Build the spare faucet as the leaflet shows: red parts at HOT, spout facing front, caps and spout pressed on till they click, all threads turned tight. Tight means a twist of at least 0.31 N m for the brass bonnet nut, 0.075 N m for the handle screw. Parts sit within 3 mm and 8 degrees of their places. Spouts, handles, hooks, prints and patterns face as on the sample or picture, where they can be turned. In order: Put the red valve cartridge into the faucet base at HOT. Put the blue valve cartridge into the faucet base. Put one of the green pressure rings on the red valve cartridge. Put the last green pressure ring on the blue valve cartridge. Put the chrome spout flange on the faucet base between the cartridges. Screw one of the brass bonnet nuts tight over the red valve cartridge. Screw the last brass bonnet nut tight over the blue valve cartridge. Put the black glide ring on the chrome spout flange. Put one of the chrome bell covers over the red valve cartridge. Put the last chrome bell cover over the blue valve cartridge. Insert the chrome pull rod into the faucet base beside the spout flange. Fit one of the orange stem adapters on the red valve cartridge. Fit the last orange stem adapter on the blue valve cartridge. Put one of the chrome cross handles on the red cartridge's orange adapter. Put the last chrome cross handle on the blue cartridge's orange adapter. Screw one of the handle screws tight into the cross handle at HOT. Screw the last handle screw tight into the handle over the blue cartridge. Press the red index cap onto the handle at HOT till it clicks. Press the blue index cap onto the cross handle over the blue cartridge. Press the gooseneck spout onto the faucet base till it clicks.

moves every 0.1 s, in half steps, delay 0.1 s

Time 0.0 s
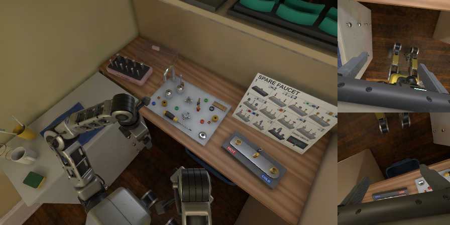C560 R502652257500600500432500573110e501625191 L458655308500600500568500427110e394634303

hold
R500496500 L500496500
R500488500e500488500 L500488500e500488500
R500478500e500476500 L500478500e500476500
R500468500e500464498 L500468500e498466500
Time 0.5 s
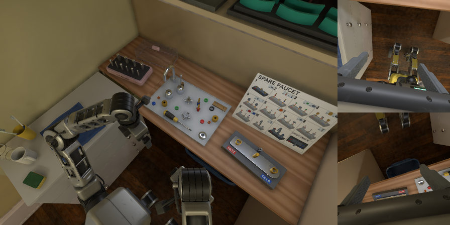C560 R502650257500600500432500573110e501624191 L458653308500600500568500427110e395633303

R500458500e500460500 L500458500e502460500
R500448500e498458504 L500448500e504454498
R500450500e498458504 L500450500e504456498
R500456500e500458502 L500456500e502458498
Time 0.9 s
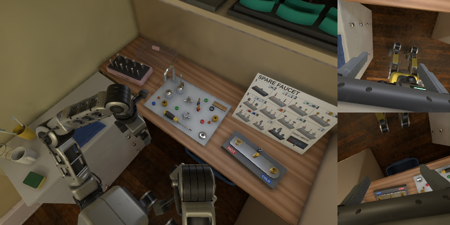C560 R502640257500600500432500573110e500615191 L458643308500600500568500427110e395625302

R500460500e502460500 L500460500e500458500
R500460500e500458500 L500460500e500458500
R500458500e500458500 L500458500e500458500
R500458500e500458500 L500456500e500458500
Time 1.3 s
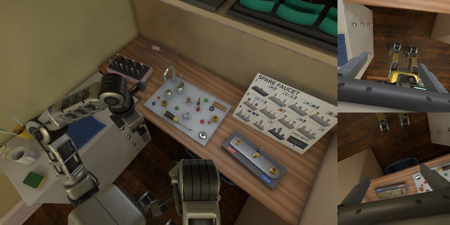C560 R502631257500600500432500573110e500606191 L458634308500600500568500427110e395616302

R500460500e500458500 L500460500e498458500
R500460500e500458500 L500462500e498460502
R500460500e500458500 L500460500e500460502
R500460500e500458500 L500458500e500458500
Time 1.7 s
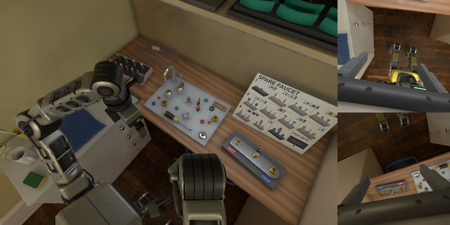C560 R502622257500600500432500573110e500597191 L458625308500600500568500427110e395606302

R500458500e500458500 L500458500e500458500
R500456500e500458500 L500458500e500458500
R500458500e500458500 L500458500e500458500
R500460500e500458500 L500460500e500458500
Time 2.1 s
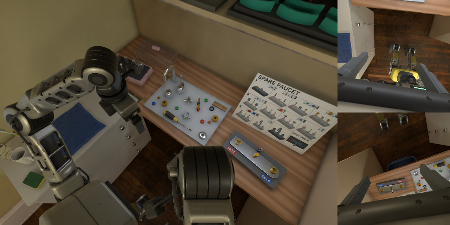C560 R502613257500600500432500573110e500588191 L458616308500600500568500427110e395597302

R500462500e502458500 L500460500e498460500
R500466500e502458496 L500466500e496460502
R500476500e502464496 L500476500e494468504
R500488500e502480496 L500488500e496482502
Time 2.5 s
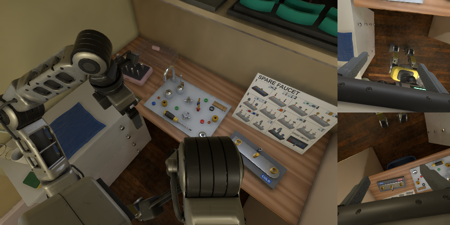C560 R502605257500600500432500573110e500579191 L458608307500600500568500427110e395588302

hold
hold
R500498500
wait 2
B500500504
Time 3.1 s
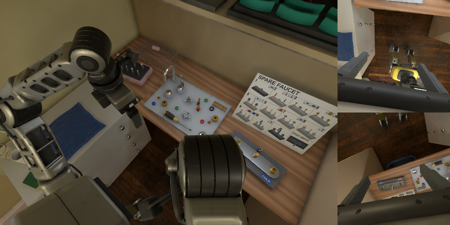C560 R502604257500600500432500573110e501577190 L458607307500600500568500427110e394586303

B500500515
B500500529
L496500502 B500500543
R498500502 B500500555
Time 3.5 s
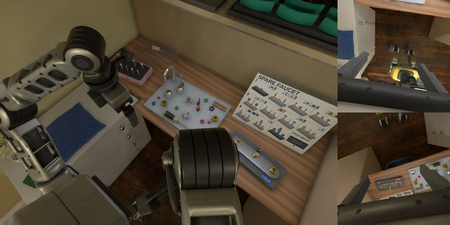C560 R500605260500600500429500570110e502577194 L454607308500600500571500430110e390586301

B500500564
B500500569
R498498500 B500500572
B500500572
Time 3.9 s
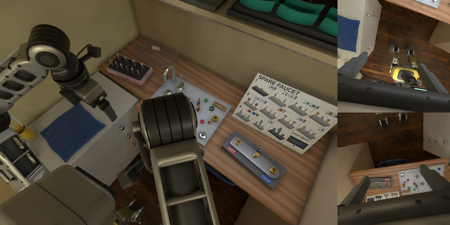C560 R490605273500600500417500556110e503577207 L435607311500600500583500444110e374586292

B500500569
B500500563
B500500554
B500500542
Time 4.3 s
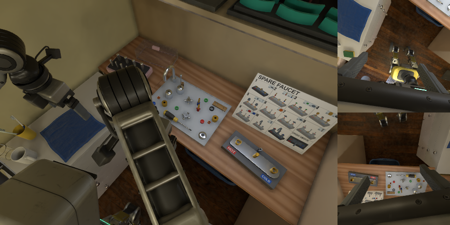C560 R475604283500600500407500538110e502577222 L414607310500600500593500462110e358586278

R502500500 B500500528
B500500513
R504500500 L504500500 B504500505
B512500505
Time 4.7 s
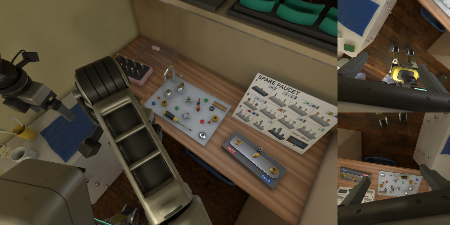C560 R468604287500600500404500529110e501577229 L405607308500600500596500471110e352586271

B524500510
B535501516
R500502506 B545501521
L498500504 B553501525
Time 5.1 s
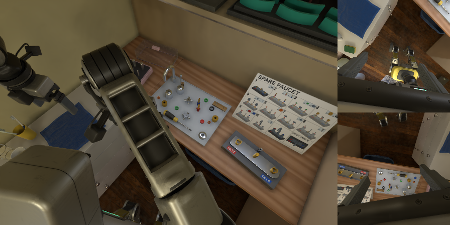C560 R469604296500600500404500526110e503577239 L405607315500600501597500474110e353586278

B560501528
B564502530
B566502531
B566502532
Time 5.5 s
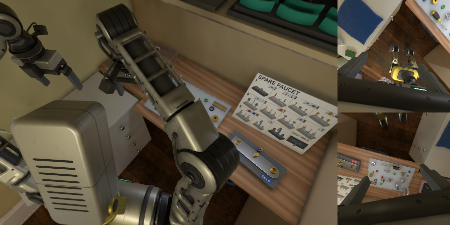C560 R468604324500600500402500518110e507577269 L403607337500600500598500482110e355586296

B564502531
B560502528
B555501525
B548501523
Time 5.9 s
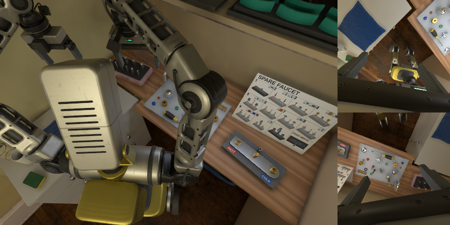C560 R464604354500600500400500509110e508577303 L398607362500600500600500491110e354586315

B539501519
B528501513
L500500496 B517500508
hold
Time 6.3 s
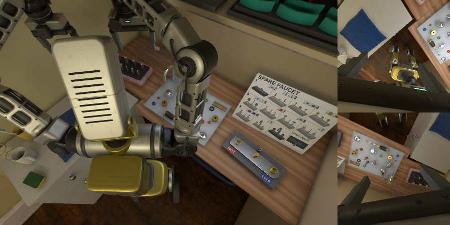C560 R461605373500600500400500503110e507577325 L394607377500600500600500497110e353586328

hold
hold
hold
hold
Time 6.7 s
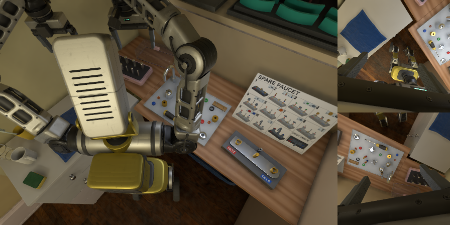C560 R460604374500600500400500503110e507577326 L393607377500600500600500497110e352586329

hold
hold
R502502500500502500500 L498500498
R508512501500508500500e514504503 L486500497
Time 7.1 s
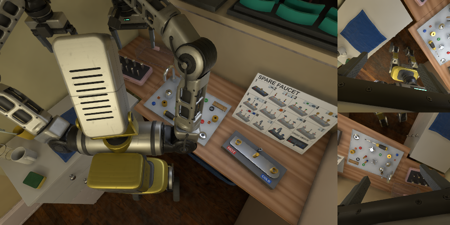C560 R460604374500600500400500503110e507577326 L393607377500600500600500497110e352586329

R514524503500516500500e531506508 L472500496e489500483
R524538502500526500500e547510512 L455500494e483498469
R532552501500534500460e559516513 L441500489e481498461
R542566503500542500460e568526517 L427500488e480500453
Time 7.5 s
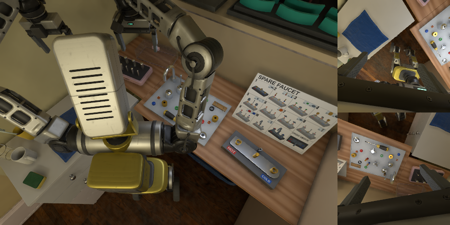C560 R463609375500600500401500515110e513578328 L388607377500600500600500497110e350586325

R549574506500550500460e574534520 L419500486e484500451
R553582506500556500460e576538520 L427500488e489500457
R555584506500558500460e571540514 L439500489e493498466
R555586506500558500485e567540509 L455498492e496498476
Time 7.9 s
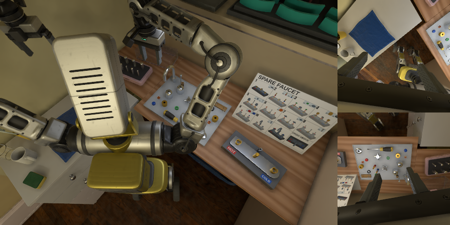C560 R473625376500600500413500549041e529585332 L371607374501600500600499497110e346586316

R555586506500558500500e563546509 L467498495e499500486
R555586506500558500500e556544504 L484500497e500500494
R555586508500558500500e554548504
R555586506500558500500e552548500 L500500500
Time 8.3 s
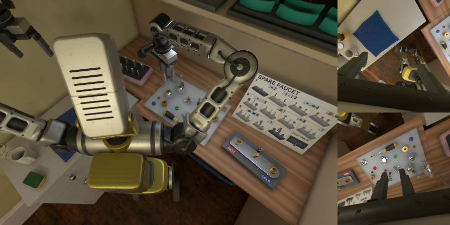C560 R485644377500600500441500581026e543594333 L364607373501600500600499497110e345587312

R557586506500558500500e552554500
R555584506500558500500e548554498
R555586506500558500500e544558498
R555586506500558500500e546566496
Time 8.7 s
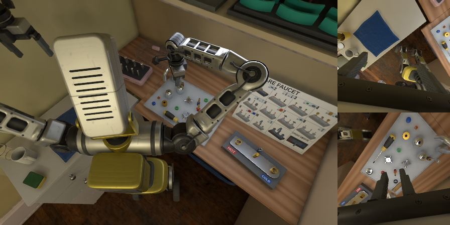C560 R497663378500600500481500598026e554605333 L364607373500600500600500497110e345586312

R555586506500558500500e544572494
R555586506500558500500e539572491
R555586506500558500500e533570487
R555586506500558498500e529564484
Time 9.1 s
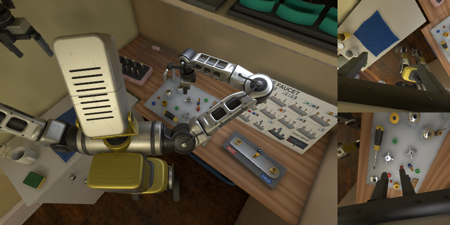C560 R509682379500600500524500597026e563621332 L364607373500600500600500497110e345586312

R555584506500558498500e525560482
R553580506500554500500e520554480
R549576506502550500500
R541566505502544500500
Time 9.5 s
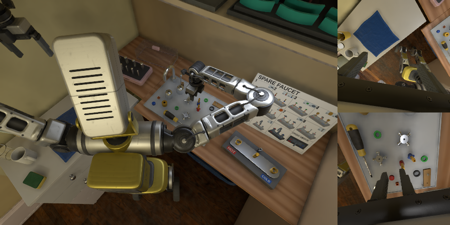C560 R521700380500600499562501578026e569634328 L364607373500600500600500497110e345586312

R532552503500536500500e507528489
R524538502500526500500
R518526501500518498500
R510512501
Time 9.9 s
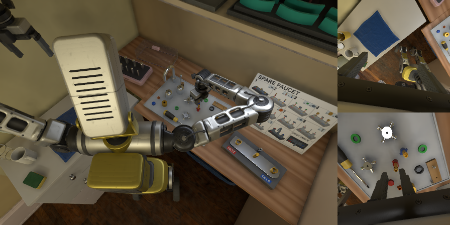C560 R528712381500600500582500558026e570640325 L364607373500600500600500497110e345587312

R502504500500502500500
hold
R500500500
R500498500
R500490500
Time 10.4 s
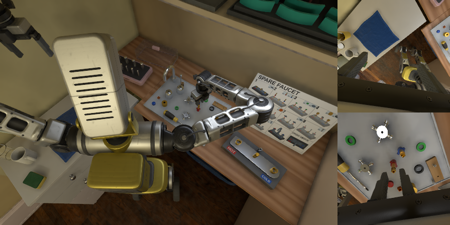C560 R529714381500600500584500555026e571640325 L364607373500600500600500497110e345586312

R500482500500502500500
R500488500500510500500
R500496500500520500500
R500498500500532500500
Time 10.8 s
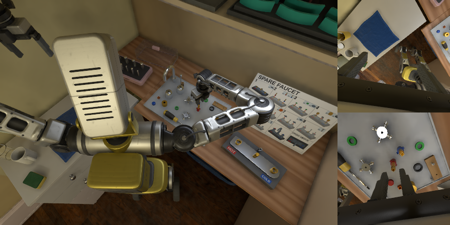C560 R529712381500600500585500552026e571640324 L364607373500600500600500497110e345586312

R500498500500542500500
R500500498500550500500
R500500498500556500500
R500500498500560500500
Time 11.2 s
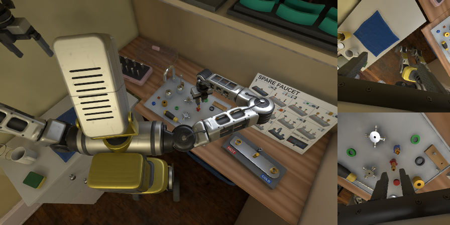C560 R529711381500600500597500525026e571640324 L364607373500600500600500497110e345586312

R500500498500558500500
R500500500500548500500e500496500
R500500500500540500500
R498500500500530500500
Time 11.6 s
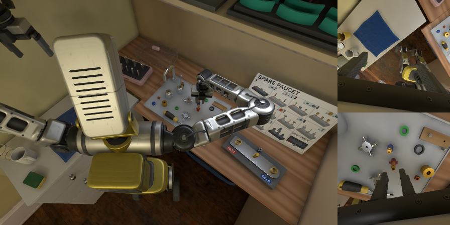C560 R530711381500600500599500484026e571640324 L364607373500600500600500497110e345586312

R500502498500522500500
R500508500
R500516500
R500512500
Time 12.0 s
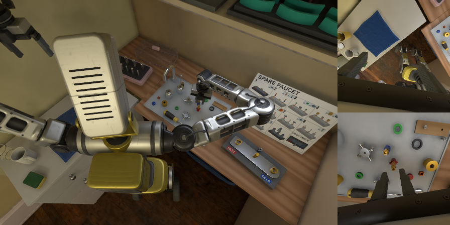C560 R529712381500600500594500467026e571640324 L364607373500600500600500497110e345586312

R500504500500500500500
hold
hold
R500516500
R500530500
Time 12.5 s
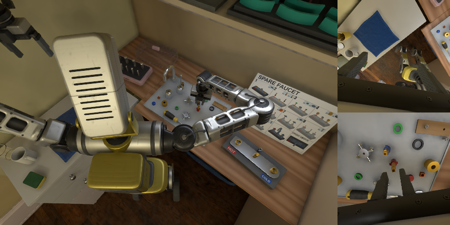C560 R529714381500600500594500467026e571641324 L364607373500600500600500497110e345586312

R500534500
R500530500
R498518500
hold
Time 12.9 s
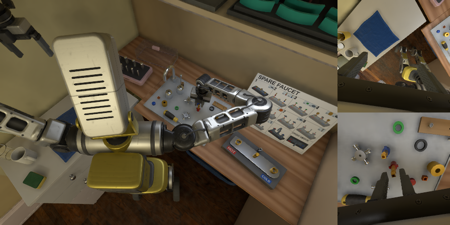C560 R529720381500600500594500467026e570642326 L364607373500600500600500497110e345586312

hold
R500498500500500500474
hold
hold
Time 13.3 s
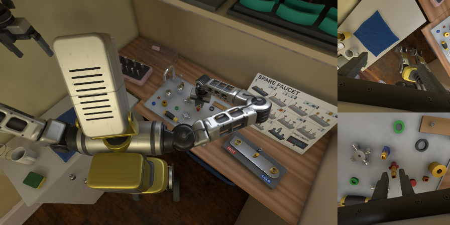C560 R529721380500600500594500467011e570642326 L364607373500600500600500497110e345586312

hold
hold
hold
R500500500500500500524
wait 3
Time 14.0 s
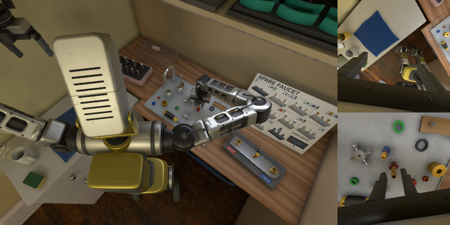C560 R529721381500600500594500467034e570642326 L364607373500600500600500497110e345586312

R500492500
R500478500
R500470500
R500470500e500488496
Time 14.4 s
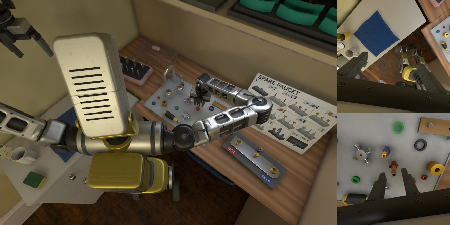C560 R529718381500600500594500467034e571642326 L364607373500600500600500497110e345586312

R500476500
R500488500
hold
hold
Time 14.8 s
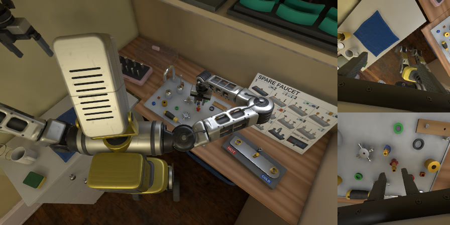C560 R529714381500600500594500467034e571640325 L364607373500600500600500497110e345586312

R502500500500498500492
hold
hold
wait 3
R500514500
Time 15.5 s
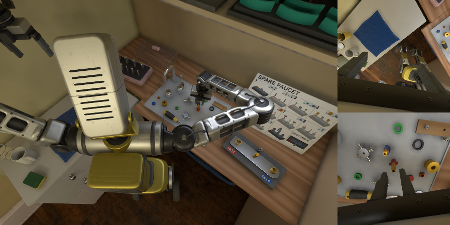C560 R529714381500600500595500468026e571640324 L364607373500600500600500497110e345586312

R500528500
R500534500
R500530500
R498516502
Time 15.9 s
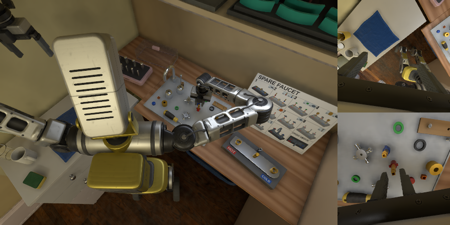C560 R529719380500600500595500468026e571641326 L364607373500600500600500497110e345586312

hold
R500500500
R500500500500500500474
hold
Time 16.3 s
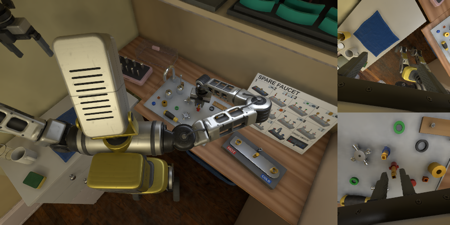C560 R529721381500600500595500468026e570642326 L364607373500600500600500497110e345586312

hold
R500502500
hold
hold
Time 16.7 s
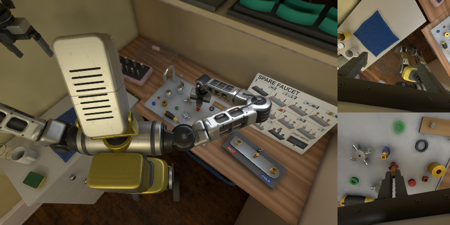C560 R529721381500600500595500468008e570642326 L364607373500600500600500497110e345586312

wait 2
R502486500
R504472496
R509464487500494500500
R518464476500486500500
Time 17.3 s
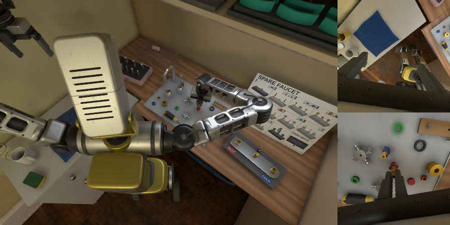C560 R530718380500600500595500468008e571641325 L364607373500600500600500497110e345586312

R531470461500478500500
R542478448500472500500
R551482440500468500500
R555480435500466500500
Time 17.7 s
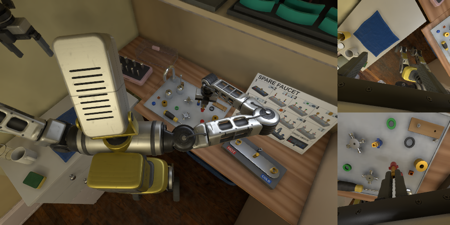C560 R536711373500600500598500483008e574644312 L364607373500600500600500497110e345586312

R555480431498464498500
R555482431498464498500
R555482433500464500500e481546411
R555480433500464500500
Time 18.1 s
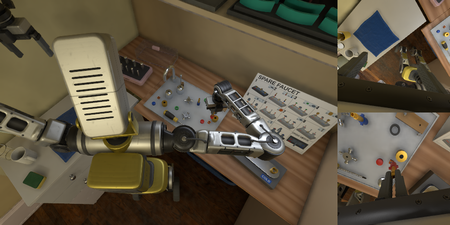C560 R548707358500600500600500509008e574652291 L364607373500600500600500497110e345586312

R555480433500464500500
R555482431498462500500e472508422
R555482433498462498500e472486428
R555482433500464498500e468480432
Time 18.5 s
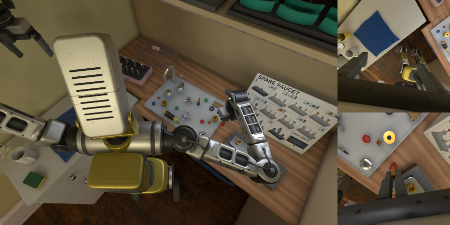C560 R560703343499600500594500535008e568659272 L364607373500600500600500497110e345586312

R553482438500466500500e469476440
R547482440500468500500e470474448
R540484451500472500500e475474460
R533488459500478500500
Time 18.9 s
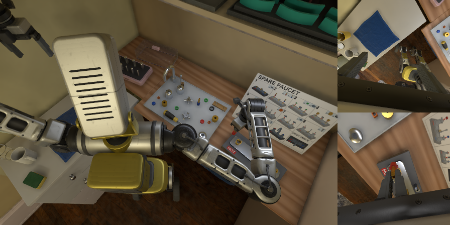C560 R571699329500600500582500558008e561654259 L364607373500600500600500497110e345586312

R526492472498484498500
R519494480498488498500
R509496489500494500500
hold
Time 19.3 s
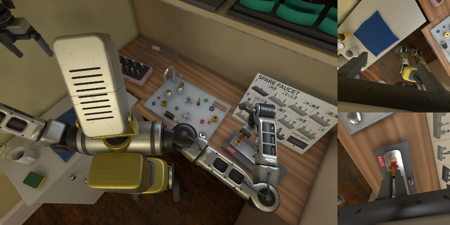C560 R577697323500600500573500568008e557652254 L364607373500600500600500497110e345586312

hold
hold
R498516502
R498530500
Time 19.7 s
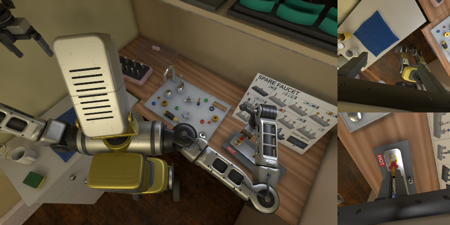C560 R577697322500600500573500568008e557652253 L364607373500600500600500497110e345586312

R500534500
R500532500500498500500
R500528500e498506496
R498522500e498506496
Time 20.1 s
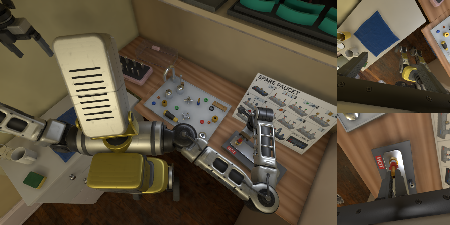C560 R577704322500600500573500569008e557652253 L364607373500600500600500497110e345586312

Re500506502
R500502500
hold
hold
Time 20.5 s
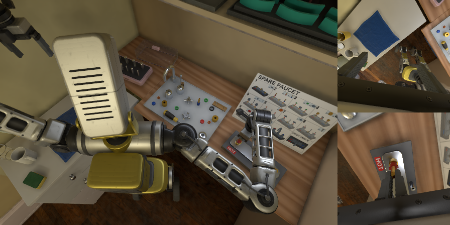C560 R577706322500600500572500569008e556653253 L364607373500600500600500497110e345586312

R500512500
R500522500
R500526500
R500528500
R500526500
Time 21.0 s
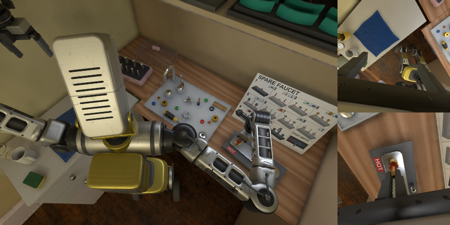C560 R577709322500600500572500569008e556653253 L364607373500600500600500497110e345586312

R500522500
hold
R500514500
hold
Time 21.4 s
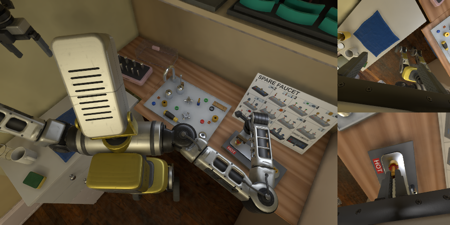C560 R577711322501600500572500569008e557653253 L364607373500600500600500497110e345586312

hold
R500508500
R500502500
hold
R500502500500500500510
hold
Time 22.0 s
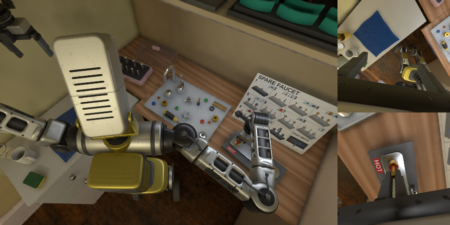C560 R577711322500600500572500569008e556653253 L364607373500600500600500497110e345586312

hold
hold
hold
hold
R500486502
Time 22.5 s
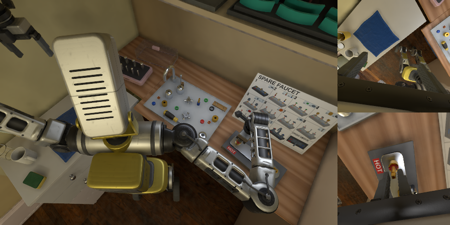C560 R577712322500600500572500569018e556653253 L364607373500600500600500497110e345586312

R498472504e502504504
R491462513
R484460523500498500509
R473476540500494500500
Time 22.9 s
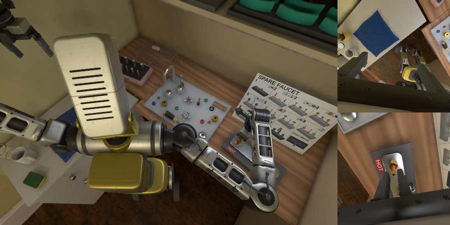C560 R576705324500600500572500569018e557653254 L364607373500600500600500497110e346587312

R464496555500492500500
R455508566500490500500e537498555
R450512574500490500500e540502569
R446512581500490500500
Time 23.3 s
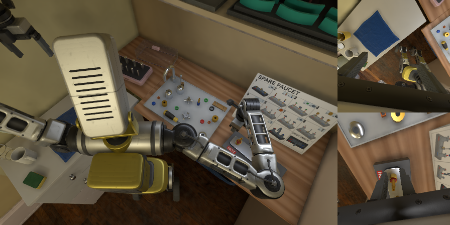C560 R567704336501600500568500574027e564652262 L364607373500600500600500497110e346586312

R444512583500488500500
R444514583500488502500
R444514583500488502500
R446514583502488500500
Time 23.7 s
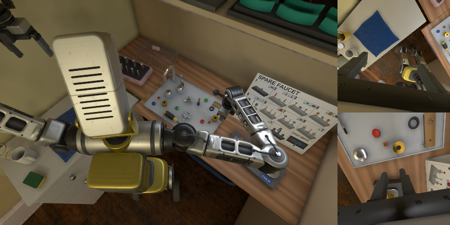C560 R555707354500600499561500579027e572649282 L364607373500600500600500497110e345586312

R444514583502490500500
R444512583500490500500
R446512583500488500500
R448512578502488500500
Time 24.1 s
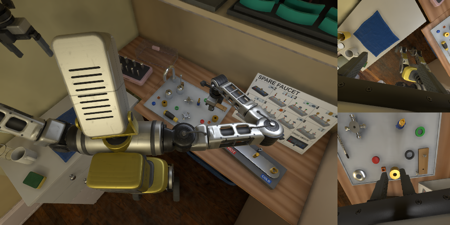C560 R544710372501600499554500584027e575646305 L364607373500600500600500497110e345586312

R452512572502490502500
R459508561502492502500
R468508551500494500500
R477506536500496500500
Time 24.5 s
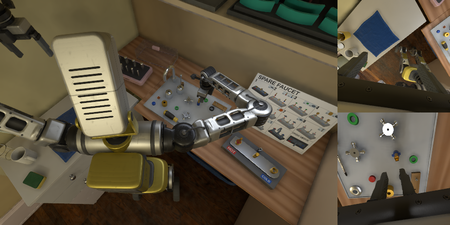C560 R534713387500600500548500588027e571645325 L364607373500600500600500497110e345586312

R484504523502496500500
R491500513
hold
R500500500500500500500
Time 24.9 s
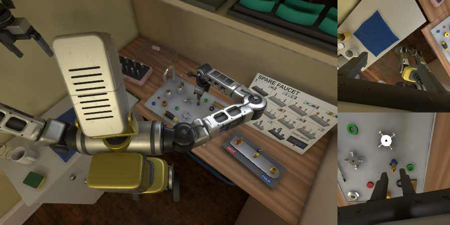C560 R531713392500600500546500589027e568646331 L364607373500600500600500497110e345586312

hold
R500504500
R502516500
R502528500
R502532500500502500500
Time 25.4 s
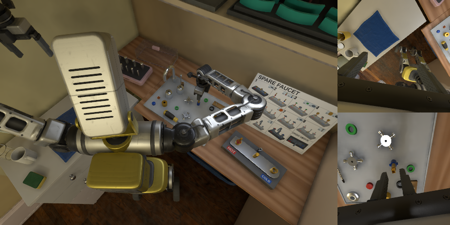C560 R531716392500600500547500589027e568646332 L364607373500600500600500497110e345586312

R500530500
R500518498
hold
hold
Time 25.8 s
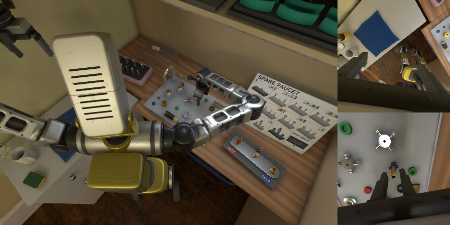C560 R531720392500600500547500588027e568648332 L364607373500600500600500497110e345586312

R500500500500500500473
hold
hold
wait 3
R500486500
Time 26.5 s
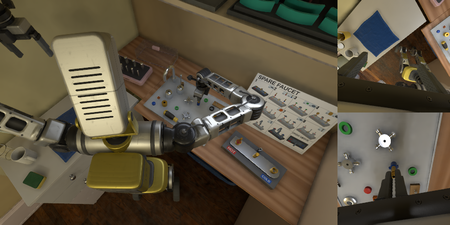C560 R531720392500600500547500588007e568648332 L364607373500600500600500497110e345586312

R500468500
R500446500e504480494 Le500502500
R500434500e502474494
R504426496
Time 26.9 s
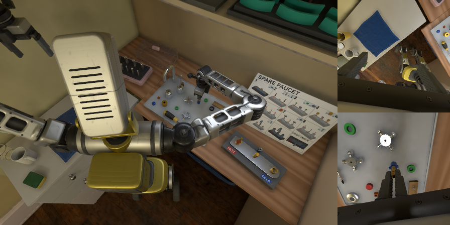C560 R531714392500600500547500588007e568646331 L364607373500600500600500497110e345586312

R509428487
R524444470500502500500
R536462451500504500500
R549476436500506500500
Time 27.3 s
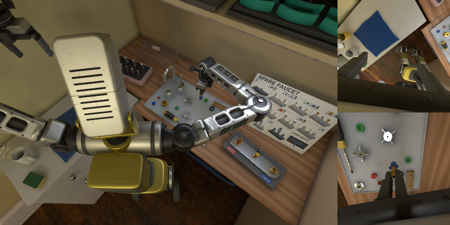C560 R533700388500600500548500588007e570642326 L364607373500600500600500497110e345586312

R558484425498508500500
R564488419498508500500
R566488417500508500500
R565488415500508500500
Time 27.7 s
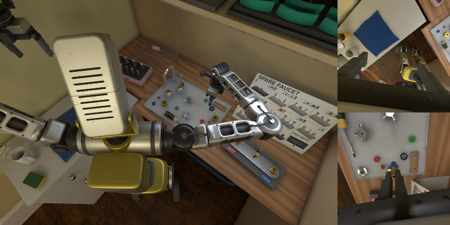C560 R545695373500600500552500585007e575645307 L364607373500600500600500497110e345586312

R565486415498506500500
R565486415498506498500e483534407
R563486415500508498500e477530408
R563488415500508500500e471512412
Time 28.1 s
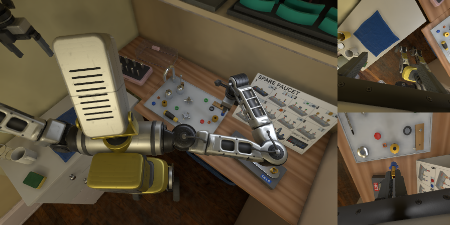C560 R560692354500600500557500582007e573651284 L364607373500600500600500497110e345586312

R565488415498508500500e467486412
R566486417498508500500e466466420
R565486415498508500500e462456423
R565486415500506500500e457454433
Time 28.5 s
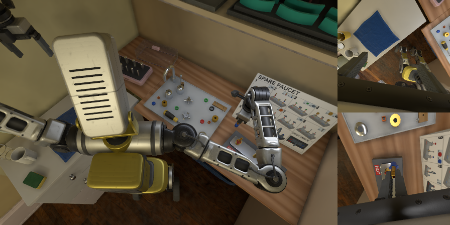C560 R574690335500600500562500579007e565650265 L364607373500600500600500497110e345587312

R565486415500506498500e457464441
R565486415500508498500
R566486417500508500500
R565486415500508500500
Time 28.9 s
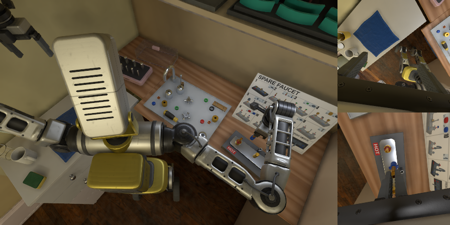C560 R588687317500600500566500575007e556643252 L364607373500600500600500497110e345587312

R565486415498508500500e482500481
R564488417498508500500
R560492423500506498500
R555506429500506498500
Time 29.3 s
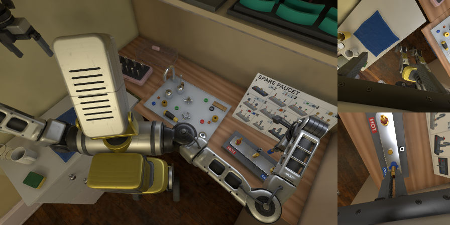C560 R602684298499600500570500571007e552642248 L364607373500600500600500497110e345586312

R545526440500506498500
R531546461
R517556481e500524498
R506548494e500524498
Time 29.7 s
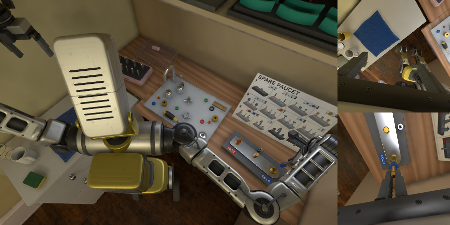C560 R611689285500600500573500569007e551643247 L364607373500600500600500497110e345587312

R500534500
R498516500
R500504500
hold
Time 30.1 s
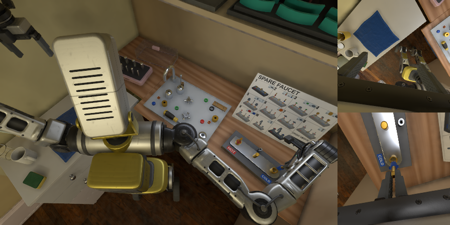C560 R612697285501600500573499569007e551647246 L364607373500600500600500497110e345586312

hold
R498514500
R498528500
R498534500
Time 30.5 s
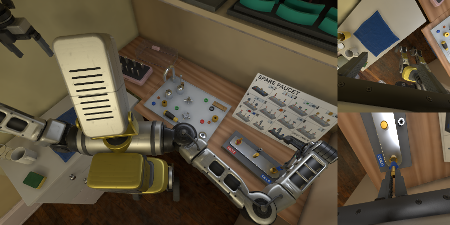C560 R612699285501600500573500569007e551647246 L364607373500600500600500497110e345586312

R500532500
R500528500
R500522500
hold
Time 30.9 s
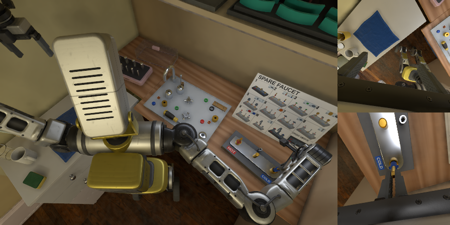C560 R612705285501600500573499569007e550649246 L364607373500600500600500497110e345586312

R500502500
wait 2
R500510500
R500520500
R500528500e504516504
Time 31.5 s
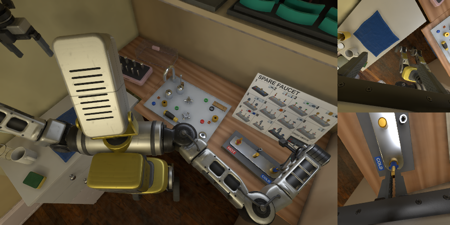C560 R612706285501600500573499569007e550649246 L364607373500600500600500497110e345586312

R500532500e500520502
R500528500500500502500
R500524500
R500520500
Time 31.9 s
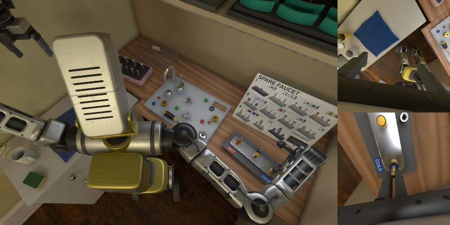C560 R612710285501600500573499569007e550652246 L364607373500600500600500497110e345586312

hold
hold
R500506500
R500500500
hold
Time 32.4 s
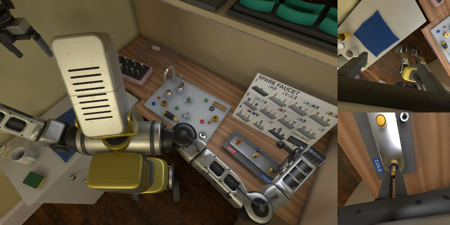C560 R612711285501600500573499569007e550652247 L364607373500600500600500497110e345586312

R498500500500500500510
hold
hold
hold
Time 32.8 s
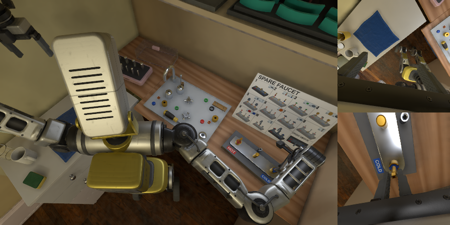C560 R612711285500600500573500569017e550652246 L364607373500600500600500497110e345586312

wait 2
R502484500
R502466500
R500448502
R498436502e502480500
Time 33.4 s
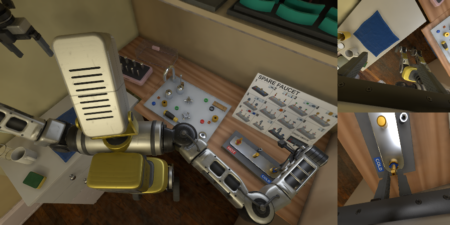C560 R612708284501600500573500569017e550650246 L364607373500600500600500497110e345586312

R496432504e502480500
R489436511e500482502
R474458524
R457486540
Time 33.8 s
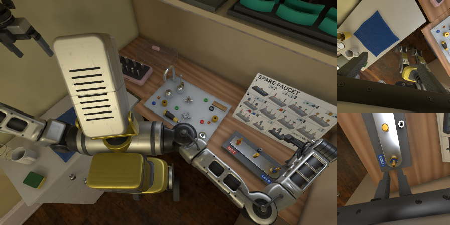C560 R611694286501600500573499569017e550646246 L364607373500600500600500497110e345586312

R444506555
R437518563
R431526568
R428528572e507514507
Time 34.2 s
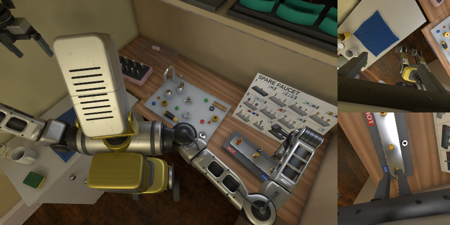C560 R600693297501600500573500569017e549645245 L364607373500600500600500497110e345586312

R424526574e513516513
R424526574
R424526574
R426526574
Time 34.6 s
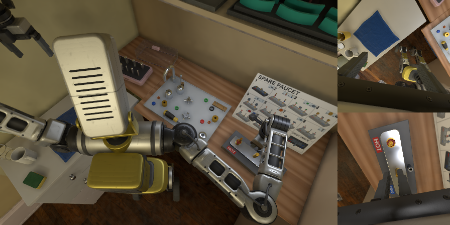C560 R583699313501600500573499569017e552647248 L364607373500600500600500497110e345586312

R426526572e538504545
R424528572e540508551
R422526572e545504565
R422526572e546500573
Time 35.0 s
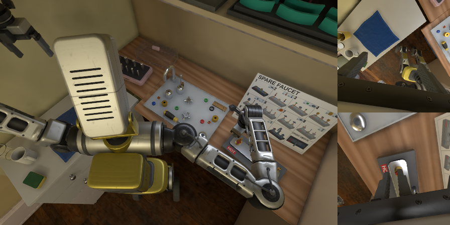C560 R567705328501600500573500569017e560648257 L364607373500600500600500497110e346587312

R421526569e543502587
R421526569500500502526e542500595
R419526569e537498609
R419526569e529498616
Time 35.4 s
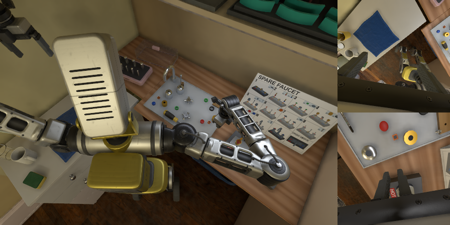C560 R550711344500600500573500569019e570648275 L364607373500600500600500497110e345586312

R417526567e520500623
R417526565
R417526565
R417524565
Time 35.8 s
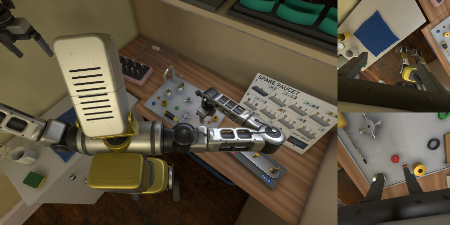C560 R532717358500600499573500569043e575648302 L364607373500600500600500497110e345587312

R415526563
R415526563
R416524559
R422522556
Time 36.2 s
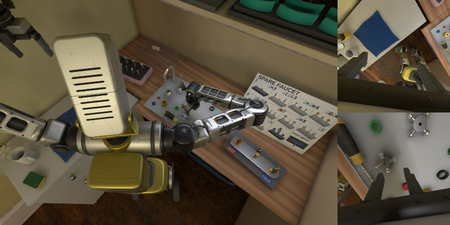C560 R514722372500600499573500569043e569649330 L364607373500600500600500497110e345586312

R432520548e450510578
R443516539e455504562
R460512529
R473508518
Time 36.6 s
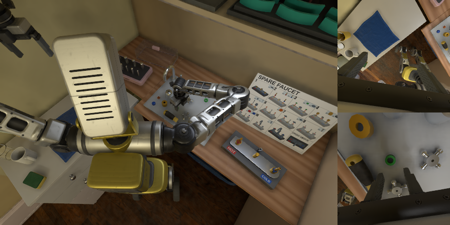C560 R499727383500600500573500569043e558652348 L364607373500600500600500497110e345586312

R487504509
hold
R500500500
hold
R500502500
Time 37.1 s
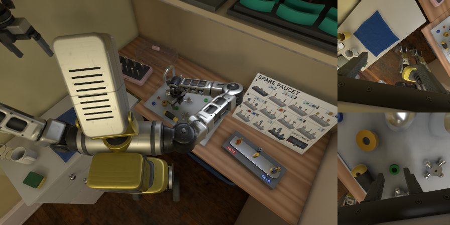C560 R495728386500600500573500569043e555652351 L364607373500600500600500497110e345586312

R502516500
R502528500
R502532500
R502530500
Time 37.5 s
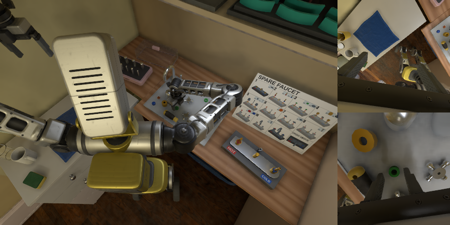C560 R495732386500600500573500569043e555654351 L364607373500600500600500497110e345586312

R502520502
R500510502
R500504500
R500506500
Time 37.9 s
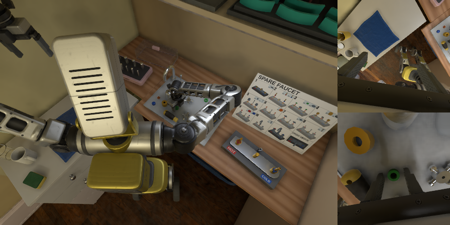C560 R496735386500600500573500569043e554656352 L364607373500600500600500497110e345586312

hold
hold
R500502500
R500498500
hold
hold
R500498500500500500478
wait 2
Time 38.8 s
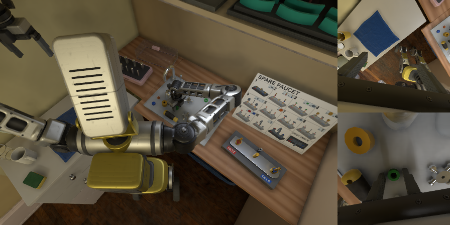C560 R496735386500600500573500569025e555656352 L364607373500600500600500497110e345586312

hold
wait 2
R502486498
R506470496
R519460486
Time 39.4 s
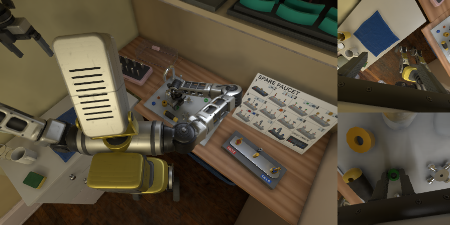C560 R496733385500600500573500569025e555655351 L364607373500600500600500497110e345586312

R536458475
R555464459
R568470452
R578472444
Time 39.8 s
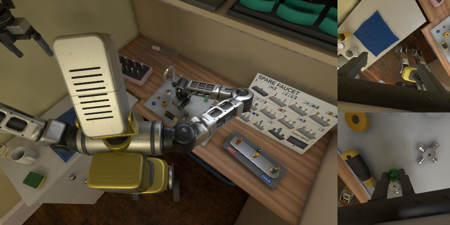C560 R505724379500600500573500569025e562651343 L364607373500600500600500497110e345586312

R582472441
R583472439
R583470437
R583470437
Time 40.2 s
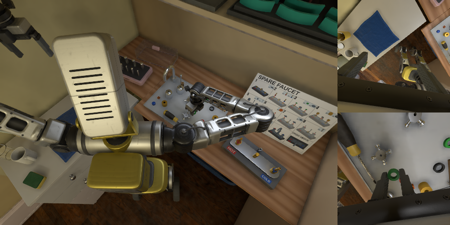C560 R523718366500600500573500569025e572648320 L364607373500600500600500497110e345586312

R583470437
R583472437e492502374
R583472435e482510377
R581470433
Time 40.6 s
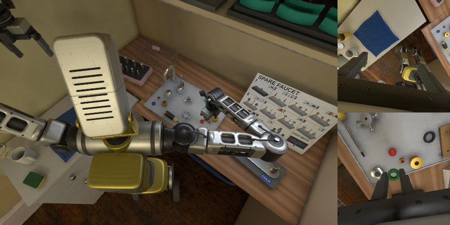C560 R541712352500600500573500569025e574647292 L364607373500600500600500497110e345586312

R579470431
R579472431
R579472431e457506415
R575472432e456510425
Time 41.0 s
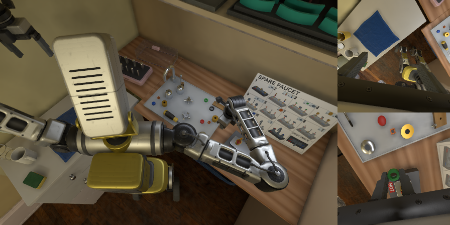C560 R558705337500600500573500569025e567649268 L364607373500600500600500497110e345586312

R571472436
R560476445
R549482456
R538488469
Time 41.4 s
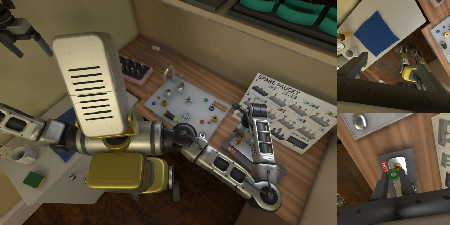C560 R572699324500600500573500569025e558650254 L364607373500600500600500497110e345586312

R526492478
R511494489
R504498496
R500500500
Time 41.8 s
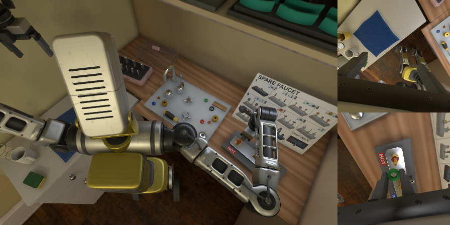C560 R576698320500600500573500569025e555649251 L364607373500600500600500497110e345586312

hold
R500502502
R500512502e502506504
R500522504e502512504
R501530508
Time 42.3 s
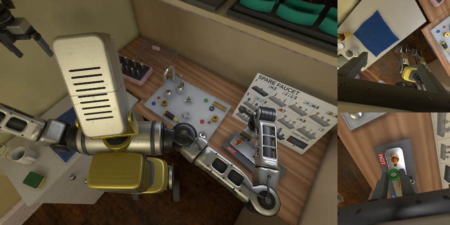C560 R577700320500600500573500569025e556649252 L364607373500600500600500497110e345586312

R501532510
R500530506
R500524504
R500520502
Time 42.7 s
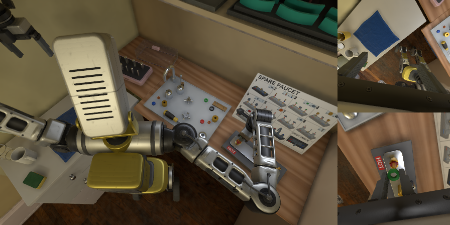C560 R577706322500600500573500569025e557651253 L364607373500600500600500497110e345586312

R500516500
hold
R500502500
hold
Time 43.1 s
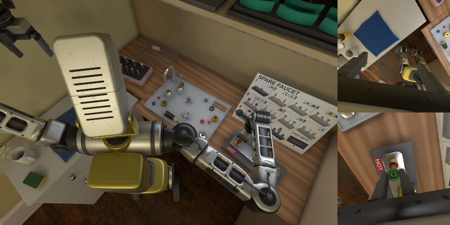C560 R577709322500600500573500569025e557651253 L364607373500600500600500497110e345586312

hold
R500514500
R500528500
R500534500e500508500
R500534500e500510500
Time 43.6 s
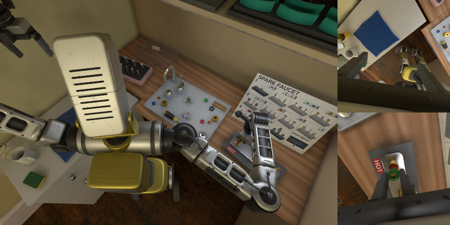C560 R577713322500600500573500569025e557651253 L364607373500600500600500497110e345586312

R500532500e500510500
R500526500e502504504
R500516500
hold
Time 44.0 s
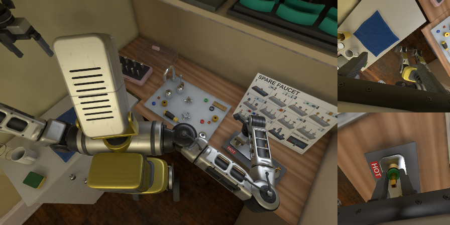C560 R577719322500600500573500569025e557652254 L364607373500600500600500497110e345587312

hold
hold
R500502500500500500513
hold
hold
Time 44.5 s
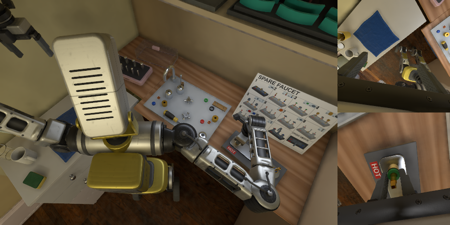C560 R577719322500600500573500569038e557652254 L364607373500600500600500497110e345586312

hold
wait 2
R500486500
R500470500
R500454500
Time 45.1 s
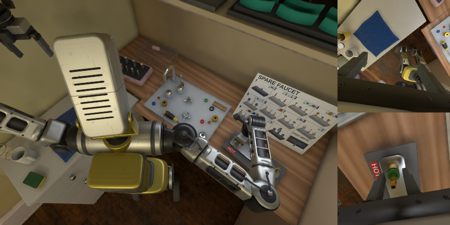C560 R577718322500600500573500569038e557652254 L364607373500600500600500497110e345586312

R498444502e498498496
R493444515
R488456531500500500506
R480482548
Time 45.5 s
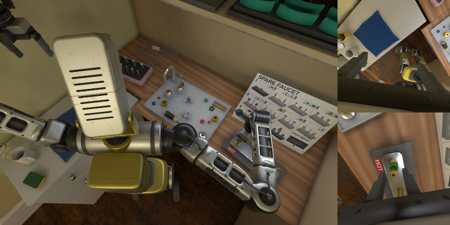C560 R576707323500600500573500569038e557651254 L364607373500600500600500497110e345586312

R473506560
R470522573e539502563
R467528583e542504575
R463530589
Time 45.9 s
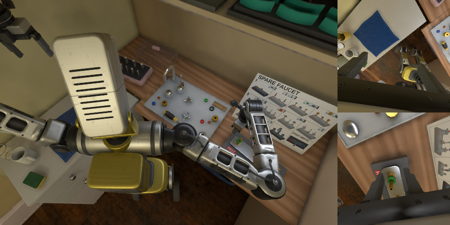C560 R571707336500600500573500569044e565650264 L364607373500600500600500497110e345586312

R461530589
R461528591
R461530589
R461530589
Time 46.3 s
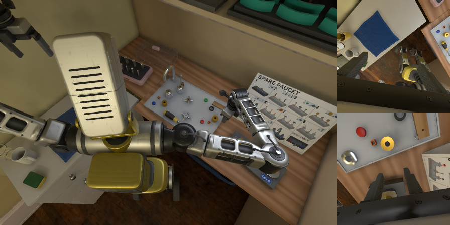C560 R563713355500600499573500569044e573648285 L364607373500600500600500497110e345586312

R461530589
R461530591
R461530591
R463528585
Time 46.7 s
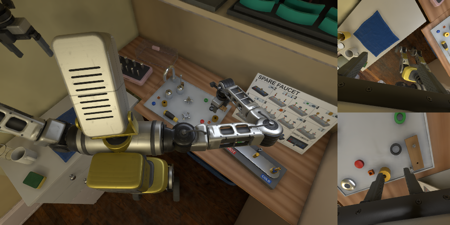C560 R554720375500600499573500569044e574647308 L364607373500600500600500497110e345586312

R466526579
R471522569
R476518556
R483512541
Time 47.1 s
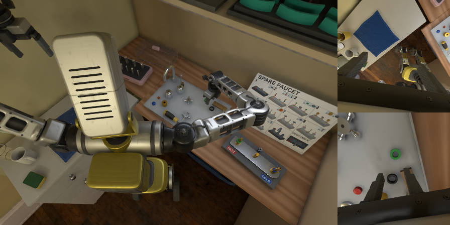C560 R547726392500600499573500569044e570648328 L364607373500600500600500497110e345586312

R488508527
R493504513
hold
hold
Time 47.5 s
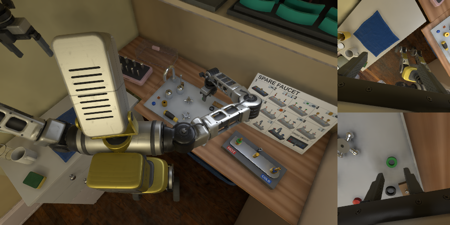C560 R544728399500600500573500569044e567650334 L364607373500600500600500497110e345586312

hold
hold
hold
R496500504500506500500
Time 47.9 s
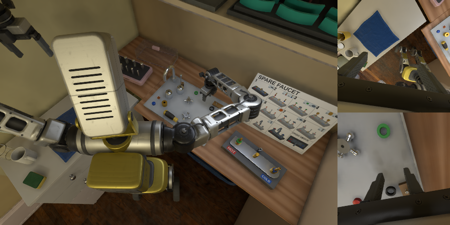C560 R544728399500600500573500569044e567650334 L364607373500600500600500497110e345586312

R491500511500512500500
R483500517500518500500e490496521
R478500522500522500500e486492527
R474498528500528500500e482500530
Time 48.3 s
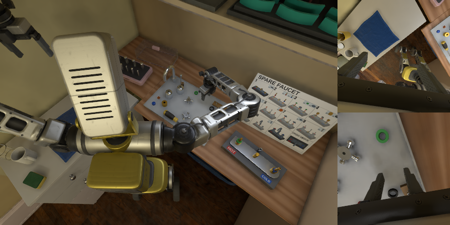C560 R542728401500600500578500563044e566649337 L364607373500600500600500497110e345586312

R470500530500532500500e479502534
R469500533500534500500
R468500531500534500500
R472500526500530500500
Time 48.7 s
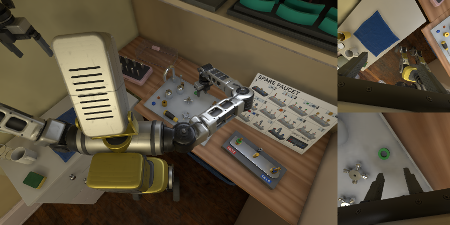C560 R536728407500600500590500543044e561649344 L364607373500600500600500497110e345586312

R478500522500524500500
R485500517500518500500
R489500511500512500500
hold
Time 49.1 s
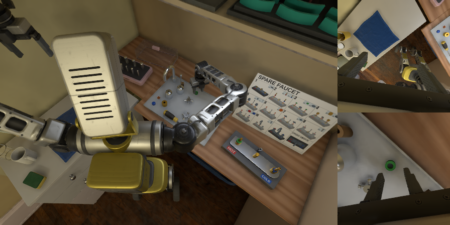C560 R531728412500600499597500525044e557650349 L364607373500600500600500497110e345586312

hold
hold
R498508502
R494518506
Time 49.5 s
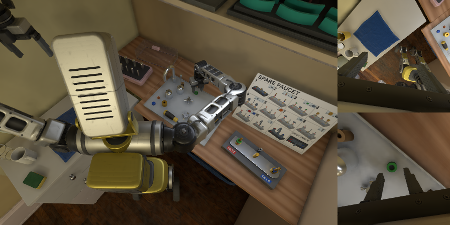C560 R530728413500600500597500523044e557650350 L364607373500600500600500497110e345586312

R494526506
R494526506
R496524504
R498518502
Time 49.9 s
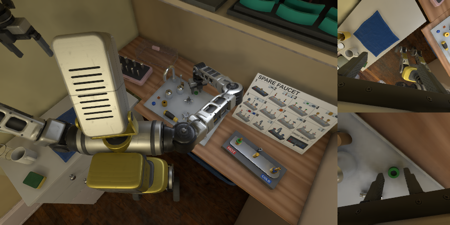C560 R529733414500600499597500523044e555652352 L364607373500600500600500497110e345586312

R500510500
hold
hold
R500500500500500500478
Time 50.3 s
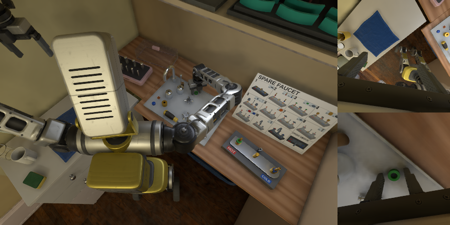C560 R529735414500600500597500523044e554653352 L364607373500600500600500497110e345586312

hold
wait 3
R498500500500500500496
hold
hold
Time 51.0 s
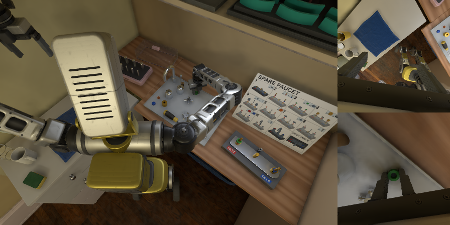C560 R529735414500600500597500523025e554653352 L364607373500600500600500497110e345586312

hold
R502484498
R506470494
R515460481
R525458462
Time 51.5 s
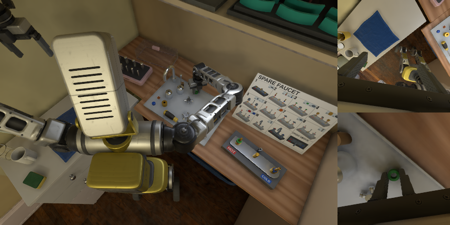C560 R529732414500600500597500523025e555652351 L364607373500600500600500497110e345586312

R536464443
R545472430
R550476420500500500500
R553476413
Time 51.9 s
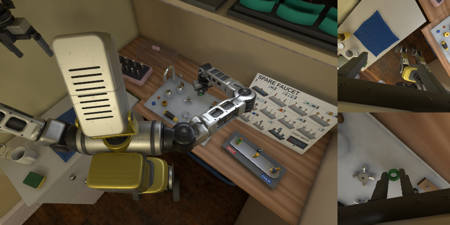C560 R537724402500600500597500523025e564648339 L364607373500600500600500497110e345586312

R555474411
R555472413
R555474411
R555474411
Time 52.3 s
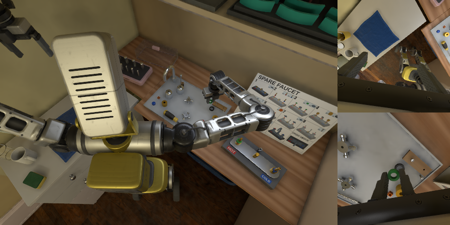C560 R548718383500600500597500523025e573647317 L364607373500600500600500497110e345586312

R557474411e503508391
R557474411e496514394
R555474411e488516397
R555474411e480518403
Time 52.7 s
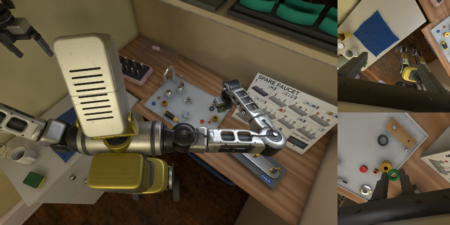C560 R561713364500600500597500523025e574648294 L364607373500600500600500497110e345587312

R555474411
R555474411
R555474411
R557474413e462512425
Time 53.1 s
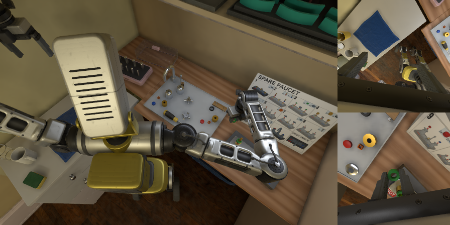C560 R572707345500600500597500523025e569651272 L364607373500600500600500497110e345586312

R557474413
R555474413
R555474411e464502451
R555472411
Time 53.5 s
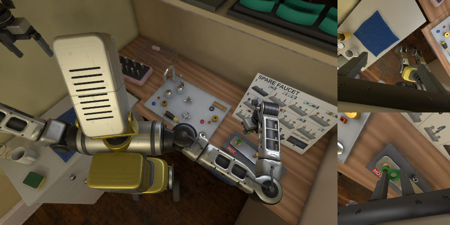C560 R584701325500600500597500523025e560653258 L364607373500600500600500497110e345586312

R557474411e471482464
R557474411e473468468
R555472413
R553474415
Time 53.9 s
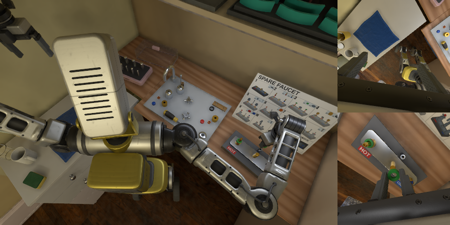C560 R597695306500600500597500523025e553650249 L364607373500600500600500497110e345586312

R550480422
R545488430
R536510443
R527532460e498516498
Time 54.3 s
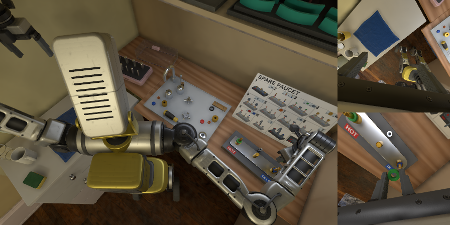C560 R607691289500600500597500523025e550646246 L364607373500600500600500497110e345586312

R514538479
R506532494
R500516500
R500504500
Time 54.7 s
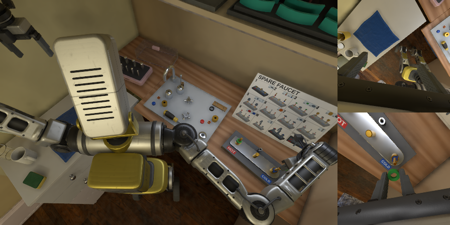C560 R611697283500600500597500523025e550649246 L364607373500600500600500497110e346587312

hold
hold
R500512502
R502524504
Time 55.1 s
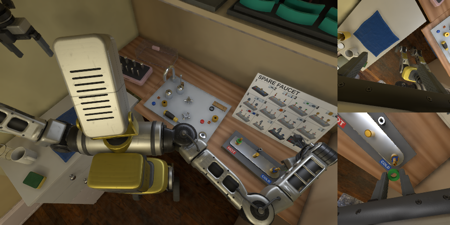C560 R611698283500600500597500523025e550649246 L364607373500600500600500497110e346587312

R505532508
R505534508
R502530506
R502522502
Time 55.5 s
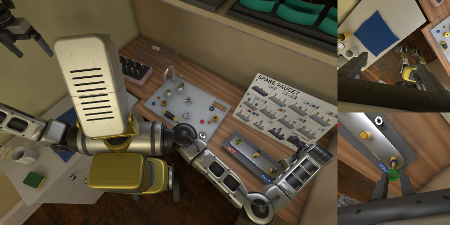C560 R612705284500600500597500523025e550651246 L364607373500600500600500497110e346587312

R500518500
R500516500
R500510500
Re498510500
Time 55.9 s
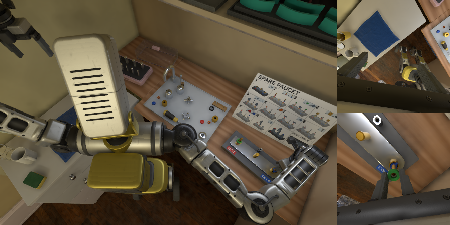C560 R612709285500600500597500523025e550652247 L364607373500600500600500497110e346587312

hold
hold
R500514500
R500526500
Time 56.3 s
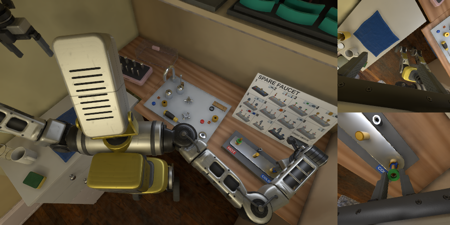C560 R612709285500600500597500523025e550654247 L364607373500600500600500497110e345586312

R500534500
R500534500
R500532500
R500526500
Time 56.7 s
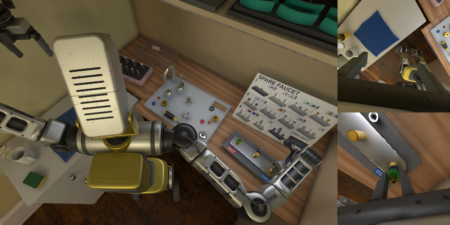C560 R612717285500600500597500523025e550655247 L364607373500600500600500497110e345586312

R500516500
hold
hold
hold
R500502500500500500513
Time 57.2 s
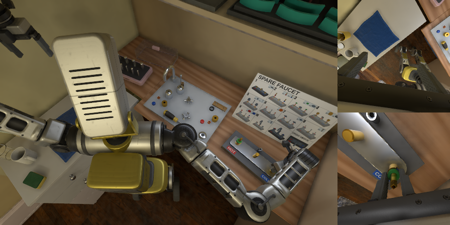C560 R612719285500600500597500523025e551656247 L364607373500600500600500497110e345586312

hold
hold
hold
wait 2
R500486500
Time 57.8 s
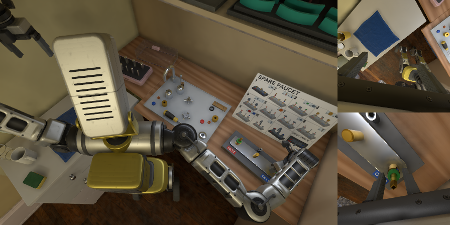C560 R612719285500600500597500523038e551656247 L364607373500600500600500497110e345586312

R500470500e502494500
R500450500e500490498
R500438500
R496432502
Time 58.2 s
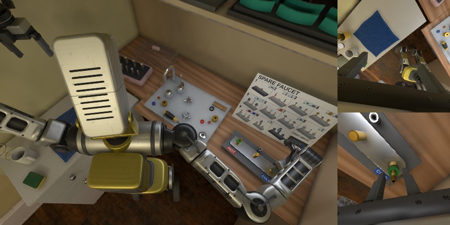C560 R612713285500600500597500523038e550655247 L364607373500600500600500497110e345586312

R491434507500502500500
R473452518498508500500
R456474532496514500500e489496491
R441494541496518500500
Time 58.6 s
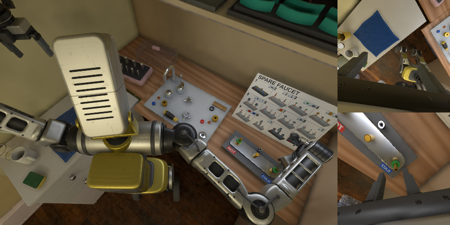C560 R609700287500600500598500521038e550649246 L364607373500600500600500497110e345586312

R432508548496520500500
R422516552496522500500
R416516557496524500500e498508498
R414516559494526500500e509508507
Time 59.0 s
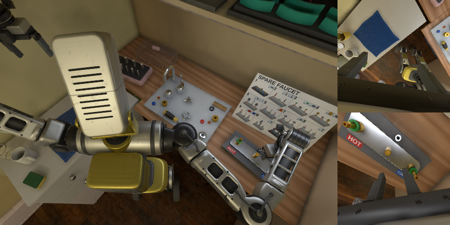C560 R595701297501600496600500506038e548650244 L364607373500600500600500497110e345586312

R414516559494526500500e517506517
R415514561496524502500e522504518
R414514559496524502500e528506528
R414516559494526502500
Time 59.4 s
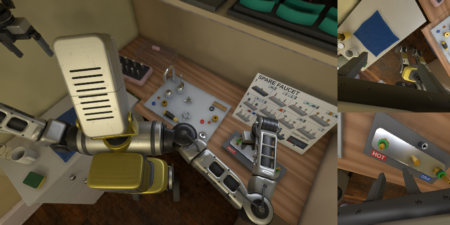C560 R576704309500600492599499488038e551651247 L364607373500600500600500497110e345587312

R414516559494526502500
R414516559496526502500e547500560
R413514561496526502500e550506570
R414514557496524502500e548502578
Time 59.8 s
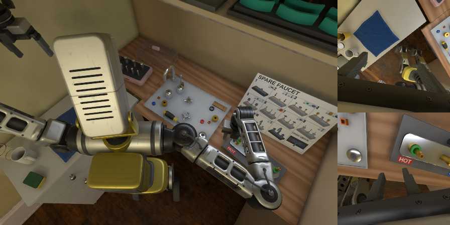C560 R557707322497599488595500470038e560651257 L364607373500600500600500497110e345587312

R418514555496524502527e545496587
R425514542496522502500
R434514533496520502500
R449528520498514502500
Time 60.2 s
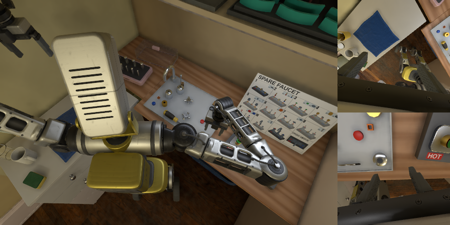C560 R540710334493599486589499454065e570651275 L364607373500600500600500497110e345586312

R467544513500508502500
R485554507500504502500
R496556502
R500546500
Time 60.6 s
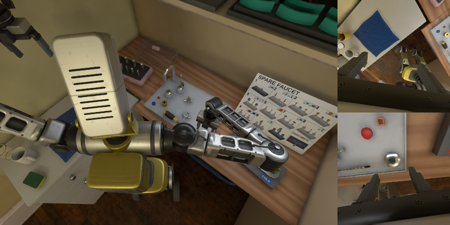C560 R532719337491598485585499448065e573649285 L364607373500600500600500497110e345586312

R500532500
R500516500
hold
hold
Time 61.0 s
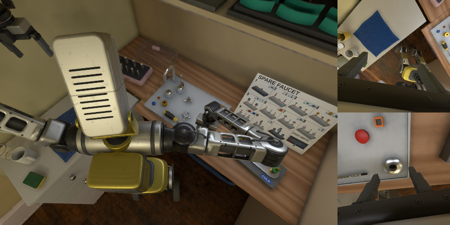C560 R532726337491598485585500448065e574648288 L364607373500600500600500497110e345586312

R500514500
R500530502e501508512
R500534502e503506516
R500528502
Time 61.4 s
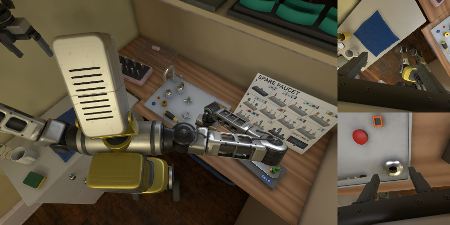C560 R532730337491598485585500448065e574649290 L364607373500600500600500497110e345586312

R500516500
R500506500
hold
hold
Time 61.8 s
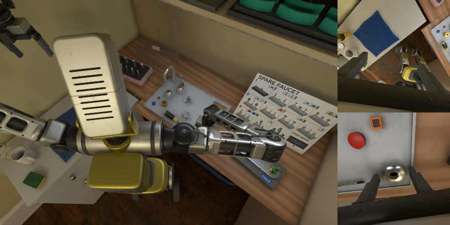C560 R532734337491598485585500448065e574649292 L364607373500600500600500497110e345586312

R500500500500500500460
R500500500500500500460
R500500500500500500460
R500500500500500500490
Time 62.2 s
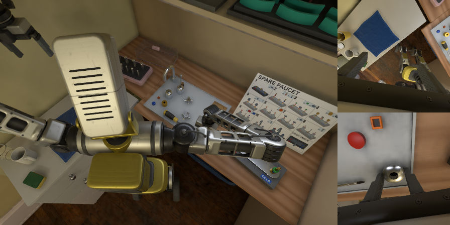C560 R532734337491598485585500448045e574649292 L364607373500600500600500497110e345586312

R500500500500500500490
R500500500500500500490
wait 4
R500486500
R500468500
R500450500
R500438500
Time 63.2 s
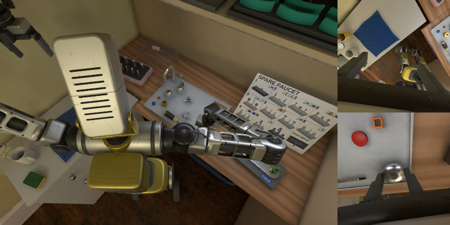C560 R532729337491598485585500448045e574649290 L364607373500600500600500497110e345586312

R504430498
R509426493
R527436482e486512445
R546450472e478516431
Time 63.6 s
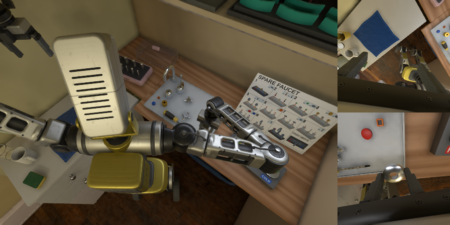C560 R533714336491599485585500448045e572649283 L364607373500600500600500497110e345586312

R563462463e470516424
R577468456
R582470451e462494427
R584470447e465464437
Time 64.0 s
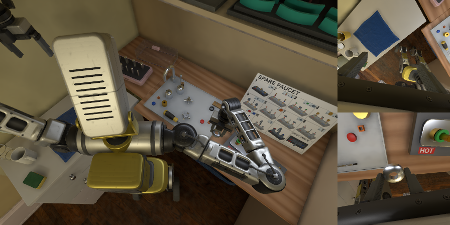C560 R548705328491598485585500448045e566652267 L364607373500600500600500497110e345586312

R586470447e468460446
R586468449e469460460
R586468451e473460468
R584470449e478472476
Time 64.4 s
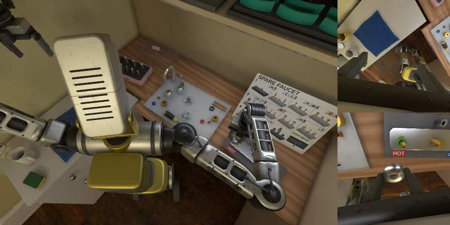C560 R566699316490598485585500447045e558645255 L364607373500600500600500497110e345587312

R580472451e483462485
R577476454
R571494458
R561516463
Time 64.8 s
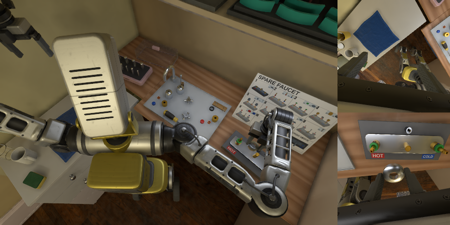C560 R583693306490598485585500448045e554637251 L364607373500600500600500497110e345586312

R542538477
R519550488
R506546498
R500534500e502514500
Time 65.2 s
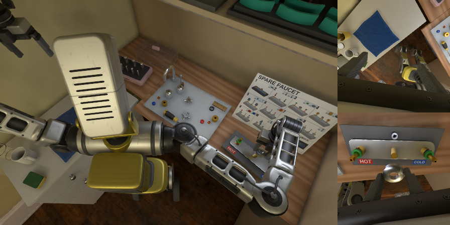C560 R591701301491598485585500448045e555638251 L364607373500600500600500497110e345586312

hold
R500504502
hold
R498500500
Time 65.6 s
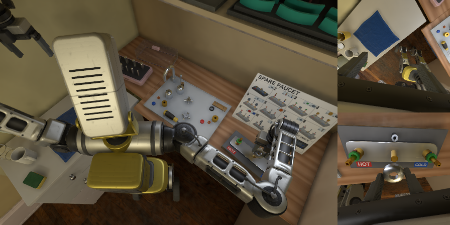C560 R591705301491598485585500448045e555640251 L364607373500600500600500497110e345586312

hold
R500502500
R506512504
R513522507
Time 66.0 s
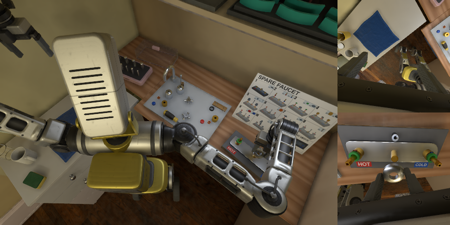C560 R591705301491598485585500448045e555640251 L364607373500600500600500497110e345586312

R515530509
R515532509
R510528505
R504526502
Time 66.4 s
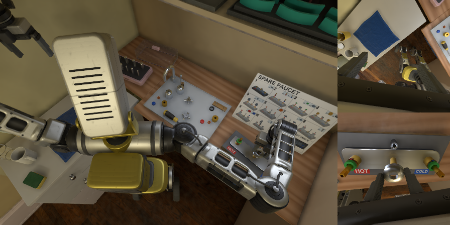C560 R594712303491598485585500448045e558641254 L364607373500600500600500497110e345586312

R500528502
R500532502e504516504
R500536500
R500538500
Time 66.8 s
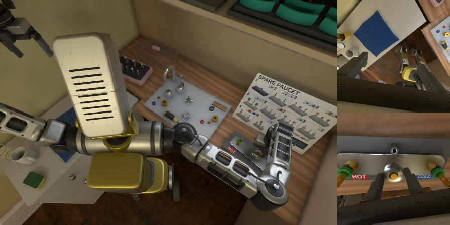C560 R594718303491598485585500448045e559643256 L364607373500600500600500497110e345586312

R500532500
R500526500
R500514500
hold
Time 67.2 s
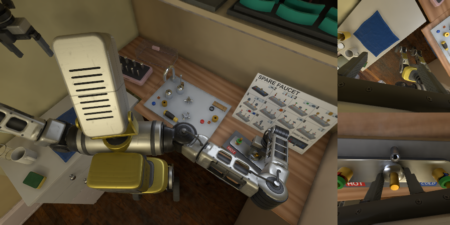C560 R594724303491598485585500448045e560644257 L364607373500600500600500497110e345586312

hold
R500502500500500500514
hold
hold
hold
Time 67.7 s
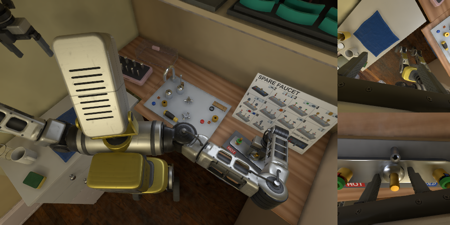C560 R594725303491598485585500448059e560645257 L364607373500600500600500497110e345586312

hold
hold
R500486500
R500470500
R500450500
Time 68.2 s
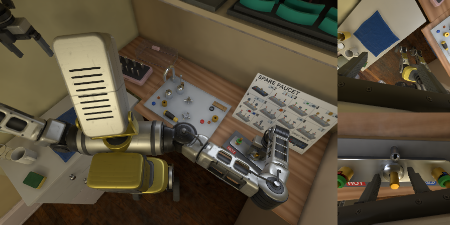C560 R594723303491598485585500448059e560644257 L364607373500600500600500497110e345586312

R500436500e489488487
R500424500e489492487
R498418500
R492424505
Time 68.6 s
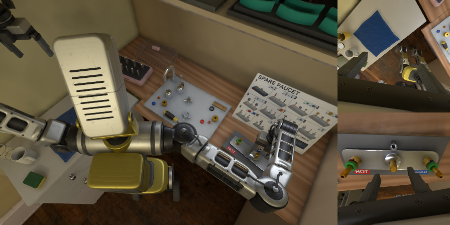C560 R594708303491598485585500448059e558642254 L364607373500600500600500497110e345587312

R485438511500500500500
R468464527502498500500
R453490540502496500500
R438508551502496500500e509508509
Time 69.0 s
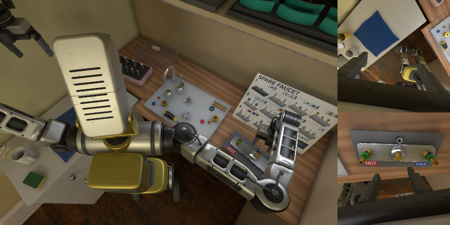C560 R589697307492599486586500449059e557638253 L364607373500600500600500497110e345586312

R430516558502496498500e513512515
R425518560502494498500e518510521
R421520565504494500500e522506528
R419520567504494500500e527504538
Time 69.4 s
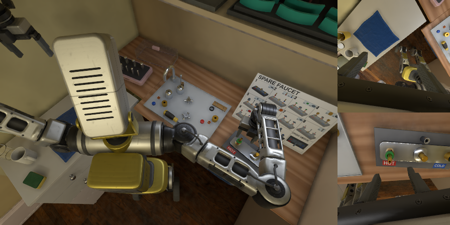C560 R574700320494599487588499452059e559640257 L364607373500600500600500497110e345587312

R419520565504494500500e532510552
R419520565504494500500e535514557
R419520565504494500500
R419520563504494500500
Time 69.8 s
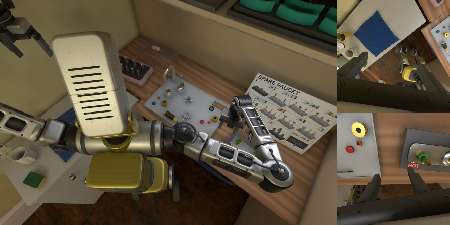C560 R556705334495599489590500456059e566642267 L364607373500600500600500497110e345586312

R419520565504496500500
R417520563504496500500
R417520563504494498500
R417520563504494498500
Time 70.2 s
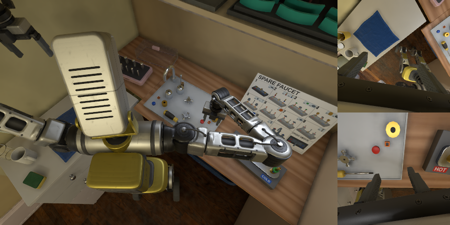C560 R538709348496600491592500460059e573644287 L364607373500600500600500497110e345586312

R417518563504494500500
R417518563504494500500
R417520561504494500494
R417520561504494500500
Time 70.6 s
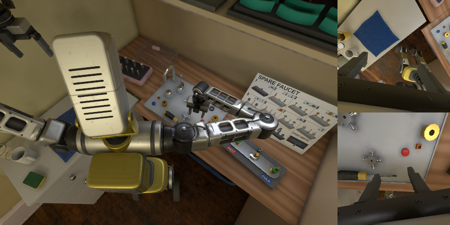C560 R520713362498600494593499464059e574648313 L364607373500600500600500497110e345586312

R417518561504494500500
R415518561504494500500
R414520559504494500500
R414520559504494500500e435518591
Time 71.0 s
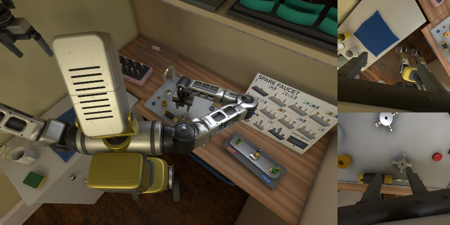C560 R502718375499600496595500468053e565654337 L364607373500600500600500497110e345586312

R416520559504494500500e434512582
R422516556504496500500
R430516550504496500500
R441514541504496500500
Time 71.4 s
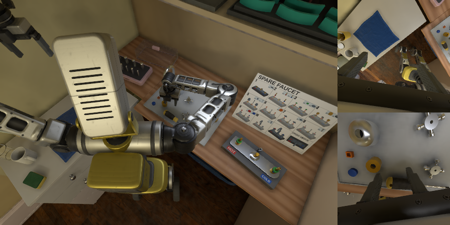C560 R485722387500600498596499472053e551658355 L364607373500600500600500497110e345586312

R454514532
R472516520502498500500
R485520511
R494514504
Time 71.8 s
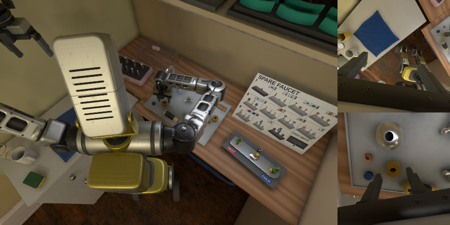C560 R476725394501600500596499474053e540660362 L364607373500600500600500497110e345586312

hold
hold
R500514500
R502530500500498500500
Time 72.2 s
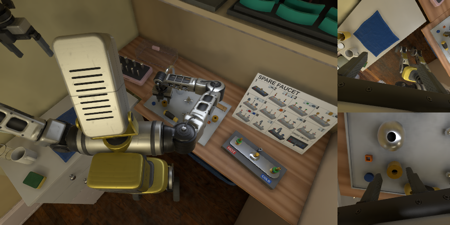C560 R475727394500600500596500474053e540661363 L364607373500600500600500497110e345586312

R504534498
R502528498
R500516500
R500506500
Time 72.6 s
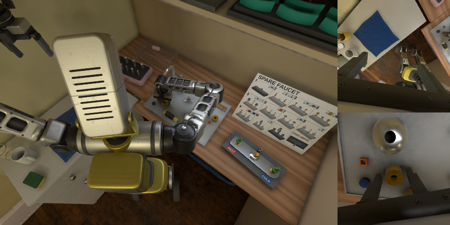C560 R476733394500600500597500474053e539664362 L364607373500600500600500497110e345586312

hold
R500500500500500500460
R500500500500500500460
R500500500500500500460
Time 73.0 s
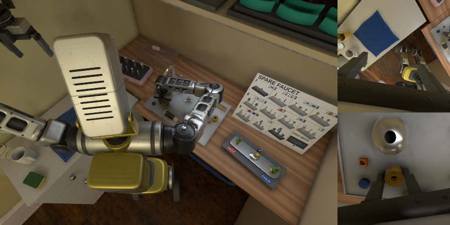C560 R476733394500600500597500474035e539665362 L364607373500600500600500497110e345586312

R500500500500500500490
R500500500500500500490
R500500500500500500490
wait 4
R502486498
R504470498
R511456493500496500500
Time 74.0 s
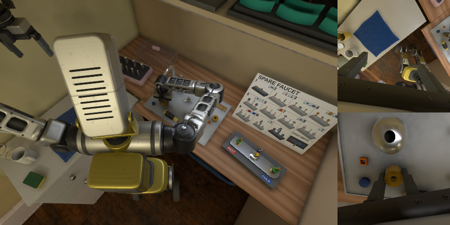C560 R476731393500600500597500474035e539664362 L364607373500600500600500497110e345586312

R523450486500492500500
R544458476500486500500
R561472465500482500500
R575478456500478500500
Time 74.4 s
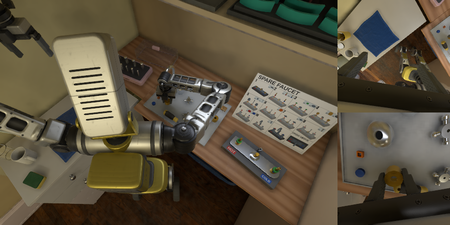C560 R483722390500600500598500482035e546659359 L364607373500600500600500497110e345586312

R583478453500474500500
R586480451498472500500
R586480449498474500500
R586478449500474500500
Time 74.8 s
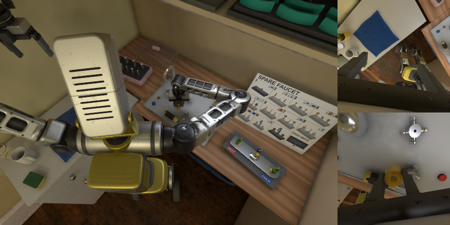C560 R501718379500600500600500501035e561655344 L364607373500600500600500497110e345586312

R588478449500472500500
R588480449500472498500
R586480447498474498500
R586478447498474500500
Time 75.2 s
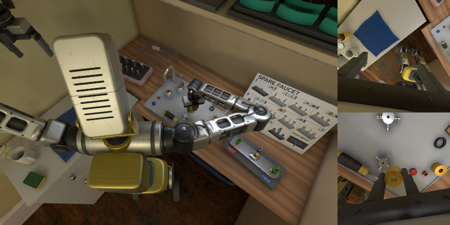C560 R520713368500600500598500521035e572651322 L364607373500600500600500497110e345586312

R586478445500472500500
R584480441500472500500
R581480439500472498500e493488388
R579480439500472498500e483494387
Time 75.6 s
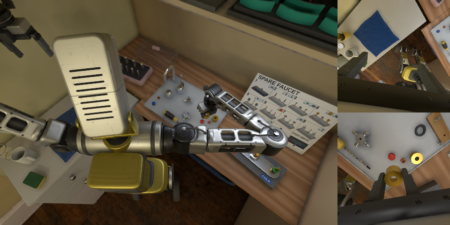C560 R538709355500600500591500541035e575646296 L364607373500600500600500497110e345586312

R579480437500472500500
R577478432498472500500
R575478430498472498500
R573478430500472498500
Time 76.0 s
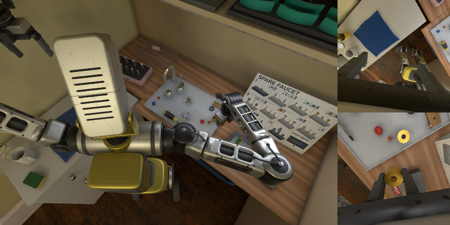C560 R555704341500600500581500559035e569644273 L364607373500600500600500497110e345587312

R573480432500474500500e456498425
R567482436498476500500e461502439
R557484441498478500500e466500455
R546486452500480500500e471498464
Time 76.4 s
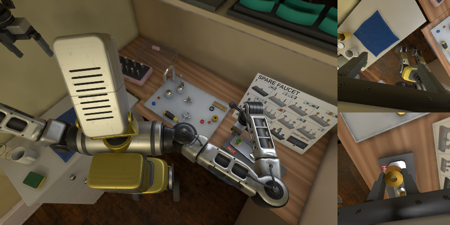C560 R570700327500600500569500572035e560643256 L364607373500600500600500497110e345586312

R537490463500484498500e480502478
R524502476500490498500e487500485
R515512487e493500493
R508512495498498500500
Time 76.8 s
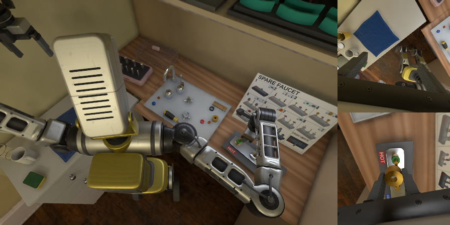C560 R577699319500600500561499579035e555643251 L364607373500600500600500497110e345586312

R502504500
hold
hold
R496508506
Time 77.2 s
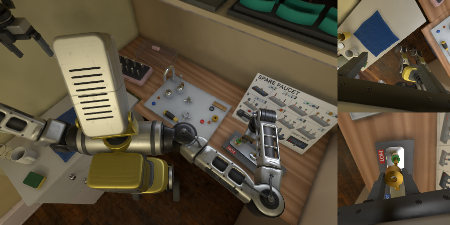C560 R577700319500600500561500579035e555643251 L364607373500600500600500497110e345586312

R497518512
R497522514
R497524512
R499524508
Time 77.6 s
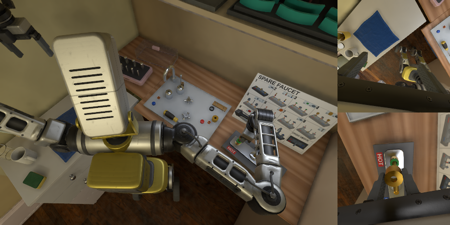C560 R577704321500600499561500579035e556643252 L364607373500600500600500497110e345586312

R500522504
R500524500
R500526498
R500524500e502510502
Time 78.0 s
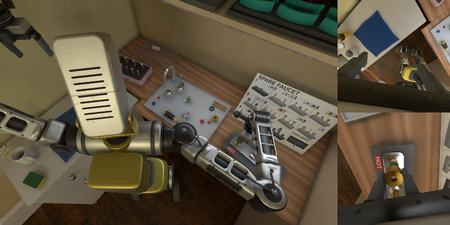C560 R577710322500600500561500579035e557643254 L364607373500600500600500497110e345586312

R500518500
hold
R500502500
hold
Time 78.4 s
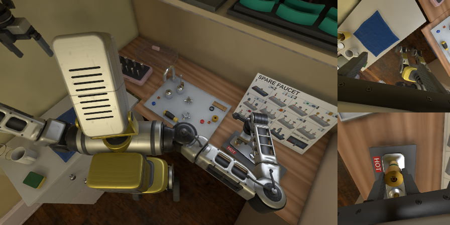C560 R577713322500600500561500579035e558644254 L364607373500600500600500497110e345586312

hold
R500508500
R500516500
R500520500
R500522500
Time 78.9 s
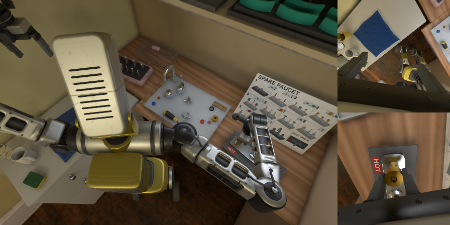C560 R577715322500600500561500579035e558644254 L364607373500600500600500497110e345586312

R500520500
R500516500
R500510500
hold
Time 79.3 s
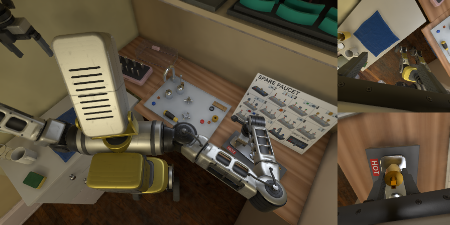C560 R577719322500600499561500579035e559644255 L364607373500600500600500497110e345586312

R498500500
hold
R498500500502508502500
R498500500502544502500e498508500
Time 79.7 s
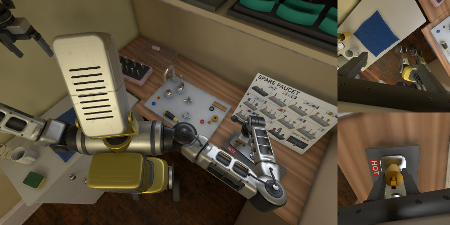C560 R577719322501600500562500579035e559644255 L364607373500600500600500497110e345586312

R498500500500584500500e500514498
R500500502502604500500
R500500502502608500500e498510498
R500500500502608500500
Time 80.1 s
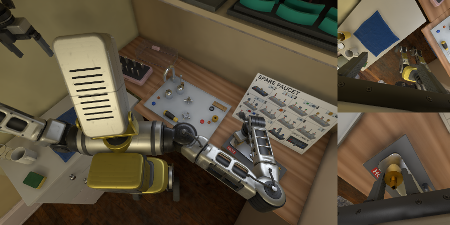C560 R577720322500600499596500529035e558646255 L364607373500600500600500497110e345586312

R500500500502608500500e496512496
R500500500502608500500
R500500500502608500500e496514496
R500500500502608500500
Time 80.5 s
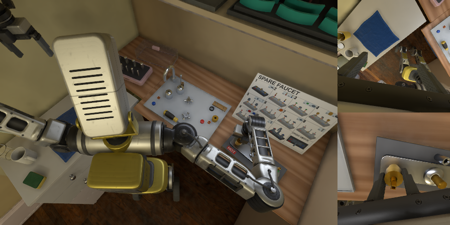C560 R577720322500600499587500452035e558648255 L364607373500600500600500497110e345586312

R500500500502608500500e496512496
R500500500502608500500e496512496
R502500500502608500500e496516498
R502500500502608500500
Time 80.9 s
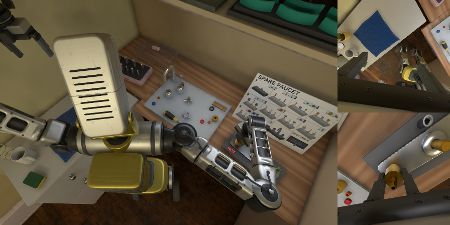C560 R577720322499600500526500403035e558650254 L364607373500600500600500497110e345587312

R502500498502608500500e494514494
R500500498500608500500e496516498
R500500498500608500500e496518500
R500500498500608500500
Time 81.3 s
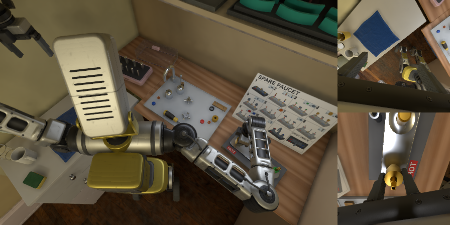C560 R577720322499600500448500414035e557653253 L364607373500600500600500497110e345587312

R500500498500608500500e496514498
R500500498500608500500
R500500498500600500500e496514498
R500500498500564500500
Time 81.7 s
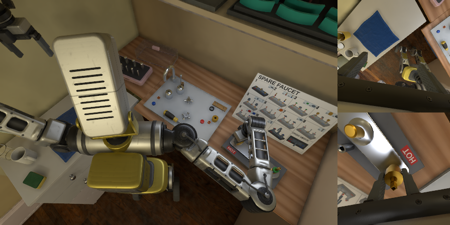C560 R577720322500600501403500477035e556656253 L364607373500600500600500497110e345586312

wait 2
R500500498500500500500
hold
R500500498498500500512
hold
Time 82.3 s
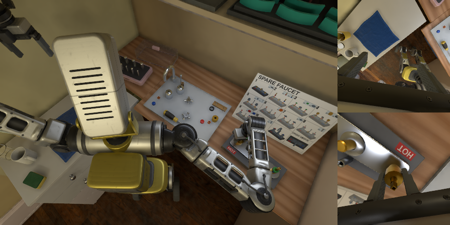C560 R577720322500600501400500496035e556657253 L364607373500600500600500497110e345586312

hold
hold
R500500500500492500500
R500500500500454500500e500498498
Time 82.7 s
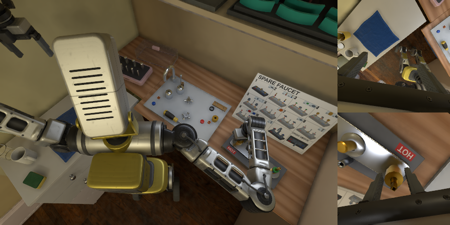C560 R577720322500600500400500496047e556657253 L364607373500600500600500497110e345586312

R500500500502412500500
R500500500500392500500e502488500
R498500500500390500500
R500500502500390500500e504486502
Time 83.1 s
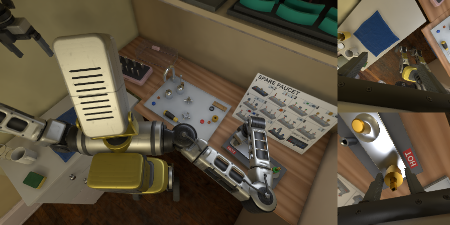C560 R577720322500600500416500445047e556655253 L364607373500600500600500497110e345586312

R500500500500390500500
R500500500500390500500e502488500
R500500500500390500500
R500500500500390500500e502490502
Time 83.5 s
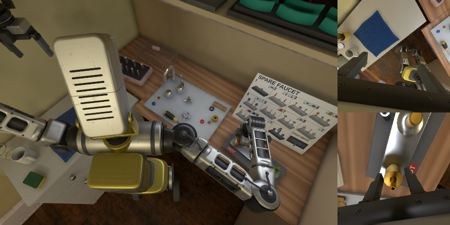C560 R577720322500600500483500402047e557652254 L364607373500600500600500497110e345587312

R500500500500390500500
R500500500500390500500e500492498
R500500500500388500500
R500500500500390500500e502492504
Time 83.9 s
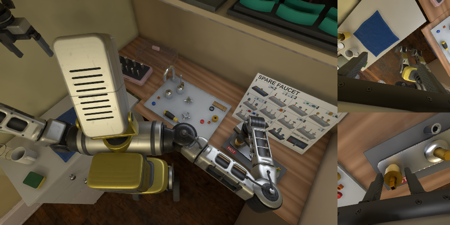C560 R577720322500600500560500420047e558649254 L364607373500600500600500497110e345586312

R500500500500390500500
R500500502500390500500e502492502
R500500500500390500500
R500500500500390500500e500492498
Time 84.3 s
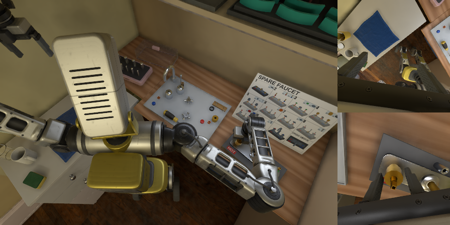C560 R577720322500600500599500490047e558647255 L364607373500600500600500497110e345586312

R500500500500388500500
R500500500500390500500e500494500
R500500500500390500500
R500500500500390500500e500494500
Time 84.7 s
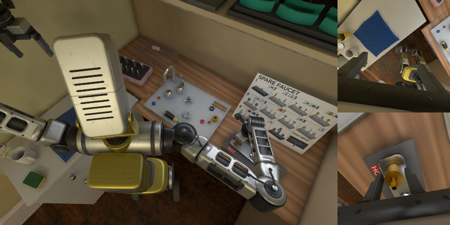C560 R577720322501600500575500566047e558645255 L364607373500600500600500497110e345587312

R500500500500390500500
R500500500500390500500e500494500
R500500500498390500500
R500500500498390500500e502498502
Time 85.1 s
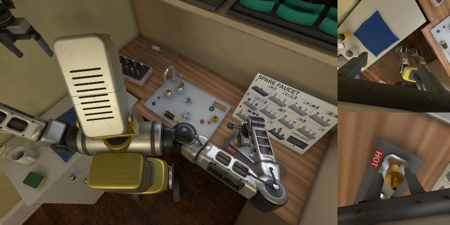C560 R577720322500600500503500600047e559643255 L364607373500600500600500497110e346587312

R500500500500390500500
R500500500500390500500e500496500
R500500500500396500500
R500500500500434500500
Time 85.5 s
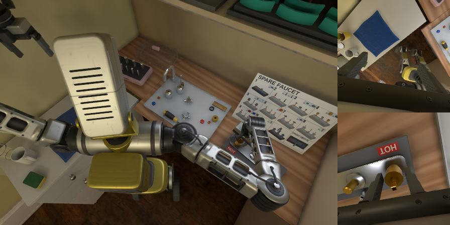C560 R577720322500600500429500570047e559642256 L364607373500600500600500497110e345587312

R500500500500476500500
hold
hold
R500500500500500500460
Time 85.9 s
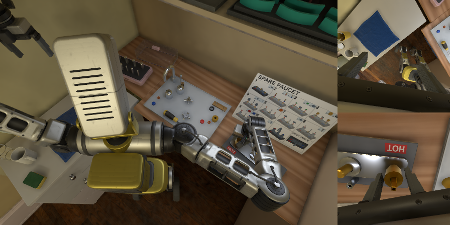C560 R577720322500600500411500546047e559641256 L364607373500600500600500497110e345587312

R500500500500500500460
R500500500500500500460
R500500500500500500490
R500500500500508500490
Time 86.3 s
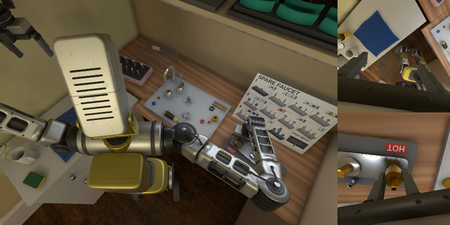C560 R577720322500600500411500546035e559641256 L364607373500600500600500497110e346587312

R500500500500546500490e500506500
R500500500500588500500
R500500500500608500500e500508500
R500500500500610500500
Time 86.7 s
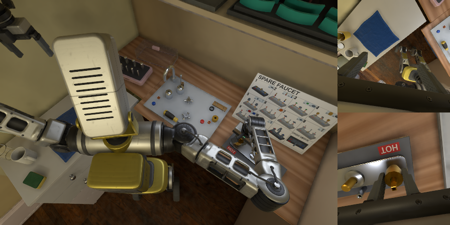C560 R577720322500600500439500579035e559642256 L364607373500600500600500497110e345586312

R500500500500610500500e500510500
R500500500500610500500
R500500500500610500500e498508494
R500500500500610500500
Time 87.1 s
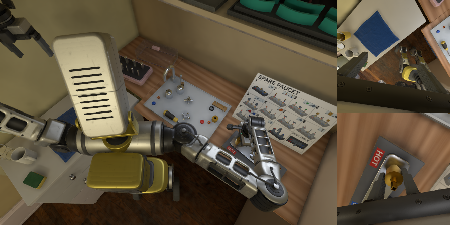C560 R577720322500600500516500599035e559643255 L364607373500600500600500497110e345586312

R500500500500612500500e498512494
R500500500500612500500
R500500498500610500500e500514496
R500500498500610500500
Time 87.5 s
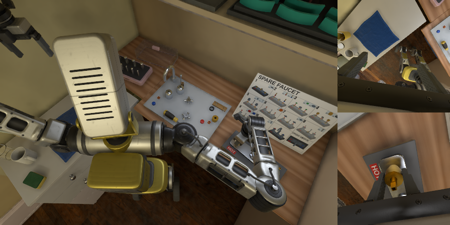C560 R577720322500600500584500555035e559645255 L364607373500600500600500497110e345587312

R500500498500612500500e496510494
R500500498500612500500
R500500498500610500500e498510498
R500500498500610500500
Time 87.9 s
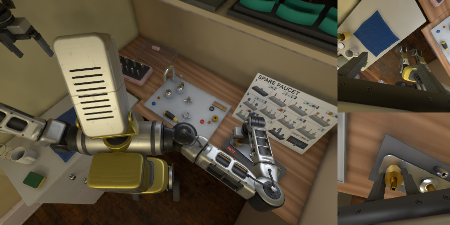C560 R577720322500600500597500476035e558647255 L364607373500600500600500497110e345586312

R500500498500610500500e496514494
R500500498500610500500
R500500498500612500500e496512494
R498500498500612500500
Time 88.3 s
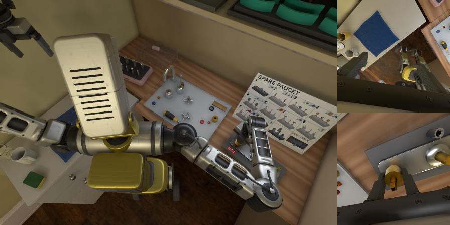C560 R577720322500600500549500413035e558650254 L364607373500600500600500497110e345587312

R498500498500610500500e496514496
R498500500500610500500
R498500500500610500500e496516496
R498500500500610500500
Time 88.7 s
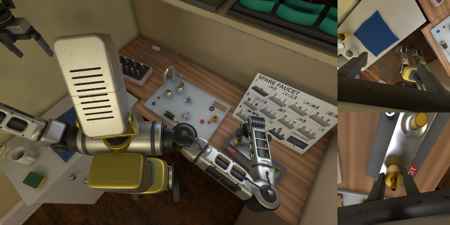C560 R577720322500600500469500405035e557652254 L364607373500600500600500497110e345587312

R498500500500610500500e496518498
R498500500500612500500
R498500500500612500500e496518498
R500500500500602500500
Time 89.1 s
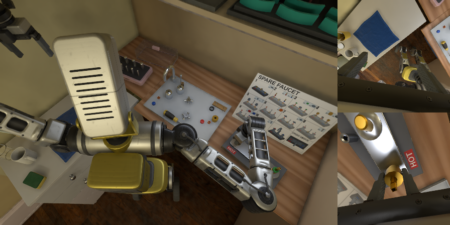C560 R577720322500600500409500459035e556655253 L364607373500600500600500497110e345587312

R500500500500564500500
R500500500500524500500
hold
hold
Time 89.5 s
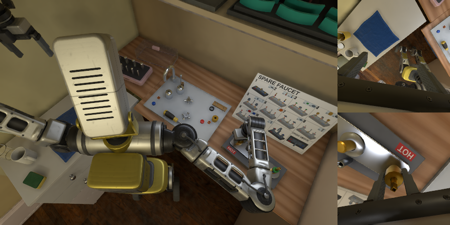C560 R577720322500600500400500496035e556657253 L364607373500600500600500497110e345587312

R500500500500500500512
hold
hold
hold
R500500500500492500500
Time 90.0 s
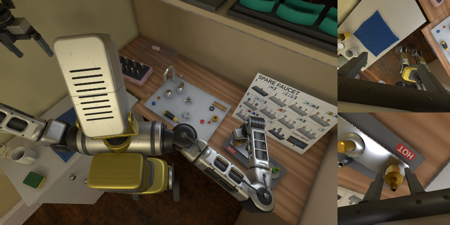C560 R577720322500600500400500497047e556657253 L364607373500600500600500497110e345587312

R500500500500454500500e502496504
R500500502500414500500e502496502
R500500500500394500500
R500500500500390500500e504484502
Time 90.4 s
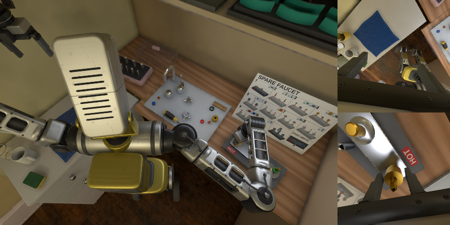C560 R577720322500600500411500455047e556656253 L364607373500600500600500497110e345586312

R500500500500390500500
R500500500500390500500e502488500
R500500500500390500500
R500500500500390500500e502488500
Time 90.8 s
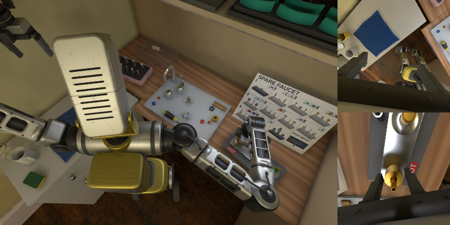C560 R577720322500600500472500404047e557653254 L364607373500600500600500497110e345586312

R500500500500388500500
R500500500500388500500e502492502
R500500500500390500500
R500500500502390500500e500490500
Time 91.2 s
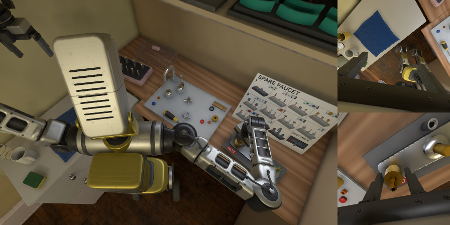C560 R577720322500600499552500414047e558650254 L364607373500600500600500497110e345586312

R500500500500390500500
R500500500500390500500e502492504
R500500500500390500500
R500500500500390500500e500492500
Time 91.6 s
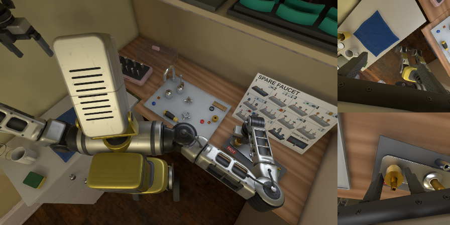C560 R577720322500600500598500480047e558647255 L364607373500600500600500497110e345586312

R500500500500390500500
R500500500500390500500e500494500
R500500500500390500500
R500500500500390500500e500496500
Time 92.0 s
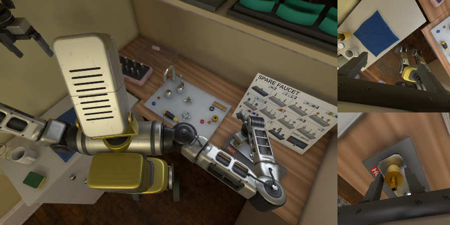C560 R577720322500600500582500558047e559645255 L364607373500600500600500497110e345586312

R500500500500388500500
R500500500500390500500e500490498
R500500500500390500500
R500500500500390500500e500496500
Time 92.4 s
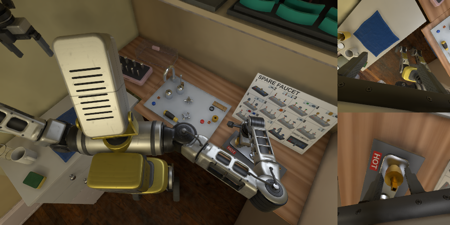C560 R577720322500600500513500599047e559644255 L364607373500600500600500497110e345586312

R500500500500390500500
R500500500500390500500e500496500
R500500500498388500500
R500500500498396500500e502494502
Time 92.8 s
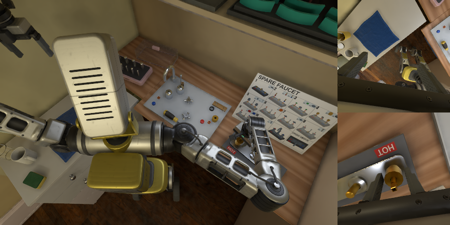C560 R577720322500600500436500577047e559642256 L364607373500600500600500497110e345586312

R500500500500436500500
R500500500500478500500
R500500500500496500500
hold
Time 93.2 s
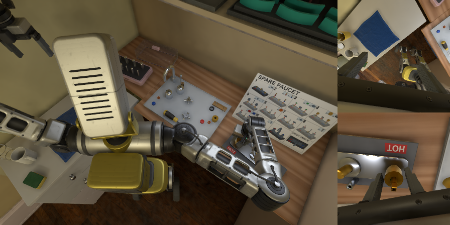C560 R577720322500600500412500547047e559641256 L364607373500600500600500497110e345587312

hold
R500500500500502500497
hold
R500500500500500500497
hold
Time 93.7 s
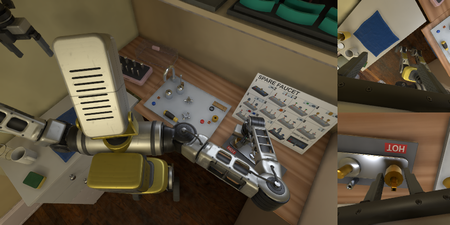C560 R577720322500600500412500547044e559641256 L364607373500600500600500497110e345587312

R500500500500500500497
hold
R500500500500500500497
hold
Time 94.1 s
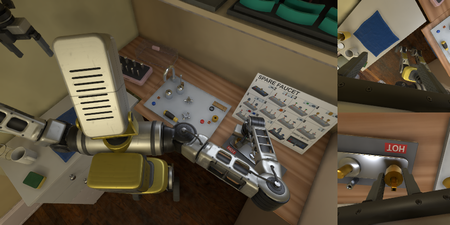C560 R577720322500600500412500547038e559641256 L364607373500600500600500497110e345587312

R500500500500500500497
hold
R500500500500508500500
R500500500500546500509
R500500500500586500500e500506500
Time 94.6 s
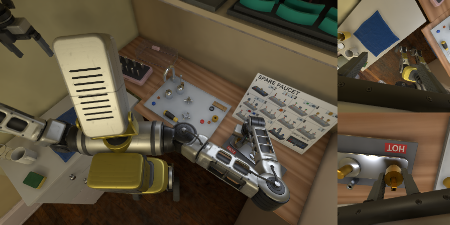C560 R577720322500600500413500549035e559641256 L364607373500600500600500497110e345587312

R500500500500606500500
R500500500500610500500e498510494
R500500500500610500500
R500500500500610500500e498508494
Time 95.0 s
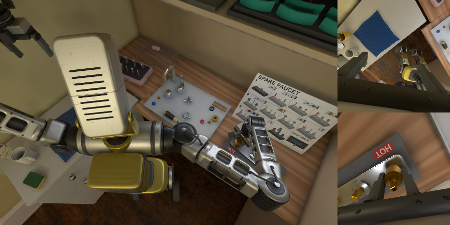C560 R577720322500600500466500594036e559642256 L364607373500600500600500497110e345586312

R500500500500610500500
R500500500500610500500e498510494
R500500500500610500500
R500500500500612500500e498512494
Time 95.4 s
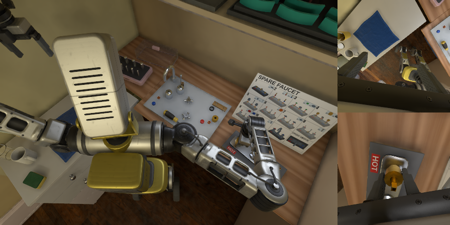C560 R577721322500600500546500589036e559644255 L364607373500600500600500497110e345586312

R500500500500612500500
R500500500500610500500e500510496
R500500500500610500500
R500500500500610500500e498510498
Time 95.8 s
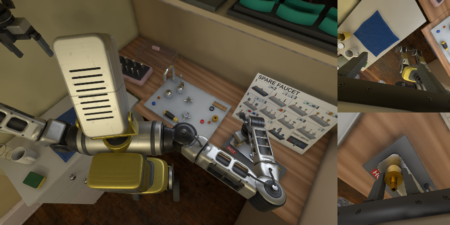C560 R577721322500600500596500527036e559646255 L364607373500600500600500497110e345586312

R500500500500610500500e496516494
R500500500500610500500
R500500500500610500500e498510498
R500500500500612500500
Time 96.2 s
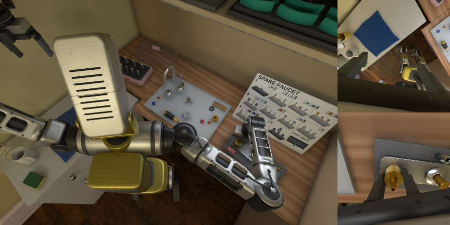C560 R577721322500600500585500448036e558648255 L364607373500600500600500497110e345586312

R500500500500612500500e496514494
R500500500500610500500
R500500500500610500500e498514500
R500500500500610500500
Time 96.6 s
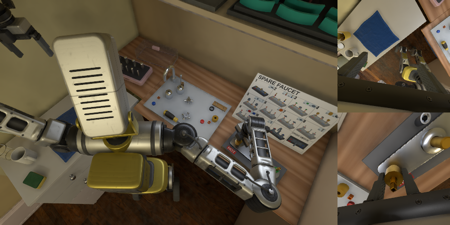C560 R577721322500600500520500402036e558651254 L364607373500600500600500497110e345586312

R500500500500610500500e496516496
R500500500500610500500
R500500500500610500500e496518498
R500500500500612500500
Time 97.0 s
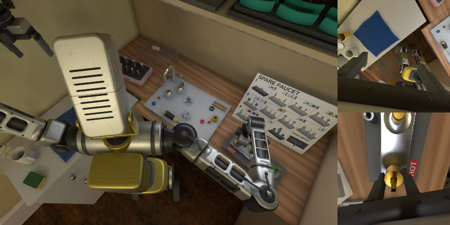C560 R577721322500600500442500419036e557654254 L364607373500600500600500497110e345586312

R500500500500612500500e496518498
R500500500500602500500
R500500500500564500500
R500500500500524500500
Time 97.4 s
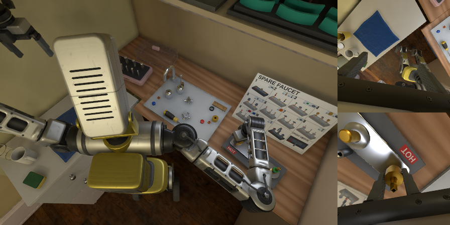C560 R577721322500600500401500486036e556657253 L364607373500600500600500497110e345587312

hold
hold
R500500500500500500512
hold
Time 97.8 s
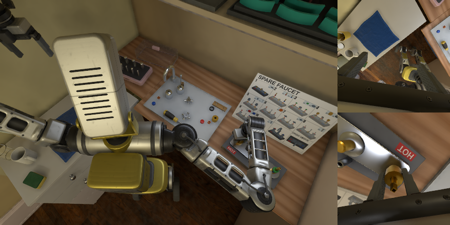C560 R577721322500600500400500496036e556657253 L364607373500600500600500497110e345587312

hold
hold
R500500500500492500500
R500500500500454500500e500498500
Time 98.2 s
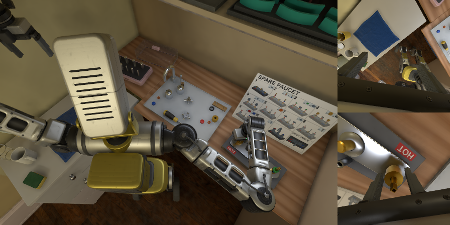C560 R577721322500600500400500496048e556657253 L364607373500600500600500497110e345587312

R500500500500414500500
R500500500500396500500e502490500
R500500500500392500500
R500500500500390500500e504486504
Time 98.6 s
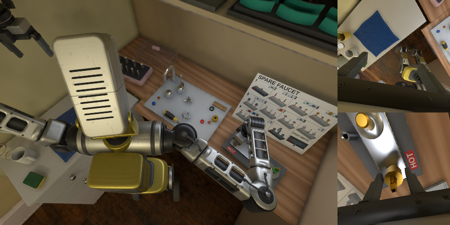C560 R577721322500600500421500438048e557655253 L364607373500600500600500497110e345586312

R500500500500390500500
R500500500500390500500e502488500
R500500500500390500500
R500500500500392500500e502490502
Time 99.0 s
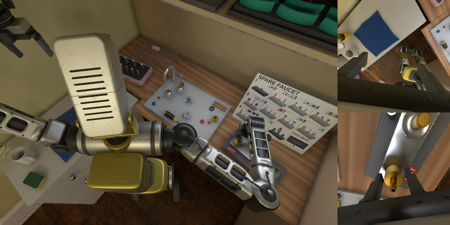C560 R577721322500600500492500400048e557652254 L364607373500600500600500497110e345587312

R500500500500392500500
R500500500500390500500e502488502
R500500500500390500500
R500500500500392500500e500492498
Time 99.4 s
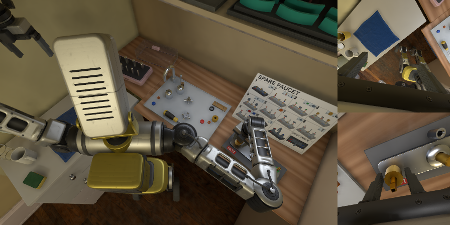C560 R577721322500600500567500425048e558649254 L364607373500600500600500497110e345587312

R500500500500392500500
R500500500500390500500e500492500
R500500500500390500500
R500500500500392500500e500492500
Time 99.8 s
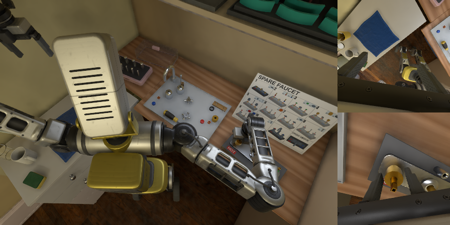C560 R577721322500600500600500497048e558647255 L364607373500600500600500497110e345586312

R500500500500398500500
R500500500500436500500
R500500500500476500500
hold
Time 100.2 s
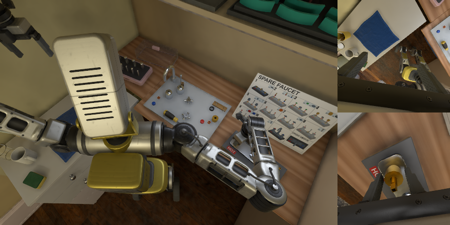C560 R577721322501600500585500553048e559645255 L364607373500600500600500497110e345587312

hold
R500500500500502500497
hold
R500500500500500500497
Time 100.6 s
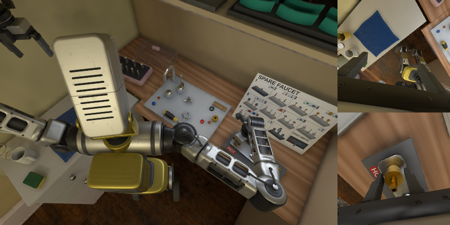C560 R577721322501600500585500553045e559645255 L364607373500600500600500497110e345587312

hold
R500500500500500500497
hold
R500500500500500500497
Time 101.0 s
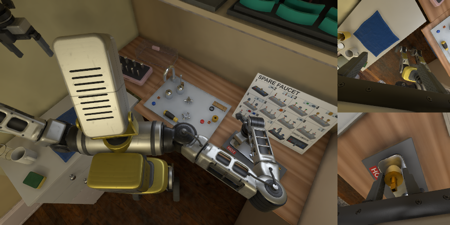C560 R577721322501600500585500553039e559645255 L364607373500600500600500497110e345587312

hold
R500500500500500500497
hold
R500500500500508500500
R500500500500546500496e500510500
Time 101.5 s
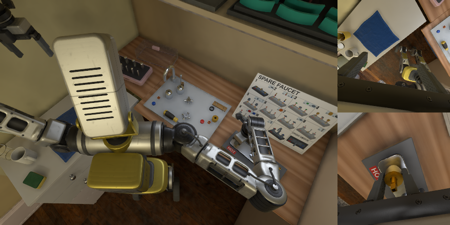C560 R577721322501600500585500553036e559645255 L364607373500600500600500497110e345587312

R500500500500586500509
R500500498500606500500e500510496
R500500500500610500500e498512498
R500500500500610500500e498516498
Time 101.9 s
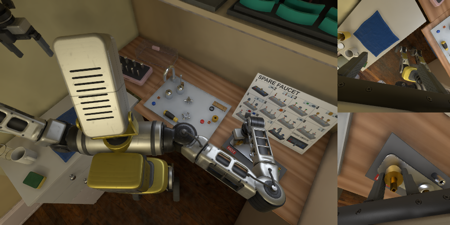C560 R577721322500600500600500493036e559646255 L364607373500600500600500497110e345587312

R500500500500610500500
R500500500500610500500e498512498
R500500500500610500500
R500500500500612500500e496516494
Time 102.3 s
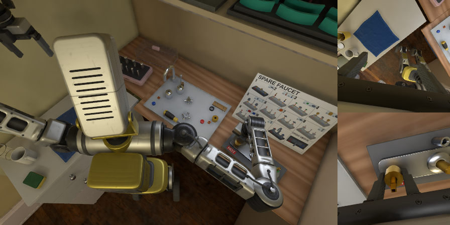C560 R577721322500600499563500422036e558649255 L364607373500600500600500497110e345587312

R500500500500604500500
R500500500500566500500
R500500500500524500509
hold
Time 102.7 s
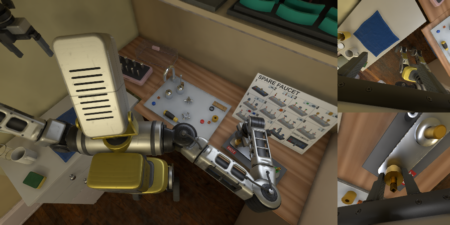C560 R577721322499600500509500400037e558651254 L364607373500600500600500497110e345586312

hold
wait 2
R500500500500500498490
hold
R500508500500500500500
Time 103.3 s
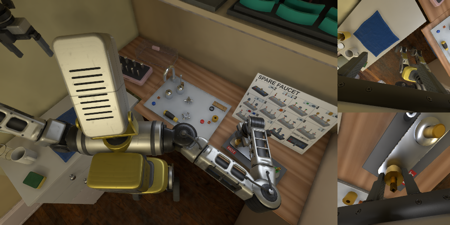C560 R577721322500600500508500400037e558651254 L364607373500600500600500497110e345586312

R500514500
R500520500
R500526500500502500500
R500528500500514500500
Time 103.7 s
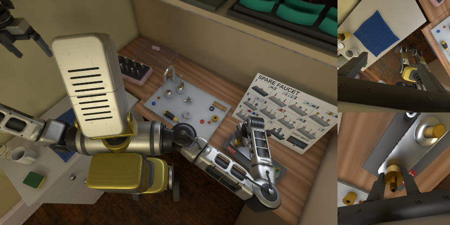C560 R577721322500600500508500400036e558651254 L363607372500600500600500497110e345586312

R500528500500524502500e500512502
R500526500500520504500e500512502
Re500508500
R500522500500504502500
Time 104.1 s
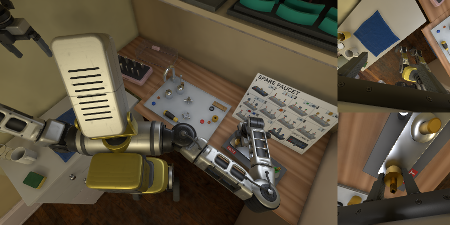C560 R577722322501600500497500400036e558652254 L363607372500600500600500497110e345586312

hold
hold
R500522500500514502500
R500522500500524502500
R500520500500518502500
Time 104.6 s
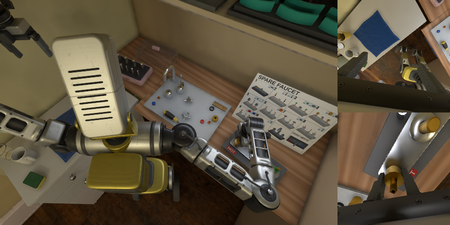C560 R577722322501600500493500400036e558652254 L363607372500600500600500497110e345587312

R500520500500508502500
hold
hold
R500518500500514502500
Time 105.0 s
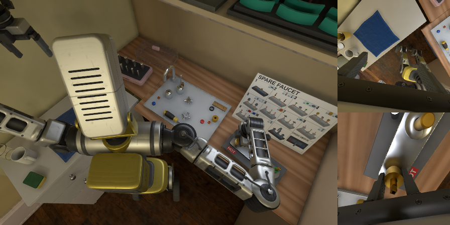C560 R577722322501600500485500401036e558652254 L363607372500600500600500497110e345587312

R500518500500526502500
R500518500500522502500e498512498
R500518500500512502500e498512498
R500518500500508502500
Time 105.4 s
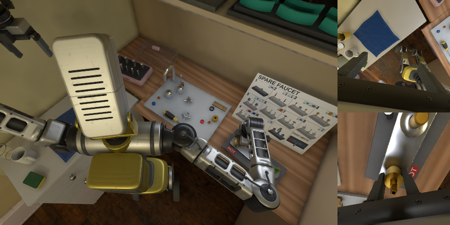C560 R577722322501600500476500403035e558653254 L364607372500600500600500497110e345586312

hold
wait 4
R500508500
R500502500
R500500500
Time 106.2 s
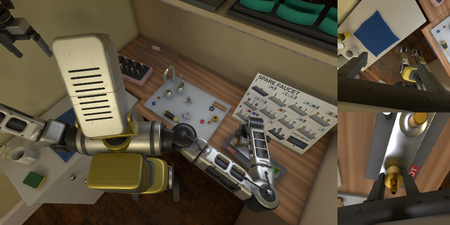C560 R577722322500600500475500403035e557653254 L364607373500600500600500497110e345587312

R500500500500506502512
hold
hold
hold
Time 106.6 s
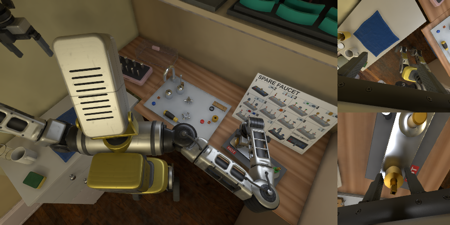C560 R577722322500600500474500404047e557653254 L364607373500600500600500497110e345586312

hold
R498500500
hold
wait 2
R500486500
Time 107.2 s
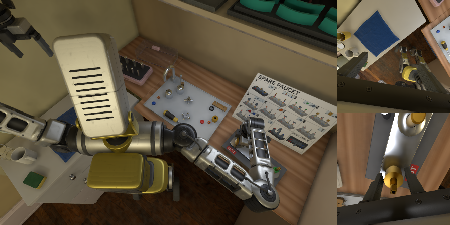C560 R577722322500600500472500404047e557653254 L364607373500600500600500497110e345586312

R500468500
R500448500
R500436498e496494494
R500428500e498498498
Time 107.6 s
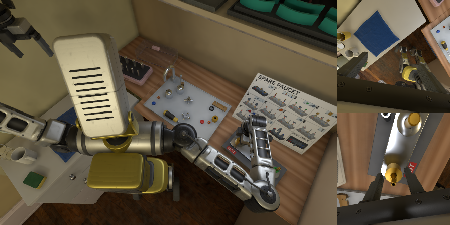C560 R577716322500600500472500404047e557651253 L364607373500600500600500497110e345586312

R498430504500498500506e502496502
R491450515500492500500
R484476527500484500500
R477504542500474500500
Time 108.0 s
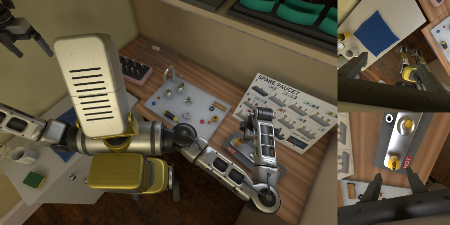C560 R576702323500600500475500403053e557651253 L364607373500600500600500497110e345587312

R472524550500468500500
R466534557500464500500
R463538561500462500500e535500559
R463540563500462500500e533502564 Le500498500
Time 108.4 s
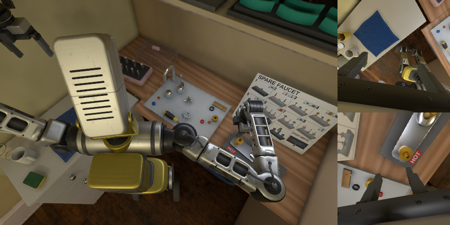C560 R570705334500600500497500400053e563649262 L364607373500600500600500497110e346587312

R465542563500462500500e531500566
R465540563500462500500e530494570
R463540561500462500500e526496574
R465538559502462500500
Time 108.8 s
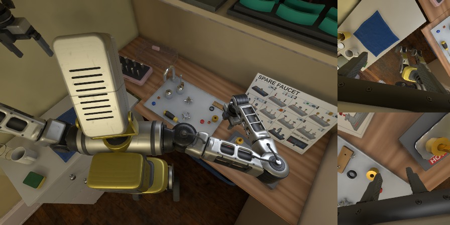C560 R562714347500600499526499403053e570649277 L364607373500600500600500497110e345586312

R466536557502464500500
R474532548500470500500
R479528538500476500500
R486524525502486500500
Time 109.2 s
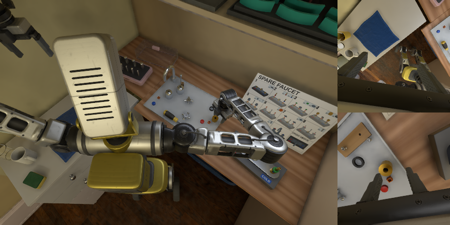C560 R555722359500600499550499414053e574648293 L364607373500600500600500497110e346587312

R493522511500494500500
R498514502
hold
hold
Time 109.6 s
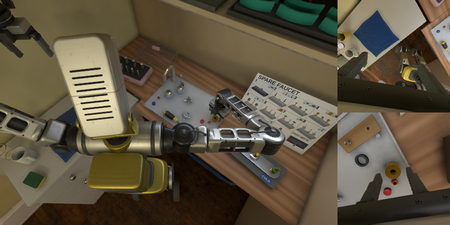C560 R553726363500600499556499417053e575648298 L364607373500600500600500497110e346587312

hold
R500514500502498500500
R500530502
R500534500500496500500
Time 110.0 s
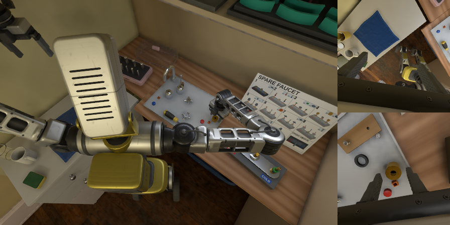C560 R553728363500600500557500418053e575648298 L364607373500600500600500497110e346587312

R498528500
R498516500
R500506500
hold
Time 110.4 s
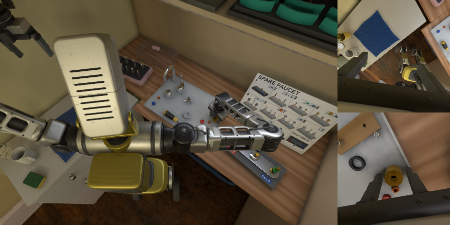C560 R553733363500600500558500418053e575649301 L364607373500600500600500497110e346587312

hold
R500500500500500500460
R500500500500500500460
R500500500500500500465
hold
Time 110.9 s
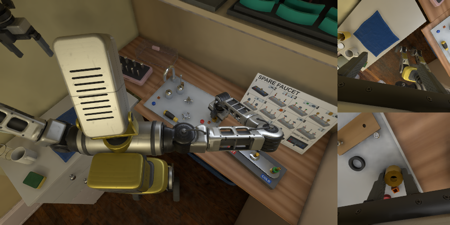C560 R553733363500600500558500418035e575649301 L364607373500600500600500497110e346587312

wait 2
R500486500
R500470500
R500452500
R500438500
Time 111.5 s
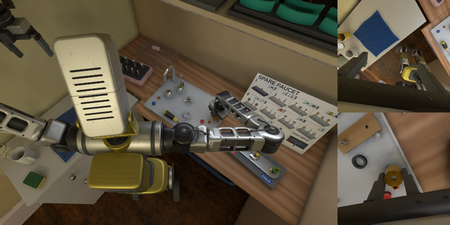C560 R553729363500600500558500418035e575648299 L364607373500600500600500497110e346587312

R502428498
R505426492500498500500
R518438474500486500500
R531452457498472500500e489510441
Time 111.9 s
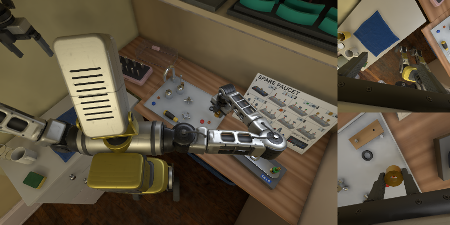C560 R554714361500600501559500420035e574648294 L364607373500600500600500497110e346587312

R542464443498464502500
R549474432500458500500
R556476425500454500500
R558474421500452500500e465512419
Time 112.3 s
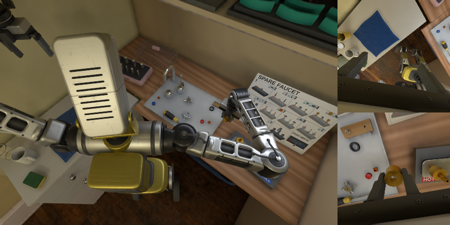C560 R563707348500600500580500439035e571650279 L364607373500600500600500497110e345586312

R560474419500452500500e462512423
R560476419500452498500e460506429
R560476419498450498500e463502441
R558474419498450500500e464498447
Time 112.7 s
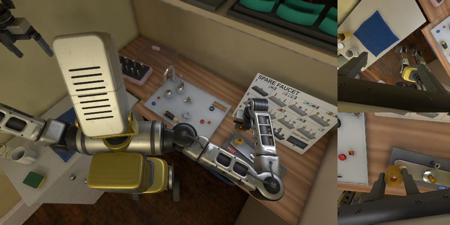C560 R576701331500600501596500471035e563652261 L364607373500600500600500497110e345586312

R558474419498452500500e466502457
R560472421500452500500
R560474421500450498500
R558474419500450498500e476476474
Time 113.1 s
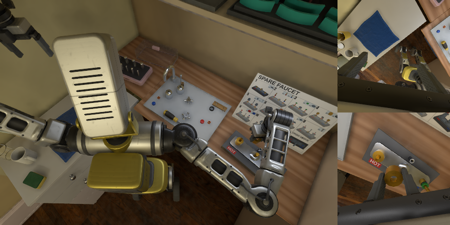C560 R589695313500600500600500507035e555652252 L364607373500600500600500497110e346586312

R558474419500450500500e478466476
R560474419500452500500e484474481
R556476423498452498500
R553480430498454498500
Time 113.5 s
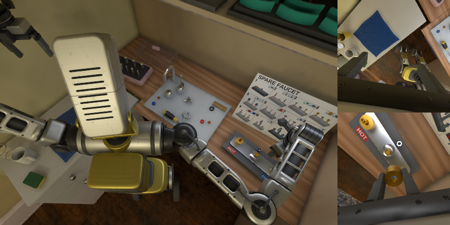C560 R602690295500600501591500541035e550647246 L364607373500600500600500497110e345586312

R547500438500458500500
R540522447500464500500
R525542466500478498500
R511552485e498522498
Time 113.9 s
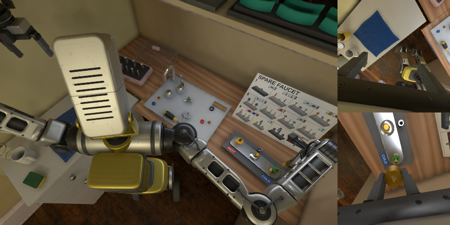C560 R611692282500600500576500565035e550645246 L364607373500600500600500497110e345586312

R504544496e500522500
R500530498e500514500
R498516500e500506500
Re500504500
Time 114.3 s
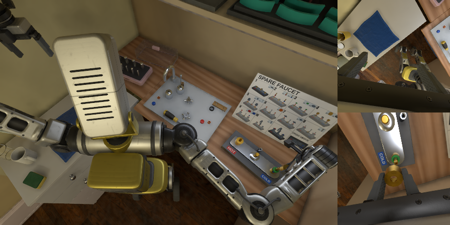C560 R612700281500600500575500566035e549649245 L364607373500600500600500497110e346587312

hold
hold
R500508506
R501518512
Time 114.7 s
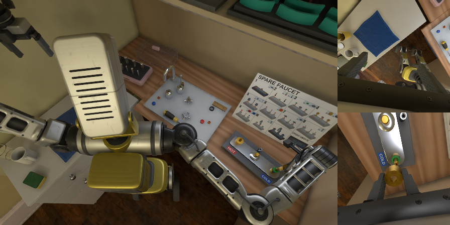C560 R612700282501600500575499566035e549650245 L364607373500600500600500497110e345586312

R501522516
R501524514
R499524508
R500522502
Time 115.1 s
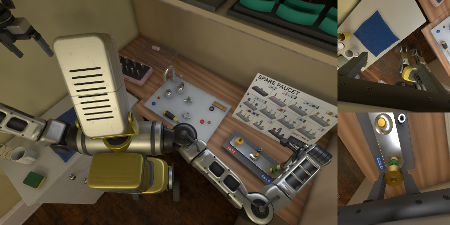C560 R612706284500600500575500566035e550651246 L364607373500600500600500497110e345586312

R500524500
R500526500
R500524500
R500518500
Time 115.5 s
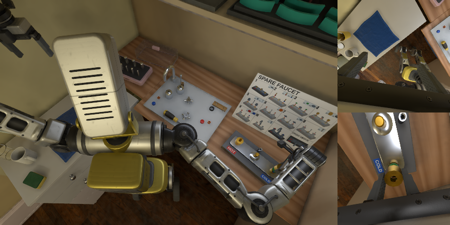C560 R612711285500600500575499566035e550653246 L364607373500600500600500497110e345586312

R500508500
R500502500
hold
hold
R500508500e498510500
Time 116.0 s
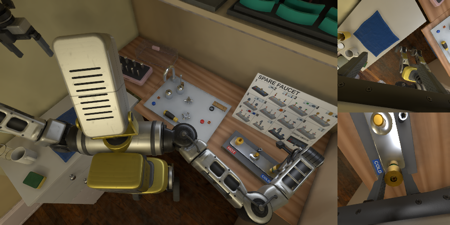C560 R612713285501600500575499566035e550653247 L364607373500600500600500497110e345586312

R500516500e500514502
R500520500
R500520500
R500520500
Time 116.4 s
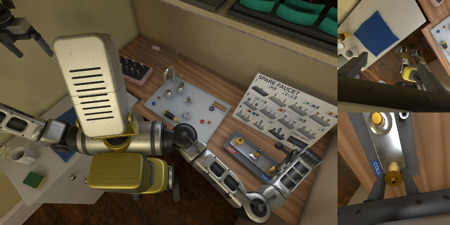C560 R612717285500600500575499566035e550656247 L364607373500600500600500497110e345586312

R500518500
hold
hold
hold
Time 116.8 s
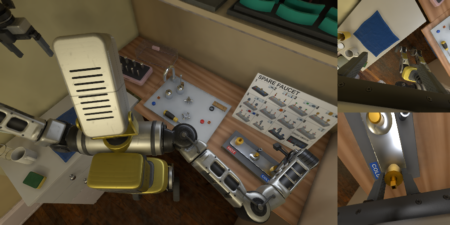C560 R612719285500600500575500566035e550656247 L364607373500600500600500497110e345586312

R500500500500542500500
R500500500500586500500e500510502
R500500500500602500500
R500500500500602500500e500512502
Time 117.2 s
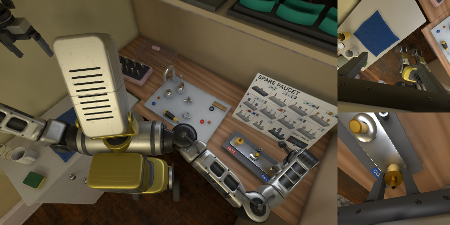C560 R612719284500600500595500532035e550657247 L364607373500600500600500497110e345586312

R500500500500602500500
R500500500500604500500e500510502
R500500500500604500500
R500500500500602500500e498514502
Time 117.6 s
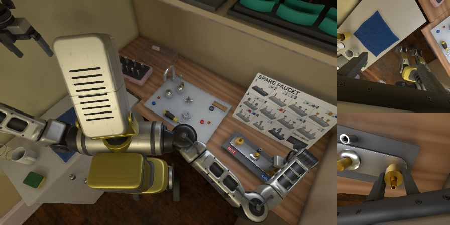C560 R612720284500600500590500457035e550659247 L364607373500600500600500497110e345586312

R500500500500602500500
R500500500500604500500e498514502
R500500500500602500500
R502500500500602500500e496516502
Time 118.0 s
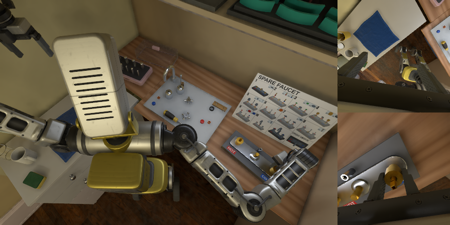C560 R612720285500600500536500407035e550662248 L364607373500600500600500497110e345586312

R502500498500604500500
R502500498500604500500e494520502
R502500498500602500500
R502500498500602500500
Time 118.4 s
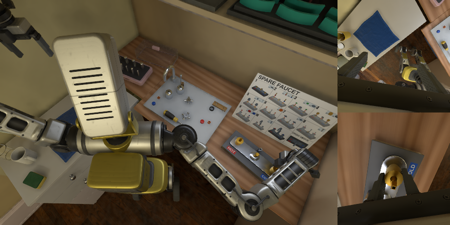C560 R612720285500600500461500408035e549665249 L364607373500600500600500497110e345586312

R502500498500604500500e496518504
R500500498500604500500
R500500498500604500500e498500498
R500500498500602500500
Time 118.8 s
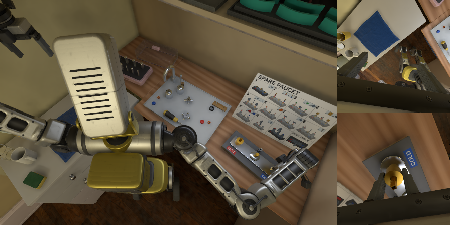C560 R612720285500600500408500461035e549669250 L364607373500600500600500497110e345586312

R500500498500602500500
R500500496500604500500e496516504
R500500496500604500500
R500500498500596500500e496520506
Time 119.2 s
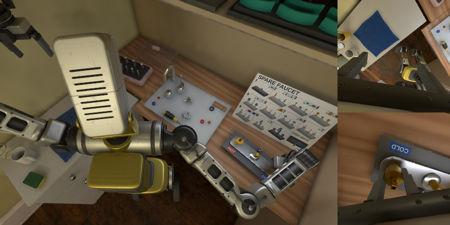C560 R612720285500600500407500535035e549670250 L364607373500600500600500497110e345586312

R500500498500560500500
R498500498500522500500
hold
hold
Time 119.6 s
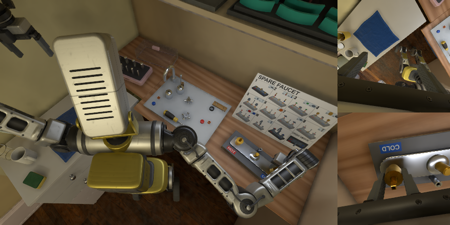C560 R612720285500600500425500567035e549672251 L364607373500600500600500497110e345586312

R498500498500500500512
hold
hold
R500500500
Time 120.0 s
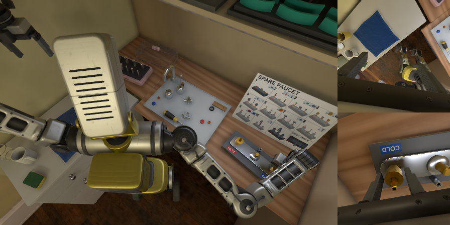C560 R612720284500600500426500567047e548672251 L364607373500600500600500497110e345586312

R500500500500490500500
R500500500500454500500
R500500500500414500500e502484494
R502500500500394500500
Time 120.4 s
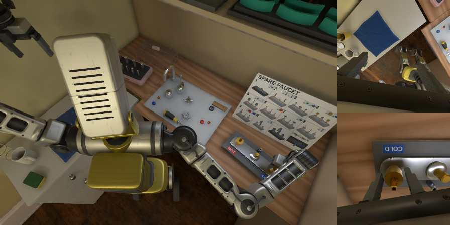C560 R612720284500600500412500548047e548671250 L364607373500600500600500497110e345586312

R500500502500390500500e502482494
R500500500500390498500
R500500500500390500500e500484494
R500500500500388500500
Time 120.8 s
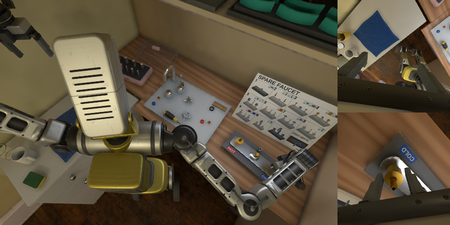C560 R612720284500600500405500469047e549667249 L364607373500600500600500497110e345586312

R500500500500388500500e502484496
R500500500500390500500
R500500500500390500500e502486498
R500500500500390500500
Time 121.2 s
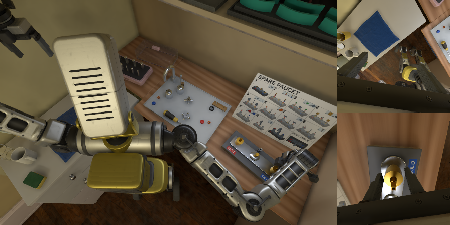C560 R612720284500600500459500409047e550663248 L364607373500600500600500497110e346586312

R500500500500390500500e502488498
R500500500500390500500
R500500500500390500500e500490498
R500500500500390500500
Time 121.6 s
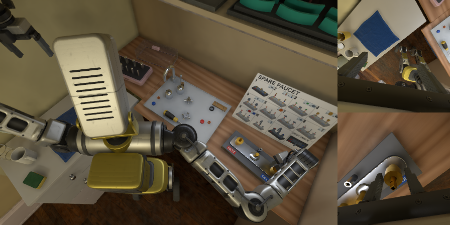C560 R612720284500600500538500408047e550660248 L364607373500600500600500497110e346587312

R500500500500390500500e500492498
R500500500500390500500
R500500500502390500500e500492498
R500500500500390500500
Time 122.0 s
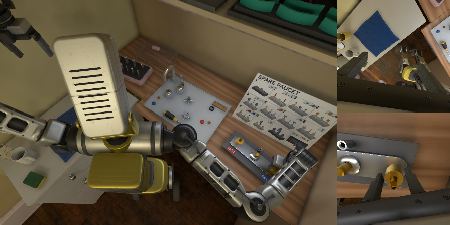C560 R612720285500600500594500465047e550658247 L364607373500600500600500497110e345587312

R500500500500390500500e504494502
R500500500500388500500
R502500500500390500500e500498500
R500500500500390500500
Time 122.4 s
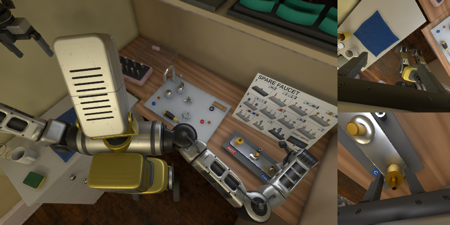C560 R612720284500600500589500545047e550656247 L364607373500600500600500497110e345587312

R500500500500390500500e500496500
R500500498500390500500
R500500500500390500500e504494502
R500500500500390500500
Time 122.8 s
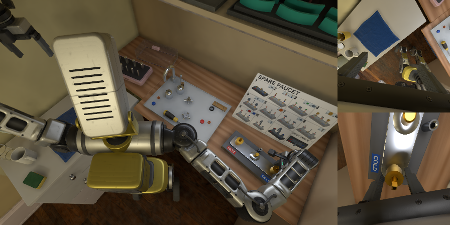C560 R612720284500600500528500596047e551654247 L364607373500600500600500497110e345586312

R500500500500396500500e500498500
R500500500500434500500
R500500500
hold
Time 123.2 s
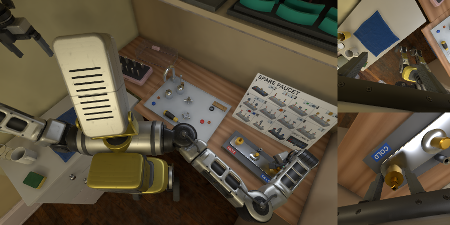C560 R612720284500600501469499595047e551654247 L364607373500600500600500497110e345586312

hold
R500500500500500500460
R500500500500500500460
R500500500500500500460
R500500498498500500490
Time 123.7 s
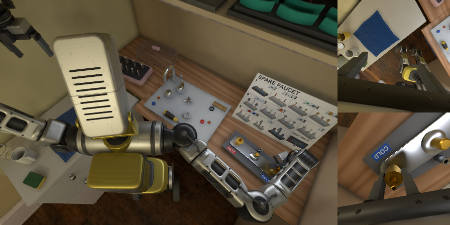C560 R612720285500600501469499595035e551654247 L364607373500600500600500497110e345586312

R500500498498524500490
R500500498500568500490e500504500
R500500498500600500500
R500500498498610500500e502506502
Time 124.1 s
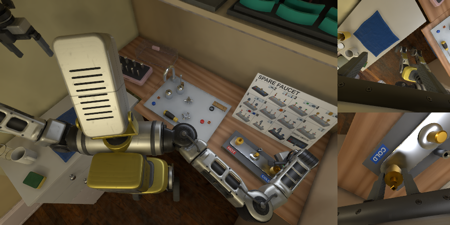C560 R612720285500600501491499600035e551654247 L364607373500600500600500497110e345586312

R500500498500610500500
R500500498500610500500e498510500
R500500498500610500500
R500500498500612500500e502506502
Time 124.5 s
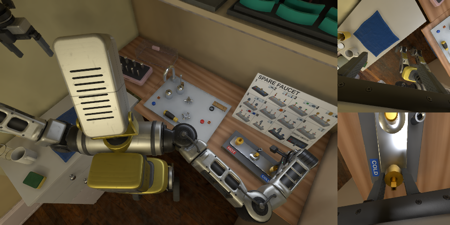C560 R612720285500600500566500575035e551655247 L364607373500600500600500497110e346586312

R500500498500612502500
R500500498500610500500e498510500
R500500498500610500500
R500500498500610502500e498514502
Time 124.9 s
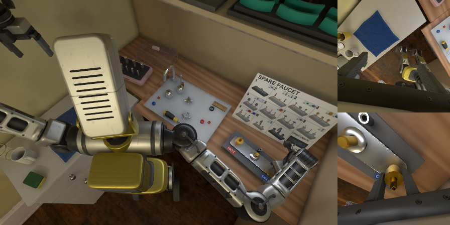C560 R612720285501600500600499502035e550657247 L364607373500600500600500497110e346586312

R500500498500610500500
R500500498500612500500
R500500498500612500500e498510500
R500500498500610500500
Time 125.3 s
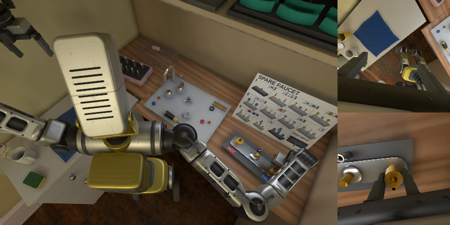C560 R612720285500600500570500428035e550658248 L364607373500600500600500497110e345586312

R500500498500610500500e496514500
R500500498502610500500
R500500498502612500500e498516502
R500500498500612500500
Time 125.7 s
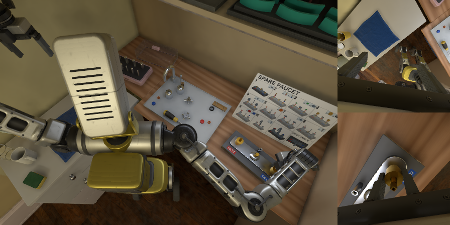C560 R612720285500600500495500400035e550661248 L364607373500600500600500497110e346586312

R500500498500610500500e496518502
R500500498500610500500
R500500498500610500500e494520502
R500500498500610498500
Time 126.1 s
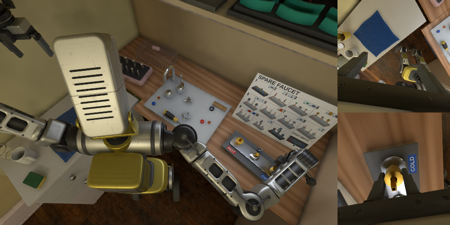C560 R612720285499600500423499436035e550664249 L364607373500600500600500497110e345586312

R500500498500612500500e496520504
R500500498500612500500
R500500498500610498500e496520504
R500500498500610500500
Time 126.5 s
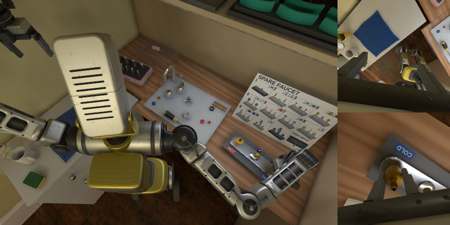C560 R612720285499600500401499513035e549668249 L364607373500600500600500497110e345586312

R500500498500586500500e496520506
R500500498500542500500
R500500498500512500500
hold
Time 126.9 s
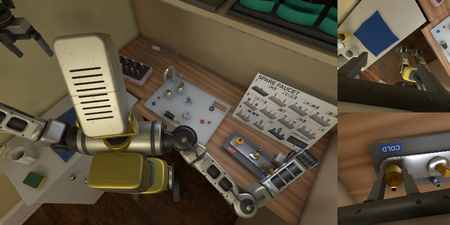C560 R612720285500600501425499566035e548672251 L364607373500600500600500497110e345586312

hold
R500500498500498500512
hold
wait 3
R500500500
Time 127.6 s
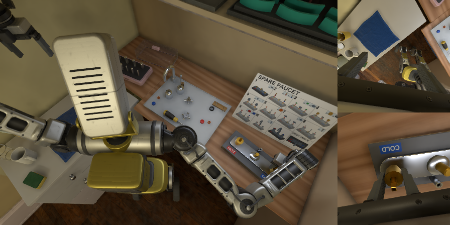C560 R612720284500600500426500567044e548672251 L364607373500600500600500497110e345586312

R500500502500474498500
R500500502500432498500
R500500502500402500500e504484496
R500498502500390500500
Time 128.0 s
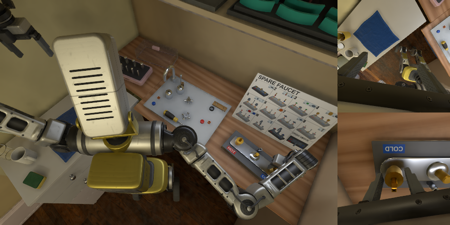C560 R612721284500600500412500548047e548670250 L364607373500600500600500497110e345586312

R500500500500388500500
R500500500500390500500e504482496
R500500500500390500500
R500500500500390500500e502488498
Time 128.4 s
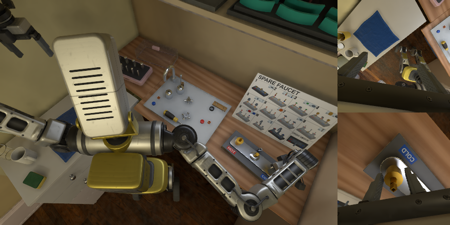C560 R612720285500600500405500468047e549666249 L364607373500600500600500497110e345586312

R500500500500390500500
R500500500500390500500e502486498
R500500500500390500500
R500500500500390500500e502486498
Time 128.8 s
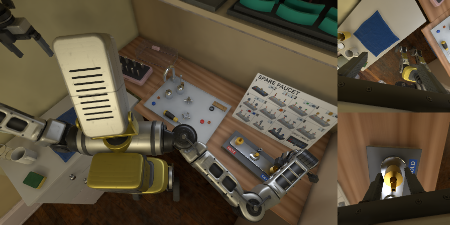C560 R612720284500600500458500409047e550663248 L364607373500600500600500497110e345586312

R500500500500390500500
R500500500500390500500e500492498
R500500500500390500500
R500500500500390500500e500492498
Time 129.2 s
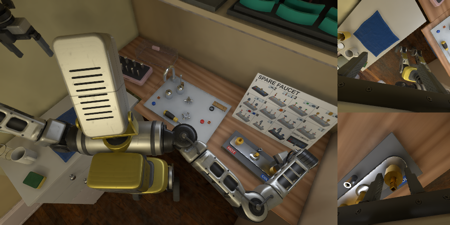C560 R612720284500600500538500408047e550660248 L364607373500600500600500497110e345586312

R500500500500388500500
R500500500502388500500e498490496
R500500500500390500500
R500500500500390500500e504494502
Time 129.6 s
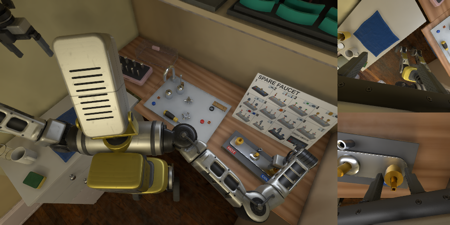C560 R612720285500600500594500466047e550657247 L364607373500600500600500497110e345586312

R500500500500390500500
R500500500500390500500e498496498
R500500498500390500500
R500500500500390500500e504494502
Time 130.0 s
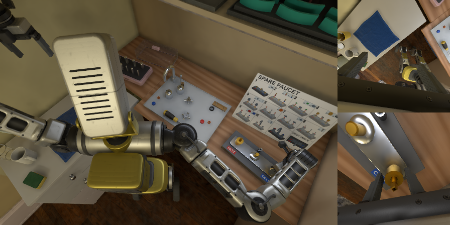C560 R612720285500600500589500545047e551656247 L364607373500600500600500497110e345586312

R500500500500390500500
R500498502500390500500e500498500
R500500500500390500500
R500500500500390500500e500496500
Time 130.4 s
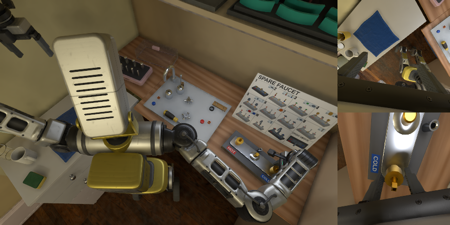C560 R612720285500600500528500596047e551654247 L364607373500600500600500497110e345586312

R500500498500414500500
R500500500500458500500
hold
hold
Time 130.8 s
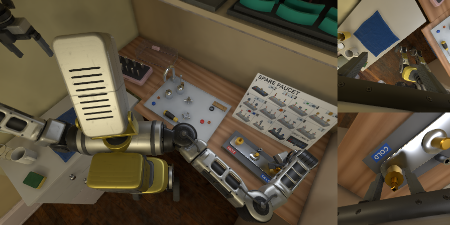C560 R612720284500600500469500595047e551653247 L364607373500600500600500497110e345586312

R500500500500500500500
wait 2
R500500500500500500497
hold
R500500500500500500497
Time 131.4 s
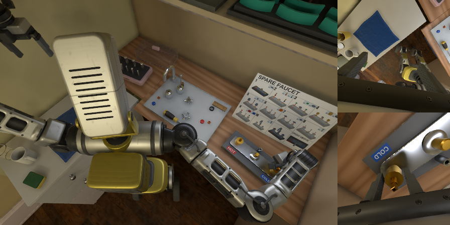C560 R612720284500600500469500595044e551653247 L364607373500600500600500497110e345586312

hold
R500500500500500500497
hold
R500500500500500500497
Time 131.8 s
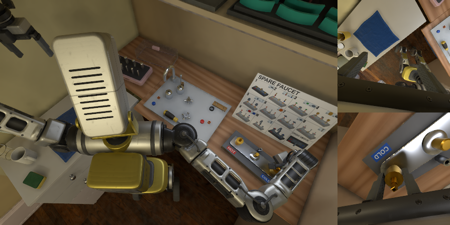C560 R612720284500600500469500595038e551653247 L364607373500600500600500497110e345586312

hold
R502500500500500500497
hold
R502500500500524500500
R502500500500568500496e500504500
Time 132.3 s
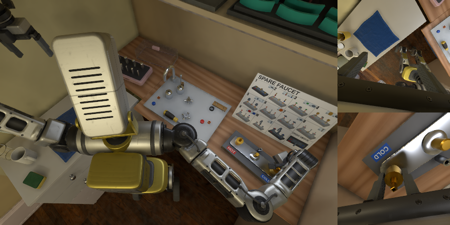C560 R612720285500600500470500595036e551653247 L364607373500600500600500497110e345586312

R502500498500600500509
R502500498500610500500e500506500
R502500498500612500500e496510498
R502500498500612500500
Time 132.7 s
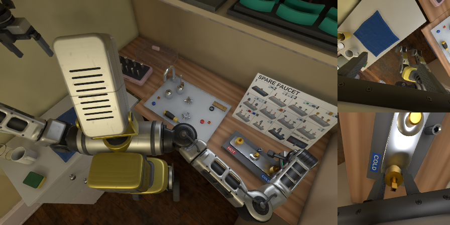C560 R612721285500600500540500592036e551654247 L364607373500600500600500497110e346586312

R502500498500612500500e498510500
R500500498500612500500
R500500498500612500500e500506500
R500500498500612500500e496508498
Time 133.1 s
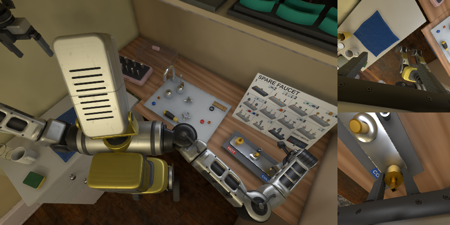C560 R612721285500600500594500533036e551656247 L364607373500600500600500497110e345586312

R500500498500612500500
R500500498500610500500e498510500
R500500498500610500500
R500500498500612500500e498512500
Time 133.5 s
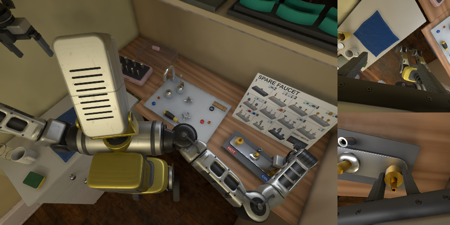C560 R612721285500600500588500453036e550658247 L364607373500600500600500497110e345586312

R500500498500612500500
R498500498500610500500e500512502
R498500498500610500500
R498500498500610500500e498514502
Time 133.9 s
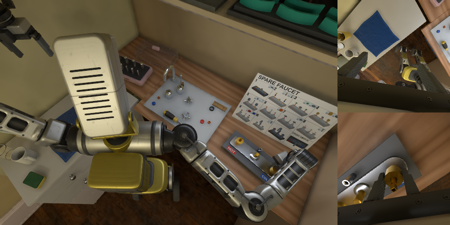C560 R612721285500600500525500403036e550660248 L364607373500600500600500497110e346587312

R498500498500610502500
R498500498500610502500e496518502
R498500498500610500500
R498500498500612500500e498514502
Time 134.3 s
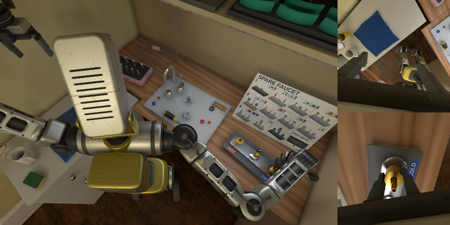C560 R612721285500600500447500415036e550663248 L364607373500600500600500497110e345586312

R498500500500612500500e498518504
R500500500500610500500
R500500500500610500500e496518504
R500500500500610500500
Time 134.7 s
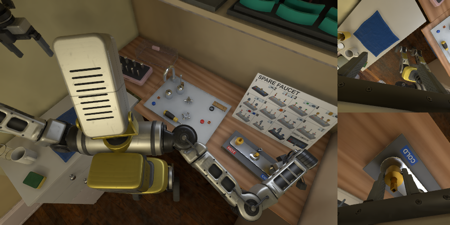C560 R612721285500600500402500482036e549666249 L364607373500600500600500497110e345586312

R500500500500610500500e496522506
R500500500500610500500
R500500500500586500500
R500500500500542500500
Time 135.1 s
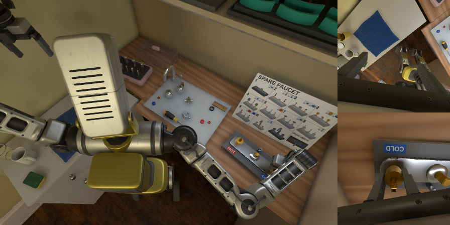C560 R612721285500600500419500558036e549670250 L364607373500600500600500497110e345586312

R500500500500512500500
hold
hold
R500500500500500500512
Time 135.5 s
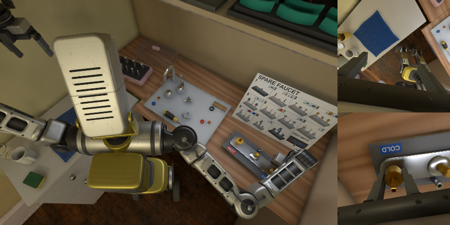C560 R612721285500600500425500567036e549671250 L364607373500600500600500497110e345586312

hold
hold
hold
R500500500500476500500e498502500
R500500500500436500500
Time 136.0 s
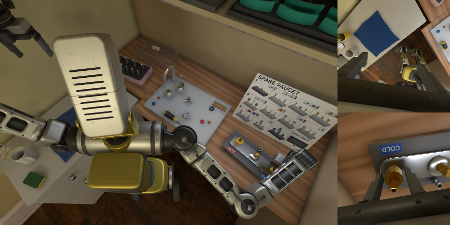C560 R612721285500600500425500567048e549671250 L364607373500600500600500497110e345586312

R500500500500410500500
R500500500500402500500e502484494
R500500500500400500500
R500500500502400500500e502486496
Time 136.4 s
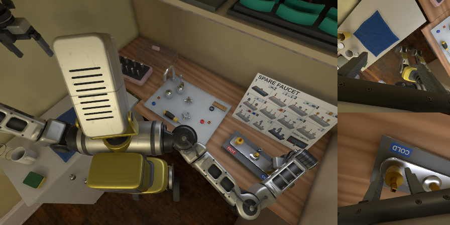C560 R612721284500600500401500515048e549668249 L364607373500600500600500497110e345586312

R500500500500400500500
R500500500500400500500e504486498
R500500500500400500500
R500500500500400500500e502488498
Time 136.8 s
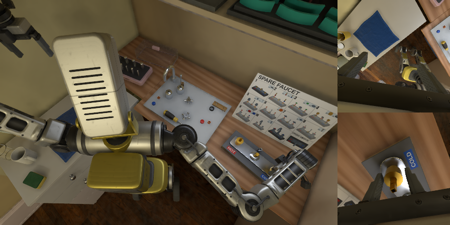C560 R612721284500600500418500443048e549665248 L364607373500600500600500497110e345586312

R500500500500400500500
R500500500500400500500e502488498
R500500500500400500500
R500498500500400500500e500492498
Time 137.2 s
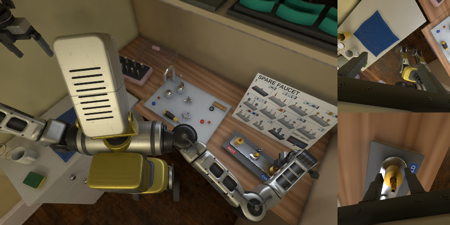C560 R612721284500600500478500402048e550661248 L364607373500600500600500497110e345586312

R500498500500422500500
R500500500500462500500
R500500500500490500500
hold
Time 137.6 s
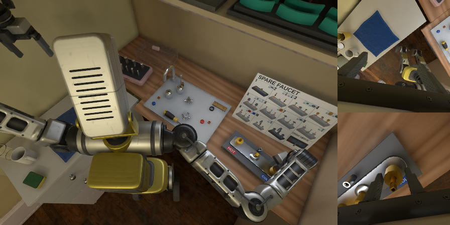C560 R612721284500600500531500405048e550660248 L364607373500600500600500497110e345586312

hold
R500500500500500500497
hold
R500500500500500500497
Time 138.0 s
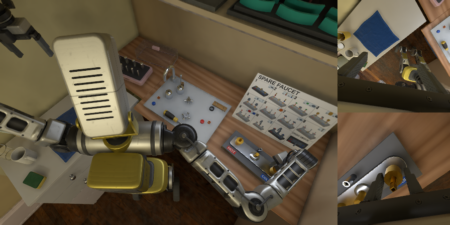C560 R612721284500600500532500405045e550660248 L364607373500600500600500497110e345586312

hold
R500500500500500500497
hold
R500500500500500500497
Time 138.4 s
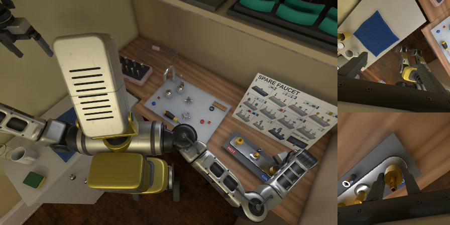C560 R612721284500600500532500405038e550660248 L364607373500600500600500497110e345586312

hold
R502500500500500500497
hold
R502500500500520500500
R502500500500554500496
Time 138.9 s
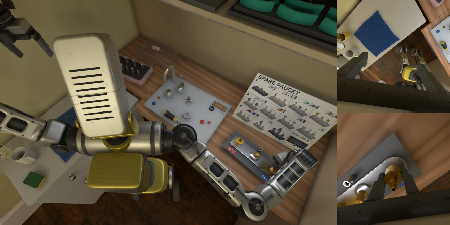C560 R612721285500600500530500405036e550660248 L364607373500600500600500497110e345586312

R502500500500578500509e496512500
R502502498500586500500
R502502498500586500500
R502502498500586500500e498514502
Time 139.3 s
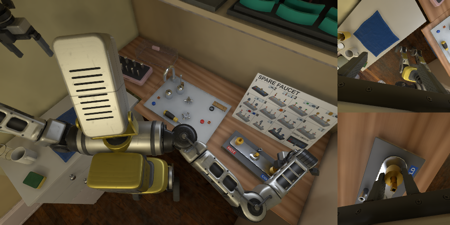C560 R612721285500600500476500403036e550661248 L364607373500600500600500497110e345586312

R502502498500588500500
R502500498500588500500e498512502
R502500498500568500500
R500500498500536500500
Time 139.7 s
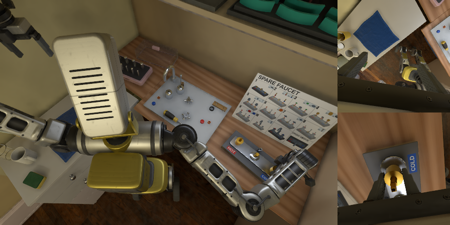C560 R612721285500600500424500435036e550664248 L364607373500600500600500497110e345586312

R500500498500512500509
hold
hold
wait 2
R500500498498500500490
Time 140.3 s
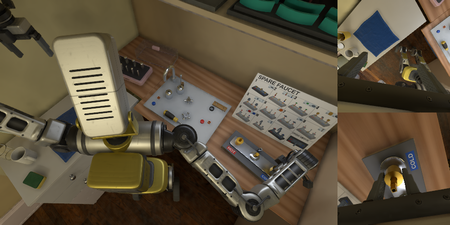C560 R612721285500600501418500442036e549664248 L364607373500600500600500497110e345586312

R500502498
R500508500
R500516498
R500522498
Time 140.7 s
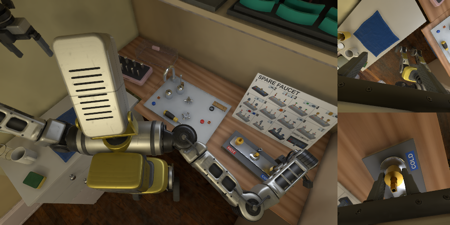C560 R612721285500600500418500442036e550664248 L364607373500600500600500497110e345586312

R500528498500502500500
R500528498500514500500e494518500
R500528498500526500500e494520500
R500528498500522502500
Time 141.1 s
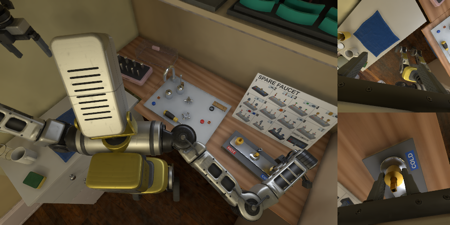C560 R612721285501600500415501447036e550665249 L363607373501600500600499497110e345586312

hold
R500528498500506502500
hold
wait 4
R500520498
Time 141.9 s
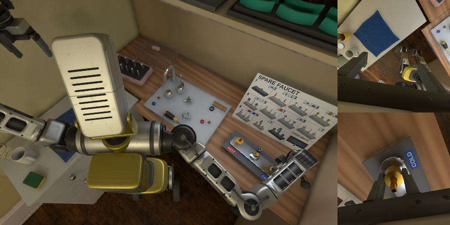C560 R612721285501600500413501451036e550665249 L363607373501600500600499497110e345586312

R500512498
R500506500
R500500500
hold
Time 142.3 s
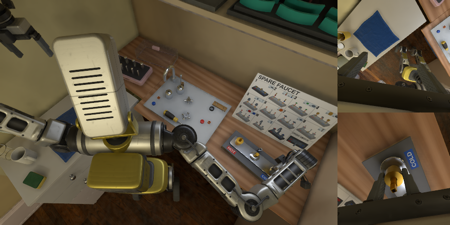C560 R612721285501600500413501451036e549665248 L364607373500600500600500497110e346587312

R500500500500504502512
hold
hold
hold
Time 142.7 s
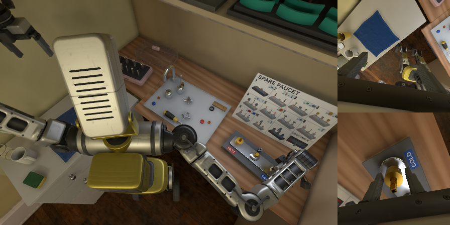C560 R612721284500600500412500453048e549665248 L364607373500600500600500497110e346586312

R498500500
hold
R500500500
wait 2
R500484500
R500468500
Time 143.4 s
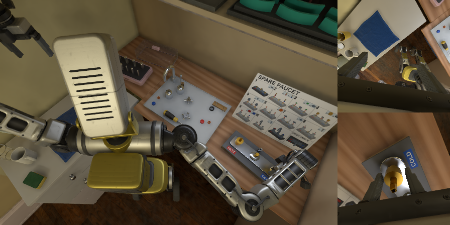C560 R612721284500600500412500453048e549665248 L364607373500600500600500497110e346586312

R500448500e502486498
R500436500e506480500
R498428502e506472498
R496426506500498500500e506466498
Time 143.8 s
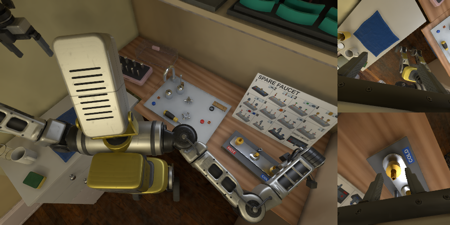C560 R612711284500600500412500453048e550661248 L364607373500600500600500497110e345586312

R487442519500492500500e506470500
R479462534500484500500e506468500
R468486553500474500500e504472500
R459502565500468500500e506484504
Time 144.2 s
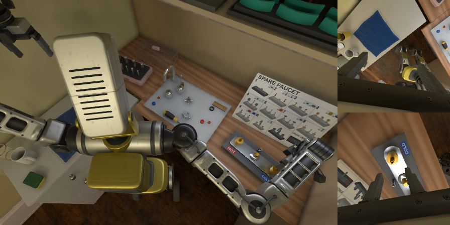C560 R609698288500600500415500448048e551654247 L364607373500600500600500497110e345586312

R454510576500466502500e513498513
R450512580500464502500e520504520
R449512584500462500500e520504520
R446514583500462500500e524500526
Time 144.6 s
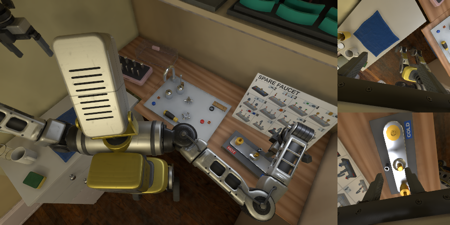C560 R600699304500600500431500428048e553653250 L364607373500600500600500497110e345586312

R448512582500462500500e526500530
R448512582500462500500e531500540
R449510584502462502500e534500547
R449512584502462502500e534494549
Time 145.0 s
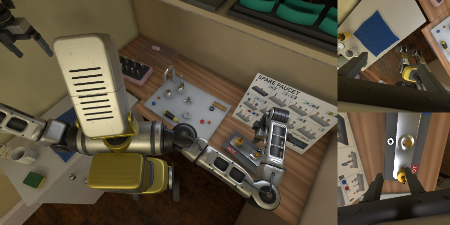C560 R588702322500600499454500411048e560653257 L364607373500600500600500497110e346586312

R449512584500460500500e535496555
R448512582500460500500
R448510582500462500500
R448512582500462500500
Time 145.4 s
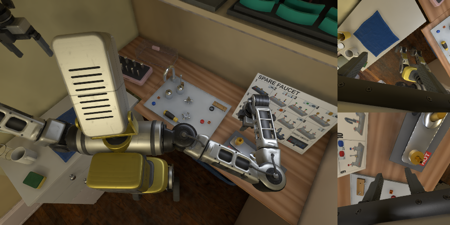C560 R577704341500600500482500402048e567652269 L364607373500600500600500497110e345586312

R446512583500462500500
R449512584502462502500e521496587
R449510584502462502500
R448510582500462500500
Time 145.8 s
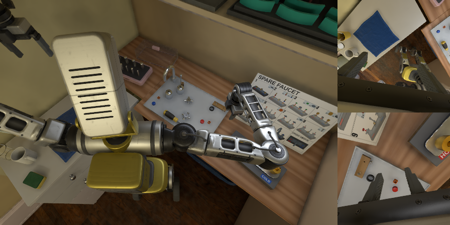C560 R566707359500600499511499401048e573649287 L364607373500600500600500497110e345586312

R450514578500462500500
R454522574502464500500
R463538561502472500500
R473554544500480500500
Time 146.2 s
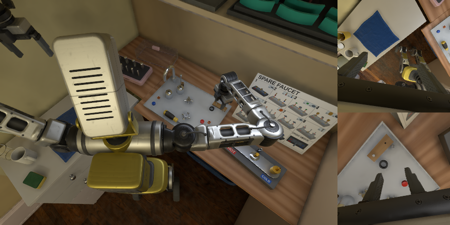C560 R555710376500600499539500408048e574647307 L364607373500600500600500497110e345586312

R486562525500490500500
R495562510
R498550502
R500536500
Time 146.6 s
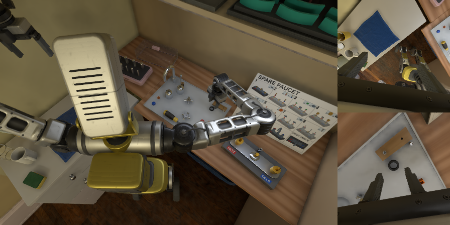C560 R551723383500600499547499412048e573648317 L364607373500600500600500497110e345586312

R500518500
hold
hold
hold
hold
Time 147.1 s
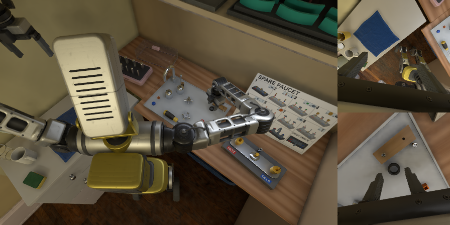C560 R551728383500600499547499412048e573649318 L364607373500600500600500497110e345586312

R500514500
R500530498
R500534498
R500528500
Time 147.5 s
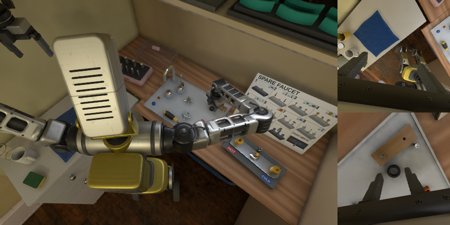C560 R551732382500600499547499412048e573649319 L364607373500600500600500497110e345586312

R500518500
hold
hold
R500498498500500500479
hold
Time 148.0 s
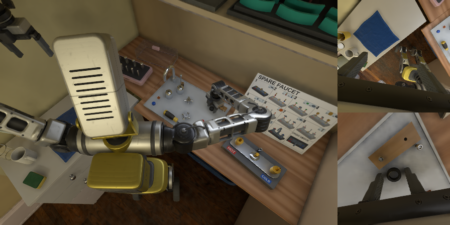C560 R551735382500600500547500412048e572650320 L364607373500600500600500497110e345586312

R500500500
hold
hold
R500500500500500500497
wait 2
R500486500
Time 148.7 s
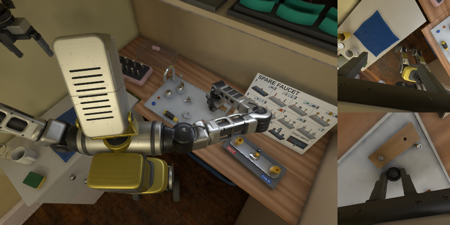C560 R551735382500600500547500412029e572650320 L364607373500600500600500497110e345586312

R502468498
R507452487500502500500
R514446473500504500500
R524450452500508500500
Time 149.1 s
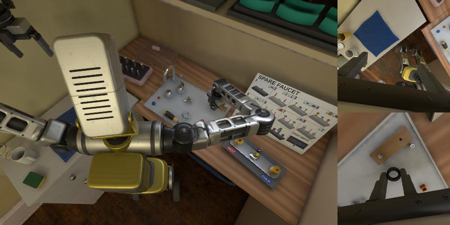C560 R552727380500600500546500411029e573649317 L364607373500600500600500497110e345586312

R535458435500514500500
R542462422500516500500
R545462414500516500500e494502394
R547462410500518500500e487508391
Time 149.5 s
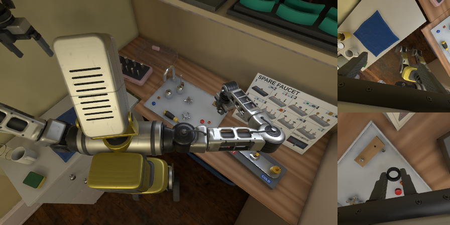C560 R560718366500600500537500407029e575648300 L364607373500600500600500497110e345586312

R547462410498518502500e480512397
R549460412498516502500e474508404
R549460412500516500500e467508410
R547460412498518498500e463510415
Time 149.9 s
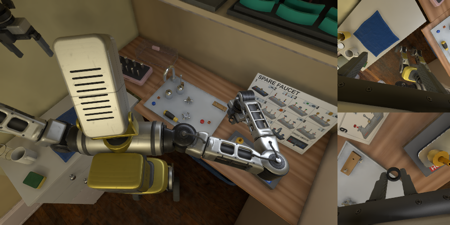C560 R570709346500600500525500403029e570649277 L364607373500600500600500497110e346587312

R547462412498518500500
R547462412498518500500
R547462412500518500500
R547462414500516500500e460502447
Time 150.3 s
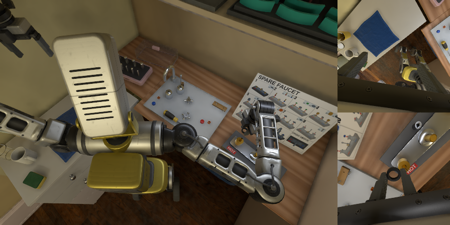C560 R580700327500600500511500401029e562651260 L364607373500600500600500497110e345586312

R546466418498516500500e464504457
R540484425498516500500e467502463
R535506433500514500500e469502468
R525530456500510498500e478510480
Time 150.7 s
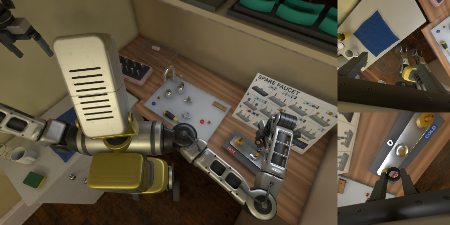C560 R589695310499600500499500400029e554651249 L364607373500600500600500497110e345586312

R514550479
R506550494
R502534498
R500516500
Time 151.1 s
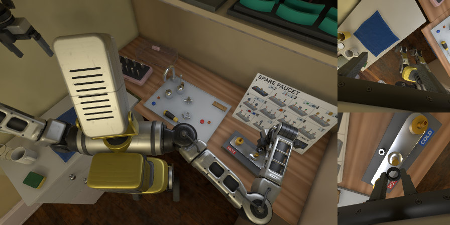C560 R592704305500600500496500400029e550653246 L364607373500600500600500497110e345586312

R500506502
hold
hold
R502512498
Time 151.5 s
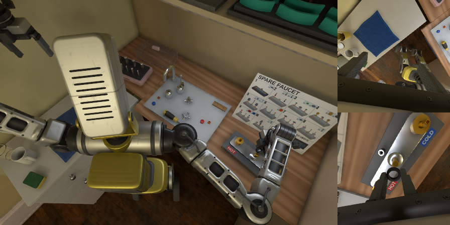C560 R592706305500600500496500400029e550653246 L364607373500600500600500497110e345586312

R506524494
R509532491
R509534493
R506530496e498514500
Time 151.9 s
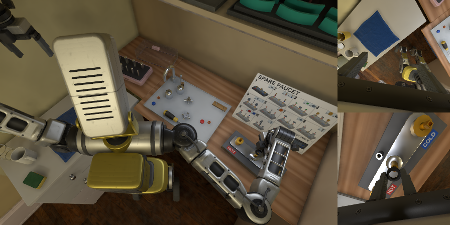C560 R594711304500600500496500400029e550654246 L364607373500600500600500497110e345586312

R502526498
R500530500
R500536500
R500534500
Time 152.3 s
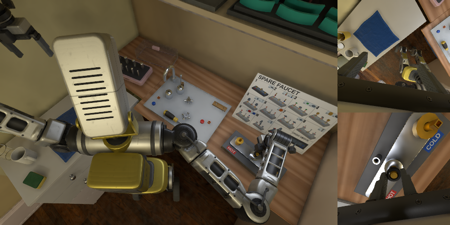C560 R594718303500600500496500400029e550656247 L364607373500600500600500497110e345586312

R500526500
R500514500
hold
hold
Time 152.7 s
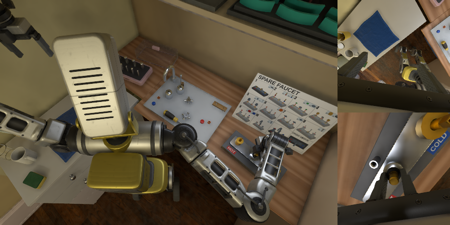C560 R594722303500600500496500400029e550657247 L364607373500600500600500497110e345586312

R500502500500500500513
hold
hold
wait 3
R500484500
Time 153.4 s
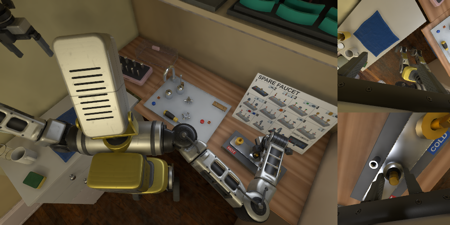C560 R594723303500600500496500400042e550657247 L364607373500600500600500497110e345586312

R500466500e500498500
R500448500e498492496
R498436502e502484500
R493434509500498502500e504484502
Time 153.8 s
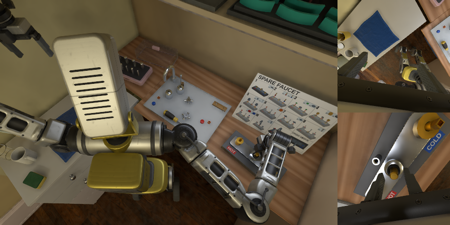C560 R594716304500600500496500400042e550656247 L364607373500600500600500497110e345586312

R484440521500496502526
R469460539500492500500
R456482556500488500500
R445496569498486500500e528502530
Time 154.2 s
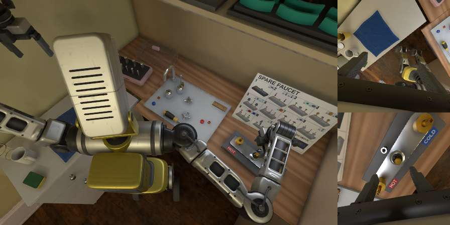C560 R590704308500600500500500400068e551653248 L364607373500600500600500497110e345586312

R438500579500484500500
R434500583500484500500
R430500584500484502500
R431502586500484502500e545498565
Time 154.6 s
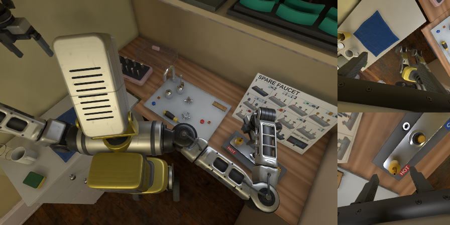C560 R578703325500600500511500401068e558652255 L364607373500600500600500497110e345586312

R433502586500484500500e546498575
R433500586500484500500e543496587
R431500586500482500500
R433500586502482500500
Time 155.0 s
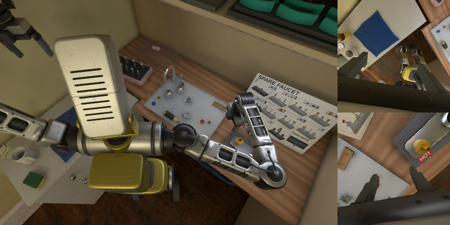C560 R563703343500600499523499403068e568651272 L364607373500600500600500497110e346586312

R432502584502484502500
R433500586502484502500
R433500586500484500500
R430500584500484500500
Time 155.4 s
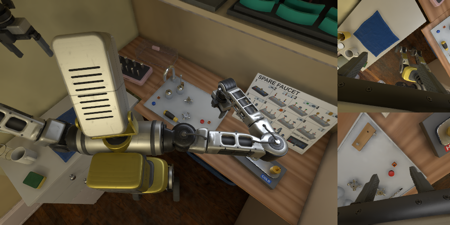C560 R548703362500600500535500406068e574647295 L364607373500600500600500497110e345586312

R431500586502482502500
R433500586502482500500
R433500586500484500500
R431500586500484500500
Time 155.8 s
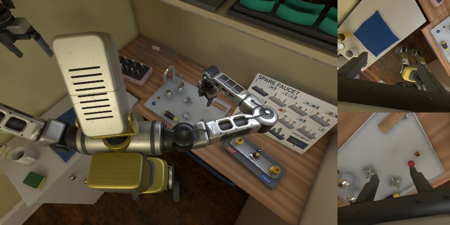C560 R533704380500600500547500412068e572644320 L364607373500600500600500497110e345586312

R433500586502482500500
R432500584502482500500
R432500584500484502500
R436500579500486502500e438492577
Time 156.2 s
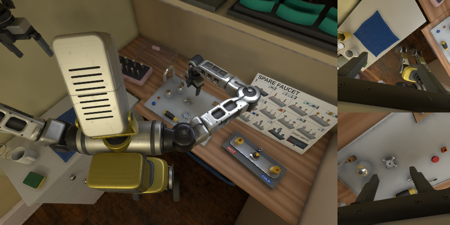C560 R518704399500600500558499419068e562643342 L364607373500600500600500497110e345586312

R443500571502486500500
R453500560502488500500
R462502547502490500500
R476510530502494500500
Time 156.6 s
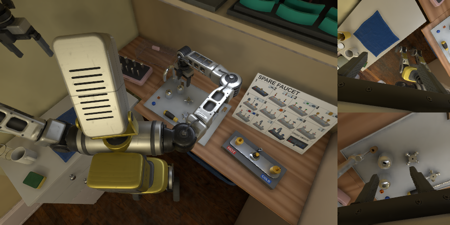C560 R506704414500600499566499425068e549643357 L364607373500600500600500497110e345586312

R487516517
R496512506
R500504502
hold
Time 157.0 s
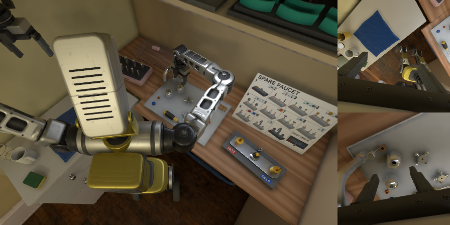C560 R502706419500600500568500427068e545644361 L364607373500600500600500497110e345586312

R500500500
R500502500
R500514500
R500530500
R500546500
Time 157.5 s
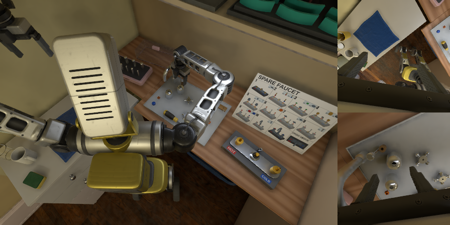C560 R502708419500600500568500427068e545644361 L364607373500600500600500497110e345586312

R502552500
R502546500
R502532500
R500516500500498500500
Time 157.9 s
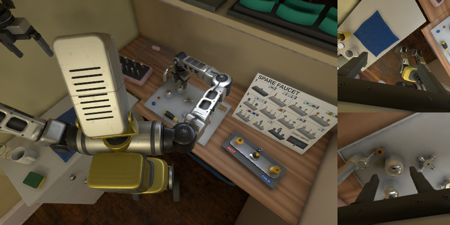C560 R503718419500600500568500427068e544649362 L364607373500600500600500497110e345586312

hold
hold
R500512500
R500526500
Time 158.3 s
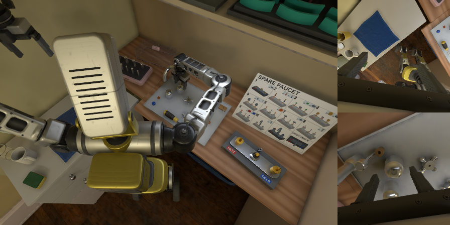C560 R503720419500600500568500427068e544650362 L364607373500600500600500497110e345586312

R500538500
R500540500
R500534500
R500526498
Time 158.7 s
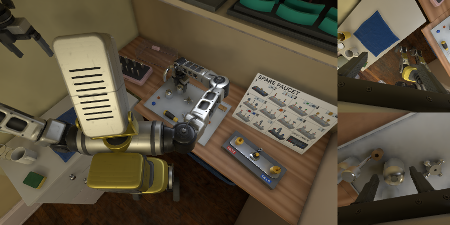C560 R503727419500600500569500427068e543653362 L364607373500600500600500497110e345586312

R500514500
R500506500
hold
R500500498500500500460
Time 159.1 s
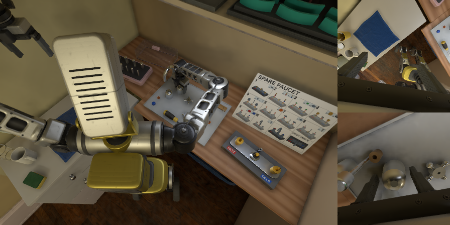C560 R503730419500600500568500427068e542655362 L364607373500600500600500497110e345586312

R500500500500500500460
R500500500500500500460
R500500500500500500490
R500500500500500500490
R500500500500500500490
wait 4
R502486498
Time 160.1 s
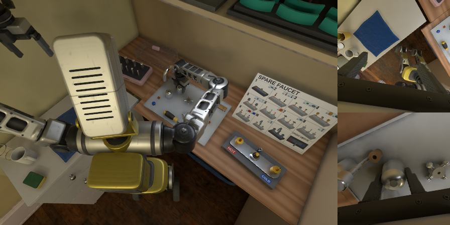C560 R503730419500600500569500427048e542655362 L364607373500600500600500497110e345586312

R506470494
R515460483
R523458466
R536466449
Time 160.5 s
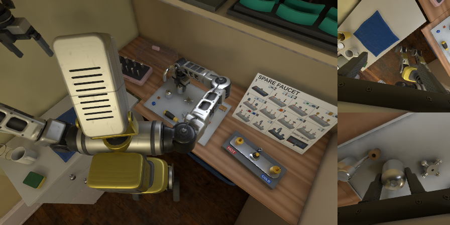C560 R504725417500600500569500427048e545652360 L364607373500600500600500497110e345586312

R547476436
R556480425
R560478421e562482425
R560476419e560482417
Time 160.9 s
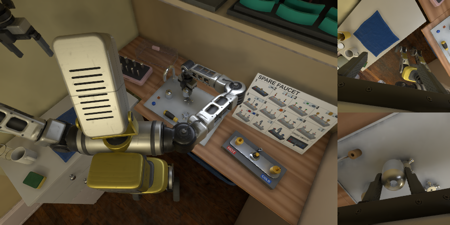C560 R514719404500600500569500427048e558649349 L364607373500600500600500497110e345586312

R560478417
R562478417
R562476417
R562476417
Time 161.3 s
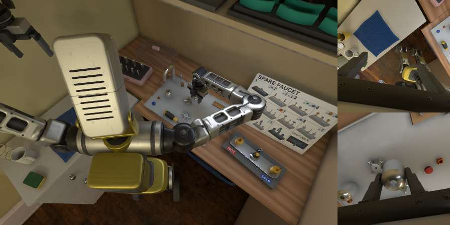C560 R527714386500600500569500427048e569646329 L364607373500600500600500497110e345586312

R562478417
R560478419
R560478419
R562476417
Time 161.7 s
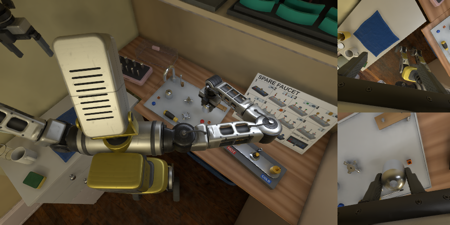C560 R540709368500600500569500427048e575647305 L364607373500600500600500497110e345586312

R562478417e485512385
R562478417e475516392
R562478417e467516394
R562476419e462512405
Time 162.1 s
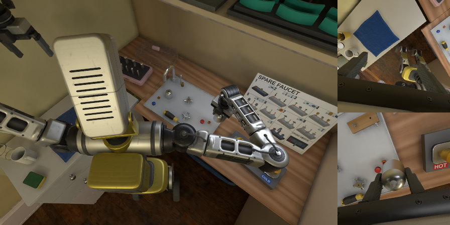C560 R553704350500600500569500427048e571649280 L364607373500600500600500497110e345587312

R560478419e457514413
R554480423
R551482432
R542484444
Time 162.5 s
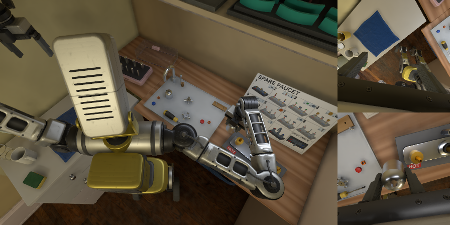C560 R566699332500600500569500427048e562652260 L364607373500600500600500497110e345586312

R533490457
R522502472e484482479
R513512485e491482489
R506510494e496490494
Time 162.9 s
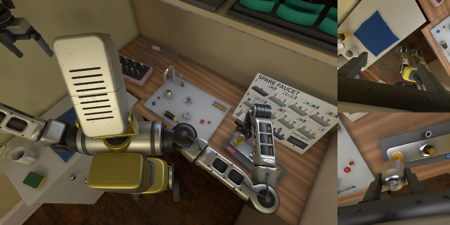C560 R573698323500600500569500427048e557651253 L364607373500600500600500497110e345586312

hold
hold
hold
R508508499
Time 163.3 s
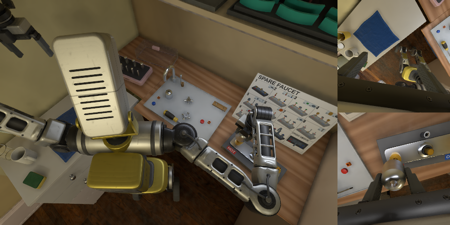C560 R574699322500600500569500427048e556649252 L364607373500600500600500497110e345586312

R514518501
R514522501
R510524501
R504526500
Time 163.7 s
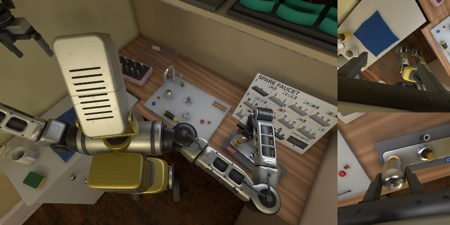C560 R576703322500600500568500427048e556649252 L364607373500600500600500497110e345586312

R500530500
R500534500
R500536500e500508500
R500536500e500510500
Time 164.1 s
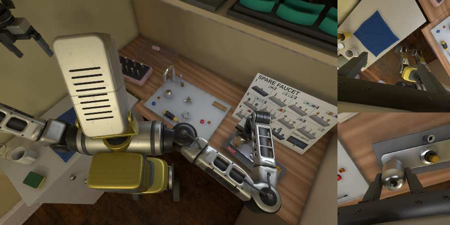C560 R577710322500600500569500427048e557649253 L364607373500600500600500497110e345586312

R500534500e500508500
R500528500
R500520500
hold
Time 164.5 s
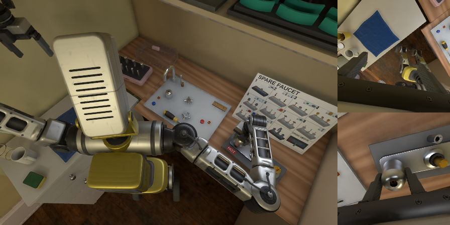C560 R576717322500600500569500427048e557651253 L364607373500600500600500497110e345586312

R500502500
hold
hold
R500508500
R500516500
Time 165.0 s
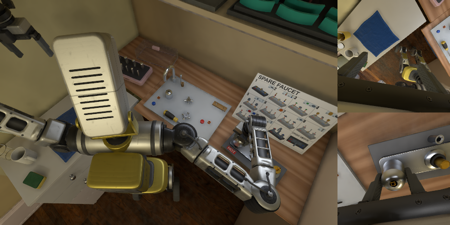C560 R577718322500600500569500427048e557651253 L364607373500600500600500497110e345586312

R500518500
R500516500
hold
R500502500
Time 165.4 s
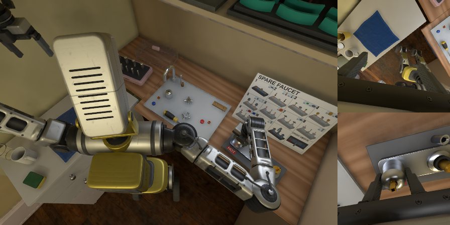C560 R577721322500600500569500427048e557651254 L364607373500600500600500497110e345586312

hold
hold
R500502500500500500513
hold
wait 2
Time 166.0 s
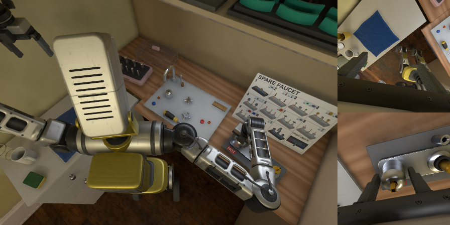C560 R577721322500600500569500427061e557651254 L364607373500600500600500497110e345586312

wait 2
R500486500
R500468500
R500452498e496498496
R498440500e496498494
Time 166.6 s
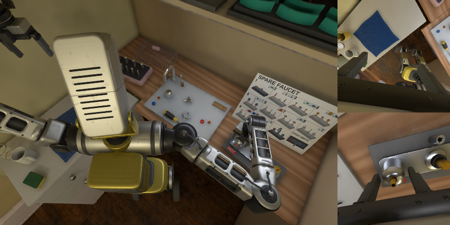C560 R577717322500600500569500427061e557650253 L364607373500600500600500497110e345586312

R493436509e500498498
R485440517e509492509
R470462532500498498500e518496521
R458486548502496498500e525500532
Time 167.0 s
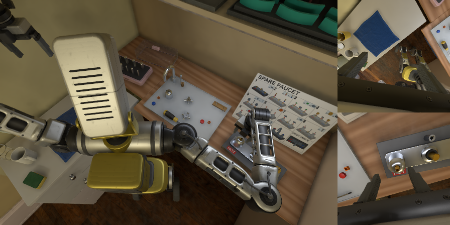C560 R574704324500600500569500427061e557650253 L364607373500600500600500497110e345586312

R447502562504494498500e532500546
R439510569504494496500e536500553
R432512576506494496500
R430512578506494496500
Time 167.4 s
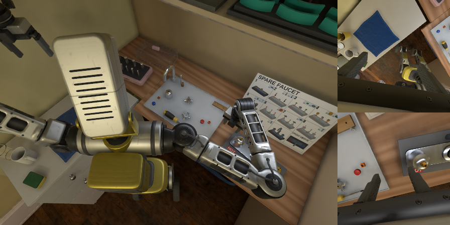C560 R562704338503600503572499430061e564650263 L364607373500600500600500497110e346586312

R428512576506494496500
R428512576506494498506
R426512574504494498500
R424512574504494496500
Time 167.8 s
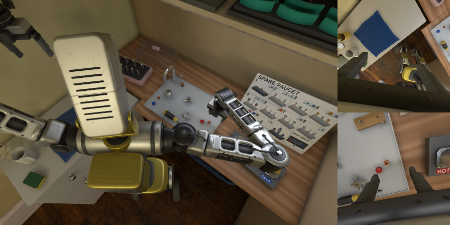C560 R547707355506600506575500434067e572648282 L364607373500600500600500497110e345586312

R424512572506494496500
R423512570506494498500
R421512569506494498500
R419510571506494498500
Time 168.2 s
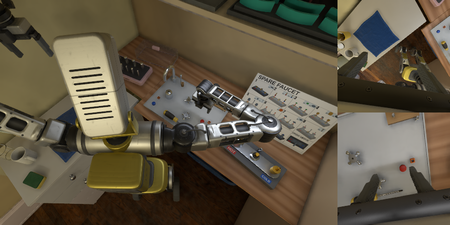C560 R530710370509599510578499437067e574647309 L364607373500600500600500497110e345586312

R419510571506494498500e465498617
R421512569506494498500e455496610
R421512569506494496500e446500605
R421510569506494496500e438506597
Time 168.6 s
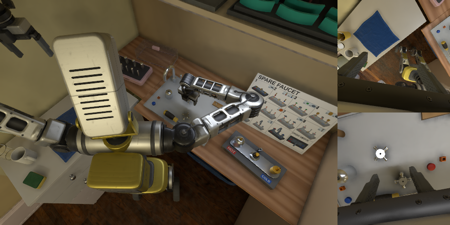C560 R513712385511598514580500440067e567647334 L364607373500600500600500497110e345586312

R421510569506492498500e433506588
R421512567506492498500e432502578
R427512562506494498500
R434508557506496498500
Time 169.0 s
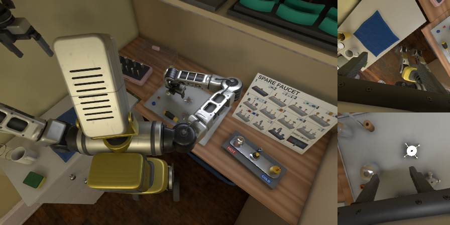C560 R496715400513597518583499444067e553647354 L364607373500600500600500497110e346587312

R446508548504496500500
R457508538504496500500
R472514524
R485518513502498500500
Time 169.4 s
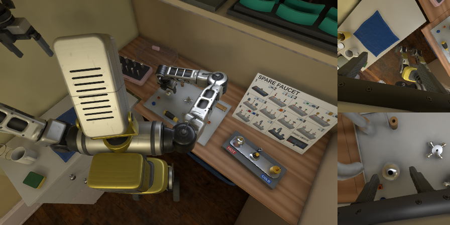C560 R485717410514597521585500447067e540649364 L364607373500600500600500497110e346587312

R494514504
hold
hold
hold
R500512500
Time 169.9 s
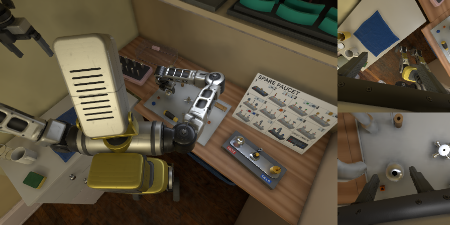C560 R484719411514597522585500447067e538651365 L364607373500600500600500497110e346587312

R500524500
R500536498
R500540498
R500536500
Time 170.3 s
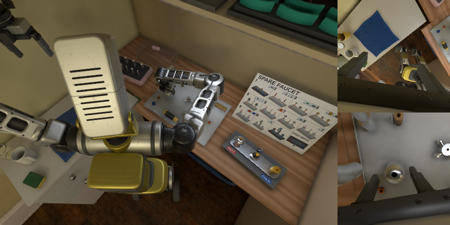C560 R484724411513597522585500447067e538653365 L364607373500600500600500497110e346587312

R500526500
R500514500
hold
hold
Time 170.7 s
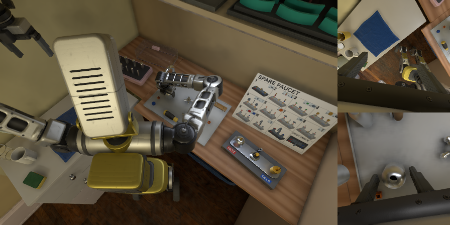C560 R484729411514597522585500447067e537656366 L364607373500600500600500497110e346587312

R502500500500500500460
R502500500500500500460
R500500500500500500460
R500498500500500500490
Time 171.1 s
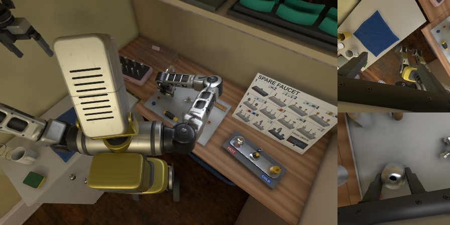C560 R484730411514597522585500447048e537656365 L364607373500600500600500497110e346587312

R500498500500500500490
R500500500500500500490
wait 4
R500484500
R502468498
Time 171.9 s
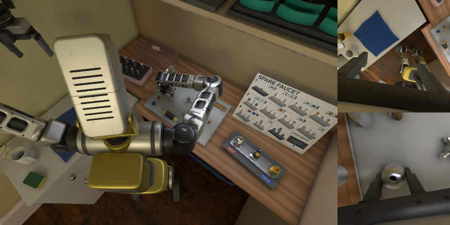C560 R484729411514597522585500447048e537656365 L364607373500600500600500497110e346587312

R513454493
R527448484
R548458470
R563472461e563476455
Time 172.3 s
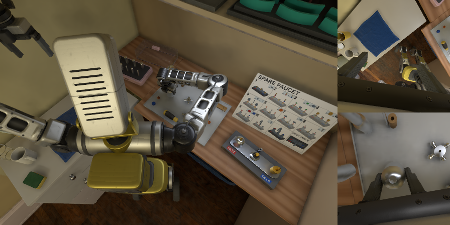C560 R488719408513597522585500447048e541652363 L364607373500600500600500497110e346587312

R578480452e570476442
R586480447e571484430
R588480443
R590478445
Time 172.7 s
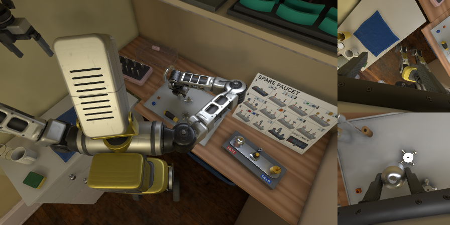C560 R505715397513597522585500447048e556648351 L364607373500600500600500497110e346587312

R590478445
R590478445
R588480443
R588480441
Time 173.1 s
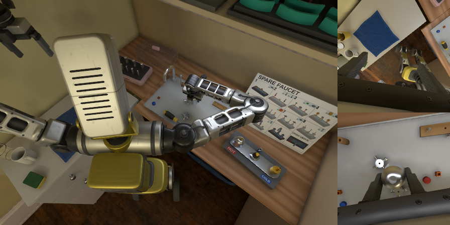C560 R524710385513597522585500447048e569647329 L364607373500600500600500497110e346587312

R587478439
R585478437
R583478435
R581478433
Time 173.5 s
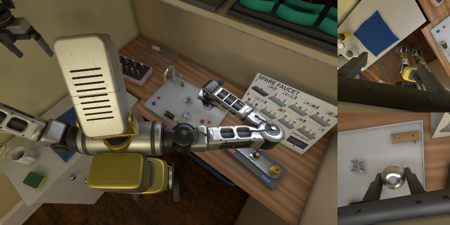C560 R543706372513597522585500447048e575647302 L364607373500600500600500497110e346587312

R579478431e479516385
R576480428e471518388
R574480426e462520399
R572478422
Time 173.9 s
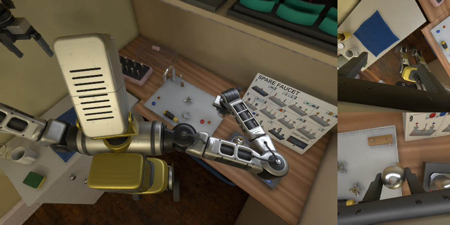C560 R560701356513597522585500447048e570650277 L364607373500600500600500497110e346587312

R570478422
R568480418
R566478417
R563478415e451512444
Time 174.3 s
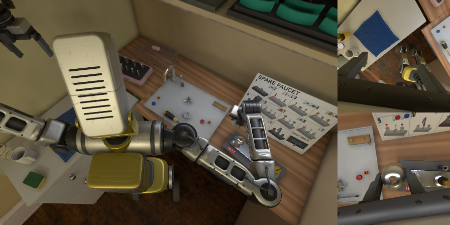C560 R575696339513597522585500447048e560653258 L364607373500600500600500497110e345586312

R559478413e452512450
R557478413e454506456
R557476411e459500463
R555478411e463498469
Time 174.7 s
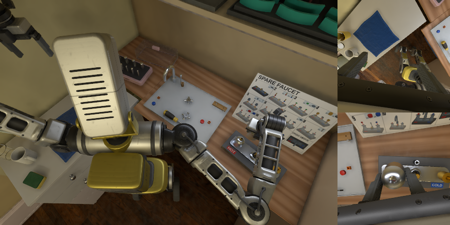C560 R588692320513597522585500447048e549655246 L364607373500600500600500497110e345586312

R557478411e472516480
R557478411e486552499
R553480415e497556510
R550486420e499534508
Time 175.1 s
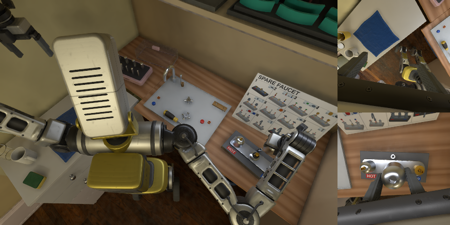C560 R600687300513597522585501447048e543660242 L364607373500600500600500497110e346586312

R546500426e501526508
R539520437e501534512
R527542460e502558524
R515554481e501580538
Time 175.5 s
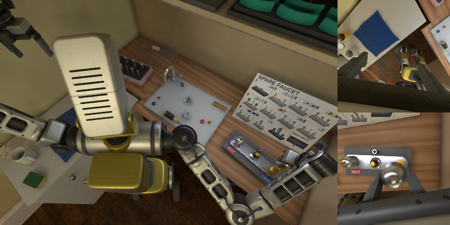C560 R608689285513597522585501447048e543667244 L364607373500600500600500497110e345586312

R506548494e502576544
R500532500e501556538
R498516502e502530522
hold
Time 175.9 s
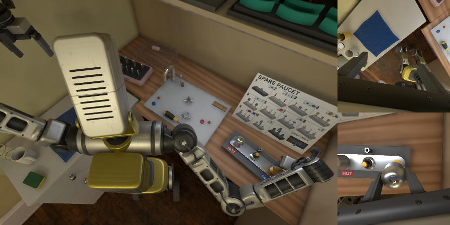C560 R610698284513597522585500447048e544682252 L364607373500600500600500497110e345586312

hold
hold
R508508503
R515518507e502494498
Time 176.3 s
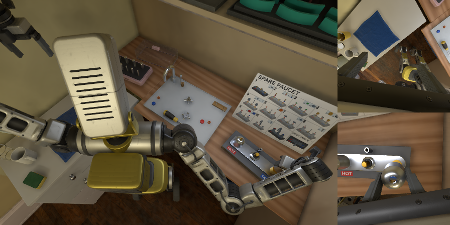C560 R610698284513597522585500447048e544683253 L364607373500600500600500497110e346587312

R513522507
R506522504e499514510
R502526502e498538530
R502530500e500552548
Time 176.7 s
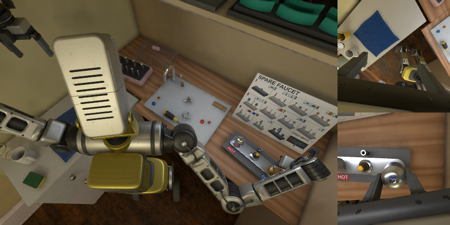C560 R612703285514597522585500447048e544684254 L364607373500600500600500497110e345586312

R502534500e501558562
R502534500e501546558
R502520500e501524532
R500506500
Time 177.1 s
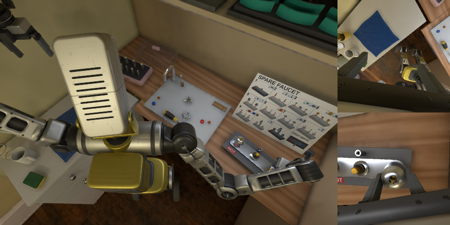C560 R612710285513597522585500447048e544695266 L364607373500600500600500497110e345586312

hold
hold
hold
R500486500e503488490
R500472500e506478479
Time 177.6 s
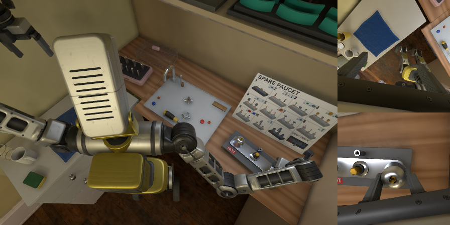C560 R612711285513597522585500447048e544696267 L364607373500600500600500497110e345586312

R500462500e510470473
R500458500e510468473
R500456500e510464473
R500456500e510464475
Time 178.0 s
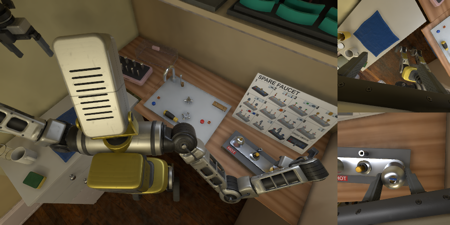C560 R612703285514597522585500447048e546690262 L364607373500600500600500497110e345586312

R500456500e510464477
R498458500e510464479
R496460498e506466479
R494462496e502468480
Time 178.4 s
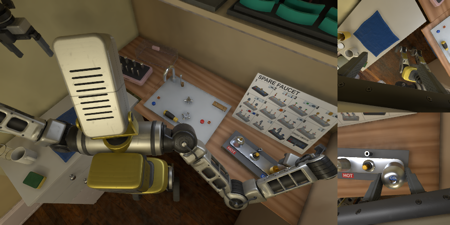C560 R612694285513597522585500447048e548682257 L364607373500600500600500497110e346586312

R490468495e498472480
R487476493e494478480
R490488495
hold
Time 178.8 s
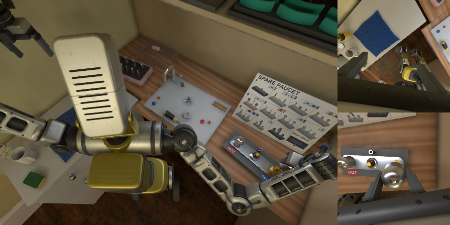C560 R610687284513597522585500447048e548676252 L364607373500600500600500497110e345586312

hold
hold
hold
R504512502e495494492
R508524503e491490485
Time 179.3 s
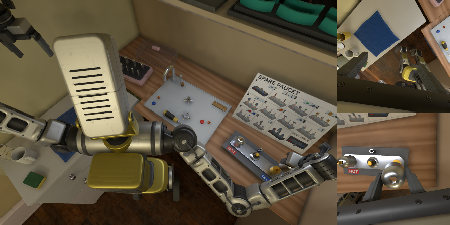C560 R610687284513597522585500447048e547676252 L364607373500600500600500497110e345586312

R510534503e489488483
R510538505e489490485
R506536506
R504530502
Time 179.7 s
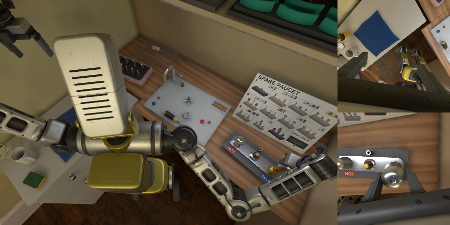C560 R612694285513597522585500447048e545674249 L364607373500600500600500497110e346586312

R502528500
R500530500e495532514
R500534500e499562538
R500536500e503576558
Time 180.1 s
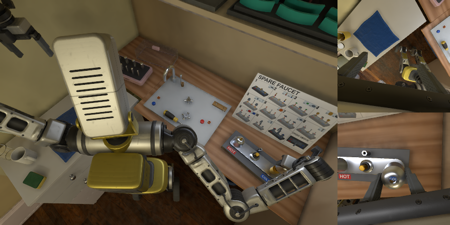C560 R612701285513597522585500447048e544677249 L364607373500600500600500497110e345586312

R500536500e501574568
R500534500e502562570
R500528500e502542554
R502520502e503524534
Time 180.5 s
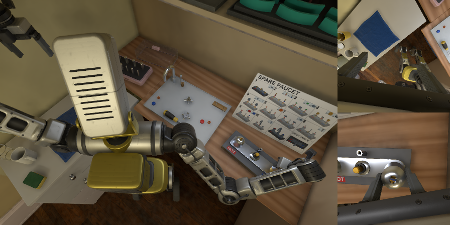C560 R612709285514597522585500447048e544693263 L364607373500600500600500497110e345586312

R502510500e501512516
hold
hold
hold
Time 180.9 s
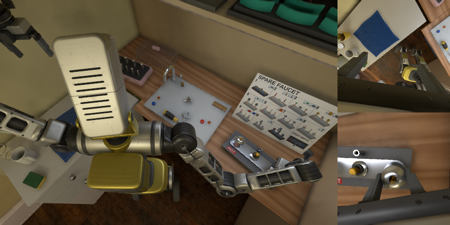C560 R613711285513597522585500447048e544696268 L364607373500600500600500497110e345586312

hold
R500500500
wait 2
R500494500
R500488500e503490492
R500486502e505488488
R500486502e503488490
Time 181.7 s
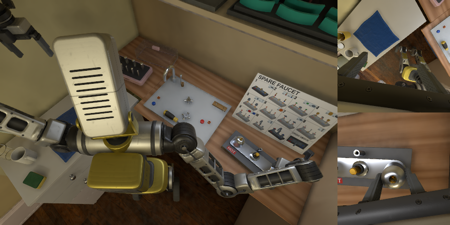C560 R613710285513597522585500447048e544695267 L364607373500600500600500497110e345586312

Re501490490
R502496498
R500500500e499492486
Re499492486
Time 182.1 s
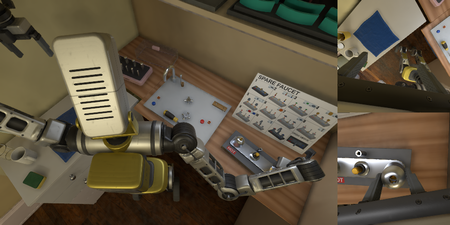C560 R613709285513597522585500447048e545694265 L364607373500600500600500497110e345586312

R498500502
hold
R496500500
R498500498
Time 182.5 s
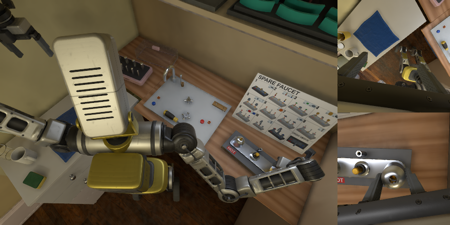C560 R613709285514597522585500447048e544693263 L364607373500600500600500497110e345586312

R500498496
hold
R502500500
hold
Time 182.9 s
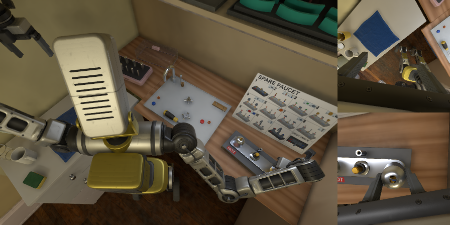C560 R612709285513597522585500447048e544693263 L364607373500600500600500497110e346586312

hold
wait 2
R500504500
R500510502e499514518
R500514500e500522530
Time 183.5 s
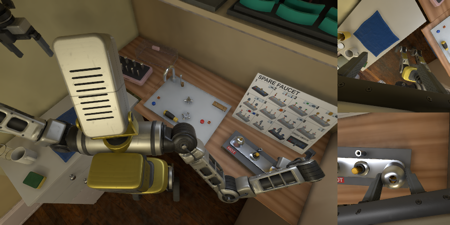C560 R613709285514597522585500447048e544693263 L364607373500600500600500497110e346586312

R500512500e502518528
R500508500e501510514
hold
hold
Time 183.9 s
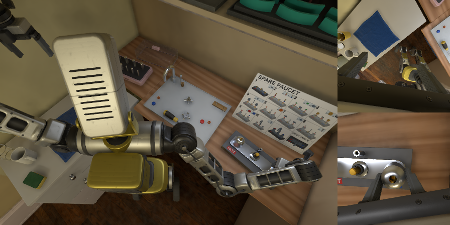C560 R613712285513597522585500447048e544696268 L364607373500600500600500497110e345586312

hold
R500492500
R500488500e503490492
R500486500e503488488
R500488500e503490490
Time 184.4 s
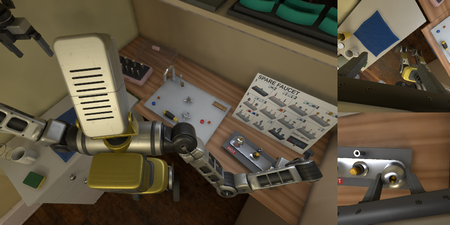C560 R613711285513597522585500447048e544696267 L364607373500600500600500497110e346586312

R500492498e501490490
Re499490486
R500500500
Re499494488
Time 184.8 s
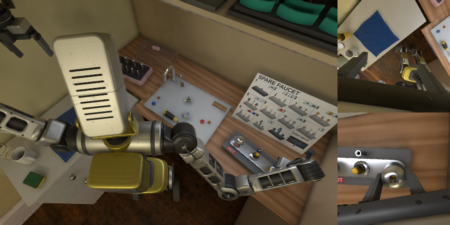C560 R613709285513597522585500447048e544694264 L364607373500600500600500497110e345586312

R500500502
R496500500
hold
R498500498e501504508
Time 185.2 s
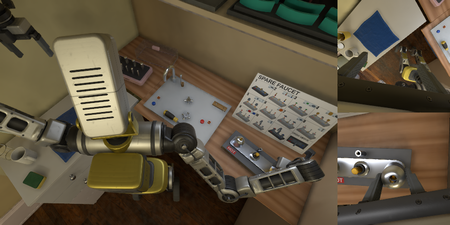C560 R612709285514597522585500447048e544693263 L364607373500600500600500497110e346587312

Re503504510
R502498498
hold
R502498500e501492490
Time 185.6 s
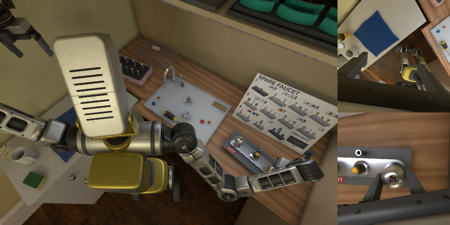C560 R612709285513597522585500447048e544694264 L364607373500600500600500497110e345586312

hold
hold
R498500502
hold
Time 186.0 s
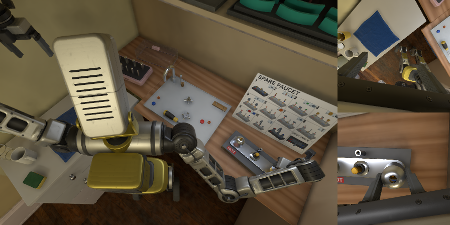C560 R613709285513597522585500447048e544693263 L364607373500600500600500497110e345586312

hold
hold
R500506500e501508512
R500510500e502514522
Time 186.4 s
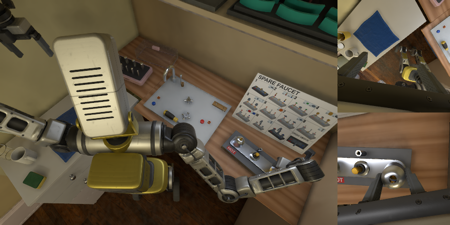C560 R612709285514597522585500447048e544693263 L364607373500600500600500497110e346586312

R502512500e502516522
R502510500e502514520
Re501508514
hold
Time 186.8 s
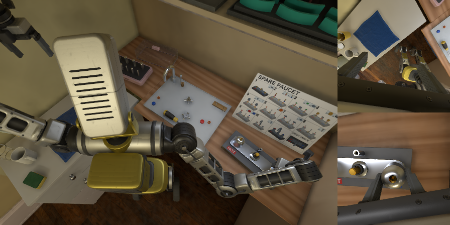C560 R613712285513597522585500447048e544696267 L364607373500600500600500497110e345587312

R500500500
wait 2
R500494500
R500488500e503490490
R500484500e503486486
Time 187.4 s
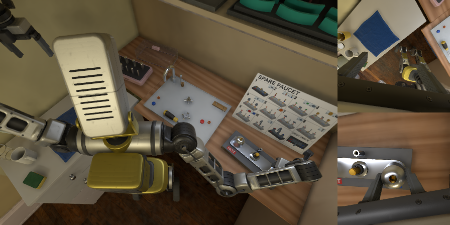C560 R613711285513597522585500447048e544696268 L364607373500600500600500497110e345586312

R500486500e503488488
R500492498e501492488
Re499492486
R500500500
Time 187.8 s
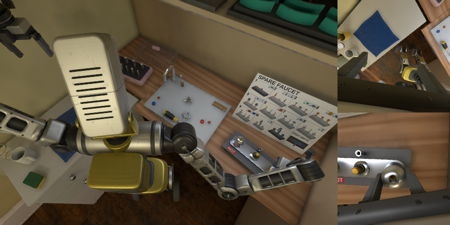C560 R613709285513597522585500447048e545694265 L364607373500600500600500497110e345586312

R500500502e499492490
R498500502
hold
hold
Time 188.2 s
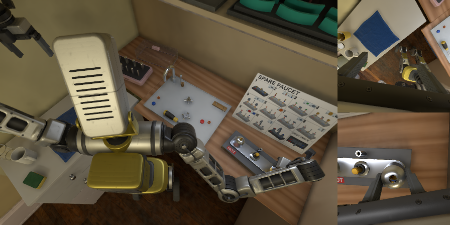C560 R613709285513597522585500447048e544693263 L364607373500600500600500497110e345586312

R498498498e500504506
hold
R500500498
R502500498
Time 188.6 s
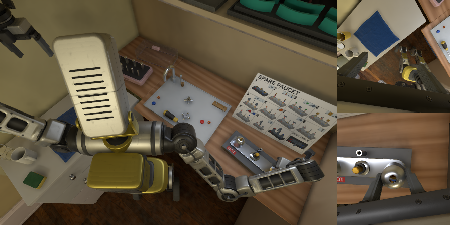C560 R612709285513597522585500447048e544693264 L364607373500600500600500497110e345586312

R504500500e501492492
R502498502
hold
hold
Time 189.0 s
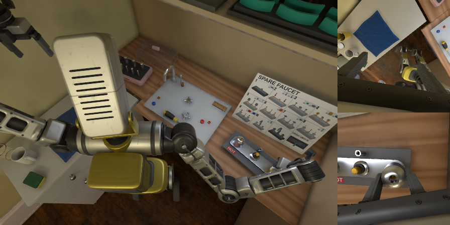C560 R613709285513597522585500447048e544692262 L364607373500600500600500497110e345586312

R498500500
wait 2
R500506500e503508512
R500512500e502516522
R502512502e502518524
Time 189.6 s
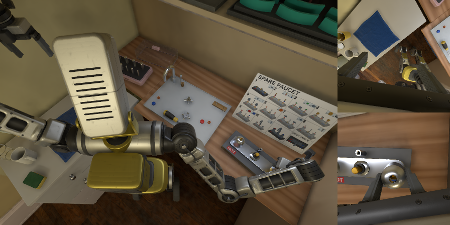C560 R612709285513597522585500447048e544693263 L364607373500600500600500497110e345586312

R502510500e502514522
R500506500e501508514
R500502500
hold
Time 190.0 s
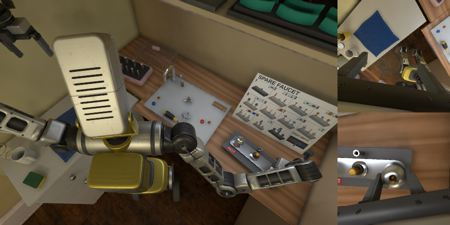C560 R613712285513597522585500447048e544696268 L364607373500600500600500497110e345586312

hold
R500494500
R500488500e503492492
R500486500e505488488
R500488500e503490488
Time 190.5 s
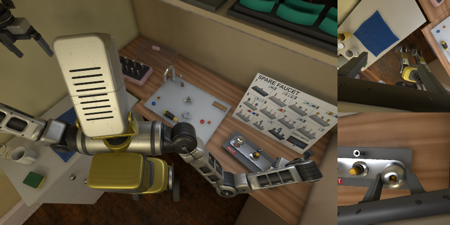C560 R613711285513597522585500447048e544696267 L364607373500600500600500497110e345586312

R500492500e501490488
R500496498e499490488
R500498500e499492488
R500500502e499494488
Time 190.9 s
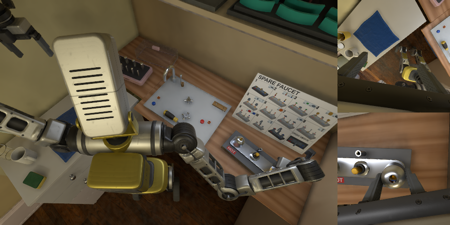C560 R613709285513597522585500447048e544694264 L364607373500600500600500497110e345586312

R498500502
hold
R496500500
R498500498e501504508
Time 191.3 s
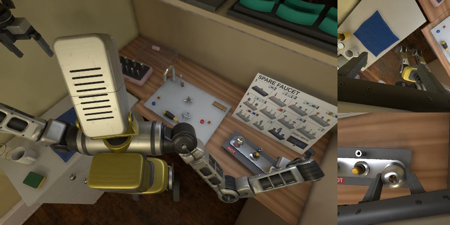C560 R613709285514597522585500447048e544693263 L364607373500600500600500497110e346587312

Re501504510
R502498498
hold
R502498500e501494490
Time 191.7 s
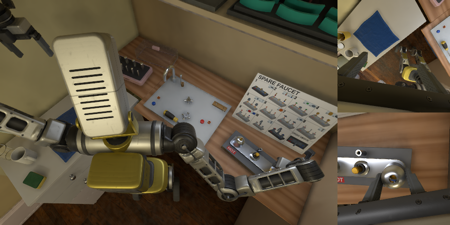C560 R612709285513597522585500447048e544694264 L364607373500600500600500497110e345586312

hold
hold
R498500502
hold
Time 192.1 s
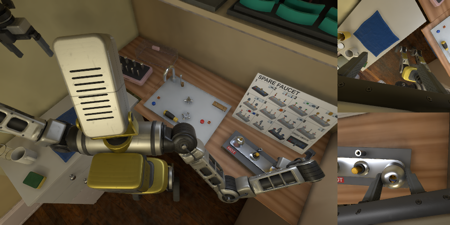C560 R613709285513597522585500447048e544693263 L364607373500600500600500497110e346587312

hold
hold
R500504500e501506510
R500510500e502514520
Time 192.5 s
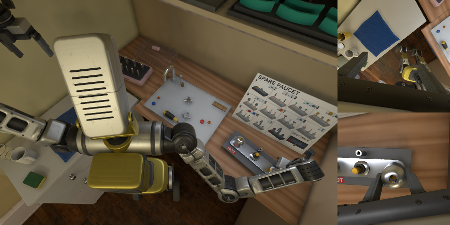C560 R612709285514597522585500447048e544693263 L364607373500600500600500497110e346586312

R502512500e502516524
R502512500e502514522
Re501508514
hold
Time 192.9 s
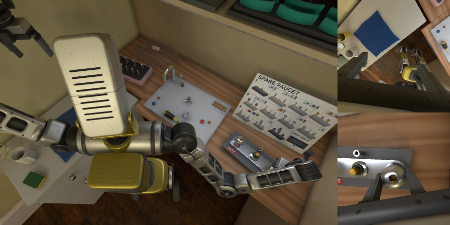C560 R613712285513597522585500447048e544696267 L364607373500600500600500497110e345586312

hold
R500492500
R500484500e503488488
R500482500e505484482
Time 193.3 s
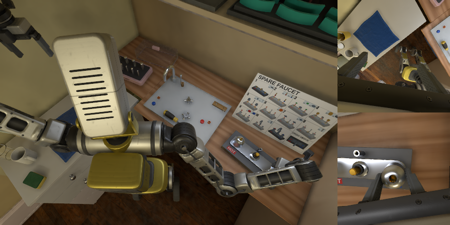C560 R613711285513597522585500447048e544696268 L364607373500600500600500497110e345586312

R500484500e505486486
R500488500e503492492
hold
hold
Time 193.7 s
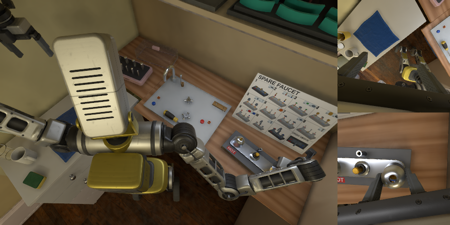C560 R613708285513597522585500447048e545694265 L364607373500600500600500497110e345586312

hold
R500500500500494500500
R500500500500488500500e499490486
R500500500502486500500e496482476
R498502500502484500500e494480472
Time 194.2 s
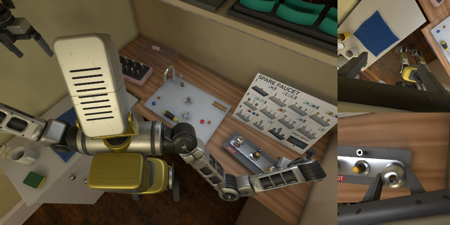C560 R613708285513597522587500451048e545693264 L364607373500600500600500497110e346587312

R498502500502482500500e496476470
R498500500502480498500e496476472
R498500500502480498500e498476474
R498500500502480500500e498474476
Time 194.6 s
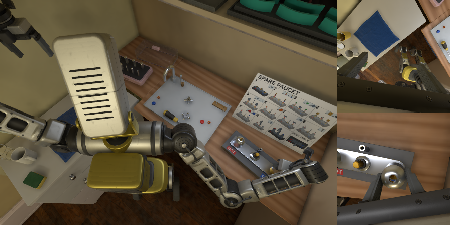C560 R612708285510596525593500463048e544688258 L364607373500600500600500497110e345586312

R500500500502482500500e500472476
R500500500502482500500e500472478
R498500500502480500500e498474480
R498500502502480500500
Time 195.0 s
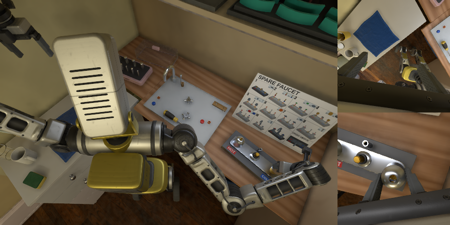C560 R612709285506596527597500477048e544682252 L364607373500600500600500497110e345587312

R498500500502482500500
R498500500502482500500e503484492
R500500500502480500500e503474488
R498500500502480500500
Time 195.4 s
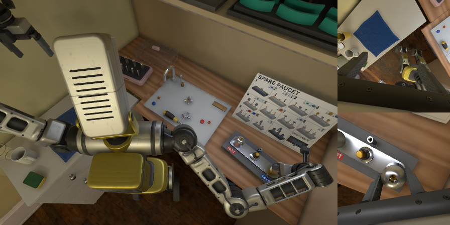C560 R612709285502596530600500491048e544678250 L364607373500600500600500497110e345586312

R498502500502484500500
R498508500502486500500
R500518500
R500528500
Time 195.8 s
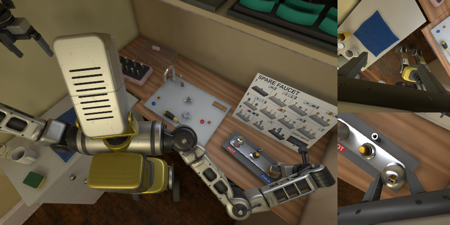C560 R612710285498595531600500504048e545676250 L364607373500600500600500497110e345586312

R500532498
R500528500
R500516500
R500506502
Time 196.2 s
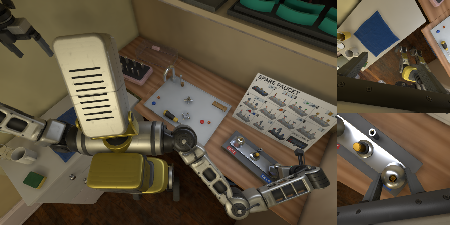C560 R612716285498595531600500505048e544678250 L364607373500600500600500497110e345586312

hold
hold
R500506502
R500516502
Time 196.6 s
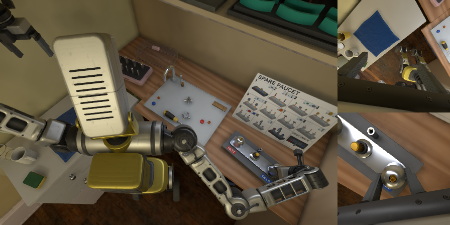C560 R612717285498595531600500505048e544678250 L364607373500600500600500497110e345586312

R500518500
R500516500
R500510500
hold
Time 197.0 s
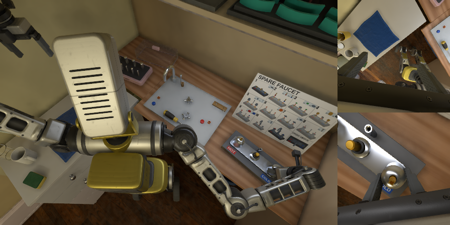C560 R612720285498595531600500505048e544679250 L364607373500600500600500497110e345586312

hold
R500504500498500500514
hold
hold
hold
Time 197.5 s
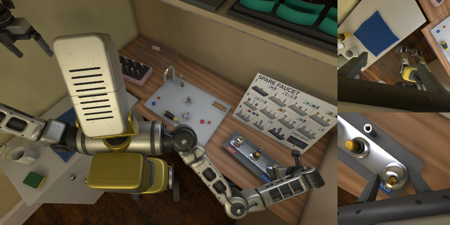C560 R612721285499595530600500505062e544679250 L364607373500600500600500497110e345586312

hold
hold
R500484500
R498466500
R500448502
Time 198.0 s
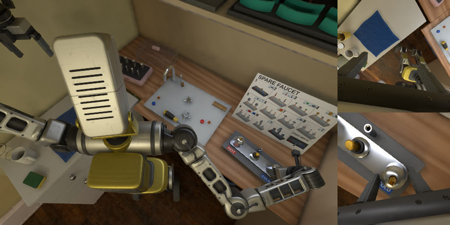C560 R612720285498595530600500505062e544678250 L364607373500600500600500497110e345586312

R498436502
R493432511500498500500
R484438523500496500500e507464487
R469460543498494500500e501474488
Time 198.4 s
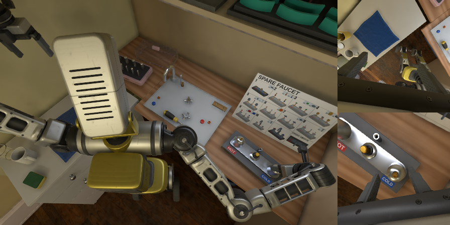C560 R611707286499595530600500505062e545673248 L364607373500600500600500497110e345586312

R456484558496490500500e497478488
R447498570496488500500e497480490
R440500581496488500471e504492500
R437502585496488500500e511502509
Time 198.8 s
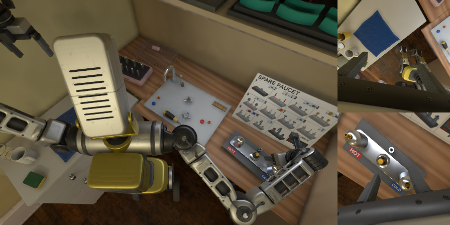C560 R602701298497596528599500512062e545667246 L364607373500600500600500497110e345586312

R435502587496486500500e517504517
R435500589496486500500e526500524
R435500589496486498500e532496530
R437502587496486498500e537494537
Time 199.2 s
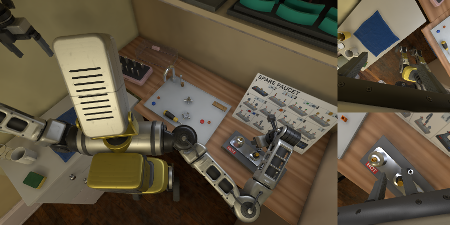C560 R588702317495597523598500522033e549667249 L364607373500600500600500497110e346586312

R437502587496486500500e544490547
R437500587496486500500e549486556
R435500587496486498500e549484562
R435500587496486498500e550478572
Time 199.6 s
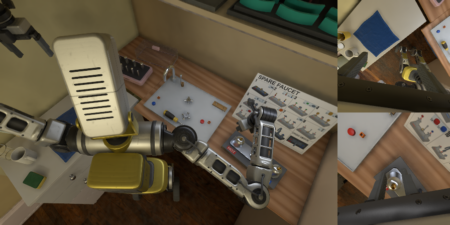C560 R575702336493598519595500532033e558665259 L364607373500600500600500497110e345586312

R435502587496488498500e551468580
R437502587496488498500e547464591
R437500587496486498500e542458599
R437500589496486498500e533456610
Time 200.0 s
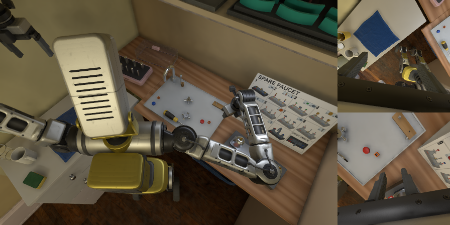C560 R561702355493599514591500541033e569659276 L364607373500600500600500497110e345587312

R435502587496486498500
R437498589496486498500
R437500587496486498500
R437502587498486496500
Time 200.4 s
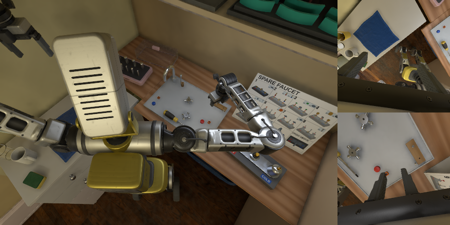C560 R547702374494599510587501550033e575648301 L364607373500600500600500497110e345586312

R435502587498486496500
R435500589496488498500
R437500589496486498500
R437500587498486496500
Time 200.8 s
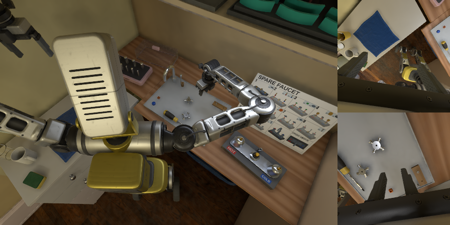C560 R533703394495600506581501558033e570638328 L364607373500600500600500497110e345586312

R437500587498486496500
R437500587498486496500
R437500587498486496500
R440500583498488496500e416500579
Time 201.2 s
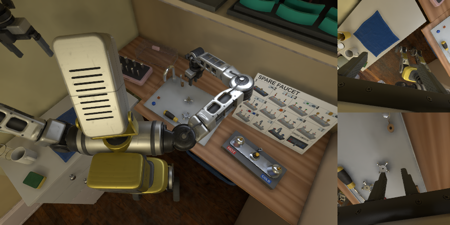C560 R519703413497600502575500567033e556636350 L364607373500600500600500497110e345586312

R446500577498488498500e415500567
R457500564498490498500
R466502549500492498500
R478510532
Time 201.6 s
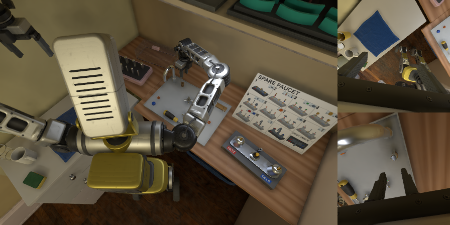C560 R508703429499600499569501573033e538636365 L364607373500600500600500497110e346587312

R489516517500498498500
R496512506
R498504502
hold
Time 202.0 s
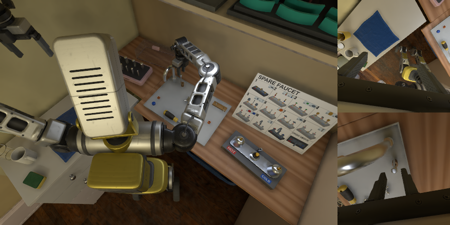C560 R504706434500600499567501574033e531639369 L364607373500600500600500497110e346586312

hold
R502514502
R502528502
R500534500
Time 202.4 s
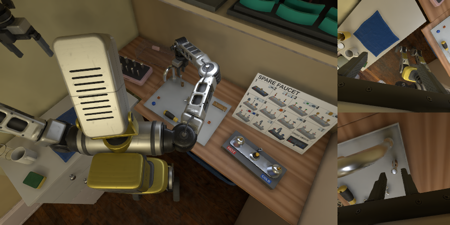C560 R504707434500600499567500574033e531639369 L364607373500600500600500497110e346586312

R500530500
R502518500
hold
hold
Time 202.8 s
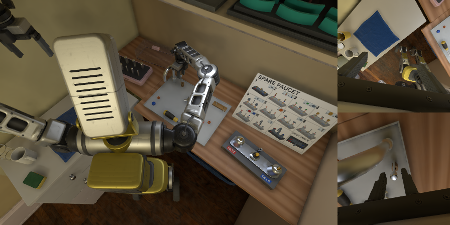C560 R504713434500600499567500574033e531642369 L364607373500600500600500497110e346587312

R500500500500500500467
hold
hold
hold
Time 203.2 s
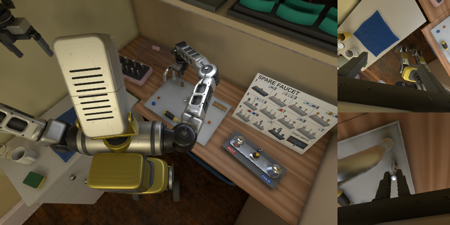C560 R505713434501600499567500574014e531642369 L364607373500600500600500497110e346587312

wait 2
R500484500
R500468500
R500450500
R502440496
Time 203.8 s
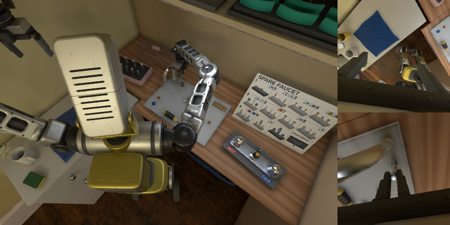C560 R505709434501600499567500574014e531641369 L364607373500600500600500497110e346586312

R513440483
R525450466
R540470451
R549486438
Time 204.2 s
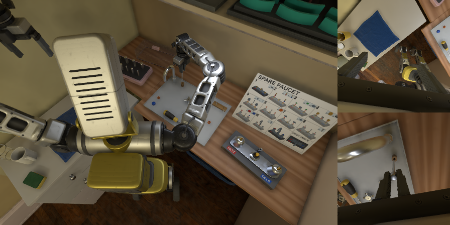C560 R507697430501600499567500574014e537634365 L364607373500600500600500497110e346586312

R558496427
R562496421
R566496418
R566496417e568500416
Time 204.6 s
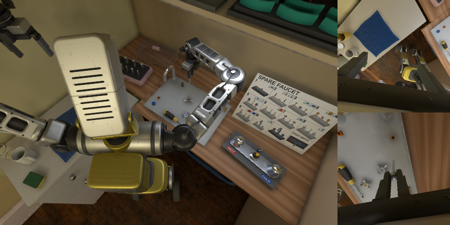C560 R519695415501600500567500574014e553632352 L364607373500600500600500497110e346587312

R566496417
R566494417
R568496416
R566496418
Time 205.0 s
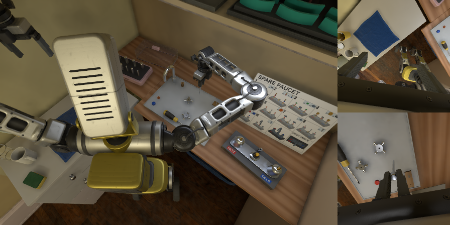C560 R533694397500600500567500574014e566634333 L364607373500600500600500497110e345586312

R566496418
R566494417
R566496417
R566496417
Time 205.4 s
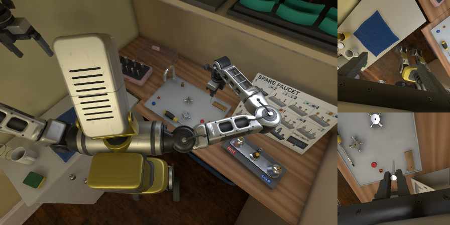C560 R548693379500600500567500574014e574642312 L364607373500600500600500497110e345586312

R566494417
R566494418e491554412
R566496418e485548415
R566496418e481526417
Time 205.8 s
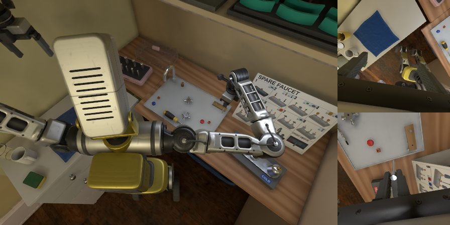C560 R562692361500600500567500574014e574653291 L364607373500600500600500497110e345586312

R568496416498500500500e477506418
R568496416e473492418
R566496417e472476424
R566494418e470462426
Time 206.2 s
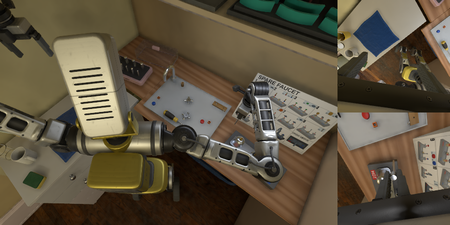C560 R576692343500600500567500574014e569656274 L364607373500600500600500497110e345586312

R566494418e469454434
R566494418e470460446
R562496423e470462456
R555496431e475470468
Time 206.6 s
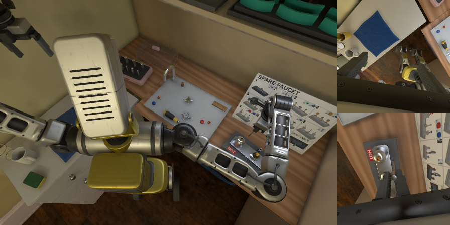C560 R590690324500600499567501574014e562648260 L364607373500600500600500497110e346586312

R544498444
R535500457
R524508472
R513516483
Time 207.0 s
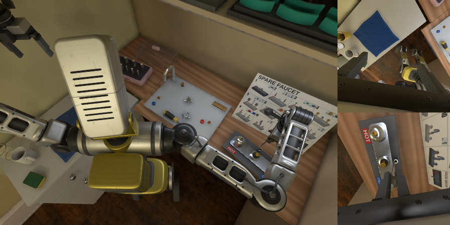C560 R600690312500600499567500574014e558644254 L364607373500600500600500497110e346587312

R506512494
hold
hold
hold
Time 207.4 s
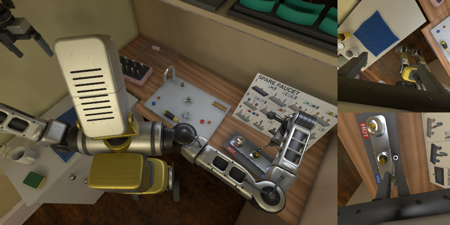C560 R602692310500600499567501574014e557644254 L364607373500600500600500497110e346587312

R502510504
R505520508500500498500
R505524508
R502522506
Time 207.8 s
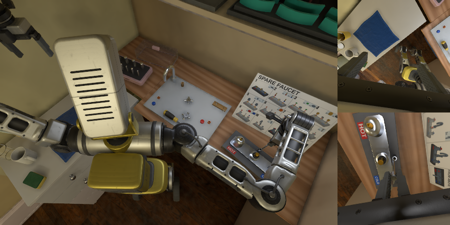C560 R603695311501600499567500574014e558644254 L364607373500600500600500497110e346587312

R500520504
R500516502
R500510500
hold
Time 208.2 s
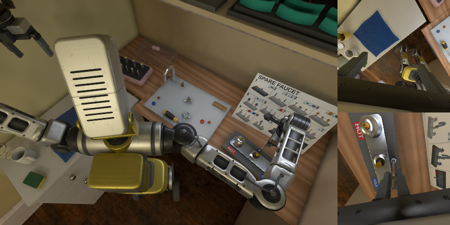C560 R603699311501600499567500574014e558645255 L364607373500600500600500497110e346587312

hold
hold
R500510500
R500520500e502510500
R500526500e502512502
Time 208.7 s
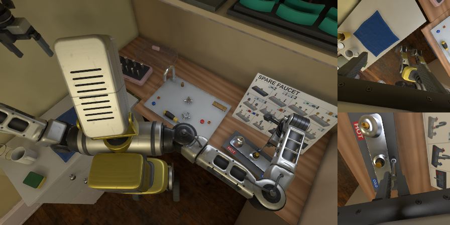C560 R603700311501600499567500574014e558645255 L364607373500600500600500497110e346587312

R500528500e504506502
R500526500e500508502
R500520500
hold
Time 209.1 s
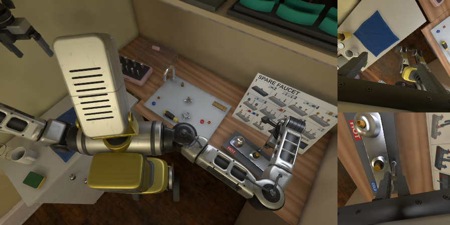C560 R603706311501600499567500574014e558647255 L364607373500600500600500497110e345586312

R500504500
R500502500
hold
R500502500498500500513
hold
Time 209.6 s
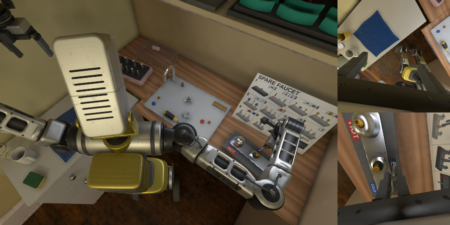C560 R603707311501600499567500574014e558647255 L364607373500600500600500497110e345586312

R500502500500500500500
hold
hold
hold
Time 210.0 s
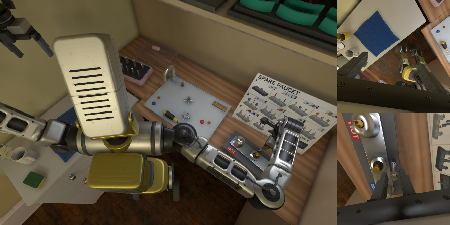C560 R603707311501600499567500574027e559647255 L364607373500600500600500497110e345586312

hold
hold
R500486500
R500470500
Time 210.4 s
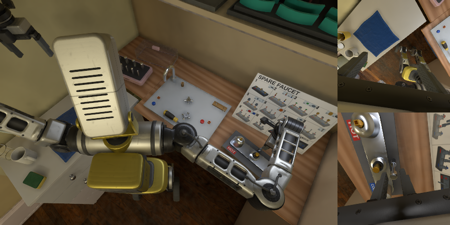C560 R603707311501600499567500574027e558647255 L364607373500600500600500497110e345586312

R500454500
R498444500
R487446509
R472458522500500500505e504498506
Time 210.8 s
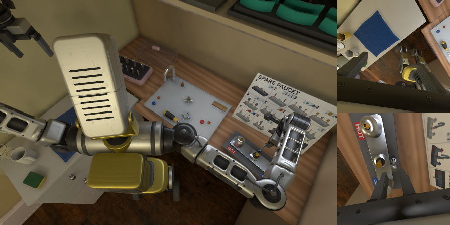C560 R602697311501600499567500574027e558645255 L364607373500600500600500497110e345586312

R459486533500498500500
R449512540
R440528547500498502500
R430532556
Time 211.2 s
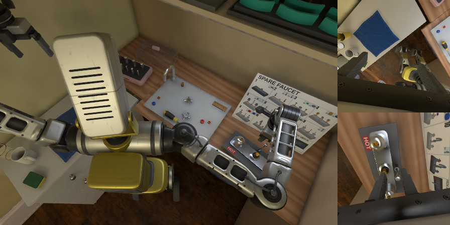C560 R593695319501600499566500575032e559644255 L364607373500600500600500497110e345586312

R425534560500498500500e518508525
R423534560500496500500e523510532
R425534560e525506538
R425536560502498502500e528504546
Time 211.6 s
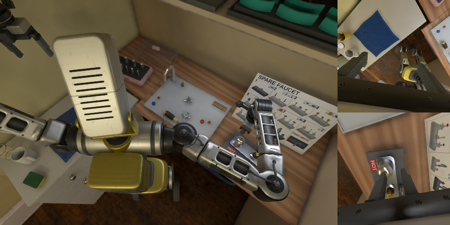C560 R577702332501600499565500576032e563645261 L364607373500600500600500497110e345586312

R423536560
R423534560500498502500
R423536560500498500500
R424536558502498500500
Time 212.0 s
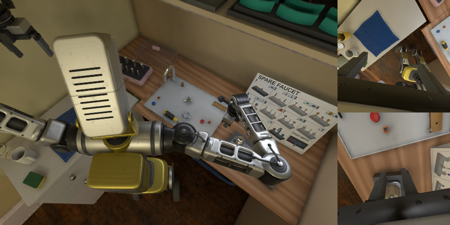C560 R560710345501600499564501577032e569646273 L364607373500600500600500497110e345586312

R432538554502498502500
R442544547500498502500
R459550533
R476550520
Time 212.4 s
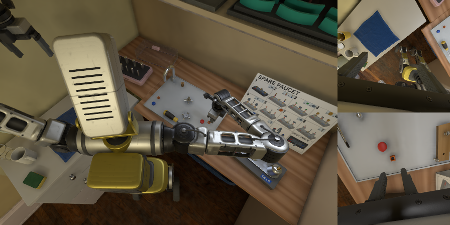C560 R546719356500600499562501578032e574646291 L364607373500600500600500497110e345586312

R489542509
R496530502502498500500
R500516500
hold
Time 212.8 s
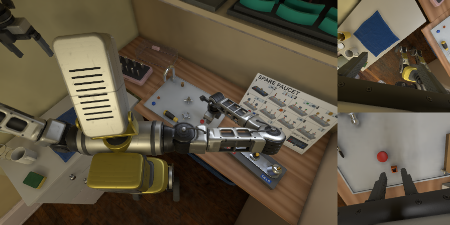C560 R544728358500600499562500578032e575647298 L364607373500600500600500497110e345586312

hold
hold
R500514500
R500528500500502500500
R502532500
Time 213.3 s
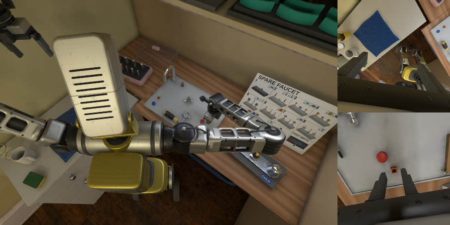C560 R544729358500600500562500579032e575647299 L364607373500600500600500497110e345586312

R502528500
R502518500
hold
hold
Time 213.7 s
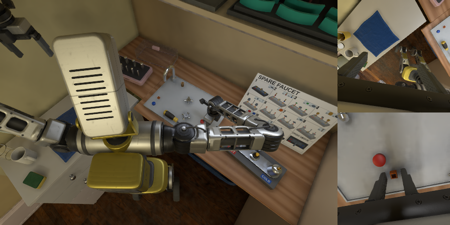C560 R544735358500600499563500578032e575648301 L364607373500600500600500497110e345586312

R498498500500500500478
hold
R500500500
hold
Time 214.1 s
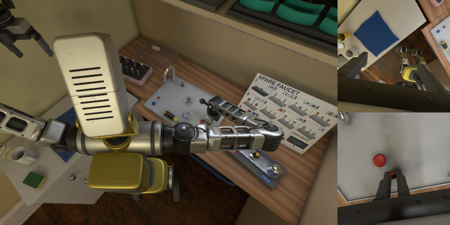C560 R544735358500600500563500578014e575648301 L364607373500600500600500497110e345586312

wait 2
R502484498
R504468496
R513454485500502500500
R526448472500504500500e495492440
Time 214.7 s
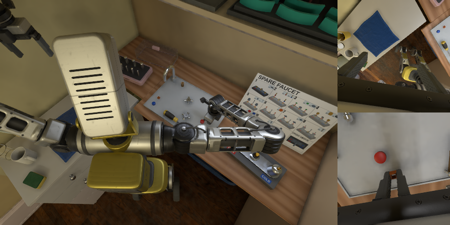C560 R545730357500600500563500578014e575647299 L364607373500600500600500497110e345586312

R541448455500506500500e491492414
R552448442500506500500e480494403
R559448433500506500500e470492396
R561448431498508500500e464494405
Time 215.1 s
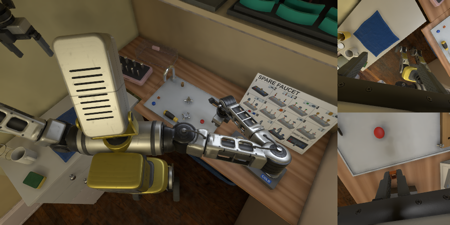C560 R554718347500600500566500575014e572646282 L364607373500600500600500497110e345586312

R563446429498508500500
R563446431498508500500
R559450435500506500500
R552456442500506500500
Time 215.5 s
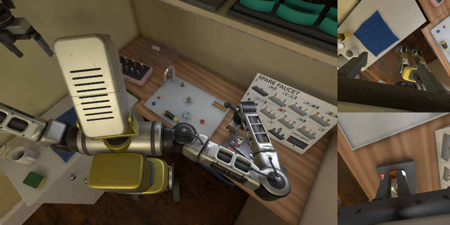C560 R567707331500600500570500571014e563644262 L364607373500600500600500497110e346587312

R544468452498506500500e473498462
R537482461498504498500e480504474
R522502476
R511518487500502500500
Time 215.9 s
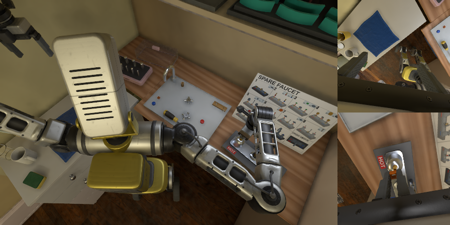C560 R576701321500600500573500569014e557643253 L364607373500600500600500497110e345586312

R504516496
R502506500
hold
hold
R498512506
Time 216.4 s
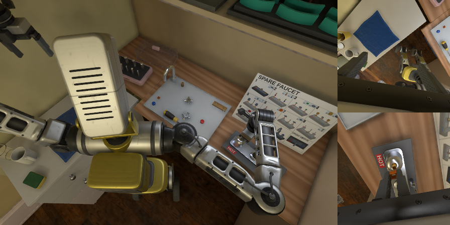C560 R577703321500600500573500568014e556643252 L364607373500600500600500497110e345586312

R497522508
R498524506
R498522504
R500512502
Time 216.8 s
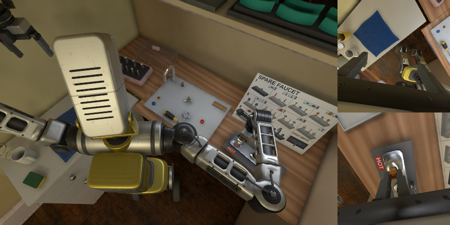C560 R577707322500600499573500568014e557644253 L364607373500600500600500497110e345586312

R500504500
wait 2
R500510500
R500518500
R500520500
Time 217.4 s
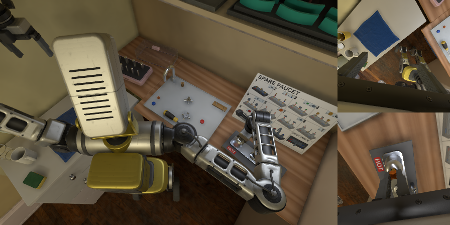C560 R577709322500600500573500568014e557644253 L364607373500600500600500497110e345586312

R498516500
hold
hold
hold
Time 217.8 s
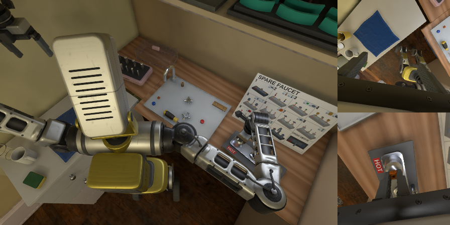C560 R577711322500600500573500568014e558644254 L364607373500600500600500497110e345586312

R500504500
R500502500
R500500500
R500500500500500500512
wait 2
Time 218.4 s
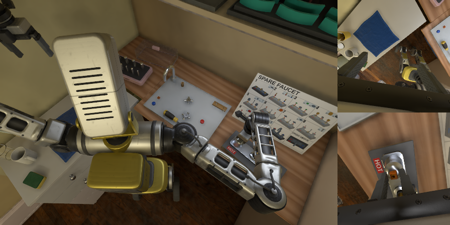C560 R577711322500600500573500568026e557644254 L364607373500600500600500497110e345586312

hold
R500484502e498506496
R496470504
R485460513500498500500
R472460524
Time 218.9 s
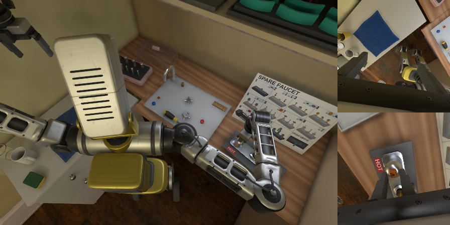C560 R577708322500600500573500568026e557644253 L364607373500600500600500497110e346587312

R455476538500498500500
R442496551500496500500
R433506562e539508557
R425508568500496500500e542510573
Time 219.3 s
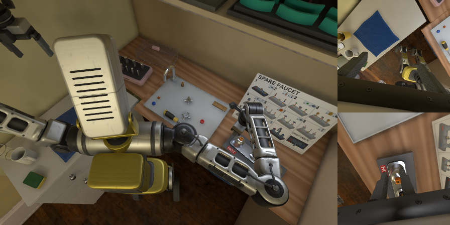C560 R568703330500600500571500570026e561643259 L364607373500600500600500497110e346587312

R419508571500494500500e545506581
R415510569e540506597
R417508571500496502500e537508605
R415510567500496502506
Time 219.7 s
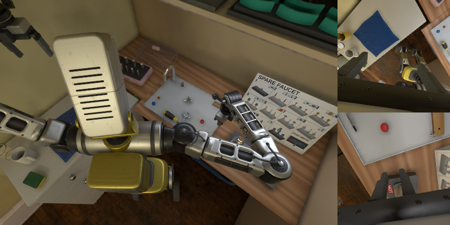C560 R551704345501600499569500572026e570645277 L364607373500600500600500497110e345586312

R415506567502496500500
R413508565500494500500
R413508565
R413508565502496502500
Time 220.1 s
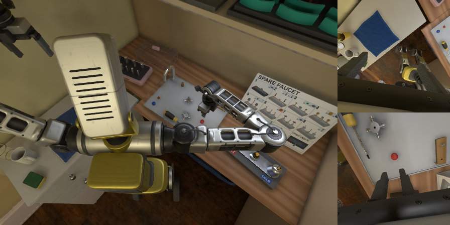C560 R532706360501600499566500575026e575647303 L364607373500600500600500497110e346586312

R413508563502496502500
R411508561500494500500
R411508561500494500500e449506616
R411510563e444506605
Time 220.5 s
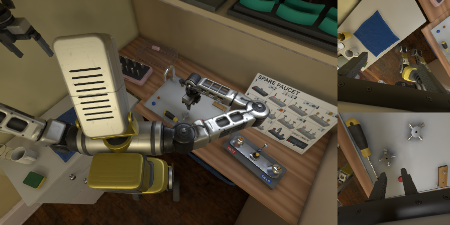C560 R513708374500600499564500577032e569650329 L364607373500600500600500497110e345586312

R411508563502496502500e437508595
R411508561500494500500e433510588
R413508561500494500500e426508580
R413510561e420508573
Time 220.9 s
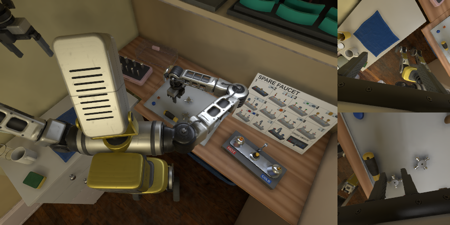C560 R494710387500600499561501579032e555651351 L364607373500600500600500497110e345586312

R412510559502496500500e421504563
R416512557502494500500
R426524552
R439542543502496502500
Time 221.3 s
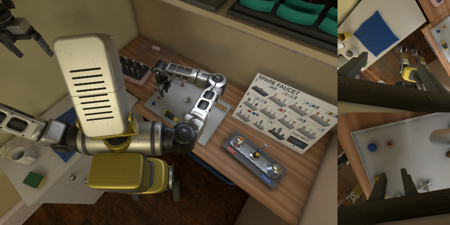C560 R475712400501600499559500581032e537653366 L364607373500600500600500497110e346587312

R462556527
R483560513
R496550504
R500534500
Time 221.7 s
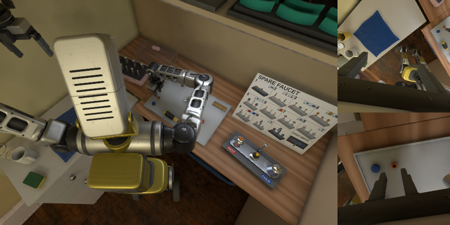C560 R466723407501600499557500582032e527658370 L364607373500600500600500497110e346587312

R502518500500500500500
hold
hold
hold
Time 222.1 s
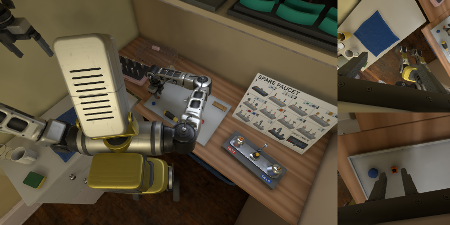C560 R466728407500600499557500582032e526661370 L364607373500600500600500497110e346587312

R500514500
R502528500
R502534500500498500500
R500528502
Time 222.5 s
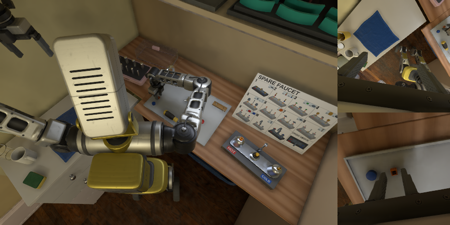C560 R466732407500600499557500582032e526662370 L364607373500600500600500497110e346587312

R500518500
hold
hold
R500498500500500500478
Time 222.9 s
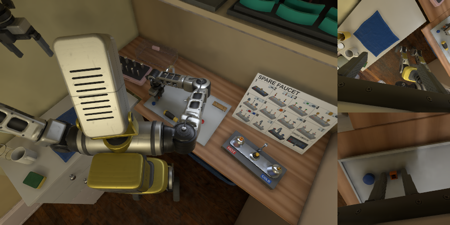C560 R466735407500600499557500582032e525664369 L364607373500600500600500497110e346587312

hold
R500500500
hold
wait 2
R500486500
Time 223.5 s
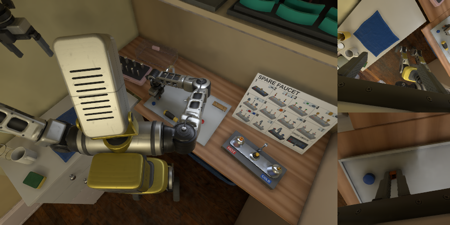C560 R466735407500600499557500582014e525664369 L364607373500600500600500497110e346587312

R500468500
R500448500
R504438498
R517436489
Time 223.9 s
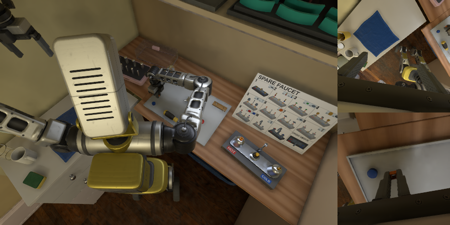C560 R466727407500600500557500582014e526661370 L364607373500600500600500497110e346587312

R532446477
R551464466500502500500
R567480457500504500500
R578488448498504500500
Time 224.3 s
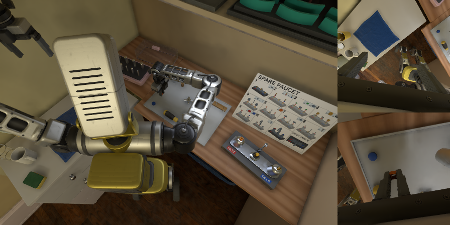C560 R475717401500600500557500582014e535655367 L364607373500600500600500497110e346587312

R584488443498504500500
R588488441
R590488441500504500500
R589490439
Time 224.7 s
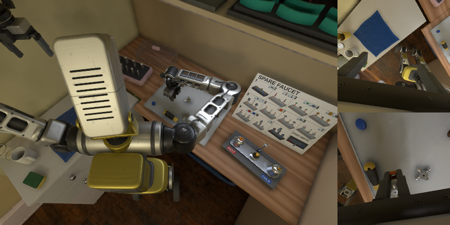C560 R493714389500600500559500580014e553653354 L364607373500600500600500497110e346587312

R587490439498504498500
R588488441
R588488441498502500500
R587490437500504500500
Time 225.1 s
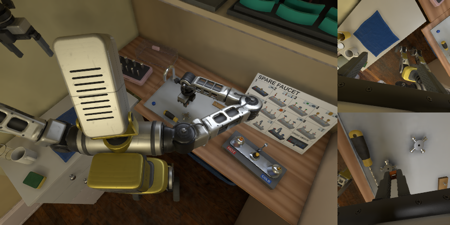C560 R512711375500600500561500579014e567651334 L364607373500600500600500497110e346587312

R587488435
R587488437498504498500
R585488437498504500500
R583488433500504500500
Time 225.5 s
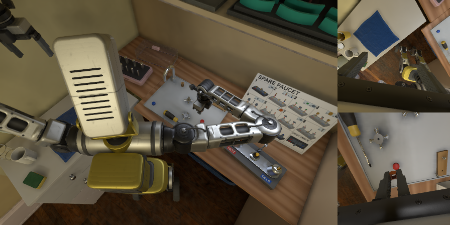C560 R531709361500600499564500577014e574648308 L364607373500600500600500497110e346587312

R583488431500504500500e488488379
R583488431498504498500e479492387
R583488431498504498500e471494390
R581488429500504500500e462494397
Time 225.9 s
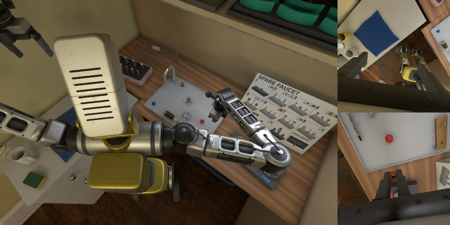C560 R549706347500600499566500575014e572645282 L364607373500600500600500497110e346586312

R581488429500504500500e456494407
R580488427e455494419 Le502504502
R578488428498502498500e456498429
R576488426500504500500
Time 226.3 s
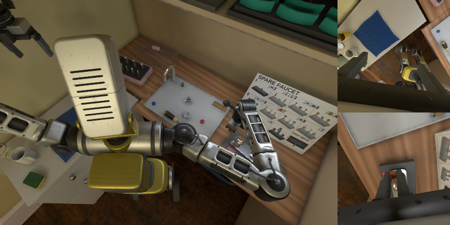C560 R566703331500600500568500574014e563644261 L364607373500600500600500497110e346587312

R576490424500504500500
R576488424
R574488424498504498500e469498468
R574488424e474500474
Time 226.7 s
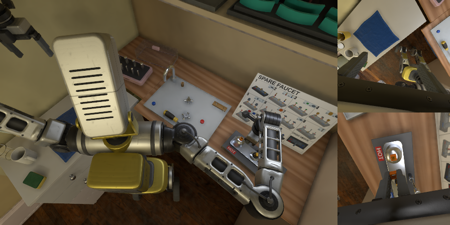C560 R583701314500600500570500572014e554642250 L364607373500600500600500497110e345586312

R574488424500504500500e480500481
R574488424e485500485
R572488426500502498500e494498494
R567490430498504498500e500500500
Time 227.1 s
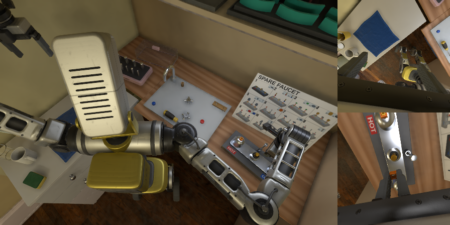C560 R598698298499600500571500570014e549643245 L364607373500600500600500497110e345586312

R559494439e504502504
R548508452e509502507
R537526463500502498500
R522530478
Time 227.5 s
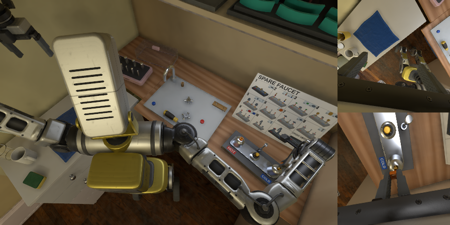C560 R610699285500600500573500569014e550643246 L364607373500600500600500497110e345586312

R507528491
R500516500
R500506502
hold
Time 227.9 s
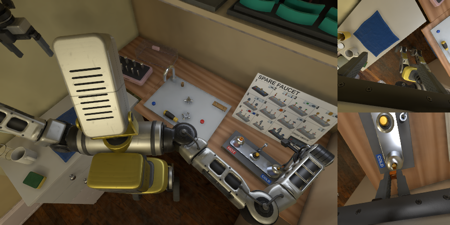C560 R612703283501600500573500568014e550645246 L364607373500600500600500497110e345586312

R500500500
R500500500
R498510506
R497520510
R497522508
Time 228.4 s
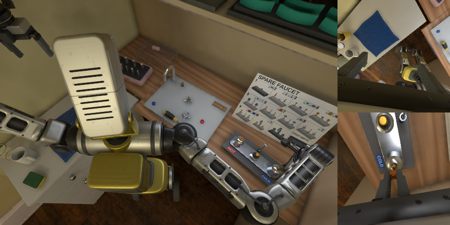C560 R612704284501600500573500568014e550645246 L364607373500600500600500497110e345586312

R498518504
R500512500
R500504500
hold
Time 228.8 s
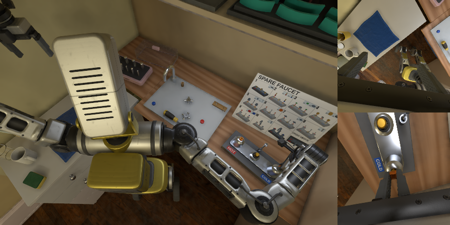C560 R612708285501600500573500568014e551646247 L364607373500600500600500497110e345586312

hold
R500510500
R500516500
R500524500
R500530500
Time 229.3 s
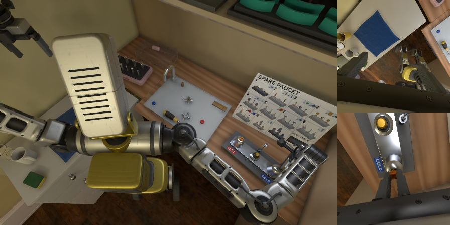C560 R612708285501600499573499568014e551646247 L363607373500600500600500497110e345586312

hold
hold
hold
hold
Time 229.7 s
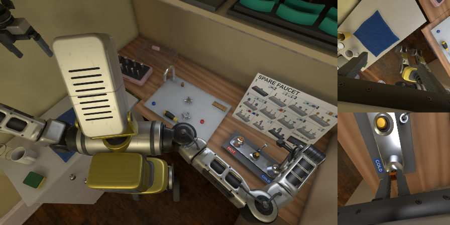C560 R611710285501600499573500568014e551646247 L364607373500600500600500497110e345587312

R502526498500500502500
R502534498
hold
R502530500
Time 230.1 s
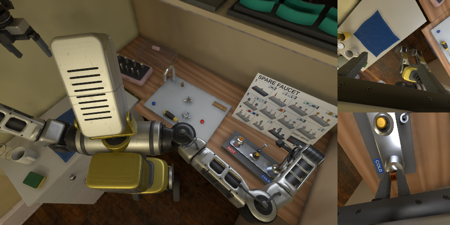C560 R611711285501600499573500568014e551647247 L363607373501600500600499497110e345586312

R502518500
hold
R502516498
R502508498e500508500
R502502498e500506500
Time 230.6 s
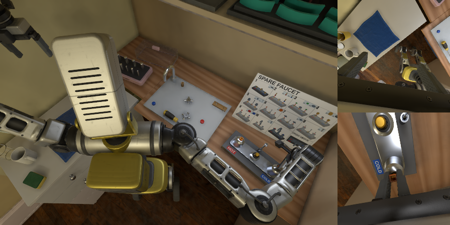C560 R611712285501600499573500568014e551647247 L363607373500600500600500497110e345586312

R502500498
R502500498500500500512
hold
hold
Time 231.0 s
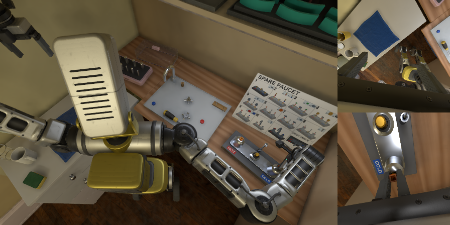C560 R611712285500600499573500568016e551648247 L364607373500600500600500497110e345587312

hold
hold
hold
R500498500496500494500
R500496500489500489500
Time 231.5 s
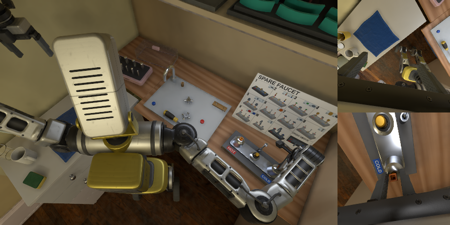C560 R612712285501600499573500568026e551648247 L364607373500600500600500497110e345586312

R500494500481500483500
R500492500474500478500
R500492500472500474500
R500492500474500474500e504482506
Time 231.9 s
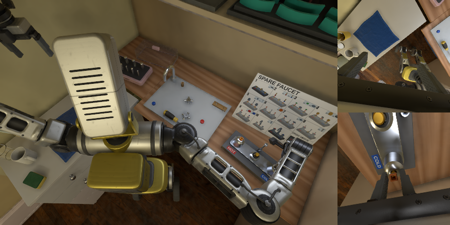C560 R612710285515598483573501568026e551643247 L364607373500600500600500497110e345586312

R500492500474500474500
R502494500474500476500
R500498500478500480500
R500500500485500485500
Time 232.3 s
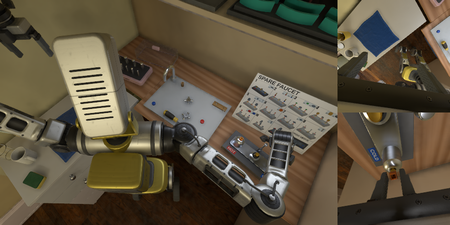C560 R612709285532588465573500568026e552639249 L364607373500600500600500497110e345586312

hold
R500500500498500498500
hold
R500500500500500500484
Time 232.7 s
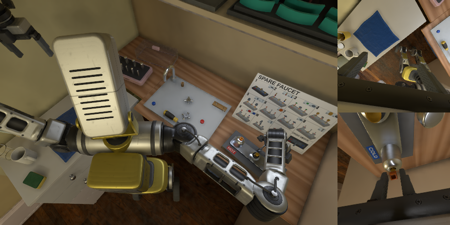C560 R612709285537584461573500568026e554638250 L364607373500600500600500497110e345586312

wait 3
R500500500500500500496
R500500500500500500505
hold
hold
R500500500504500504500
R500498500509500509500
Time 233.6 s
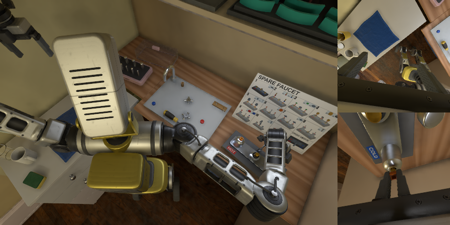C560 R612709285536585461573500568014e554638250 L364607373500600500600500497110e345586312

R500498500515500515500
R502498500522500520500
R502500498524500524500e489518487
R502500500526500524500
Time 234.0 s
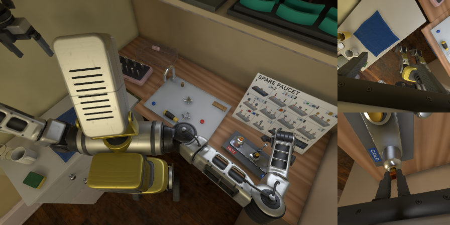C560 R612709285527592471573500568014e552639248 L364607373500600500600500497110e345586312

R500502500526500524500
R500502500526500524500
R500500500524500522500
R500500500522500518500
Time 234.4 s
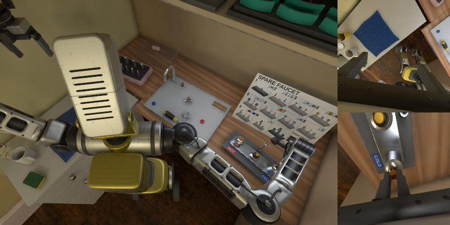C560 R612709285509599490573500568014e551643247 L364607373500600500600500497110e345586312

R502502500515500515500
R500502500511500511500
R500502500
hold
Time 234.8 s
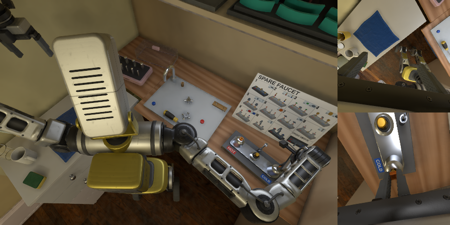C560 R612709285497600503573500568014e551646247 L364607373500600500600500497110e345586312

R500502500500500500500
hold
hold
R500506500
R500514500
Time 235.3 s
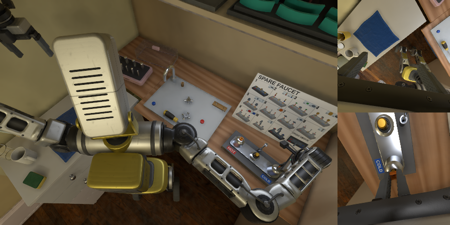C560 R612709285497600503573500568014e551646247 L364607373500600500600500497110e345586312

R500518500e502514502
R500516500
R500510500
hold
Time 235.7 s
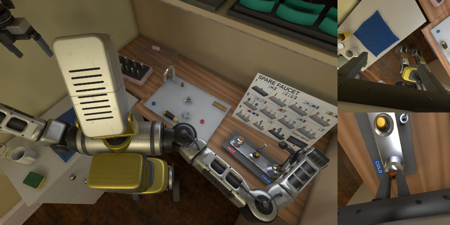C560 R612711285497600503573500568014e552648247 L364607373500600500600500497110e345587312

hold
R500506500
R500502500
R500500500
R500500500500500500512
hold
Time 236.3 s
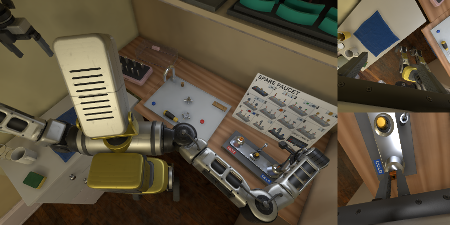C560 R612711285497600503573500568014e551648247 L364607373500600500600500497110e345587312

hold
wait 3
R500486500
R500470500
R500452500
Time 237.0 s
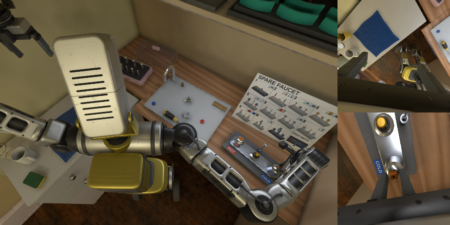C560 R612710285497600503573500568026e551647247 L364607373500600500600500497110e345587312

R498442502
R489444513500498500500e500482500
R476454528500496500540e498490498
R463476543500492500540
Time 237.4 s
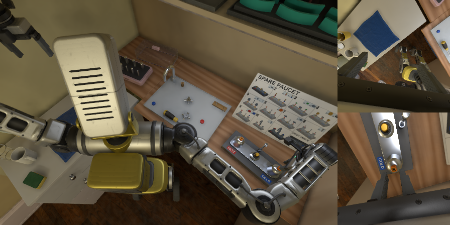C560 R611699286497600503573500569026e551643247 L364607373500600500600500497110e345587312

R454500554500490500540
R445514565500488500500
R439518571500486500500
R434518576498486500500e511506509
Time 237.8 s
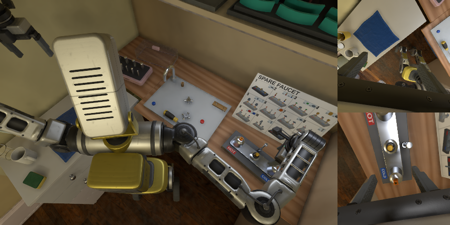C560 R601697297497600503568500574077e550642246 L364607373500600500600500497110e345587312

R434518580500486500500e520508519
R434516580500486500500e524504524
R434518578500486500500e529500532
R432518578500486500500e533502539
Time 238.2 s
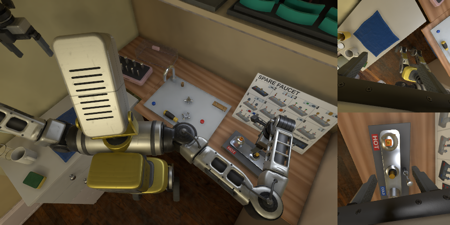C560 R587701314497600502560500580077e554642250 L364607373500600500600500497110e345586312

R432518580500486500500e538504547
R434518580500488500500e540506553
R434518578500488500500e541508563
R434516578500486500500
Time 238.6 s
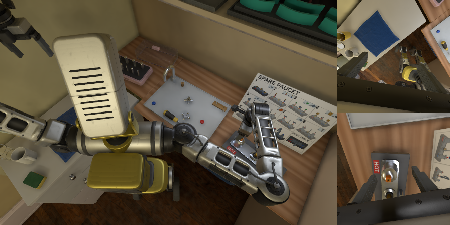C560 R573705331498600501551501586077e562643260 L364607373500600500600500497110e345586312

R434516578500486500500
R432518580500486500500
R432518580502486500500
R434518578502486498500
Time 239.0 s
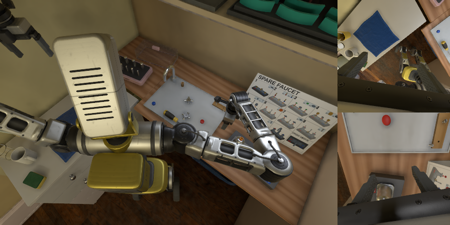C560 R558709348498600500542501591077e571644278 L364607373500600500600500497110e345587312

R434518578500486498500
R434518580500486500500
R434516580500486500500
R434516578500486500500
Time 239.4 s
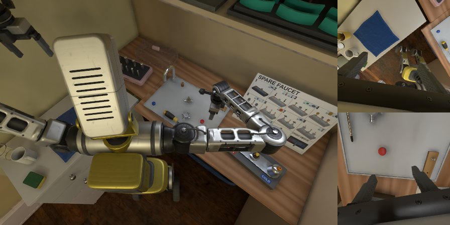C560 R544713365499600500532501595077e575647301 L364607373500600500600500497110e345587312

R434518578500486500500e483508608
R434518578502486500500e470508607
R434516578502486498500
R439518569500488498500
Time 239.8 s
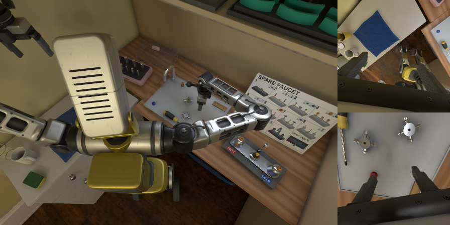C560 R529716382500600499522501598077e571650325 L364607373500600500600500497110e345586312

R447518562502488500500
R460528547502490500500
R472538532
R485538517500498500500
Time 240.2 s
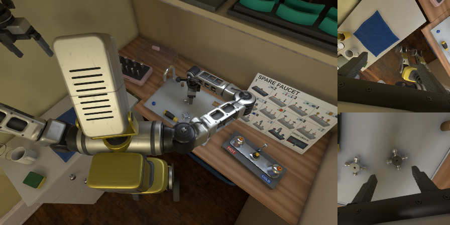C560 R518721396501600500513500599077e563653341 L364607373500600500600500497110e345586312

R495530508
R500516502
hold
hold
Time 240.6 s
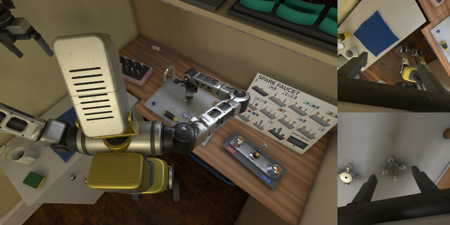C560 R516728398501600499513501599077e560656345 L364607373500600500600500497110e345586312

R500514500
R498528500
R498532500
R498528500
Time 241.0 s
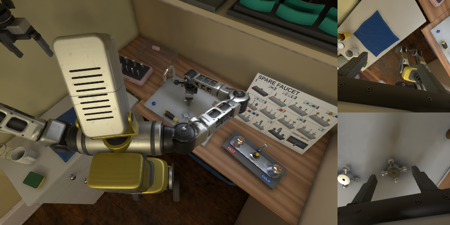C560 R516730398501600499513500599077e560657345 L364607373500600500600500497110e345586312

R500516500
hold
R500500500
R500500500500500500460
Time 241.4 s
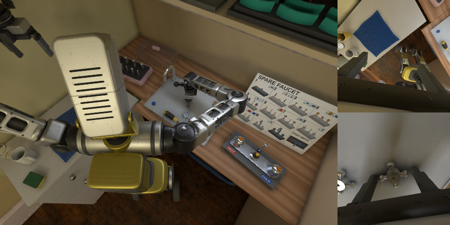C560 R516734398501600500513500599077e559658345 L364607373500600500600500497110e345586312

R500500500500500500460
R500500500500500500460
R500500500500500500490
R500500500500500500490
R500500500500500500490
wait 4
R502486498
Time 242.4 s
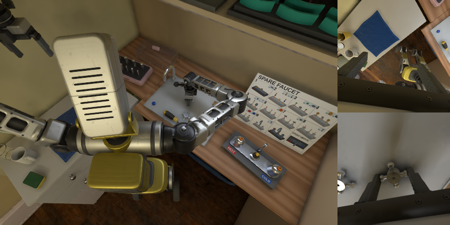C560 R516734398501600499513500599058e559658345 L364607373500600500600500497110e345586312

R506472494
R515460483500504500500
R524456468500508500500
R538462451500512500500
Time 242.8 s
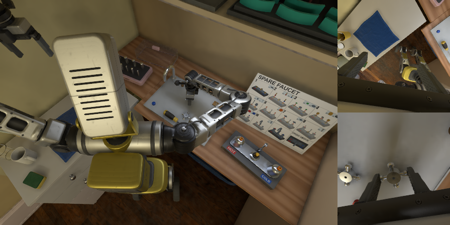C560 R518728396501600500514500599058e561656343 L364607373500600500600500497110e345586312

R549470438500516500500
R554474427500520500500
R558472421498520500500
R562472419498520500500
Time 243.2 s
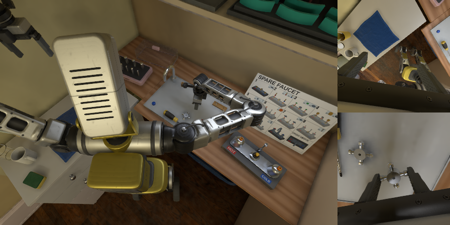C560 R528721382501600500527500596058e570652328 L364607373500600500600500497110e345586312

R562472421500520500500
R562472421500520500500
R562472419498520500500
R562472419498520500500e497484386
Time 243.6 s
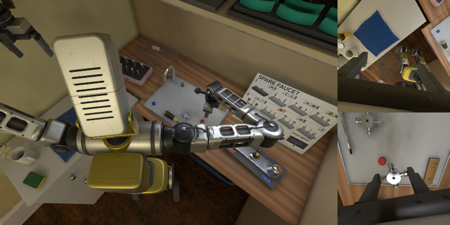C560 R542715364500600500541500591058e575648304 L364607373500600500600500497110e345586312

R562472421500520500500e485490387
R562472421500520500500e475492390
R562472419498520500500e468490396
R562470419498520500500e460492405
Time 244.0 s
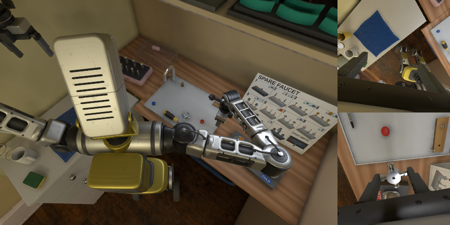C560 R555709347500600500554500584058e571645280 L364607373500600500600500497110e345587312

R560470421500520500500e455490409
R558472423500520498500e454494421
R557474429500518498500e457498437
R549480440498514500500
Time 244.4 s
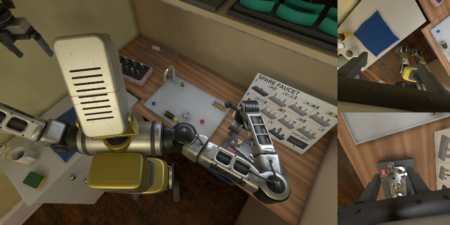C560 R568703329500600500566500575058e562643260 L364607373500600500600500497110e346586312

R538482451498512500500
R527486464500510500500
R518490474500508500500
R511496487
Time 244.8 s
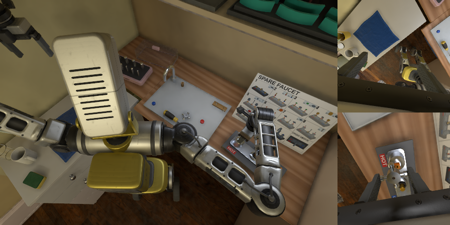C560 R575699320500600500572500569058e555642251 L364607373500600500600500497110e345586312

R504500496
hold
hold
R500508506
R501518510
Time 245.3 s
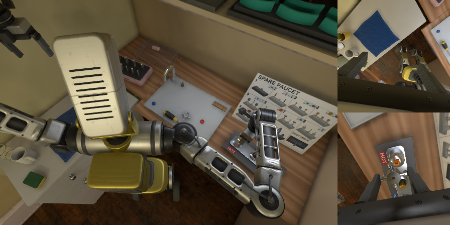C560 R576699318500600499573500568058e554642250 L364607373500600500600500497110e345586312

R501526514
R501528516
R501524512
R500520506e504506504
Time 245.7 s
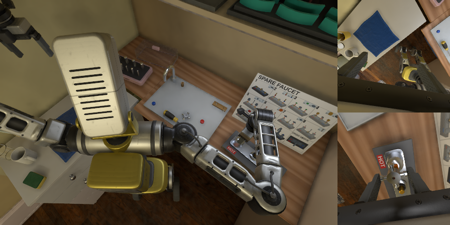C560 R576704321500600499573501568058e556642253 L364607373500600500600500497110e345586312

R500516502e502508502
R500514502e502508502
R500508502
hold
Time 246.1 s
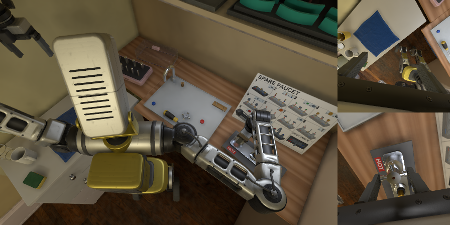C560 R577708322500600499573500568058e557643254 L364607373500600500600500497110e345586312

R500500500
hold
R500502500
R500508500
R500516500
R500520500
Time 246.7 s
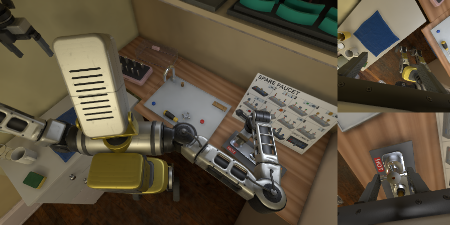C560 R577709322500600499573500568058e557644254 L364607373500600500600500497110e345587312

R500520500
R500514500
hold
hold
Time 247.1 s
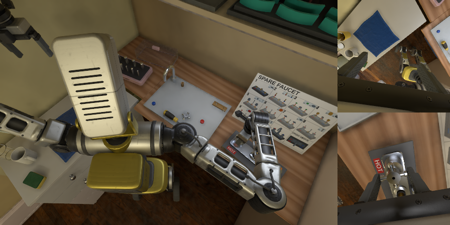C560 R577711322500600500573500568058e558643254 L364607373500600500600500497110e345587312

R500504500
R500500500
hold
R500500500500500500513
hold
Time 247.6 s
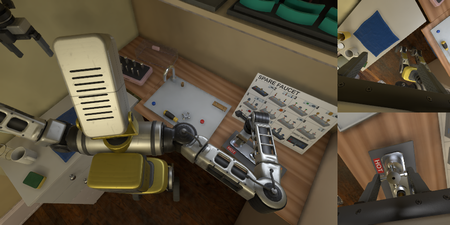C560 R577711322500600499573501568064e558643254 L364607373500600500600500497110e345587312

hold
hold
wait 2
R498486500
R496470502500502500500
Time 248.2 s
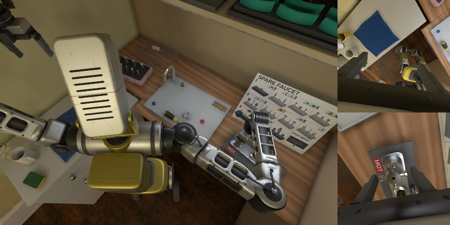C560 R577711322500600499573501568071e558643254 L364607373500600500600500497110e345587312

R487464511500508500500
R476466522500516500500
R461486535500526500500e518506523
R447508544500534500500e525508532
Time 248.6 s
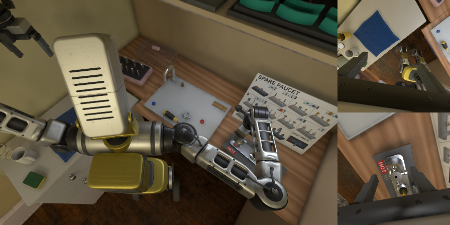C560 R573703325500600500579500562071e558642255 L364607373500600500600500497110e345587312

R438522553500542500500e532506544
R431526560500546500500e539508561
R425528564500548500500
R423528564500550500500
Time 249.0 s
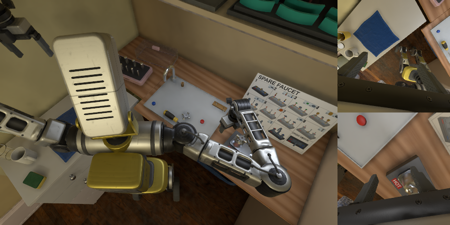C560 R559708337500600499594500535071e565644264 L364607373500600500600500497110e345586312

R421530561500552500500
R419528561502552500506
R416528559502552502500
R416528555500552502500
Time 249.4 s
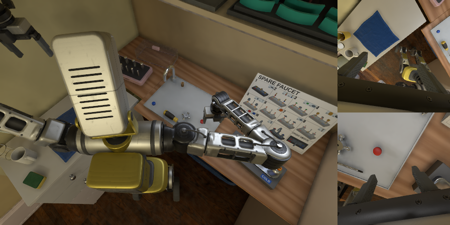C560 R541714351500600499600500498077e573645285 L364607373500600500600500497110e345586312

R414528553500552500500
R414528551500552500500
R417526545500548500500
R425524540502544500500
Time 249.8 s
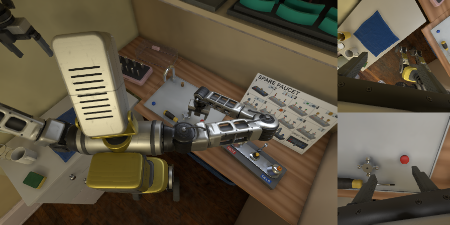C560 R523721362500600499592500461077e574648311 L364607373500600500600500497110e345586312

R438520533502538500500
R452518526500530502500
R469518517500518502500
R485520509500508500500
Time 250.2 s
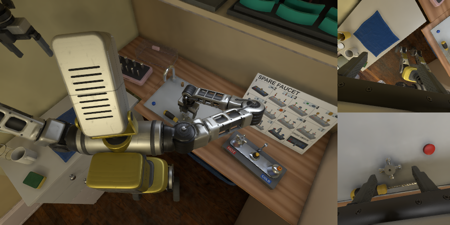C560 R511725369499600499579500439077e569652329 L364607373500600500600500497110e345586312

R494514502
hold
hold
hold
R500514502
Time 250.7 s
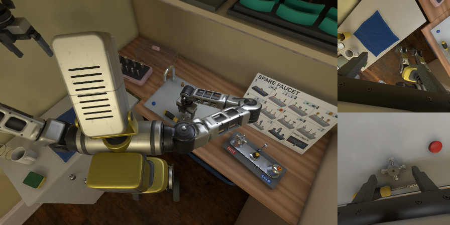C560 R509727369500600499578500437077e568654332 L364607373500600500600500497110e345586312

R500528502502502500500
R502534502
R500528500
R500516500
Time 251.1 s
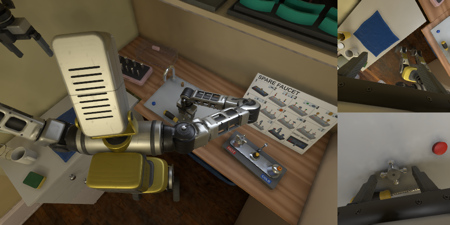C560 R510732370500600500577500437077e567655332 L364607373500600500600500497110e345586312

R500506500
hold
R500500500500500500460
R500500500500500500460
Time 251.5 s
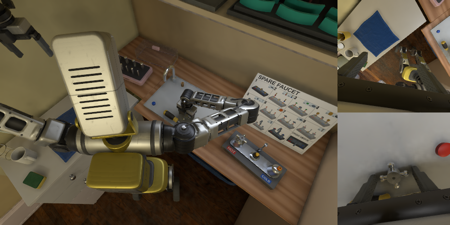C560 R509734370500600500578500437077e567656333 L364607373500600500600500497110e345586312

R500500500500500500460
R500500500500500500490
R500500500500500500490
R500500500500500500490
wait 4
R500486500
R500468500
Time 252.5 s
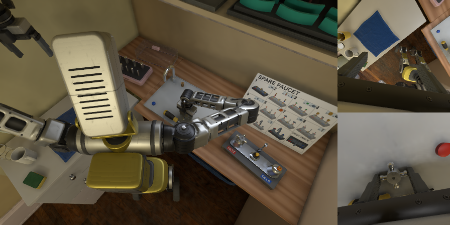C560 R509734370500600500578500437058e567656333 L364607373500600500600500497110e345586312

R500450500
R502438500
R510432495
R519432490
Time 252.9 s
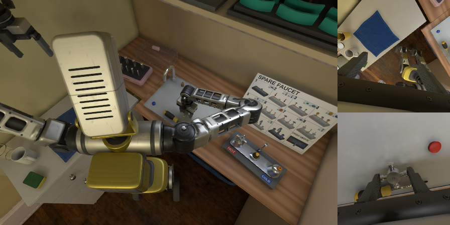C560 R510725370500600500577500437058e568653331 L364607373500600500600500497110e345586312

R539448481
R558466473498502500500
R574476466498504500500
R585478459
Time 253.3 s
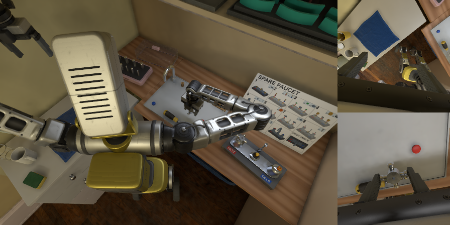C560 R518713366500600500577500436058e572649320 L364607373500600500600500497110e345586312

R589478455500502500500e511490383
R588478451500502500500e503496383
R588478449500504500500e491500388
R586478443e483498393
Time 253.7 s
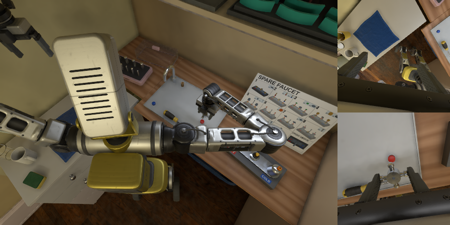C560 R536708356499600500576501435058e574646295 L364607373500600500600500497110e346587312

R581478437500502498500e476500398
R579480433500502498500e466502404
R575480432500504500500e463502411
R572478428e457502417
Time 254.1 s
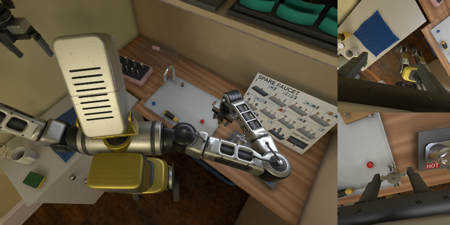C560 R554704343499600500574501433058e569647272 L364607373500600500600500497110e345586312

R570478426498502500500e458500427
R570478424498504498500e457500437
R570476426e459498445
R570478426500502500500e462498455
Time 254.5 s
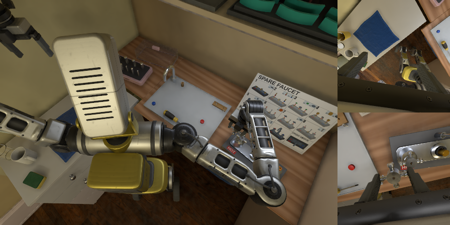C560 R570699327499600500573501431058e559647256 L364607373500600500600500497110e345586312

R570478424500502500500e467498465
R570478424e472498470
R570478426500504498500e478498478
R568478426
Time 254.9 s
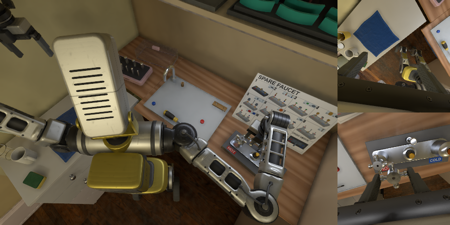C560 R585694311499600500572501430058e551647247 L364607373500600500600500497110e345586312

R568478426
R567480428498502500500
R561492435498504500500
R554506444e502504502
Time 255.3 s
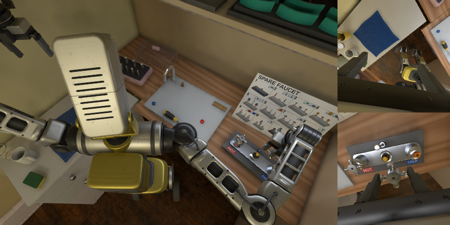C560 R599690295499600500570501429058e549645245 L364607373500600500600500497110e345586312

R539528459500502498500
R522544476
R509542491
R504532498
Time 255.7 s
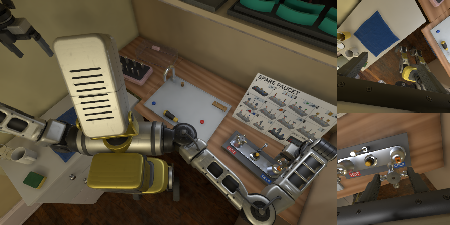C560 R608695285499600500569501427058e549646245 L364607373500600500600500497110e345587312

R500516500
hold
hold
hold
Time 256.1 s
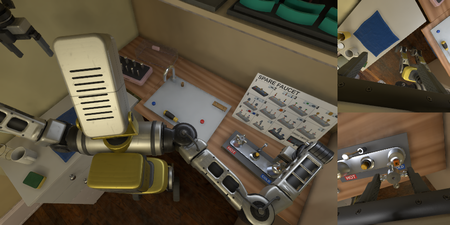C560 R608699285500600500569500427058e549648245 L364607373500600500600500497110e345587312

R504510502
R510520501
R514526499
R514528499
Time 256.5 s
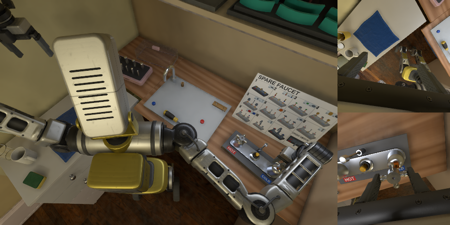C560 R610702285499600500569500427058e549648245 L364607373500600500600500497110e345587312

R510524499
R506520502e502516504
R502518500
R500514500
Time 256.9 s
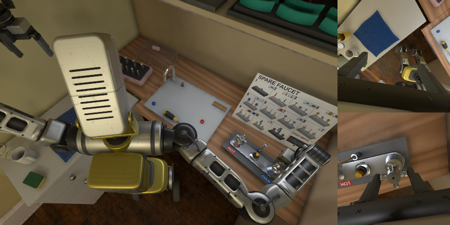C560 R612707285500600500569500427058e551651247 L364607373500600500600500497110e345586312

R500508500
R500502500
hold
hold
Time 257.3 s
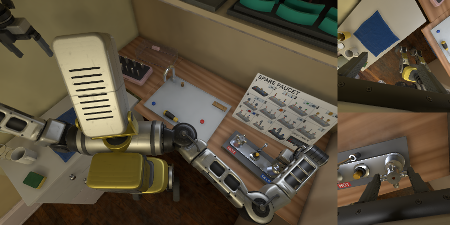C560 R612709285500600500569500427058e551652247 L364607373500600500600500497110e345586312

R500508500
R500516500
R500520500
R500520502
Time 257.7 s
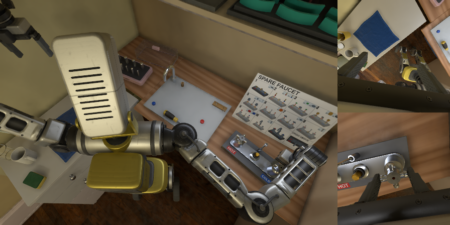C560 R612710285500600500569500427058e551652247 L364607373500600500600500497110e345586312

hold
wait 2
R500506500
R500500500
hold
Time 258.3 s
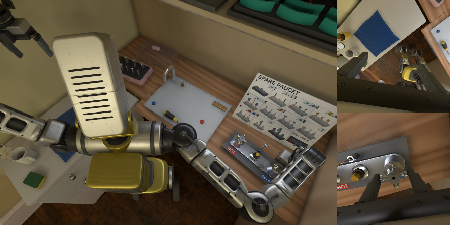C560 R612711285500600500569500427058e551652247 L364607373500600500600500497110e345586312

R500500502500500500513
hold
hold
hold
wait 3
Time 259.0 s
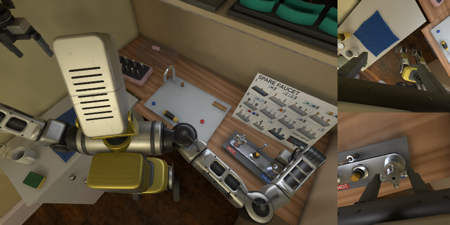C560 R612711285500600500569500427064e551652247 L364607373500600500600500497110e345586312

hold
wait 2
R500484498
R500468498
R500450500
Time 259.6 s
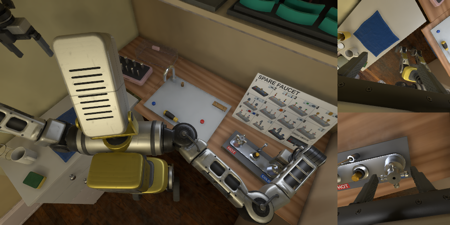C560 R612710285500600500569500427071e551652247 L364607373500600500600500497110e345586312

R500436502e504480502
R495434512500496500500e506480504
R486444525500494500500e506486504
R477470544500488500500
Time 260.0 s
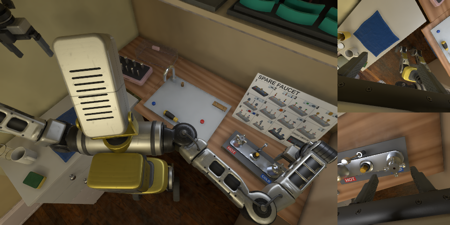C560 R611697286500600500570500428071e551647247 L364607373500600500600500497110e345587312

R469496561500482500500
R462512577500476500500
R457518588500474502460
R453520592500474502460e527510532
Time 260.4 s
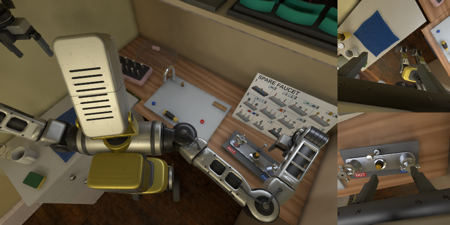C560 R605694298500600500578500437071e553646249 L364607373500600500600500497110e345586312

R453520594500474500471e531510536
R452520596500472500500e533504541
R450520596500472500500e536504551
R452520596500472500500e537504555
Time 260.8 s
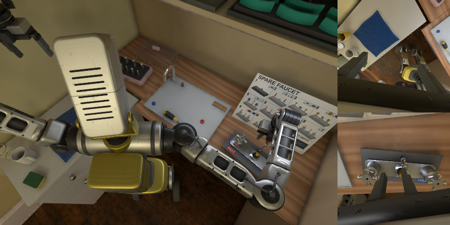C560 R595699319500600499589500455031e560647256 L364607373500600500600500497110e345587312

R452520596502472500500e537500563
R452520596502474500500e536498569
R452520596500474500500e534500576
R454520596500472502500
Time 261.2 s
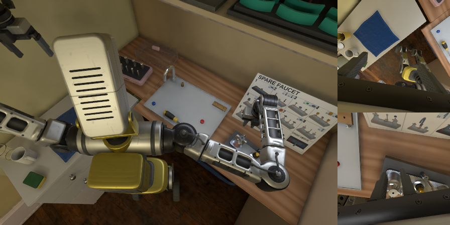C560 R584703340500600500596500474028e568647270 L364607373500600500600500497110e345587312

R454520596500472502500
R451520594502472500500
R451520594502474500500
R452520596500474500500
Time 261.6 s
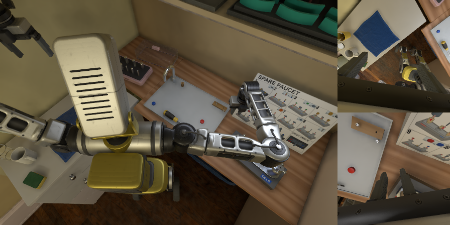C560 R574708361500600499600500495028e574647289 L364607373500600500600500497110e346587312

R452522596500472500500
R457524588502472500500
R462528577502476500500
R470540557500484500500e489504565
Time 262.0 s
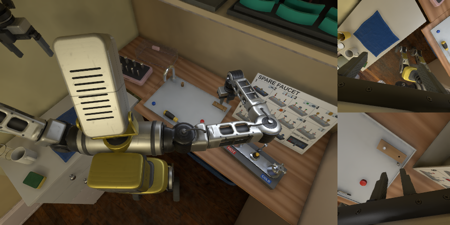C560 R564713381500600499599500515028e574648311 L364607373500600500600500497110e346587312

R481548538500490500500e490502545
R491542519
R498532506
R500518500
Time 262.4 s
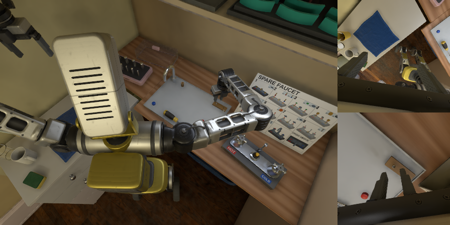C560 R559722390500600499597501524028e572649322 L364607373500600500600500497110e345586312

hold
hold
hold
R500514500
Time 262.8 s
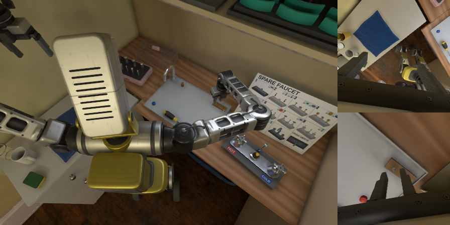C560 R559724390500600499597500524028e572649322 L364607373500600500600500497110e345586312

R500528500
R500534500
R500528500
R500516500
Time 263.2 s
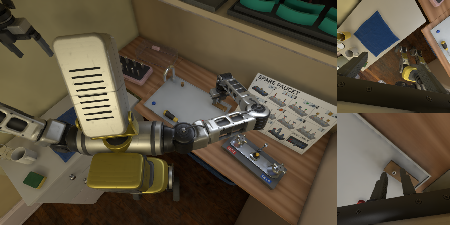C560 R559730390500600499597500523028e571651323 L364607373500600500600500497110e345586312

hold
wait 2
R502500498
hold
hold
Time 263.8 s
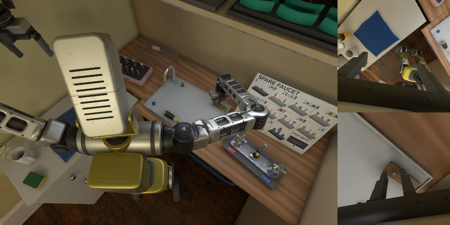C560 R559731390500600499597500523028e571651324 L364607373500600500600500497110e345586312

R500500500500500500472
hold
hold
hold
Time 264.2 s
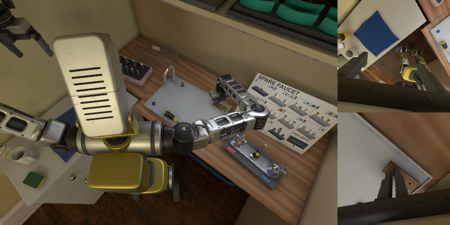C560 R559731390500600499597500523008e571651323 L364607373500600500600500497110e345586312

hold
hold
R500486500
R502468496500498500500
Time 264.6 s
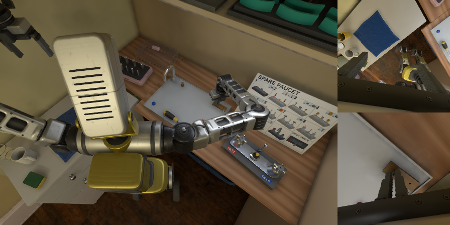C560 R559731390500600499597500523008e571651323 L364607373500600500600500497110e345586312

R505454484500490500500
R508450469500480500500
R514454449500464500500
R520460430500448500500
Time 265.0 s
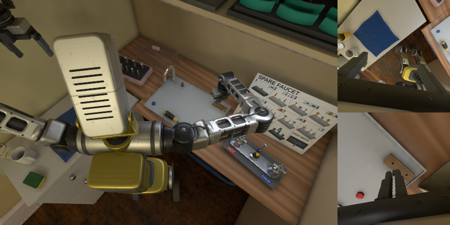C560 R560722386500600500595500531008e573649318 L364607373500600500600500497110e345586312

R523464414500438500500
R525464406498434500500
R526462404498432500500
R526462404498430500500e490500396
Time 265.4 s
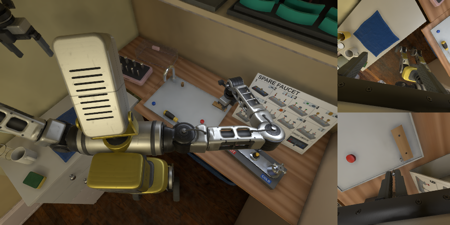C560 R565714369501600500573500568008e575647298 L364607373500600500600500497110e345586312

R527462406500430500500e482504397
R527462406498430500500e472504400
R526462404498430500500e464504403
R527462406498432502500
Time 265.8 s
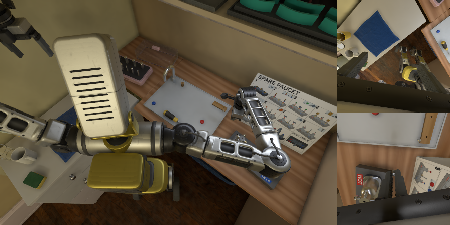C560 R571705348501600500530500595008e570647276 L364607373500600500600500497110e346587312

R523466414498438502500
R522470422500444500500
R517476436500452498500e464504449
R514482451498464500500e475506468
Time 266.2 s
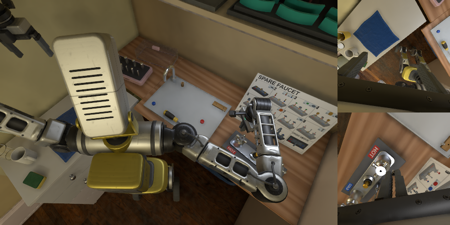C560 R576698329500600500484500599008e561647258 L364607373500600500600500497110e345586312

R510498469498476500500
R507510483500486500500
R502510494
hold
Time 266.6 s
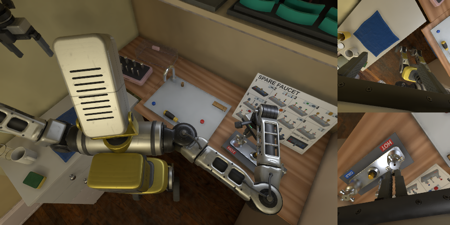C560 R578697321500600500464500593008e556648253 L364607373500600500600500497110e346587312

R500500500
hold
R500502500
R498510502
R496518506
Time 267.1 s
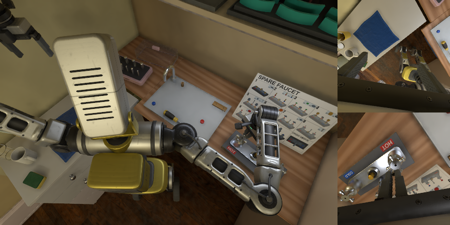C560 R578697321500600500464500593008e556648252 L364607373500600500600500497110e346587312

R496520506
R496520504
R498518502
R500514500
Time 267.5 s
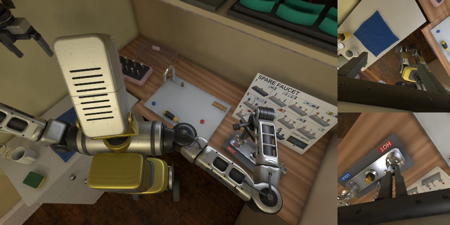C560 R577702322500600500464500593008e557648253 L364607373500600500600500497110e346587312

R500508500
hold
hold
R500506500
R500512500
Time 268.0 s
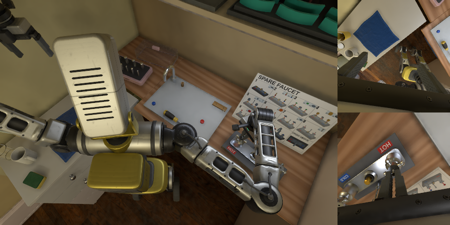C560 R577703322500600500464500593008e557648253 L364607373500600500600500497110e346587312

hold
hold
hold
R500506500
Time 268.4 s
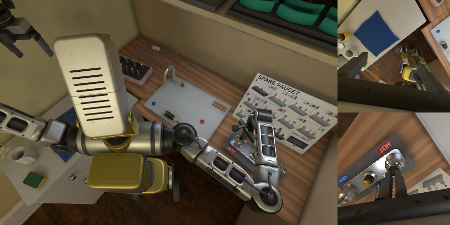C560 R577705322500600500464500593008e557648253 L364607373500600500600500497110e346587312

R500512500
R500510500
hold
hold
R502504500500542500500e500512502
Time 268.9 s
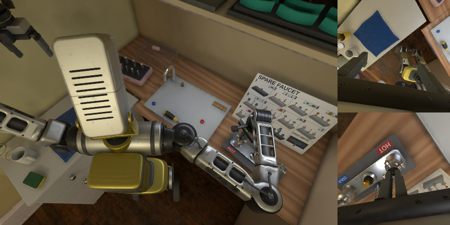C560 R577706322501600500464500593008e557648253 L364607373500600500600500497110e345587312

R502504500500586500500
R500504498500604500500e500504502
R500502500500606500500
R500502500500606500500e500508502
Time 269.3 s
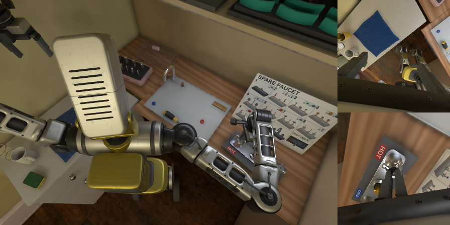C560 R577706322500600500513500599008e557649253 L364607373500600500600500497110e345587312

R500502500500606500500
R500502500502606500500e498510500
R500502500500604500500
R500502500500604500500e500506502
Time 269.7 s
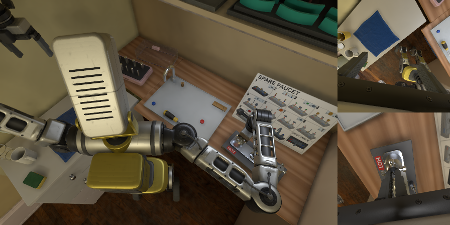C560 R577706322500600499579500561008e557650253 L364607373500600500600500497110e345586312

R500502500500606500500
R500502502500606498500e500508500
R500502502500604498500
R500502502500604500500e498510496
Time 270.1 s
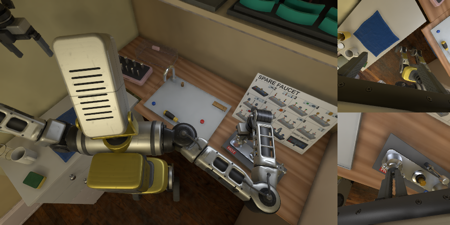C560 R577706322500600499599500487008e557651253 L364607373500600500600500497110e345587312

R500502502502604500500
R500502502500604500500e500506502
R500502502500604500500
R502502502500604500500e500506502
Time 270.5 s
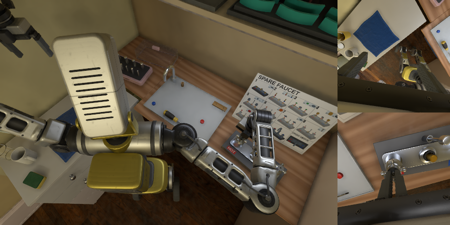C560 R576706322499600500562500422008e556652253 L364607373500600500600500497110e345586312

R502502502500604500500
R502502502500606500500e500512504
R502500502500606498500
R502500502500604498500e500506502
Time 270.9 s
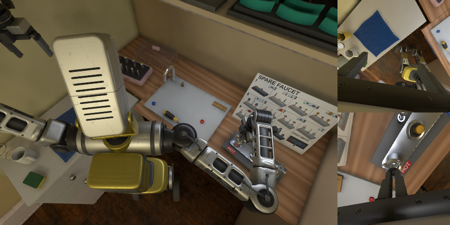C560 R576706322499600500489500401008e556654253 L364607373500600500600500497110e345586312

R502500502500604500500
R502500502500604500500e500506500
R502500502500604500500e500512502
R504500502500604500500
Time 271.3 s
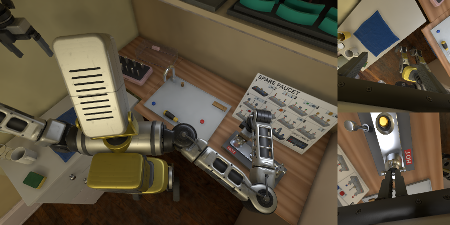C560 R576706322500600500422500437008e556655253 L364607373500600500600500497110e345586312

R504500500500598500500e500510504
R502500500500562500500
R502500500
R502500500500504498500
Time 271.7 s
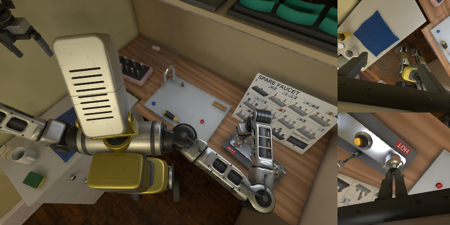C560 R577706322500600500400500497008e556657253 L364607373500600500600500497110e345586312

hold
R502500500500500500500
hold
R502500500500500500510
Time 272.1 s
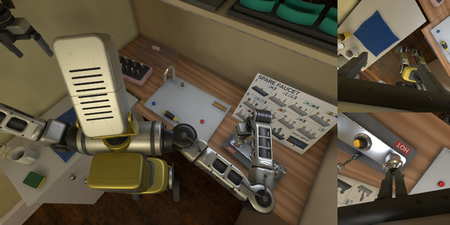C560 R577706322500600500400500499008e556657253 L364607373500600500600500497110e345586312

R502500500500500500508
hold
hold
hold
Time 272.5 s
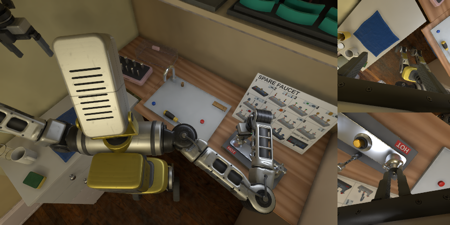C560 R577706322500600501400500499016e556657253 L364607373500600500600500497110e345586312

R500504500
R500506500
R500504500
hold
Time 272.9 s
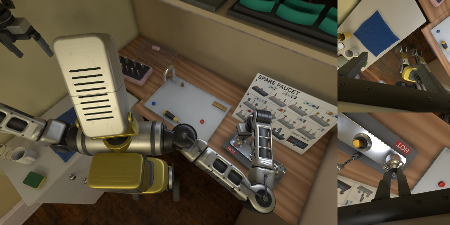C560 R577707322500600500400500499016e556657253 L364607373500600500600500497110e345586312

hold
R500500500
R500498500
hold
R500498500500492500500
R500500500500454500500
R500500500500412500500e500496498
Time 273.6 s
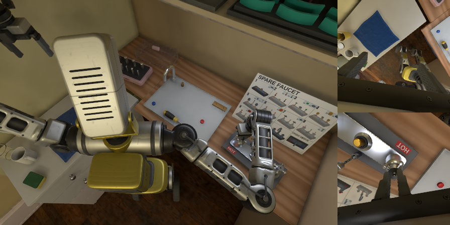C560 R577707322500600500400500492016e556656253 L364607373500600500600500497110e345586312

R500500500500394500500
R500500500500390500500e500496498
R500500500500390500500
R500500500500390500500e500492496
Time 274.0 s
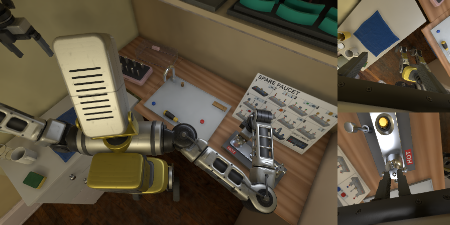C560 R577707322500600500435500424016e556655253 L364607373500600500600500497110e345586312

R500500500500390500500
R500500500500390500500e500498498
R500500500500390500500
R500500500500388500500e500492496
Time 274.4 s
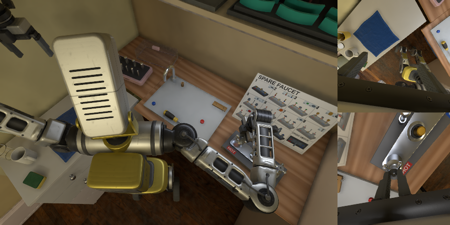C560 R577707322499600500511500401016e557653253 L364607373500600500600500497110e345586312

R500500500500388500500e500492496
R500500500502390500500e498498496
R500500500500390500500
R500500500500390500500e500496498
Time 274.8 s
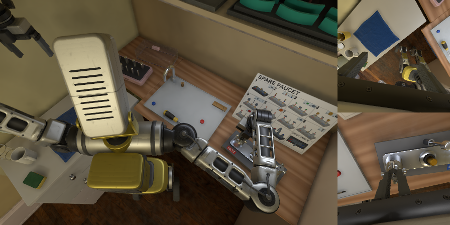C560 R577707322500600500580500440016e557652253 L364607373500600500600500497110e345587312

R500500500500390500500
R500500498500390500500e500498502
R500500500500390500500
R500500500500390500500e500496500
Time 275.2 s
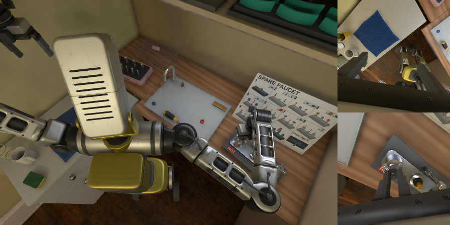C560 R577707322500600499598500518016e557651253 L364607373500600500600500497110e345587312

R500500500500390500500
R500500500500390500500e500496500
R500500500500390500500
R500500500500388500500e500500502
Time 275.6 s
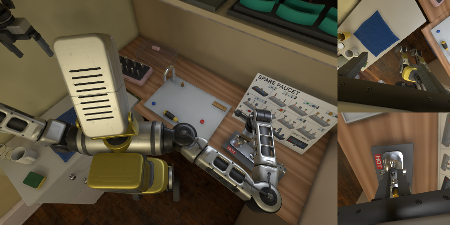C560 R577707322500600500554500584016e557649253 L364607373500600500600500497110e345587312

R500500500500388500500
R500500500500390500500e500496500
R500500498500390500500e498498498
R500500500500390500500
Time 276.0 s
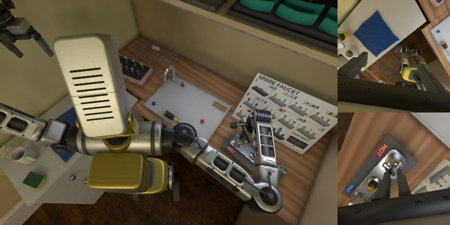C560 R577707322500600500474500597016e557648253 L364607373500600500600500497110e345587312

R500500500500390500500e500496500
R500500500500396500500
R500500500500436500500
R500500500500476500500
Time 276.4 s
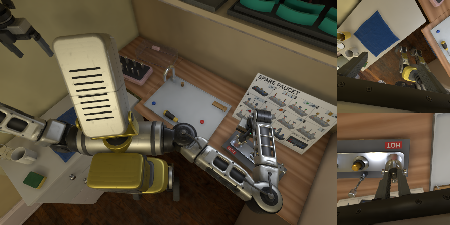C560 R577707322500600501415500552016e557647253 L364607373500600500600500497110e345586312

hold
hold
R500500500500502500484
hold
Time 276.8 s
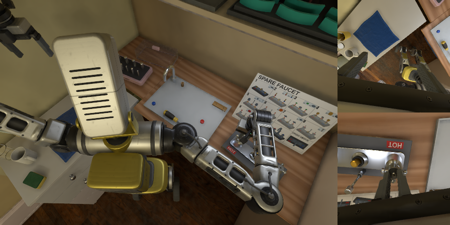C560 R577707322500600501412500548016e557647253 L364607373500600500600500497110e345586312

hold
hold
R500500500500508500500e500510502
R500500500500546500500e500506500
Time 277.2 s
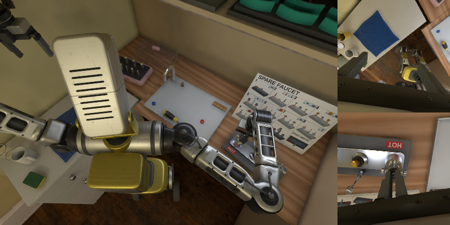C560 R577707322500600501413500549008e557647253 L364607373500600500600500497110e345586312

R500500500500586500500e500502500
R500500500500606500500e500502500
R500500500500610500500e500504500
R500500500500610500500e500506500
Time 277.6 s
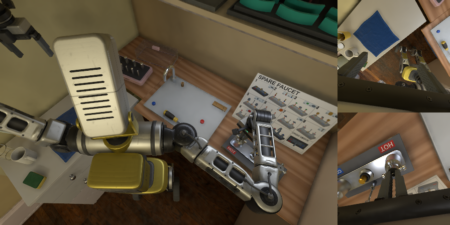C560 R577707322500600500459500591008e557648253 L364607373500600500600500497110e345587312

R500500500500610500500
R500500500500610500500e500506500
R500500500500610500500
R500500500500612500500e500506500
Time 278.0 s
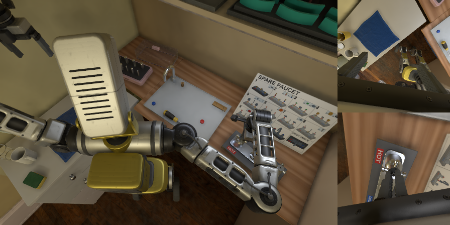C560 R577707322501600500539500592008e557649253 L364607373500600500600500497110e345586312

R500500500500612500500
R500500502500610500500e500506498
R500500502500610500500
R500500502500610500500e500510500
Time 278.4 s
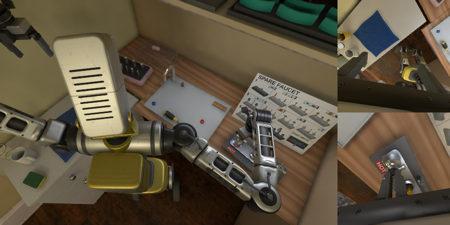C560 R577707322500600499594500534008e557650253 L364607373500600500600500497110e345586312

R500500502502610500500
R500500502502612500500e498510500
R502500502500612500500
R502500502500610500500e500510502
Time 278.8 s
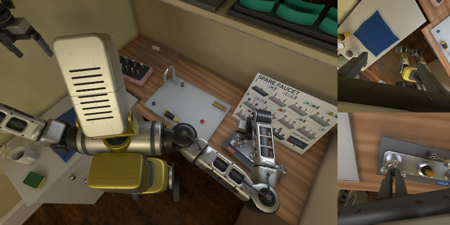C560 R577707322499600500589500454008e557651253 L364607373500600500600500497110e345586312

R502500502500610498500
R502500502500610498500e498508496
R502500502500610500500
R502500502502612500500e498510500
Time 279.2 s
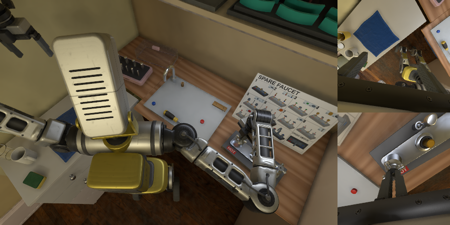C560 R577707322499600500527500404008e557653253 L364607373500600500600500497110e345586312

R502498502500612498500
R502498502500610498500e500508502
R502498500500610500500
R502498500502610500500e496510496
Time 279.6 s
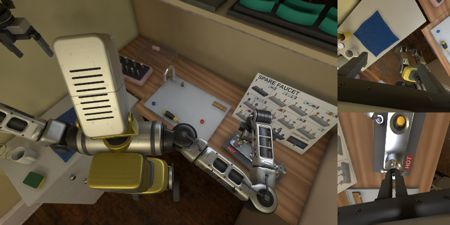C560 R577707322500600500448500415008e556654253 L364607373500600500600500497110e345587312

R502498500500612498500
R502498500500612498500e500508504
R502498500500602500500
R502498500500564500500
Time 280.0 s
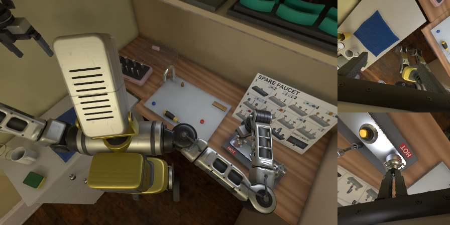C560 R577707322500600501402500480008e556655253 L364607373500600500600500497110e345586312

R502498500500524500500
hold
hold
R502498500500500498510
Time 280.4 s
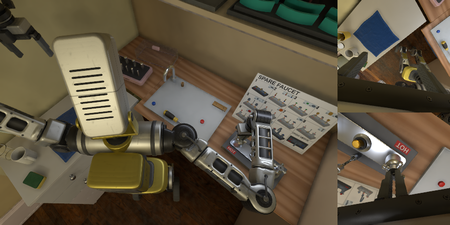C560 R577707322500600501400500500008e556656253 L364607373500600500600500497110e345586312

R502498500500500498508
hold
hold
R498502500500474500500e500504502
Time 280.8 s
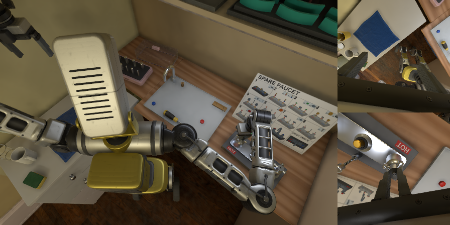C560 R577706322501600501400501500016e556656253 L364607373500600500600500497110e345586312

R498500500500432500500
R500500498500400500500e500498502
R500500498500390500500
R500500500500390500500e500494498
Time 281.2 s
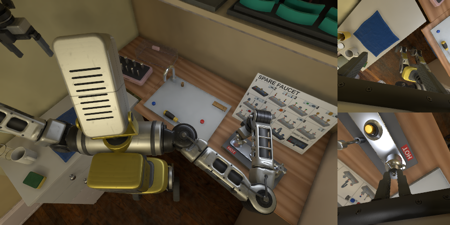C560 R577707322500600501414501448016e556655253 L364607373500600500600500497110e345586312

R500500500500390500500
R500500500500390500500e502496504
R500500500500390500500
R500500500500390500500e502492502
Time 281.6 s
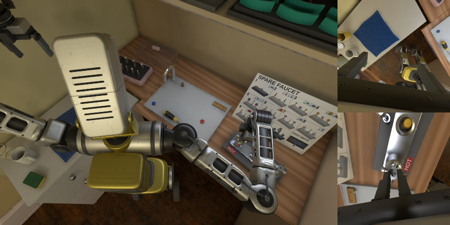C560 R577707322499600500479500402016e556654253 L364607373500600500600500497110e345586312

R500500500500390500500e502498504
R500500500500390500500
R500500500500390500500e502492502
R500500500500388500500
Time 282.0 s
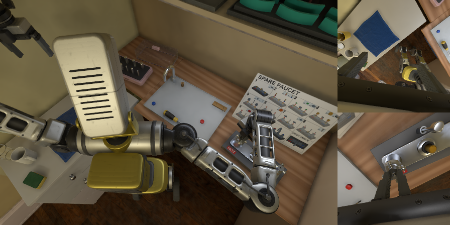C560 R577707322499600500557500418016e557652253 L364607373500600500600500497110e345586312

R500500500500388500500e500496498
R500500500500390500500
R500500500500390500500e500498500
R500500500500390500500
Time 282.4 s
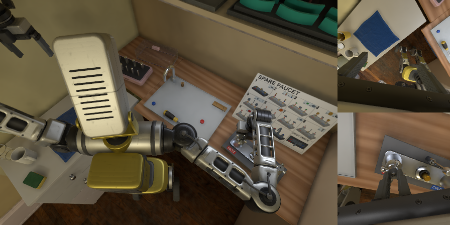C560 R577707322500600499599500487016e557651253 L364607373500600500600500497110e345586312

R500500500500390500500e500498500
R500500500500390500500
R500500500500390500500e500496500
R500500500500390500500
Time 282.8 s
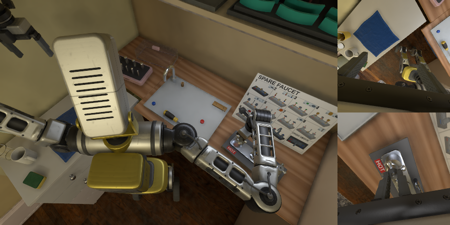C560 R577707322500600499577500563016e557650253 L364607373500600500600500497110e345587312

R500500500500390502500e500498500
R500500500500390502500
R500500500500390500500e498498496
R502500500500388500500
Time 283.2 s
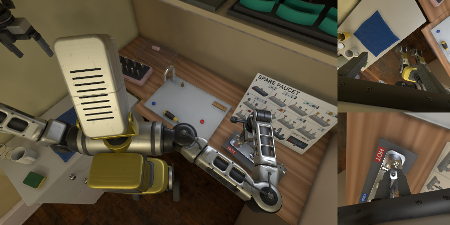C560 R577707322500600500506500600016e557649253 L364607373500600500600500497110e346587312

R500500500500388500500e500500502
R500500500500390500500
R500500500500390500500e500498500
R500500500500414500500
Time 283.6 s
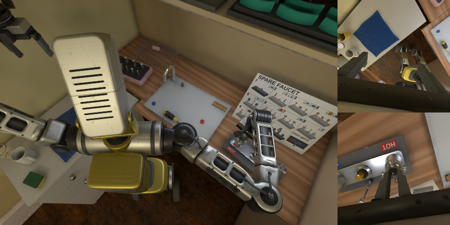C560 R577707322500600500431500572016e557648253 L364607373500600500600500497110e345586312

R500500500500458500500
R500500500
R500500500
hold
R500500500500500500484
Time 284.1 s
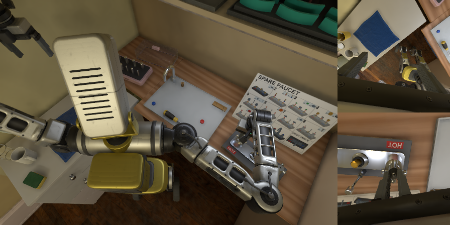C560 R577707322500600500413500549016e557647253 L364607373500600500600500497110e345587312

hold
hold
hold
R500500500500524500500
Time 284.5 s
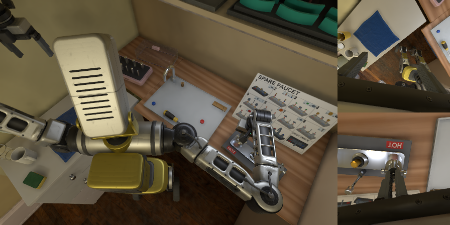C560 R577707322500600500413500549008e557647253 L364607373500600500600500497110e345587312

R500500500500568500500e500508502
R500500500500600500500
R500500500500610500500e500506500
R500500500500610500500
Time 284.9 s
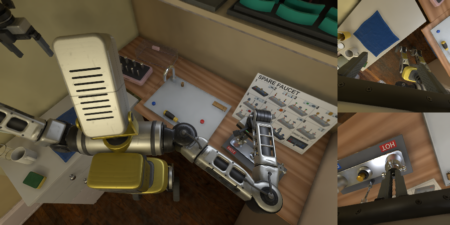C560 R577707322500600500450500587008e557648253 L364607373500600500600500497110e345586312

R500500500500610500500e500504500
R500500500500610500500
R500500500500610500500e500510502
R500500500500610500500
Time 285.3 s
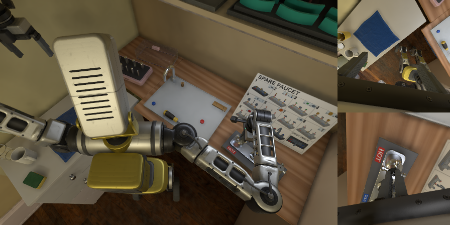C560 R577707322500600499530501595008e557648253 L364607373500600500600500497110e345587312

R500500500500610500500e500504500
R500500502500610500500e500508500
R500500502500610500500
R500500502500610498500e500504500
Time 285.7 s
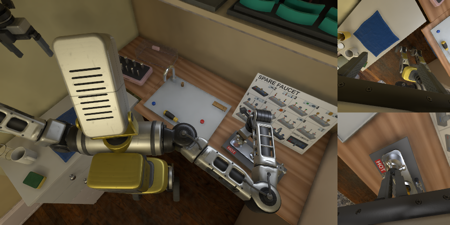C560 R577707322499600499590501543008e557650253 L364607373500600500600500497110e345586312

R500500502500610498500
R500500502500610500500e498510496
R502500502502610500500
R502498502500610500500e500506500
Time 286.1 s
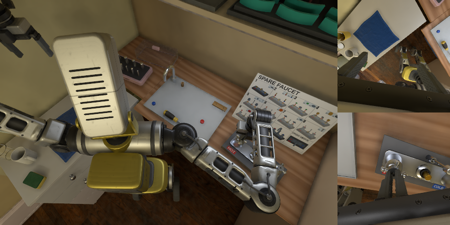C560 R577707322499600499593501464008e557651253 L364607373500600500600500497110e345586312

R502498502500612500500
R502498502500612498500e500508502
R502498502500610498500
R502498502500610500500e500508502
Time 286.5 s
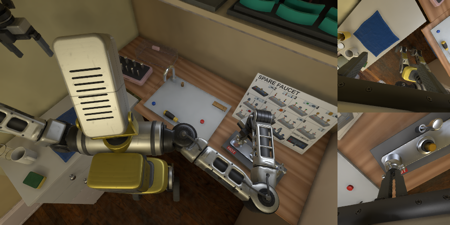C560 R577707322499600500536500407008e557652253 L364607373500600500600500497110e345587312

R502498502500610500500
R502498502500610498500e498512498
R502498500500610498500
R502498500500610500500e498510498
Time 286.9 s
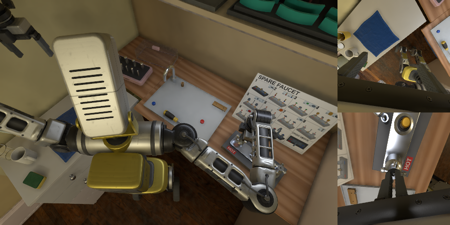C560 R577707322500600500457500410008e556654253 L364607373500600500600500497110e345586312

R502498500500610500500
R502498500500612500500e500506502
R502498500500610500500
R502498500500586500500e500506502
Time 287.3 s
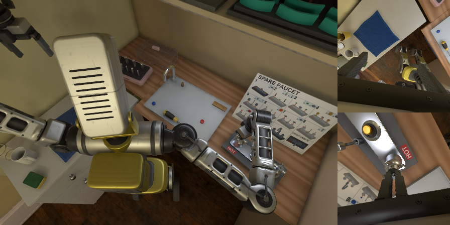C560 R577707322500600501405500470008e556655253 L364607373500600500600500497110e345586312

R502498500500542498500
hold
hold
R502498500500500500510
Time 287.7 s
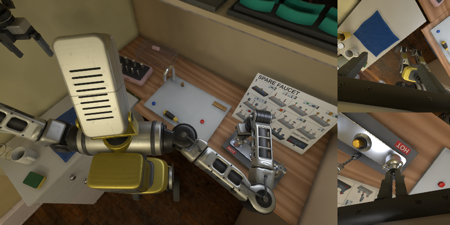C560 R577707322500600501400500499008e556656253 L364607373500600500600500497110e345586312

R502498500500500500508
R500500500500492500500
R500500500500456500500e500500500
R498500500500416500500
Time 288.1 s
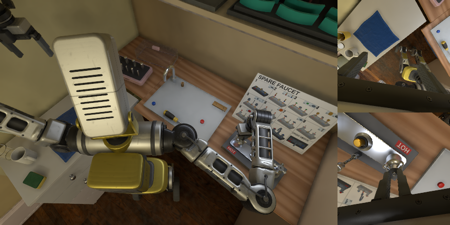C560 R577707322500600501400500493016e556656253 L364607373500600500600500497110e345586312

R500500500500396500500e500496498
R500500500500392500500
R500500500500392500500e500496498
R500500500500394500500
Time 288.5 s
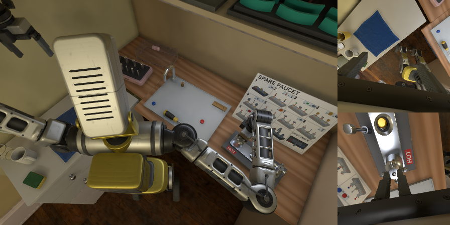C560 R577707322500600501433500426016e556655253 L364607373500600500600500497110e345586312

R500500500500394500500e502492502
R500500500500392500500
R500500500500392500500e500498498
R500500500500394500500
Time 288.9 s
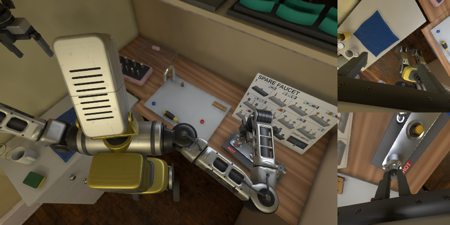C560 R577707322499600500506500400016e557653253 L364607373500600500600500497110e345587312

R500500500500394500500e500498498
R500500498500392500500
R500500500502392500500e500492500
R500500500502394500500e498496496
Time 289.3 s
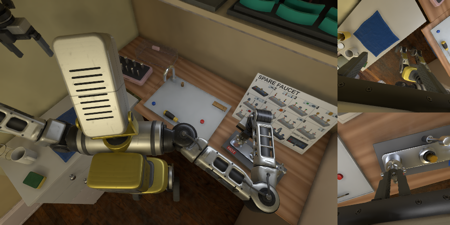C560 R577707322499600499576500435016e557652253 L364607373500600500600500497110e345586312

R500500500500394500500
R500500500500392500500e502492502
R500500500500392500500e500498498
R500500500500394500500
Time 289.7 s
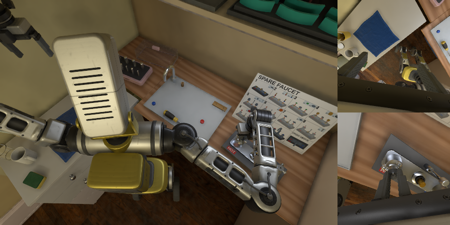C560 R577707322500600500600500509016e557650253 L364607373500600500600500497110e345587312

R500500500500394500500e500498500
R500500500500392500500
R500500500500392500500e500496500
R500500500500394500500
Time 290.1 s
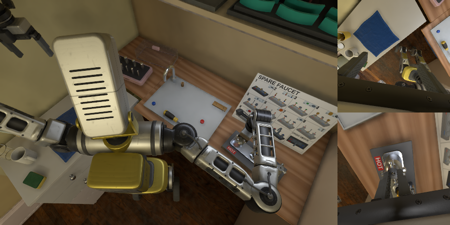C560 R577707322500600499563500577016e557649253 L364607373500600500600500497110e345586312

R500500500500394500500e500496500
R500500500500392500500
R500500500500392500500e498498496
R500500500500394500500
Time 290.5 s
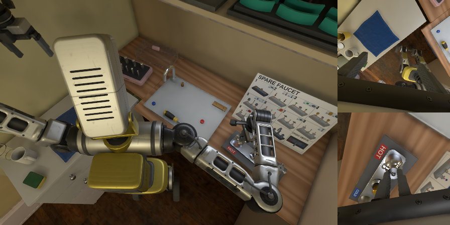C560 R577707322500600500489500599016e557648253 L364607373500600500600500497110e346587312

R500500500500394500500e500500502
R500500500500400500500
R500500500500436500500
hold
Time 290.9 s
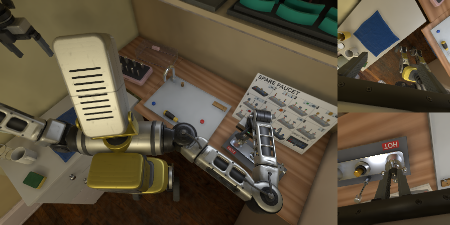C560 R577707322500600500425500566016e557648253 L364607373500600500600500497110e345586312

hold
hold
R500500500500500500484
hold
hold
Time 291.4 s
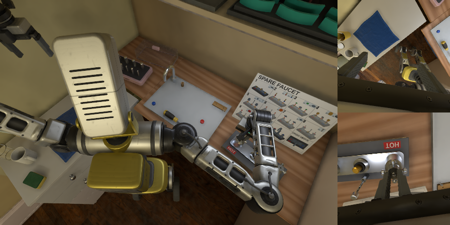C560 R577707322500600500422500563008e557647253 L364607373500600500600500497110e345586312

hold
R500500500500524500500e500510502
R500500500500568500500
R500500500500598500500e500506500
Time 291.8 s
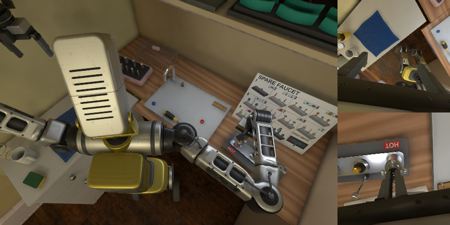C560 R577707322500600500427500568008e557648253 L364607373500600500600500497110e345586312

R500500500500608500500
R500500500500608500500e500506500
R500500500500608500500
R500500500500610500500e500506500
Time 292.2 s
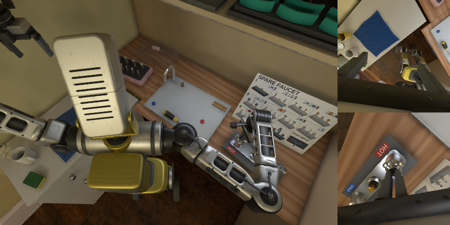C560 R577707322501600500494500600008e557649253 L364607373500600500600500497110e345586312

R500500500500610500500
R500500500500608500500e500506500
R500500502500608500500
R500500502500610500500e500508500
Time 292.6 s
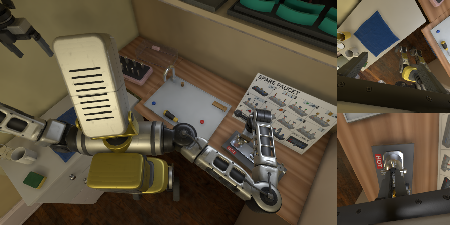C560 R577707322500600499568501573008e557649253 L364607373500600500600500497110e345587312

R500500502500610500500
R500500502502608500500e498506498
R500500502500608498500e498510496
R500500502500610500500
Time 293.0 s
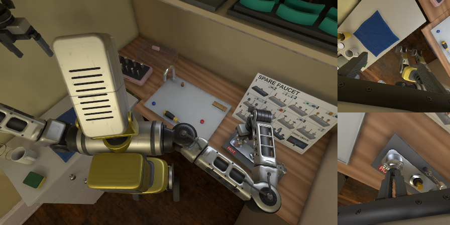C560 R577707322499600499600501500008e557650253 L364607373500600500600500497110e345586312

R502500502500610500500e500504500
R502500502500608500500
R502500502500608498500e498510496
R502500502500610498500
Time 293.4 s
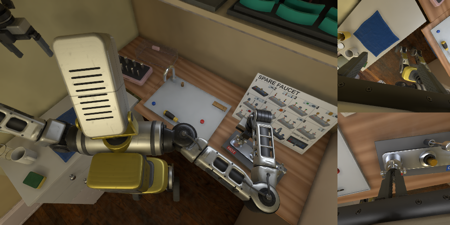C560 R577707322499600499569500428008e557651253 L364607373500600500600500497110e345586312

R502500502500610500500e498510496
R502498502500608500500
R502498502500608498500e498508496
R502498502500610498500
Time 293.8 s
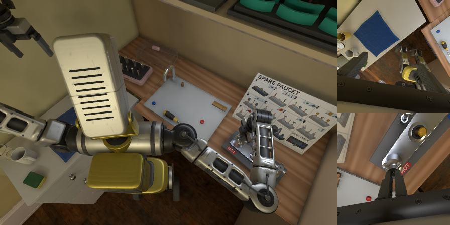C560 R577707322499600500495500400008e556653253 L364607373500600500600500497110e345586312

R502498500500610500500e498508498
R502498500500610500500
R502498500500610498500e498510498
R502498500500584498500
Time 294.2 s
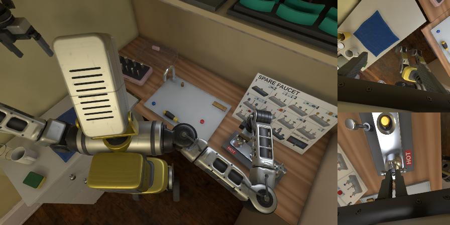C560 R577707322499600500424500435008e556654253 L364607373500600500600500497110e345586312

R502500500500542500500
hold
hold
R502500500500512500500
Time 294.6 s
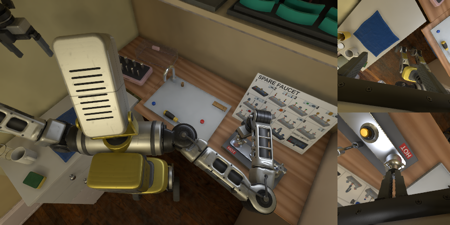C560 R577707322500600500405500468007e556655253 L364607373500600500600500497110e345586312

R502500500500522500500
R502500500500516500500
hold
hold
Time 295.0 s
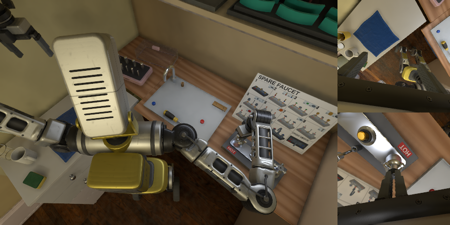C560 R577707322500600500402500478007e556655253 L364607373500600500600500497110e345586312

R502500500500500500511
hold
R500500500
hold
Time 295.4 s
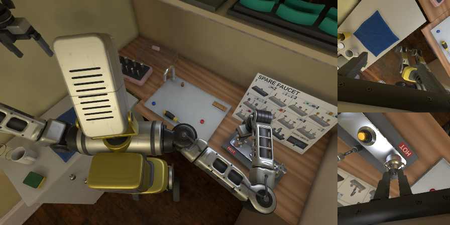C560 R577707322500600501402500478018e556655253 L364607373500600500600500497110e345586312

hold
hold
R500484500
R498470504500498500509e504500506
R497466514500490500500e511500513
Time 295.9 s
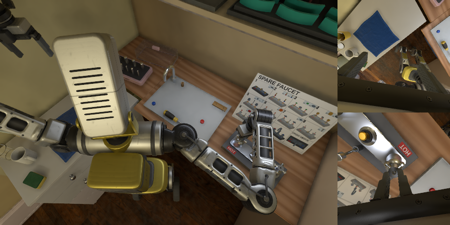C560 R577704322500600500402500478018e556655253 L364607373500600500600500497110e345586312

R496474528500478500500e520498524
R494496547500462500500e529494538
R491518561500448500500e534494545
R488532571500438500500e539490561
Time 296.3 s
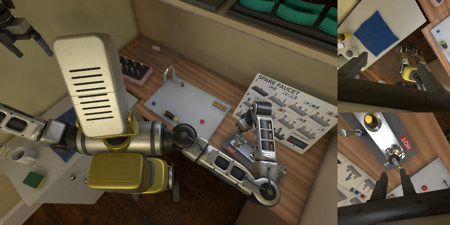C560 R576701330500600501409500458027e560654258 L364607373500600500600500497110e345586312

R486538579500434500500e540490569
R484540581500432500500e536492573
R487540583502430500500
R487542583502430500500
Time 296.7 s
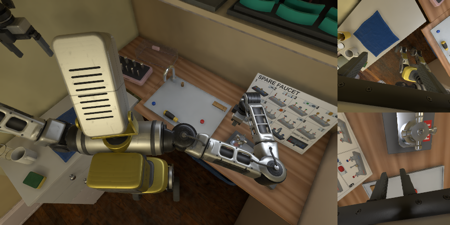C560 R573709347499600500441499419027e569652273 L364607373500600500600500497110e345586312

R486540581502432500500
R486538579502434500500
R486536575500436500500
R487532565500444498500
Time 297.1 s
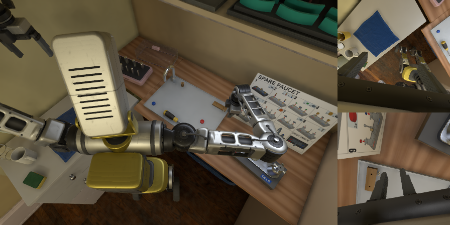C560 R570718364499600500488500401027e574648292 L364607373500600500600500497110e345586312

R490526555502456500500
R495520539502468500500
R496512524502478500500
R497506512500488500500
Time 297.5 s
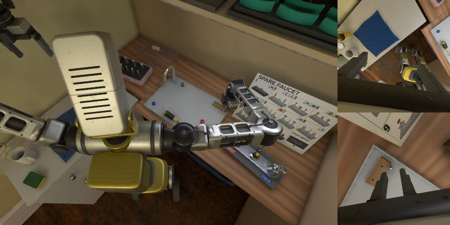C560 R568724375500600500518500402027e575647306 L364607373500600500600500497110e345586312

hold
hold
hold
R500514500
R500528502
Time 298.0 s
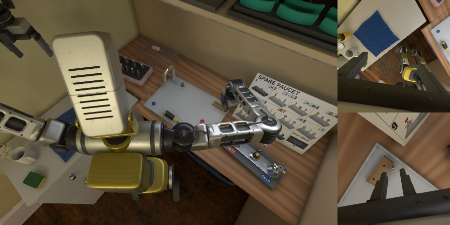C560 R568724376499600500522500402027e574647308 L364607373500600500600500497110e345586312

R500534502
R500530500
R500518500
hold
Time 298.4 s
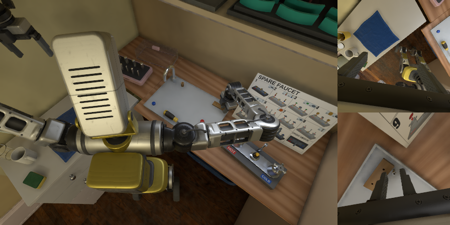C560 R568730376499600500522500402027e574647310 L364607373500600500600500497110e345586312

hold
hold
R500498500500500500473
hold
R500500500
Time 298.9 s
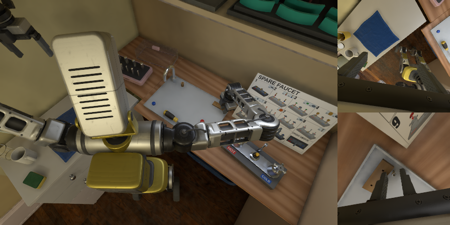C560 R568731376499600500521500402013e574647310 L364607373500600500600500497110e345586312

hold
hold
hold
R500486500
R500470498
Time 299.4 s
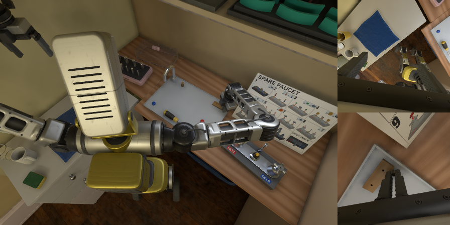C560 R568731376499600500522500402008e574647310 L364607373500600500600500497110e345586312

R504454494502498500500
R509446483500494500500
R517448465500474500500e502508450
R524458448500452500500e499512434
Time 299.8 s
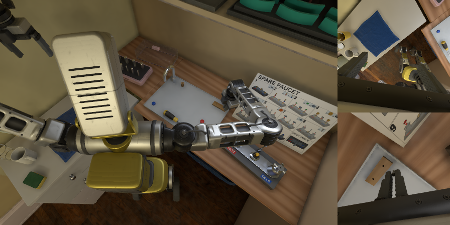C560 R569722375500600500524500403008e575647305 L364607373500600500600500497110e345586312

R533464433500440500500e494518424
R538466425500436500500e491514418
R538468419498436500500e485514419
R537468417498434500500
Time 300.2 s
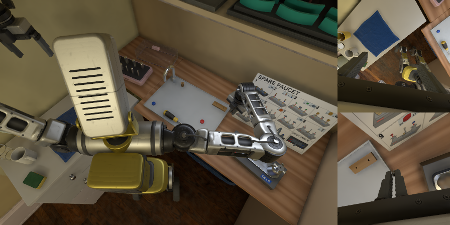C560 R575713361499600501560501420008e574650289 L364607373500600500600500497110e345587312

R540468419500432500500
R540470419500432500500
R540468419498434500500e473512438
R540468419498434500500
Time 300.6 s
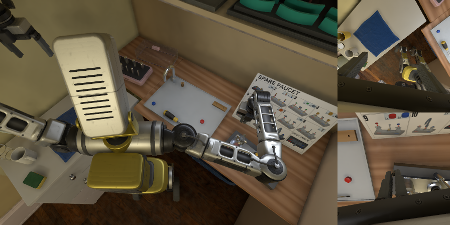C560 R584706343499600500591501458008e569652272 L364607373500600500600500497110e345586312

R540468421500434500500
R540468419500432500500
R540468419500432500500
R540468419498432498500e473474458
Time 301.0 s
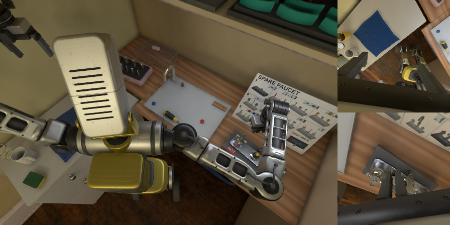C560 R592699325499600500600501507008e562653260 L364607373500600500600500497110e345586312

R540466419500434498500e471476460
R538466419500434500500
R540468419500432500500e476470472 Le498500498
R540470421498432500500e480470480
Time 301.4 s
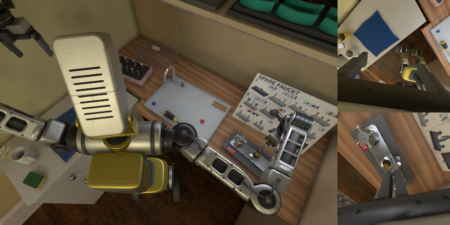C560 R601692307500600500585500553008e556649252 L364607373500600500600500497110e345586312

R538470425498434500500e483476483
R536476429500438500500e489488489
R531494437500444500500e491498491
R524518448500454498500
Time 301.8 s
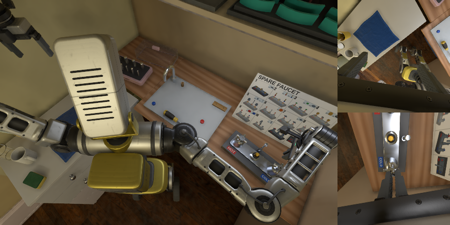C560 R609685291500600500550500586008e552644248 L364607373500600500600500497110e346587312

R515540467500472498500
R507550485
R504546496
R500532498
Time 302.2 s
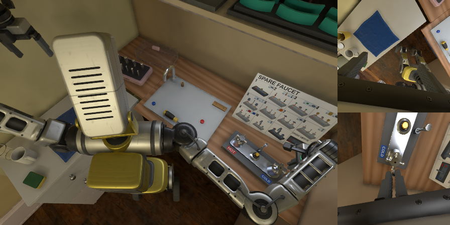C560 R612693283500600500530500595008e551646246 L364607373500600500600500497110e345586312

R500516500
hold
hold
hold
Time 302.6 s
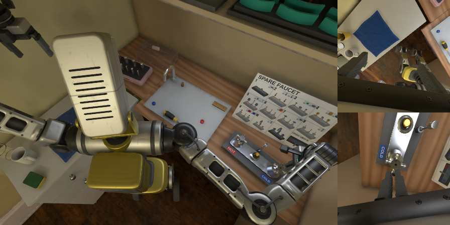C560 R613697283501600500530500595008e550647246 L364607373500600500600500497110e345586312

R498510504
R497518508
R497520510
R497520508e504514504
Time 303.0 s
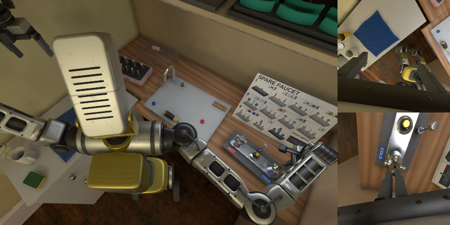C560 R612699284500600500530500595008e550648246 L364607373500600500600500497110e345586312

R498520504
R500516500
R500508498
hold
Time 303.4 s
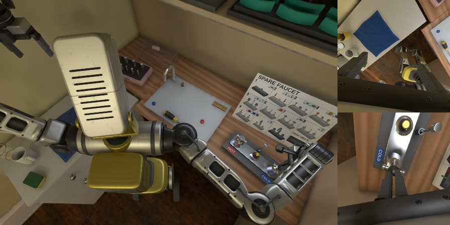C560 R612703285501600500530500595008e551650246 L364607373500600500600500497110e345586312

hold
hold
R500506500
R500510500
R500508500
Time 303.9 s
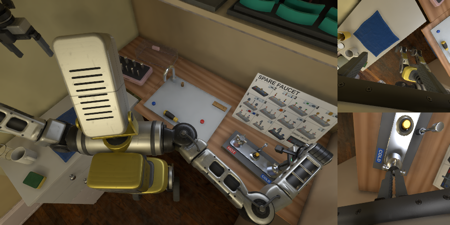C560 R612704285500600500530500595008e550650246 L364607373500600500600500497110e345586312

hold
hold
hold
R500508500
R500512500
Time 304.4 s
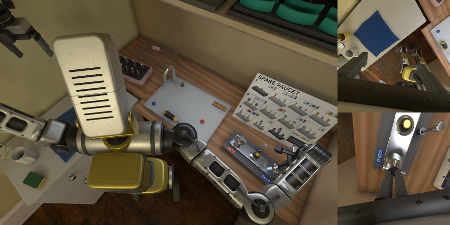C560 R612705285501600500530500595008e550651246 L364607373500600500600500497110e345586312

R500510500
hold
hold
hold
R500504500500544500500e502506502
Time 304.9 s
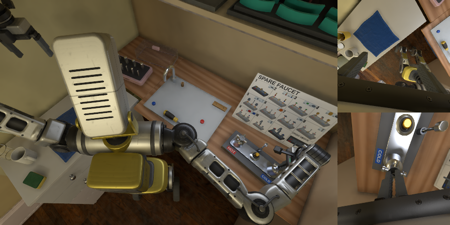C560 R612706285501600500530500595008e550651246 L364607373500600500600500497110e345586312

R500504500500588500500
R500504500500604502500e502504502
R500504500500606502500e500510502
R500502502500606500500
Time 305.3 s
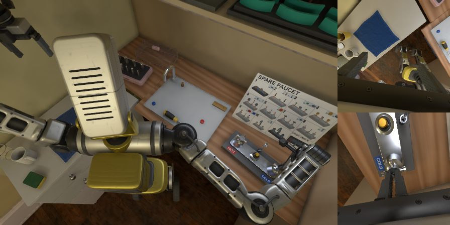C560 R612706285500600500579500561008e551651247 L364607373500600500600500497110e345587312

R500502502500606500500e502504502
R500502502500606500500e502508502
R500502502500606500500
R500502502500606500500e500510502
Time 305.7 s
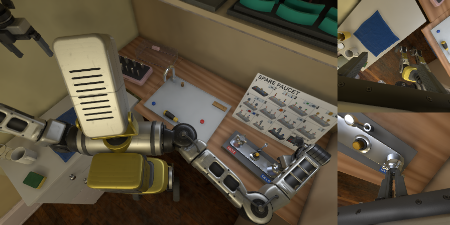C560 R612706285500600499599500487008e551653247 L364607373500600500600500497110e345587312

R500502502500606500500
R500502502500606500500e500510502
R500502502500606500500
R500502502502606500500e498512500
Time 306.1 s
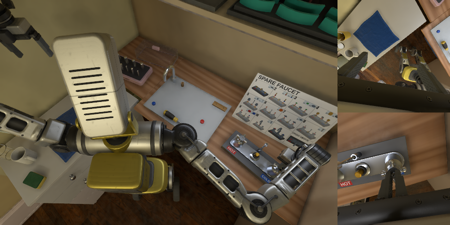C560 R612706285500600499561500420008e551654247 L364607373500600500600500497110e345586312

R500502502502606500500
R500502502500606500500e500512502
R500502502500606500500
R502502502500606500500e500510502
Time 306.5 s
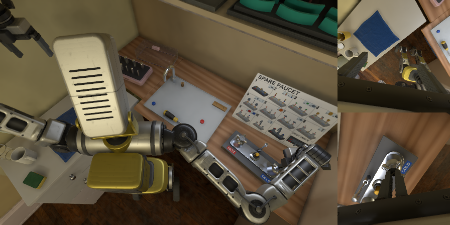C560 R612706285500600500486500401008e550656247 L364607373500600500600500497110e345586312

R502502502502606500500
R502502500500604500500e498516502
R502502500500604500500
R500502500500606500500e498516502
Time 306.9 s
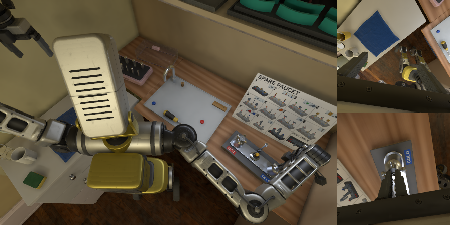C560 R612706285500600500420500440008e550659248 L364607373500600500600500497110e345587312

R500502500500606500500
R500502500500606500500e500492498
R500500500500606500500
R500500500500606500500
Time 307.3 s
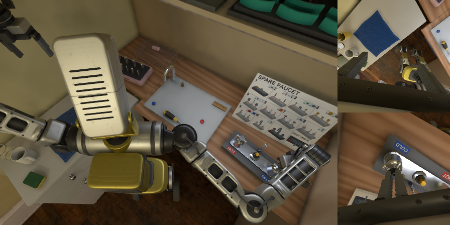C560 R612706285500600500401500514008e550660248 L364607373500600500600500497110e345587312

R500500500500598500500e500508502
R500500500500562500500
hold
R500500500500504500500
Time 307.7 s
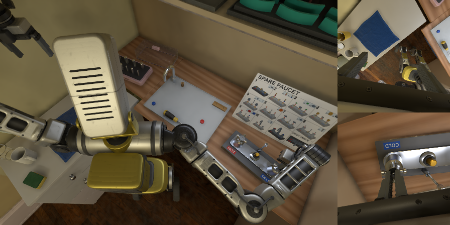C560 R612706285500600500424500565008e550660248 L364607373500600500600500497110e345587312

hold
hold
R500500500500500500510
R500500500500500500508
R500502500
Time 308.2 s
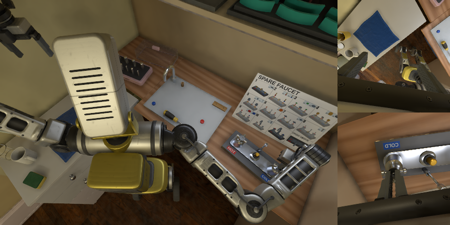C560 R612706285500600500425500566018e550660248 L364607373500600500600500497110e345586312

hold
hold
R500504500
R500506500
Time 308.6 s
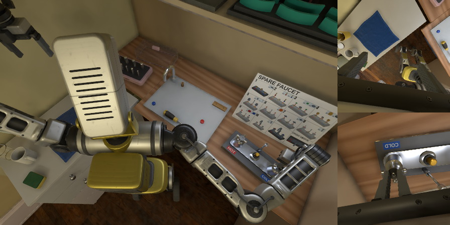C560 R612706285500600500425500566016e550660248 L364607373500600500600500497110e345587312

hold
R500502500
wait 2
R500500500
R500498500
hold
R500498500500492500500
R500500500500454500500e500498500
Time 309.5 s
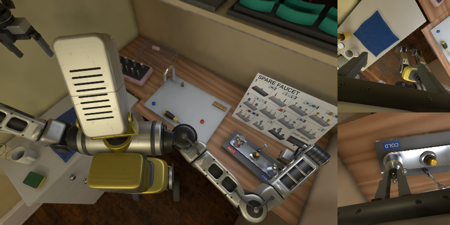C560 R612707285500600500425500566016e550660248 L364607373500600500600500497110e345587312

R500500500500414500500
R500500500500394500500e500492498
R500500500500390500500
R500500500500390500500
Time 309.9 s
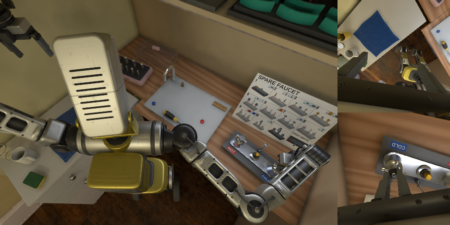C560 R612707285500600500402500518016e550659248 L364607373500600500600500497110e345586312

R500500500500390500500e500490498
R500500500500388500500
R500500500500388500500e498496498
R500500500500390500500
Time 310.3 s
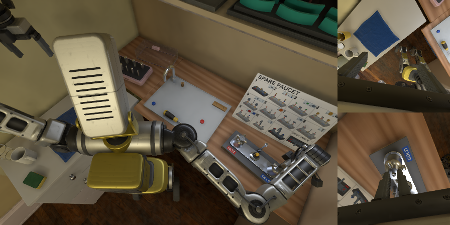C560 R612707285500600500420500440016e550656247 L364607373500600500600500497110e345586312

R500500500500390500500
R500500500500390500500e502492500
R500500500500390500500
R500500500500390500500e500498500
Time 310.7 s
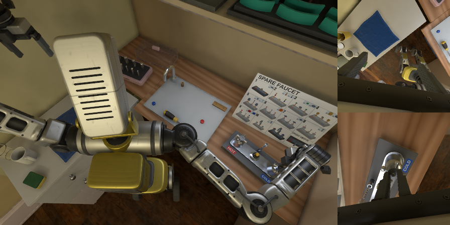C560 R612707285499600500489500401016e551654247 L364607373500600500600500497110e345586312

R500500500500390500500
R500500500500390500500
R500500500500390500500e502492500
R500500500500390500500
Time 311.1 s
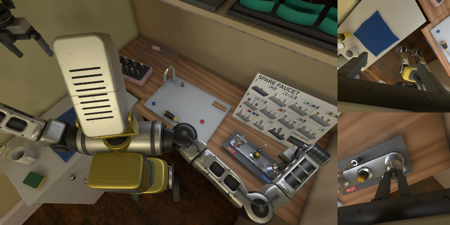C560 R612707285500600499565500424016e551652247 L364607373500600500600500497110e345586312

R500500500500388500500e500500500
R500500500500388500500
R500500500500390502500e502498502
R500500498500390500500
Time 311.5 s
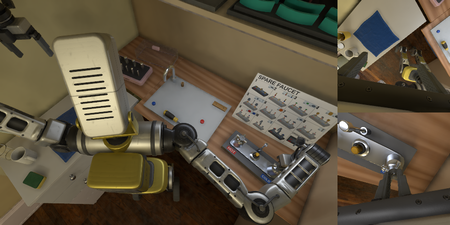C560 R612707285500600499600500497016e551651247 L364607373500600500600500497110e345586312

R500500500500390500500e498500498
R500500500500390500500
R500500502500390500500
R500500500500390500500e498496498
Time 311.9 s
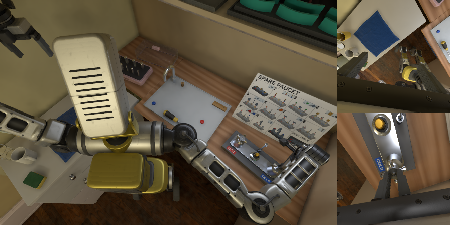C560 R612707285500600500570500571016e551651247 L364607373500600500600500497110e345586312

R500500500500390500500
R500500500500390500500e500502500
R500500500498396500500
R500500500500434500500
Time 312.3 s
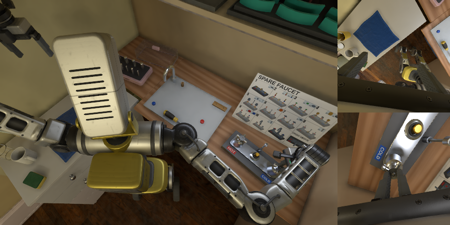C560 R612707285501600500496500600016e550650246 L364607373500600500600500497110e345586312

hold
hold
hold
R500500500500500500484
hold
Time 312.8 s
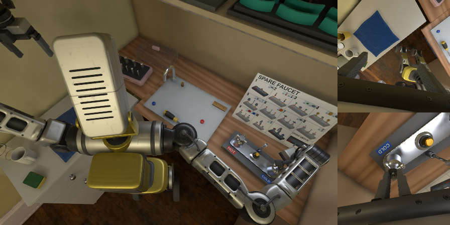C560 R612707285501600500467500595016e550649246 L364607373500600500600500497110e345586312

hold
hold
R500500500500524500500
R500500500500568500500e502506502
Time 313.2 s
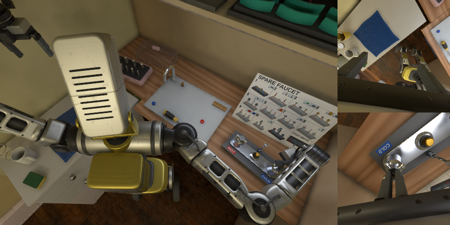C560 R612707285501600500467500595008e550649246 L364607373500600500600500497110e345586312

R500500500500600500500
R500500500500610500500e502504502
R500500500500610500500
R500500500500610500500e504506504
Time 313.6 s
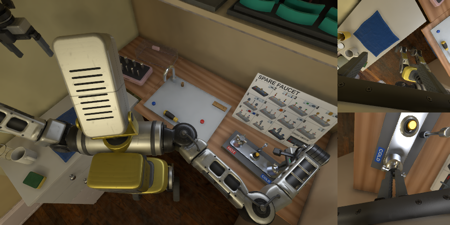C560 R612707285501600500530500595008e550650246 L364607373500600500600500497110e345586312

R500500500500610500500
R500500500500610500500e502504502
R500500500500610500500
R500500500500610500500e498510500
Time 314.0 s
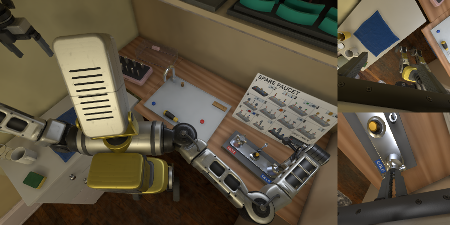C560 R612707285500600499590500543008e551651247 L364607373500600500600500497110e345587312

R500500500500612500500
R500500500502612500500
R500500502500610500500e502508502
R500500502500610500500
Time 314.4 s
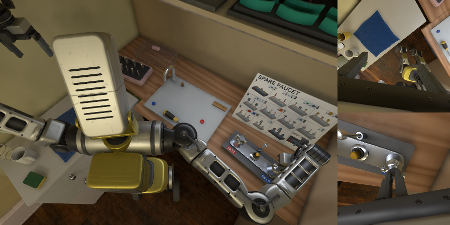C560 R612707285500600500593500463008e551652247 L364607373500600500600500497110e345586312

R500500502500610500500e496508498
R500500500500610500500
R500500500500610500500e496508498
R500500502500610500500
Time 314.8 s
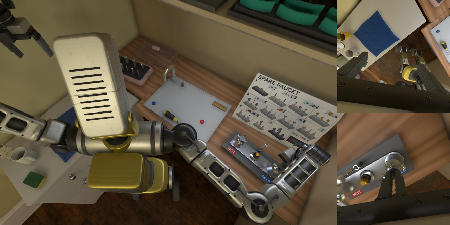C560 R612707285499600500536500407008e551653247 L364607373500600500600500497110e345586312

R500500502500610500500e498512500
R500500502500610500500
R500500500500610500500e498512500
R500498500500610500500
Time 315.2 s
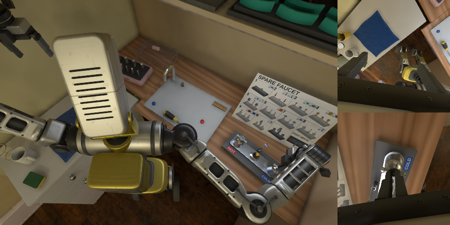C560 R612707285499600500456500410008e551655247 L364607373500600500600500497110e345586312

R500498500500612500500e498510500
R500498500500612498500
R500498500500610498500e498512500
R500498500500610500500
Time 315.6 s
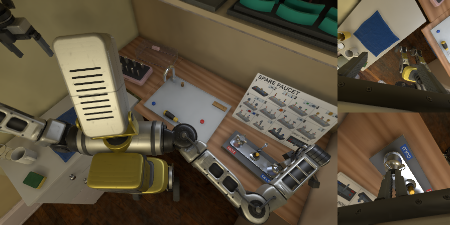C560 R612707285500600500404500471008e550657247 L364607373500600500600500497110e345586312

R500498500500610500500e502510504
R500498500500610500500
R500498500500586500500e500514504
R500498500500542500500
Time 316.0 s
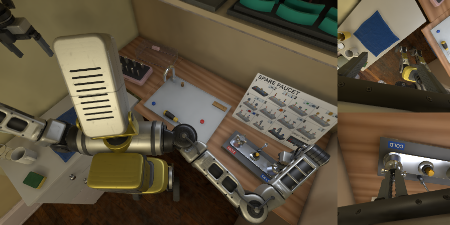C560 R612707285500600500413500550008e550659247 L364607373500600500600500497110e345586312

R500498500500512500500
hold
hold
R500498500500498500510
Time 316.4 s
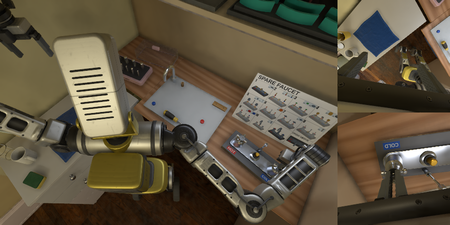C560 R612707285500600500425500566008e550661248 L364607373500600500600500497110e345587312

R500498500500500500508
hold
hold
R500502500500474500500
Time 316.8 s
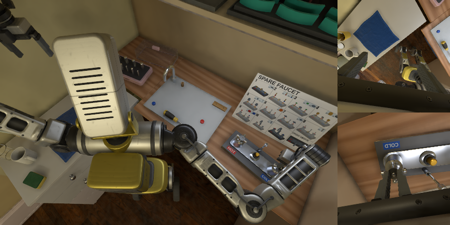C560 R612707285500600500425500566016e550661248 L364607373500600500600500497110e345587312

R500500500500430500500
R500500500500400500500e500490498
R500500500500392500500
R500500500500390500500
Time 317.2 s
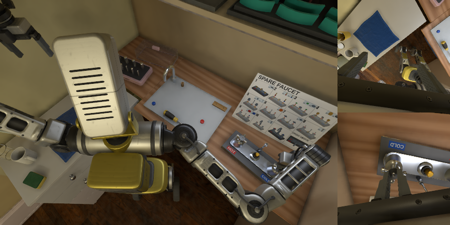C560 R612707285500600501404500528016e550659247 L364607373500600500600500497110e345586312

R500500500500390500500e500490498
R500500500500390500500
R500500500500390500500e498496498
R500500500500390500500
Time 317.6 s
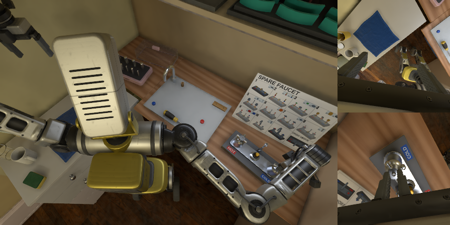C560 R612707285500600501414500449016e550656247 L364607373500600500600500497110e345586312

R500500500500390500500
R500500500500388500500e502492500
R500500500500388500500
R500500500502390500500e496496496
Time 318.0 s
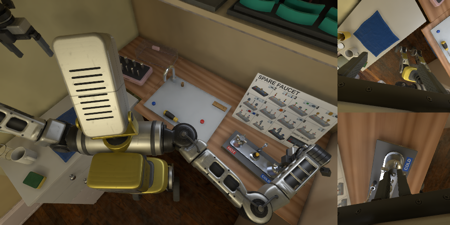C560 R612707285499600500479500402016e551654247 L364607373500600500600500497110e345587312

R500500500502390500500
R500500500500390500500e500496500
R500500500500390500500
R500500500500390500500e500498500
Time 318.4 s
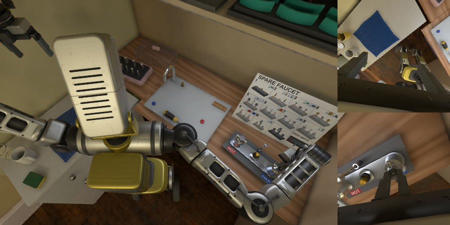C560 R612707285499600500558500418016e551653247 L364607373500600500600500497110e345586312

R500500500500390500500
R500500500500390500500
R500500500500390500500e498496498
R500500500500390500500
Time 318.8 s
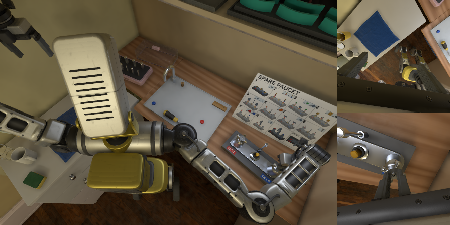C560 R612707285499600499599500486016e551651247 L364607373500600500600500497110e345586312

R500500500500390500500e498498498
R500500500500388500500
R500500500500388500500e498498498
R500500500500390500500
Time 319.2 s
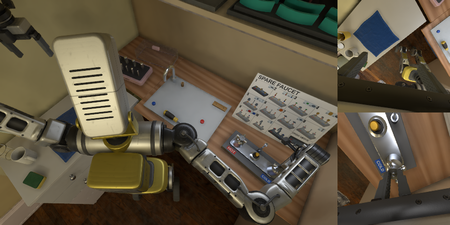C560 R612707285500600499577500564016e551650247 L364607373500600500600500497110e345586312

R500500500500390500500e498500498
R500500500500390500500
R500500500500390500500e498498498
R500500500500414500500
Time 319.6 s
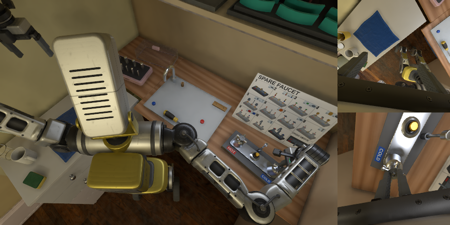C560 R612707285501600500506500600016e550650246 L364607373500600500600500497110e345586312

R500500500500458500500
hold
hold
R500500500500500500484
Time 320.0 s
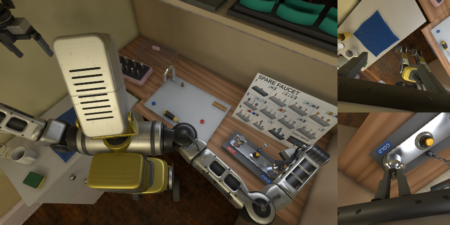C560 R612707285501600500467500594016e550649246 L364607373500600500600500497110e345586312

hold
hold
hold
R500500500500508500500
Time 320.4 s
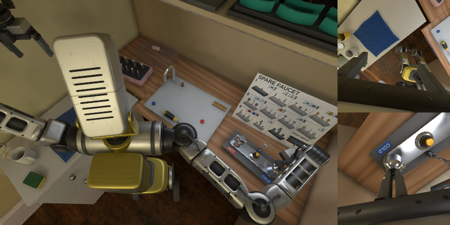C560 R612707285501600500467500594008e550649246 L364607373500600500600500497110e345586312

R500500500500546500500e502504502
R500500500500586500500
R500500500500606500500e502506502
R500500500500610500500
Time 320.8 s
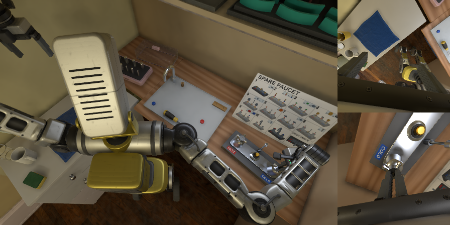C560 R612707285501600500510500600008e550649246 L364607373500600500600500497110e345586312

R500500500500610500500e504506504
R500500500500610500500
R500500500502612500500e502506502
R500500500502612500500
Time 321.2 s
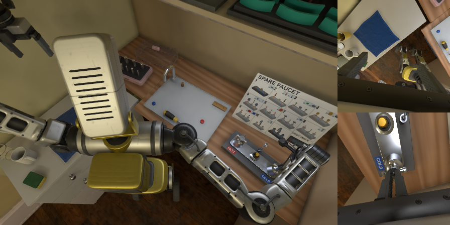C560 R612707285500600499579500561008e551650247 L364607373500600500600500497110e345586312

R500500502500610500500e502506502
R500500502500610500500
R500500502500610500500e498510500
R500500502500610500500
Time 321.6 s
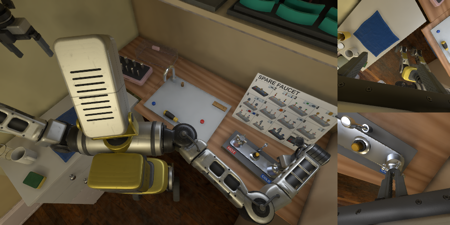C560 R612707285500600499598500483008e551651247 L364607373500600500600500497110e346587312

R500500502500610500500
R500500502500610498500e500508500
R500500502500610498500
R500500502502610500500e498512500
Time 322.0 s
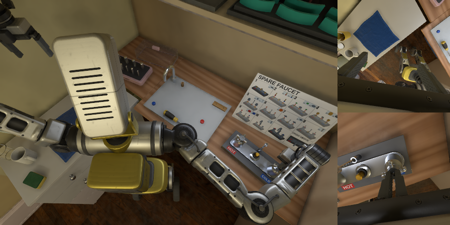C560 R612707285500600499554500416008e551652247 L364607373500600500600500497110e345587312

R500500502502610500500
R500500502500610500500e498510500
R500498500500610500500
R500498500500610500500
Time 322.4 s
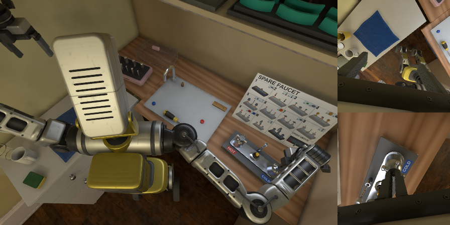C560 R612707285499600500476500403008e551654247 L364607373500600500600500497110e345586312

R500498500500612500500e498510500
R500498500500612500500
R500498500500610500500e500512502
R500498500500610500500
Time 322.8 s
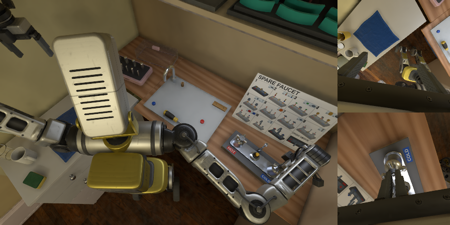C560 R612707285500600501412500452008e550656247 L364607373500600500600500497110e345586312

R500498500500610500500e500510502
R500498500500610500500
R500498500500610500500e500510502
R500498500500604500500
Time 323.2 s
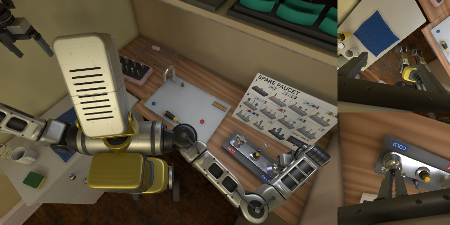C560 R612707285500600501405500531008e550658247 L364607373500600500600500497110e345586312

R500498500500566500500
hold
hold
hold
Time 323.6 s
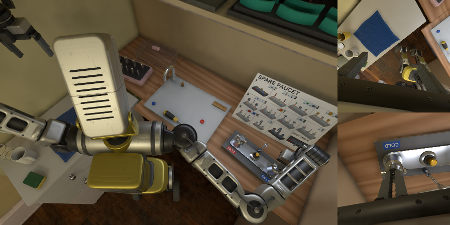C560 R612707285500600501424500565008e550659247 L364607373500600500600500497110e345587312

hold
hold
R500496500
hold
hold
R500496500500500500510
R500496500500500500508e500506502
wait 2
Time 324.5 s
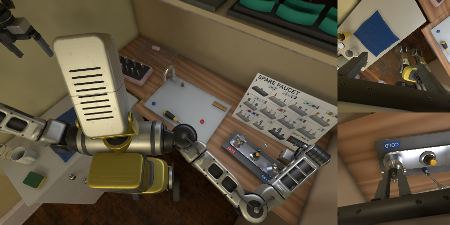C560 R612706285501600501424500565016e550659248 L364607373500600500600500497110e345586312

R500502500498478500500
R500502500498436500500
R498500500500406500500e500492498
R500500500500396500500
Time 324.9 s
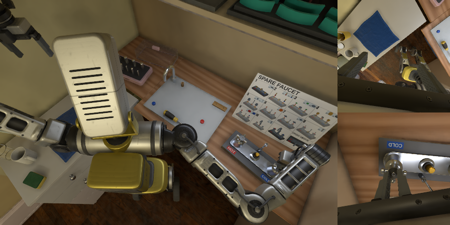C560 R612706285500600500408500539016e550658248 L364607373500600500600500497110e345586312

R500500500500394500500e500492498
R500500500500394500500
R500500500500394500500e500492498
R500500500500394500500
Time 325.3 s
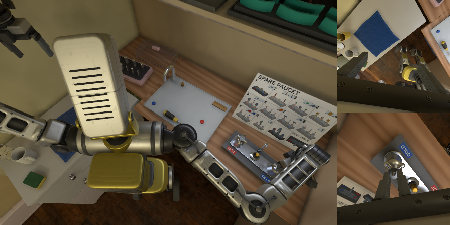C560 R612706285500600500407500462016e550656247 L364607373500600500600500497110e345587312

R500500500500396500500e500496500
R500500500500396500500
R500500500500394500500
R498500500500394500500e500492498
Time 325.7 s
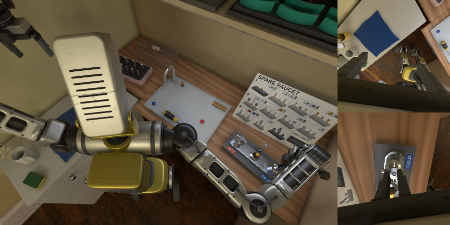C560 R612706285500600500461500408016e551655247 L364607373500600500600500497110e345586312

R500500500500394500500
R500500498500396500500e498496498
R500500500500396500500
R500500500500394500500e500498500
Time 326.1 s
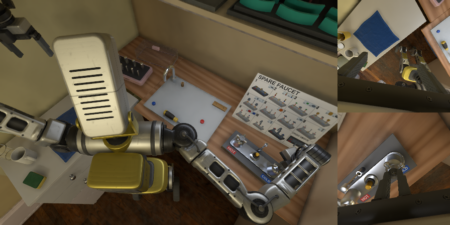C560 R612706285500600500537500407016e551653247 L364607373500600500600500497110e345586312

R500500500500394500500
R500500500500394500500e498496498
R500500500500394500500
R500500500500396500500e498496498
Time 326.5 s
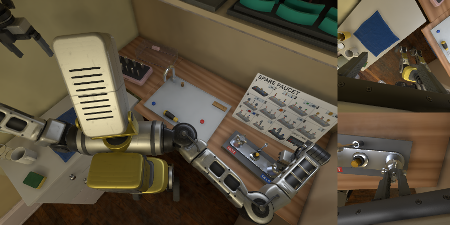C560 R612706285500600500592500461016e551652247 L364607373500600500600500497110e345586312

R500500500500396500500
R500500500500394500500e498498498
R500500500500394500500
R500500500500396500500e498498498
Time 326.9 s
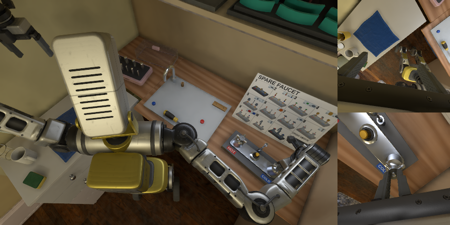C560 R612707285500600500593500538016e551651247 L364607373500600500600500497110e345586312

R500500500500418500500
R500500500500460500500
hold
hold
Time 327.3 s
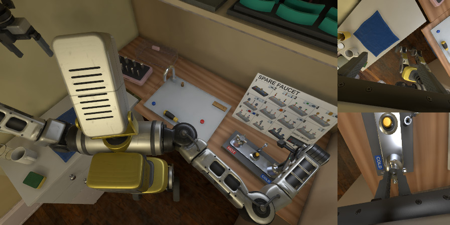C560 R612706285501600500565500576016e550650246 L364607373500600500600500497110e345586312

R500500500500500500500
hold
R500500500500500500484
hold
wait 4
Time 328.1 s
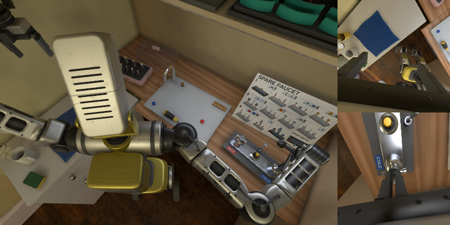C560 R612706285501600500565500576008e550650246 L364607373500600500600500497110e345586312

R502498500500524500500
R502498500500566500500e502506502
R500498500500598500500
R500498500500608500500e502504502
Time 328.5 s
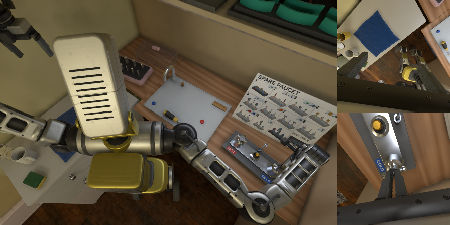C560 R612707285500600500586500551008e551650247 L364607373500600500600500497110e345586312

R500498500500608500500
R500498500500608500500e502506502
R500498500500608500500
R500498500500608500500e498510500
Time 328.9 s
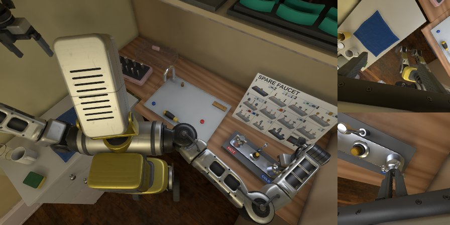C560 R612707285500600500596500473008e551651247 L364607373500600500600500497110e345587312

R500498500500608500500
R498498500500608500500e502506502
R498498500500608500500
R498498500500608500500e500506500
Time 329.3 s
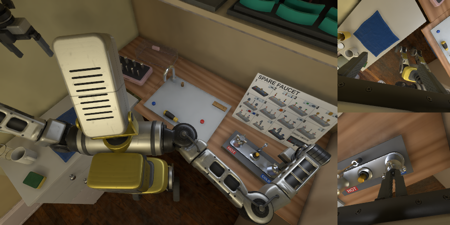C560 R612707285500600500547500412008e551653247 L364607373500600500600500497110e345586312

R498498500500610500500
R498498500500610500500e498510500
R498498502500608500500
R498498502502608500500e498512500
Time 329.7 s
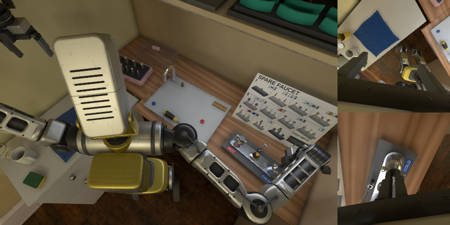C560 R612707285500600500469500405008e551654247 L364607373500600500600500497110e345587312

R498498502502608500500
R498498502500608500500e500512502
R500498502500608500500
R500498502502608500500
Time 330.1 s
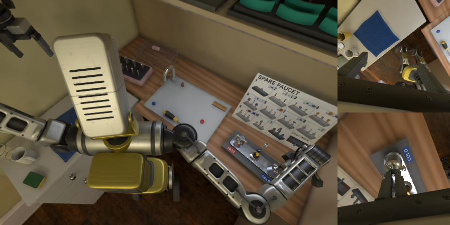C560 R612707284500600500410500457008e550656247 L364607373500600500600500497110e345586312

R500498502502608500500e500510502
R500498502500608500500
R500498502500584500500
R500498502500542500500
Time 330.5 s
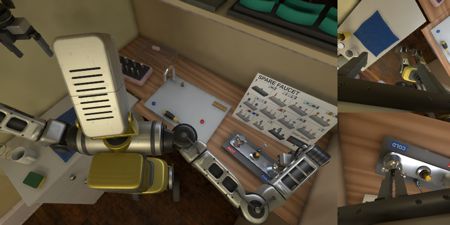C560 R612707284500600500406500533008e550658247 L364607373500600500600500497110e345586312

hold
hold
R500498502500510498500e500510502
R500498502500520498500
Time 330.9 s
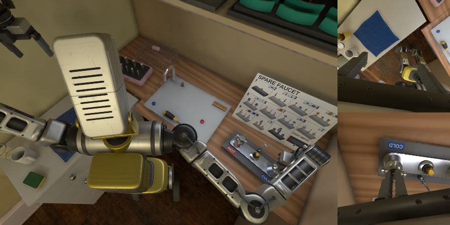C560 R612707284500600500410500544008e550658247 L364607373500600500600500497110e345586312

R500498502500516500500
hold
hold
R500498502502512500500
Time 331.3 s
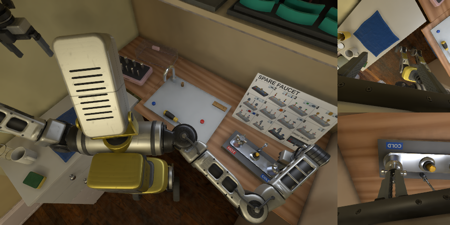C560 R612707284500600500415500552008e550659248 L364607373500600500600500497110e345586312

R500498502502520500500
R500498502500516500500
hold
hold
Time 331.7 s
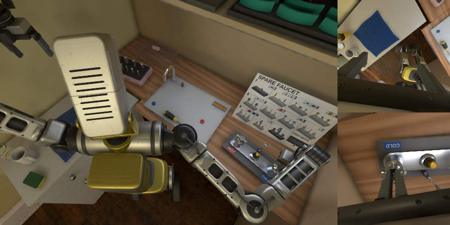C560 R612707284500600500421500561008e550659248 L364607373500600500600500497110e345586312

R502498502500508500500
R502498502500514500500
R502498502502510498500
R500498502502504498500
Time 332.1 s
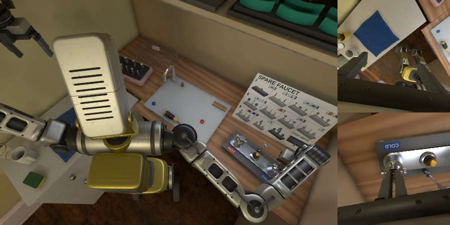C560 R612707285500600500425500566008e550659248 L364607373500600500600500497110e345586312

hold
R502498502500500500500
hold
hold
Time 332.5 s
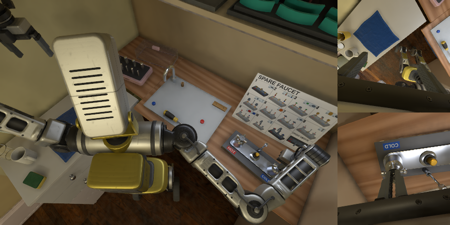C560 R612707285500600500426500567008e550659248 L364607373500600500600500497110e345586312

R502498502500500500510
R500498502500500500508
hold
hold
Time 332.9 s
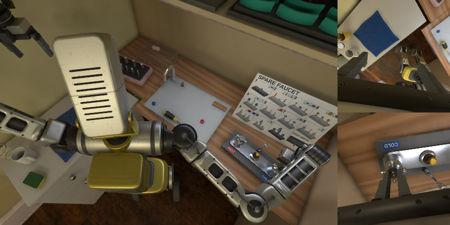C560 R612706285500600500426500567016e550659248 L364607373500600500600500497110e345586312

R500500498500492500500
R500500500500456500500
R500500500500418500500e500494498
R500500500500402500500
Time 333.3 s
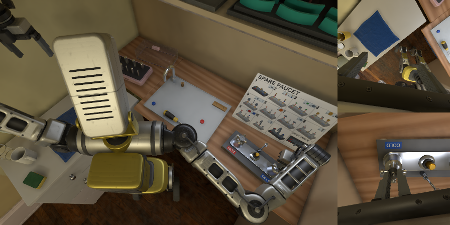C560 R612706285500600500413500549016e550658247 L364607373500600500600500497110e345586312

R500500500500398500500e498496498
R500500500500396500500
R500500500500396500500
R500500500500398500500e500492498
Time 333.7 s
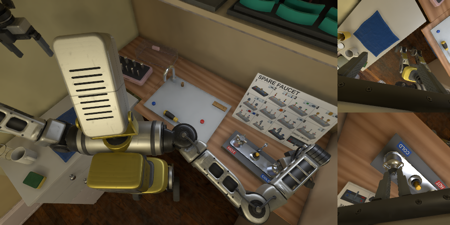C560 R612706285500600500403500475016e550657247 L364607373500600500600500497110e345586312

R500500500500398500500
R500500500500396500500e498498498
R500500500500396500500
R500500500500398500500
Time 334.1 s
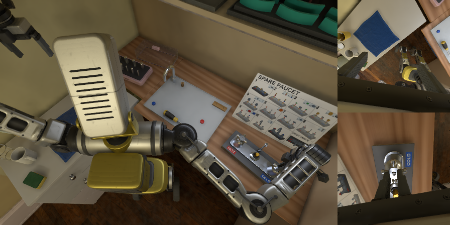C560 R612706285500600500448500415016e551655247 L364607373500600500600500497110e345587312

R500500498500398500500e502492500
R500500500500398500500
R500500500500396500500e500498500
R500500500500396500500
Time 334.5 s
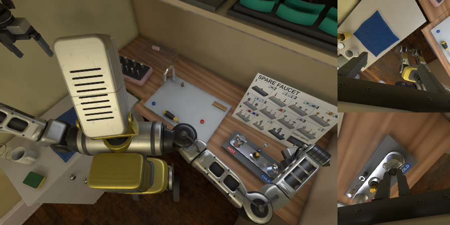C560 R612706285500600500521500402016e551653247 L364607373500600500600500497110e346587312

R500500500500398500500
R500500500500398500500e500496500
R500500500500396500500
R500500500500396500500e498498498
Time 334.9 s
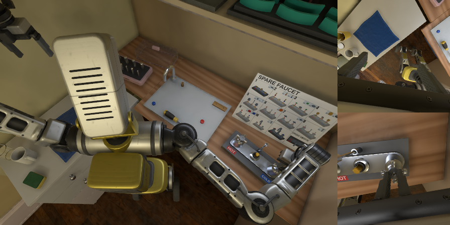C560 R612706285500600500583500445016e551652247 L364607373500600500600500497110e345586312

R500500498500404500500
R500500500500440500500
hold
hold
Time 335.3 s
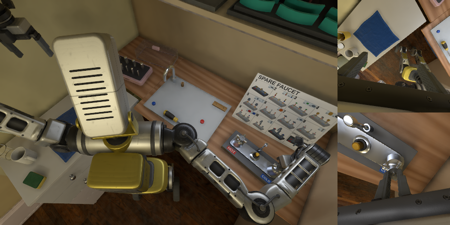C560 R612706285500600499600500497016e551651247 L364607373500600500600500497110e345586312

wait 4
R502502500
hold
hold
hold
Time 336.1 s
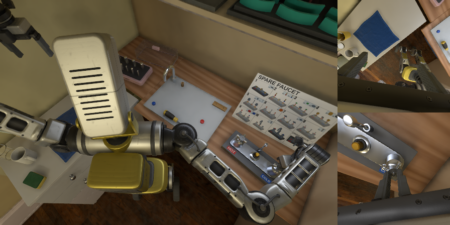C560 R612707285500600499600500497016e551651247 L364607373500600500600500497110e345586312

R498500500500498500484
hold
hold
hold
R500500498500524500500
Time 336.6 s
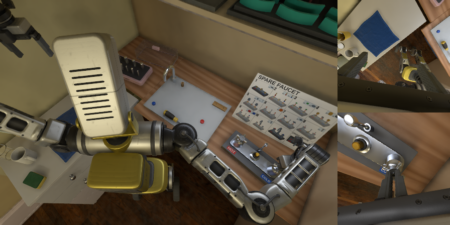C560 R612707285500600499600500498007e551651247 L364607373500600500600500497110e345586312

R500500500500564500500e502506502
R500500500500592500500
R500500500500600500500e498512500
R500500500500602500500
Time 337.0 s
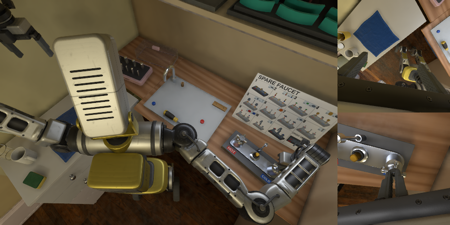C560 R612707285500600499591500459007e551651247 L364607373500600500600500497110e346587312

R500500500502604500500
R500500500500604500500e500504500
R500500500500602500500
R500500500500602500500e496510498
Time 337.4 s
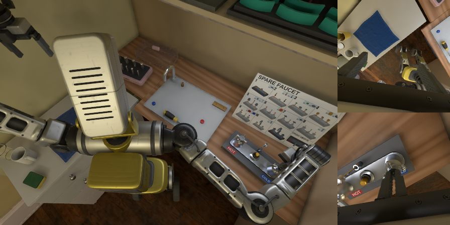C560 R612707285500600500538500407008e551653247 L364607373500600500600500497110e345587312

R498500500500604500500
R498500500500604500500e498512500
R500500500500602500500
R502500500502602500500
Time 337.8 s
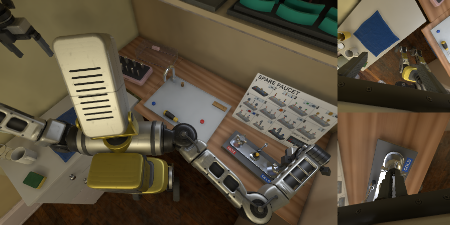C560 R612707285500600500464500407008e550654247 L364607373500600500600500497110e345586312

R500500500500604500500e500510502
R500500500500604500500
R500500502500602500500
R500500500500602500500e500510502
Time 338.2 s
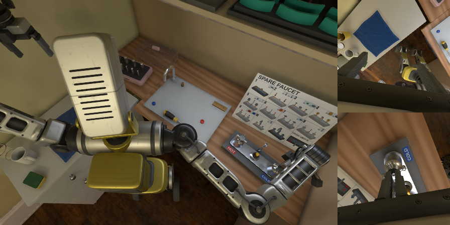C560 R612707285500600500410500457008e550656247 L364607373500600500600500497110e345586312

R500500500500604500500
R500500500500582500500
R500500500500540500500
hold
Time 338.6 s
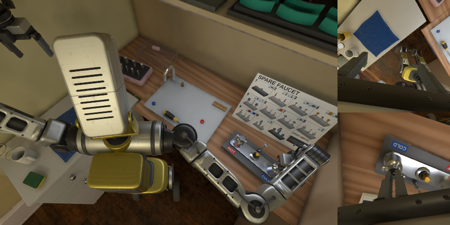C560 R612707285500600500403500525008e550657247 L364607373500600500600500497110e345586312

hold
R500500500500512500500
R500500500500522500500
R500500500500518500500
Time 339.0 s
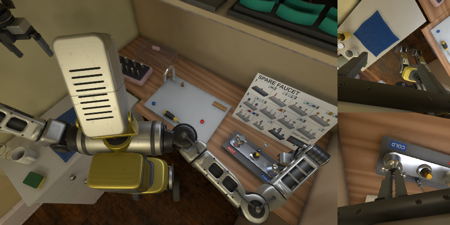C560 R612707285500600500405500533007e550657247 L364607373500600500600500497110e345586312

Re498508500
hold
hold
R500500500500500500511
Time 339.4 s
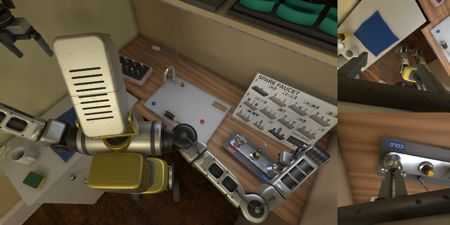C560 R612707285500600500408500540007e550658247 L364607373500600500600500497110e345586312

hold
hold
hold
R500484500
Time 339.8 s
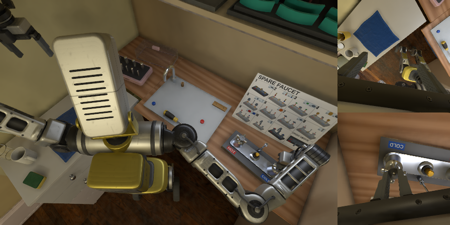C560 R612707285500600500408500540018e550658247 L364607373500600500600500497110e345586312

R500468500
R500450500
R498440502
R493438507500498500500e502466498
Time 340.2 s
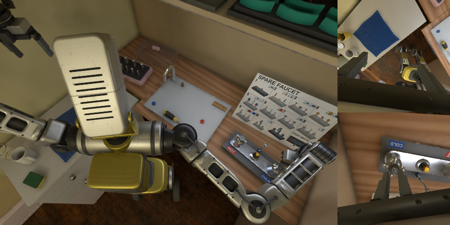C560 R612699285500600500408500540018e551656247 L364607373500600500600500497110e345586312

R485444515500492500524e500462496
R470468528500478500500
R457494542500464500500
R446512552500454500500
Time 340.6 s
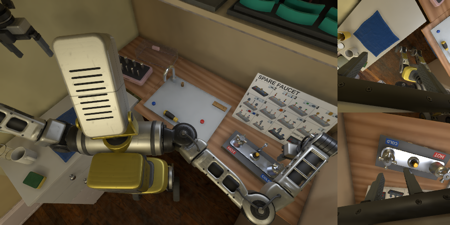C560 R607689289501600500404501529042e551649247 L364607373500600500600500497110e345586312

R437522561500448502500
R429526568502446502500e500518502
R425526570502444500500e502518504
R426526572500442500500e511510511
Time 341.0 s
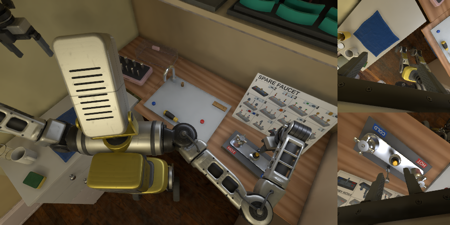C560 R593694303500600500400501490042e550651246 L364607373500600500600500497110e345586312

R426526572500442502500e520506520
R426526572500444502500e524506524
R425526570500444500500e529506532
R425526570500442500500
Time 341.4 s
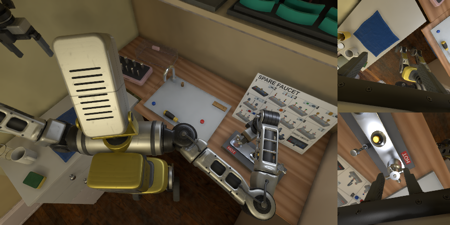C560 R577700319500600500414500449042e553653250 L364607373500600500600500497110e345586312

R426526572502442502500
R426528572502442502500
R425526570500444500500
R425526570500444500500e547492581
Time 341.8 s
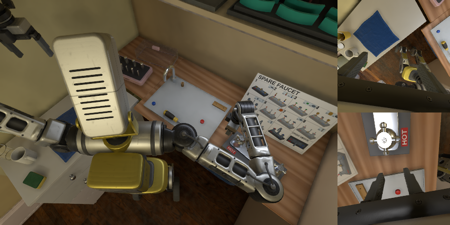C560 R561706334500600500444500417042e562652260 L364607373500600500600500497110e345586312

R428526572500444502500e544496595
R428526572500444502500
R429526568502444500500
R435536561502446500500
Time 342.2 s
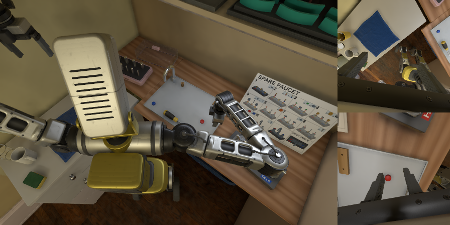C560 R545711350500600500483500401042e572650280 L364607373500600500600500497110e345587312

R446546550500452500500
R465552535500470502500
R480554520
R491546507
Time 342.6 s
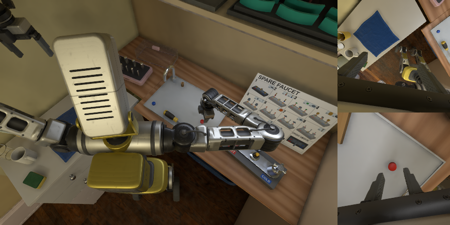C560 R534722359499600500512500401042e575648301 L364607373500600500600500497110e345587312

R498532502
R502516500
hold
R500500500
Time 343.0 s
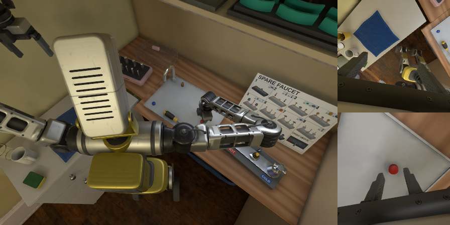C560 R534728360499600500511500401042e575649305 L364607373500600500600500497110e345587312

hold
R500502500
R500514500
R500528502
R498534502
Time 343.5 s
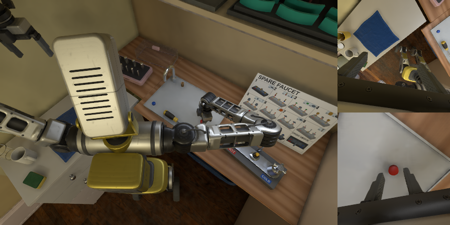C560 R534730360499600500511500401042e575649305 L364607373500600500600500497110e345587312

R498530500
R500516500
hold
hold
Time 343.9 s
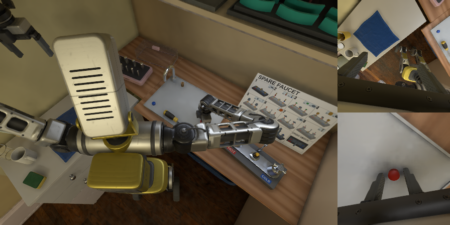C560 R534735360499600500511500401042e574649308 L364607373500600500600500497110e345587312

R500500500500500500460
R500500500500500500460
R500500500500500500472
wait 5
R500486498
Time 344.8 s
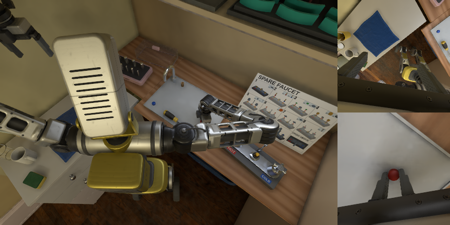C560 R534735360499600500511500401023e574649308 L364607373500600500600500497110e345587312

R504472496
R513458489
R524450480
R539448465
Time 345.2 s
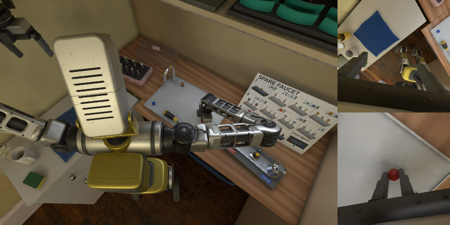C560 R535729359499600500511500401023e575649304 L364607373500600500600500497110e345587312

R554452454e488504403
R562452445
R564450443
R568448442
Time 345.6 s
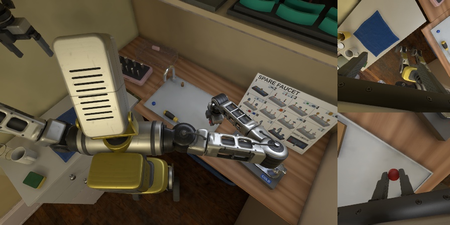C560 R545718350499600501511501401023e573649284 L364607373500600500600500497110e345587312

R568448442
R567448440e462512423
R566448443
R560454449
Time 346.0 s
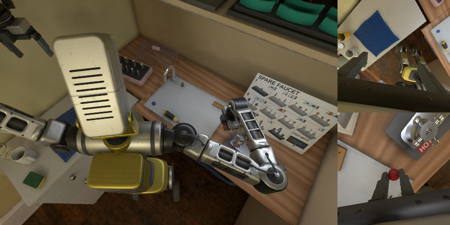C560 R560707337499600500511501401023e565650264 L364607373500600500600500497110e345586312

R554460454
R545466460
R536474469500500498500
R524492480
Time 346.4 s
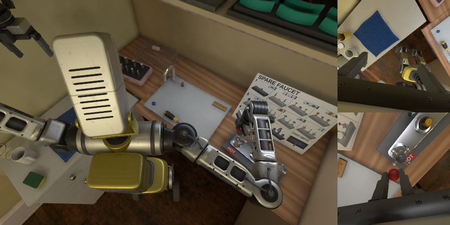C560 R572697326499600500511500401023e559650256 L364607373500600500600500497110e345586312

R515506489
R508508495
hold
hold
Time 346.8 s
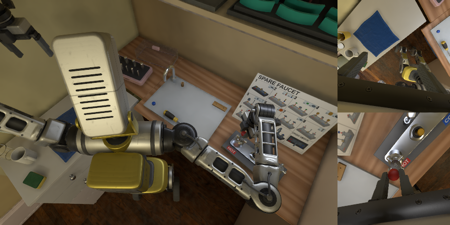C560 R575697323500600500511500401023e557650254 L364607373500600500600500497110e345586312

hold
R502514498e498508498
R506526496e496512494
R506530494
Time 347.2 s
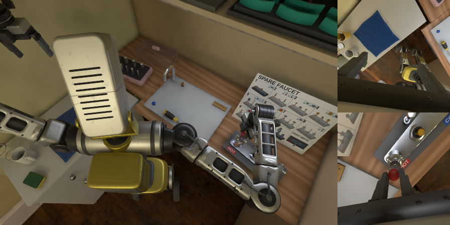C560 R576699323500600500511500401023e557651254 L364607373500600500600500497110e345586312

R504530496
R502526498
R502520498
R500512500
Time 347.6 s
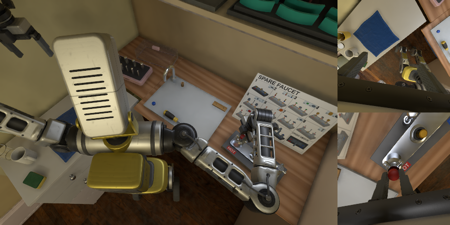C560 R576705322500600500511500401023e556652253 L364607373500600500600500497110e345586312

R500504500
hold
hold
R500508500
R500516500
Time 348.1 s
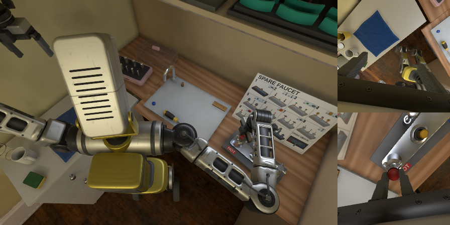C560 R577706322500600500511500401023e556652253 L364607373500600500600500497110e345586312

R500522500
R500528500
R500530500
hold
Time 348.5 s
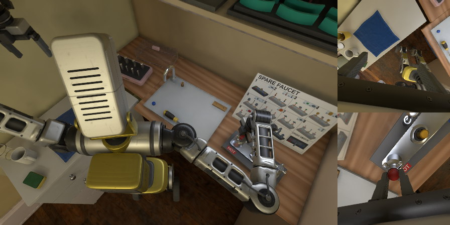C560 R577706322501600501511501401023e556651253 L363607372501600500600499497110e345586312

hold
R500522500
R500512500e500506502
R500504500e500506502
R500498500e500504502
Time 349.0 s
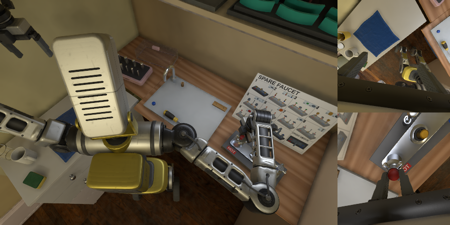C560 R577706322500600500511500401023e556652253 L364607373500600500600500497110e345587312

R500496500
hold
hold
R500496500500500500513
hold
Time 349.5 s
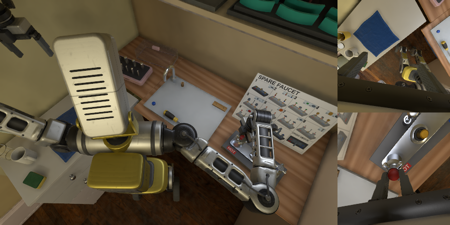C560 R577706322500600500511500401023e556652253 L364607373500600500600500497110e345586312

hold
hold
hold
hold
R498486500
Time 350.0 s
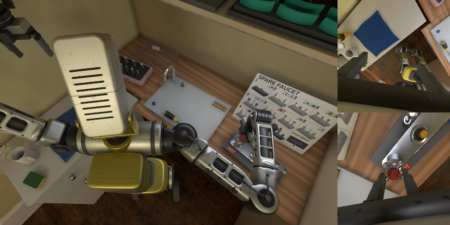C560 R577706322500600500511500401036e556652253 L364607373500600500600500497110e345586312

R496472502
R487464511500498500500
R476464524500496500500
R461482535498494502500
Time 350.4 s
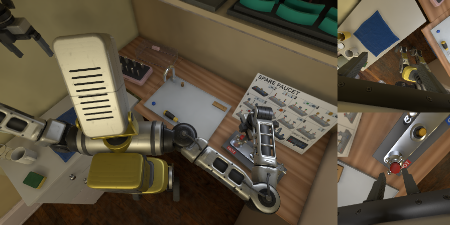C560 R575700324500600501512501401036e557651253 L364607373500600500600500497110e345586312

R449502544498492502500e527502538
R438516555500490500500e532504546
R431520564502490500500
R427522566500490500500
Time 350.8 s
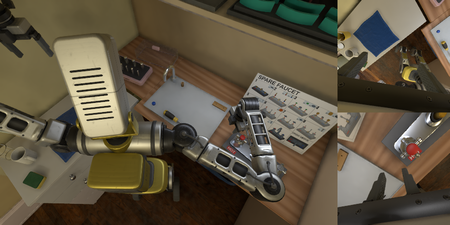C560 R563700334500600500519500402036e563651261 L364607373500600500600500497110e345587312

R425522568500490500500
R423522566500490500500
R423522562500490502500
R421522561502488502500
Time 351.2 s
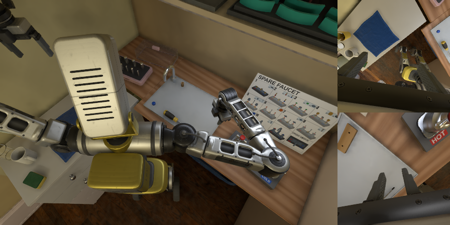C560 R547705349500600499526499403036e571648279 L364607373500600500600500497110e346587312

R419522561502488500506
R416522557500490500500
R414522555500490502500e497496619
R412522551502488502500e487496617
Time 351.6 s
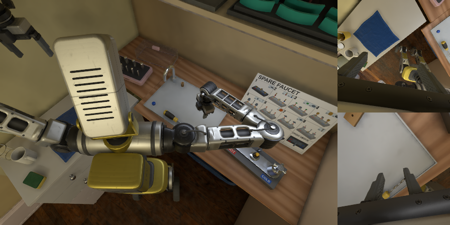C560 R529710362500600499534500406042e575648303 L364607373500600500600500497110e346587312

R412522549502488500500e475496618
R411522547500490500500
R409522545500490500500
R409522541500488500500
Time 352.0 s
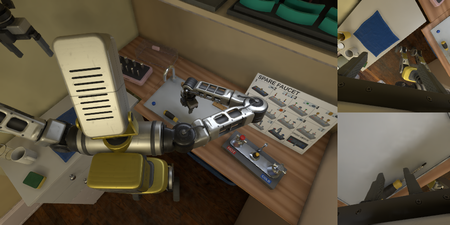C560 R510715372500600500541500409042e569647329 L364607373500600500600500497110e345587312

R407522542500488502500
R407522542502490502500e433510588
R407522542502490500500e426506582
R409520541500488500500
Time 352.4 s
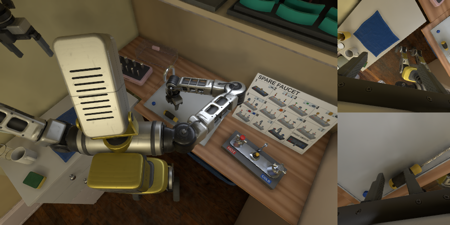C560 R490720381500600500549500413042e556650350 L364607373500600500600500497110e345587312

R409522541500488502500
R413522539500490502500
R419518537502492500500
R430516532502492500500
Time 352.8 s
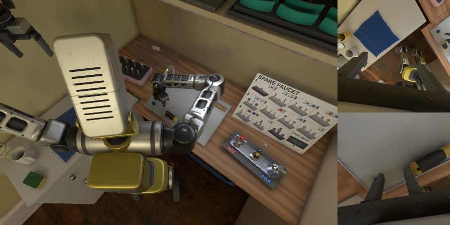C560 R470725390500600499555500417042e539653365 L364607373500600500600500497110e345586312

R442514527500492502500
R459510519
R473506512502496500500
R486504505502498500500
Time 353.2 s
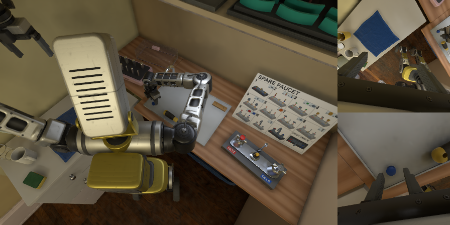C560 R459727395499600499559500419042e526656371 L364607373500600500600500497110e345586312

hold
R500500502
hold
R500502500
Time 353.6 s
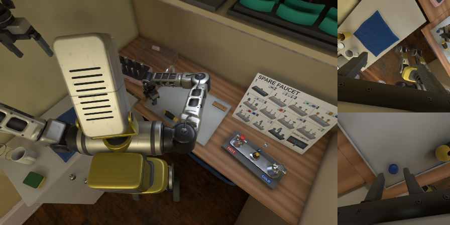C560 R458728396499600500560500420042e524656371 L364607373500600500600500497110e345586312

R500514500
R500528500
R500532502
R500528500
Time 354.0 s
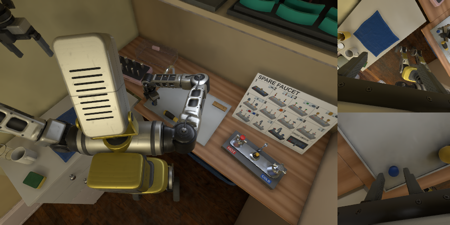C560 R458731396499600500560500420042e523658371 L364607373500600500600500497110e345586312

R500518500
hold
hold
R498500500500500500460
R498500500500500500460
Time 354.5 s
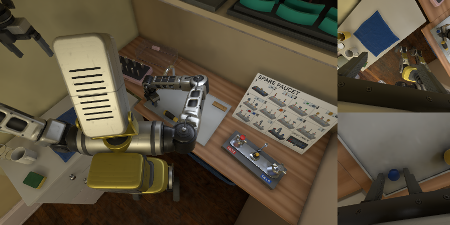C560 R458735396500600500560500420042e523660371 L364607373500600500600500497110e345586312

R500500500500500500460
R500498500500500500490
R500498500500500500490
R500500500500500500490
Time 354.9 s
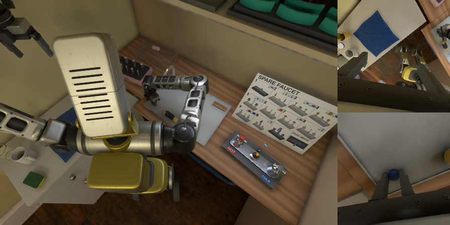C560 R458735396500600500560500420023e523660371 L364607373500600500600500497110e345586312

hold
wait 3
R500484500
R504468498
R515454493
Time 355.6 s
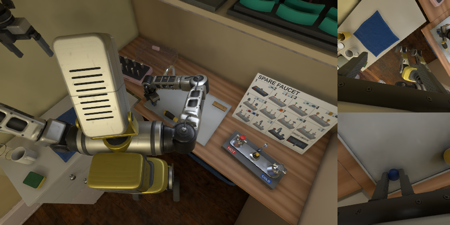C560 R458733396500600500560500420023e523660371 L364607373500600500600500497110e345586312

R533450485
R554460478e555468482
R572474470
R585480463
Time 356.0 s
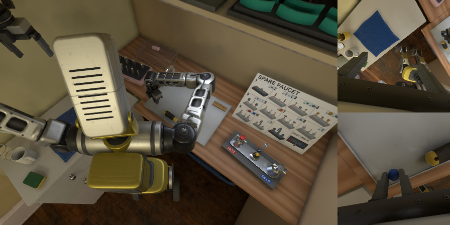C560 R464724393500600501560501420023e531654369 L364607373500600500600500497110e345586312

R595480456
R597480456
R597480456
R599480456
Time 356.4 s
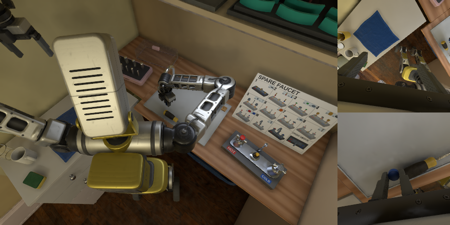C560 R484719384499600501560501420023e550650357 L364607373500600500600500497110e345587312

R599480456
R599480456
R597478456
R596478452
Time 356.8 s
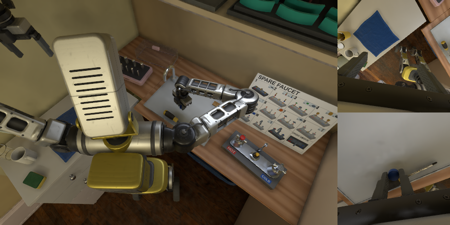C560 R505715375499600501560501420023e566648336 L364607373500600500600500497110e345587312

R596480450
R594480448
R592480446
R592478443
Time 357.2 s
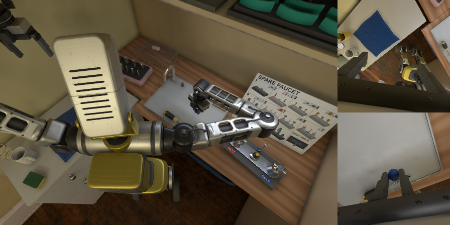C560 R526710364499600500560501420023e574647310 L364607373500600500600500497110e345587312

R590478441e490510378
R587478439e481516385
R585480437e474516396
R585480433e466512404
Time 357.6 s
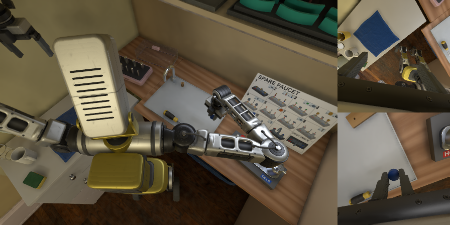C560 R545705351499600501560501420023e573649284 L364607373500600500600500497110e346587312

R585480431
R581478429
R578478428
R576478424e459510441
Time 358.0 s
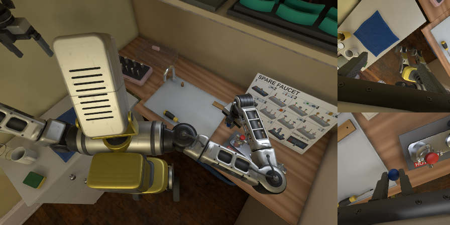C560 R563701336499600501560501420023e564651264 L364607373500600500600500497110e345586312

R576480422
R574480422e464488457
R572478422e467470459
R572478422
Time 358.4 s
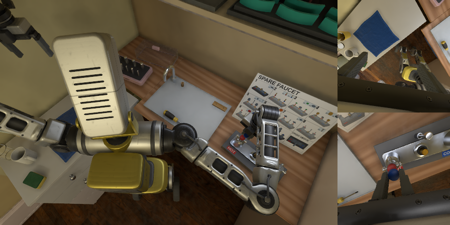C560 R580696319499600500559501420023e556651252 L364607373500600500600500497110e345586312

R572478420
R572480420
R570480422e491494493
R565484429e498498496
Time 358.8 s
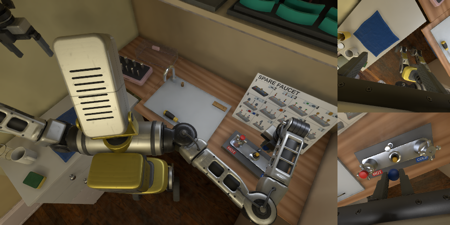C560 R595691302499600500560501420023e550647246 L364607373500600500600500497110e345587312

R557492437e500496500
R546514450e502500502
R533534465e500508502
R519538480e502514502
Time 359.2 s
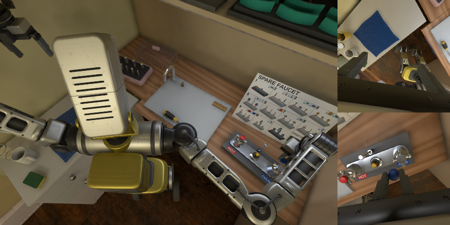C560 R608690288499600500560501420023e550646246 L364607373500600500600500497110e345587312

R507532493
R502518498
hold
hold
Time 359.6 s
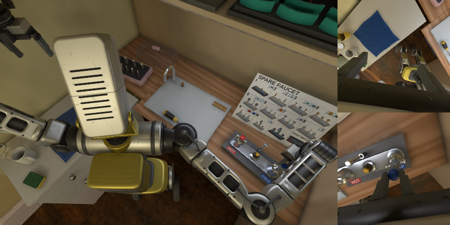C560 R610697285499600500560500420023e550649246 L364607373500600500600500497110e345587312

R502514500
R506526500
R508532499
R508530499
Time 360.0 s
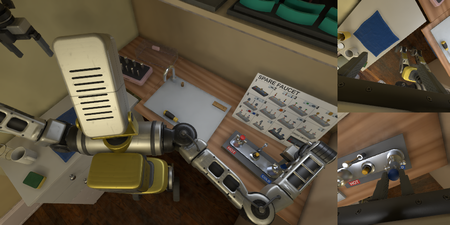C560 R611700285499600500560500420023e550650246 L364607373500600500600500497110e345587312

R504524500
R500520500
hold
R500504500
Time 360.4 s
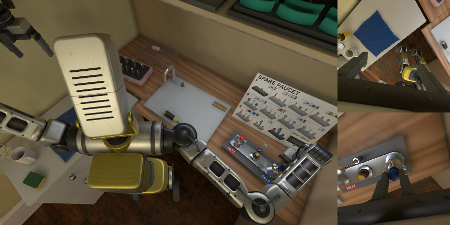C560 R612705285499600500560500420023e551651247 L364607373500600500600500497110e345587312

hold
R500500500
R500500500
R500508500
R500516500
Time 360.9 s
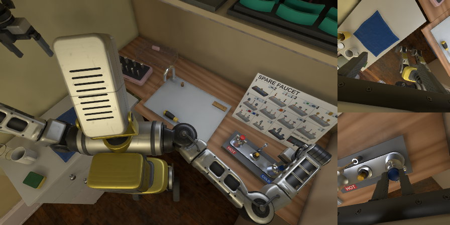C560 R612706285499600500560500420023e551651247 L364607373500600500600500497110e345587312

R500522500
R500528500
hold
R500530500
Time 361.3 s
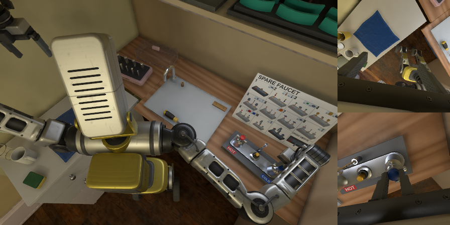C560 R612706285501600500560500420023e551651247 L363607373501600500600499497110e345586312

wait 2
R500520500e498514500
R500512500
R500504500
R500496502
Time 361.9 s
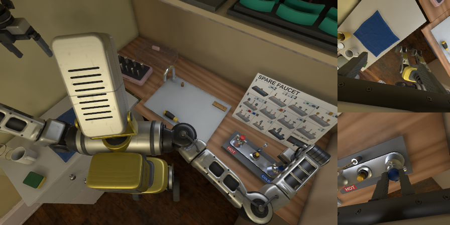C560 R612706285500600500560500420023e551652247 L364607373500600500600500497110e345586312

hold
hold
hold
R500496500500500500513
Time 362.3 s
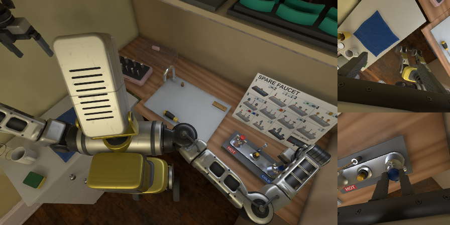C560 R612706285500600500560500420023e550652247 L364607373500600500600500497110e345586312

hold
R500496500
hold
hold
hold
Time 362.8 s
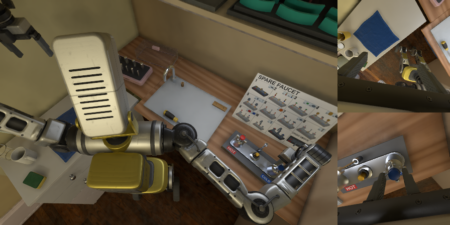C560 R612706285500600500560500420036e551652247 L364607373500600500600500497110e345586312

R498486500
R496470502
R489458513
R478454530500498500503
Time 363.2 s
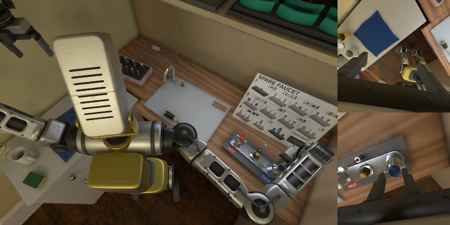C560 R611701285500600500560500420036e551650247 L364607373500600500600500497110e345586312

R464466547e502498502
R453484562500496500500
R444492575
R438494581502496500500
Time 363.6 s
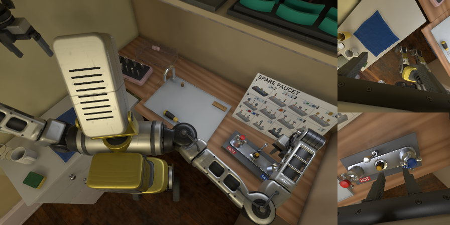C560 R603695296500600500561500421039e551649247 L364607373500600500600500497110e345586312

R435494585502496500500
R433494588500496500500e524506524
R433494588500496500500
R435494585502496500500
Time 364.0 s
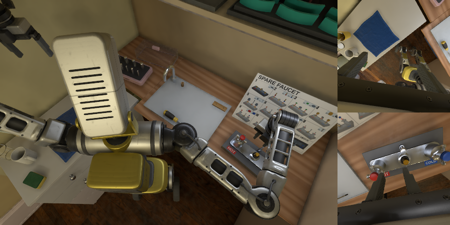C560 R589694315501600500564499423039e555648250 L364607373500600500600500497110e345586312

R435494585502496500500
R433494586500496502500e543498561
R433494588500496502500e544498571
R435492587502496500500e540498575
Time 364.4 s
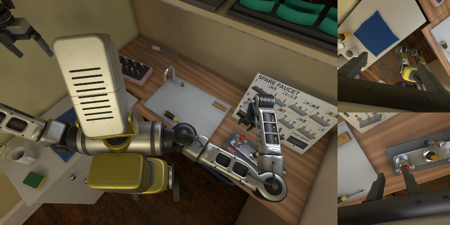C560 R574693334501600500566500425039e563648261 L364607373500600500600500497110e345587312

R435492585502496500500e539496583
R435494585502496500500
R433494588502496500500
R433494588502496500500
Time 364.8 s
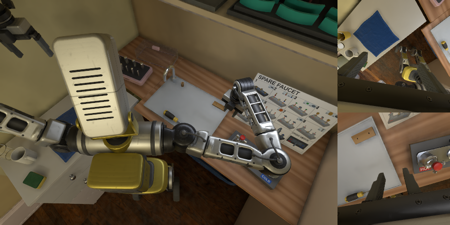C560 R560691353502600501568500427039e571647279 L364607373500600500600500497110e345587312

R435492585500496500500
R435492585500494500500
R433494586502494500500
R433494588
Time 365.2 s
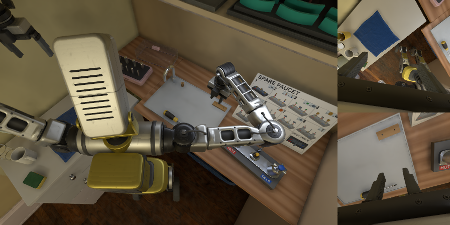C560 R546689372502600501571500430039e575646303 L364607373500600500600500497110e345587312

R435492587502496500500e476492606
R435492585e470492603
R435494585502496500500e462492599
R435494585502494500500e455492594
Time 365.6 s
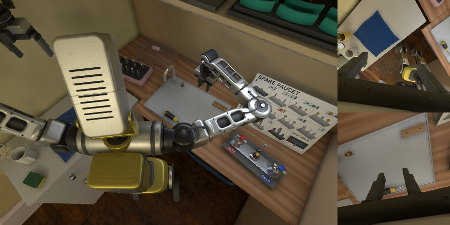C560 R531688390502600502573500431039e570645327 L364607373500600500600500497110e345586312

R433492588
R433492586502496498500
R433494586502496498500
R435494585502496500500
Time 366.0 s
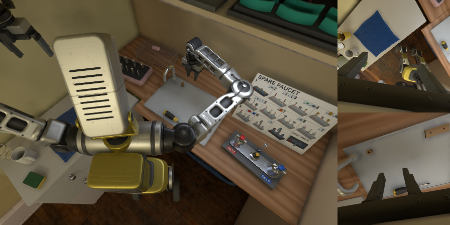C560 R517686409503600503575500434039e559643348 L364607373500600500600500497110e345586312

R435494585502496500500
R437492585502494500500
R438492581
R444494575502496500500
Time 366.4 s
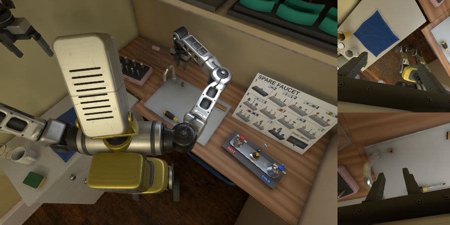C560 R503685428503600503577500436039e541641364 L364607373500600500600500497110e345586312

R455496562
R466498549504498500500
R478506532
R489514519502498500500
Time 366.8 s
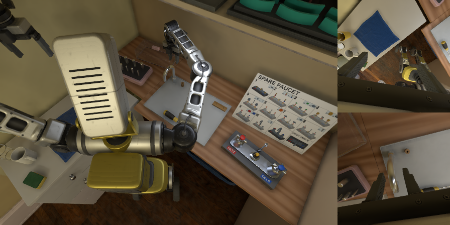C560 R493684440503600504578500438039e522640372 L364607373500600500600500497110e345586312

R497514508
hold
hold
hold
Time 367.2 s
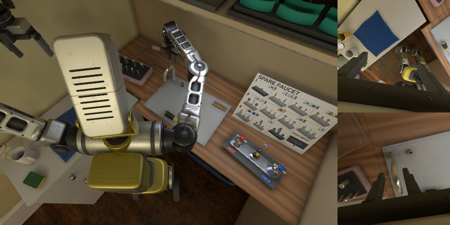C560 R492686442503600505579501438039e519640373 L364607373500600500600500497110e345586312

R500502500500504500500
R498504500500510500500
R498506500500514500500
R498510500500514500500
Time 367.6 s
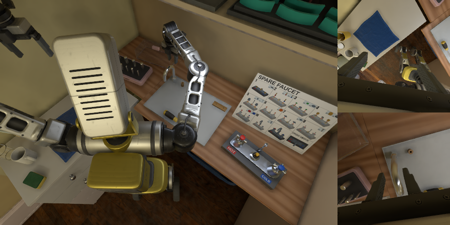C560 R492687442503600505576501435039e519641373 L364607373500600500600500497110e345586312

R500524500
R500536500
R500540500
R500540500
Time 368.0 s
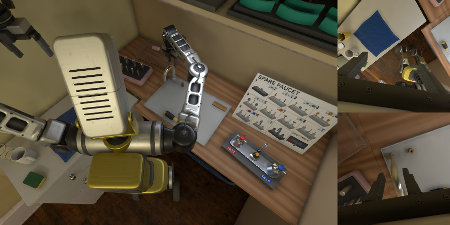C560 R492693442503600504572501431039e519643373 L364607373500600500600500497110e345586312

R500542500
R500540500
R500540500
R500540500
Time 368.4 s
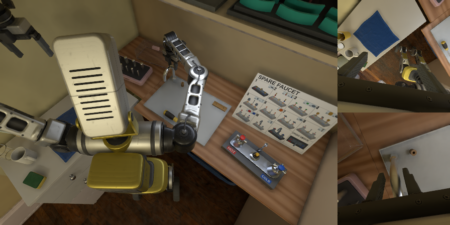C560 R492701442503600504572501431039e520647373 L364607373500600500600500497110e345586312

R500536500
R500526500
R500514500
hold
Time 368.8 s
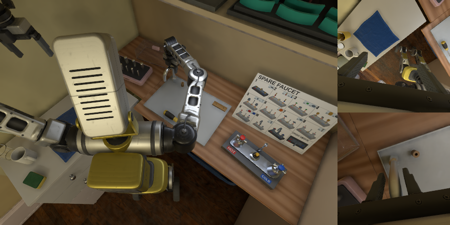C560 R492708441503600504572500431039e519651373 L364607373500600500600500497110e345586312

hold
R500498500500500500461
hold
hold
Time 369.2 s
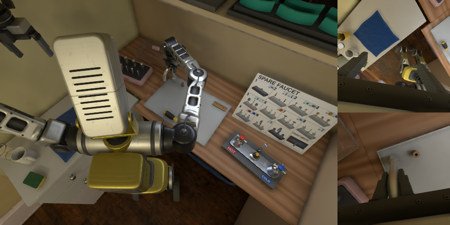C560 R492708442503600504572501431021e519651373 L364607373500600500600500497110e345586312

hold
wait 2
R500486500
R500468500
R500446500
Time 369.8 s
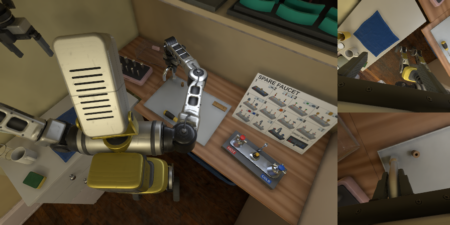C560 R492707442503600504572501431022e519651373 L364607373500600500600500497110e345586312

R500434498
R505428492
R513432481
R525452462
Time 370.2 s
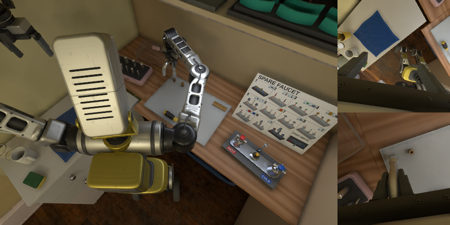C560 R493693441504600505572500431021e521645373 L364607373500600500600500497110e345586312

R536472445498502500500
R549488432
R554492421
R557496415496500502500
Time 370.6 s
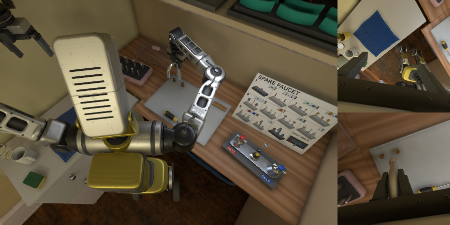C560 R501688428504600505572500430021e535642367 L364607373500600500600500497110e345586312

R559494413
R561494413498502502500
R559496411498502502500
R559496411
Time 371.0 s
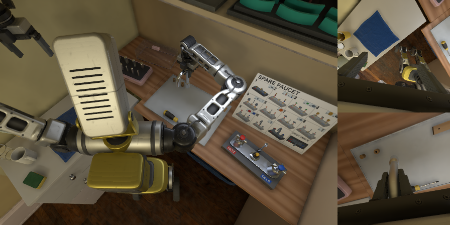C560 R514687410503600504571501430021e554644353 L364607373500600500600500497110e345586312

R561494413
R561492413496502502500
R561490413
R561488413
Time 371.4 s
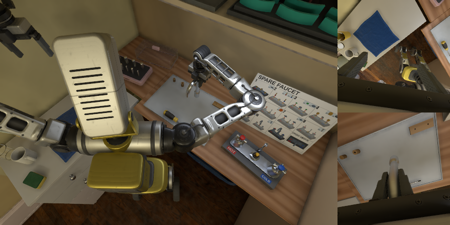C560 R527686391502600503571501429021e567645335 L364607373500600500600500497110e345586312

R561486413
R561482415
R562478417
R562476417496502502500
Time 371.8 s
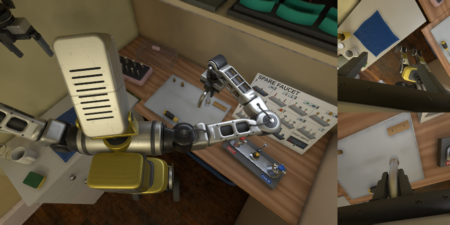C560 R540683372502600503571501429021e574645313 L364607373500600500600500497110e345586312

R564474417
R564474419e494512406
R562474419e487516409
R562472419e481508413
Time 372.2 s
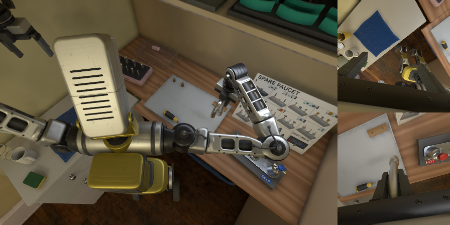C560 R554678354501600502570501429021e574646291 L364607373500600500600500497110e345587312

R562472419498502502500e475488412 Le498496496
R564476419e465470409
R564480419e459462413
R564482419498500500500e451452416
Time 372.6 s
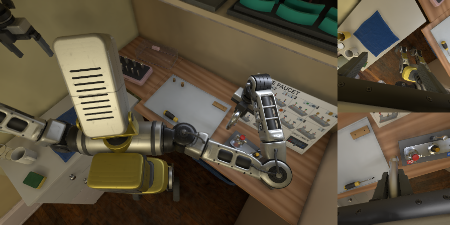C560 R567673337500600501570501428021e568644271 L364607373500600500600500497110e345587312

R566488418e446444426
R566492418498502500500e445444438
R564496421498502500500e454466452
R558506427
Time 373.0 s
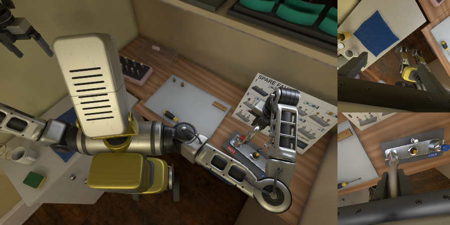C560 R581671319500600501569501428021e557633255 L364607373500600500600500497110e345586312

R551518436
R537534455
R522544472
R509540487498500500500
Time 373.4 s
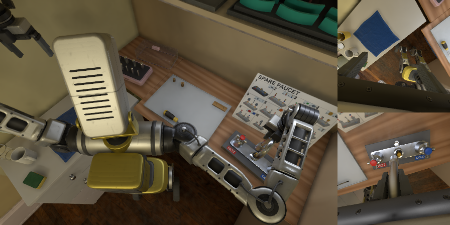C560 R591677307500600501569501428021e551633248 L364607373500600500600500497110e345586312

R502530496
R500514500
hold
R498498500
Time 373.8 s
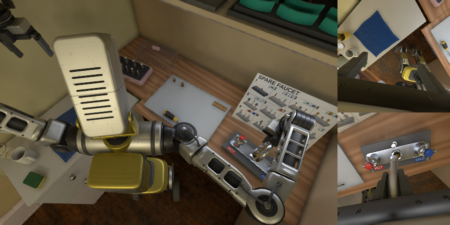C560 R592682306500600500569500428021e550635247 L364607373500600500600500497110e345586312

hold
R500500500
R504508496
R507516491
R509520489498502500500e500510498
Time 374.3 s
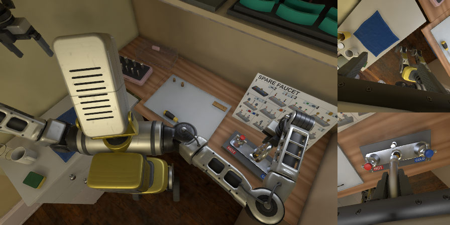C560 R592684305500600500569500428021e550635247 L364607373500600500600500497110e345586312

R507520491e500516496
R504518496e500510498
R502516498e500500500
hold
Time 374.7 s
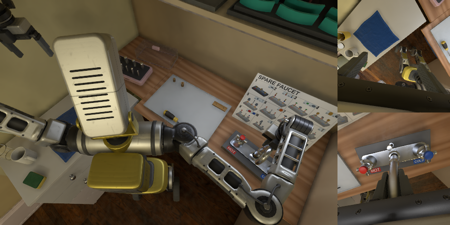C560 R594689304500600500568500427021e550638247 L364607373500600500600500497110e345586312

hold
hold
R498508500
R498518500
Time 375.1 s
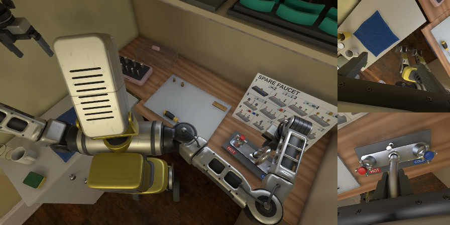C560 R594690304500600500568500427021e550638247 L364607373500600500600500497110e346586312

R500522500
R500520500
R500518500
R498516500
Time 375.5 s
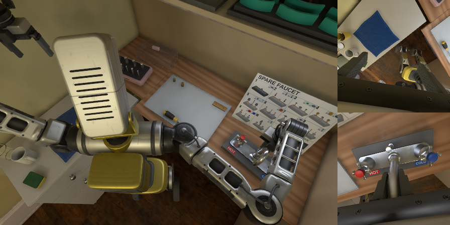C560 R594694304500600500568500427021e550638247 L364607373500600500600500497110e346586312

R500522500500500502500
R500528500
hold
R498530502
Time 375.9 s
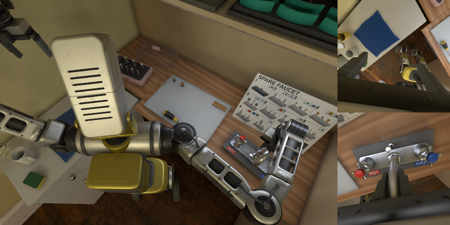C560 R594694303500600501568501427021e550638247 L363607372501600500600499497110e345586312

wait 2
R498520502
R498512502
R498502502e500508498
R498496502e500504498
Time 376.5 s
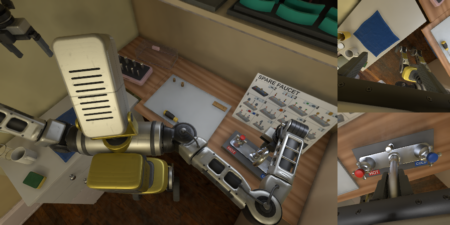C560 R594694303500600501568501427021e550638246 L364607373500600500600500497110e345587312

R498494502
hold
hold
R498496502498500500512
hold
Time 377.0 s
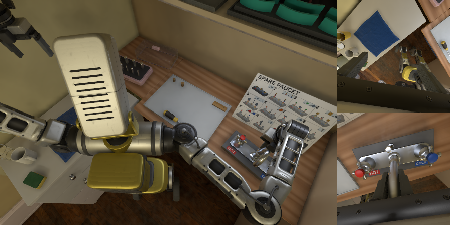C560 R594694303500600501568501427021e550639246 L364607373500600500600500497110e345586312

R498496502
hold
hold
hold
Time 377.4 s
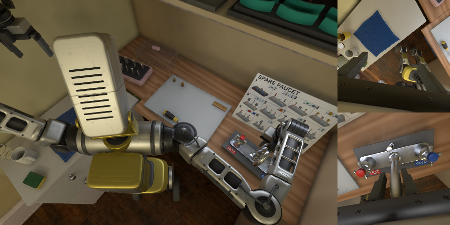C560 R594693304500600501568501427033e550639246 L364607373500600500600500497110e345586312

hold
R500488500500500500522
R500472500
R500456500
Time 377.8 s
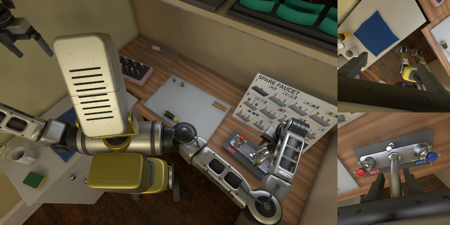C560 R594692304499600500569501427055e550639246 L364607373500600500600500497110e345586312

R500446500
R500434500
R498426498e502484506
R491428491e498486502
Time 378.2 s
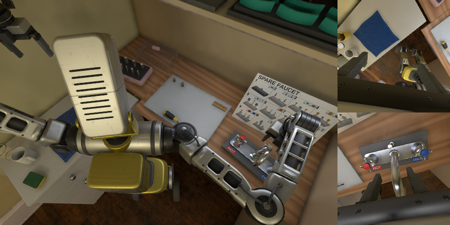C560 R594679304500600500568501427055e550635247 L364607373500600500600500497110e345586312

R482438481
R472454474
R468470470
R472484474
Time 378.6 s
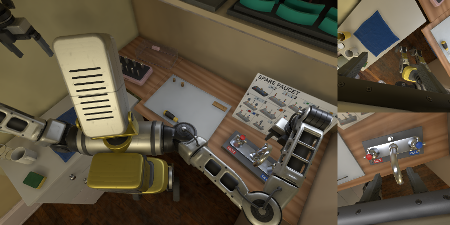C560 R589667299500600500569500427055e547632245 L364607373500600500600500497110e346586312

R480492481
R491496491
R498498496
hold
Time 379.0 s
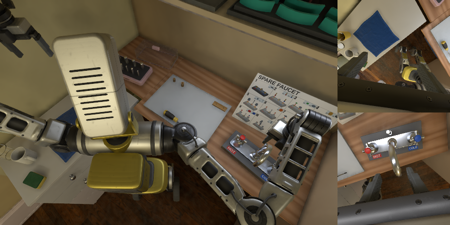C560 R586665296500600500569501427055e543631242 L364607373500600500600500497110e345586312

hold
R511506509498498500487
R522512520498496500500
R532524528500492500500
R537534531500490500500
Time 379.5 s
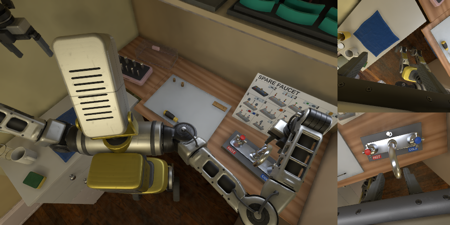C560 R588666298499600499570500428042e545631244 L364607373500600500600500497110e345586312

R528548524500492500500
R517560515e512524505
R506564506e506528500
R502566502
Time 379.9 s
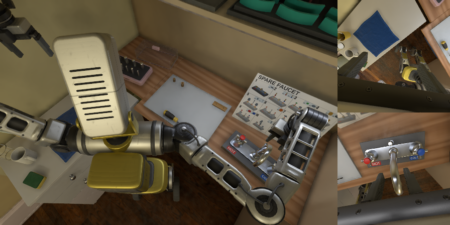C560 R594676303499600499573500432042e550634247 L364607373500600500600500497110e345586312

R500564500
R500558500
R498546500
R498532500
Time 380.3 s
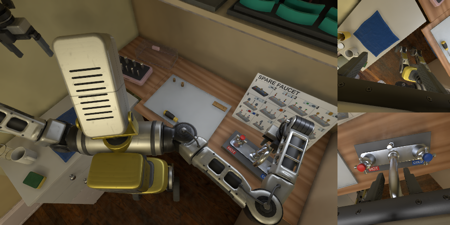C560 R594690303499600499573500432042e550638247 L364607373500600500600500497110e345586312

R500516500
hold
hold
R500500500500500500460
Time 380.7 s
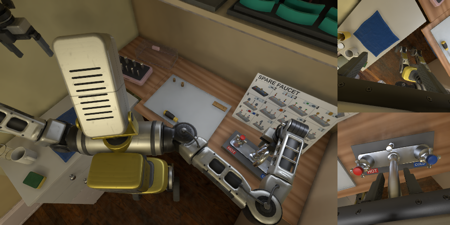C560 R594694303499600500573500432042e550639246 L364607373500600500600500497110e345586312

R500500500500500500460
R500500500500500500472
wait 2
R500500500500504500500
R500500500500508500500
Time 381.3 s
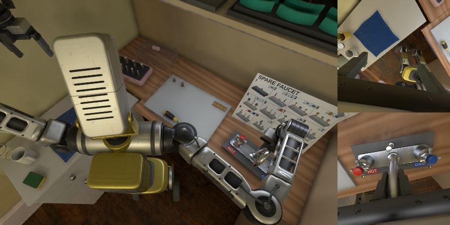C560 R594694303499600500573500432021e550639246 L364607373500600500600500497110e345586312

R500500500500512500500
R500500500500514500500
hold
hold
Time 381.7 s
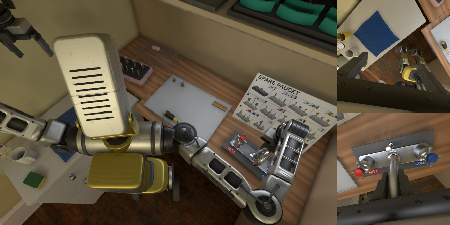C560 R594694303499600500570501429022e550639247 L364607373500600500600500497110e345586312

R500498498500502498500e500506500
R500496498500500498500
hold
hold
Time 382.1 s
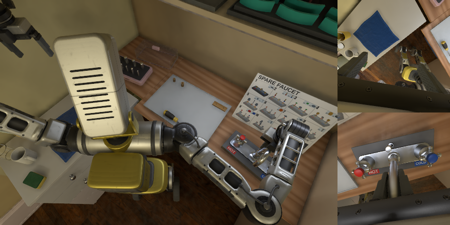C560 R594694303499600500570501428021e550640246 L364607373500600500600500497110e346587312

R500496500500500498512
hold
hold
hold
R500498500500500500523
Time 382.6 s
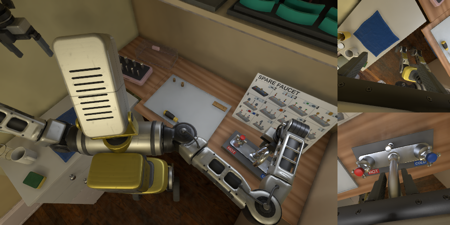C560 R594694303499600500570501428033e550639246 L364607373500600500600500497110e346586312

R500488500
R500474500
R500460500
R500446500
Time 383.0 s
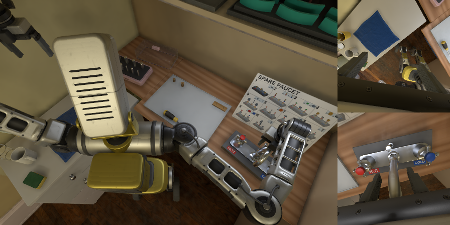C560 R594691303499600500570500428056e550638246 L364607373500600500600500497110e346586312

R500434500e502488504
R498428498
R491430493
R485436485
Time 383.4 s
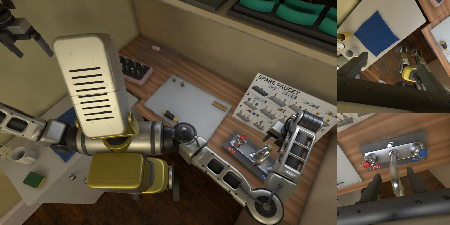C560 R594677303499600500570501428056e550635247 L364607373500600500600500497110e345586312

R476452478
R472468474
R474480476
R480490481
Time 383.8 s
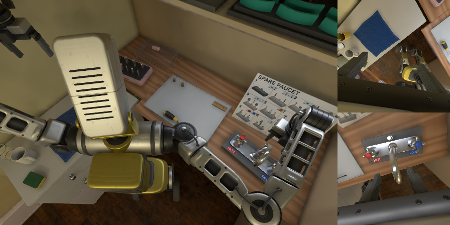C560 R589666299499600500570500428056e546632245 L364607373500600500600500497110e345586312

R489496491
hold
hold
hold
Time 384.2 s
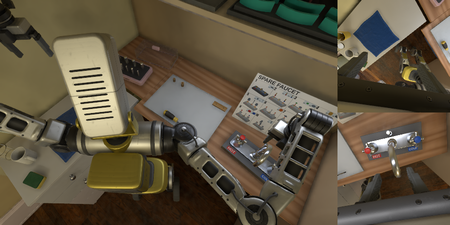C560 R587665296499600500570501428056e544631243 L364607373500600500600500497110e345586312

hold
hold
hold
hold
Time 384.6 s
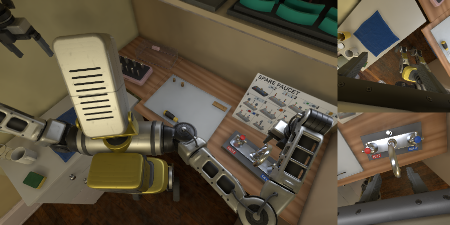C560 R587665296499600500570501428056e544631243 L364607373500600500600500497110e345586312

hold
hold
hold
hold
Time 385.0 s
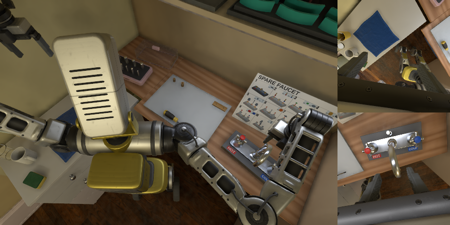C560 R587665296499600500570501428056e544631243 L364607373500600500600500497110e345586312

done
